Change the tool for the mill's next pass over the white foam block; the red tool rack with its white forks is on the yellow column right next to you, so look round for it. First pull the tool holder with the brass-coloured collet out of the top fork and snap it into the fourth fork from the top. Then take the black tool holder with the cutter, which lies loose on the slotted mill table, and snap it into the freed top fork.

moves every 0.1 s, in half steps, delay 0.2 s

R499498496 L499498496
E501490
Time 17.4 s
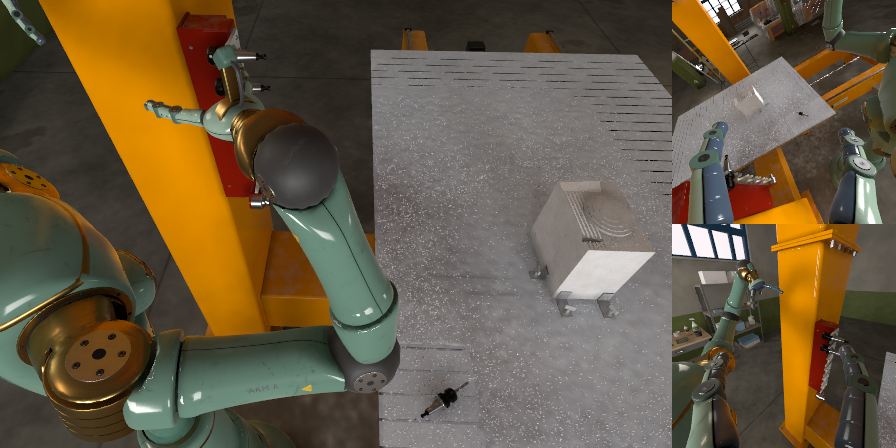C550 R467560343437507577577497564083t500451596i500549597e509617296 L411562392584550478457537418083t500550596i500451597e337590392

E505465
E510432
E515402
E517385
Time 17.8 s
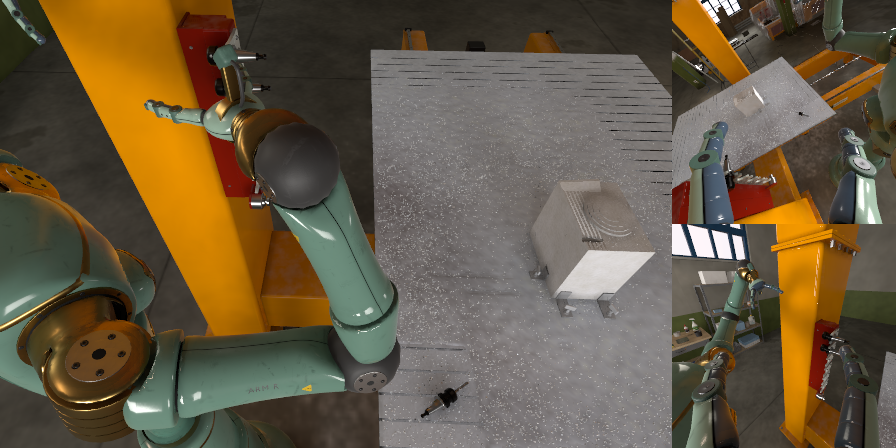C550 R467560343437507577577497564083t500451596i500549597e509617296 L411561392584550478457537418083t500550596i500451597e338590392

E517385
E514403
E510436
hold
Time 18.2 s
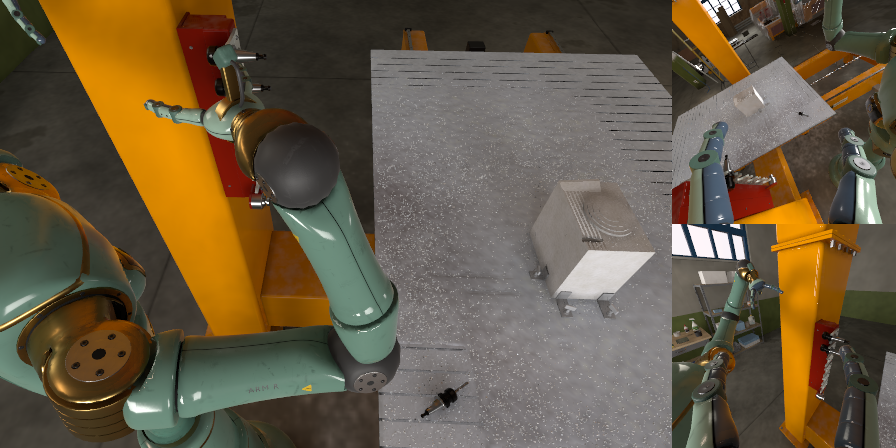C550 R467560343437507577577497564083t500451596i500549597e509617296 L411561392584550478457537418083t500550596i500451597e337590392

hold
R498500497
hold
hold
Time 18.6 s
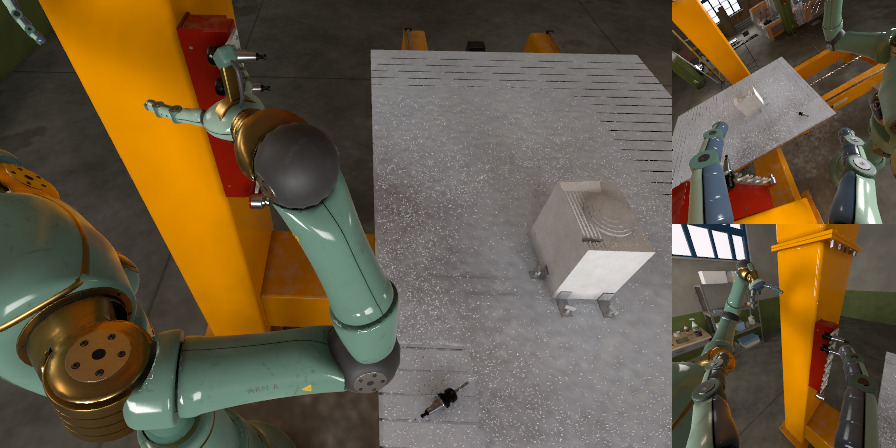C550 R467560343437507577577497564083t500451596i500549597e509617296 L411561392584550478457537418083t500550596i500451597e338590392

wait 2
R500502496 L498502497
R500506496e500508500 L498508497e501508502
R500514496e500514500 L500514496e501514502
R500520496e500522500 L500520496e503520501
R498526497e502526499 L498526497e503528501
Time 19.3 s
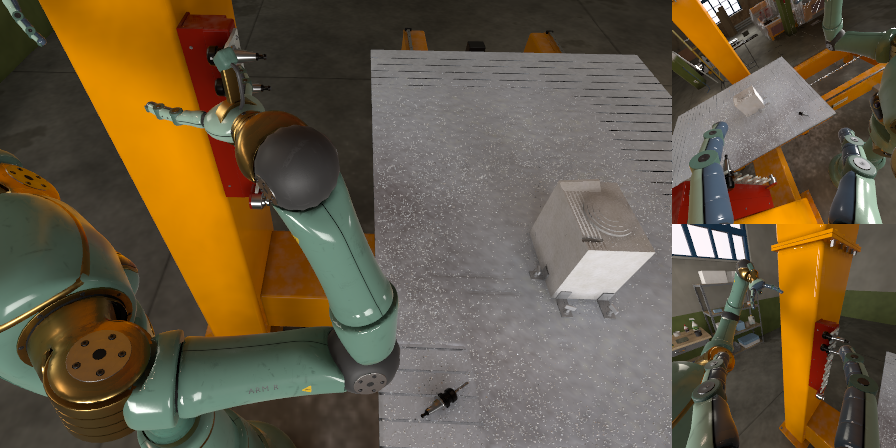C550 R467561343437507577577497564083t500451596i500549597e509617296 L411562392584550478457537418083t500550596i500451597e338591392

R498532497e502532499 L498532497e503534501
R499536494e500538500 L499536494e501538502
R499542494e499544498 L499542494e500544504
R498550497e500550496 L498550497e502552508
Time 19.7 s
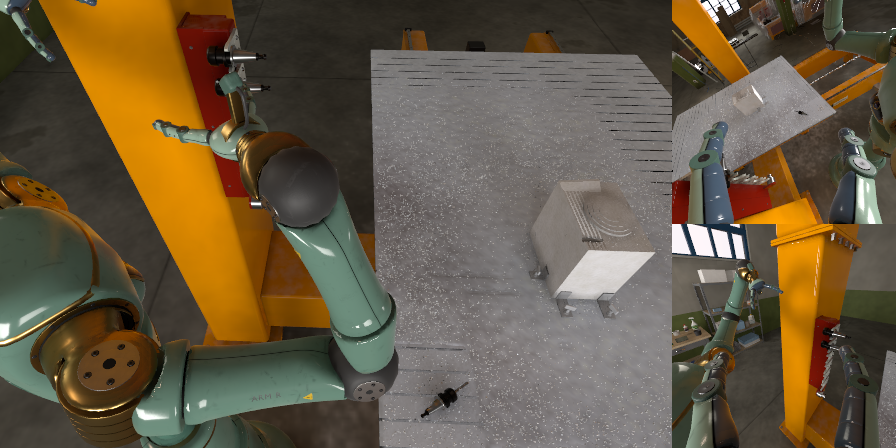C550 R467567344437507577577497564083t500451596i500549597e509623296 L411568392584550478457537418083t500550596i500451597e338597392

R499550498e500550496 L498550497e501552506
R498542497e500544500 L500542496e501542502
R499536494e501538502 L500536496e502536499
R500540496e500542500 L498538497e502540499
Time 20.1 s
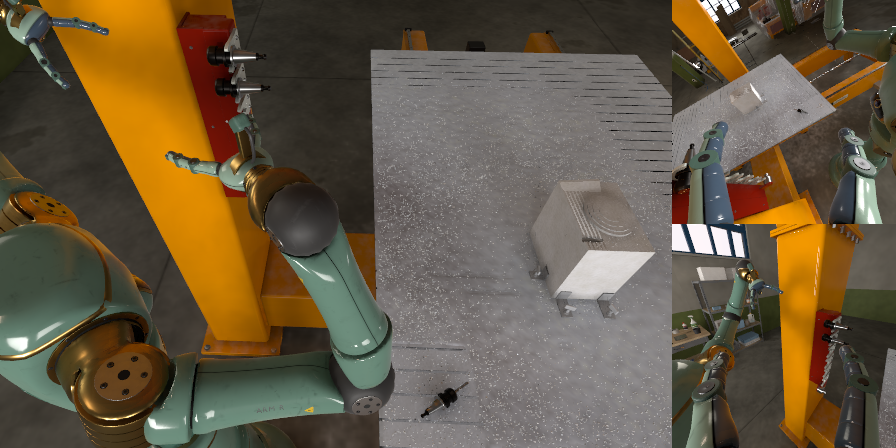C550 R467578344437507577577497564083t500450596i500549597e509634295 L411579392584550478457537418083t500550596i500451597e338608394

R498544497e500546500 L498544497e501544502
R498540497e500542500 L500542496e501542502
R498536497e500538500 L500536496e502536499
R500542496e500544500 L498540497e500542500
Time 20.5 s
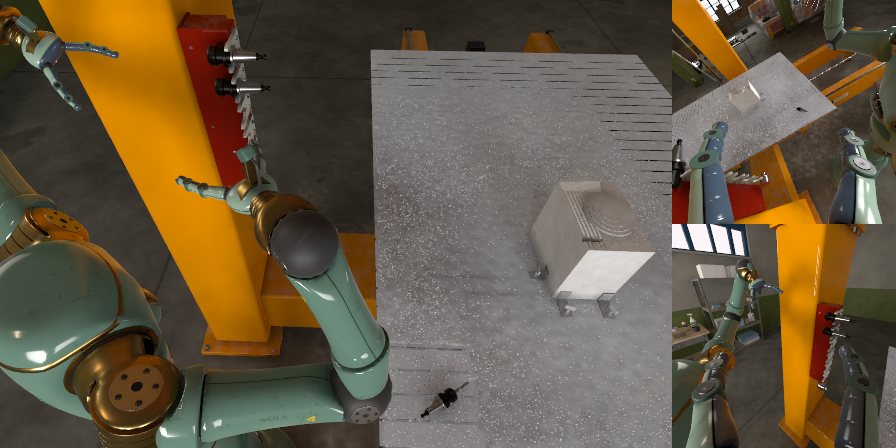C550 R467586343437507577577497564083t500450596i500549597e509643295 L411587392584550478457537418083t500550596i500451597e338618394

R500542496e500544500 L498542497e500542500
R498538497e501540502 L500538496e500538500
R498536497e501538502 L500536496e502536499
R500540496e500542500 L498540497e501542502
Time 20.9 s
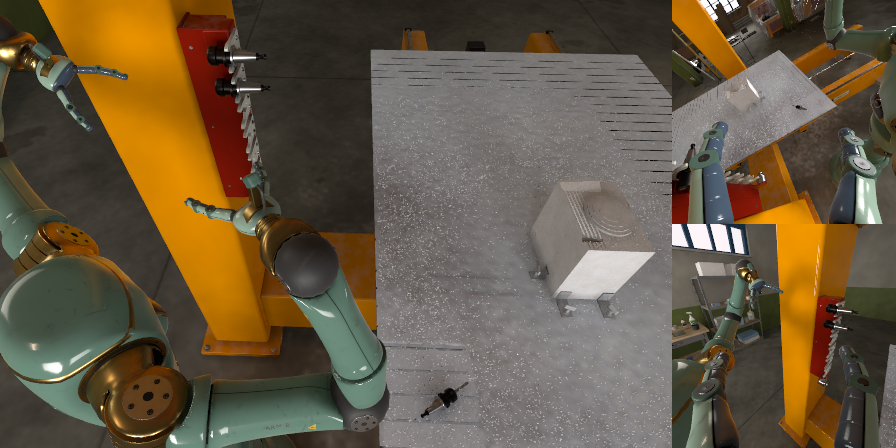C550 R467595343437507577577497564083t500450596i500549597e509652295 L411596392584550478457537418083t500550596i500451597e338627394

R500540496e500542500 L498540497e501542502
R498540497e500540500 L498538497e501540502
R498538497e500540500 L500538496e501538502
R500534496e500536500 L500536496e500536500
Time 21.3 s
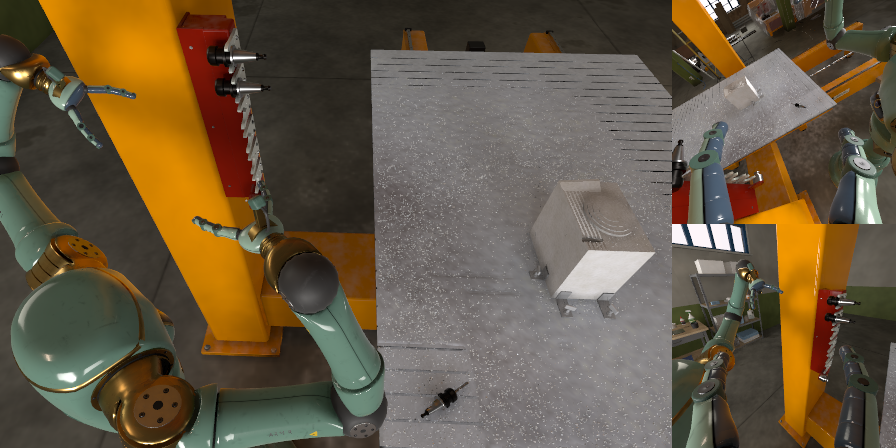C550 R467605343437507577577497564083t500450596i500549597e510661295 L411606392584550478457537418083t500550596i500451597e339636394

R500534496e500536500 L498536497e500536500
R498534497e501536502 L498532497e502534499
R498538497e501540502 L498538497e503538501
R501540497e501542502 L500540496e502540499
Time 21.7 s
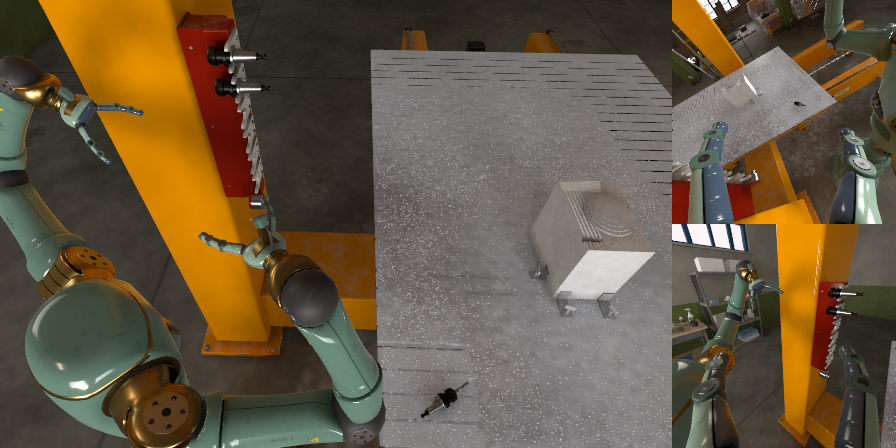C550 R467613343437507577577497564083t500450596i500549597e510669294 L411614392584550478457537418083t500550596i500451597e339644395

R501542497e500544500 L500542496e501542502
R498538497e500538500 L499536498e501536502
R498534497e500536500 L499534498e501536502
R500532496e501534502 L500532496e502532499
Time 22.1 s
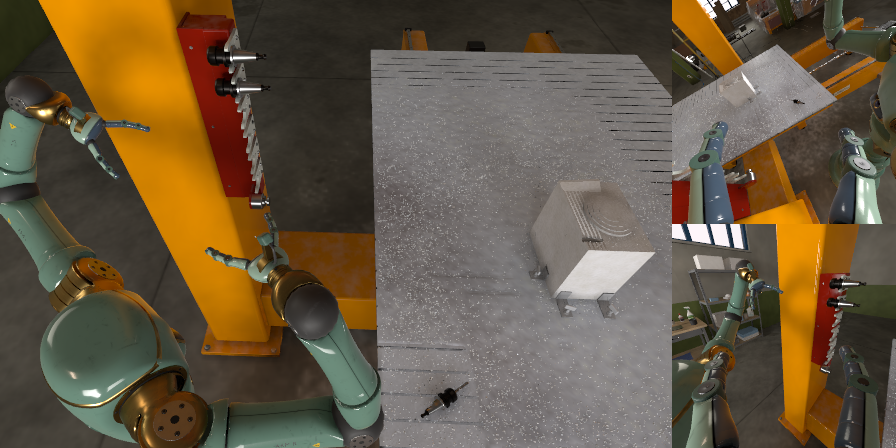C550 R467622344437507577577497564083t500450596i500549597e510678295 L411623392584550478457537418083t500550596i500451597e339653395

R500536496e501538502 L500536496e502536499
R498540497e501542502 L498540497e501542502
R498538497e500540500 L498538497e501540502
R501534497e502536499 L498534497e503536501
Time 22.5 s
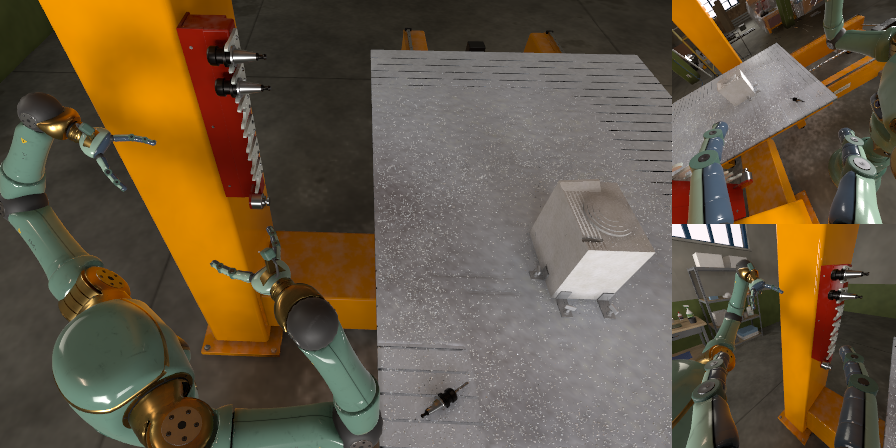C550 R467630343437507577577497564083t500450596i500549597e510685295 L411631392584550478457537418083t500550596i500451597e339661395

R501538497e503540501 L500538496e503540501
R498542497e501544502 L500542496e503544501
R498546497e501546502 L498544497e502546503
R498540497e501542502 L498540497e501542502
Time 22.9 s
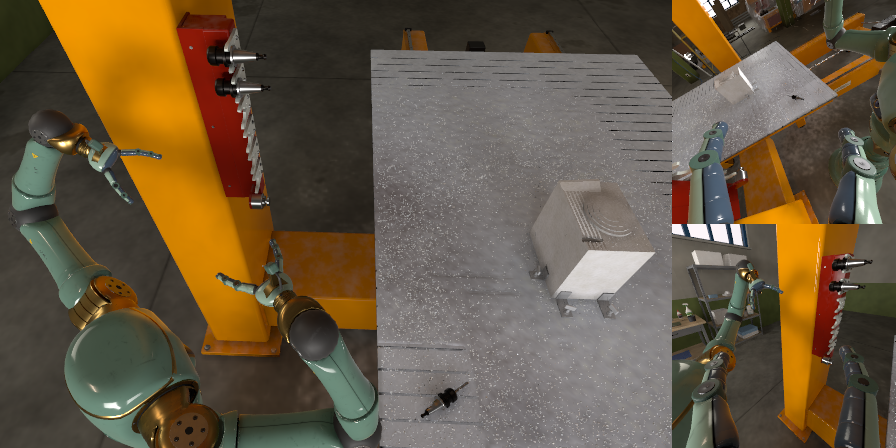C550 R467638344437507577577497564083t500450596i500549597e510694294 L411640392584550478457537418083t500550596i500451597e340670395

R500536496e501538502 L498536497e503538501
R500538496e503540501 L500538496e503540501
R499542498e503544501 L501542497e503542501
R499540498e502542503 L499540498e502542499
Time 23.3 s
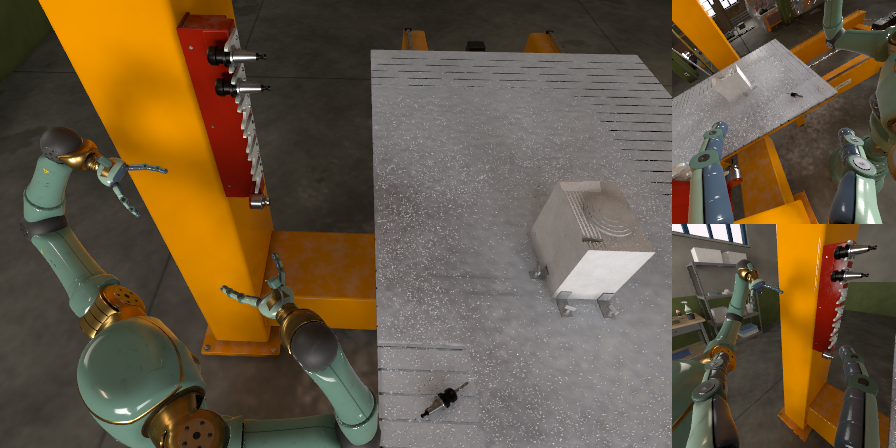C550 R467648343437507577577497564083t500450596i500549597e511703295 L411649392584550478457537418083t500550596i500451597e340680396

R498536497e503538505 L498536497e501536497
R498528497e502532503 L498530497e501530497
R500522496e501524502 L498522497e502524499
R500516496e500518500 L500516496e503516501
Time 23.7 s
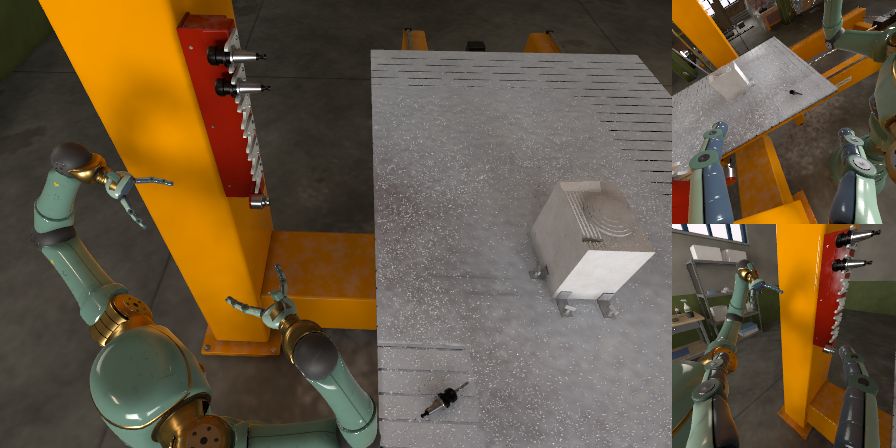C550 R467656344437507577577497564083t500450596i500549597e511712295 L411657392584550478457537418083t500550596i500451597e340689396

R498510497 L500510496
R498504497
hold
hold
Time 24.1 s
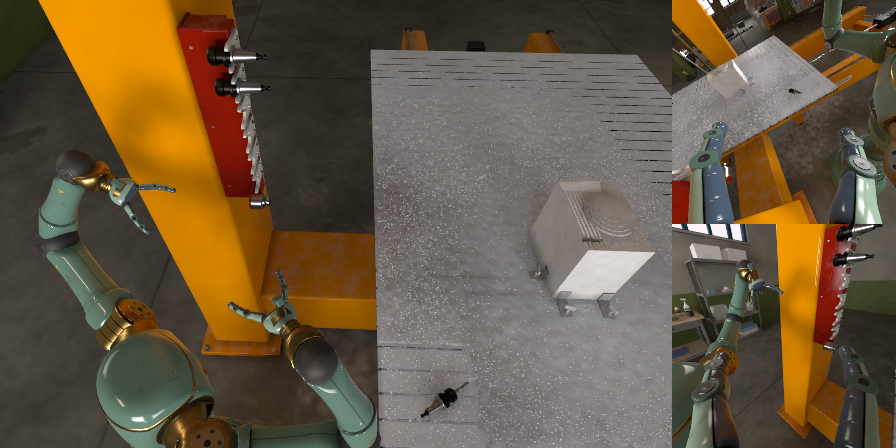C550 R467660343437507577577497564083t500450596i500549597e512715295 L411661392584550478457537418083t500550596i500451597e340692396

L501500502496502498500t500495500i500507500
L504500507492502493500t500488500i500512500
L509500516486504487500t500488500i500512500
L512502521479506484500t500490500i500511500
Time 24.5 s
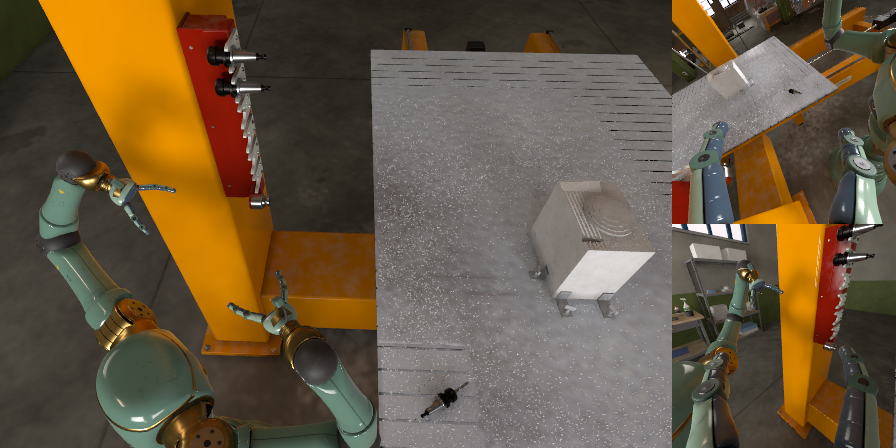C550 R467660343437507577577497564083t500450596i500549597e512716295 L411661392584549477456537418083t500549597i500452597e341693396

L515502526475508480500t500493500i500511500
L517500529473508477500t500495500i500511500
L518500531472506475500t500495500i500504500
L519500528472506475500t500495500i500504500
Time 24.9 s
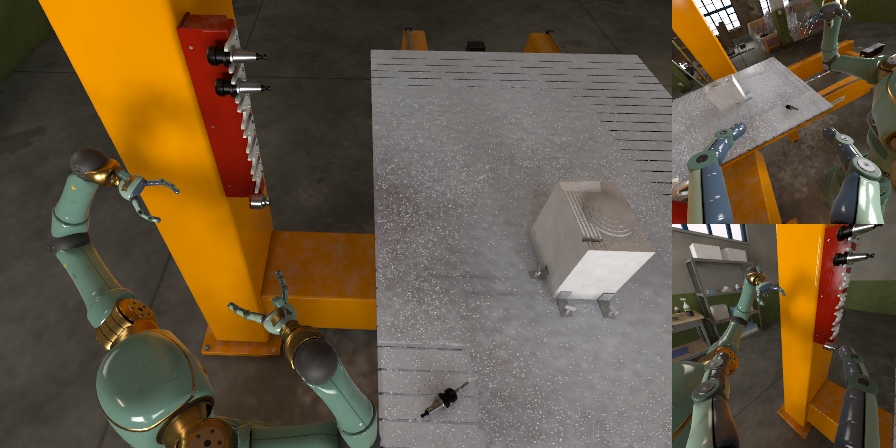C550 R467660343437507577577497564083t500450596i500549597e512716295 L414662397588535467457529415057t500535597i500467597e343699400

L521498527473506477500t500495500i500501500
L522496529473504477500t500495500i500516497
L522496529473502474500t500499500i500502500
L523496528473502474500t500498499i500504499
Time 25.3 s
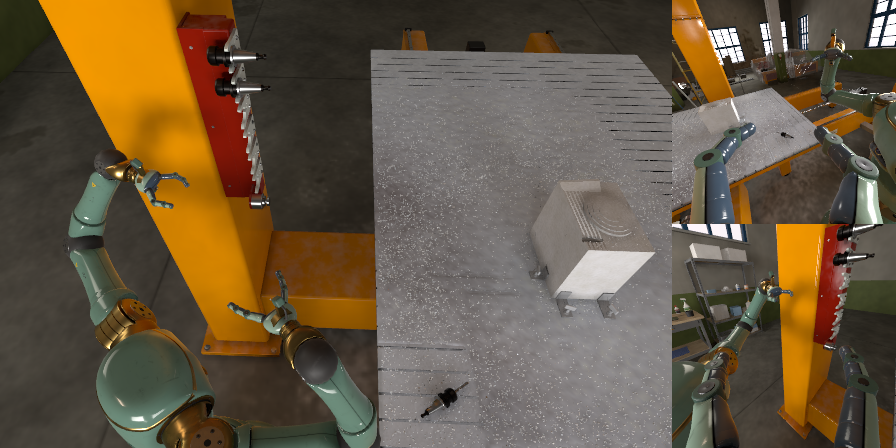C550 R467660344437507577577497564083t500450596i500549597e512716295 L418661404590510458457518412045t500529597i500473597e346707404

L525494527473500474500t500499500i500494501
L526490524473498474500e501504502
L527488523473498474500e502500503
L529486522472496475500e513510511
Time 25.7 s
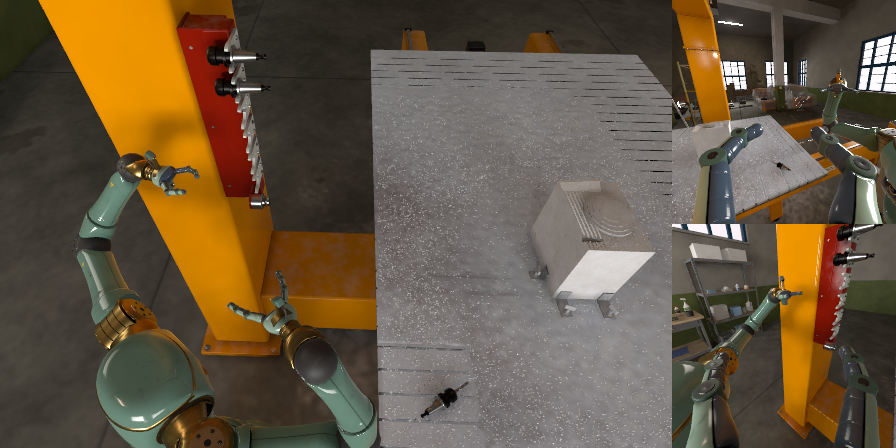C550 R467660343437507577577497564083t500450596i500549597e512716295 L424660411589484458458508409037t500526596i500478596e348712405

L531482521472492475500e526524517
L533480520473490477500
L533476518472488479500
L534472515471484482500
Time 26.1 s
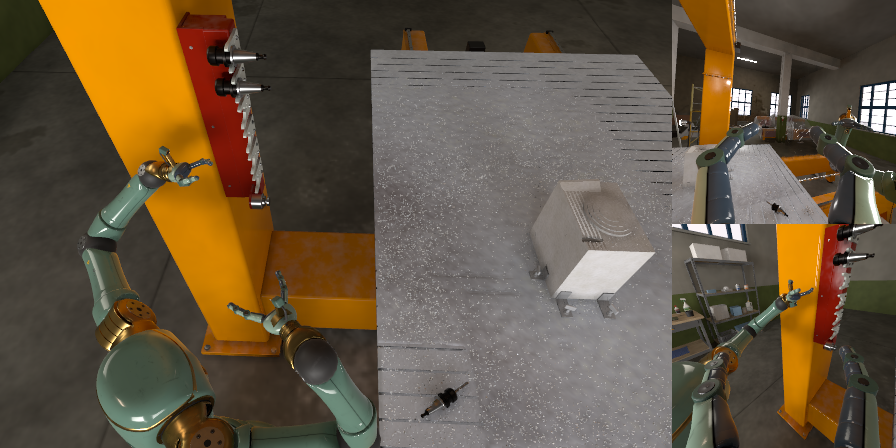C550 R467660343437507577577497564083t500450596i500549597e512716295 L429657417585461465461497408040t500526597i500475597e351714407

L534468510470482485500
L532464507471482489500
L530464503471482494500
L524464502470484497500
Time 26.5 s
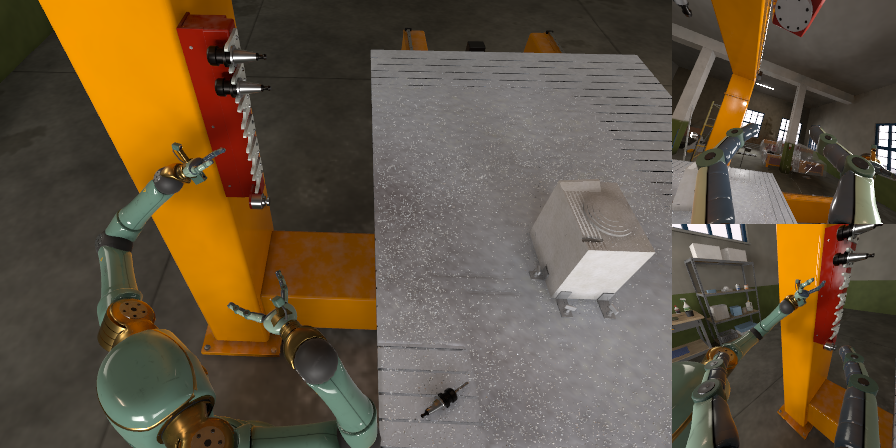C550 R467660343437507577577497564083t500450596i500549597e512716295 L438650422580442487471480406040t500526597i500475597e358716411

L522464501473484497500
L519466501473484497500
L518466499472484500500
L520464498469484502500
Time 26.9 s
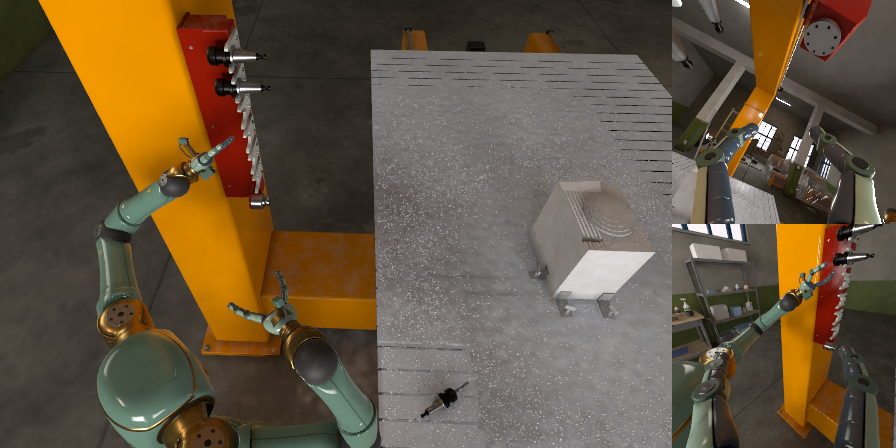C550 R467660343437507577577497564083t500450596i500549597e512716295 L444642424578439510481461410040t500526597i500475597e360706412

L517460497467484503500
L515458498465486504500
L512458497464486502500e543458503
L510460497466486501500
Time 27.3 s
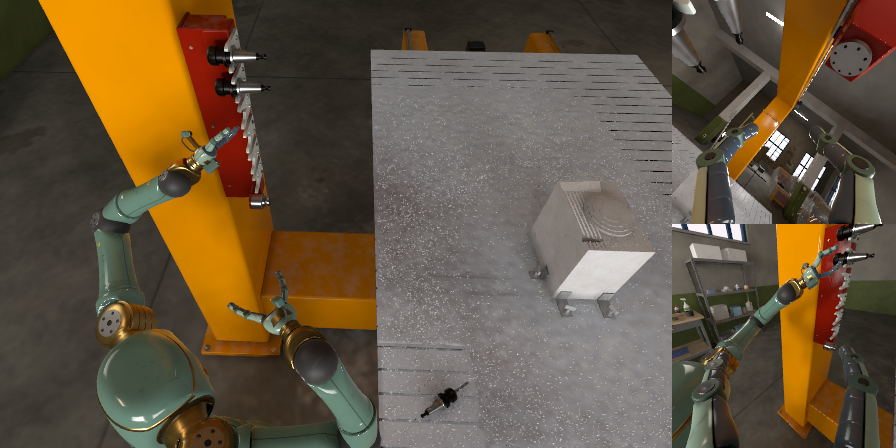C550 R467660343437507577577497564083t500450596i500549597e512716295 L448635424576444533492441420040t500526597i500475597e364696412

L507462500465486500500
L502462503466484497500
L499464505467482496500
L496468509466482494500
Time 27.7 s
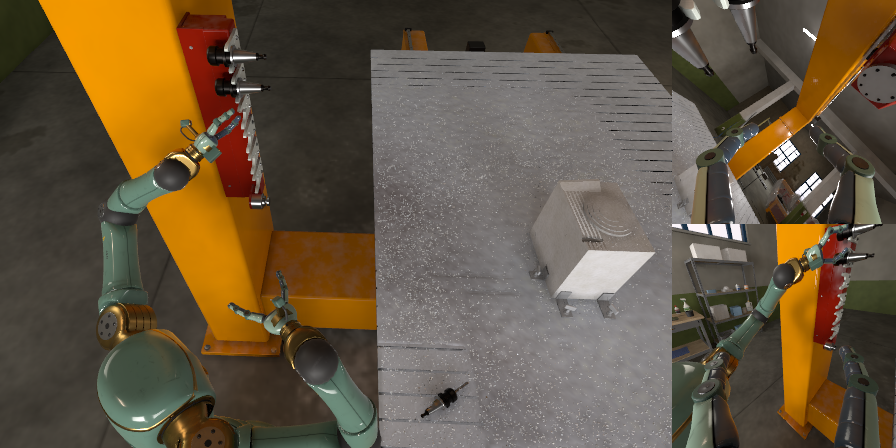C550 R467660343437507577577497564083t500450596i500549597e512716295 L451627425572457554500421438040t500526597i500475597e373686412

L494470513468480493500
L491472517472476491500
L488476519473474490500
L487480521476474491500
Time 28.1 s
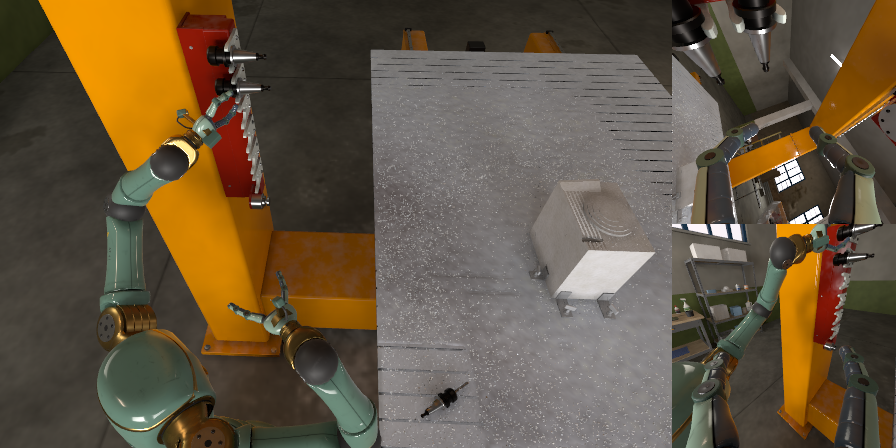C550 R467660343437507577577497564083t500450596i500549597e512716295 L450621428564469571503410457040t500526597i500475597e381677409

L485482522476472491500
L483484526479470491500
L483488526482468492500
L481492527482466492500
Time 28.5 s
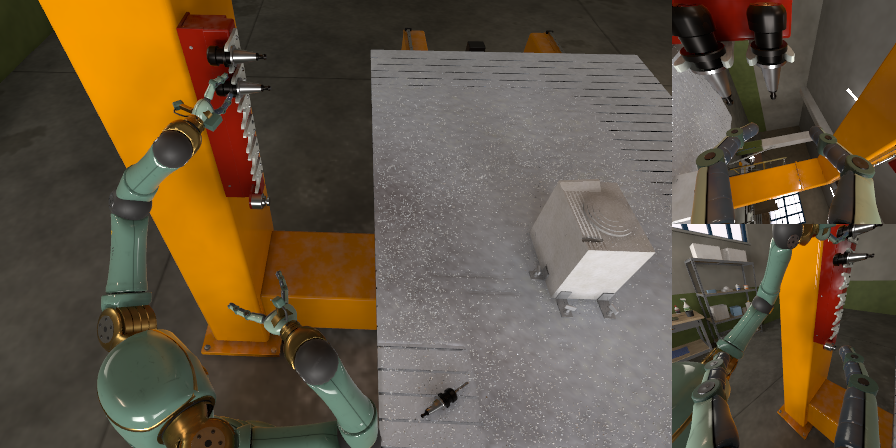C550 R467660343437507577577497564083t500450596i500549597e512716295 L448616434544482588503402479040t500526597i500475597e388670405

L482494529484468493500
L483494526486470496500
L485496522489474497500
L487498514492482498500
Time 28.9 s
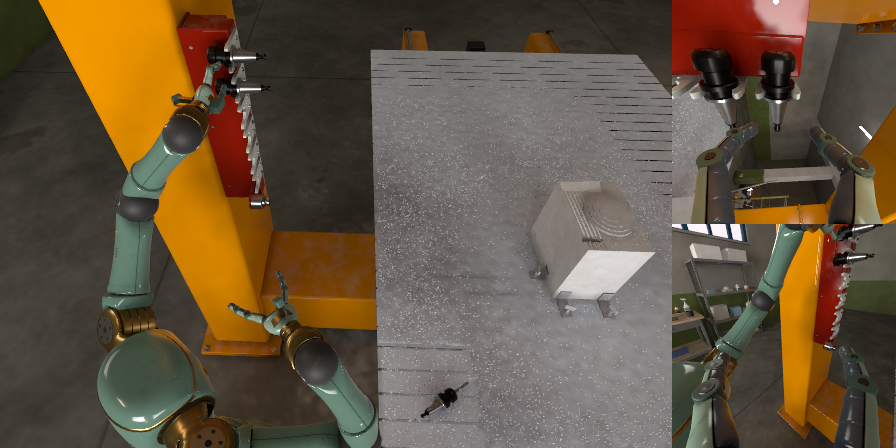C550 R467660343437507577577497564083t500450596i500549597e512716295 L444614440520493598501400493040t500526597i500475597e395665401

L491498508496490498500
L495498503499496498500
hold
hold
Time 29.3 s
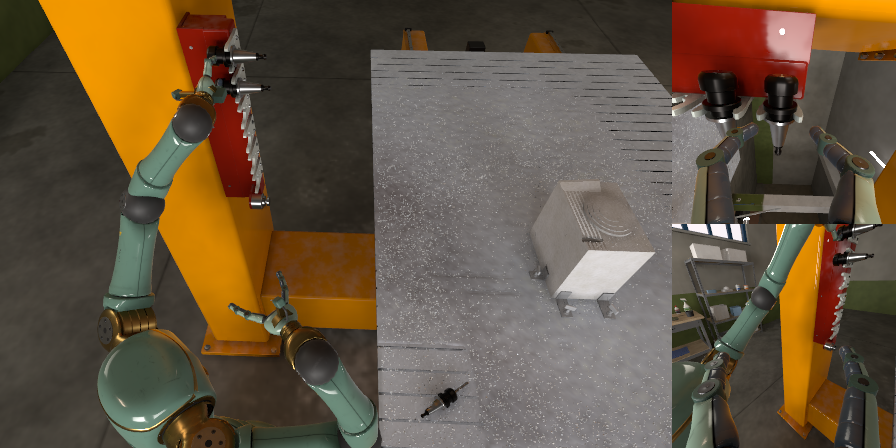C550 R467660343437507577577497564083t500450596i500549597e512716295 L442614444506499600500400499040t500526597i500475597e399663398

hold
hold
L496498498
L495498496
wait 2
L495502515500498500500
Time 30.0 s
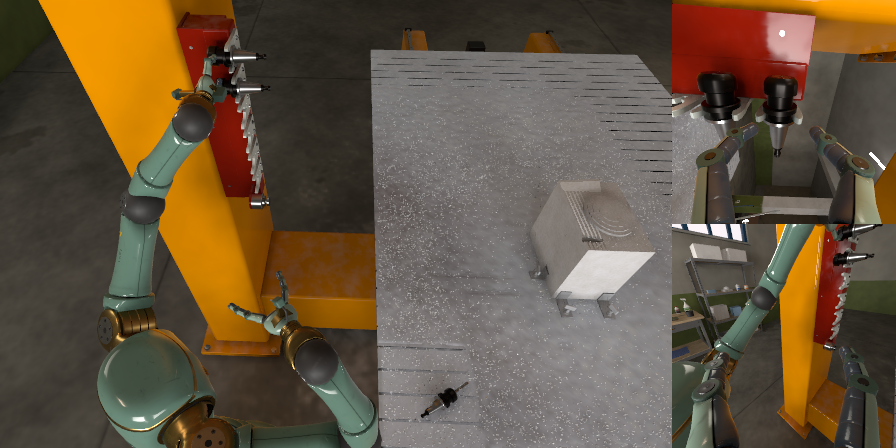C550 R467660343437507577577497564083t500450596i500549597e512716295 L441614444506500600500400500040t500526597i500475597e399663397

L493504532498496501500
L493506543498496501500
L494506550500496500500
L496504544
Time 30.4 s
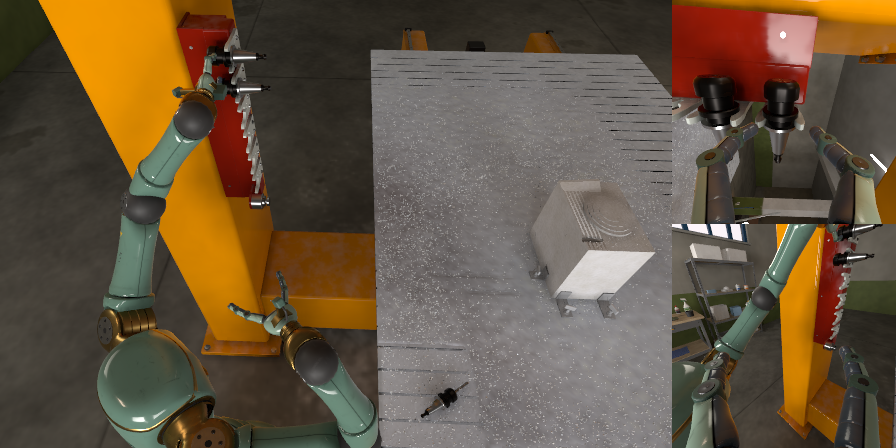C550 R467660343437507577577497564083t500450596i500549597e512716295 L441614448504500600500400500040t500526597i500475597e400663398

L498502536
L498500529
L497498523
L495498512
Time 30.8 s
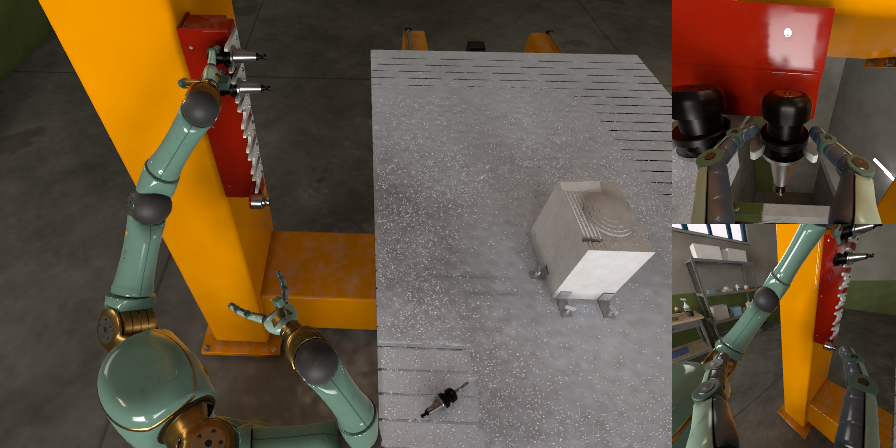C550 R467660343437507577577497564083t500450596i500549597e512716295 L441615457503500600500400500040t500526597i500475597e403664397

hold
L496500498
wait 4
L495500496
hold
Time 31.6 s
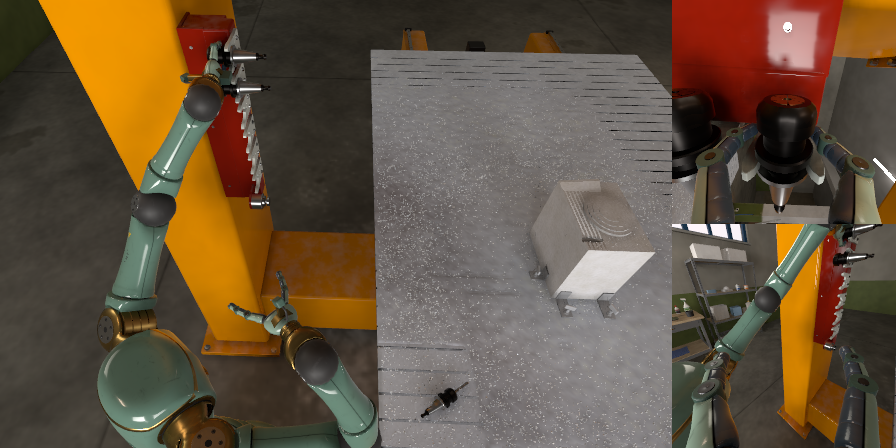C550 R467660343437507577577497564083t500450596i500549597e512716295 L441615461503500600500400500040t500526597i500475597e405663396

hold
hold
L502500496t500495500i500505500
L507500496
Lt500495500i500505500
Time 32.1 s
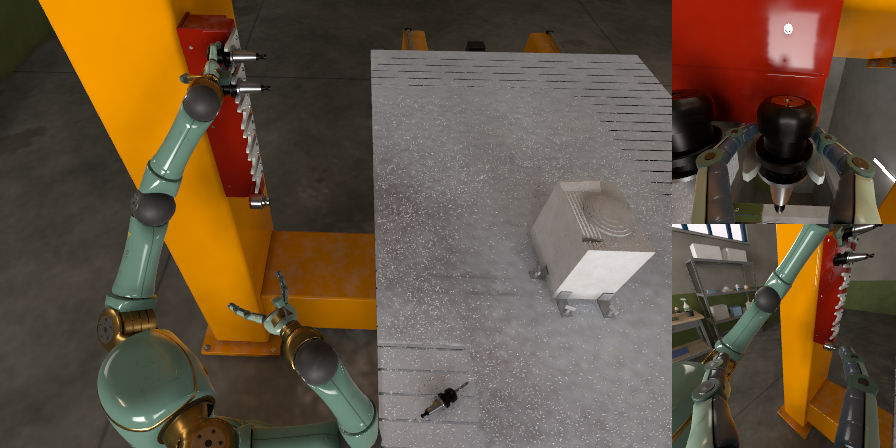C550 R467660343437507577577497564083t500450596i500549597e512716295 L441615461503500600500400500040t500526597i500475597e405663396

Lt500494500i500505500
Lt500498500i500506500
Lt500499499
Lt500492497i500510497
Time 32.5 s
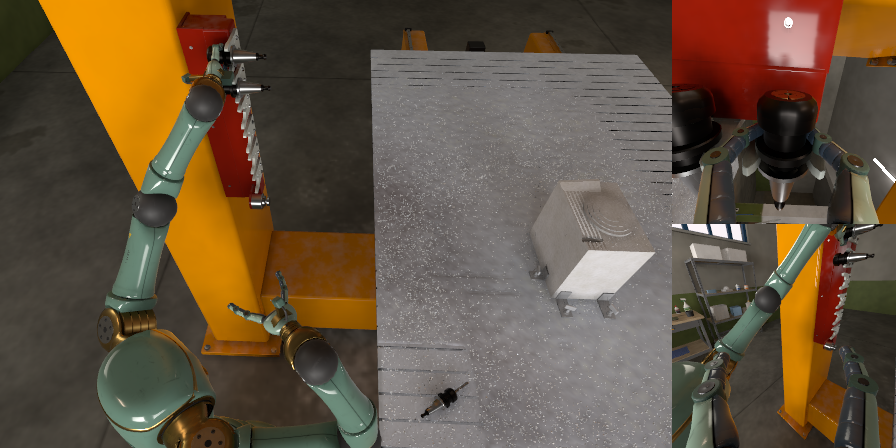C550 R467660343437507577577497564083t500450596i500549597e512716295 L442615461503500600500400500030t500521597i500480597e406663396

Lt500477491i500527487
Lt500467482i500539471
Lt500467481i500539470
Lt500467480i500539469
Lt500466478i500540466
hold
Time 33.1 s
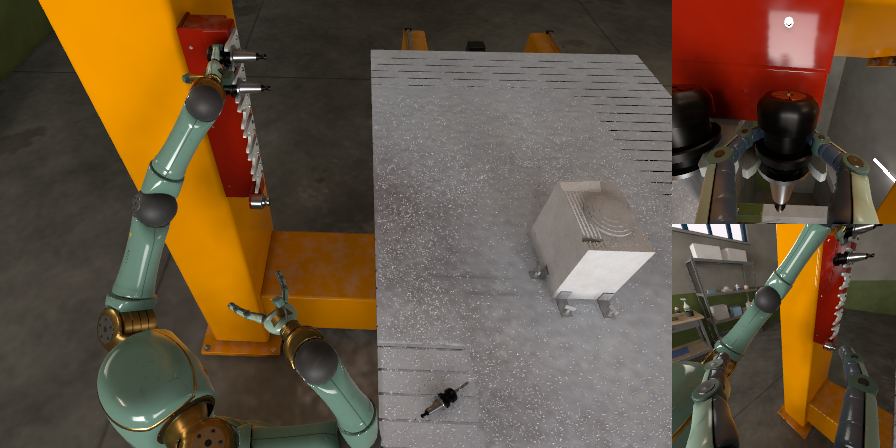C550 R467660343437507577577497564083t500450596i500549597e512716295 L442615461503500600500400500025t500520596i500483596e406663396

L503498489t500467479
L507498484
L509498479
L509498476
L509496472
L508494470
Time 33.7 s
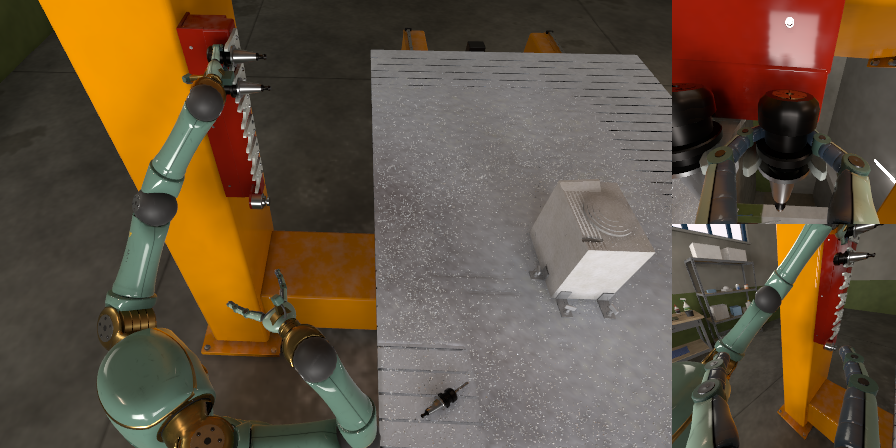C550 R467660344437507577577497564083t500450596i500549597e512716295 L442615461502501600500400501025t500520596i500484596e406663395

L508492465
L508492463
hold
L506496487t500469482i500541465
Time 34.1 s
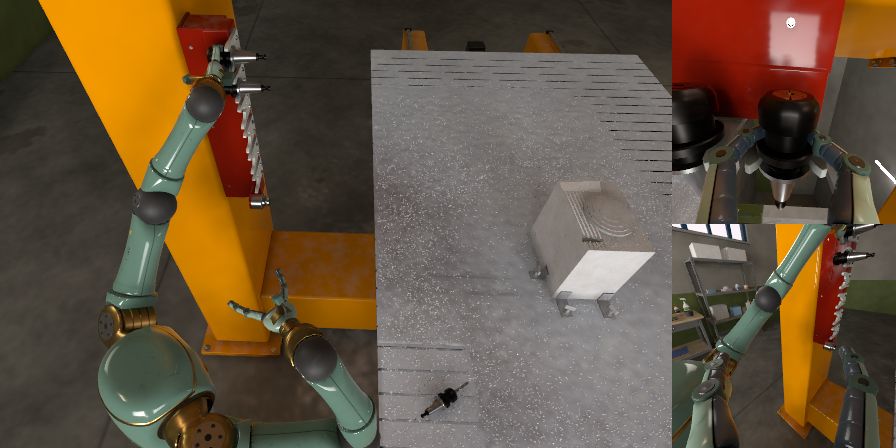C550 R467660344437507577577497564083t500451596i500549597e512716294 L442615459502501600500400501025t500519595i500483597e406663395

hold
hold
L501500495
L495500491
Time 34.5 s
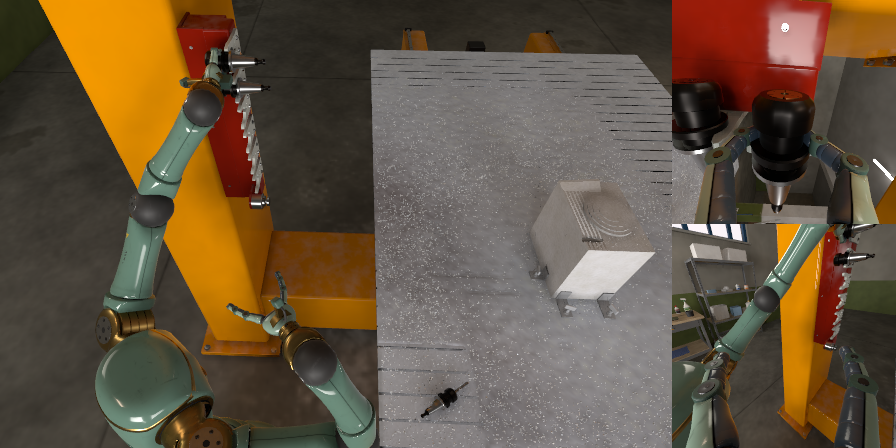C550 R467660343437507577577497564083t500450596i500549597e512716295 L442614456502500600500400501025t500517595i500481597e405663395

L492498479
L492498466
R495498491 L491504452t500472483i500543464
L491518449
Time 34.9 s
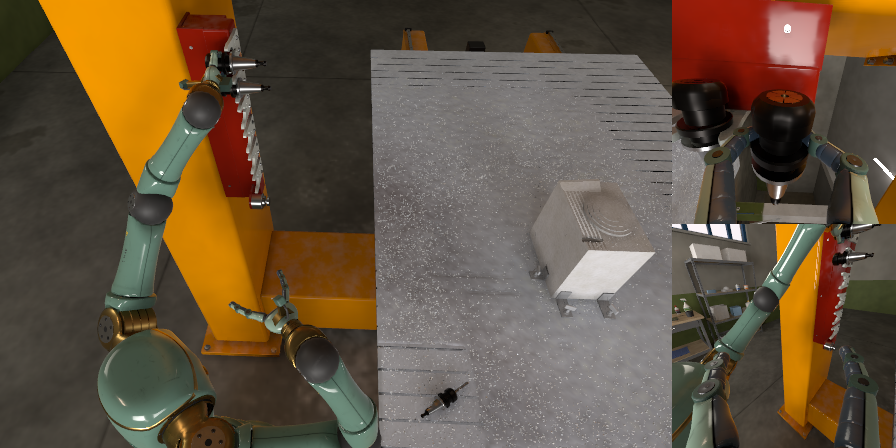C550 R468661344437507577577497564083t500450596i500549597e512716295 L442615454503501600500400501025t500516595i500480597e403664397

L495548468e465524527
L498578489
L497594499
L497596502
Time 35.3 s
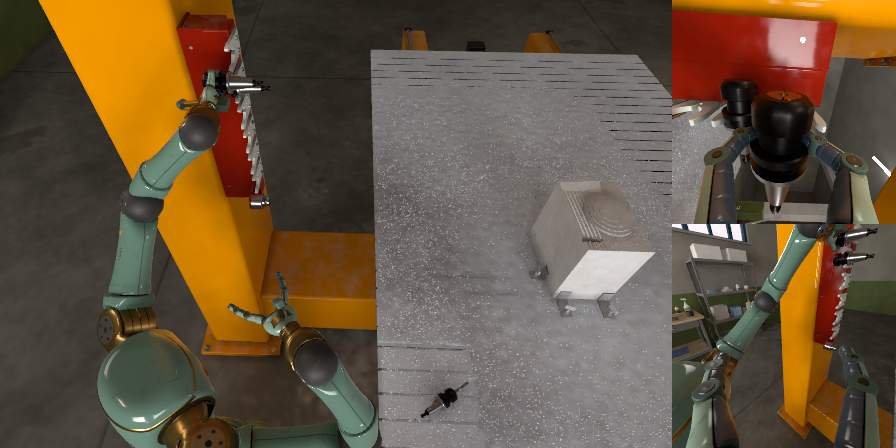C550 R467660343437507577577497564083t500450596i500549597e512716295 L441623446503500600500400500025t500516595i500480597e396666401

L497594499
L497594499
L498594504
L499594505
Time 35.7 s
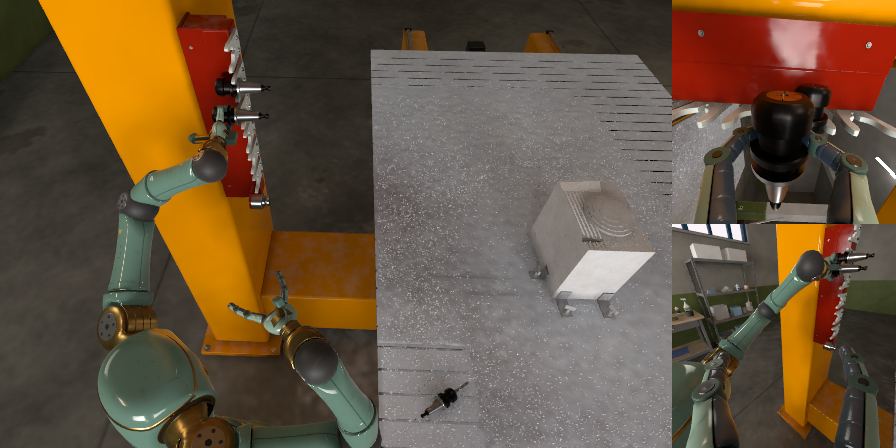C550 R467660343437507577577497564083t500450596i500549597e512716295 L441645447503500600500400500025t500516595i500480597e388678410

L499584505
L499570505
L499548503
L499530498
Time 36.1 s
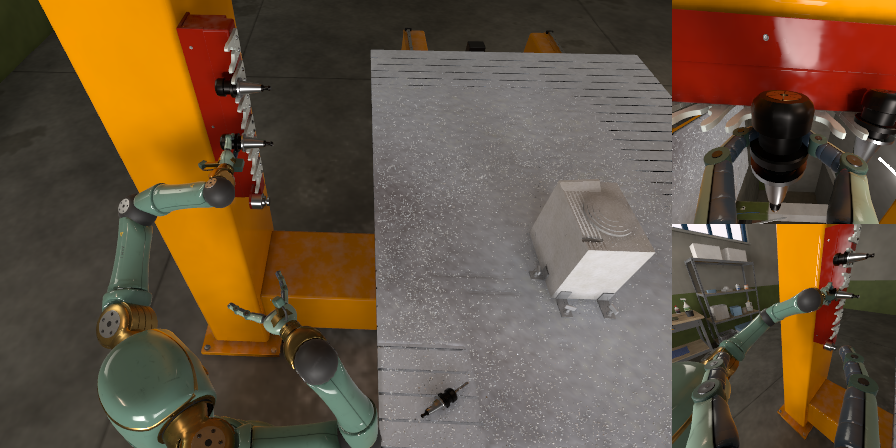C550 R467660343437507577577497564083t500450596i500549597e512716295 L440664449503500600500400500025t500516595i500480597e382688414

L498512497
hold
Lt500472484i500543463
hold
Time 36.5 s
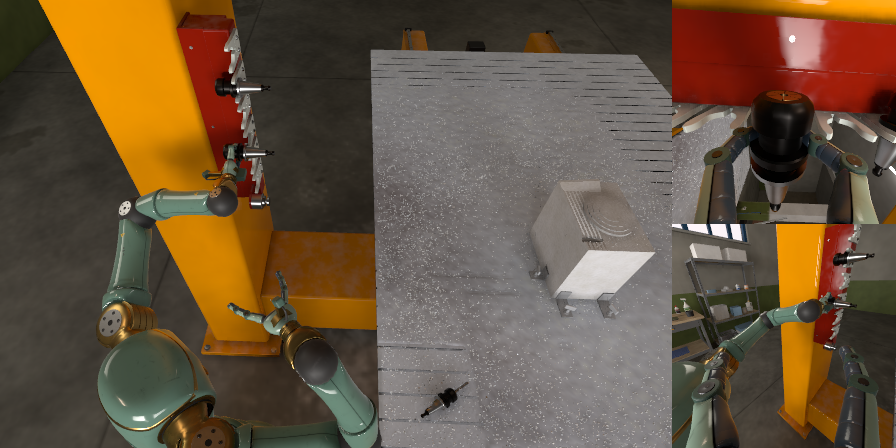C550 R467660343437507577577497564083t500450596i500549597e512716295 L440671449503500600500400500025t500516595i500480597e381692415

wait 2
L501496497
L501494497
Le503492498
hold
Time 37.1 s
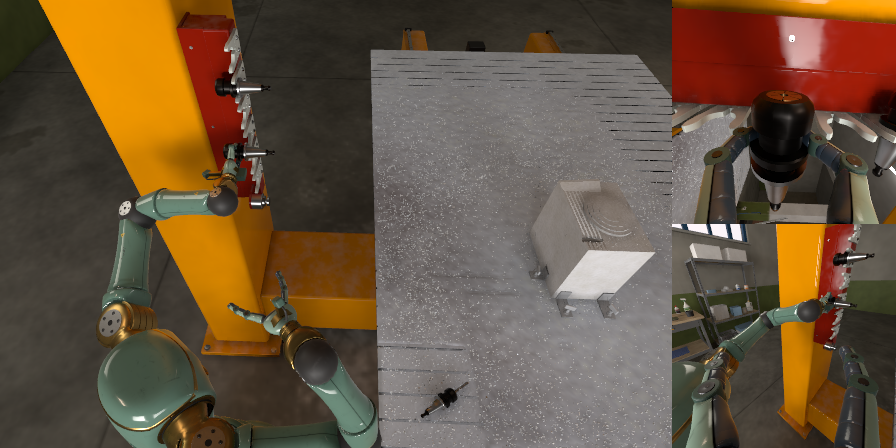C550 R467660343437507577577497564083t500450596i500549597e512716295 L441671449503500600500400500025t500516595i500480597e381692415

hold
hold
L499498503499502498500
L501498509498504497500
L500496512498502497500
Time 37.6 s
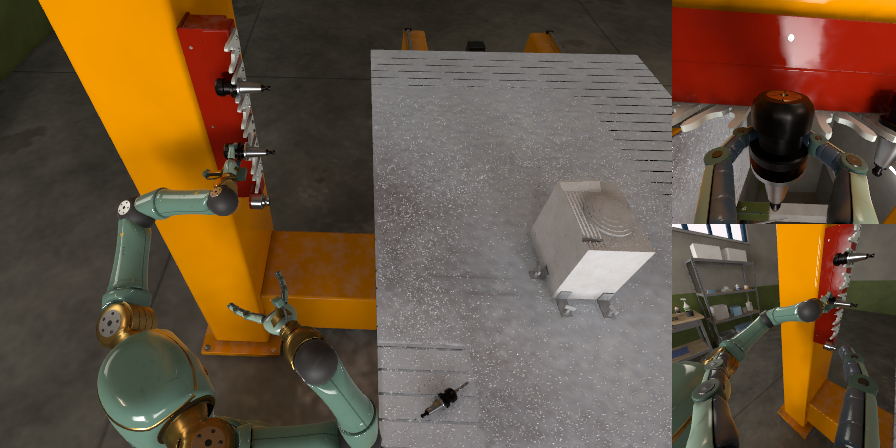C550 R467660343437507577577497564083t500450596i500549597e512716295 L441670449503500600500400500025t500516595i500480597e381691415

L499496510
hold
hold
L498496497
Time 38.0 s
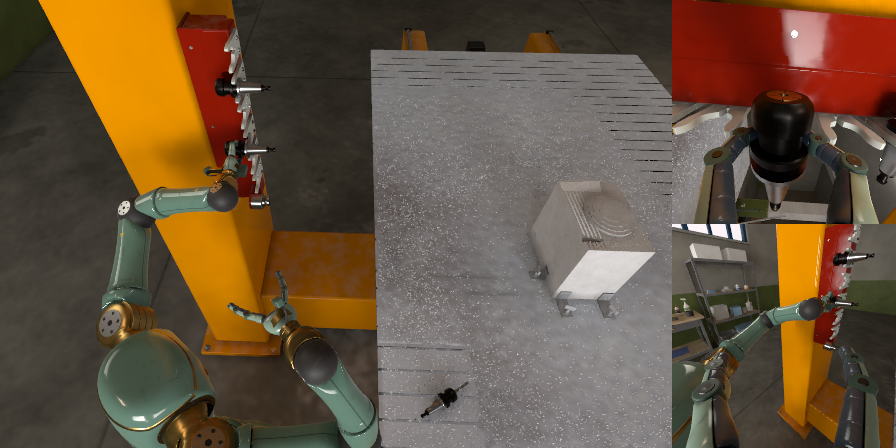C550 R467660343437507577577497564083t500450596i500549597e512716295 L441670452504502600499400502025t500516595i500480597e380692415

hold
L499496498t500473485
L498496501
L499498505
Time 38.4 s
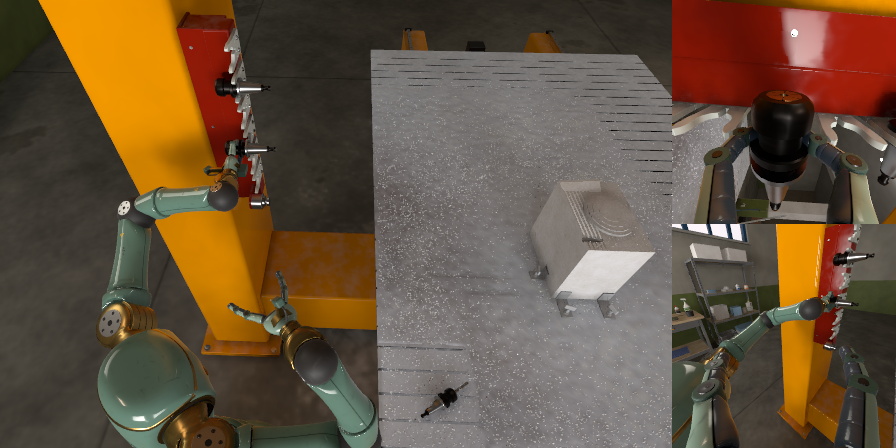C550 R467660343437507577577497564083t500450596i500549597e512716295 L441670452504502600499400502025t500516595i500480597e380692415

L498498508
L500496507
L499496505
L498496504
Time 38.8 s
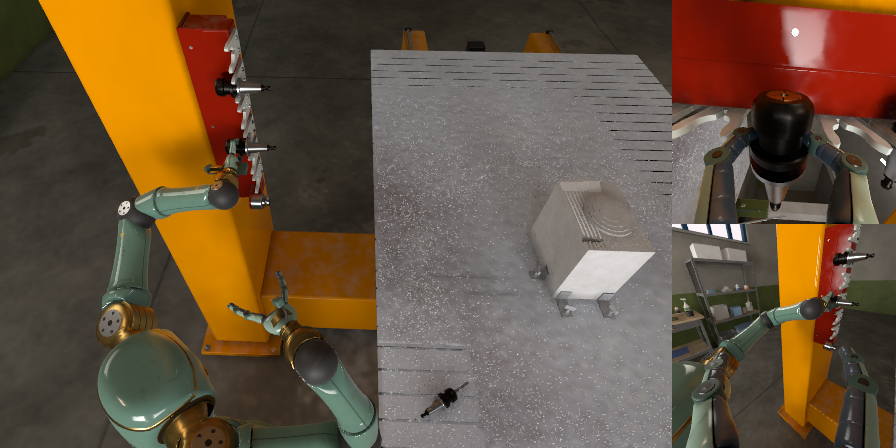C550 R467660343437507577577497564083t500450596i500549597e512716295 L441670454504502600499400502025t500516595i500480597e380692415

L498496501
hold
hold
hold
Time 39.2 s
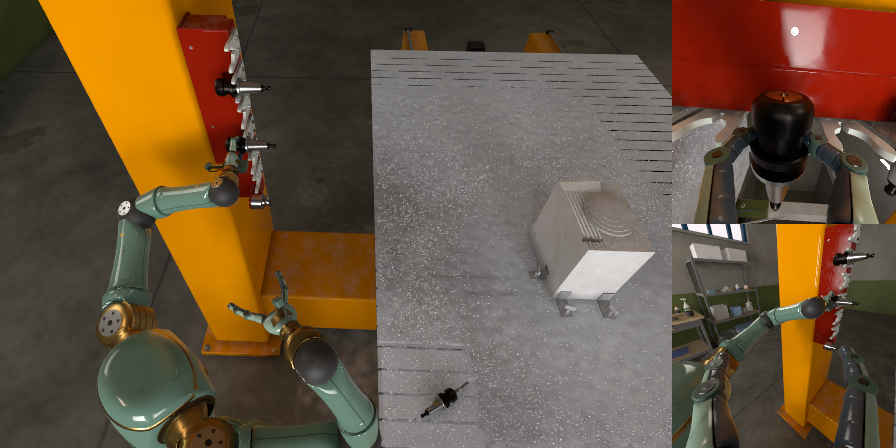C550 R467660343437507577577497564083t500450596i500549597e512716295 L441670455504502600499400502025t500516595i500480597e380692415

L499498503499502498500
L499498510
L498498513502500499500
L500498512t500473486i500542462
L500496512502500499500
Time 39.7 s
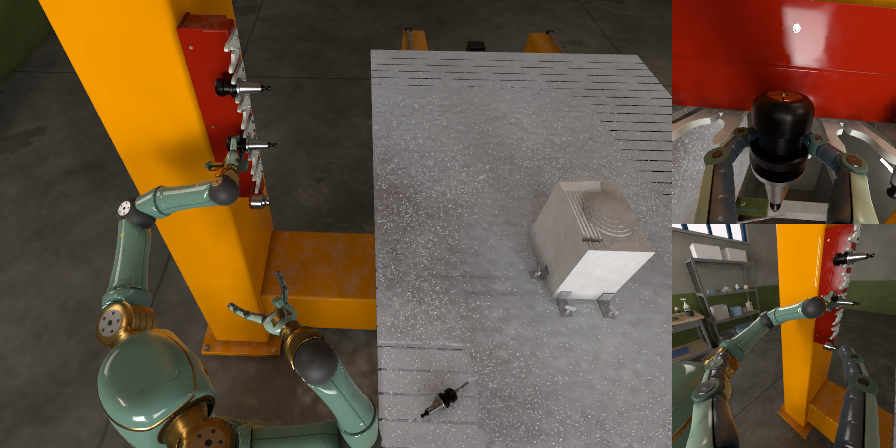C550 R467660343437507577577497564083t500450596i500549597e512716295 L441670457505502600498400502025t500516595i500480597e380692415

L499496510
L499496503502502499500
L499496498
L498496497502500499500
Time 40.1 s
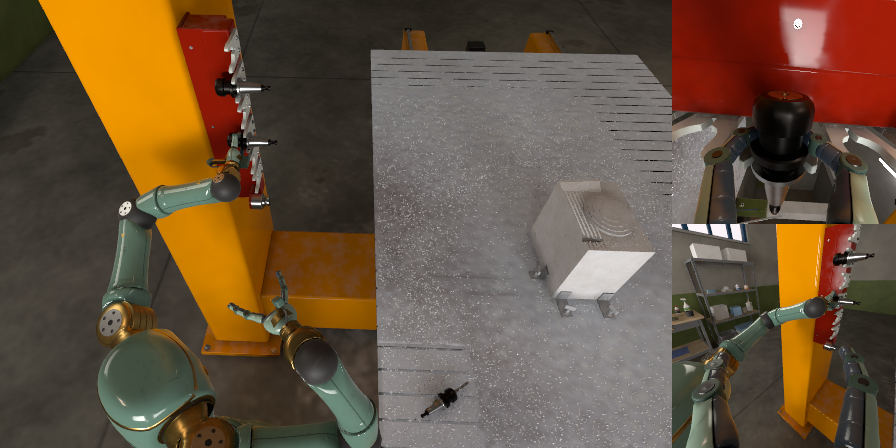C550 R467660343437507577577497564083t500450596i500549597e512716295 L441671460505501600498400501025t500517595i500480597e380693415

hold
hold
L498498497500500500500t500478490i500537474
Lt500492498i500516495
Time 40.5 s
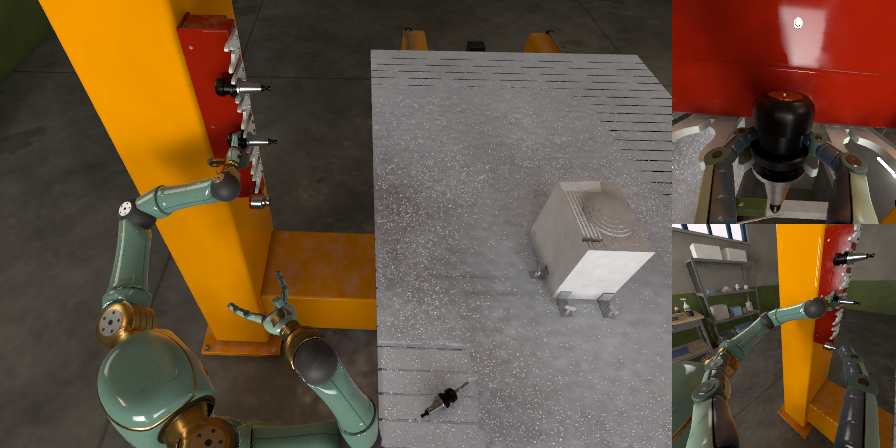C550 R467660343437507577577497564083t500450596i500549597e512716295 L441671460505500600498400500025t500517595i500481597e380693415

Lt500501500i500499500
Lt500503500i500498500
Lt500505500i500496500
Lt500508501i500497500
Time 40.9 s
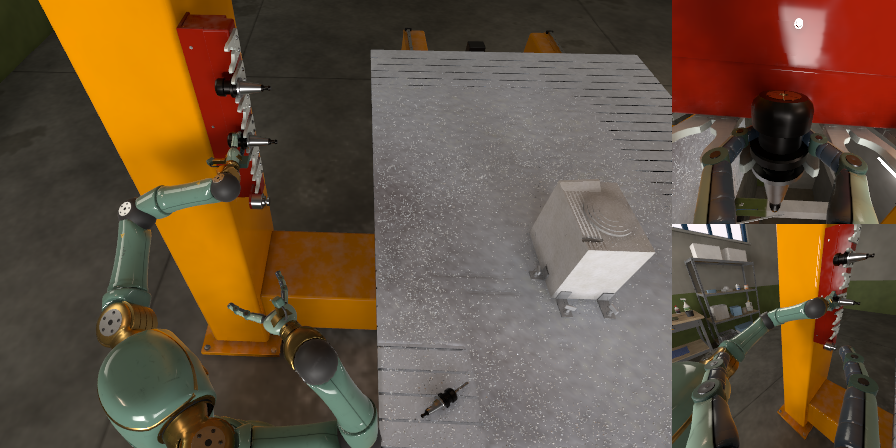C550 R467660343437507577577497564083t500450596i500549597e512716295 L441671460505500600498400500028t500517595i500478597e380693415

Lt500506501
Li500498500
hold
hold
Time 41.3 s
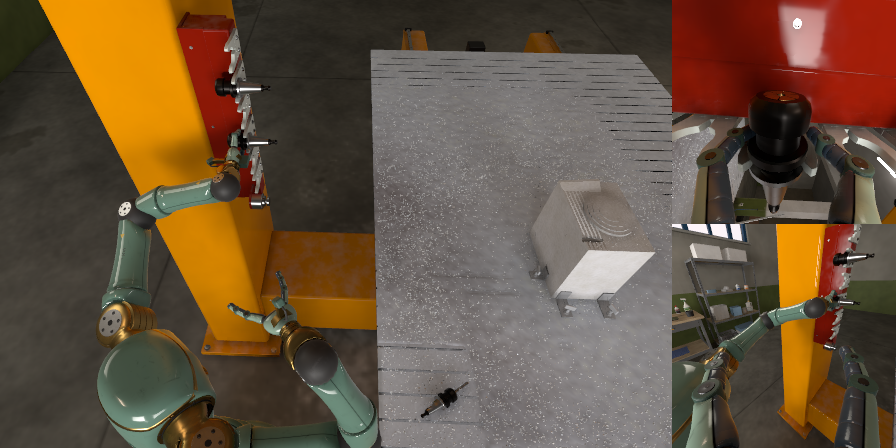C550 R467660343437507577577497564083t500450596i500549597e512716295 L441670460505500600498400500038t500524596i500475597e380693415

L500498496i500499499
L499498487
L498498476
L499500466
L503500461501498502500
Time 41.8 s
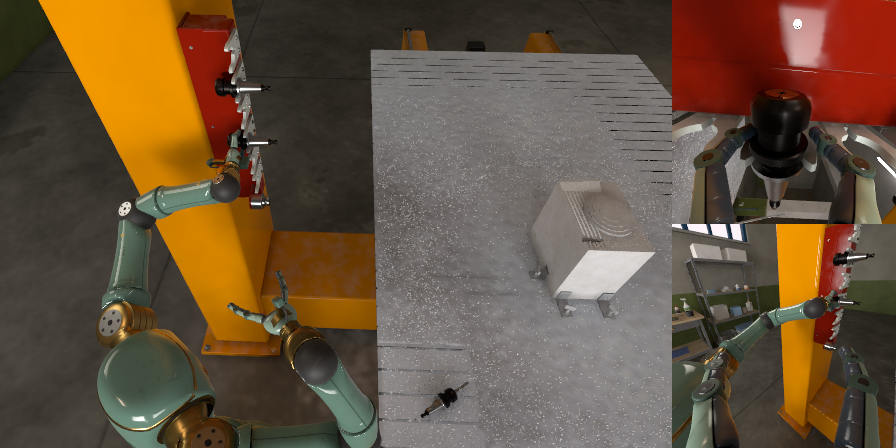C550 R467660343437507577577497564083t500450596i500549597e512716295 L441671459505500600498400500041t500525596i500474596e380693415

L503502466i500501500
L504502475499498503500i500501501
hold
L499500494
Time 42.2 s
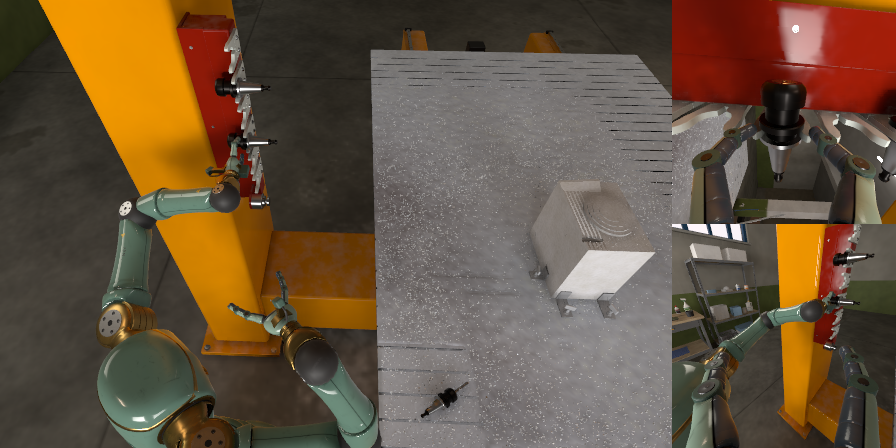C550 R467660343437507577577497564083t500450596i500549597e512716295 L442671452504500600499400500041t500525596i500474596e381692415

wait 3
L499498498
Lt500495500i500505500
hold
Lt500495500i500505500
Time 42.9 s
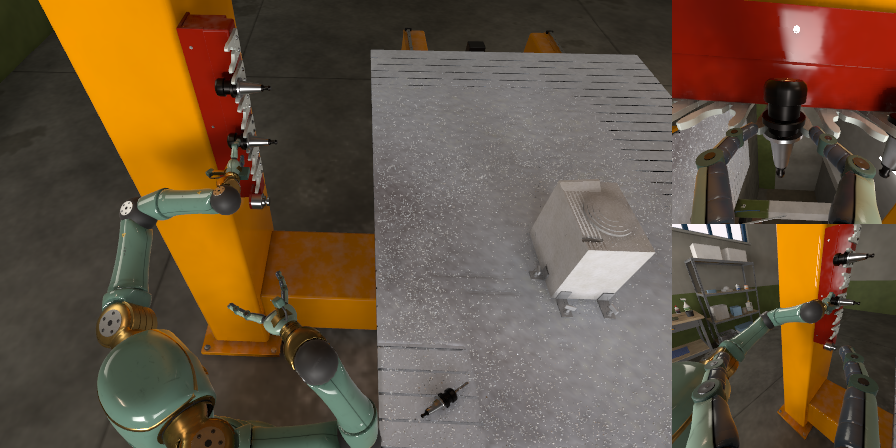C550 R467660343437507577577497564083t500450596i500549597e512716295 L442671451504500600499400500040t500525596i500474597e381692415

Lt500495500i500505500
Lt500495500i500506500
Lt500495500i500506500
Lt500495500i500506500
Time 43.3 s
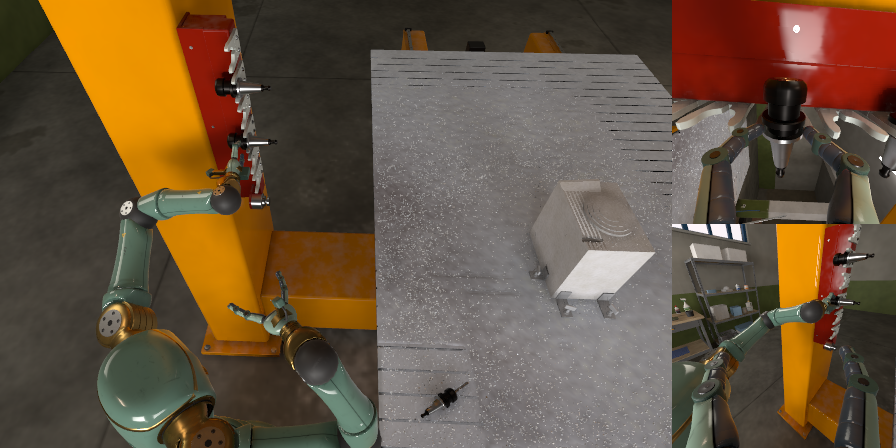C550 R467660343437507577577497564083t500450596i500549597e512716295 L442671451504500600499400500029t500520596i500480597e381692415

Lt500495500i500506500
Lt500495500i500506500
Lt500495500i500506500
Lt500495500i500506500
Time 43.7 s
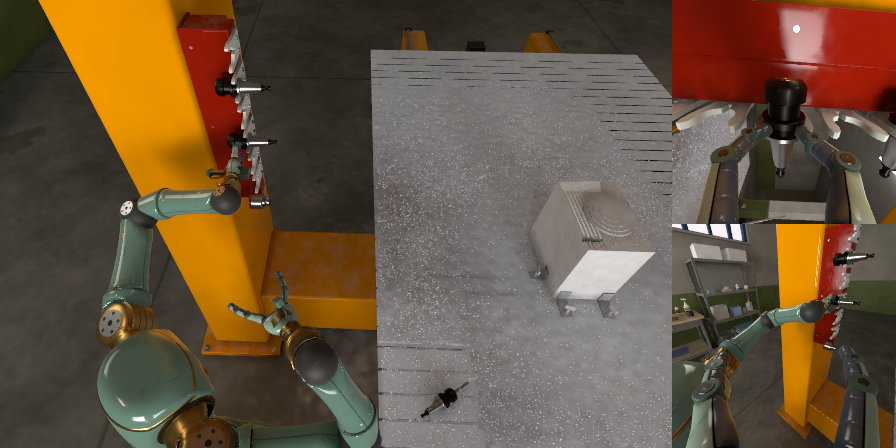C550 R467660343437507577577497564083t500450596i500549597e512716295 L442671451504500600499400500018t500514596i500485597e381692415

Lt500495500i500506500
Lt500495500i500506500
Lt500495500i500506499
Lt500496498i500507497
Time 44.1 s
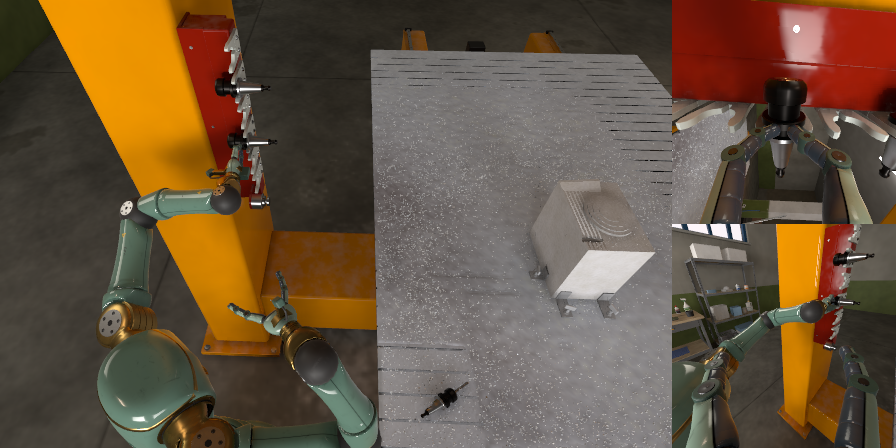C550 R467660343437507577577497564083t500450596i500549597e512716295 L442671451504500600499400500003t500507596i500493597e381692415

Lt500486492i500522486
L501498497t500483489i500526481
L504498500t500491495i500514492
L509498499t500497498i500506497
L509498499i500505497
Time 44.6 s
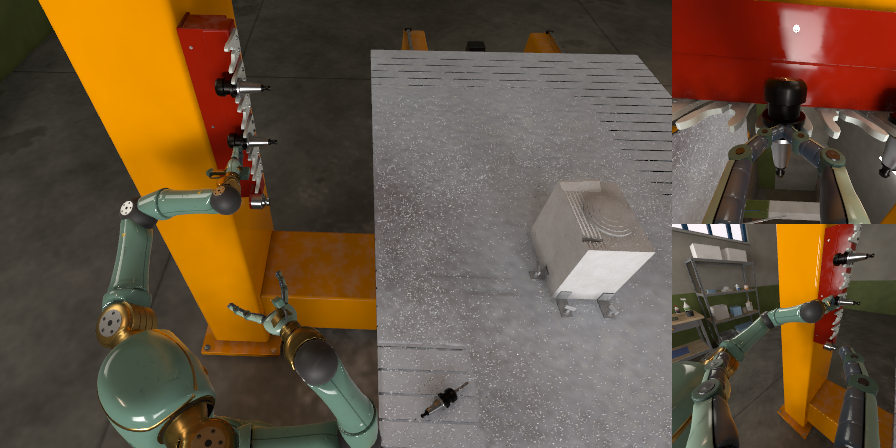C550 R467660343437507577577497564083t500450596i500549597e512716295 L443671451504500600499400500000t500503596i500498596e382692415

L508498502t500497498
L506498506
L503498510
L502498515t500497499
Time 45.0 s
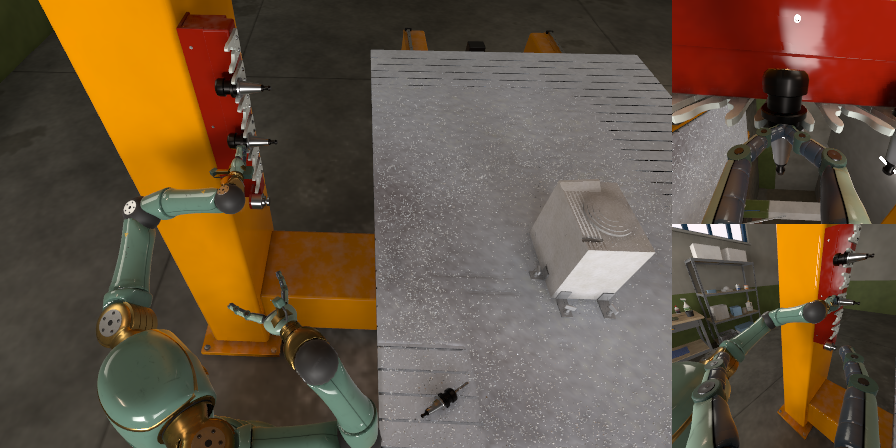C550 R467660343437507577577497564083t500450596i500549597e512716295 L445671452504500600500400500000t500504596i500497597e384692415

L499498519t500492496i500512493
L499500519t500484490i500522484
L498500520t500478485i500527477
L499502526t500477482i500529473
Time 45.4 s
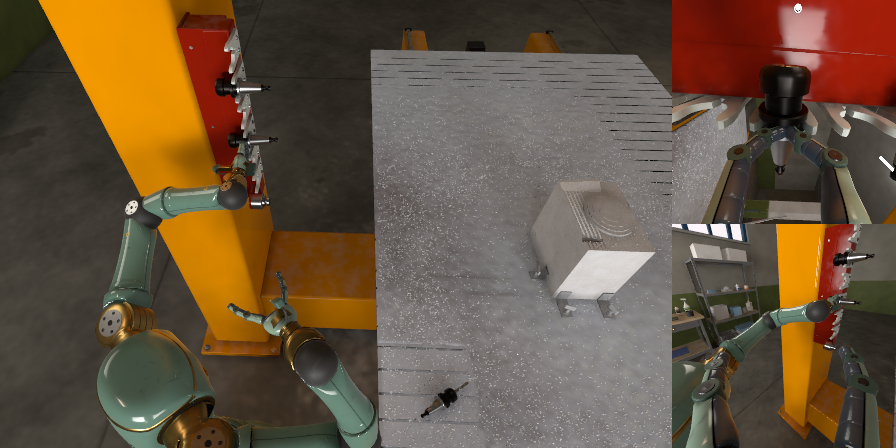C550 R467660343437507577577497564083t500450596i500549597e512716295 L446671455504500600499400500000t500505596i500498595e384692416

L497504527t500475480i500531469
Lt500473477i500533464
L498506524t500472476i500534462
Lt500499502i500500503
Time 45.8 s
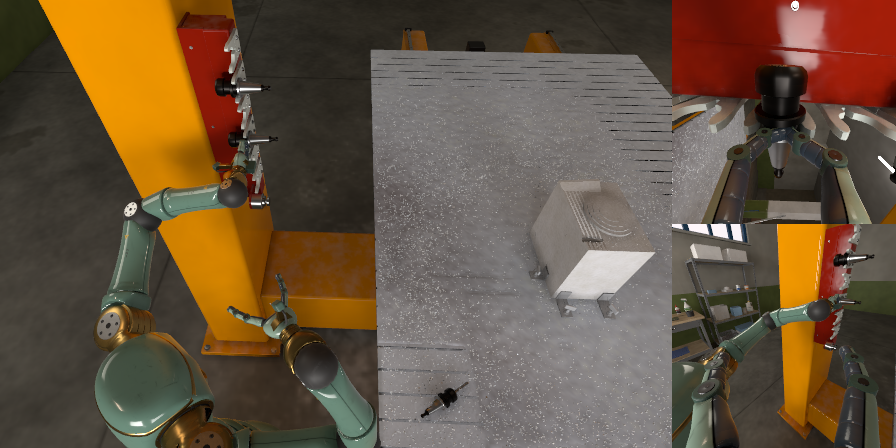C550 R467660342437507577577497564083t500450596i500549597e512716295 L446670456504499600499400499000t500503595i500499594e385692416

Lt500500502
L499506519t500516502i500483503
L498506513t500521500i500476502
L498504501t500519500i500472503
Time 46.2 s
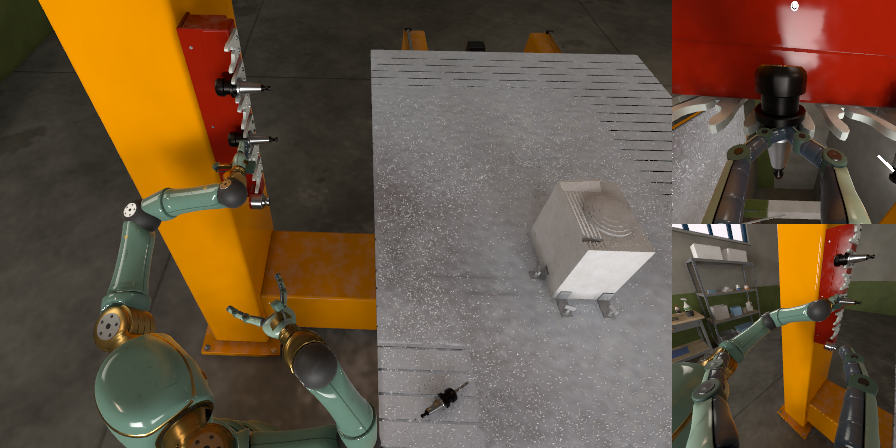C550 R467660342437507577577496564083t500450596i500549597e512716296 L446670455504499600499400499000t500505596i500499594e384692416

L498502485t500517500i500467505
L495496475t500516500i500467504
L492496475t500516500i500471501
L485498483t500514500i500476499
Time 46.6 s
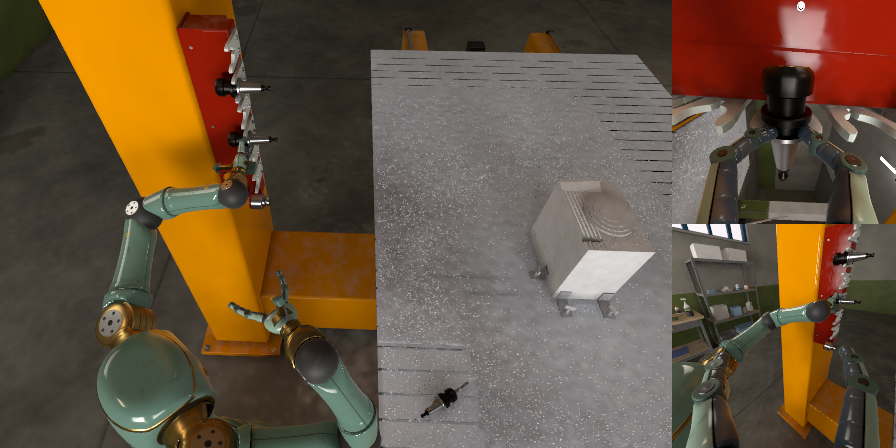C550 R467661344437507577577497564083t500450596i500549597e512716296 L446672455504500600500400500019t500518595i500487594e384692416

R495498499 L482498489t500502500i500498500
L481498495t500495501i500510501
L479498500t500493501i500514501
L483498507
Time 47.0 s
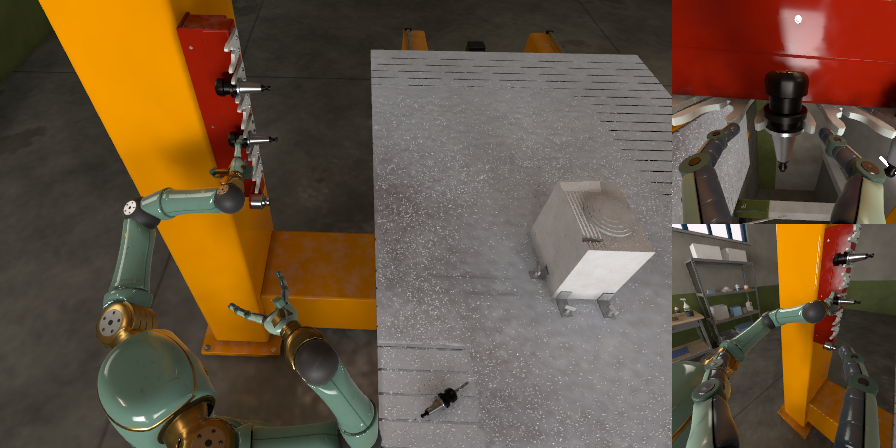C550 R467660343437507577577497564083t500450596i500549597e512716295 L444671452504500600500400500062t500533596i500460595e383692416

L490498515
L497498523t500499500
L499498526e502496499
L501498525
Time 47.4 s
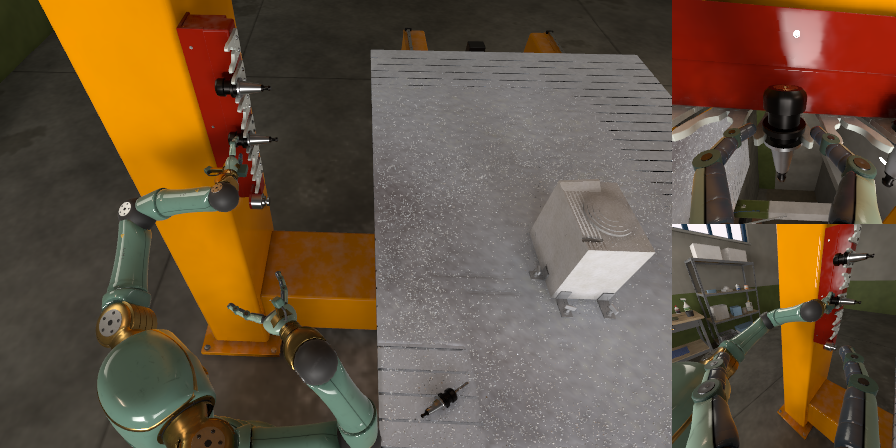C550 R467660343437507577577497564083t500450596i500549597e512716295 L441671454504500600499400500042t500526597i500473596e380693415

L499498522
L499500514
L499498505
hold
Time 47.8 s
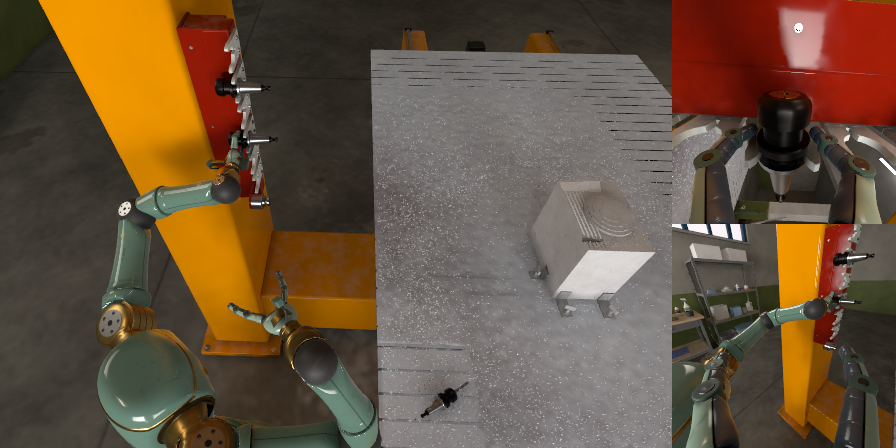C550 R467660343437507577577497564083t500450596i500549597e512716295 L441671460504500600499400500041t500526596i500474596e380693415

L498498497
hold
Lt500495500i500505500
hold
Lt500495500i500505500
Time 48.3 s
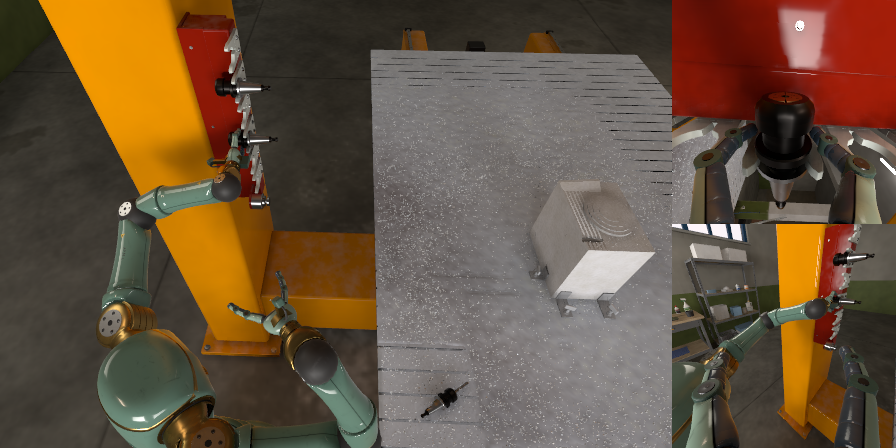C550 R467660343437507577577497564083t500450596i500549597e512716295 L441671461504500600499400500041t500526596i500474596e380693415

Lt500495500i500505500
Lt500495500i500505500
Lt500499500i500501500
Lt500486495i500520493
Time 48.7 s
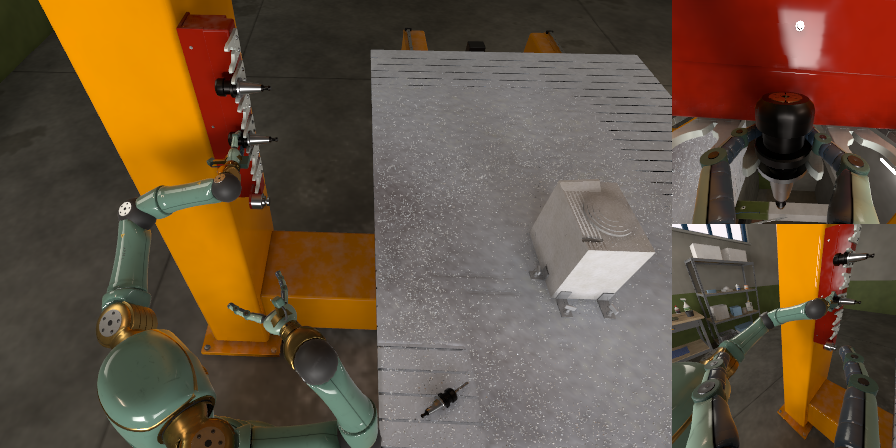C550 R467660343437507577577497564083t500450596i500549597e512716295 L441671461504500600499400500030t500520597i500479597e380693415

Lt500474487i500535480
Lt500467478i500542466
Lt500468479i500541467
Lt500467479
hold
Li500541467
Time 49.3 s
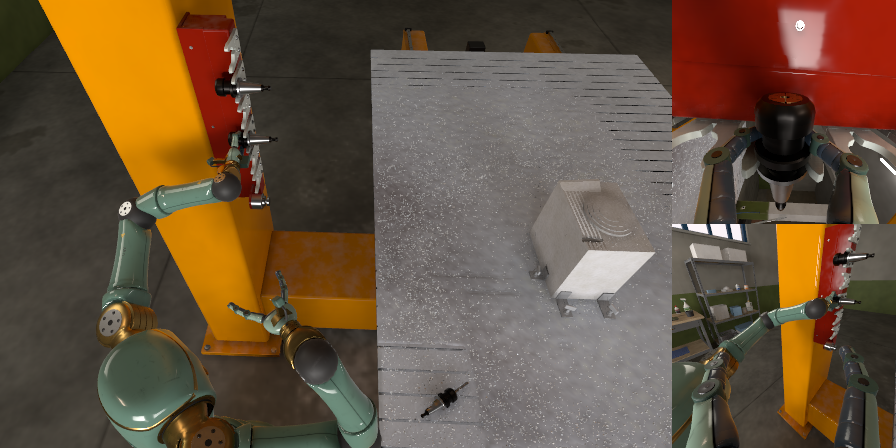C550 R467660343437507577577497564083t500450596i500549597e512716295 L441671461504500600499400500026t500518596i500481596e380693415

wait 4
L498498489
L499498487
L498498485
hold
L498498485
hold
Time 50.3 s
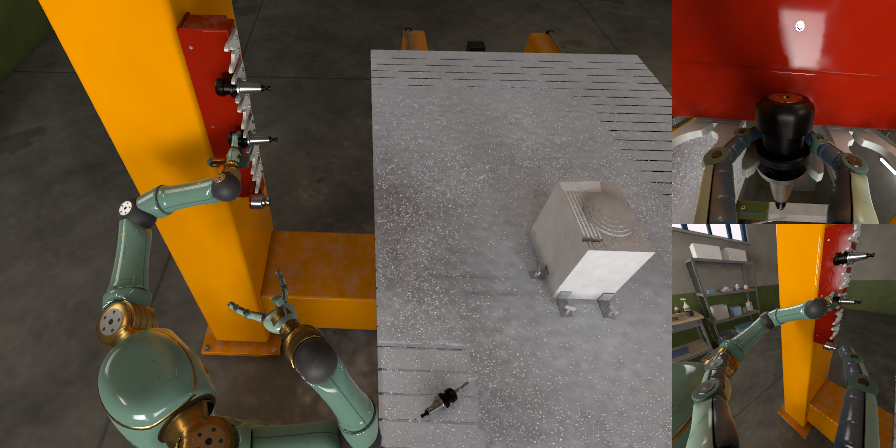C550 R467660344437507577577497564083t500450596i500549597e512715295 L441671461504501600499400501026t500519596i500482596e380693415

hold
Lt500481492i500526488
Lt500500499i500501500
Lt500502500i500498500
Lt500504500i500496500
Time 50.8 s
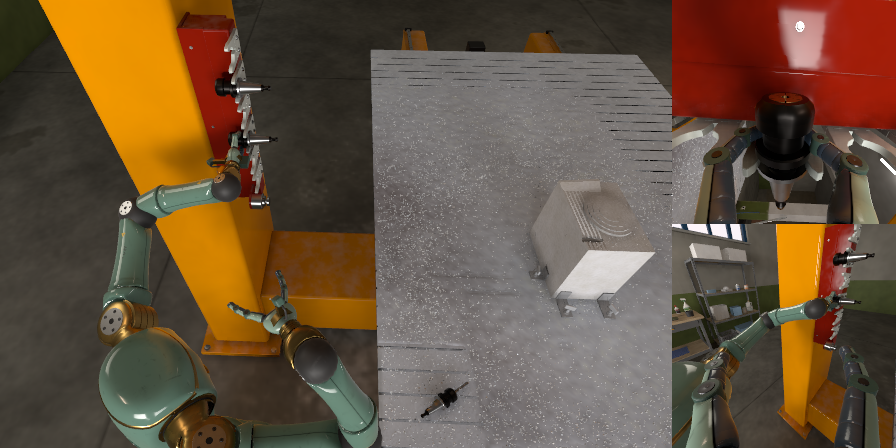C550 R467660344437507577577497564083t500450596i500549597e512715295 L441671461504501600499400501027t500519596i500481596e380693415

Lt500508501i500493500
Li500493500
Li500495500
Li500498500
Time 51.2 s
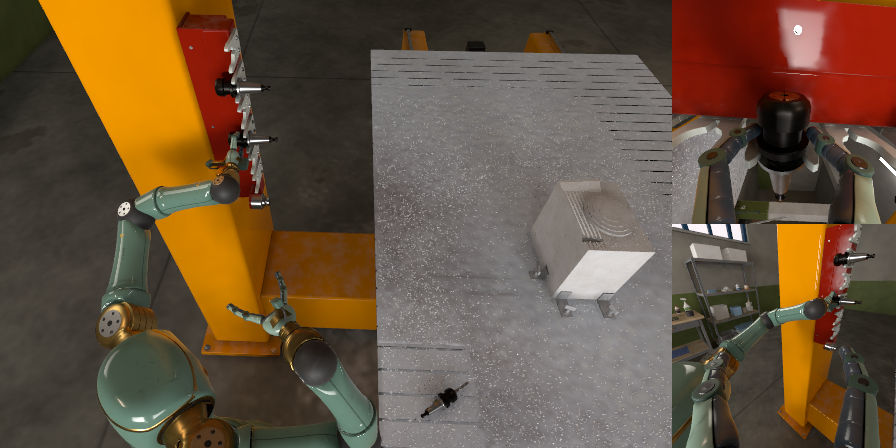C550 R467660343437507577577497564083t500450596i500549597e512715295 L441671459504500600499400500038t500525596i500476597e380693415

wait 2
L499498491
L498498480
L497498467
L496498454
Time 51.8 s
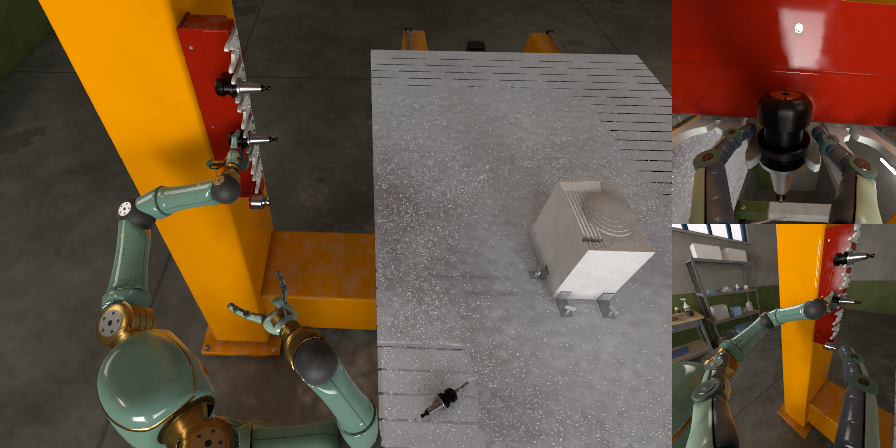C550 R467660343437507577577497564083t500450596i500549597e512716295 L441671459504500600500400500044t500528597i500473597e380693415

L496498445
L496498442
L495500443
L496498445
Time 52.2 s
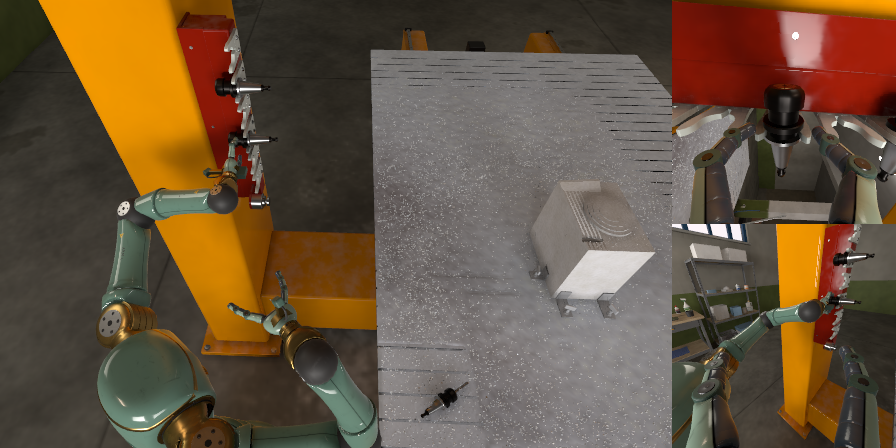C550 R467660343437507577577497564083t500450596i500549597e512716295 L441671451504500600499400500044t500528597i500473597e380692415

L495498452
L498498464
L499498478
hold
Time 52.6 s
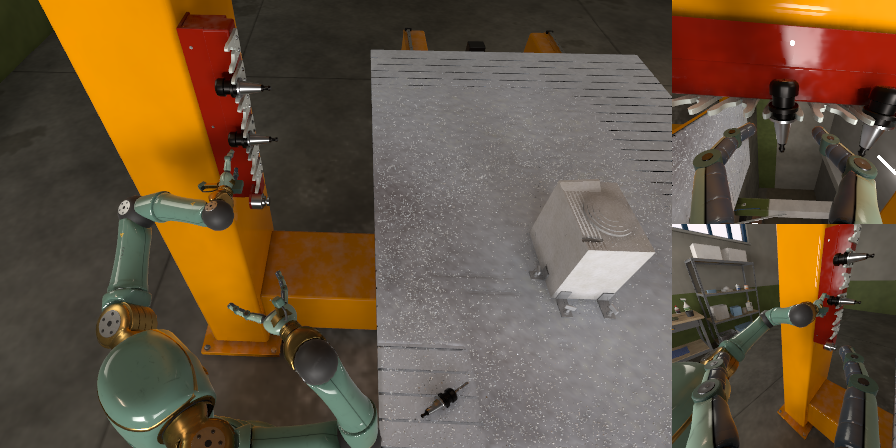C550 R467660343437507577577497564083t500450596i500549597e512716295 L440671440504500600499400500044t500528597i500473597e381690415

hold
L497500499
hold
hold
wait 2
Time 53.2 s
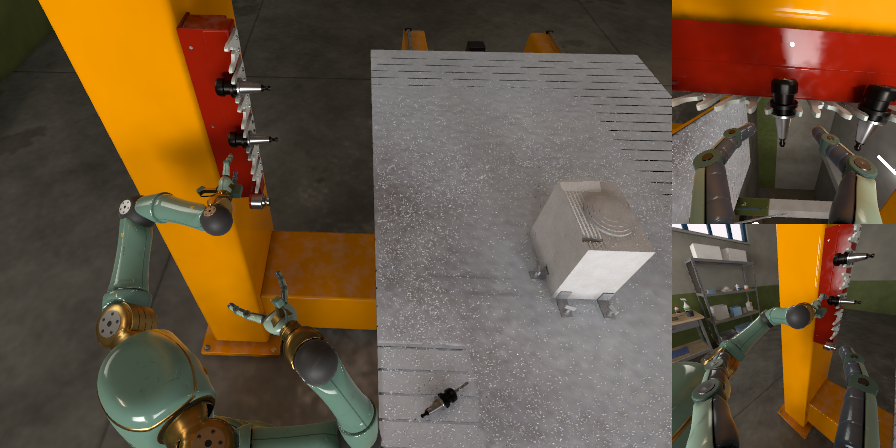C550 R467660343437507577577497564083t500450596i500549597e512716295 L440671436504500600499400500044t500528597i500473597e382690415

hold
R499500498 L497500499
R499506498 L497506499
R499512498e501516502 L499512498e504518502
R499520498e502522503 L499520498e506530503
R499526498e502528503 L499526498e507536505
R496530498e502532503 L498530497e506538503
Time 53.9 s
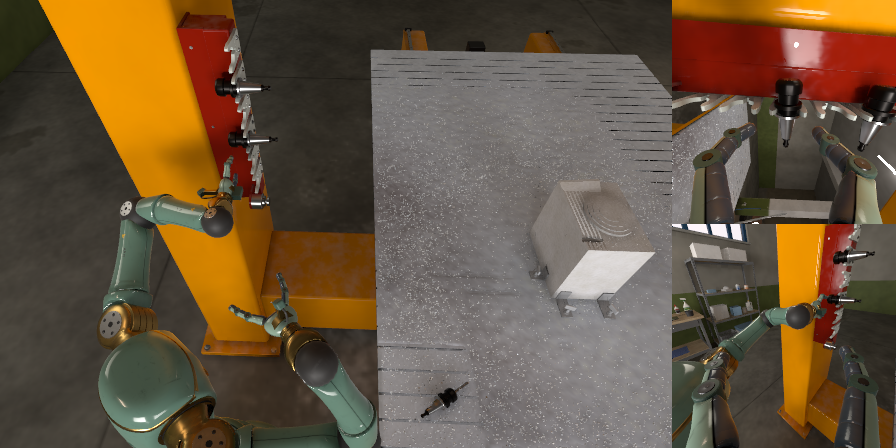C550 R467663343437507577577497564083t500450596i500549597e512717295 L440674436504500600500400500044t500528597i500473597e382691415

R496536498e502540503 L498536497e504540502
R499542498e504546502 L499542498e501540502
R499548498e503550501 L499548498e499540503
R499550498e502550499 L499548498e499538503
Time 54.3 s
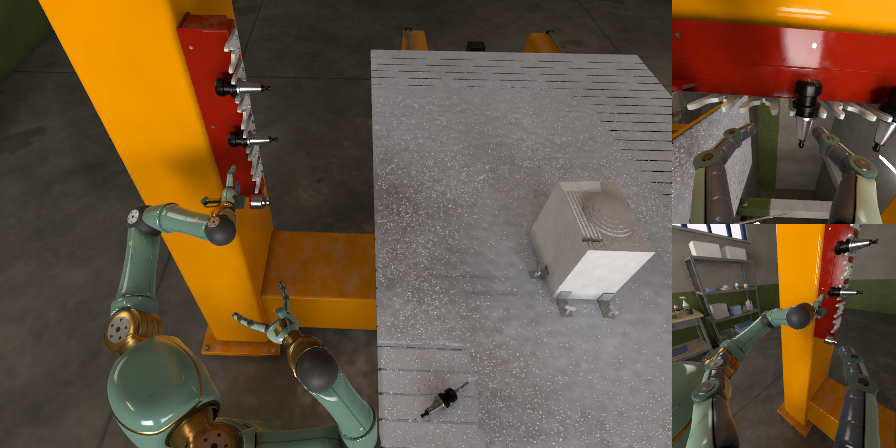C550 R467670343437507577577497564083t500450596i500549597e512724295 L440682436504500600500400500044t500528597i500473597e383700416

R497542499e503544501 L497542499e498534501
R497540499e504542502 L499540498e500534500
R498540497e505542504 L499538498e503536501
R498542497e505546504 L499542498e501538502
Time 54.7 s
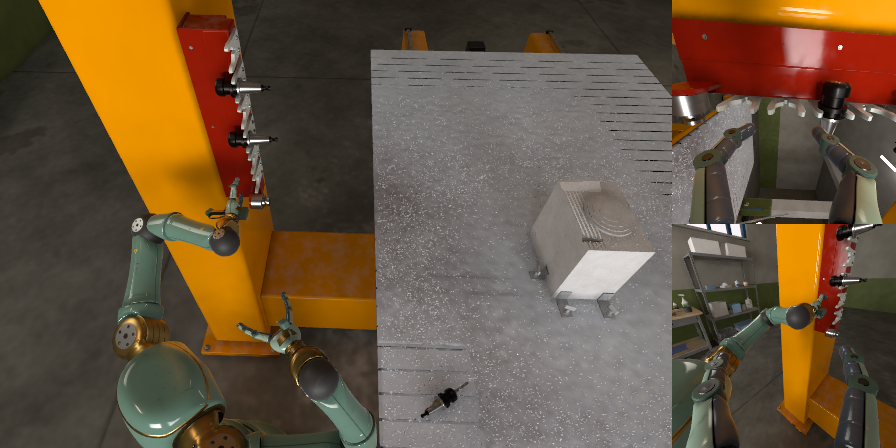C550 R468681344437507577577497564083t500450596i500549597e513734295 L440692437504500600499400500044t500528597i500473597e382708416

R499542498e504546502 L498544497e501538502
R499540498e504542502 L498538497e501534502
R499536498e505538504 L497536499e501532502
R499536498e505538504 L497536499e501532502
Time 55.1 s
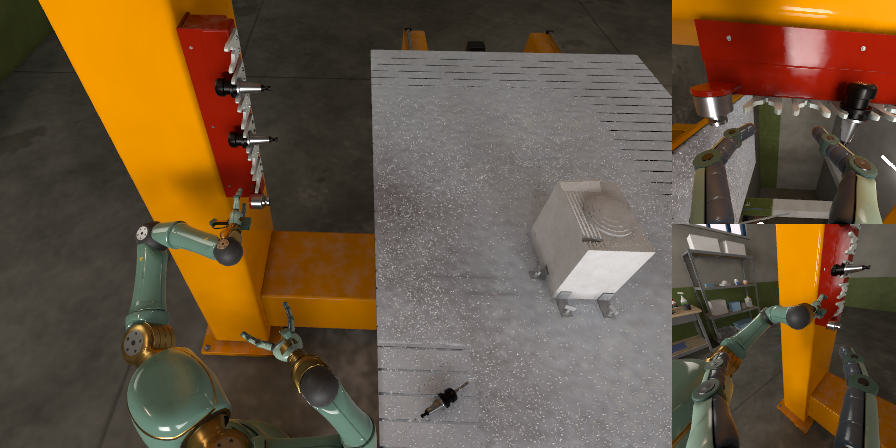C550 R468690344437507577577497564083t500450596i500549597e514744296 L440702436504500600500400500044t500528597i500473597e382716416

R497536499e505538504 L499536498499500503500e501532502
R496540498e505542504 L499540498e501534502
R498540497e505542504 L499540498500500500500e501534502
R499538498e505540504 L499538498e501534502
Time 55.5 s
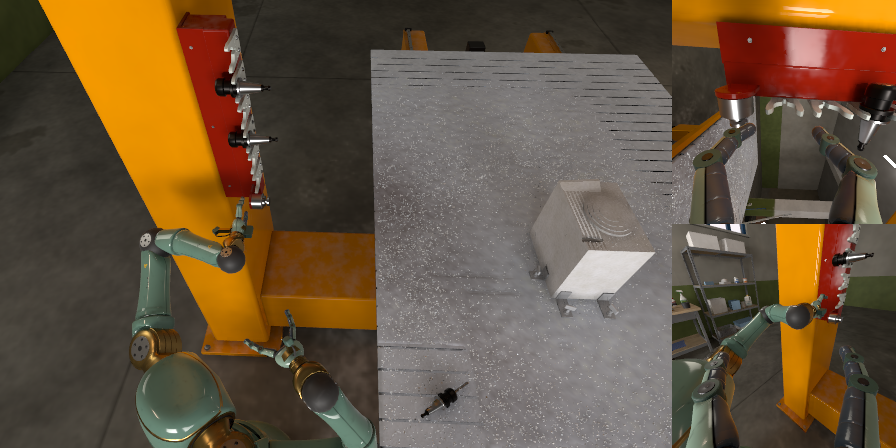C550 R468699344437507577577497564083t500450596i500549597e515752296 L440710437504501600501400501044t500528597i500473597e382723416

R499538498e505540504 L498536497e501534502
R499538498e505540504 L497538499e501534502
R499538498e505540504 L497538499e501532502
R497534499e505536504 L499534498e501530502
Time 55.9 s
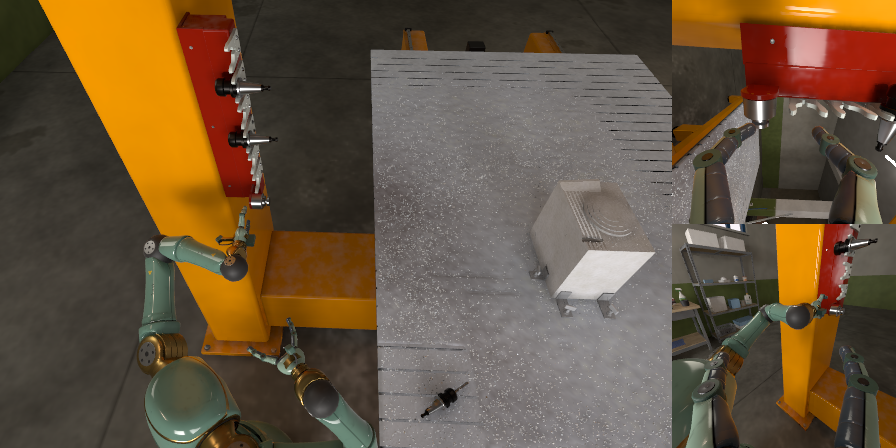C550 R468708344437507577577497564083t500450596i500549597e516761297 L440719437504501600500400501044t500528597i500473597e382731416

R497534499e505536504 L499534498e503530501
R499538498e505538504 L498536497e503532501
R498538497e506540506 L499538498e503534501
R498540497e506542506 L499540498e501534502
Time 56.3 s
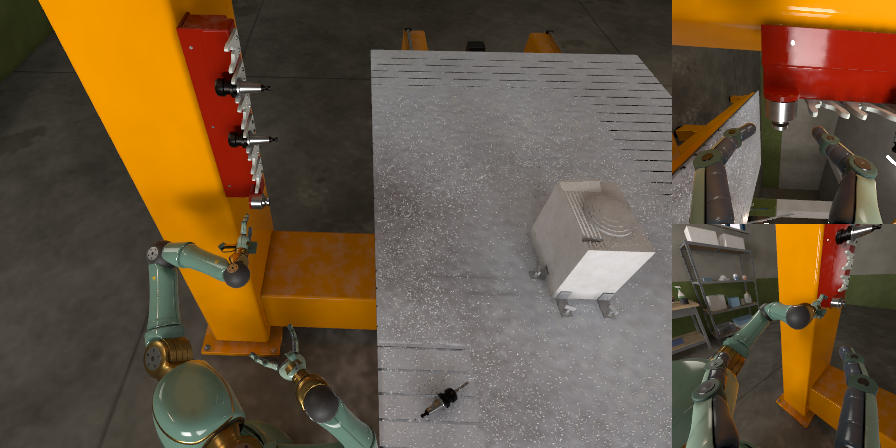C550 R468716344437507577577497564083t500450596i500549597e517769297 L440727437504501600500400501044t500528597i500473597e381737417

R499540498498500501500e505542504 L499538498e501534502
R499536498e505538504 L499536498e501532502
R497534499e505536504 L499536498e501532502
R497534499e505536504 L496534498e501530502
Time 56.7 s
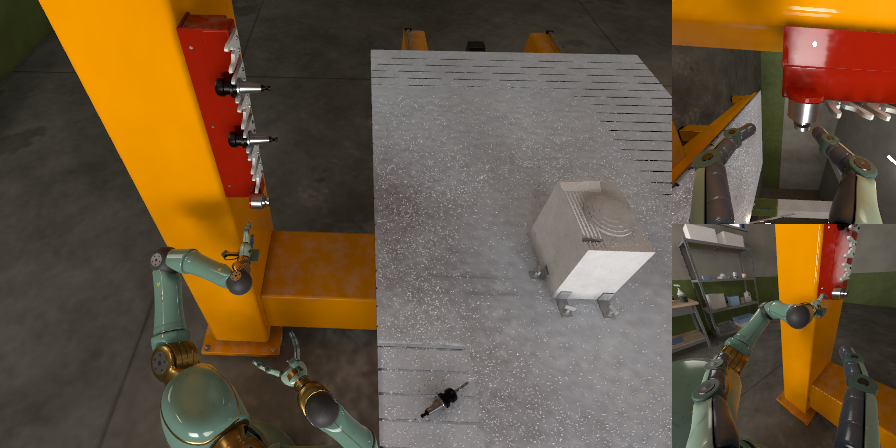C550 R468724344437507577577497564083t500450596i500549597e518777298 L441735437504501600500400501044t500528597i500473597e381745417

R499532498e505534504 L496530498e500528500
R498534497e507536505 L499532498e503530501
R499540498e507542505 L499540498e503534501
R499540498e507542505 L499540498e501536502
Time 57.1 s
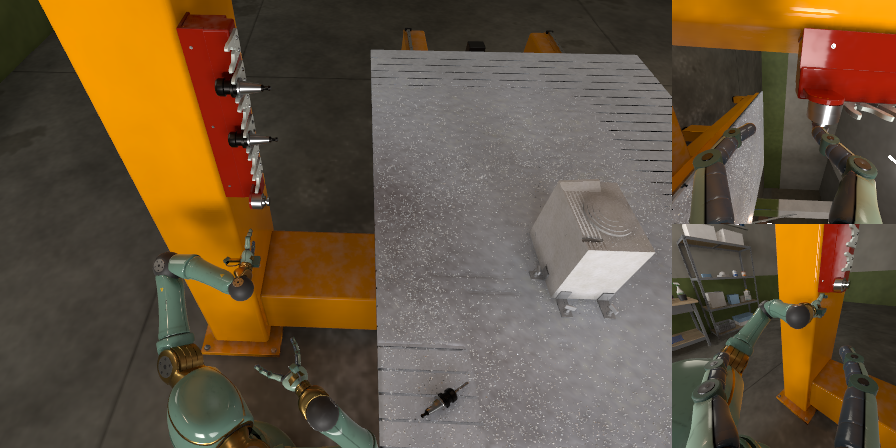C550 R468732344437507577577498564083t500450596i500549597e519784299 L440743437504501600500400501044t500528597i500473597e381751417

R496538498e507540505 L499538498e501536502
R496540498e507542505 L499540498e501536502
R499542498e507544505 L496540498e501536502
R499540498e507542508 L496538498e501534502
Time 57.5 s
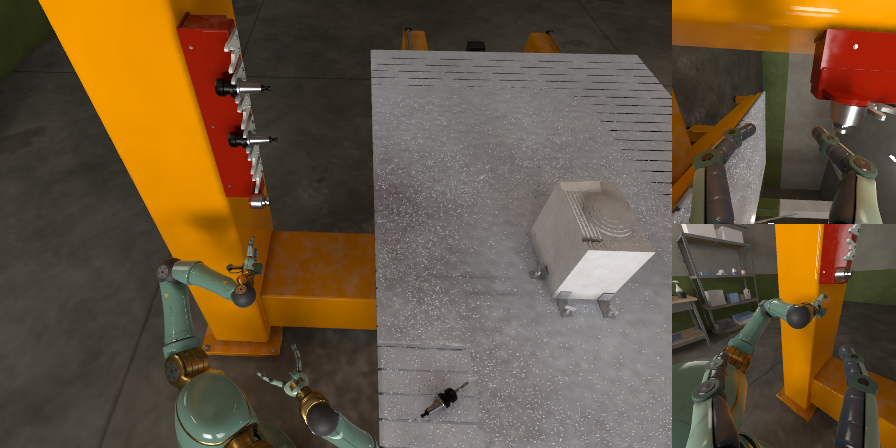C550 R468740344437507577577498564083t500450596i500549597e521793300 L441751437504501600500400501044t500528597i500473597e381759417

R496536498e507538508 L498536497e503532501
R496534498e507536505 L499536498e503532501
R498532497502500499500e507534505 L497532499e503532501
R498528497e507530508 L496526498e502530499
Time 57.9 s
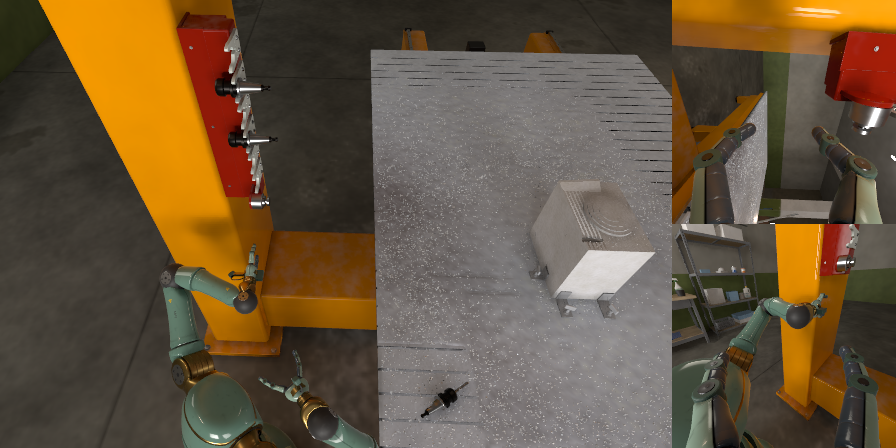C550 R468750344437507577577498564083t500450596i500549597e523801301 L440761436504501600500400501044t500528597i500473597e381766417

R496522498e507524508 L498520497e502526499
R496514498e506516506 L498514497502500499500e503518501
R496508498 L496506498
L496502498
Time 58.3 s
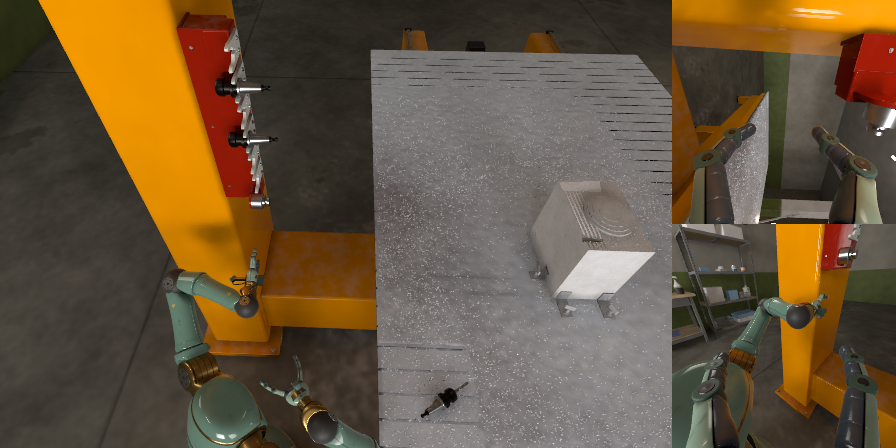C550 R467756343437507577577497564083t500450596i500549597e524807302 L440767436504501600500400501044t500528597i500473597e380773417

R499500498
hold
hold
E500728
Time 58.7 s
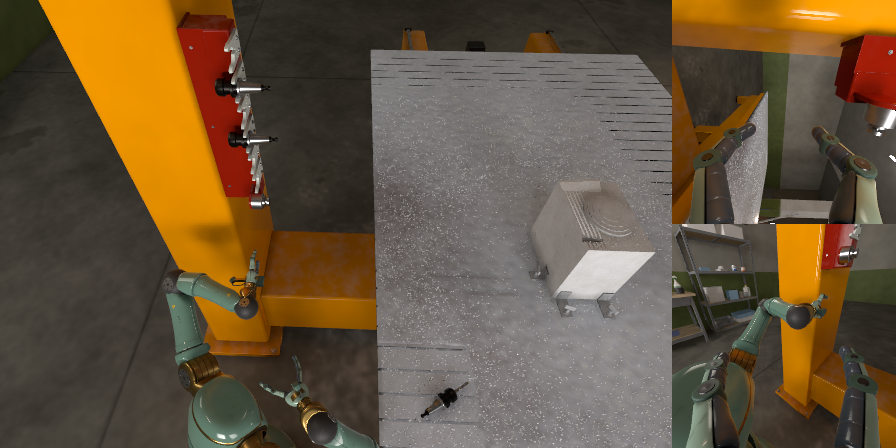C550 R467756343437507577577497564083t500450596i500549597e524807302 L440767436504500600500400500044t500528597i500473597e380774417

hold
hold
hold
hold
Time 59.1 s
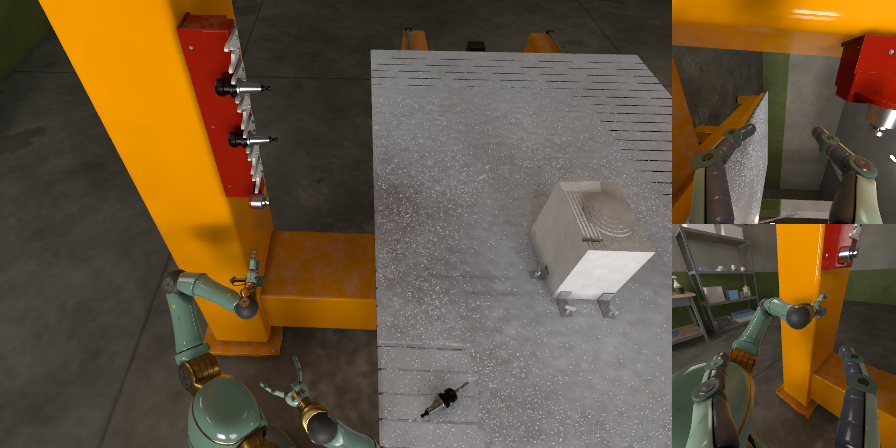C550 R467756343437507577577497564083t500450596i500549597e524807302 L440767436504500600500400500044t500528597i500473597e380774417

hold
R505504501497504499500t500502500i500497500
R513510506491508501500t500512500i500488500
R523516512485512502500
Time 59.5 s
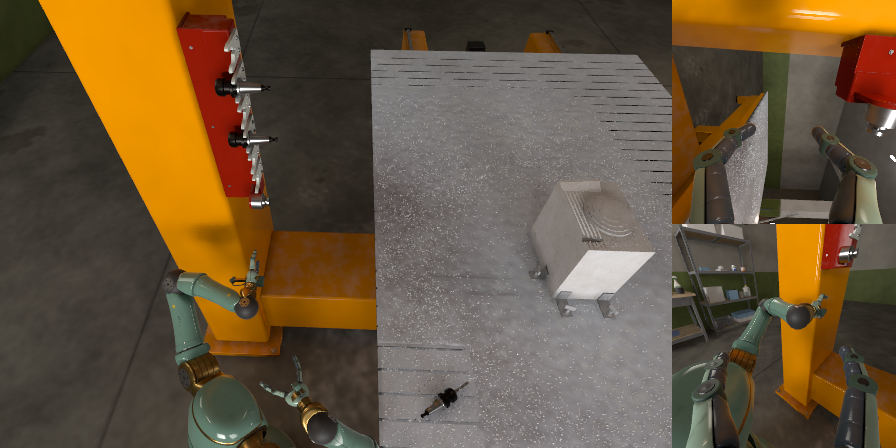C550 R467757343437507577577497563083t500451596i500549597e524807302 L440767436504500600500400500044t500528597i500473597e380774417

R532522516479518503500t500511499i500489499
R539524519475522505500t500507499i500490499
R544526520473526504500t500506500i500496500
R549528520473526504500t500505500i500495500
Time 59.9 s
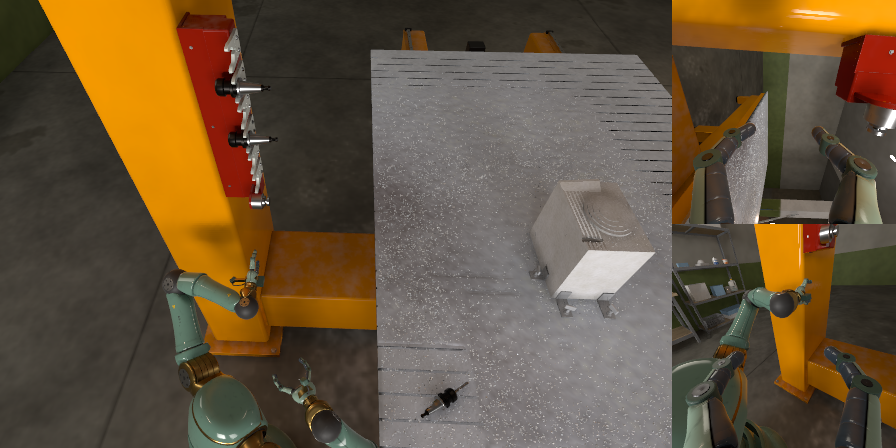C550 R474761346446517582584506554061t500464596i500536597e524808298 L440767436504500600500400500044t500528597i500473597e380774417

R548526518473524504500t500499501i500493500
R549524516473526504500t500510500i500474495
R549522513471526503500t500501500i500499500
R553520511471524505500i500501500
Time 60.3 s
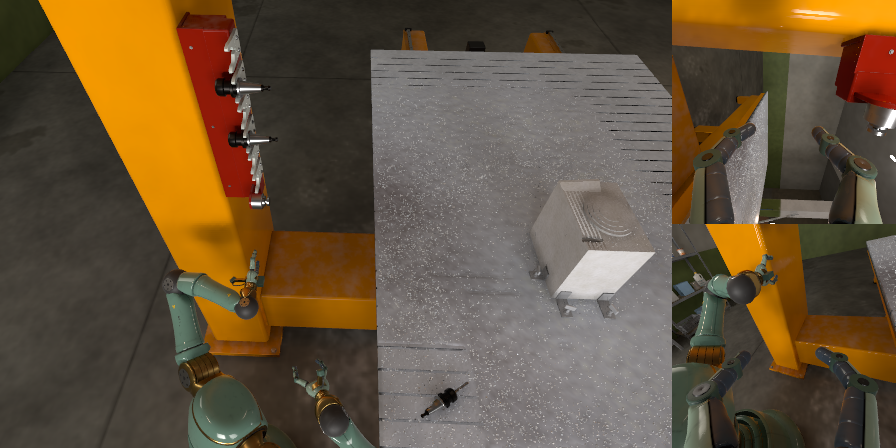C550 R485767351461533586592519535050t500468597i500528597e524807293 L440767436504500600500400500044t500528597i500473597e380774417

R556520509471526505500t500498500i500512502
R559518505473526504500
R559516502473526504500
R561514497471526505500i500502500
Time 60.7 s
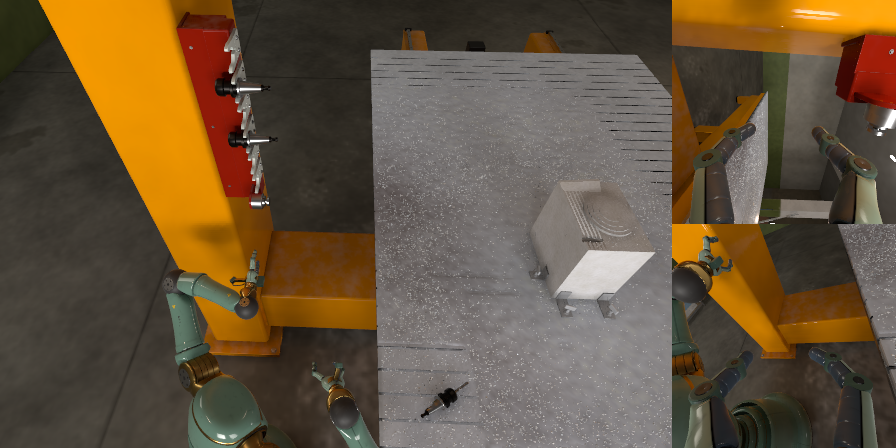C550 R497772354476550583595528511045t500470597i500526597e524804290 L440767436504500600500400500044t500528597i500473597e380774417

R565510492471526505500
R571508486474526506500
R575508482474526506500e498482492
R581508476474526506500e493472481 Le504504502
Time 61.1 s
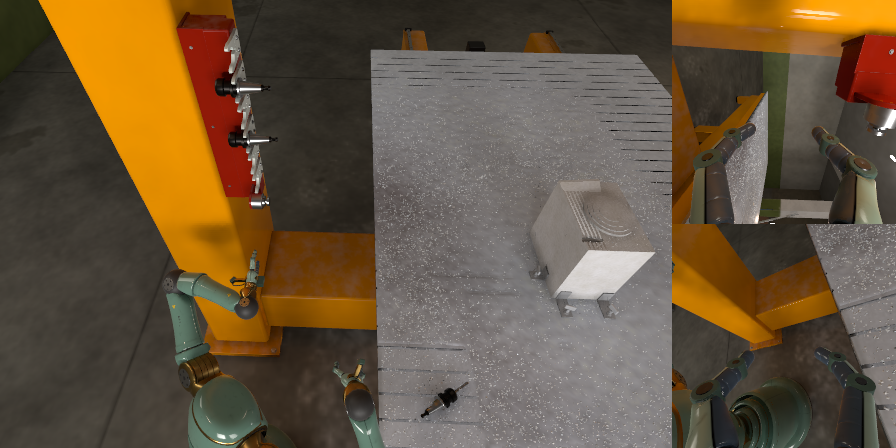C550 R510775353487565575594532489047t500471597i500529597e523801289 L440767436504500600500400500044t500528597i500473597e380774417

R587508470474526503500e489464477
R593512464474526503500e489464481
R597518464474528503500e490470487
R597526471476530502500e495474503
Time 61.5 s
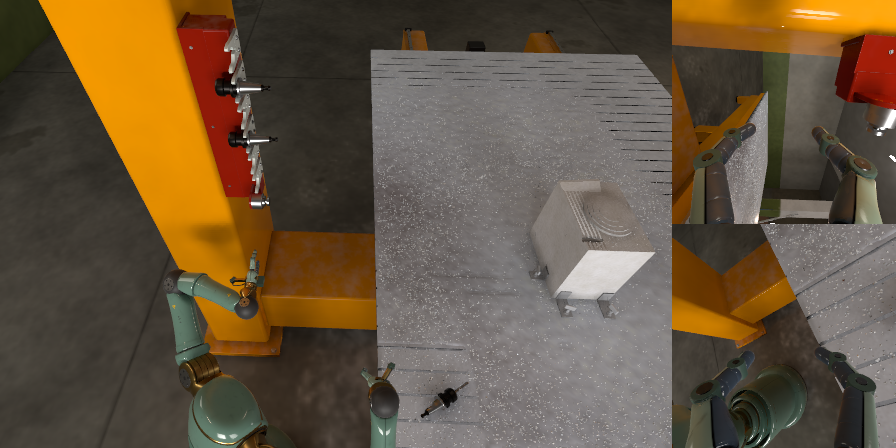C550 R531778347498580560587531462048t500471597i500529597e522795286 L440767436504500600500400500044t500528597i500473597e380774417

R594534475475530501500e496478509
R592544483474528499500e502486527
R587550494474528499500
R583558503474528499500
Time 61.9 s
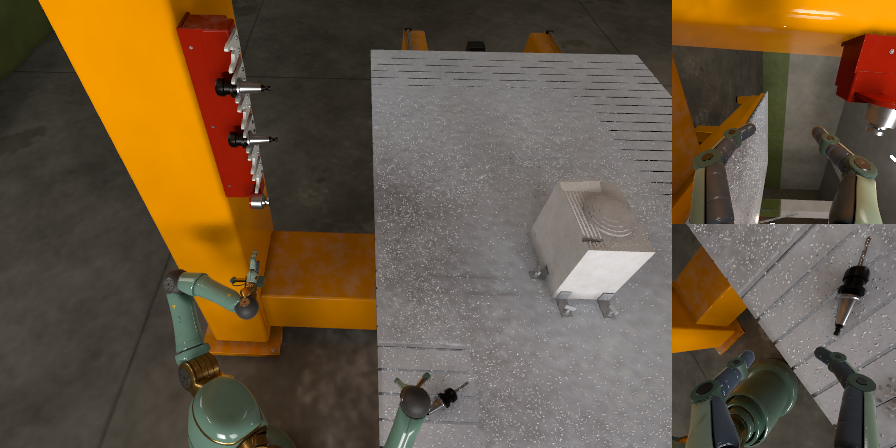C550 R552785340508590543576523439048t500471597i500529597e520789285 L440767436504500600500400500044t500528597i500473597e380774417

R575560510473526497500
R566560515476524498500
R556554516478522499500
R538538510485516497500
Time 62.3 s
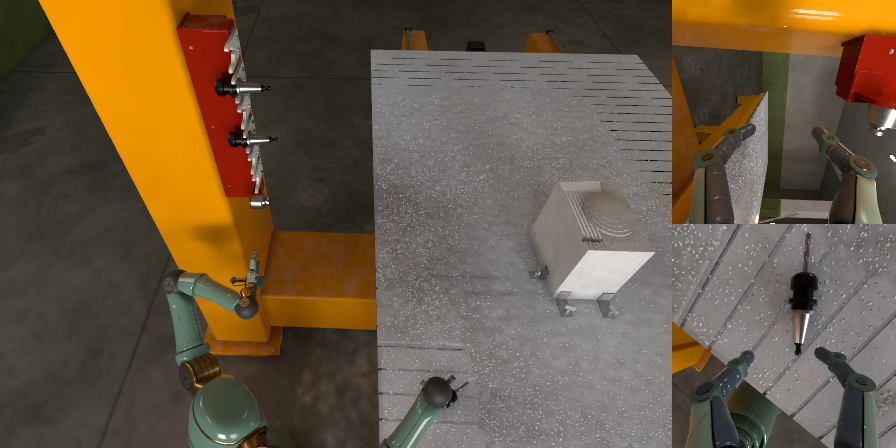C550 R570798341515596522561508422048t500471597i500529597e521788295 L440767436504500600500400500044t500528597i500473597e380774417

R522524506490510499500
R508512502
R498502501499500498500
hold
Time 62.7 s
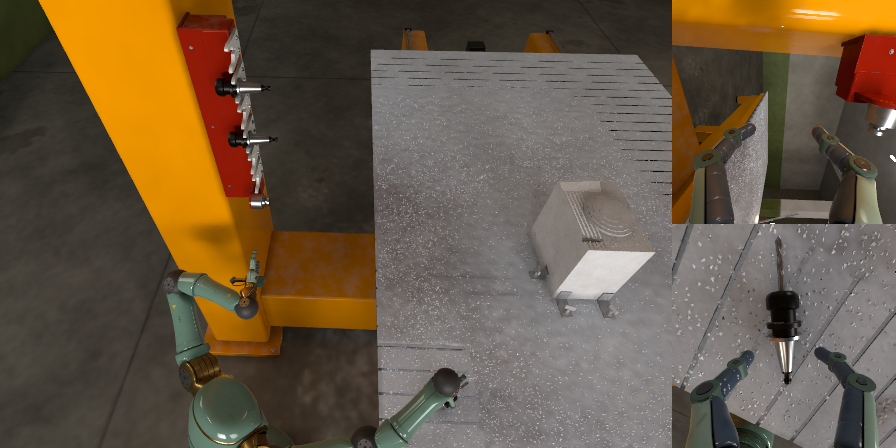C550 R579806343517598510553500415048t500471597i500529597e521788308 L440767436504500600500400500044t500528597i500473597e380774417

hold
R497500499
hold
R497506499
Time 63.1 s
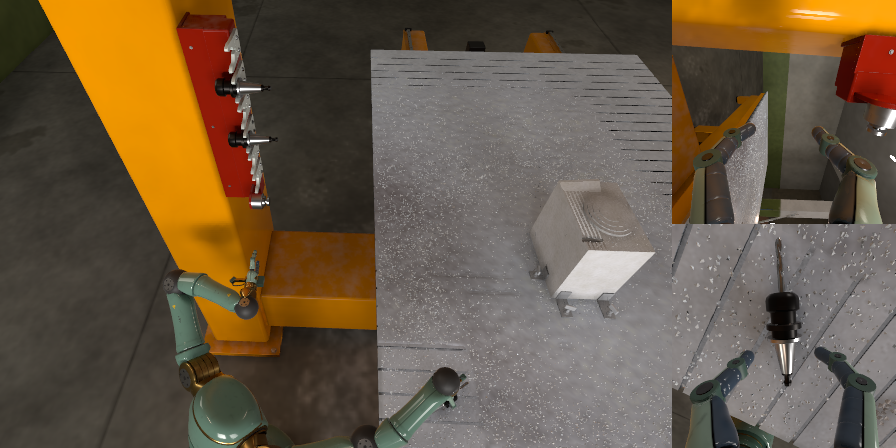C550 R579806343518598510553499415048t500471597i500529597e521788309 L440767436504500600500400500044t500528597i500473597e380774417

R499520498
R501536497
R501548497500498500500
R502546499
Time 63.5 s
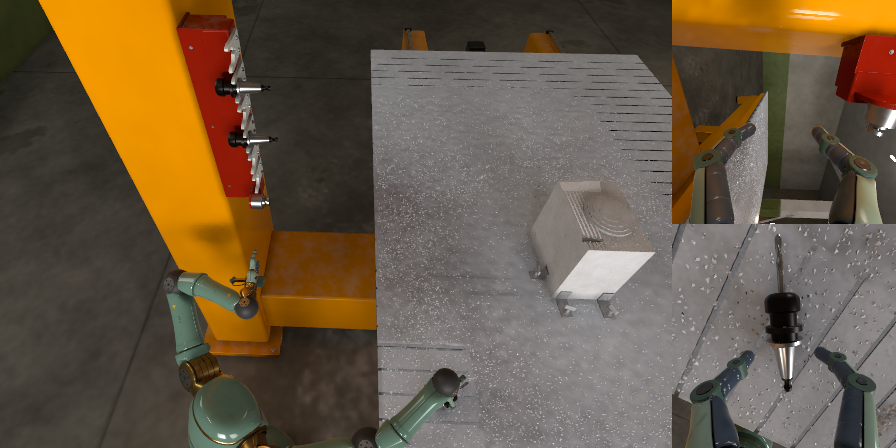C550 R579809344518598510553499415048t500471597i500529597e521789308 L440768436504500600500400500044t500528597i500473597e380774417

R503538501
R501532502
R501526502
R500518500
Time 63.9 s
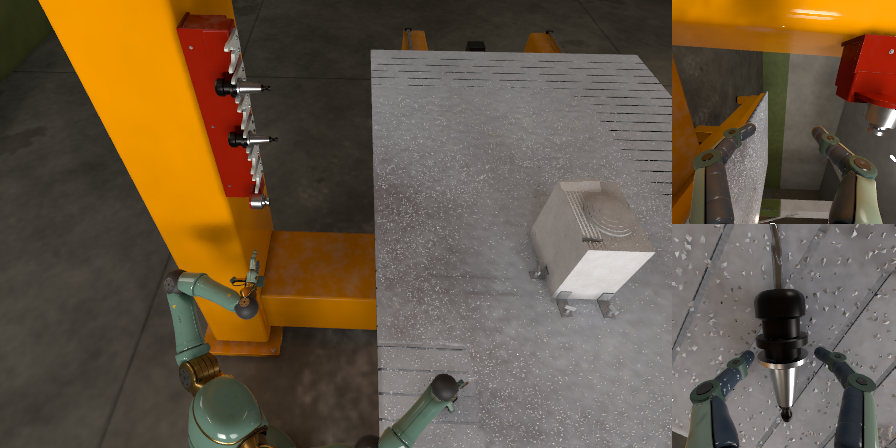C550 R580819344517598510554499416048t500471597i500529597e523795304 L440768436504500600500400500044t500528597i500473597e380774417

hold
R497500499
hold
hold
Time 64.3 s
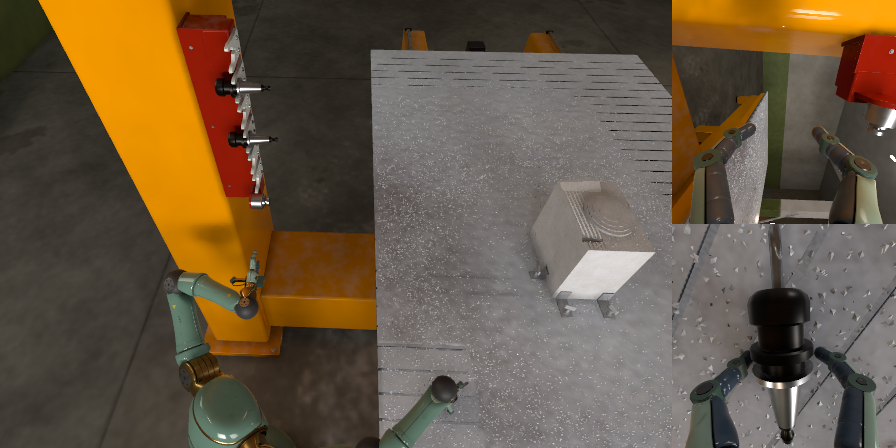C550 R581822344517598510554499416048t500471597i500529597e523797304 L440767436504500600500400500044t500528597i500473597e380774417

hold
hold
R495496499
hold
R496498498
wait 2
Rt500504500i500496500
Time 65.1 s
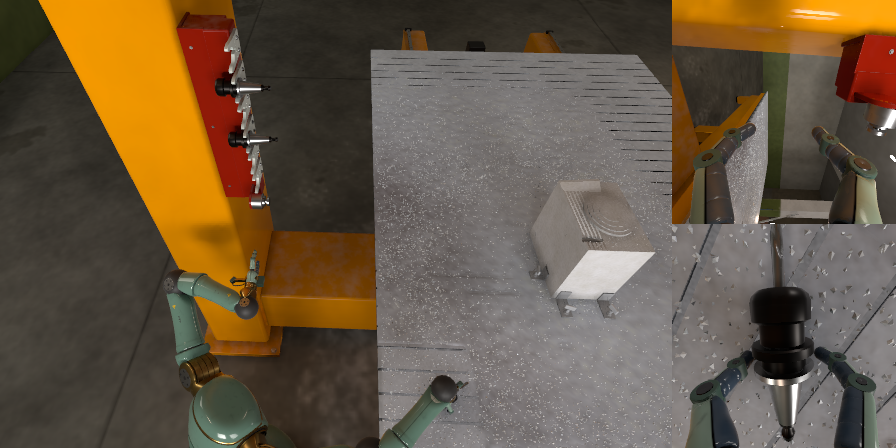C550 R580822344517598510554499416047t500471597i500529597e523797304 L440768436504500600500400500044t500528597i500473597e380774417

hold
Rt500505500i500495500
Rt500505500i500495500
Rt500505500i500495500
Rt500506500i500498500
Rt500506500i500500499
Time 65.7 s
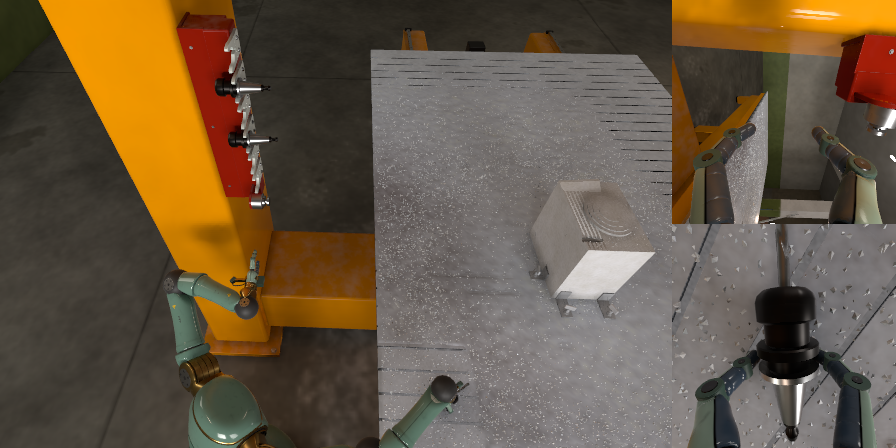C550 R580822344517598510554499416037t500477597i500524597e523797304 L440768436504500600500400500044t500528597i500473597e380774417

Rt500502499i500497499
Rt500512496i500481495
Rt500520491i500468487
Rt500525487i500463480
Rt500517493i500473489
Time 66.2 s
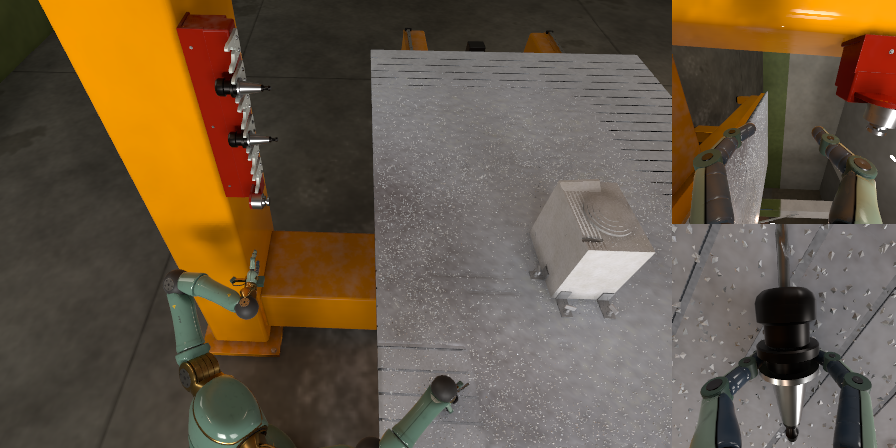C550 R580822344517598510554499416031t500481596i500523597e523797304 L440768436504500600500400500044t500528597i500473597e380774417

Rt500514494i500476491
Rt500514495
hold
hold
hold
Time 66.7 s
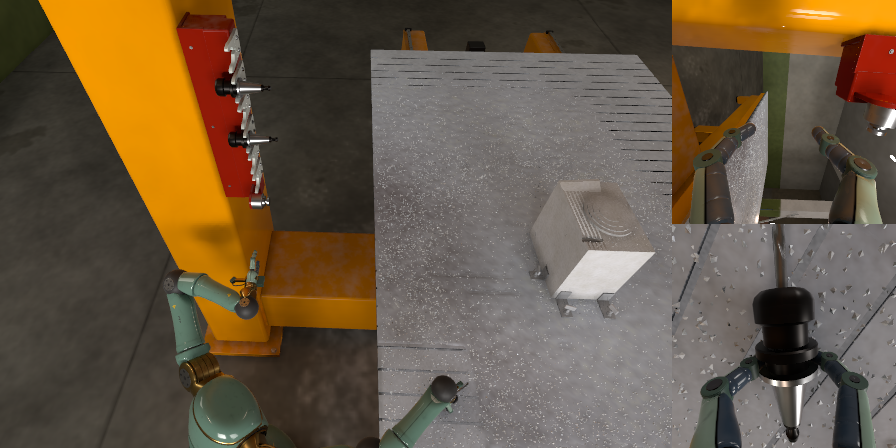C550 R580822344517598510554499416028t500483596i500522597e523797304 L440767436504500600500400500044t500528597i500473597e380774417

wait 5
R496484498
R496470500
R488462507499494498500t500517493i500474489
R479460515495486496500t500520491i500470486
R474474522492480493500t500523489i500466482
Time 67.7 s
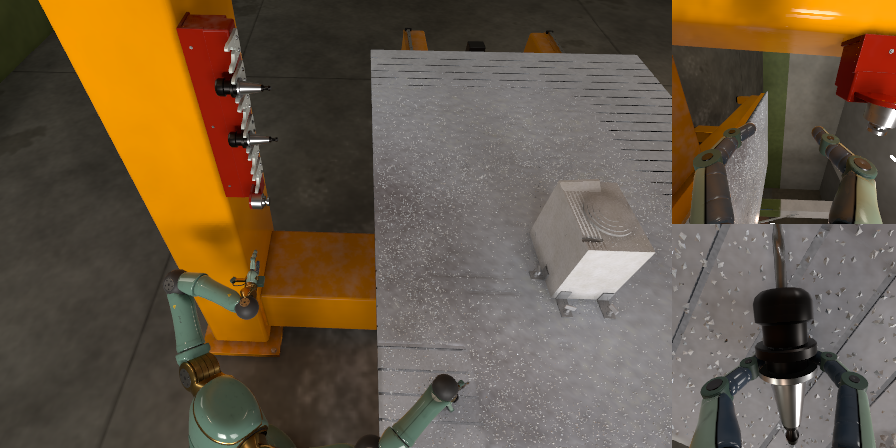C550 R581820344517598510554499416028t500482596i500521597e523795305 L440767436504500600500400500044t500528597i500473597e380774417

R470488532492474493500t500526486i500463477
R468496533493472492500t500528483i500460472
R468496533492472491500t500530480i500458468
R468496533492472491500
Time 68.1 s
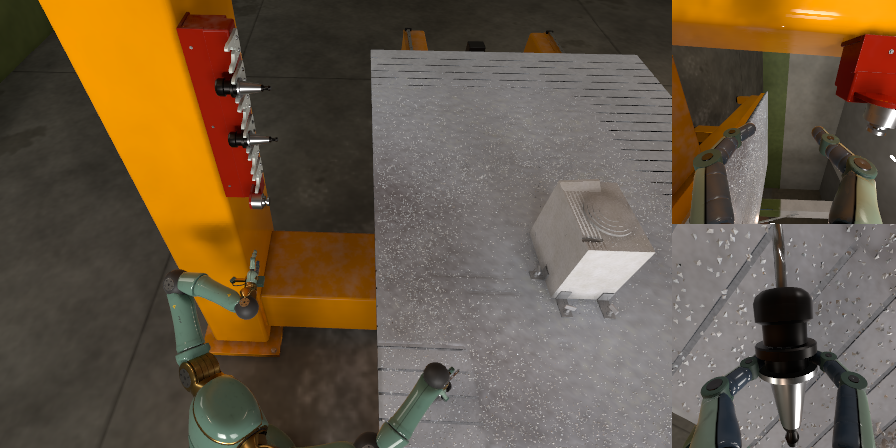C550 R576815349520598507565493424028t500482596i500521596e523793306 L440767436504500600500400500044t500528597i500473597e380774417

R466496534492472491500t500530481
R468496533494472490500t500529482
R468494533494474490500
R468496533494474490500
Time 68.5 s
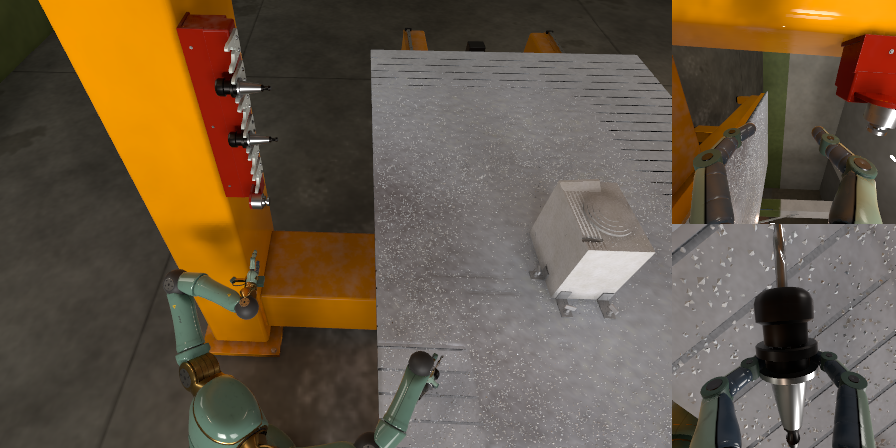C550 R570815357525597506579484441027t500483595i500521596e523794306 L440767436504500600500400500044t500528597i500473597e380774417

R468496533494472490500
R468496533496472489500
R467496531497472488500
R469496530497472488500
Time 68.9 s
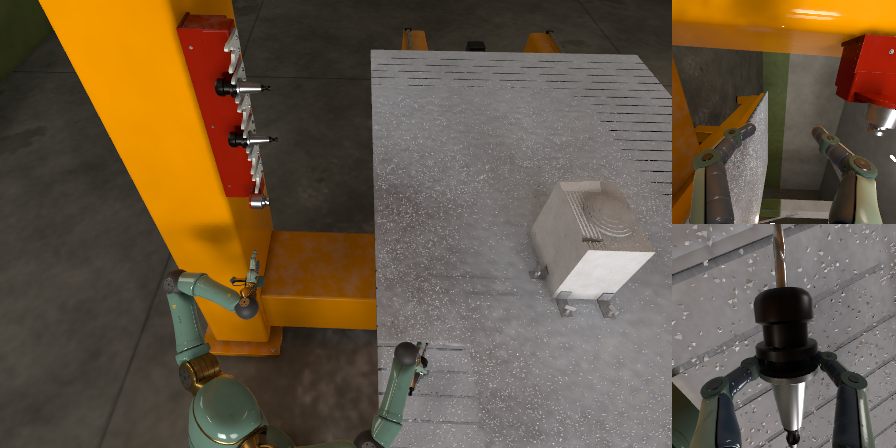C550 R562815365532595508589474462027t500483595i500521596e523794307 L440768436504500600500400500044t500528597i500473597e380774417

R470496532496472489500
R470496532497472488500
R468496533499472487500
R469496530500474488500
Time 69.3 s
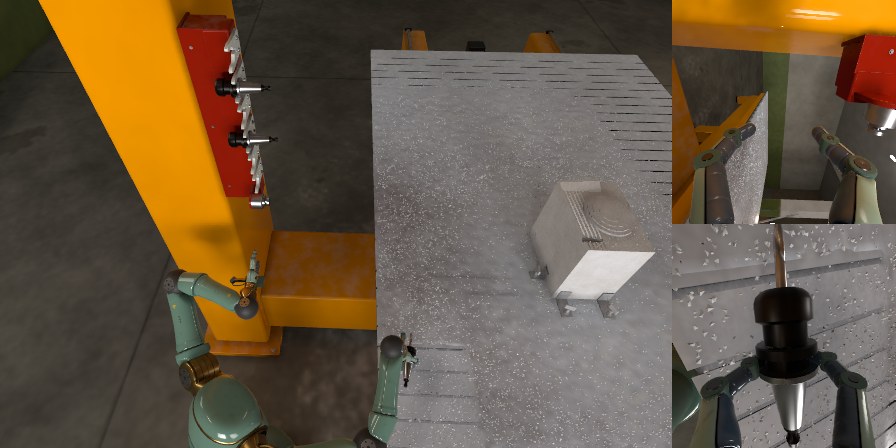C550 R556815373538592513592465482027t500483595i500521596e522794309 L440768436504500600500400500044t500528597i500473597e380774417

R469496530500474488500
R472500528500474488500
R476506523499478491500
R485512514500488496500
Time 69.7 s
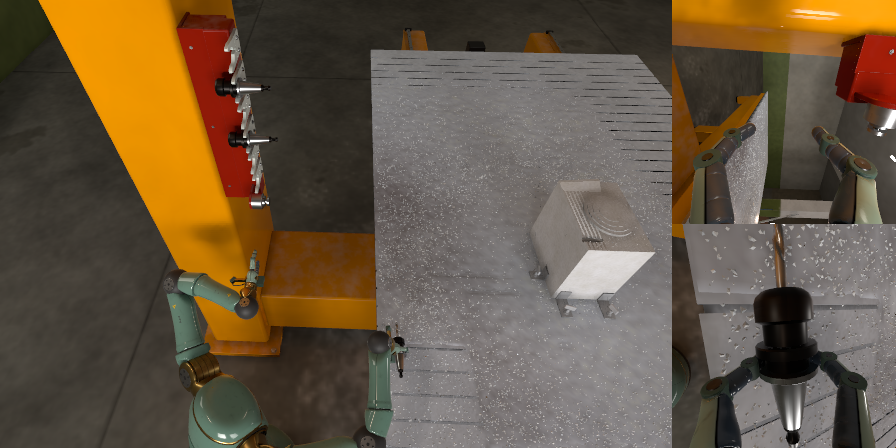C550 R550815380543588521590456501027t500483595i500521596e522794310 L440768436504500600500400500044t500528597i500473597e380774417

R491516505501496497500
R497510499
hold
hold
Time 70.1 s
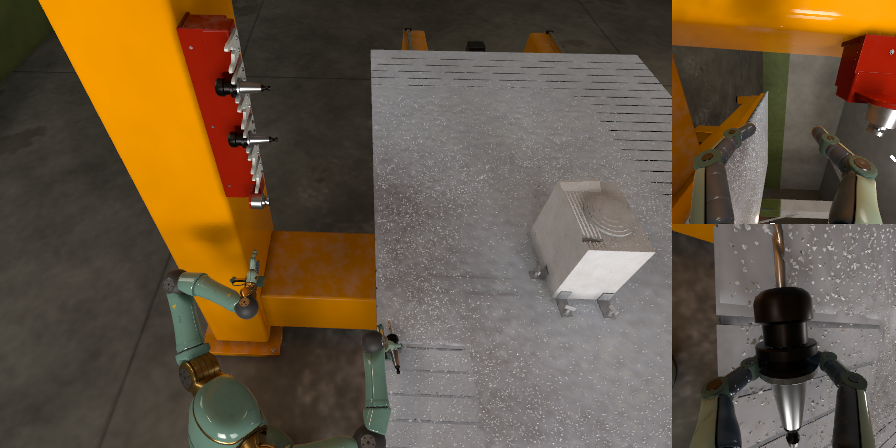C550 R547819383544586524588453508027t500483595i500521596e522796311 L440768436504500600500400500044t500528597i500473597e380774417

hold
hold
hold
R499496498
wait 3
R498502497
R498510497
R499512498
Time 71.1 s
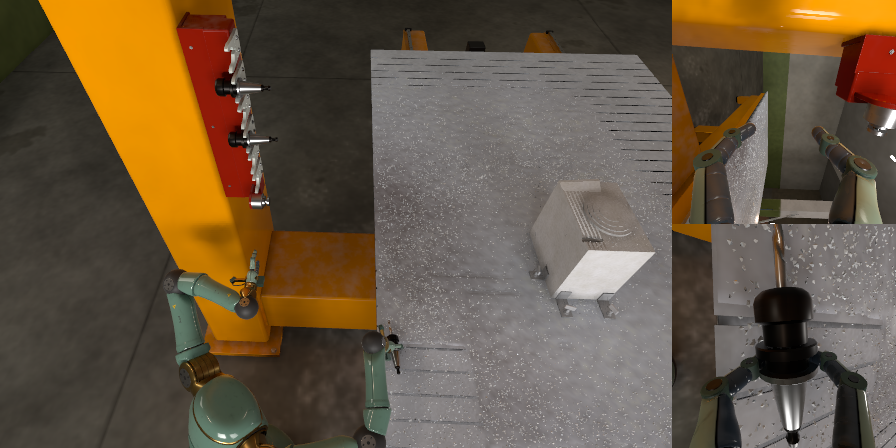C550 R548819383544586524588453508027t500483595i500521596e522796311 L440768436504500600500400500044t500528597i500473597e380774417

R499510498
hold
hold
hold
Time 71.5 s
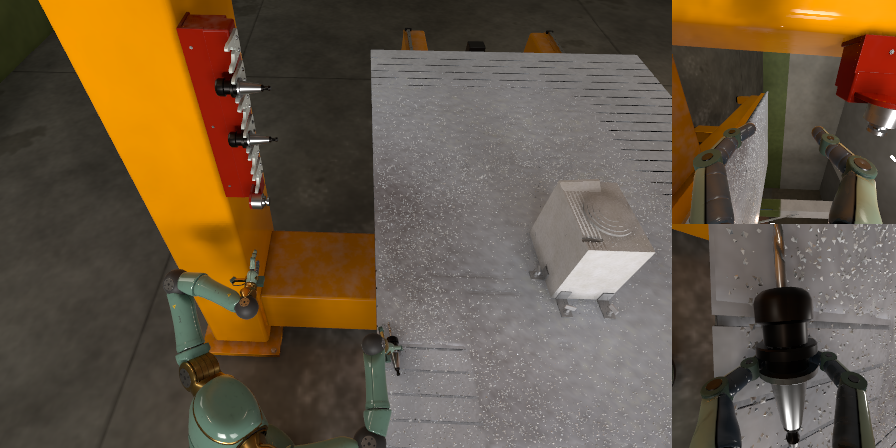C550 R548822383544586524588453508027t500483595i500521596e523798311 L440768436504500600500400500044t500528597i500473597e380774417

R497498499t500516493i500473488
Rt500499500i500499500
Rt500498500i500502500
Rt500496500i500504500 L499498498
R499500498t500490500i500509500
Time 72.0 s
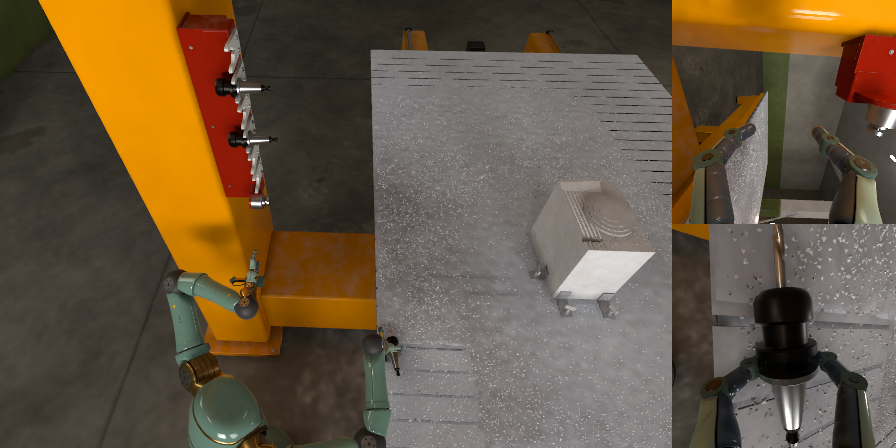C550 R548822383544586524588453508028t500483595i500521596e523798310 L440767436504500600500400500044t500528597i500473597e380774417

Rt500487501i500510500
Rt500487501i500509500
Rt500492500i500502500
Ri500499500
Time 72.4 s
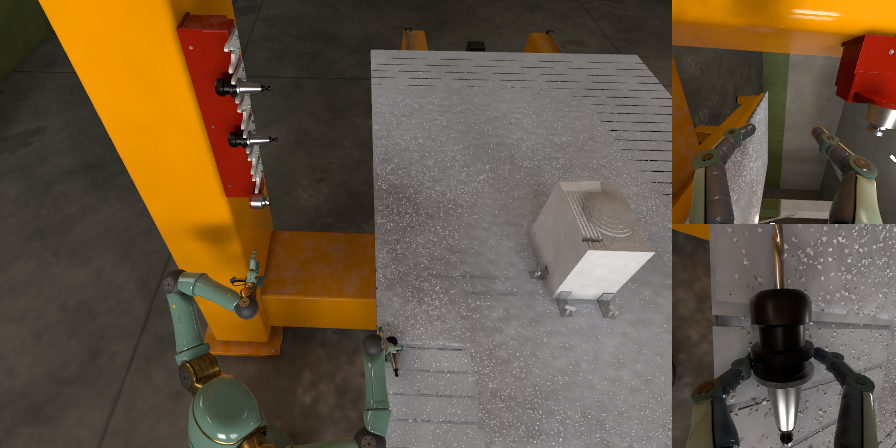C550 R548822383544586524588453508045t500473596i500529597e523798310 L440767436504500600500400500044t500528597i500473597e380774417

hold
Rt500495500
Ri500499500
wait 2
R493488495 L512502500497504502500
R485474490 L526508505492508502500e521504509
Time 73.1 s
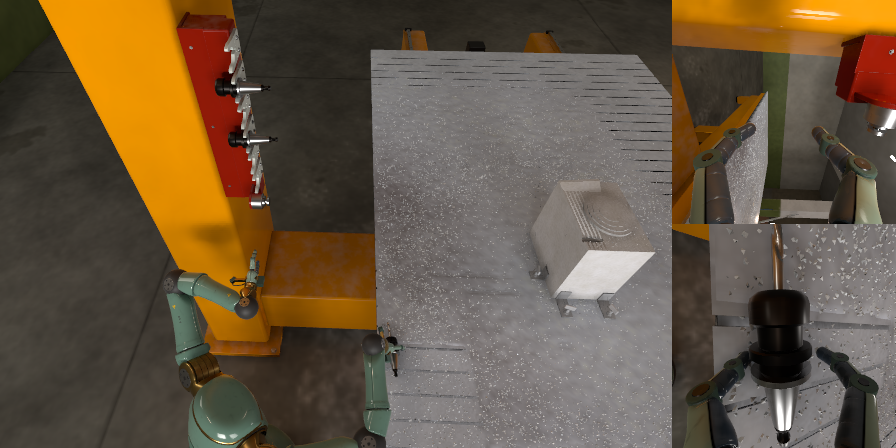C550 R548822383544586524588453508050t500469596i500531597e523798311 L440767436504500600500400500044t500528597i500473597e380774417

R479462487t500501500 L548514511489514504500
R478456485t500503500 L566522517485518506500
R483450475500502500500t500504500 L582526522482522508500
R492448466500506500500 L592528523480526509500
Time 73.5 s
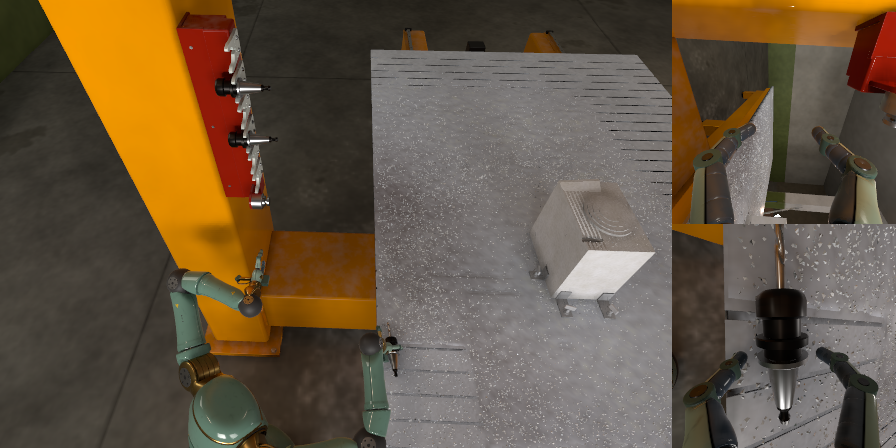C550 R545817381544586524588453508054t500465596i500531597e523796310 L446770438510506599502400505044t500528597i500473597e384775418

R510452453500514500500e497476474 L597528520478526510500
R529456439500518500500 L596528518477526511500
R540460433500520500500 L597526515478526513500
R540462433500522500500 L598524513479526515500
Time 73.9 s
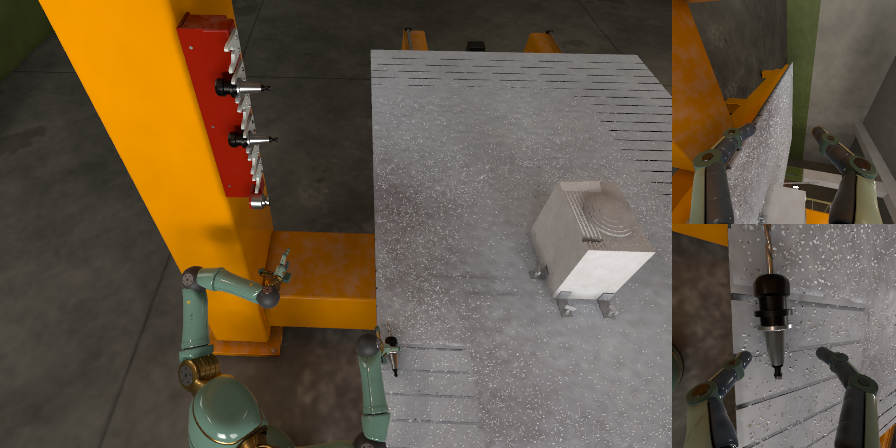C550 R543808376545586523588453505051t500469596i500530597e522791305 L463775442524519595510402517044t500528597i500473597e395774420

R540460433500522500500 L598522510479526515500
R541460432500522500500 L597522504479524515500e578500487
R540462433500522500500 L596518497480524517500
R540462433500520500500 L595514489481524518500
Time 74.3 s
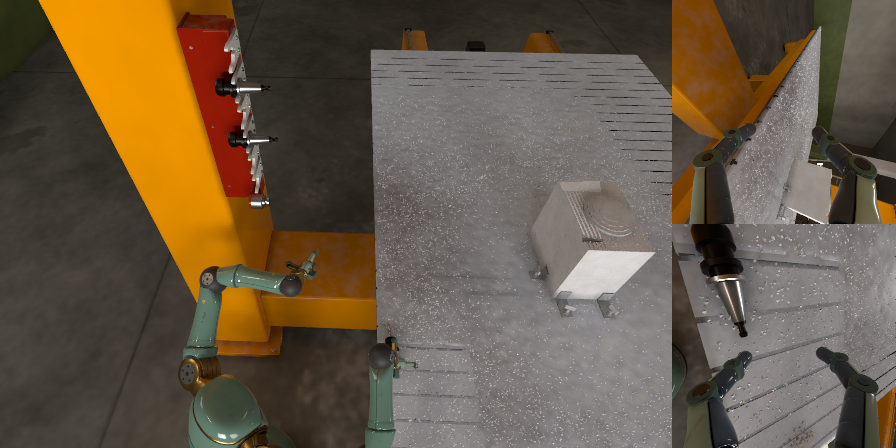C550 R553799360548586514588453489050t500469596i500530597e522788297 L488782446540541582527409532044t500528597i500473597e409775420

R537464437500520500500 L591510477482524520500
R534466443500518500500 L586506461483526522500
R525474455499514498500 L575502442488526523500
R516482472499510498500 L562500424494524522500
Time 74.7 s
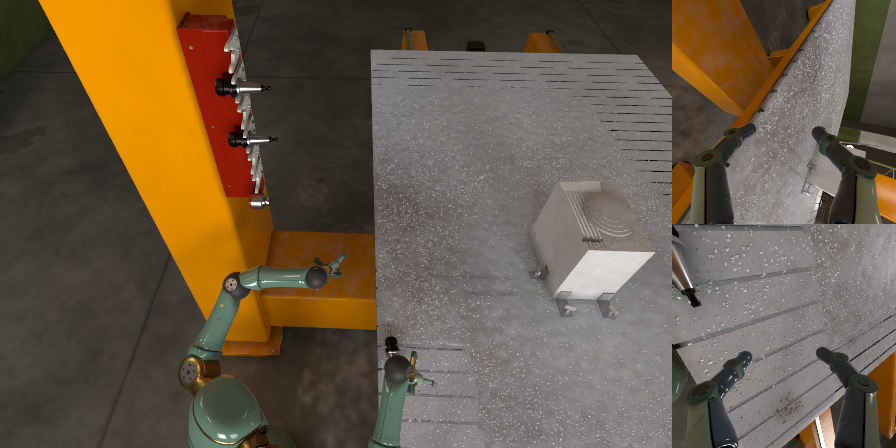C550 R562791345550587507585453475050t500469596i500530597e520786292 L510787443546558567546420539044t500528597i500473597e428775414

R505490488 L545500411497524518500
R498496497 L531504403499526514500
L523510401499526510500e521496472
L518518399498528508500e516498479
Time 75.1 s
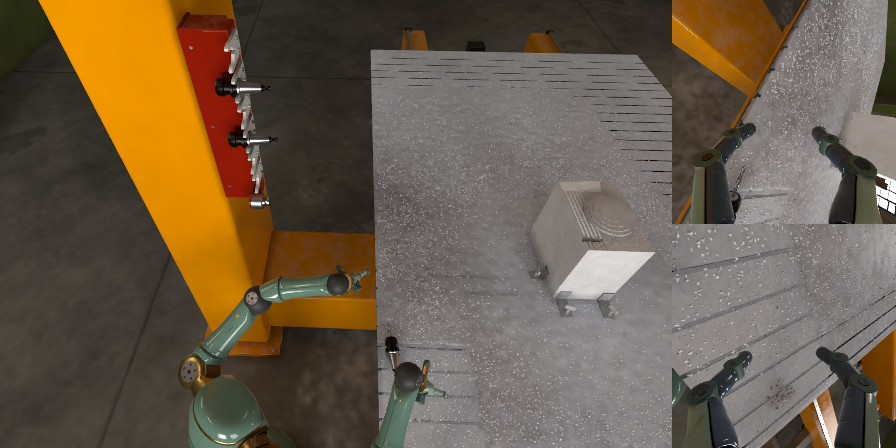C550 R567787339550586503583453469050t500469596i500530597e520784291 L524787430547569555563430534044t500528597i500473597e443776403

L515530403494530506500e514504487
L518542408489532504500
L523550420486532504500
L526556429483532503500
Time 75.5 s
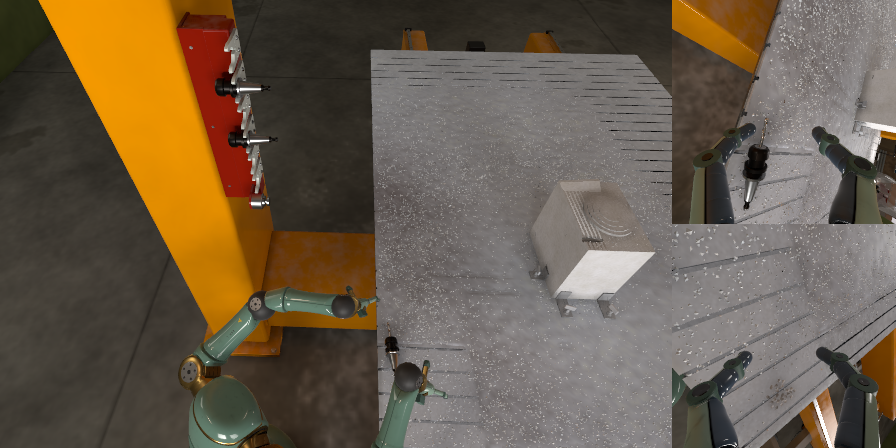C550 R567787338550586503583453469050t500469596i500530597e520785291 L530792406552574542575437519044t500528597i500473597e446775398

L526554445483528503500
L522548459485522502500
L514536473488516503500
L507522484492510502500
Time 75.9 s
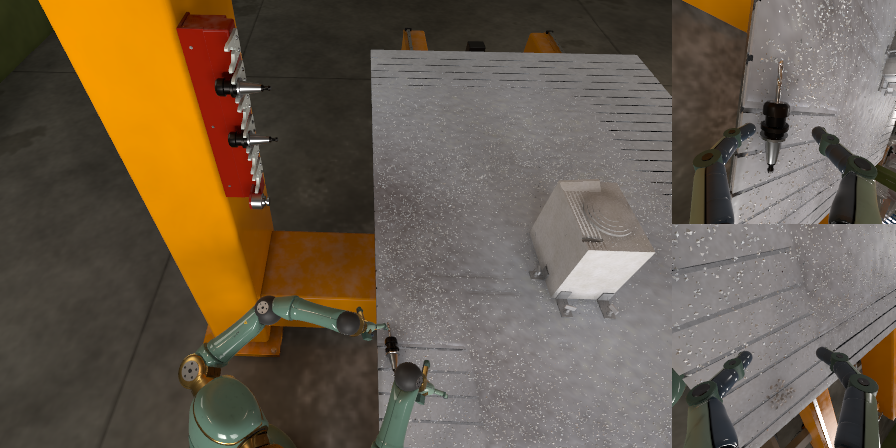C550 R567787338550586503583453469050t500469596i500530597e520785291 L535803391557579522579440509044t500528597i500473597e451782398

L503510494
hold
hold
L496498500
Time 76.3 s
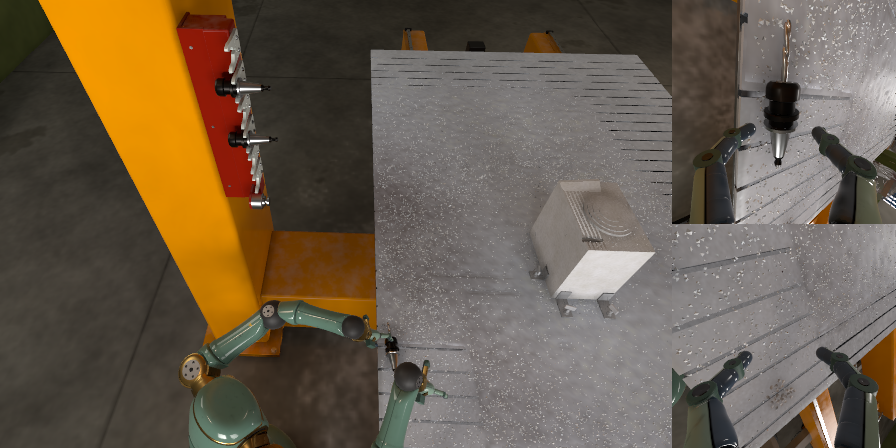C550 R567787338550586503583453469050t500469596i500530597e520785291 L539810385557581510581442505044t500528597i500473597e454786397

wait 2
R496498500
R495498503 L494496501
L494496501500502500500
L497498502
hold
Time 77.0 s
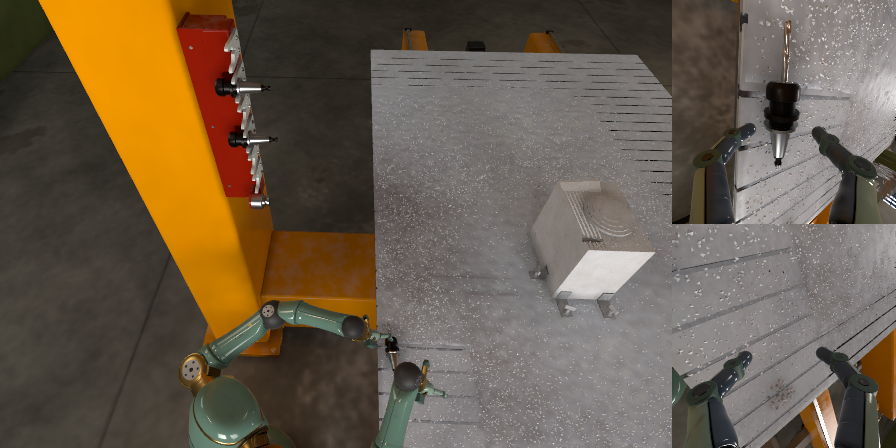C550 R567787339550586503583453469050t500469596i500530597e520785291 L539810386557581510581442505044t500528597i500473597e454786397

hold
L503510501t500496499i500506499
L510524501t500491499i500513498
R497498499 L517534502t500499500i500501500
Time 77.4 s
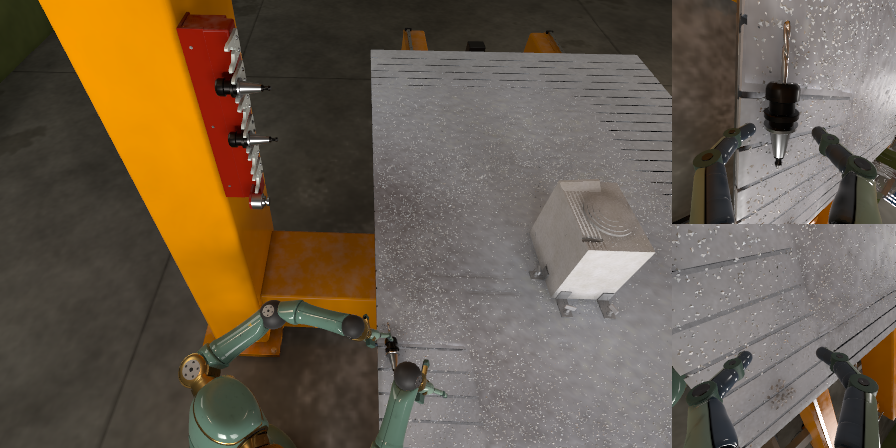C550 R567787339550586503583453469050t500469596i500530597e520785291 L539810386557581510581442505044t500528597i500473597e454786397

L520536502i500496501
L518534503
L515526503t500502500
L513520502t500501500
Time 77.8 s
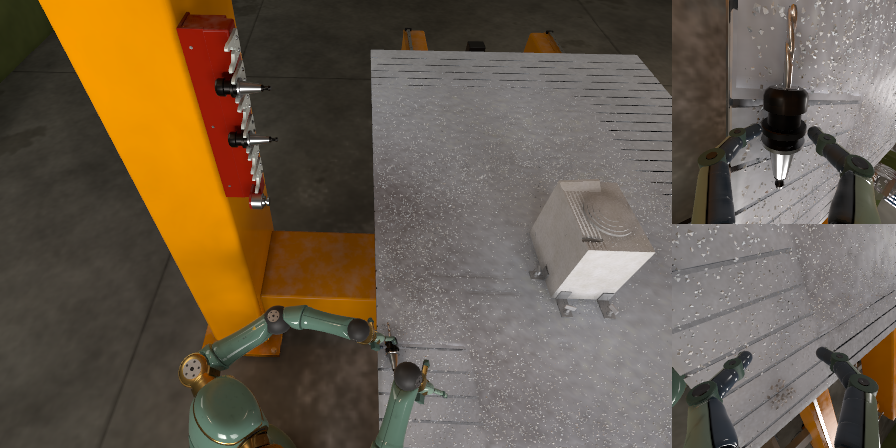C550 R567787339550586503583453469050t500469596i500530597e520785291 L544817386557581509581442505038t500525596i500476597e456791395

L510518501
hold
hold
L496500500i500499500
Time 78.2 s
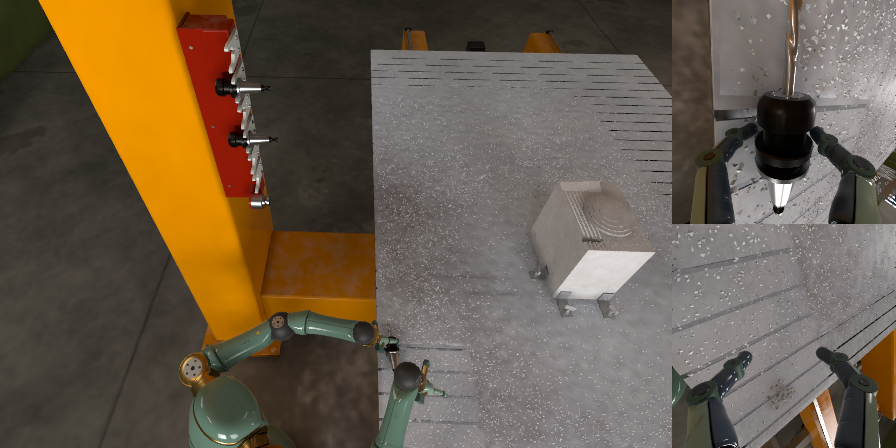C550 R567787339550586503583453469050t500469596i500530597e520785291 L547822387557581509581442505041t500526596i500475597e459794391

hold
Lt500495500i500505500
L496496500
Lt500495500i500505500
L494496501t500495500i500505500
Lt500495500i500505500
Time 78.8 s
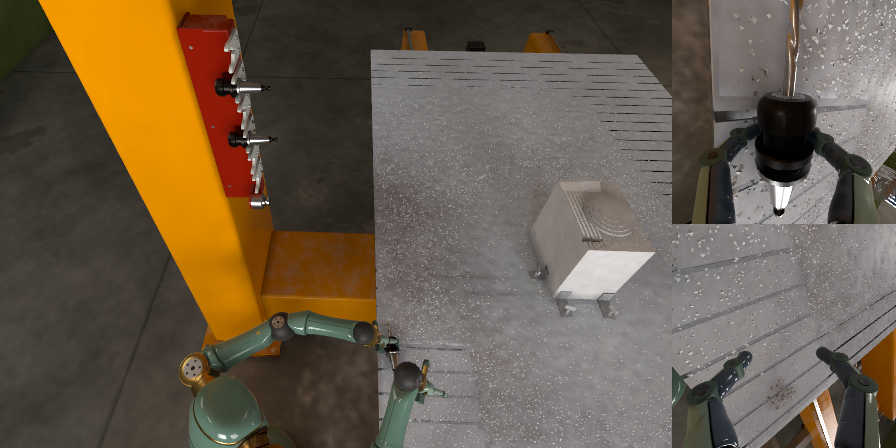C550 R567787339550586503583453469050t500469596i500530597e520785291 L547822387557581510581442505034t500523597i500478597e459795391

Lt500500499i500505500
Lt500486495i500519493
Lt500474488i500534480
Lt500466479i500541465
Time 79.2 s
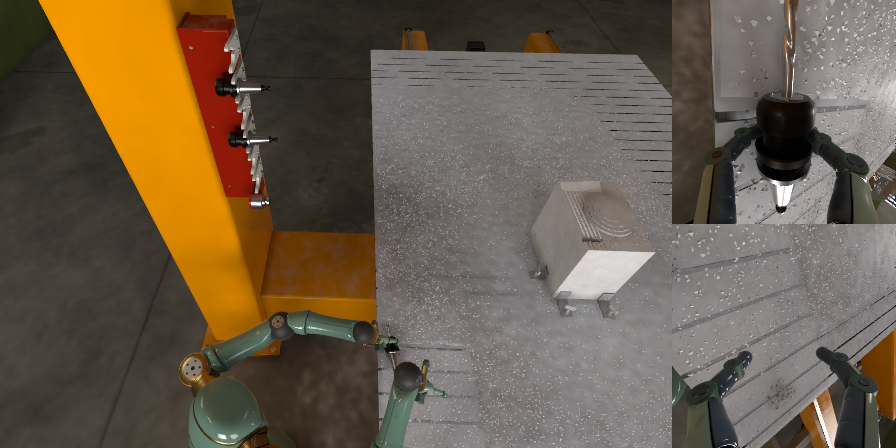C550 R567787339550586503583453469050t500469596i500530597e520785291 L547822387557581510581442505030t500522597i500481597e459794392

Lt500467480
Li500541465
hold
hold
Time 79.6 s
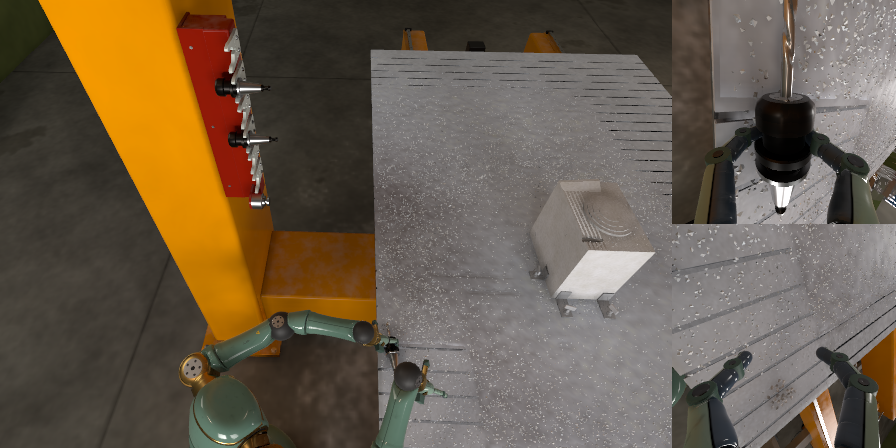C550 R567787339550586503583453469050t500469596i500530597e520785291 L547822387557581510581442505026t500519595i500482596e459794392

L496496498503500498500
L496494498506502499500
L495494496508502498500
L495494496510502497500
L495494496510502497500
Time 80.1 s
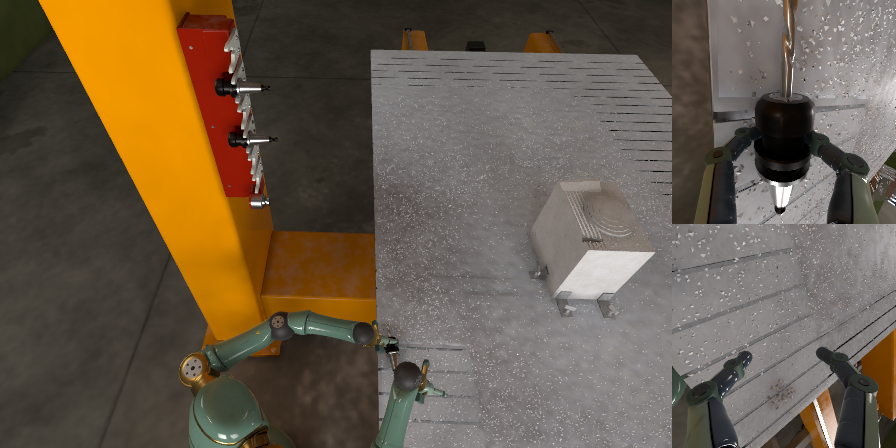C550 R567787339550586503583453469050t500469596i500530597e520785291 L547822387558581511581442503026t500519595i500482596e459794392

L495494496508502498500
L496494498508502498500
L496494498510502497500
L497494495510500497500e500492493
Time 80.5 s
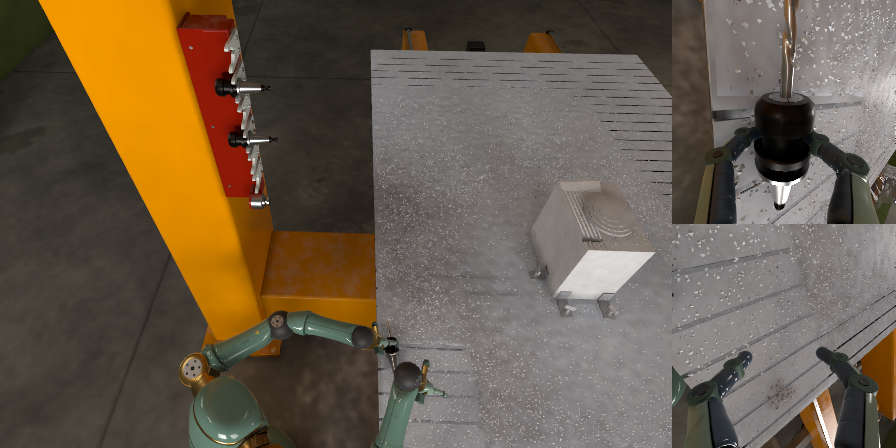C550 R567787339550586503583453469050t500469596i500530597e520785291 L547821386560579516580440497026t500518595i500482596e459793392

L495494496508500498500
L495494496508502498500
L496494498510502497500
L496494498511502496500
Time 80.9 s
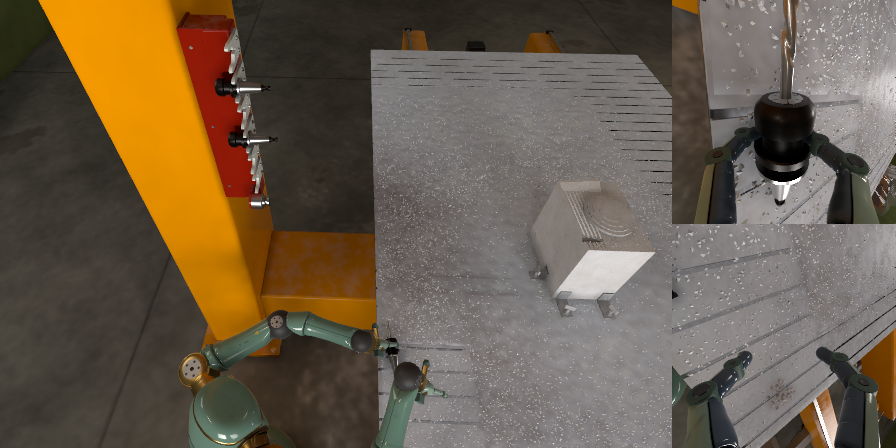C550 R567787339550586503583453469050t500469596i500530597e520784291 L547821386561576521579439492026t500518595i500482596e459791391

L495492496512504493500
L495488496514506487500
L493486495518506483500
L491488496517508478500
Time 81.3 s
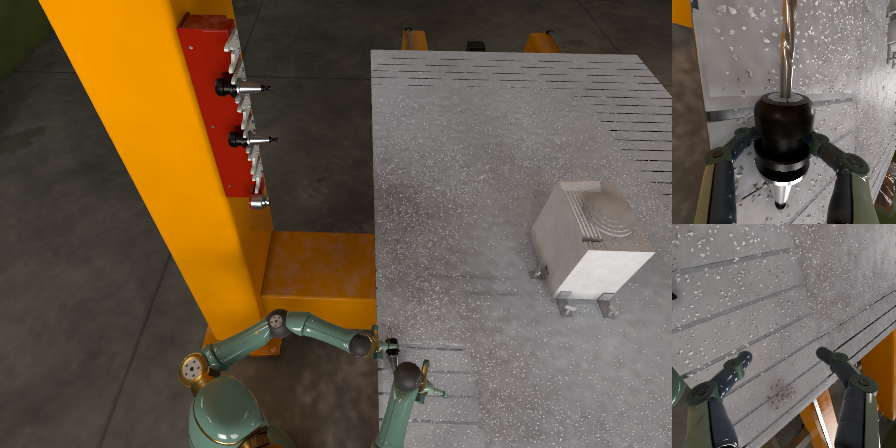C550 R567787339550586503583453469050t500469596i500530597e520784291 L547820385565571526576437485026t500518595i500482596e458790392

L490486494516510477500
L492486493516510477500
L492486493516512477500
L493488495516512477500
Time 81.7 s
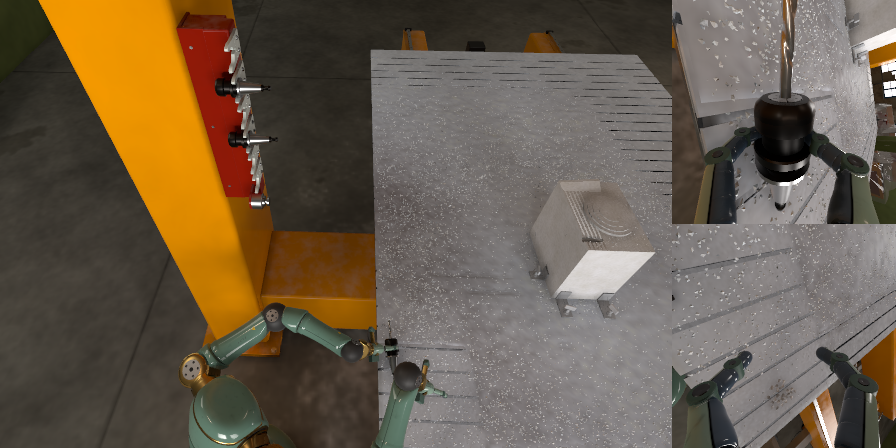C550 R567787339550586503583453469050t500469596i500530597e520784291 L546817384577556530563428472026t500518595i500482596e455788396

L493488495516512477500
L493490492516514477500e493502511
L494490494516514477500e492508514
L493488492517516478500
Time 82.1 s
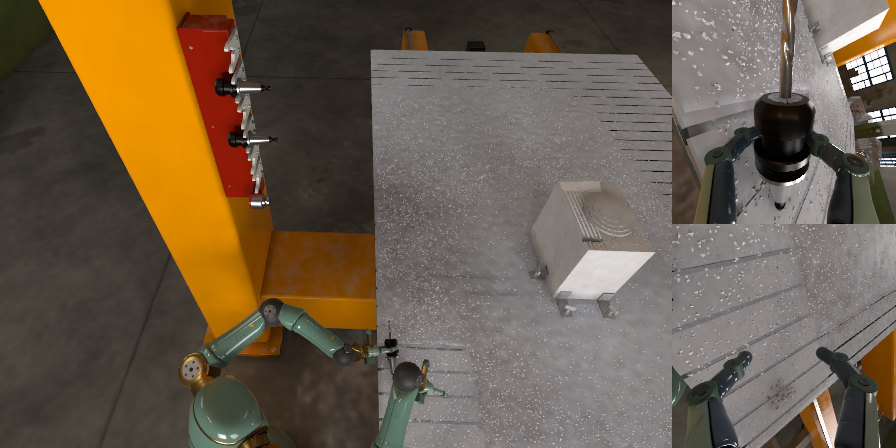C550 R567787339550586503583453469050t500469596i500530597e520784291 L545815383588538528547423457026t500518595i500482596e452788400

L492488493517516478500
L493484495516516479500
L495476496513514483500
L495470496510508489500t500469482
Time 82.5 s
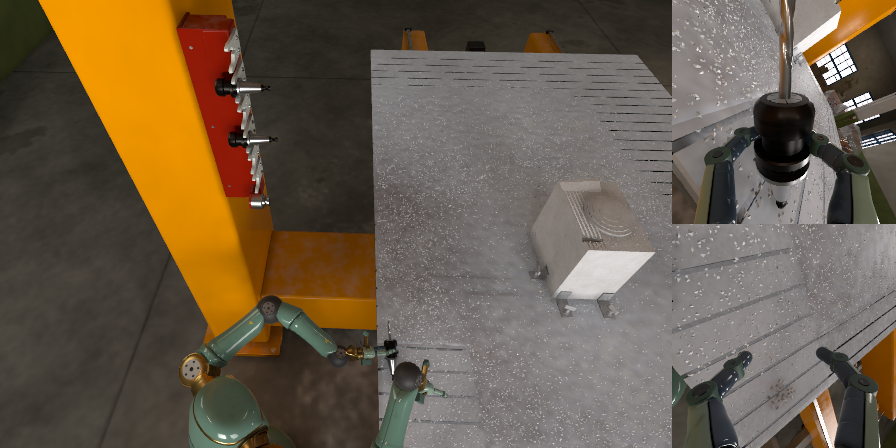C550 R567787339550586503583453469050t500469596i500530597e520784291 L545813381596519521528423443026t500518595i500482596e450790403

L496468498
L497478499
L498490501499500498500
hold
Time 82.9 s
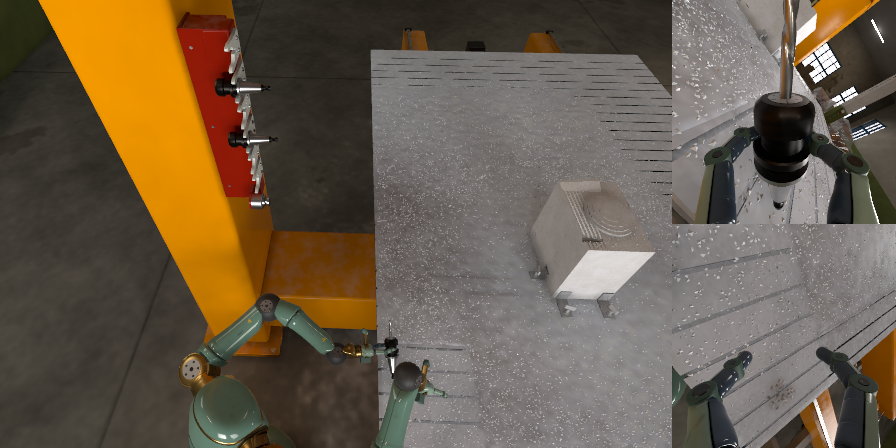C550 R567787339550586503583453469050t500469596i500530597e520784291 L545807380598512517520425437026t500518595i500481596e449789405

hold
hold
R497492499 L496492500
R495486499e499490505 L496484500e501492497
R495480499e499482505 L495476499e500484496
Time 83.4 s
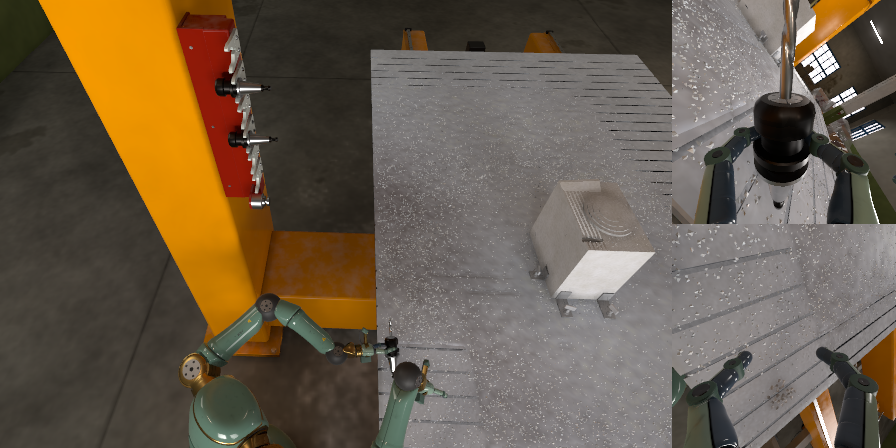C550 R567787339550586503583453469050t500469596i500530597e520784291 L545807380598512516520425437026t500518595i500481596e449789405

R496474498e497478506 L496472498e499478494
R497468499e496472509 L497468499e498474492
R496460500e496466509 L496460500e498470492
R495454499e495458507 L496452500e497462490
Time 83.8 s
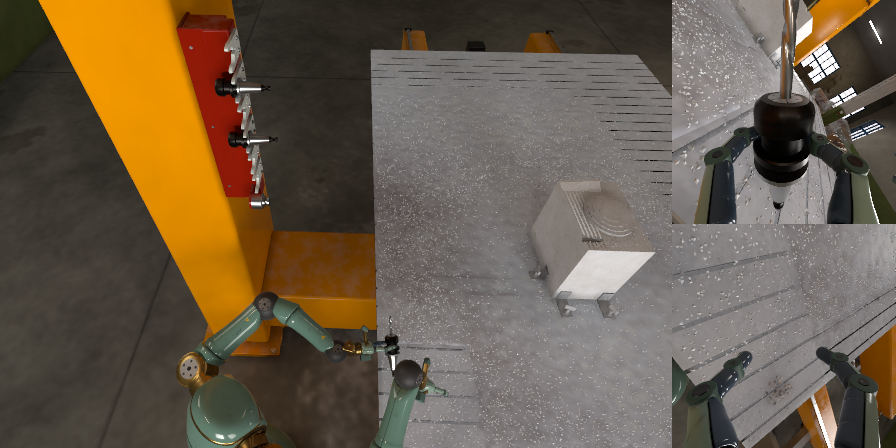C550 R566782338550586503583453469050t500469596i500530597e519781291 L544802380598512516520425437026t500518595i500481596e448785404

R496450500e493454508 L497448499e496458489
R497446499e491450512 L497444499e496454489
R497450499e493454511 L496448500e496458489
R496452500e493456508 L496452500t500470483i500542464e497460490
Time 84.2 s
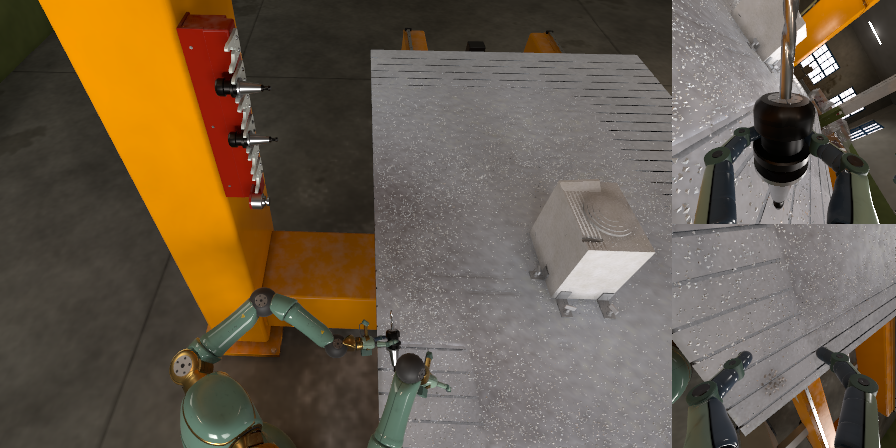C550 R566772338550586503583453469050t500469596i500530597e518772292 L544792380598512516519425437026t500518595i500481596e447776402

R496452500e493454508 L497452499e498460489
R497456499e492454507 L497452499e498460489
R496454500502500499500e492454507 L496452498e498458489
R496456500e493456508 L496456500e498462489
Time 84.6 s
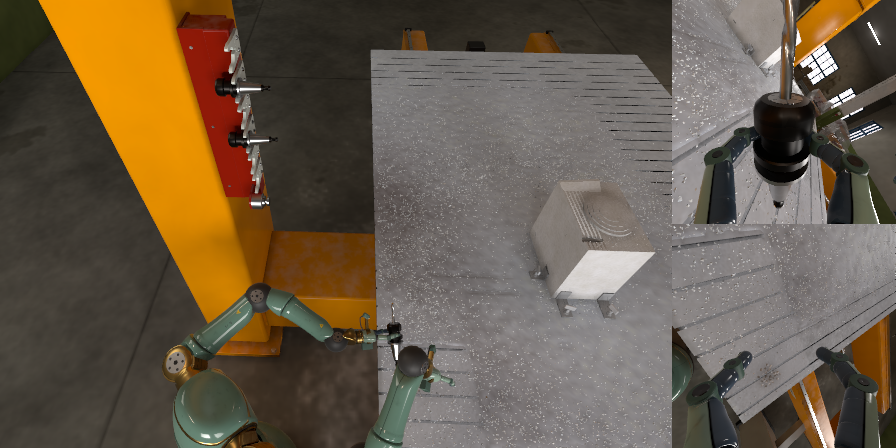C550 R566761338550586503583453469050t500469596i500530597e516761293 L544781380598512517520425437026t500518595i500481596e446766400

R496460500e494460510 L496458500e499466491
R497462499e494462510 L496460500e499468491
R497464499e496464509 L496462500e499468491
R496460500e494460510 L496458500e499466491
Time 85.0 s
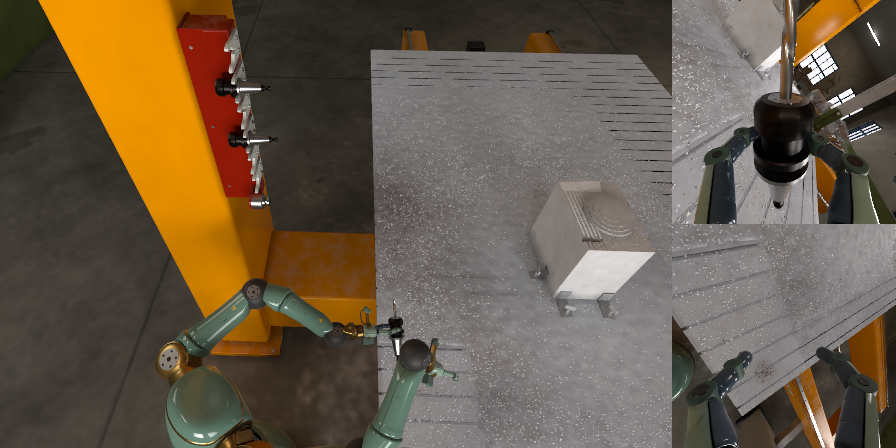C550 R566753338551586503583453469050t500469596i500530597e514751293 L544773380598512516520425437026t500518595i500481596e445757398

R496460500e494460510 L497458499e499466491
R496462500e494462510 L497460499e501468490
R496464500e496464509 L496464500e500470493
R496460500e494460510 L496458500e499466491
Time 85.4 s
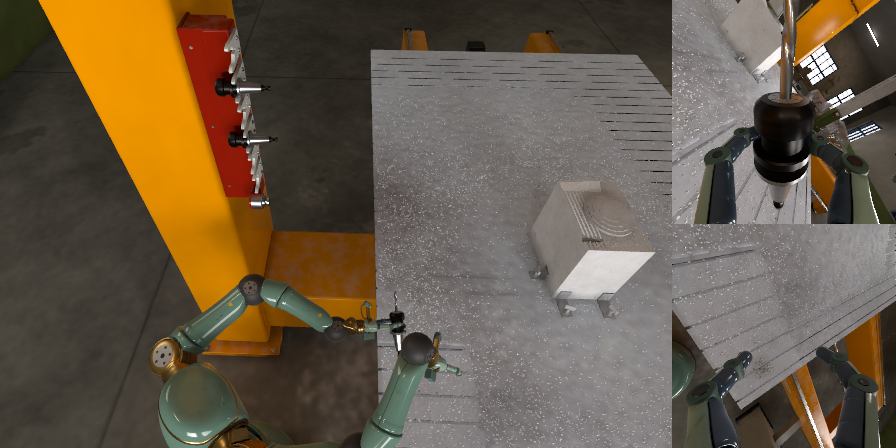C550 R566744338551586503582453469050t500469596i500530597e513743294 L544765380598512516520425437026t500518595i500481596e444749397

R496460500e494460510 L496458500e501466490
R495458499e493458511 L496456500e501464490
R497464499e494464510 L496464500e501470490
R497464499e497466511 L497464499e502470492
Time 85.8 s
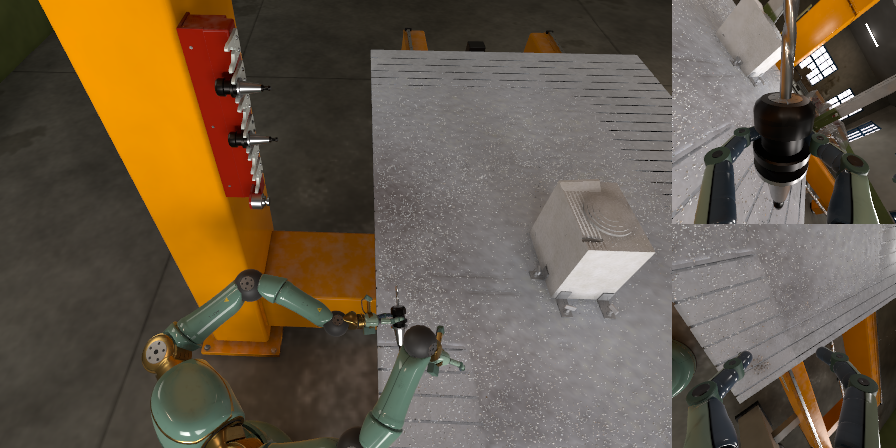C550 R566736338551586503583453469050t500469596i500530597e512734294 L544756380598512516520425437026t500518595i500481596e443741395

R496460500e494460510 L497456499e501464490
R495460499e494460510 L496458500e500464493
R495462499e494462510 L494462501e500468493
R496464500e495462512 L496460500e502468492
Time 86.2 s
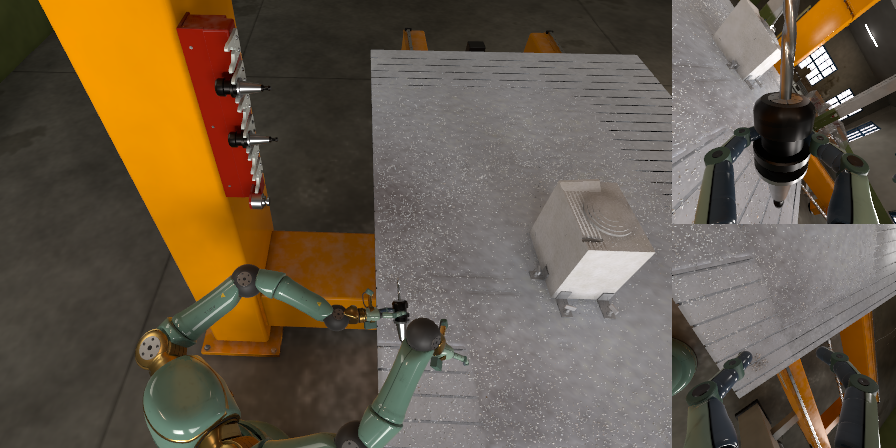C550 R566728338551586503582453469050t500469596i500530597e511726295 L545748380598512516520425437026t500518595i500481596e443733394

R496462500e495462512 L497460499e502468492
R496462500e495462512 L496460500e502468492
R496464500e495462512 L496462500e500468493
R495464499e495464512 L496462500e502468492
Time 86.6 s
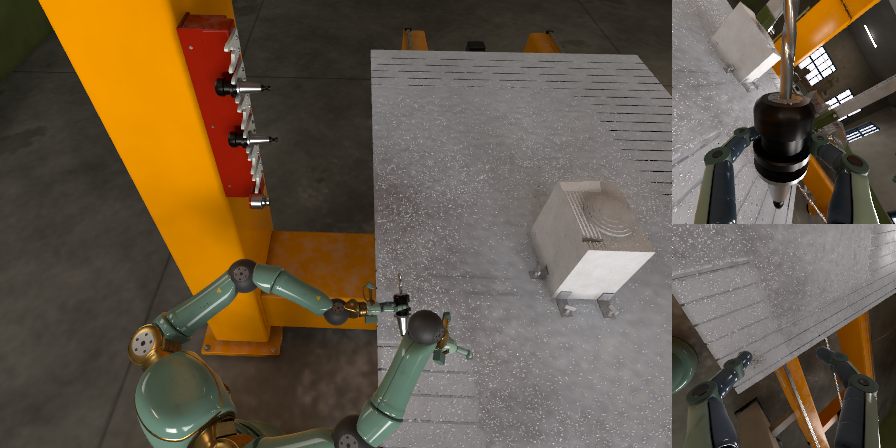C550 R566720338550586503583453469050t500469596i500530597e509717295 L545740380598512517520425437026t500518595i500481596e442725392

R495464499e495466512 L496464500e502470492
R496466500e495466512 L496464500e502470492
R496466500e495466512 L496464500e503472494
R495468499498500501500e497466511 L495464499i500541463e503472494
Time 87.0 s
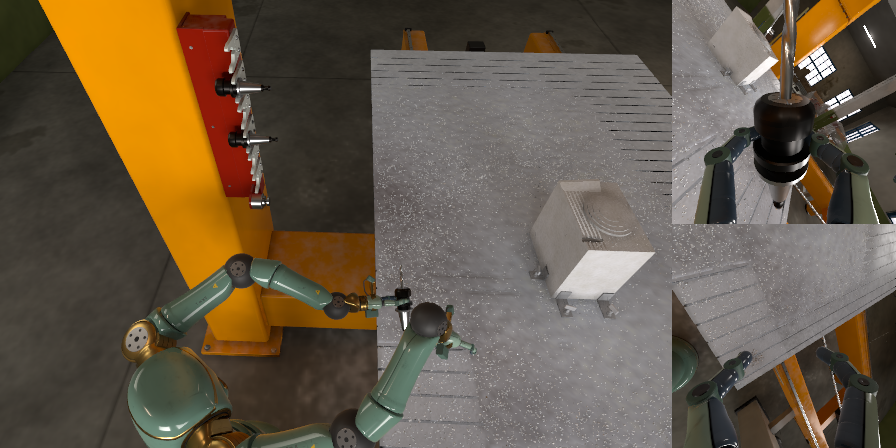C550 R567713338551586503583453469050t500469596i500530597e508709296 L545733380598512516520425437026t500518595i500481596e442718391

R495462499e495460512 L495460499e502466492
R496456500e494456513 L496456500e502462492
R496454500e494456513 L496454500e502460492
R496456500e494456510 L496452500e502460492
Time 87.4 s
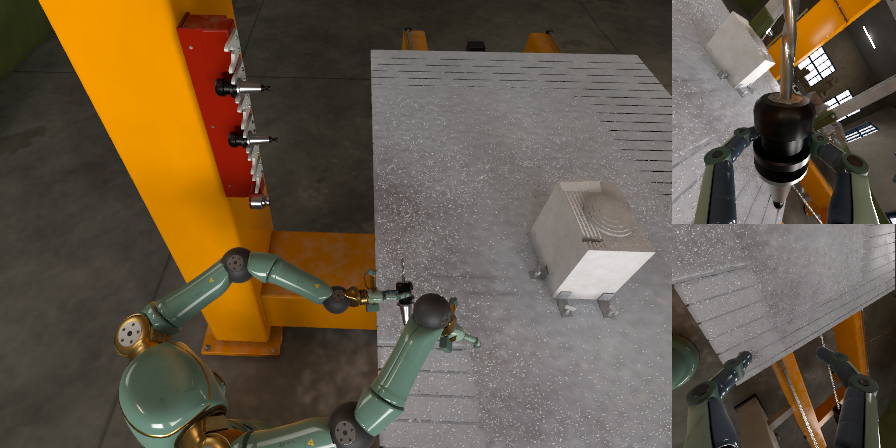C550 R567705338550587503583453469050t500469596i500530597e508701297 L545725380598512516520425437026t500518595i500481596e442710390

R495460499e495456507 L496456500e502462492
R495464499e497460506 L496462500e502466492
R496468500e499466505 L496468500e503472494
R496476500e500476507 L496474500e503480494
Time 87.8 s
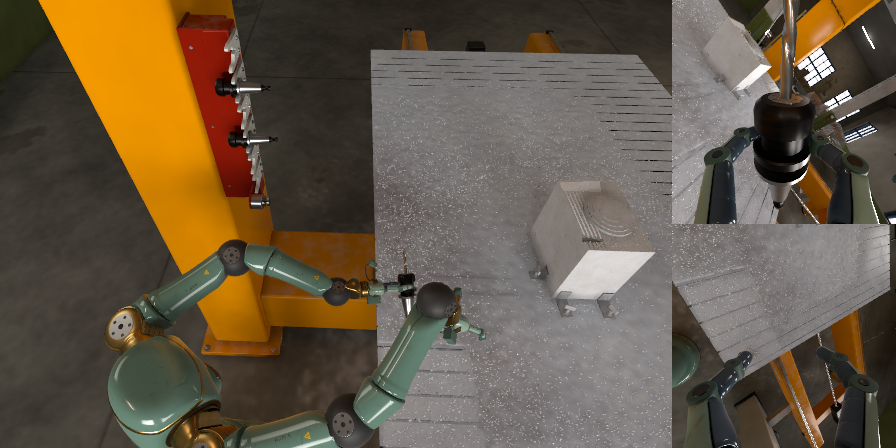C550 R567696339550587503583453469050t500469596i500530597e507691297 L545716380598512517520425437026t500518595i500481596e442701389

R493484500e498484508 L496482500e503488494
R495490499e496492509 L496490500
hold
hold
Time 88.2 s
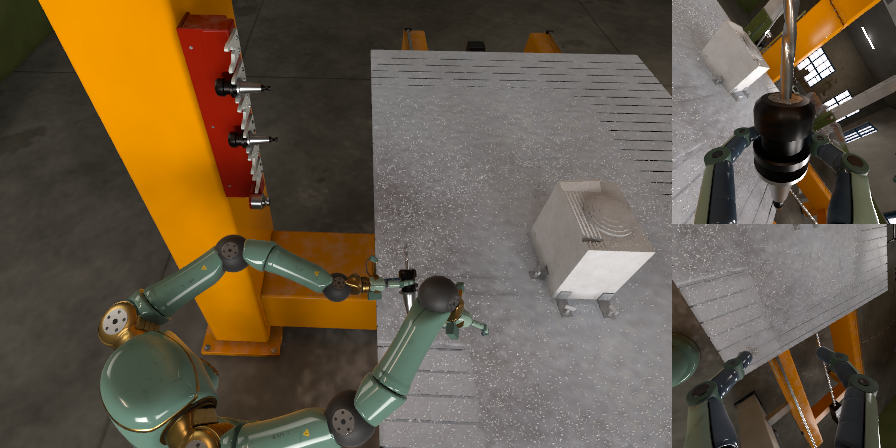C550 R567692339550587503583453469050t500469596i500530597e507685297 L545713380598512517520425437026t500518595i500481596e442696389

R493498500
hold
hold
L487486501495498499500
L478472501492494498500
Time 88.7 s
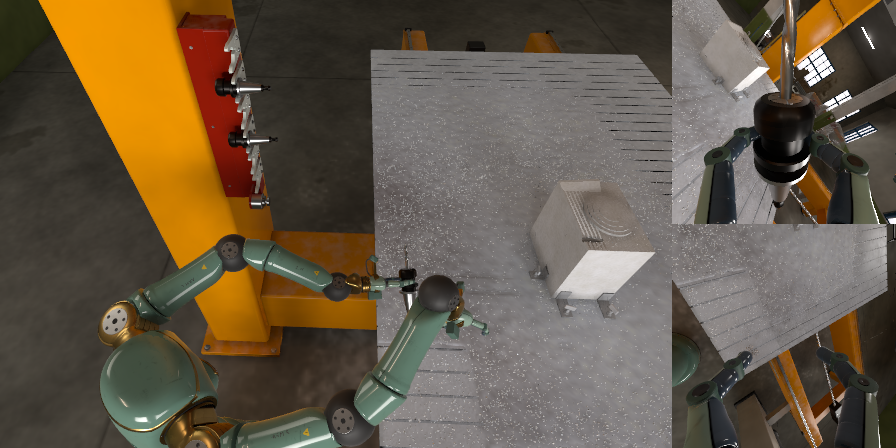C550 R567692339550587503583453469050t500469596i500530597e506685297 L545712381598512516520425437026t500518595i500481596e442695389

L465456507485488495500
L452444509480484493500
L443436513477480493500
L434430513476478491500
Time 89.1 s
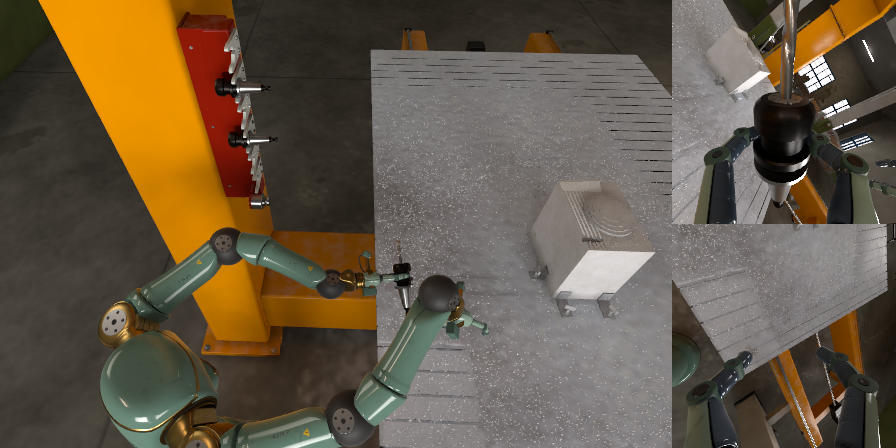C550 R567692339550587503583453469050t500469596i500530597e506685297 L540706382597511522521419445026t500518595i500481596e439692391

L430430515478478490500
L429430518481480490500
L429432521482480489500
L428434523484478488500t500471484i500541462
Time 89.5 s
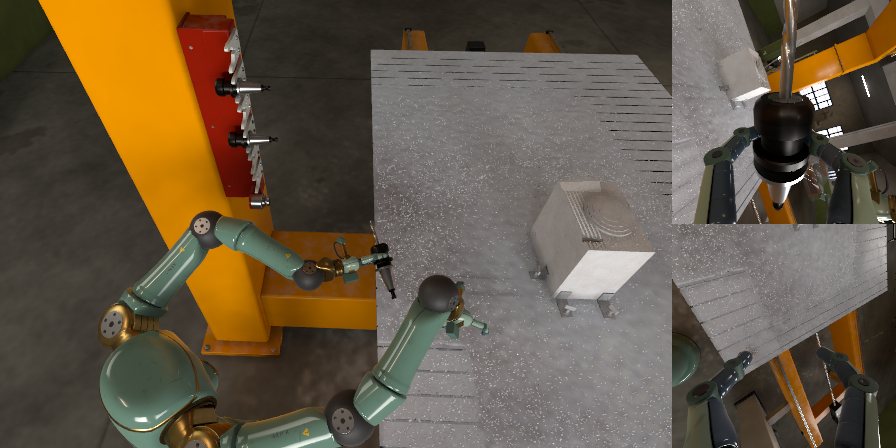C550 R567692339550587503583453469050t500469596i500530597e506685297 L526692385593509535523410463026t500518595i500481596e430683396

L426436524485478490500
L426436524485478490500
L427436526488478491500
L428436528489478490500
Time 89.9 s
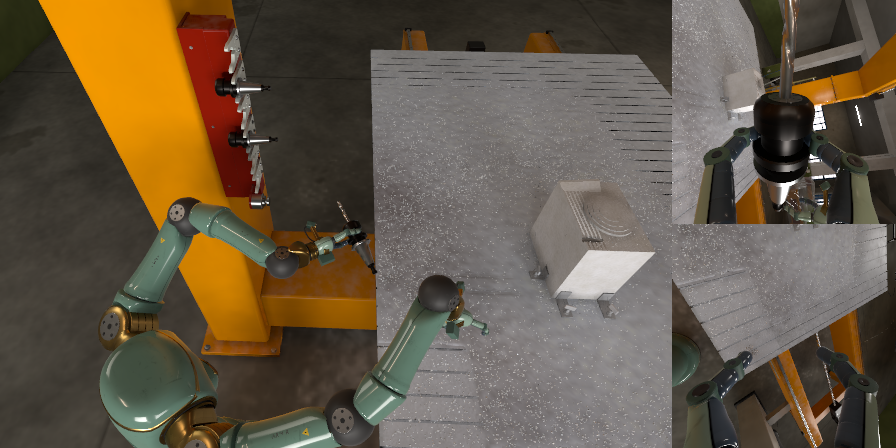C550 R567692339550587503583453469050t500469596i500530597e506685297 L511678390587508549521405478026t500518595i500481596e419676399

L428438531491478489500
L429438532492476491500
L429438532493476492500
L430438534493474492500
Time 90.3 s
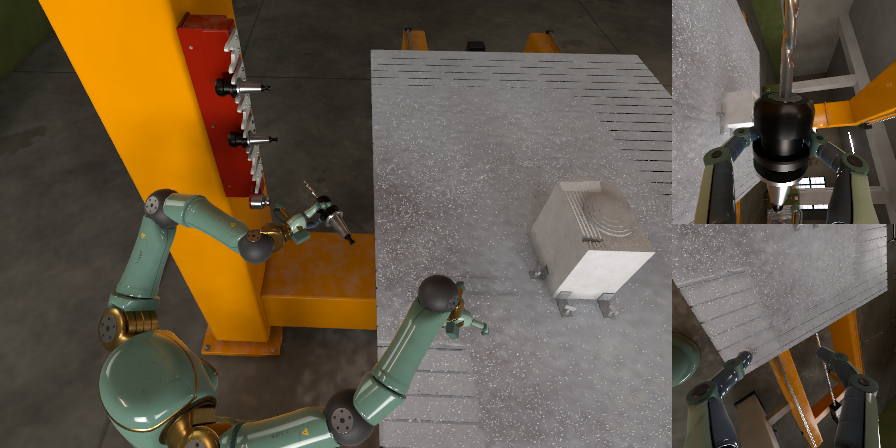C550 R567692339550587503583453469050t500469596i500530597e506685297 L495665397578506562516402489026t500518595i500481596e408670401

L431440536495474491500e462482494
L432440538497474490500e464484493
L433440539497472490500e470486492
L435440543498470492500
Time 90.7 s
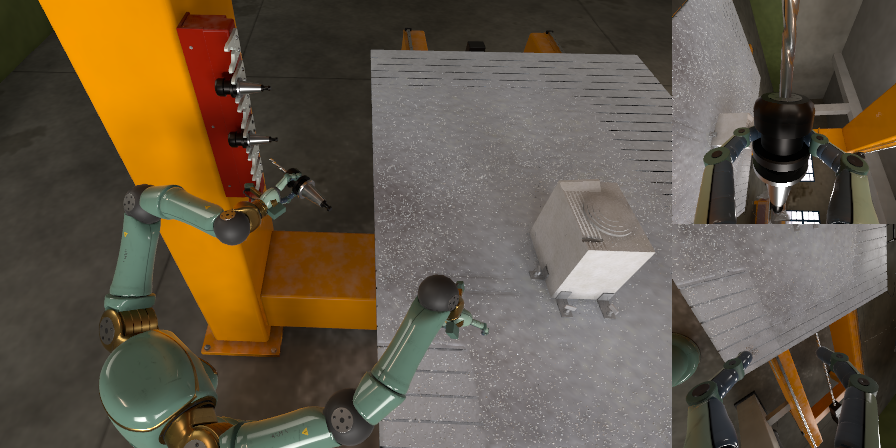C550 R567692339550587503583453469050t500469596i500530597e506685297 L480652405565504576512401495026t500518595i500481596e398666400

L436442544499470494500
L437442546499470494500
L438442548499470494500
L440444551500468493500
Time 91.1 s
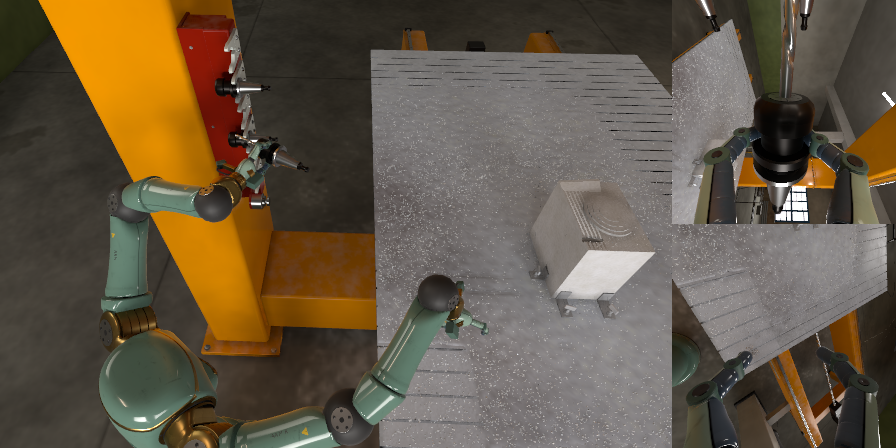C550 R567692339550587503583453469050t500469596i500530597e506685297 L466640415546503589507400499026t500518595i500481596e392663398

L443446554500466493500
L448446554501468495500
L450446557502470496500
L450446561501474497500
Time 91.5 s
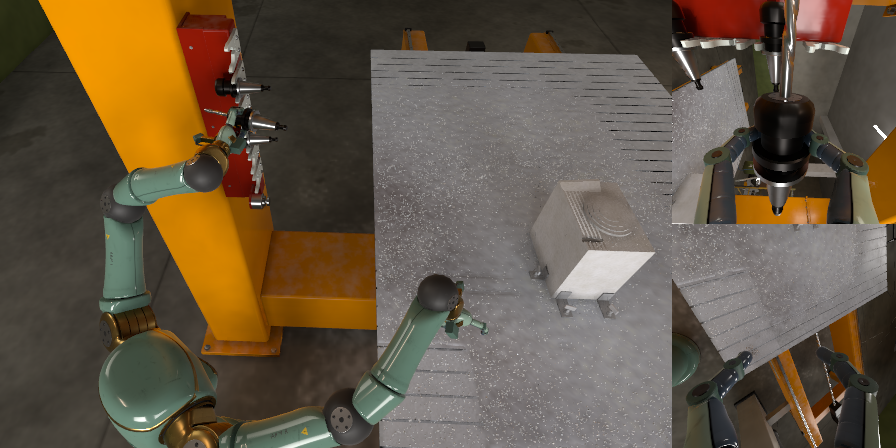C550 R567692339550586503583453469050t500469596i500530597e506685297 L455630426527501596503400501026t500518595i500481596e390661396

L456450560501482497500
L462456554501488497500
L472468539500492500500
L482478524500494500500
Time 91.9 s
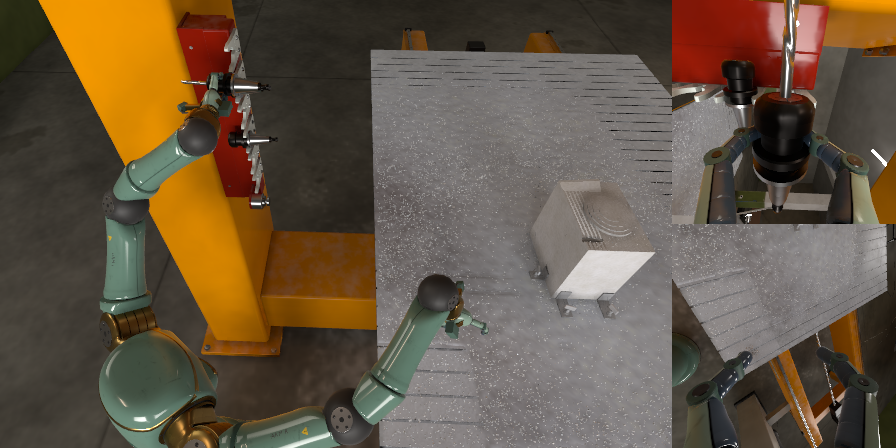C550 R567692339550586503583453469050t500469596i500530597e506685297 L444617441507500600500400500026t500518595i500481596e393659394

L492488509
hold
hold
L496498500504500500500
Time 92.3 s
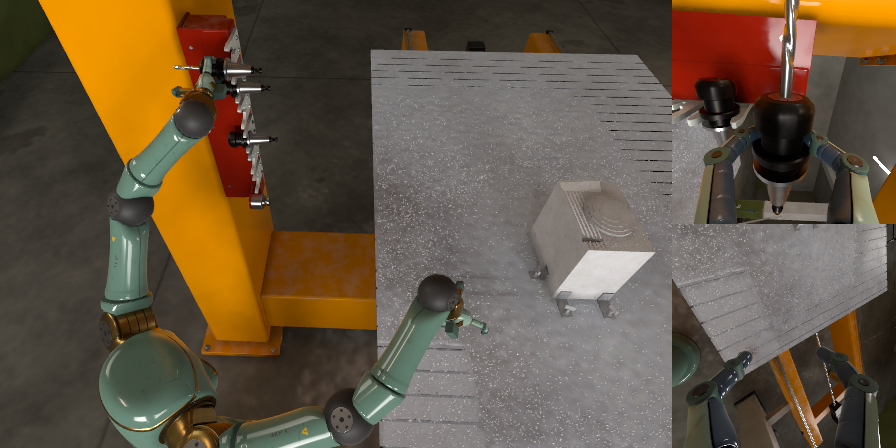C550 R567692339550587503583453469050t500469596i500530597e506685297 L441614447503501600501400501026t500518595i500481596e396658392

L497500502508500498500
L497502506511500498500e491504505
L497500506513498499500
L497500506512498497500
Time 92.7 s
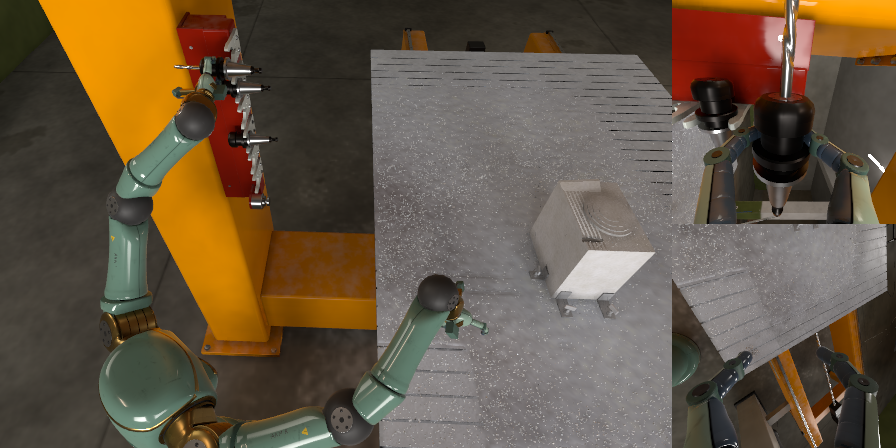C550 R567692339550587503583453469050t500469596i500530597e506685297 L441614447503497600500400497026t500518595i500481596e395659393

L498502508512498497500
L498502508513500499500t500471485i500541461
L498502508511500498500
L496500509508500498500
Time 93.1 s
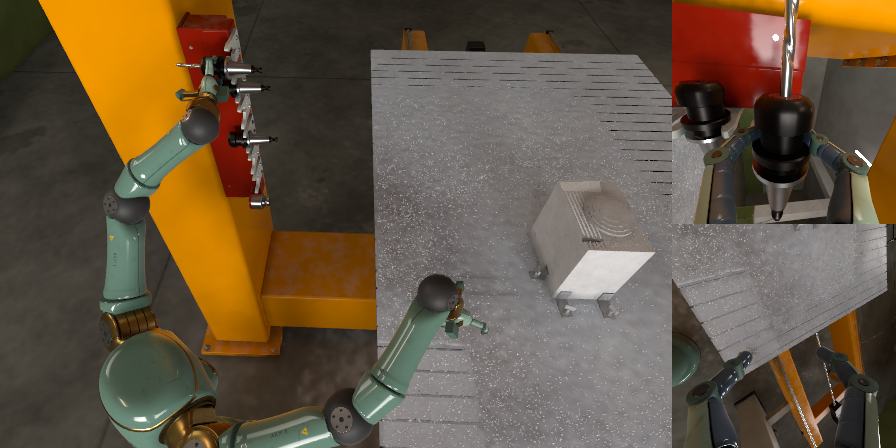C550 R567692339550586503583453469050t500469596i500530597e506685297 L441614449502488599499401488026t500518595i500481596e392660395

L496498509
L499496505
L498496501500498500500
L498498497
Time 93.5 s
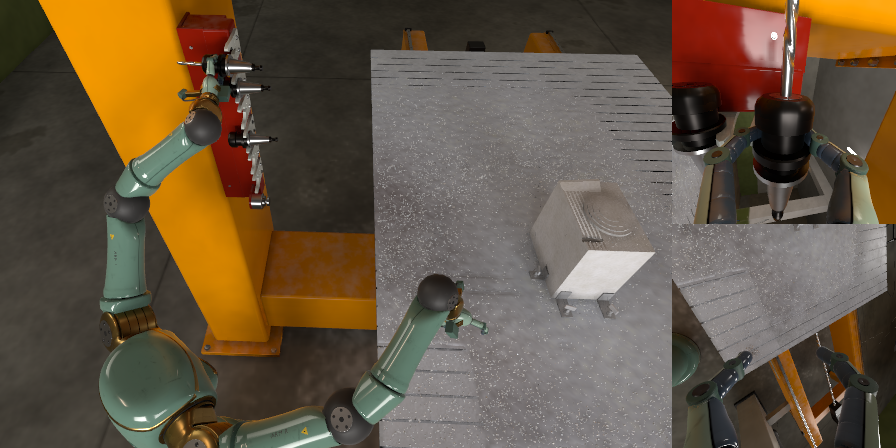C550 R566692339550586503583453469050t500469596i500530597e506685297 L441615452502482598499402482026t500518596i500481596e391662396

hold
hold
hold
L498496497499496498500
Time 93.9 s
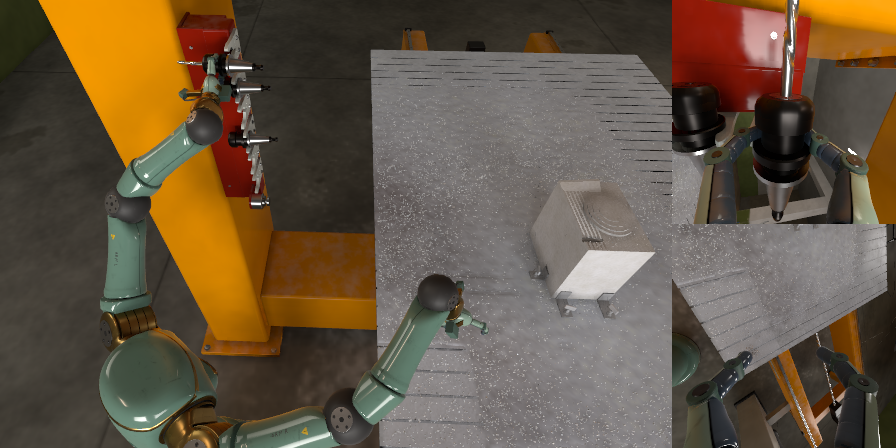C550 R567692339550587503583453469050t500469596i500530597e506685297 L441615452501482598499402482026t500518596i500481596e392662396

hold
L498498497500496500500
L496498498500494500500
hold
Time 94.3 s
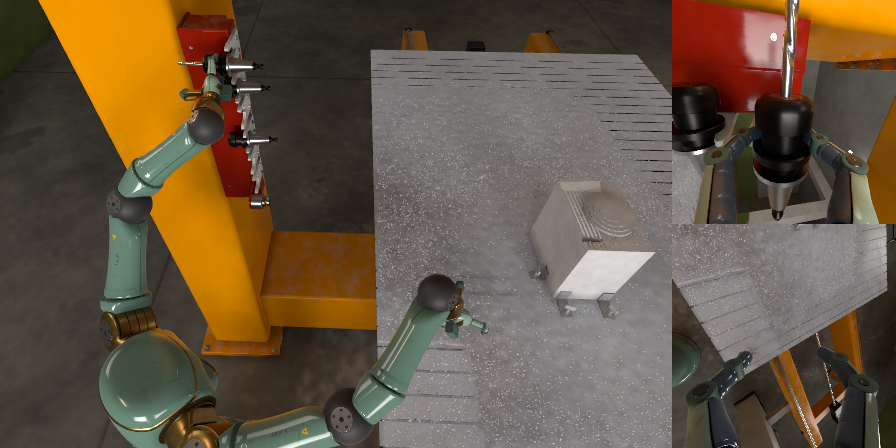C550 R567692339550587503583453469050t500469596i500530597e506685297 L441615452499483598499402483026t500518596i500481596e393661396

L498498497501496497500
L499498498501496497500
L499498503
L497498506
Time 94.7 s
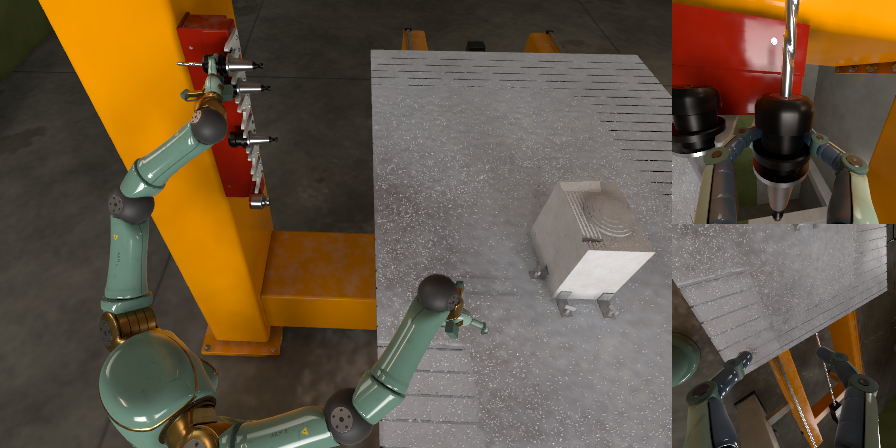C550 R566692339550586503583453469050t500469596i500530597e506685297 L441615452495483598499402483026t500518596i500481596e394661396

L496496509500500500500
L497496506
L497498502
L497498499
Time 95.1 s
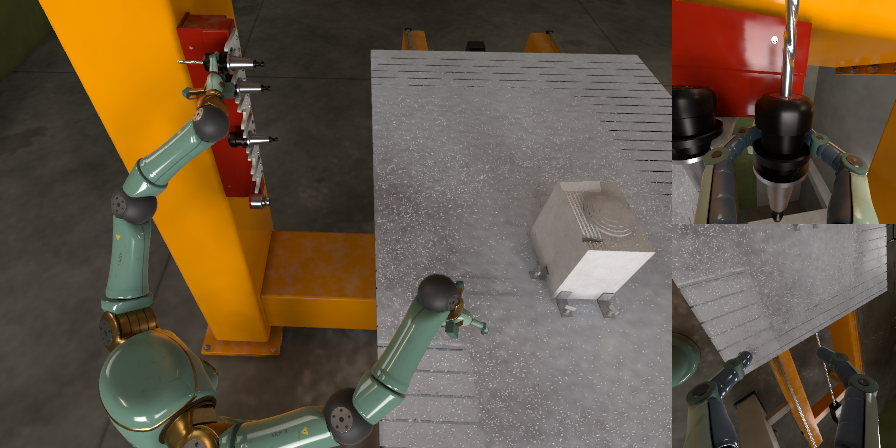C550 R567692339550586503583453469050t500469596i500530597e506685297 L441615454495483598499402483026t500518596i500481596e396661396

hold
hold
hold
hold
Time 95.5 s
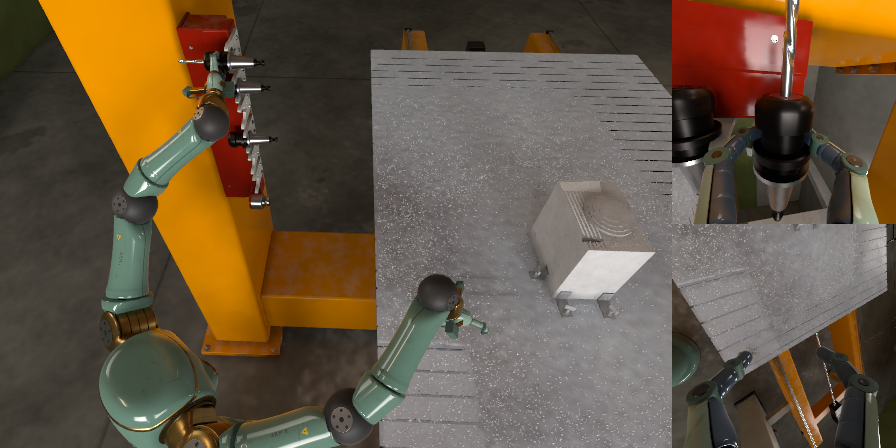C550 R567692339550586503583453469050t500469596i500530597e506685297 L441615455495483598499402483026t500518596i500481596e396661396

L497498495
hold
L497498495
hold
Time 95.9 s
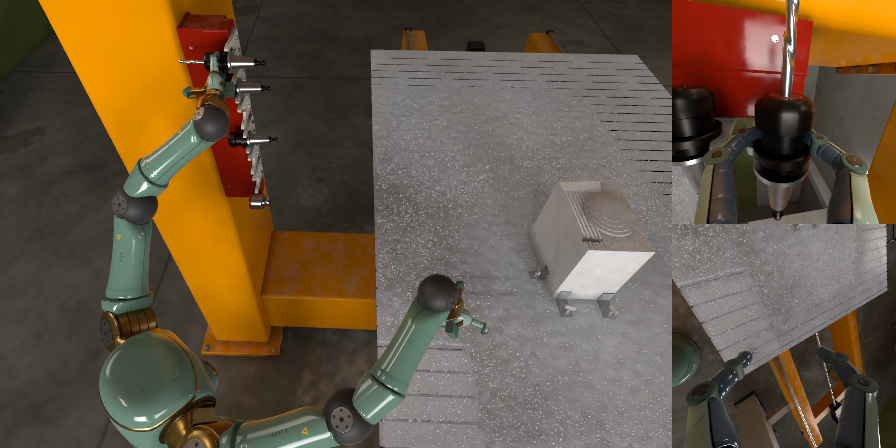C550 R567692339550587503583453469050t500469596i500530597e506685297 L441615455495483598499402483026t500518596i500481596e396661396

hold
hold
L497498499
L497498502500500500500
L497498502
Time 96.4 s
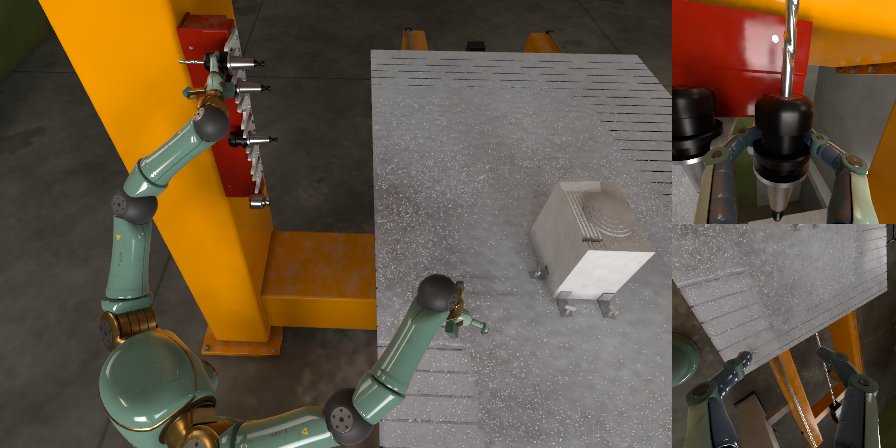C550 R567692339550587503583453469050t500469596i500530597e506685297 L441615454495483598499402483026t500518596i500481596e396661396

L497498502
hold
hold
hold
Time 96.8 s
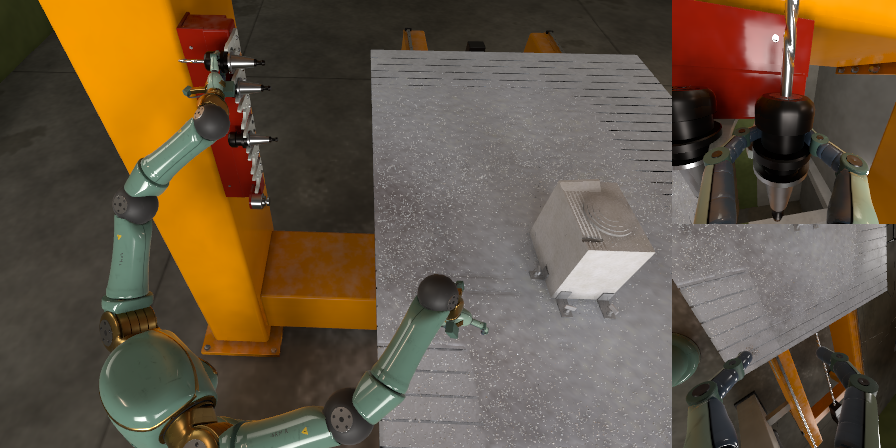C550 R567692339550587503583453469050t500469596i500530597e506685297 L441615456495483598499402483026t500518596i500481596e396662396

L498496504501502502500
L499496510
L498498513
L497498511
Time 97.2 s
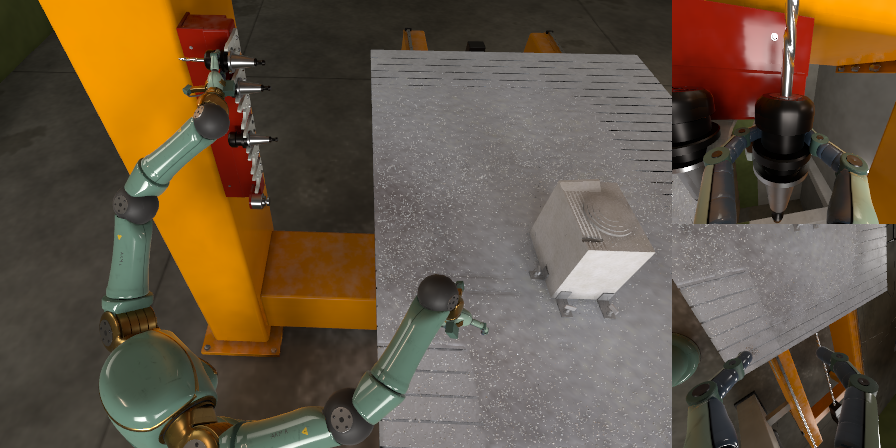C550 R567692339550586503583453469050t500469596i500530597e506685297 L441615456496482598500402482026t500518596i500481596e396662396

L498496508
L497496506
L498498504
hold
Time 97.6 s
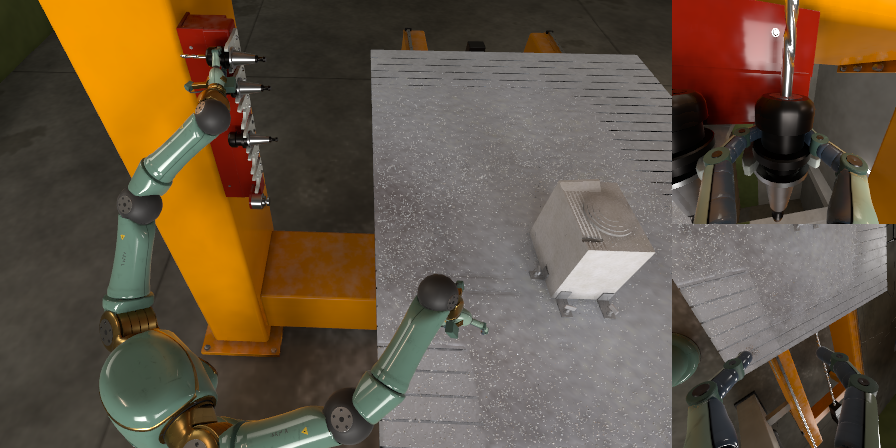C550 R567692339550587503583453469050t500469596i500530597e506685297 L441615460496482598500402482026t500518596i500481596e398662396

hold
hold
L497500495t500484494i500528485
Lt500501500i500501500
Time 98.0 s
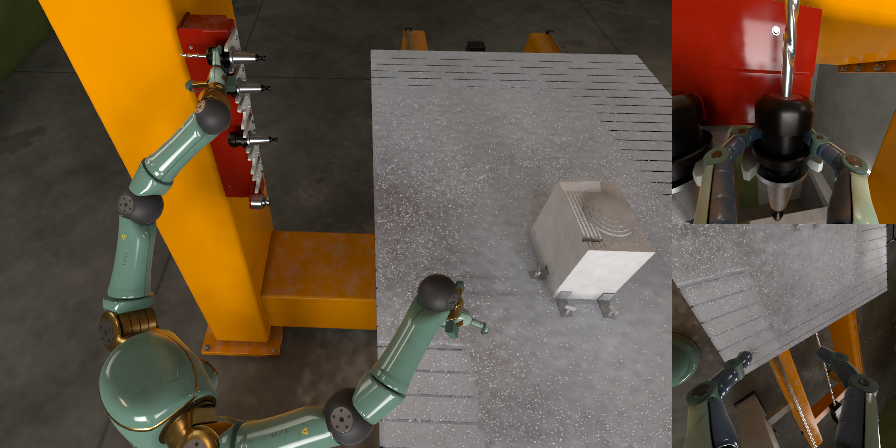C550 R567692339550586503583453469050t500469596i500530597e506685297 L441615460496482598500402482026t500518596i500481596e399662396

Lt500502500i500498500
Lt500504500i500497500
Lt500506500i500497500
Li500497500
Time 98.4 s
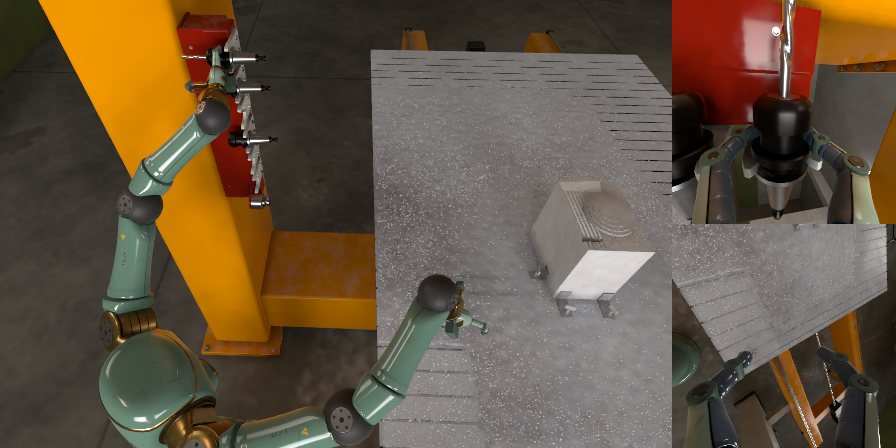C550 R567692339550586503583453469050t500469596i500530597e506685297 L441615460496482598500402482031t500520596i500478597e398662396

hold
Lt500502501
hold
hold
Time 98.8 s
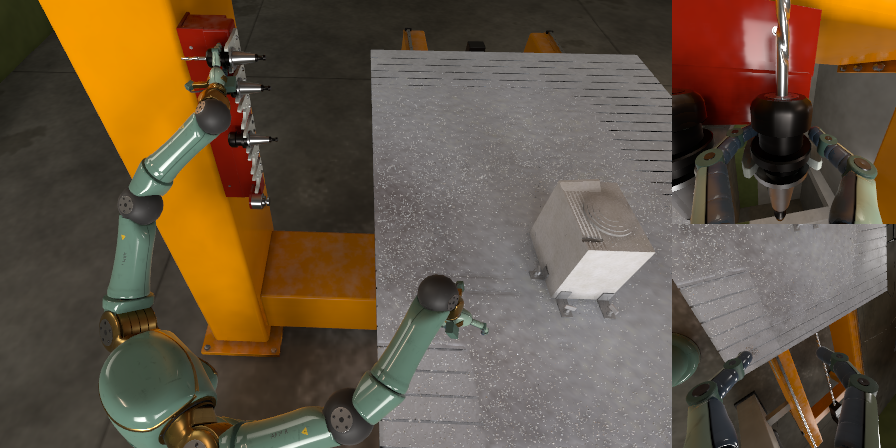C550 R567692339550587503583453469050t500469596i500530597e506685297 L441615460496482598500402482040t500526596i500475597e398662396

L497500490
L495502480
L496502473496502500500
L498500469489504502500
L501500469484506500500
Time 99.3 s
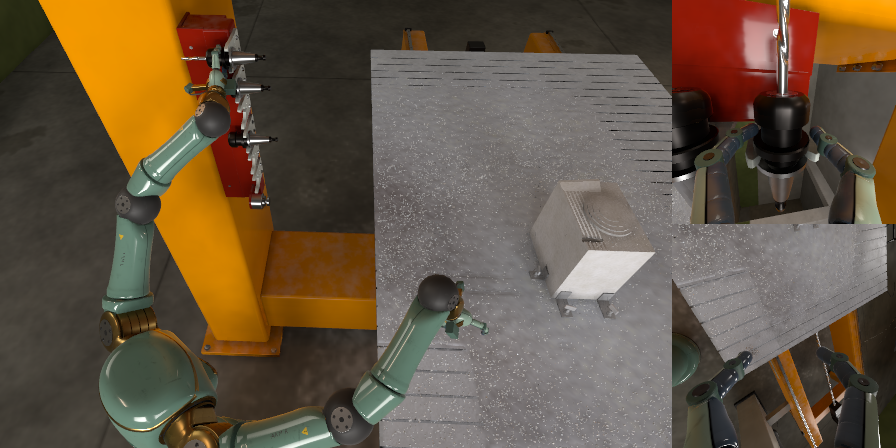C550 R567692339550587503583453469050t500469596i500530597e506685297 L441615457496483598500401483040t500526597i500475597e397662396

L502498476479508500500
L503496485482510501500
L503496489487508501500
L499498494
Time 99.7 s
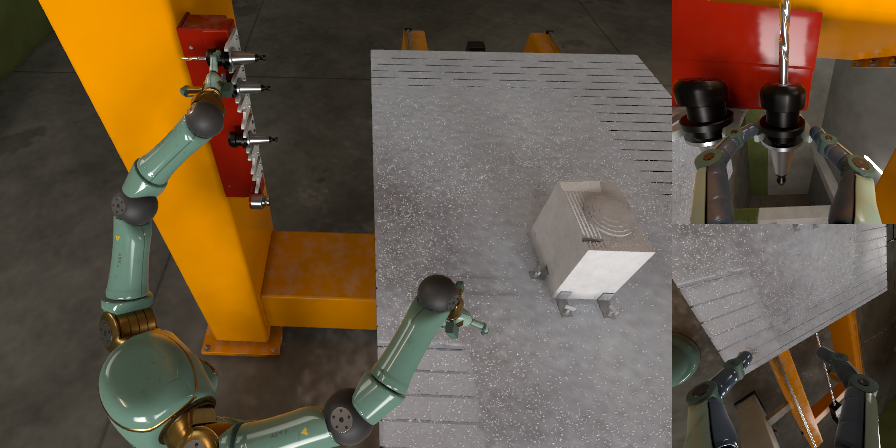C550 R567692339550587503583453469050t500469596i500530597e506685297 L442615452500494600500400494040t500526597i500475597e397660394

hold
L496500498500500500500
hold
L496498498
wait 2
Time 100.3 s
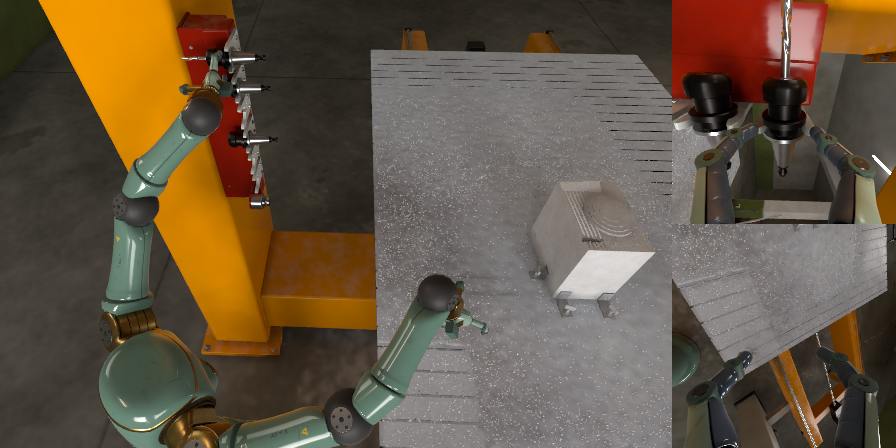C550 R567692339550587503583453469050t500469596i500530597e506685297 L443615451504500600501400500040t500526597i500475597e398659393

hold
hold
L496500500
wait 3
Lt500495500i500505500
hold
Lt500495500i500505500
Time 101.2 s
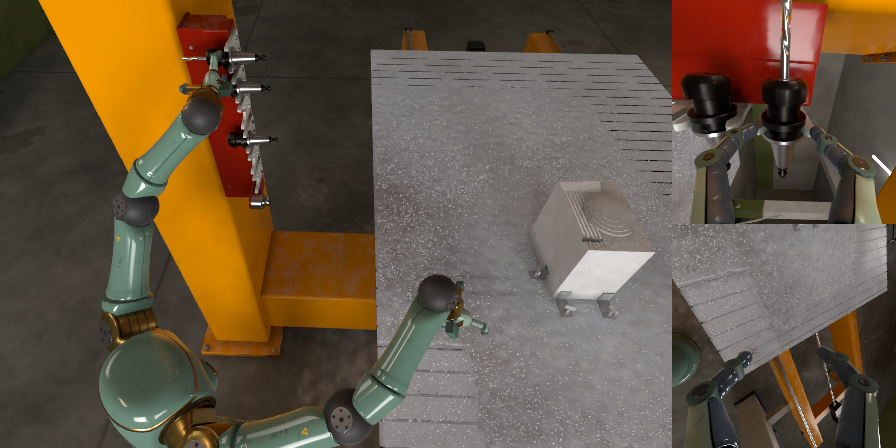C550 R567692339550587503583453469050t500469596i500530597e506685297 L443615451504500600501400500040t500526597i500475597e398660393

Lt500495500i500505500
Lt500494500i500505500
Lt500494500i500505500
Lt500494500i500505500
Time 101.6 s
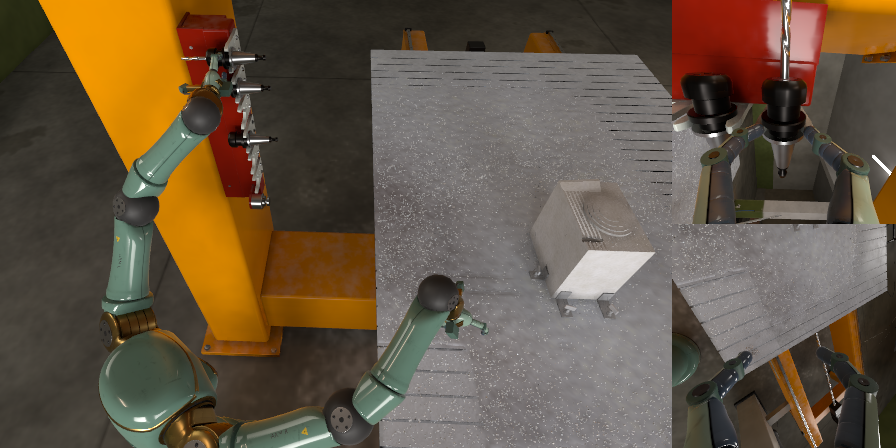C550 R567692339550587503583453469050t500469596i500530597e506685297 L443615451504500600501400500029t500520597i500480597e398660393

Lt500494500i500505500
Lt500494500i500505500
Lt500494500i500505500
Lt500494500i500505500
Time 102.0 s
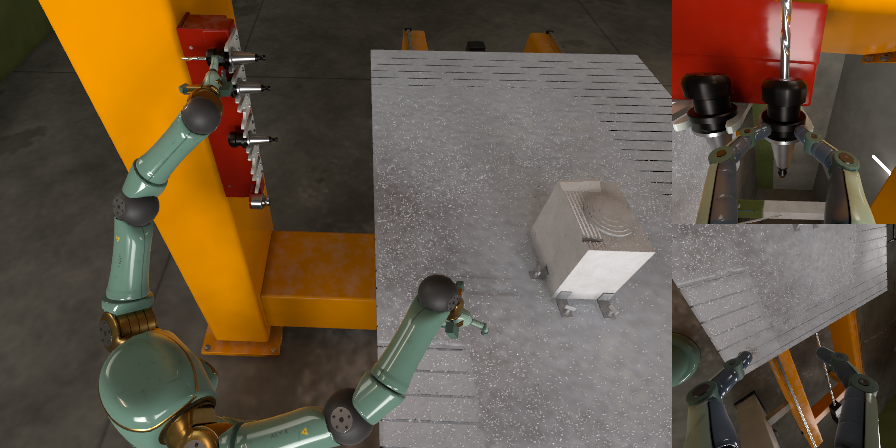C550 R567692339550587503583453469050t500469596i500530597e506685297 L443615451504500600501400500018t500514597i500485597e398660393

Lt500494500i500505500
Lt500494500i500505500
Li500505500
Li500505500
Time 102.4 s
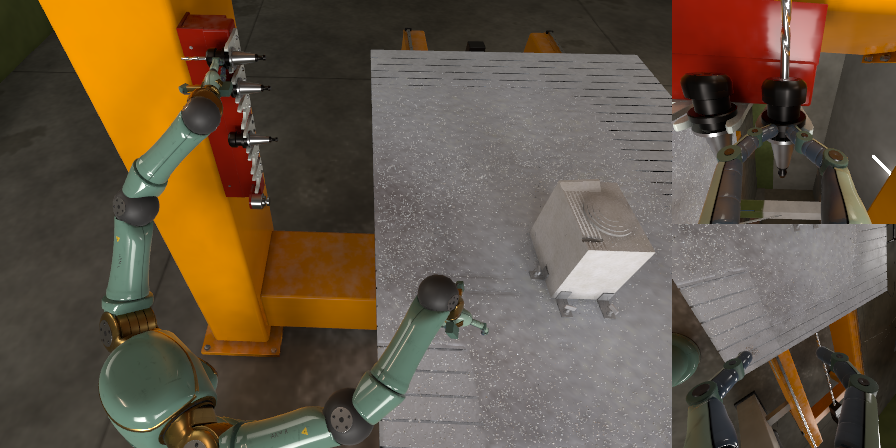C550 R567692339550587503583453469050t500469596i500530597e506685297 L443615451504500600501400500004t500506597i500491597e398660393

Li500505500
Lt500491495i500513493
L502498499t500487492i500518489
L507498500t500495498i500506497
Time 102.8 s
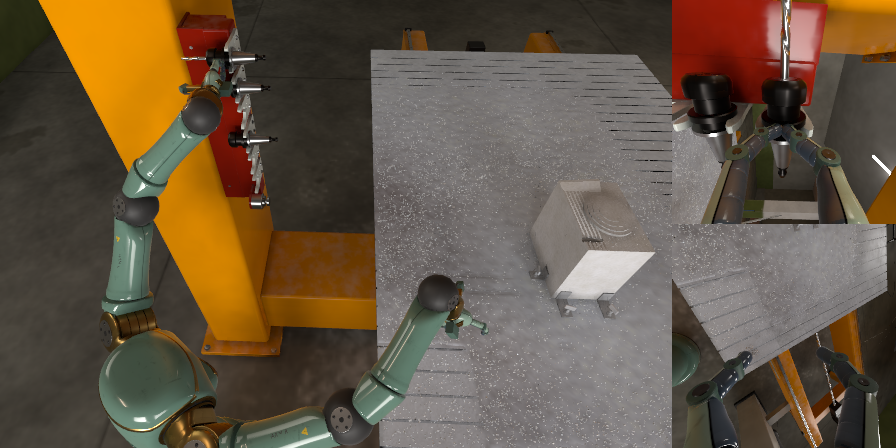C550 R567692339550587503583453469050t500469596i500530597e506685297 L443615451504500600501400500000t500503597i500495598e398660393

L509500499t500495498i500507497
L506502503t500490494i500514492
L506500506t500479484i500529476
L503500512t500471472i500536458
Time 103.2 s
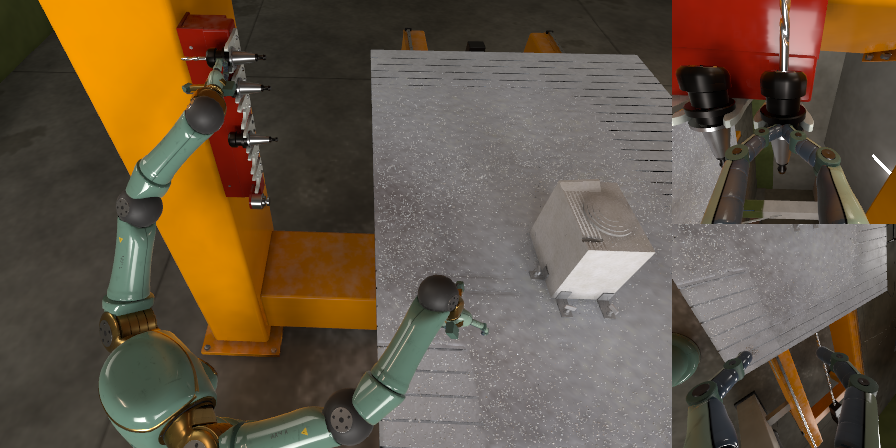C550 R567692339550587503583453469050t500469596i500530597e506685297 L445615452504500600501400500000t500502597i500495597e400659392

L500500516t500472472i500536457
L496500516t500474474
L497500518t500477478
L497502523
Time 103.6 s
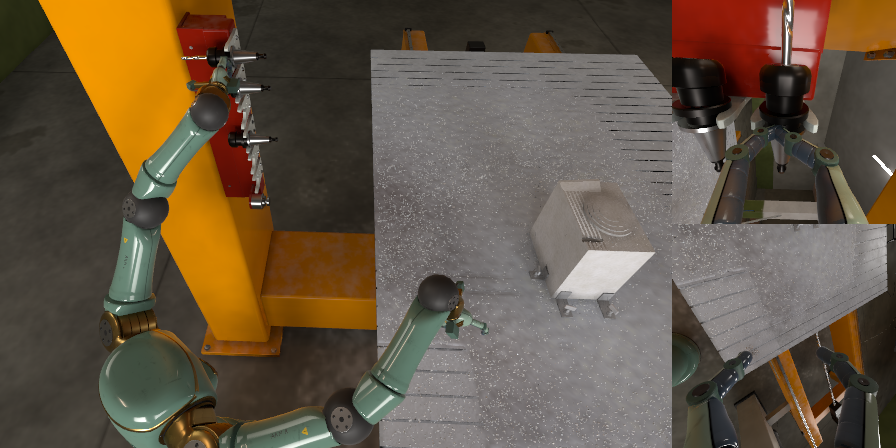C550 R567692339550587503583453469050t500469596i500530597e506685298 L446615454504500600501400500000t500496593i500495597e403660392

L497502530
L498504532t500479479
Li500539459
Lt500481480
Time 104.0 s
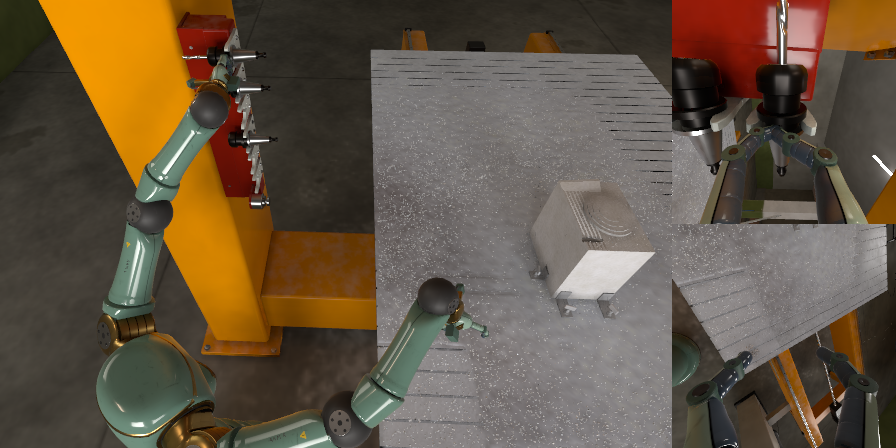C550 R566692337550587503583453469050t500469596i500530597e506685298 L446614455504500600501400500000t500495592i500493596e407660391

L500504512t500481481
hold
L501502513500500500500
hold
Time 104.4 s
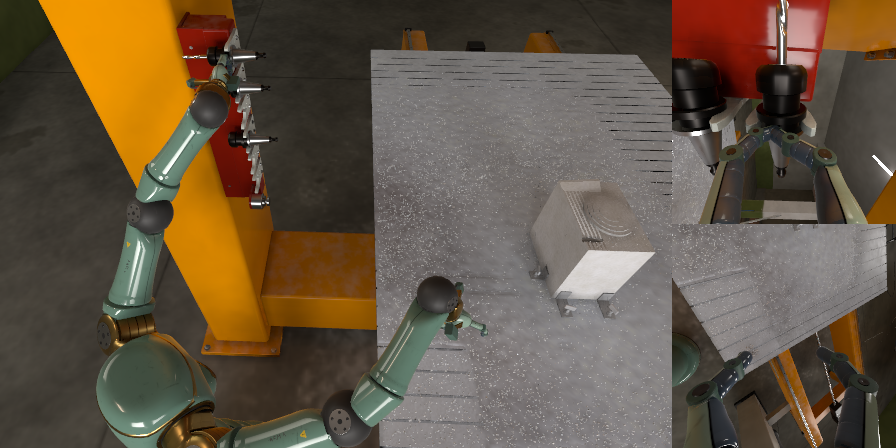C550 R566692339550586503583453469050t500469596i500530597e506685299 L446614455504500600501400500000t500494592i500492595e407660391

hold
L500504512
Li500539460
L501504509t500482480i500538460
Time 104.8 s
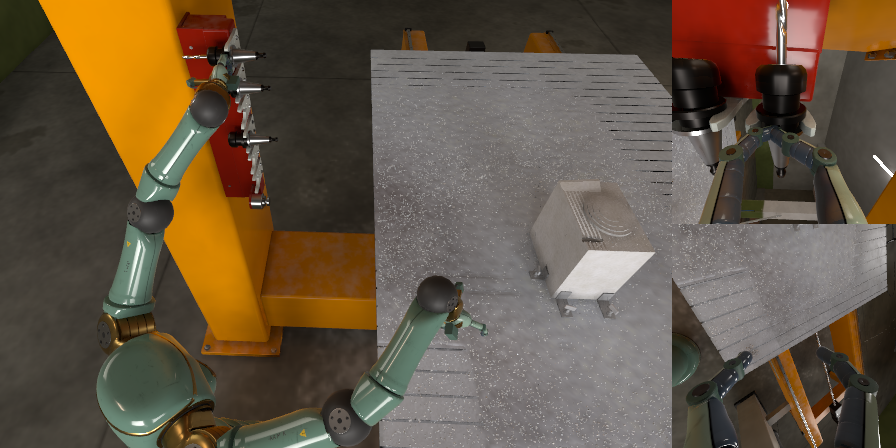C550 R566692338550586503583453469050t500469596i500530597e506685299 L446614455504500600501400500000t500494592i500492596e407660390

L500504507
R499500503 L499504505t500483479i500537460
L498502504t500483479i500536460
L497502502t500483479i500534461
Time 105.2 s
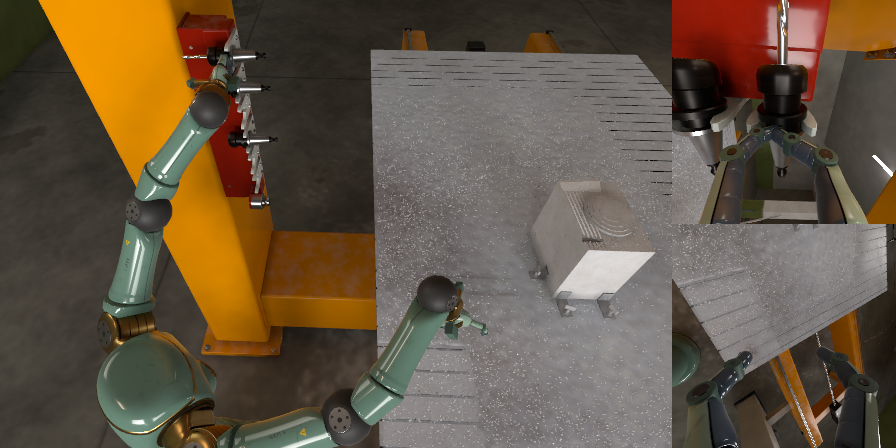C550 R566692339550586503583453469050t500469596i500530597e506685298 L446615455504500600501400500000t500495592i500493595e406660391

L496500500t500483480i500533462
L494500497t500484480i500532463
L494498494t500483482i500532465
L494498485t500494494i500522483
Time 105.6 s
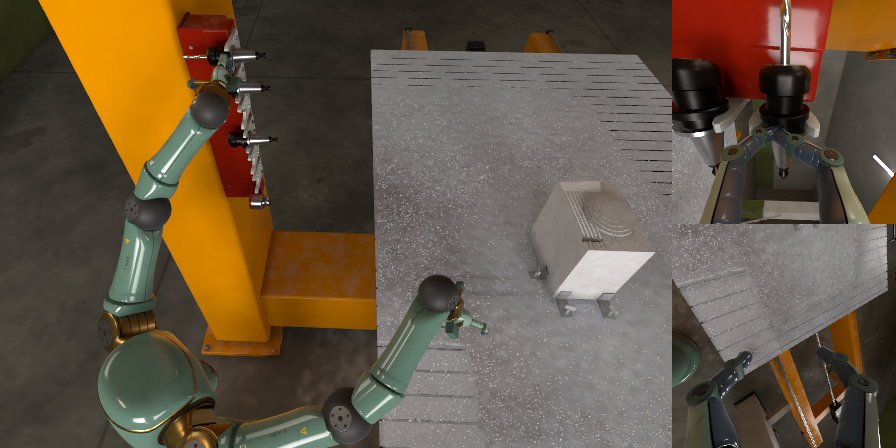C550 R567692339550587503583453469050t500469596i500530597e506685298 L446615455504500600501400500000t500497590i500495594e405660391

L493498476t500515504i500499500
L493498476t500529506i500479504
L493500481i500478503
L496500489
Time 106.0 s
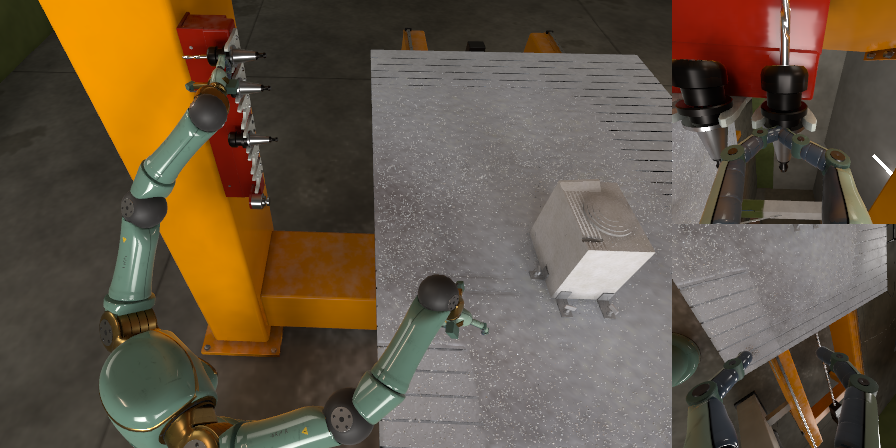C550 R567692339550587503583453469050t500469596i500530597e506685298 L445615453504500600501400500000t500504591i500495594e402660392

L495500496
hold
Li500499500
L496500500t500499500
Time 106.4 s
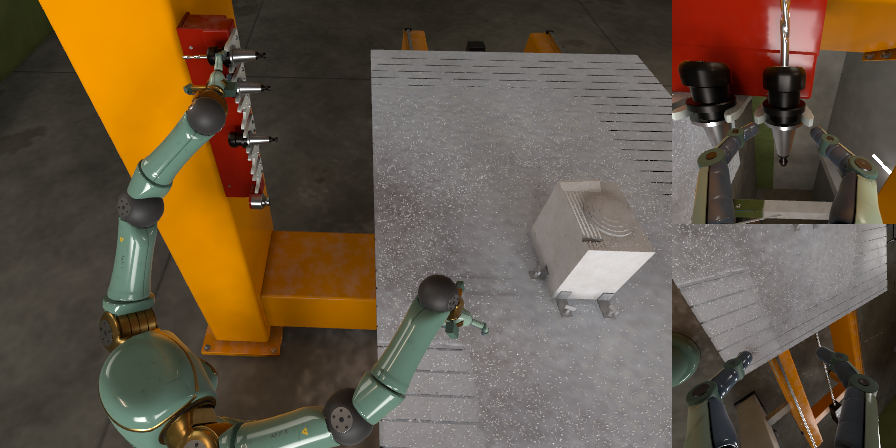C550 R567692339550587503583453469050t500469596i500530597e506685297 L445615451504500600501400500040t500526596i500475597e401659392

L493500504501498497500i500501499
L490500506
L486500504
L482500501
L480500502
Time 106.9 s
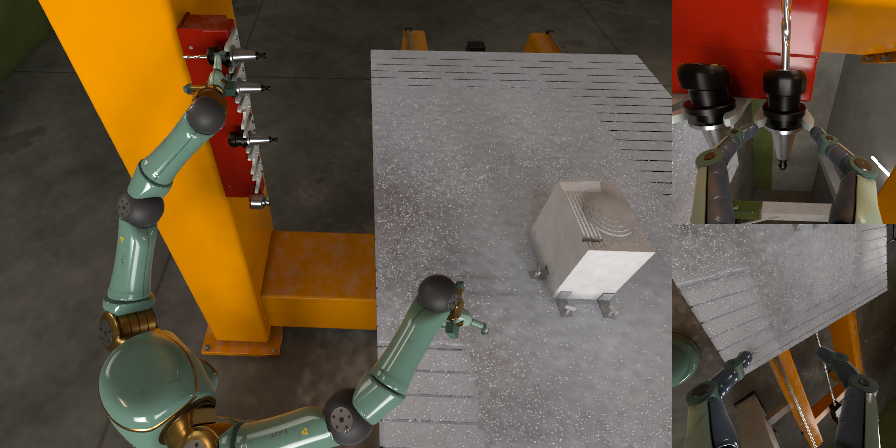C550 R567692339550587503583453469050t500469596i500530597e506685297 L444615452503500600500400500040t500526596i500475597e401660392

L482500506
L489500513
L494500522
L497500527
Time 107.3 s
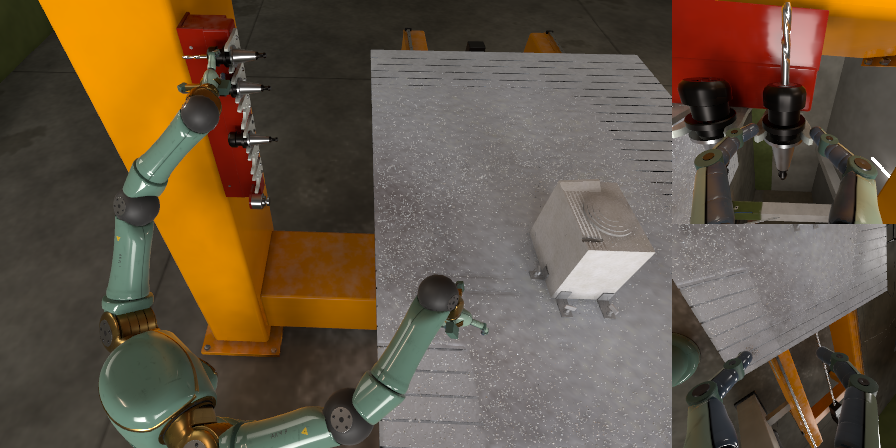C550 R567692339550587503583453469050t500469596i500530597e506685297 L441615453503500600500400500040t500526596i500475596e398660394

L498498524
L498498520
L497500515
L496500509
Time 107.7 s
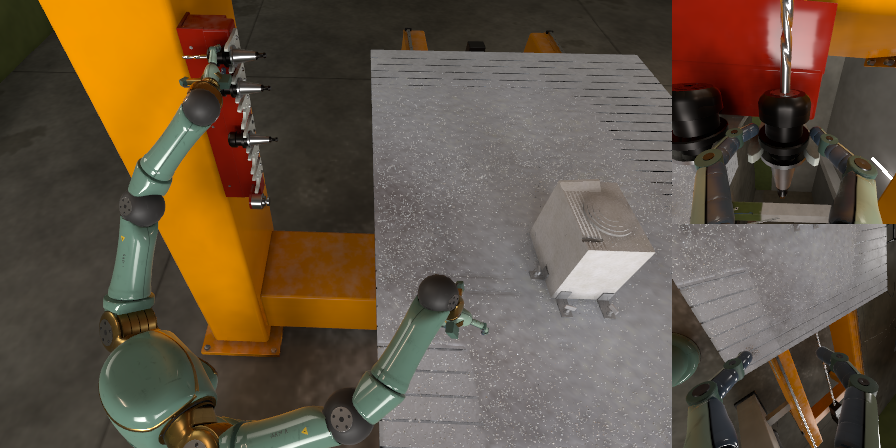C550 R567692339550587503583453469050t500469596i500530597e506685298 L441615459503500600500400500040t500526596i500475596e401661393

hold
hold
hold
hold
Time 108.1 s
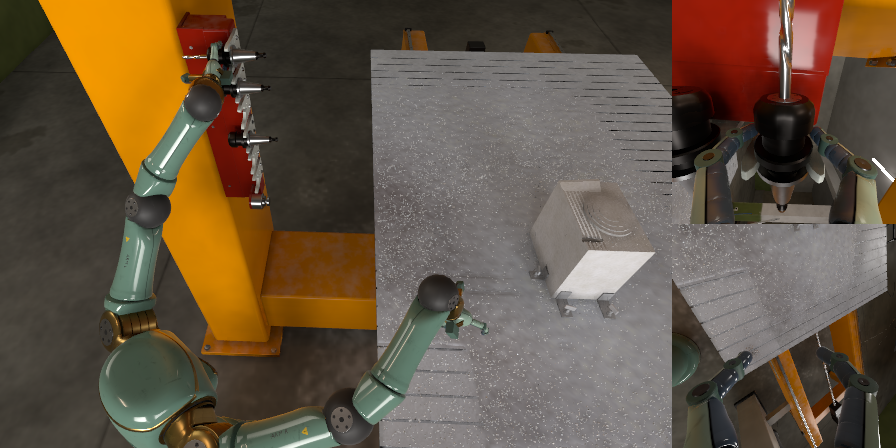C550 R567692339550587503583453469050t500469596i500530597e506685297 L441615461503500600500400500040t500526596i500475596e404661393

Lt500495500i500505500
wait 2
Lt500496500i500504500
Lt500496500i500505500
Lt500496500i500500501
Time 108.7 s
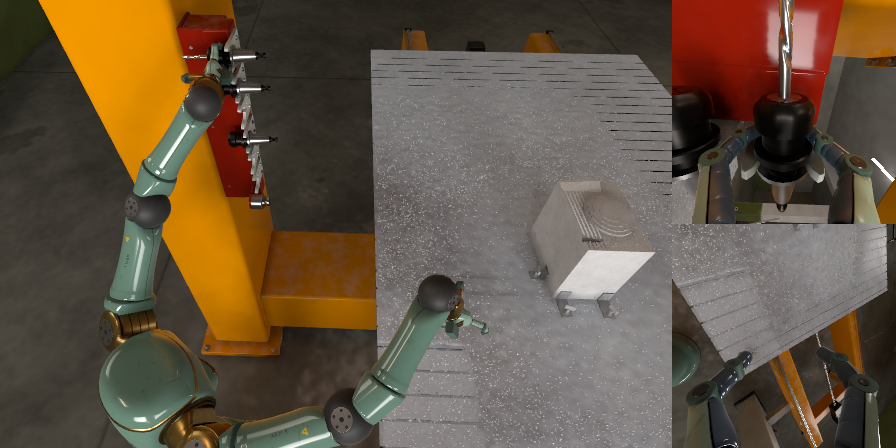C550 R567692339550587503583453469050t500469596i500530597e506685297 L441615461503500600500400500031t500521596i500479596e404661393

Lt500491498i500514496
Lt500478491i500532484
Lt500469481i500542467
Lt500469480i500541467
L497500495t500468479i500541466
hold
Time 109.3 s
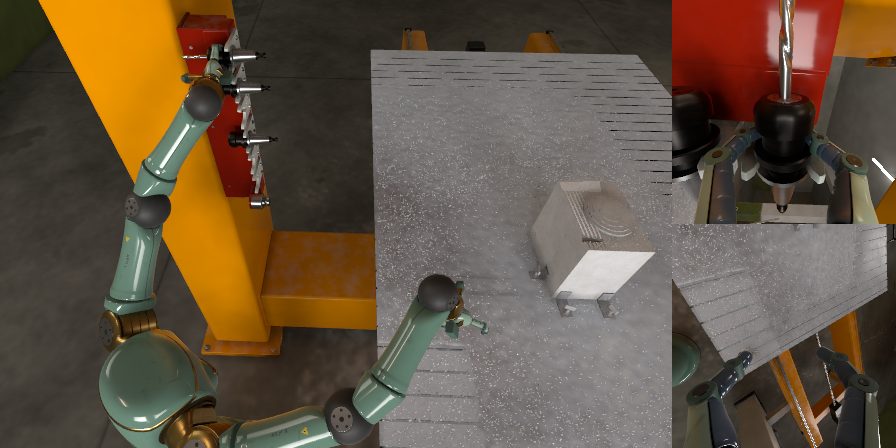C550 R567692339550587503583453469050t500469596i500530597e506685297 L441615462503500600500400500025t500518596i500482596e404661393

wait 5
L497500490
L497500488
L496500486
L497500483
hold
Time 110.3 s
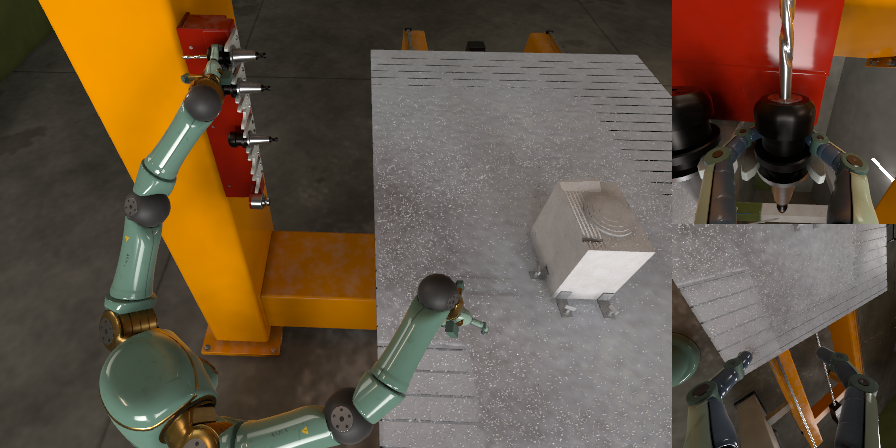C550 R567692339550586503583453469050t500469596i500530597e506685297 L441615461503500600499400500025t500518596i500482596e403661393

hold
Lt500469482i500538471
Lt500484494i500521491
Lt500501500i500500501
Lt500503500i500498500
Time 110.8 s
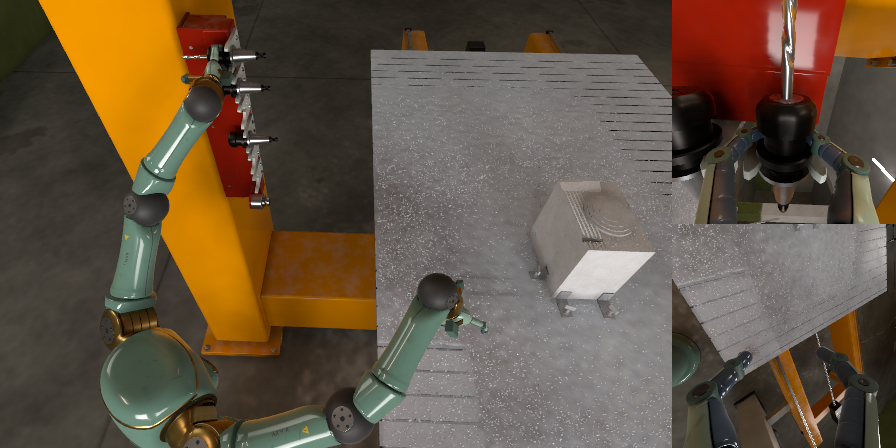C550 R567692339550586503583453469050t500469596i500530597e506685297 L441615461503500600499400500025t500519596i500483596e402661393

Lt500504500i500496500
Lt500508500i500492499
Lt500505500i500492499
L498502501i500494499
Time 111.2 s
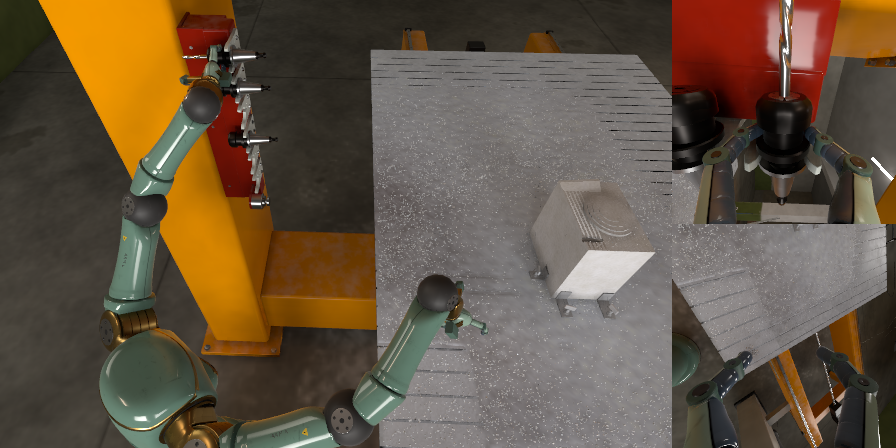C550 R566691339550586503583453469050t500469596i500530597e506685297 L441615459503500600499400500033t500522596i500479597e402661393

Li500498500
hold
hold
L497500490
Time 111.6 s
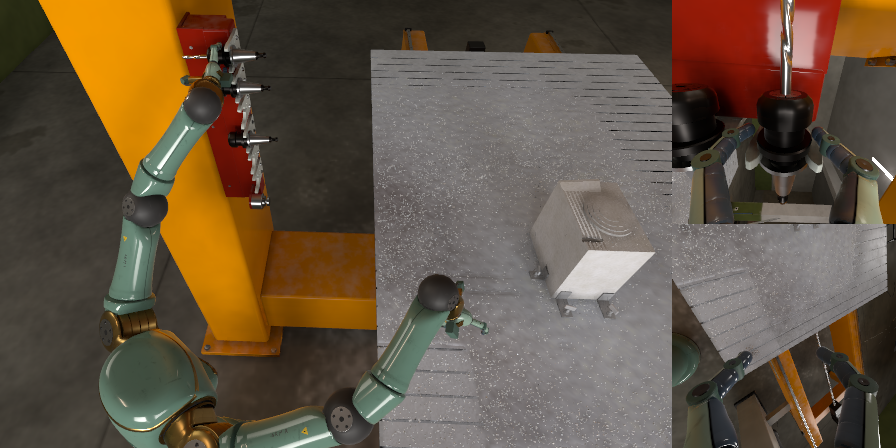C550 R567692339550587503583453469050t500469596i500530597e506685298 L441615460503500600500400500044t500527596i500472596e402661393

L497500479
L494498462
L493498448
L494500441
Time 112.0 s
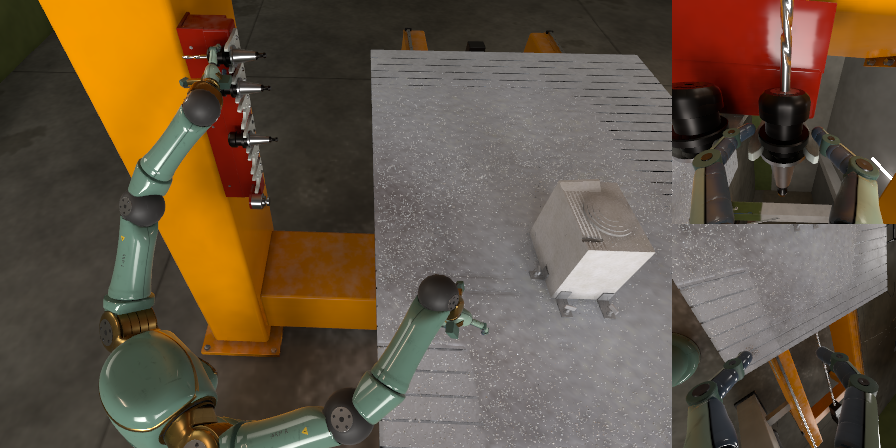C550 R567692339550587503583453469050t500469596i500530597e506685298 L441615457503500600500400500044t500527596i500472597e401661394

L495500440
L495500440
L495500440e486488487
L495500443
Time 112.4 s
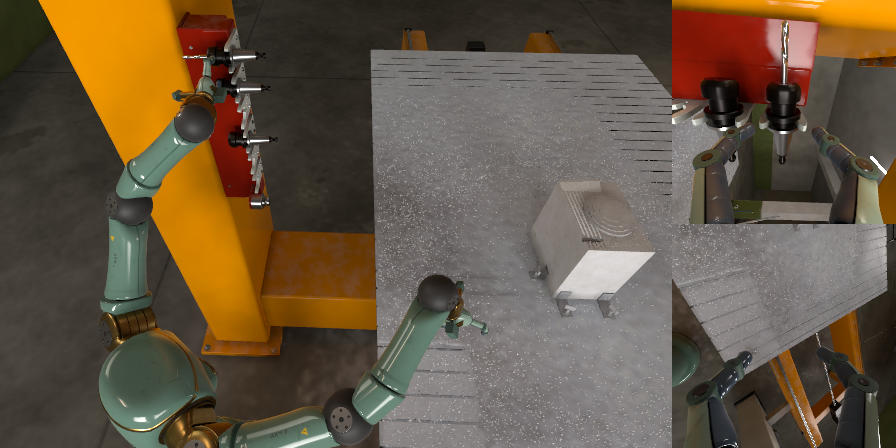C550 R567692339550587503583453469050t500469596i500530597e506685297 L440615446503499600499400500044t500527596i500472597e395659394

L495500443
L496498454
L497498467
L496500481
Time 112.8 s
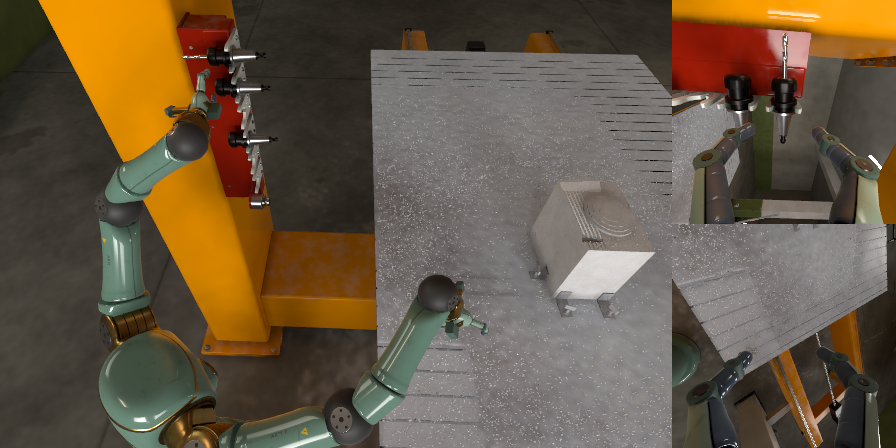C550 R567692339550587503583453469050t500469596i500530597e506685298 L440615432503499600499400499044t500527596i500472597e391657391

hold
L496498498
hold
hold
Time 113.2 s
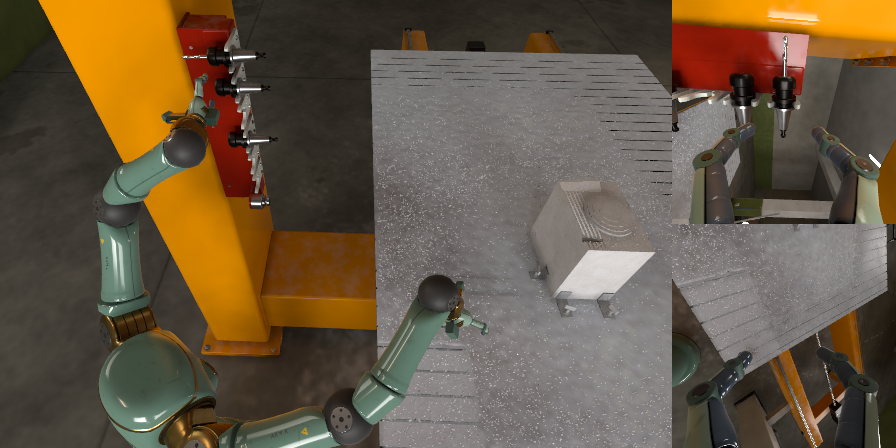C550 R567692339550587503583453469050t500469596i500530597e506685298 L440615429503500600500400500044t500527596i500472597e391656390

hold
hold
hold
hold
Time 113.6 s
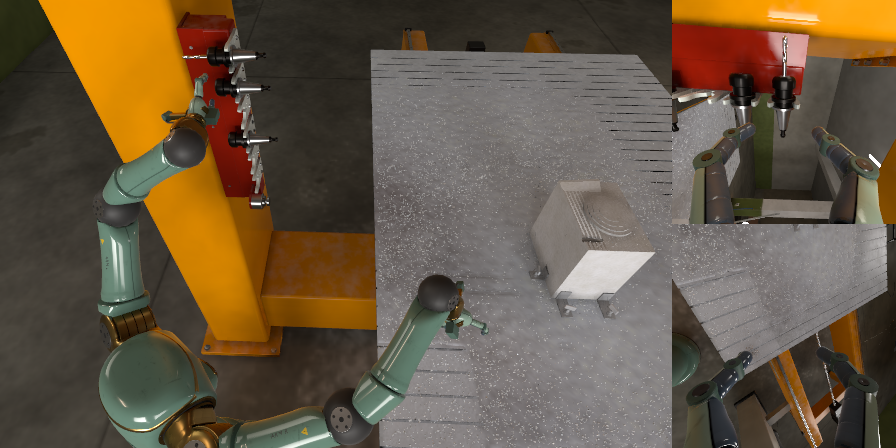C550 R567692339550587503583453469050t500469596i500530597e506685298 L440615429503500600500400500044t500527596i500472597e391656390

hold
hold
hold
hold
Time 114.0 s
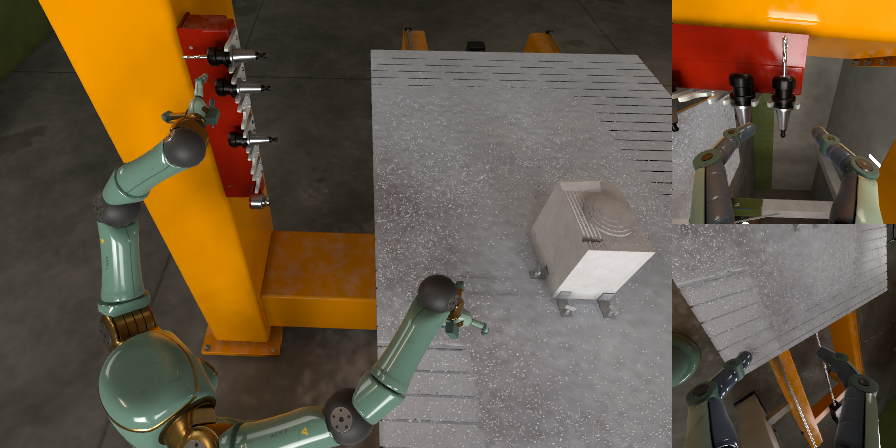C550 R567692339550587503583453469050t500469596i500530597e506685298 L440615429503500600500400500044t500527596i500472597e391656390

done
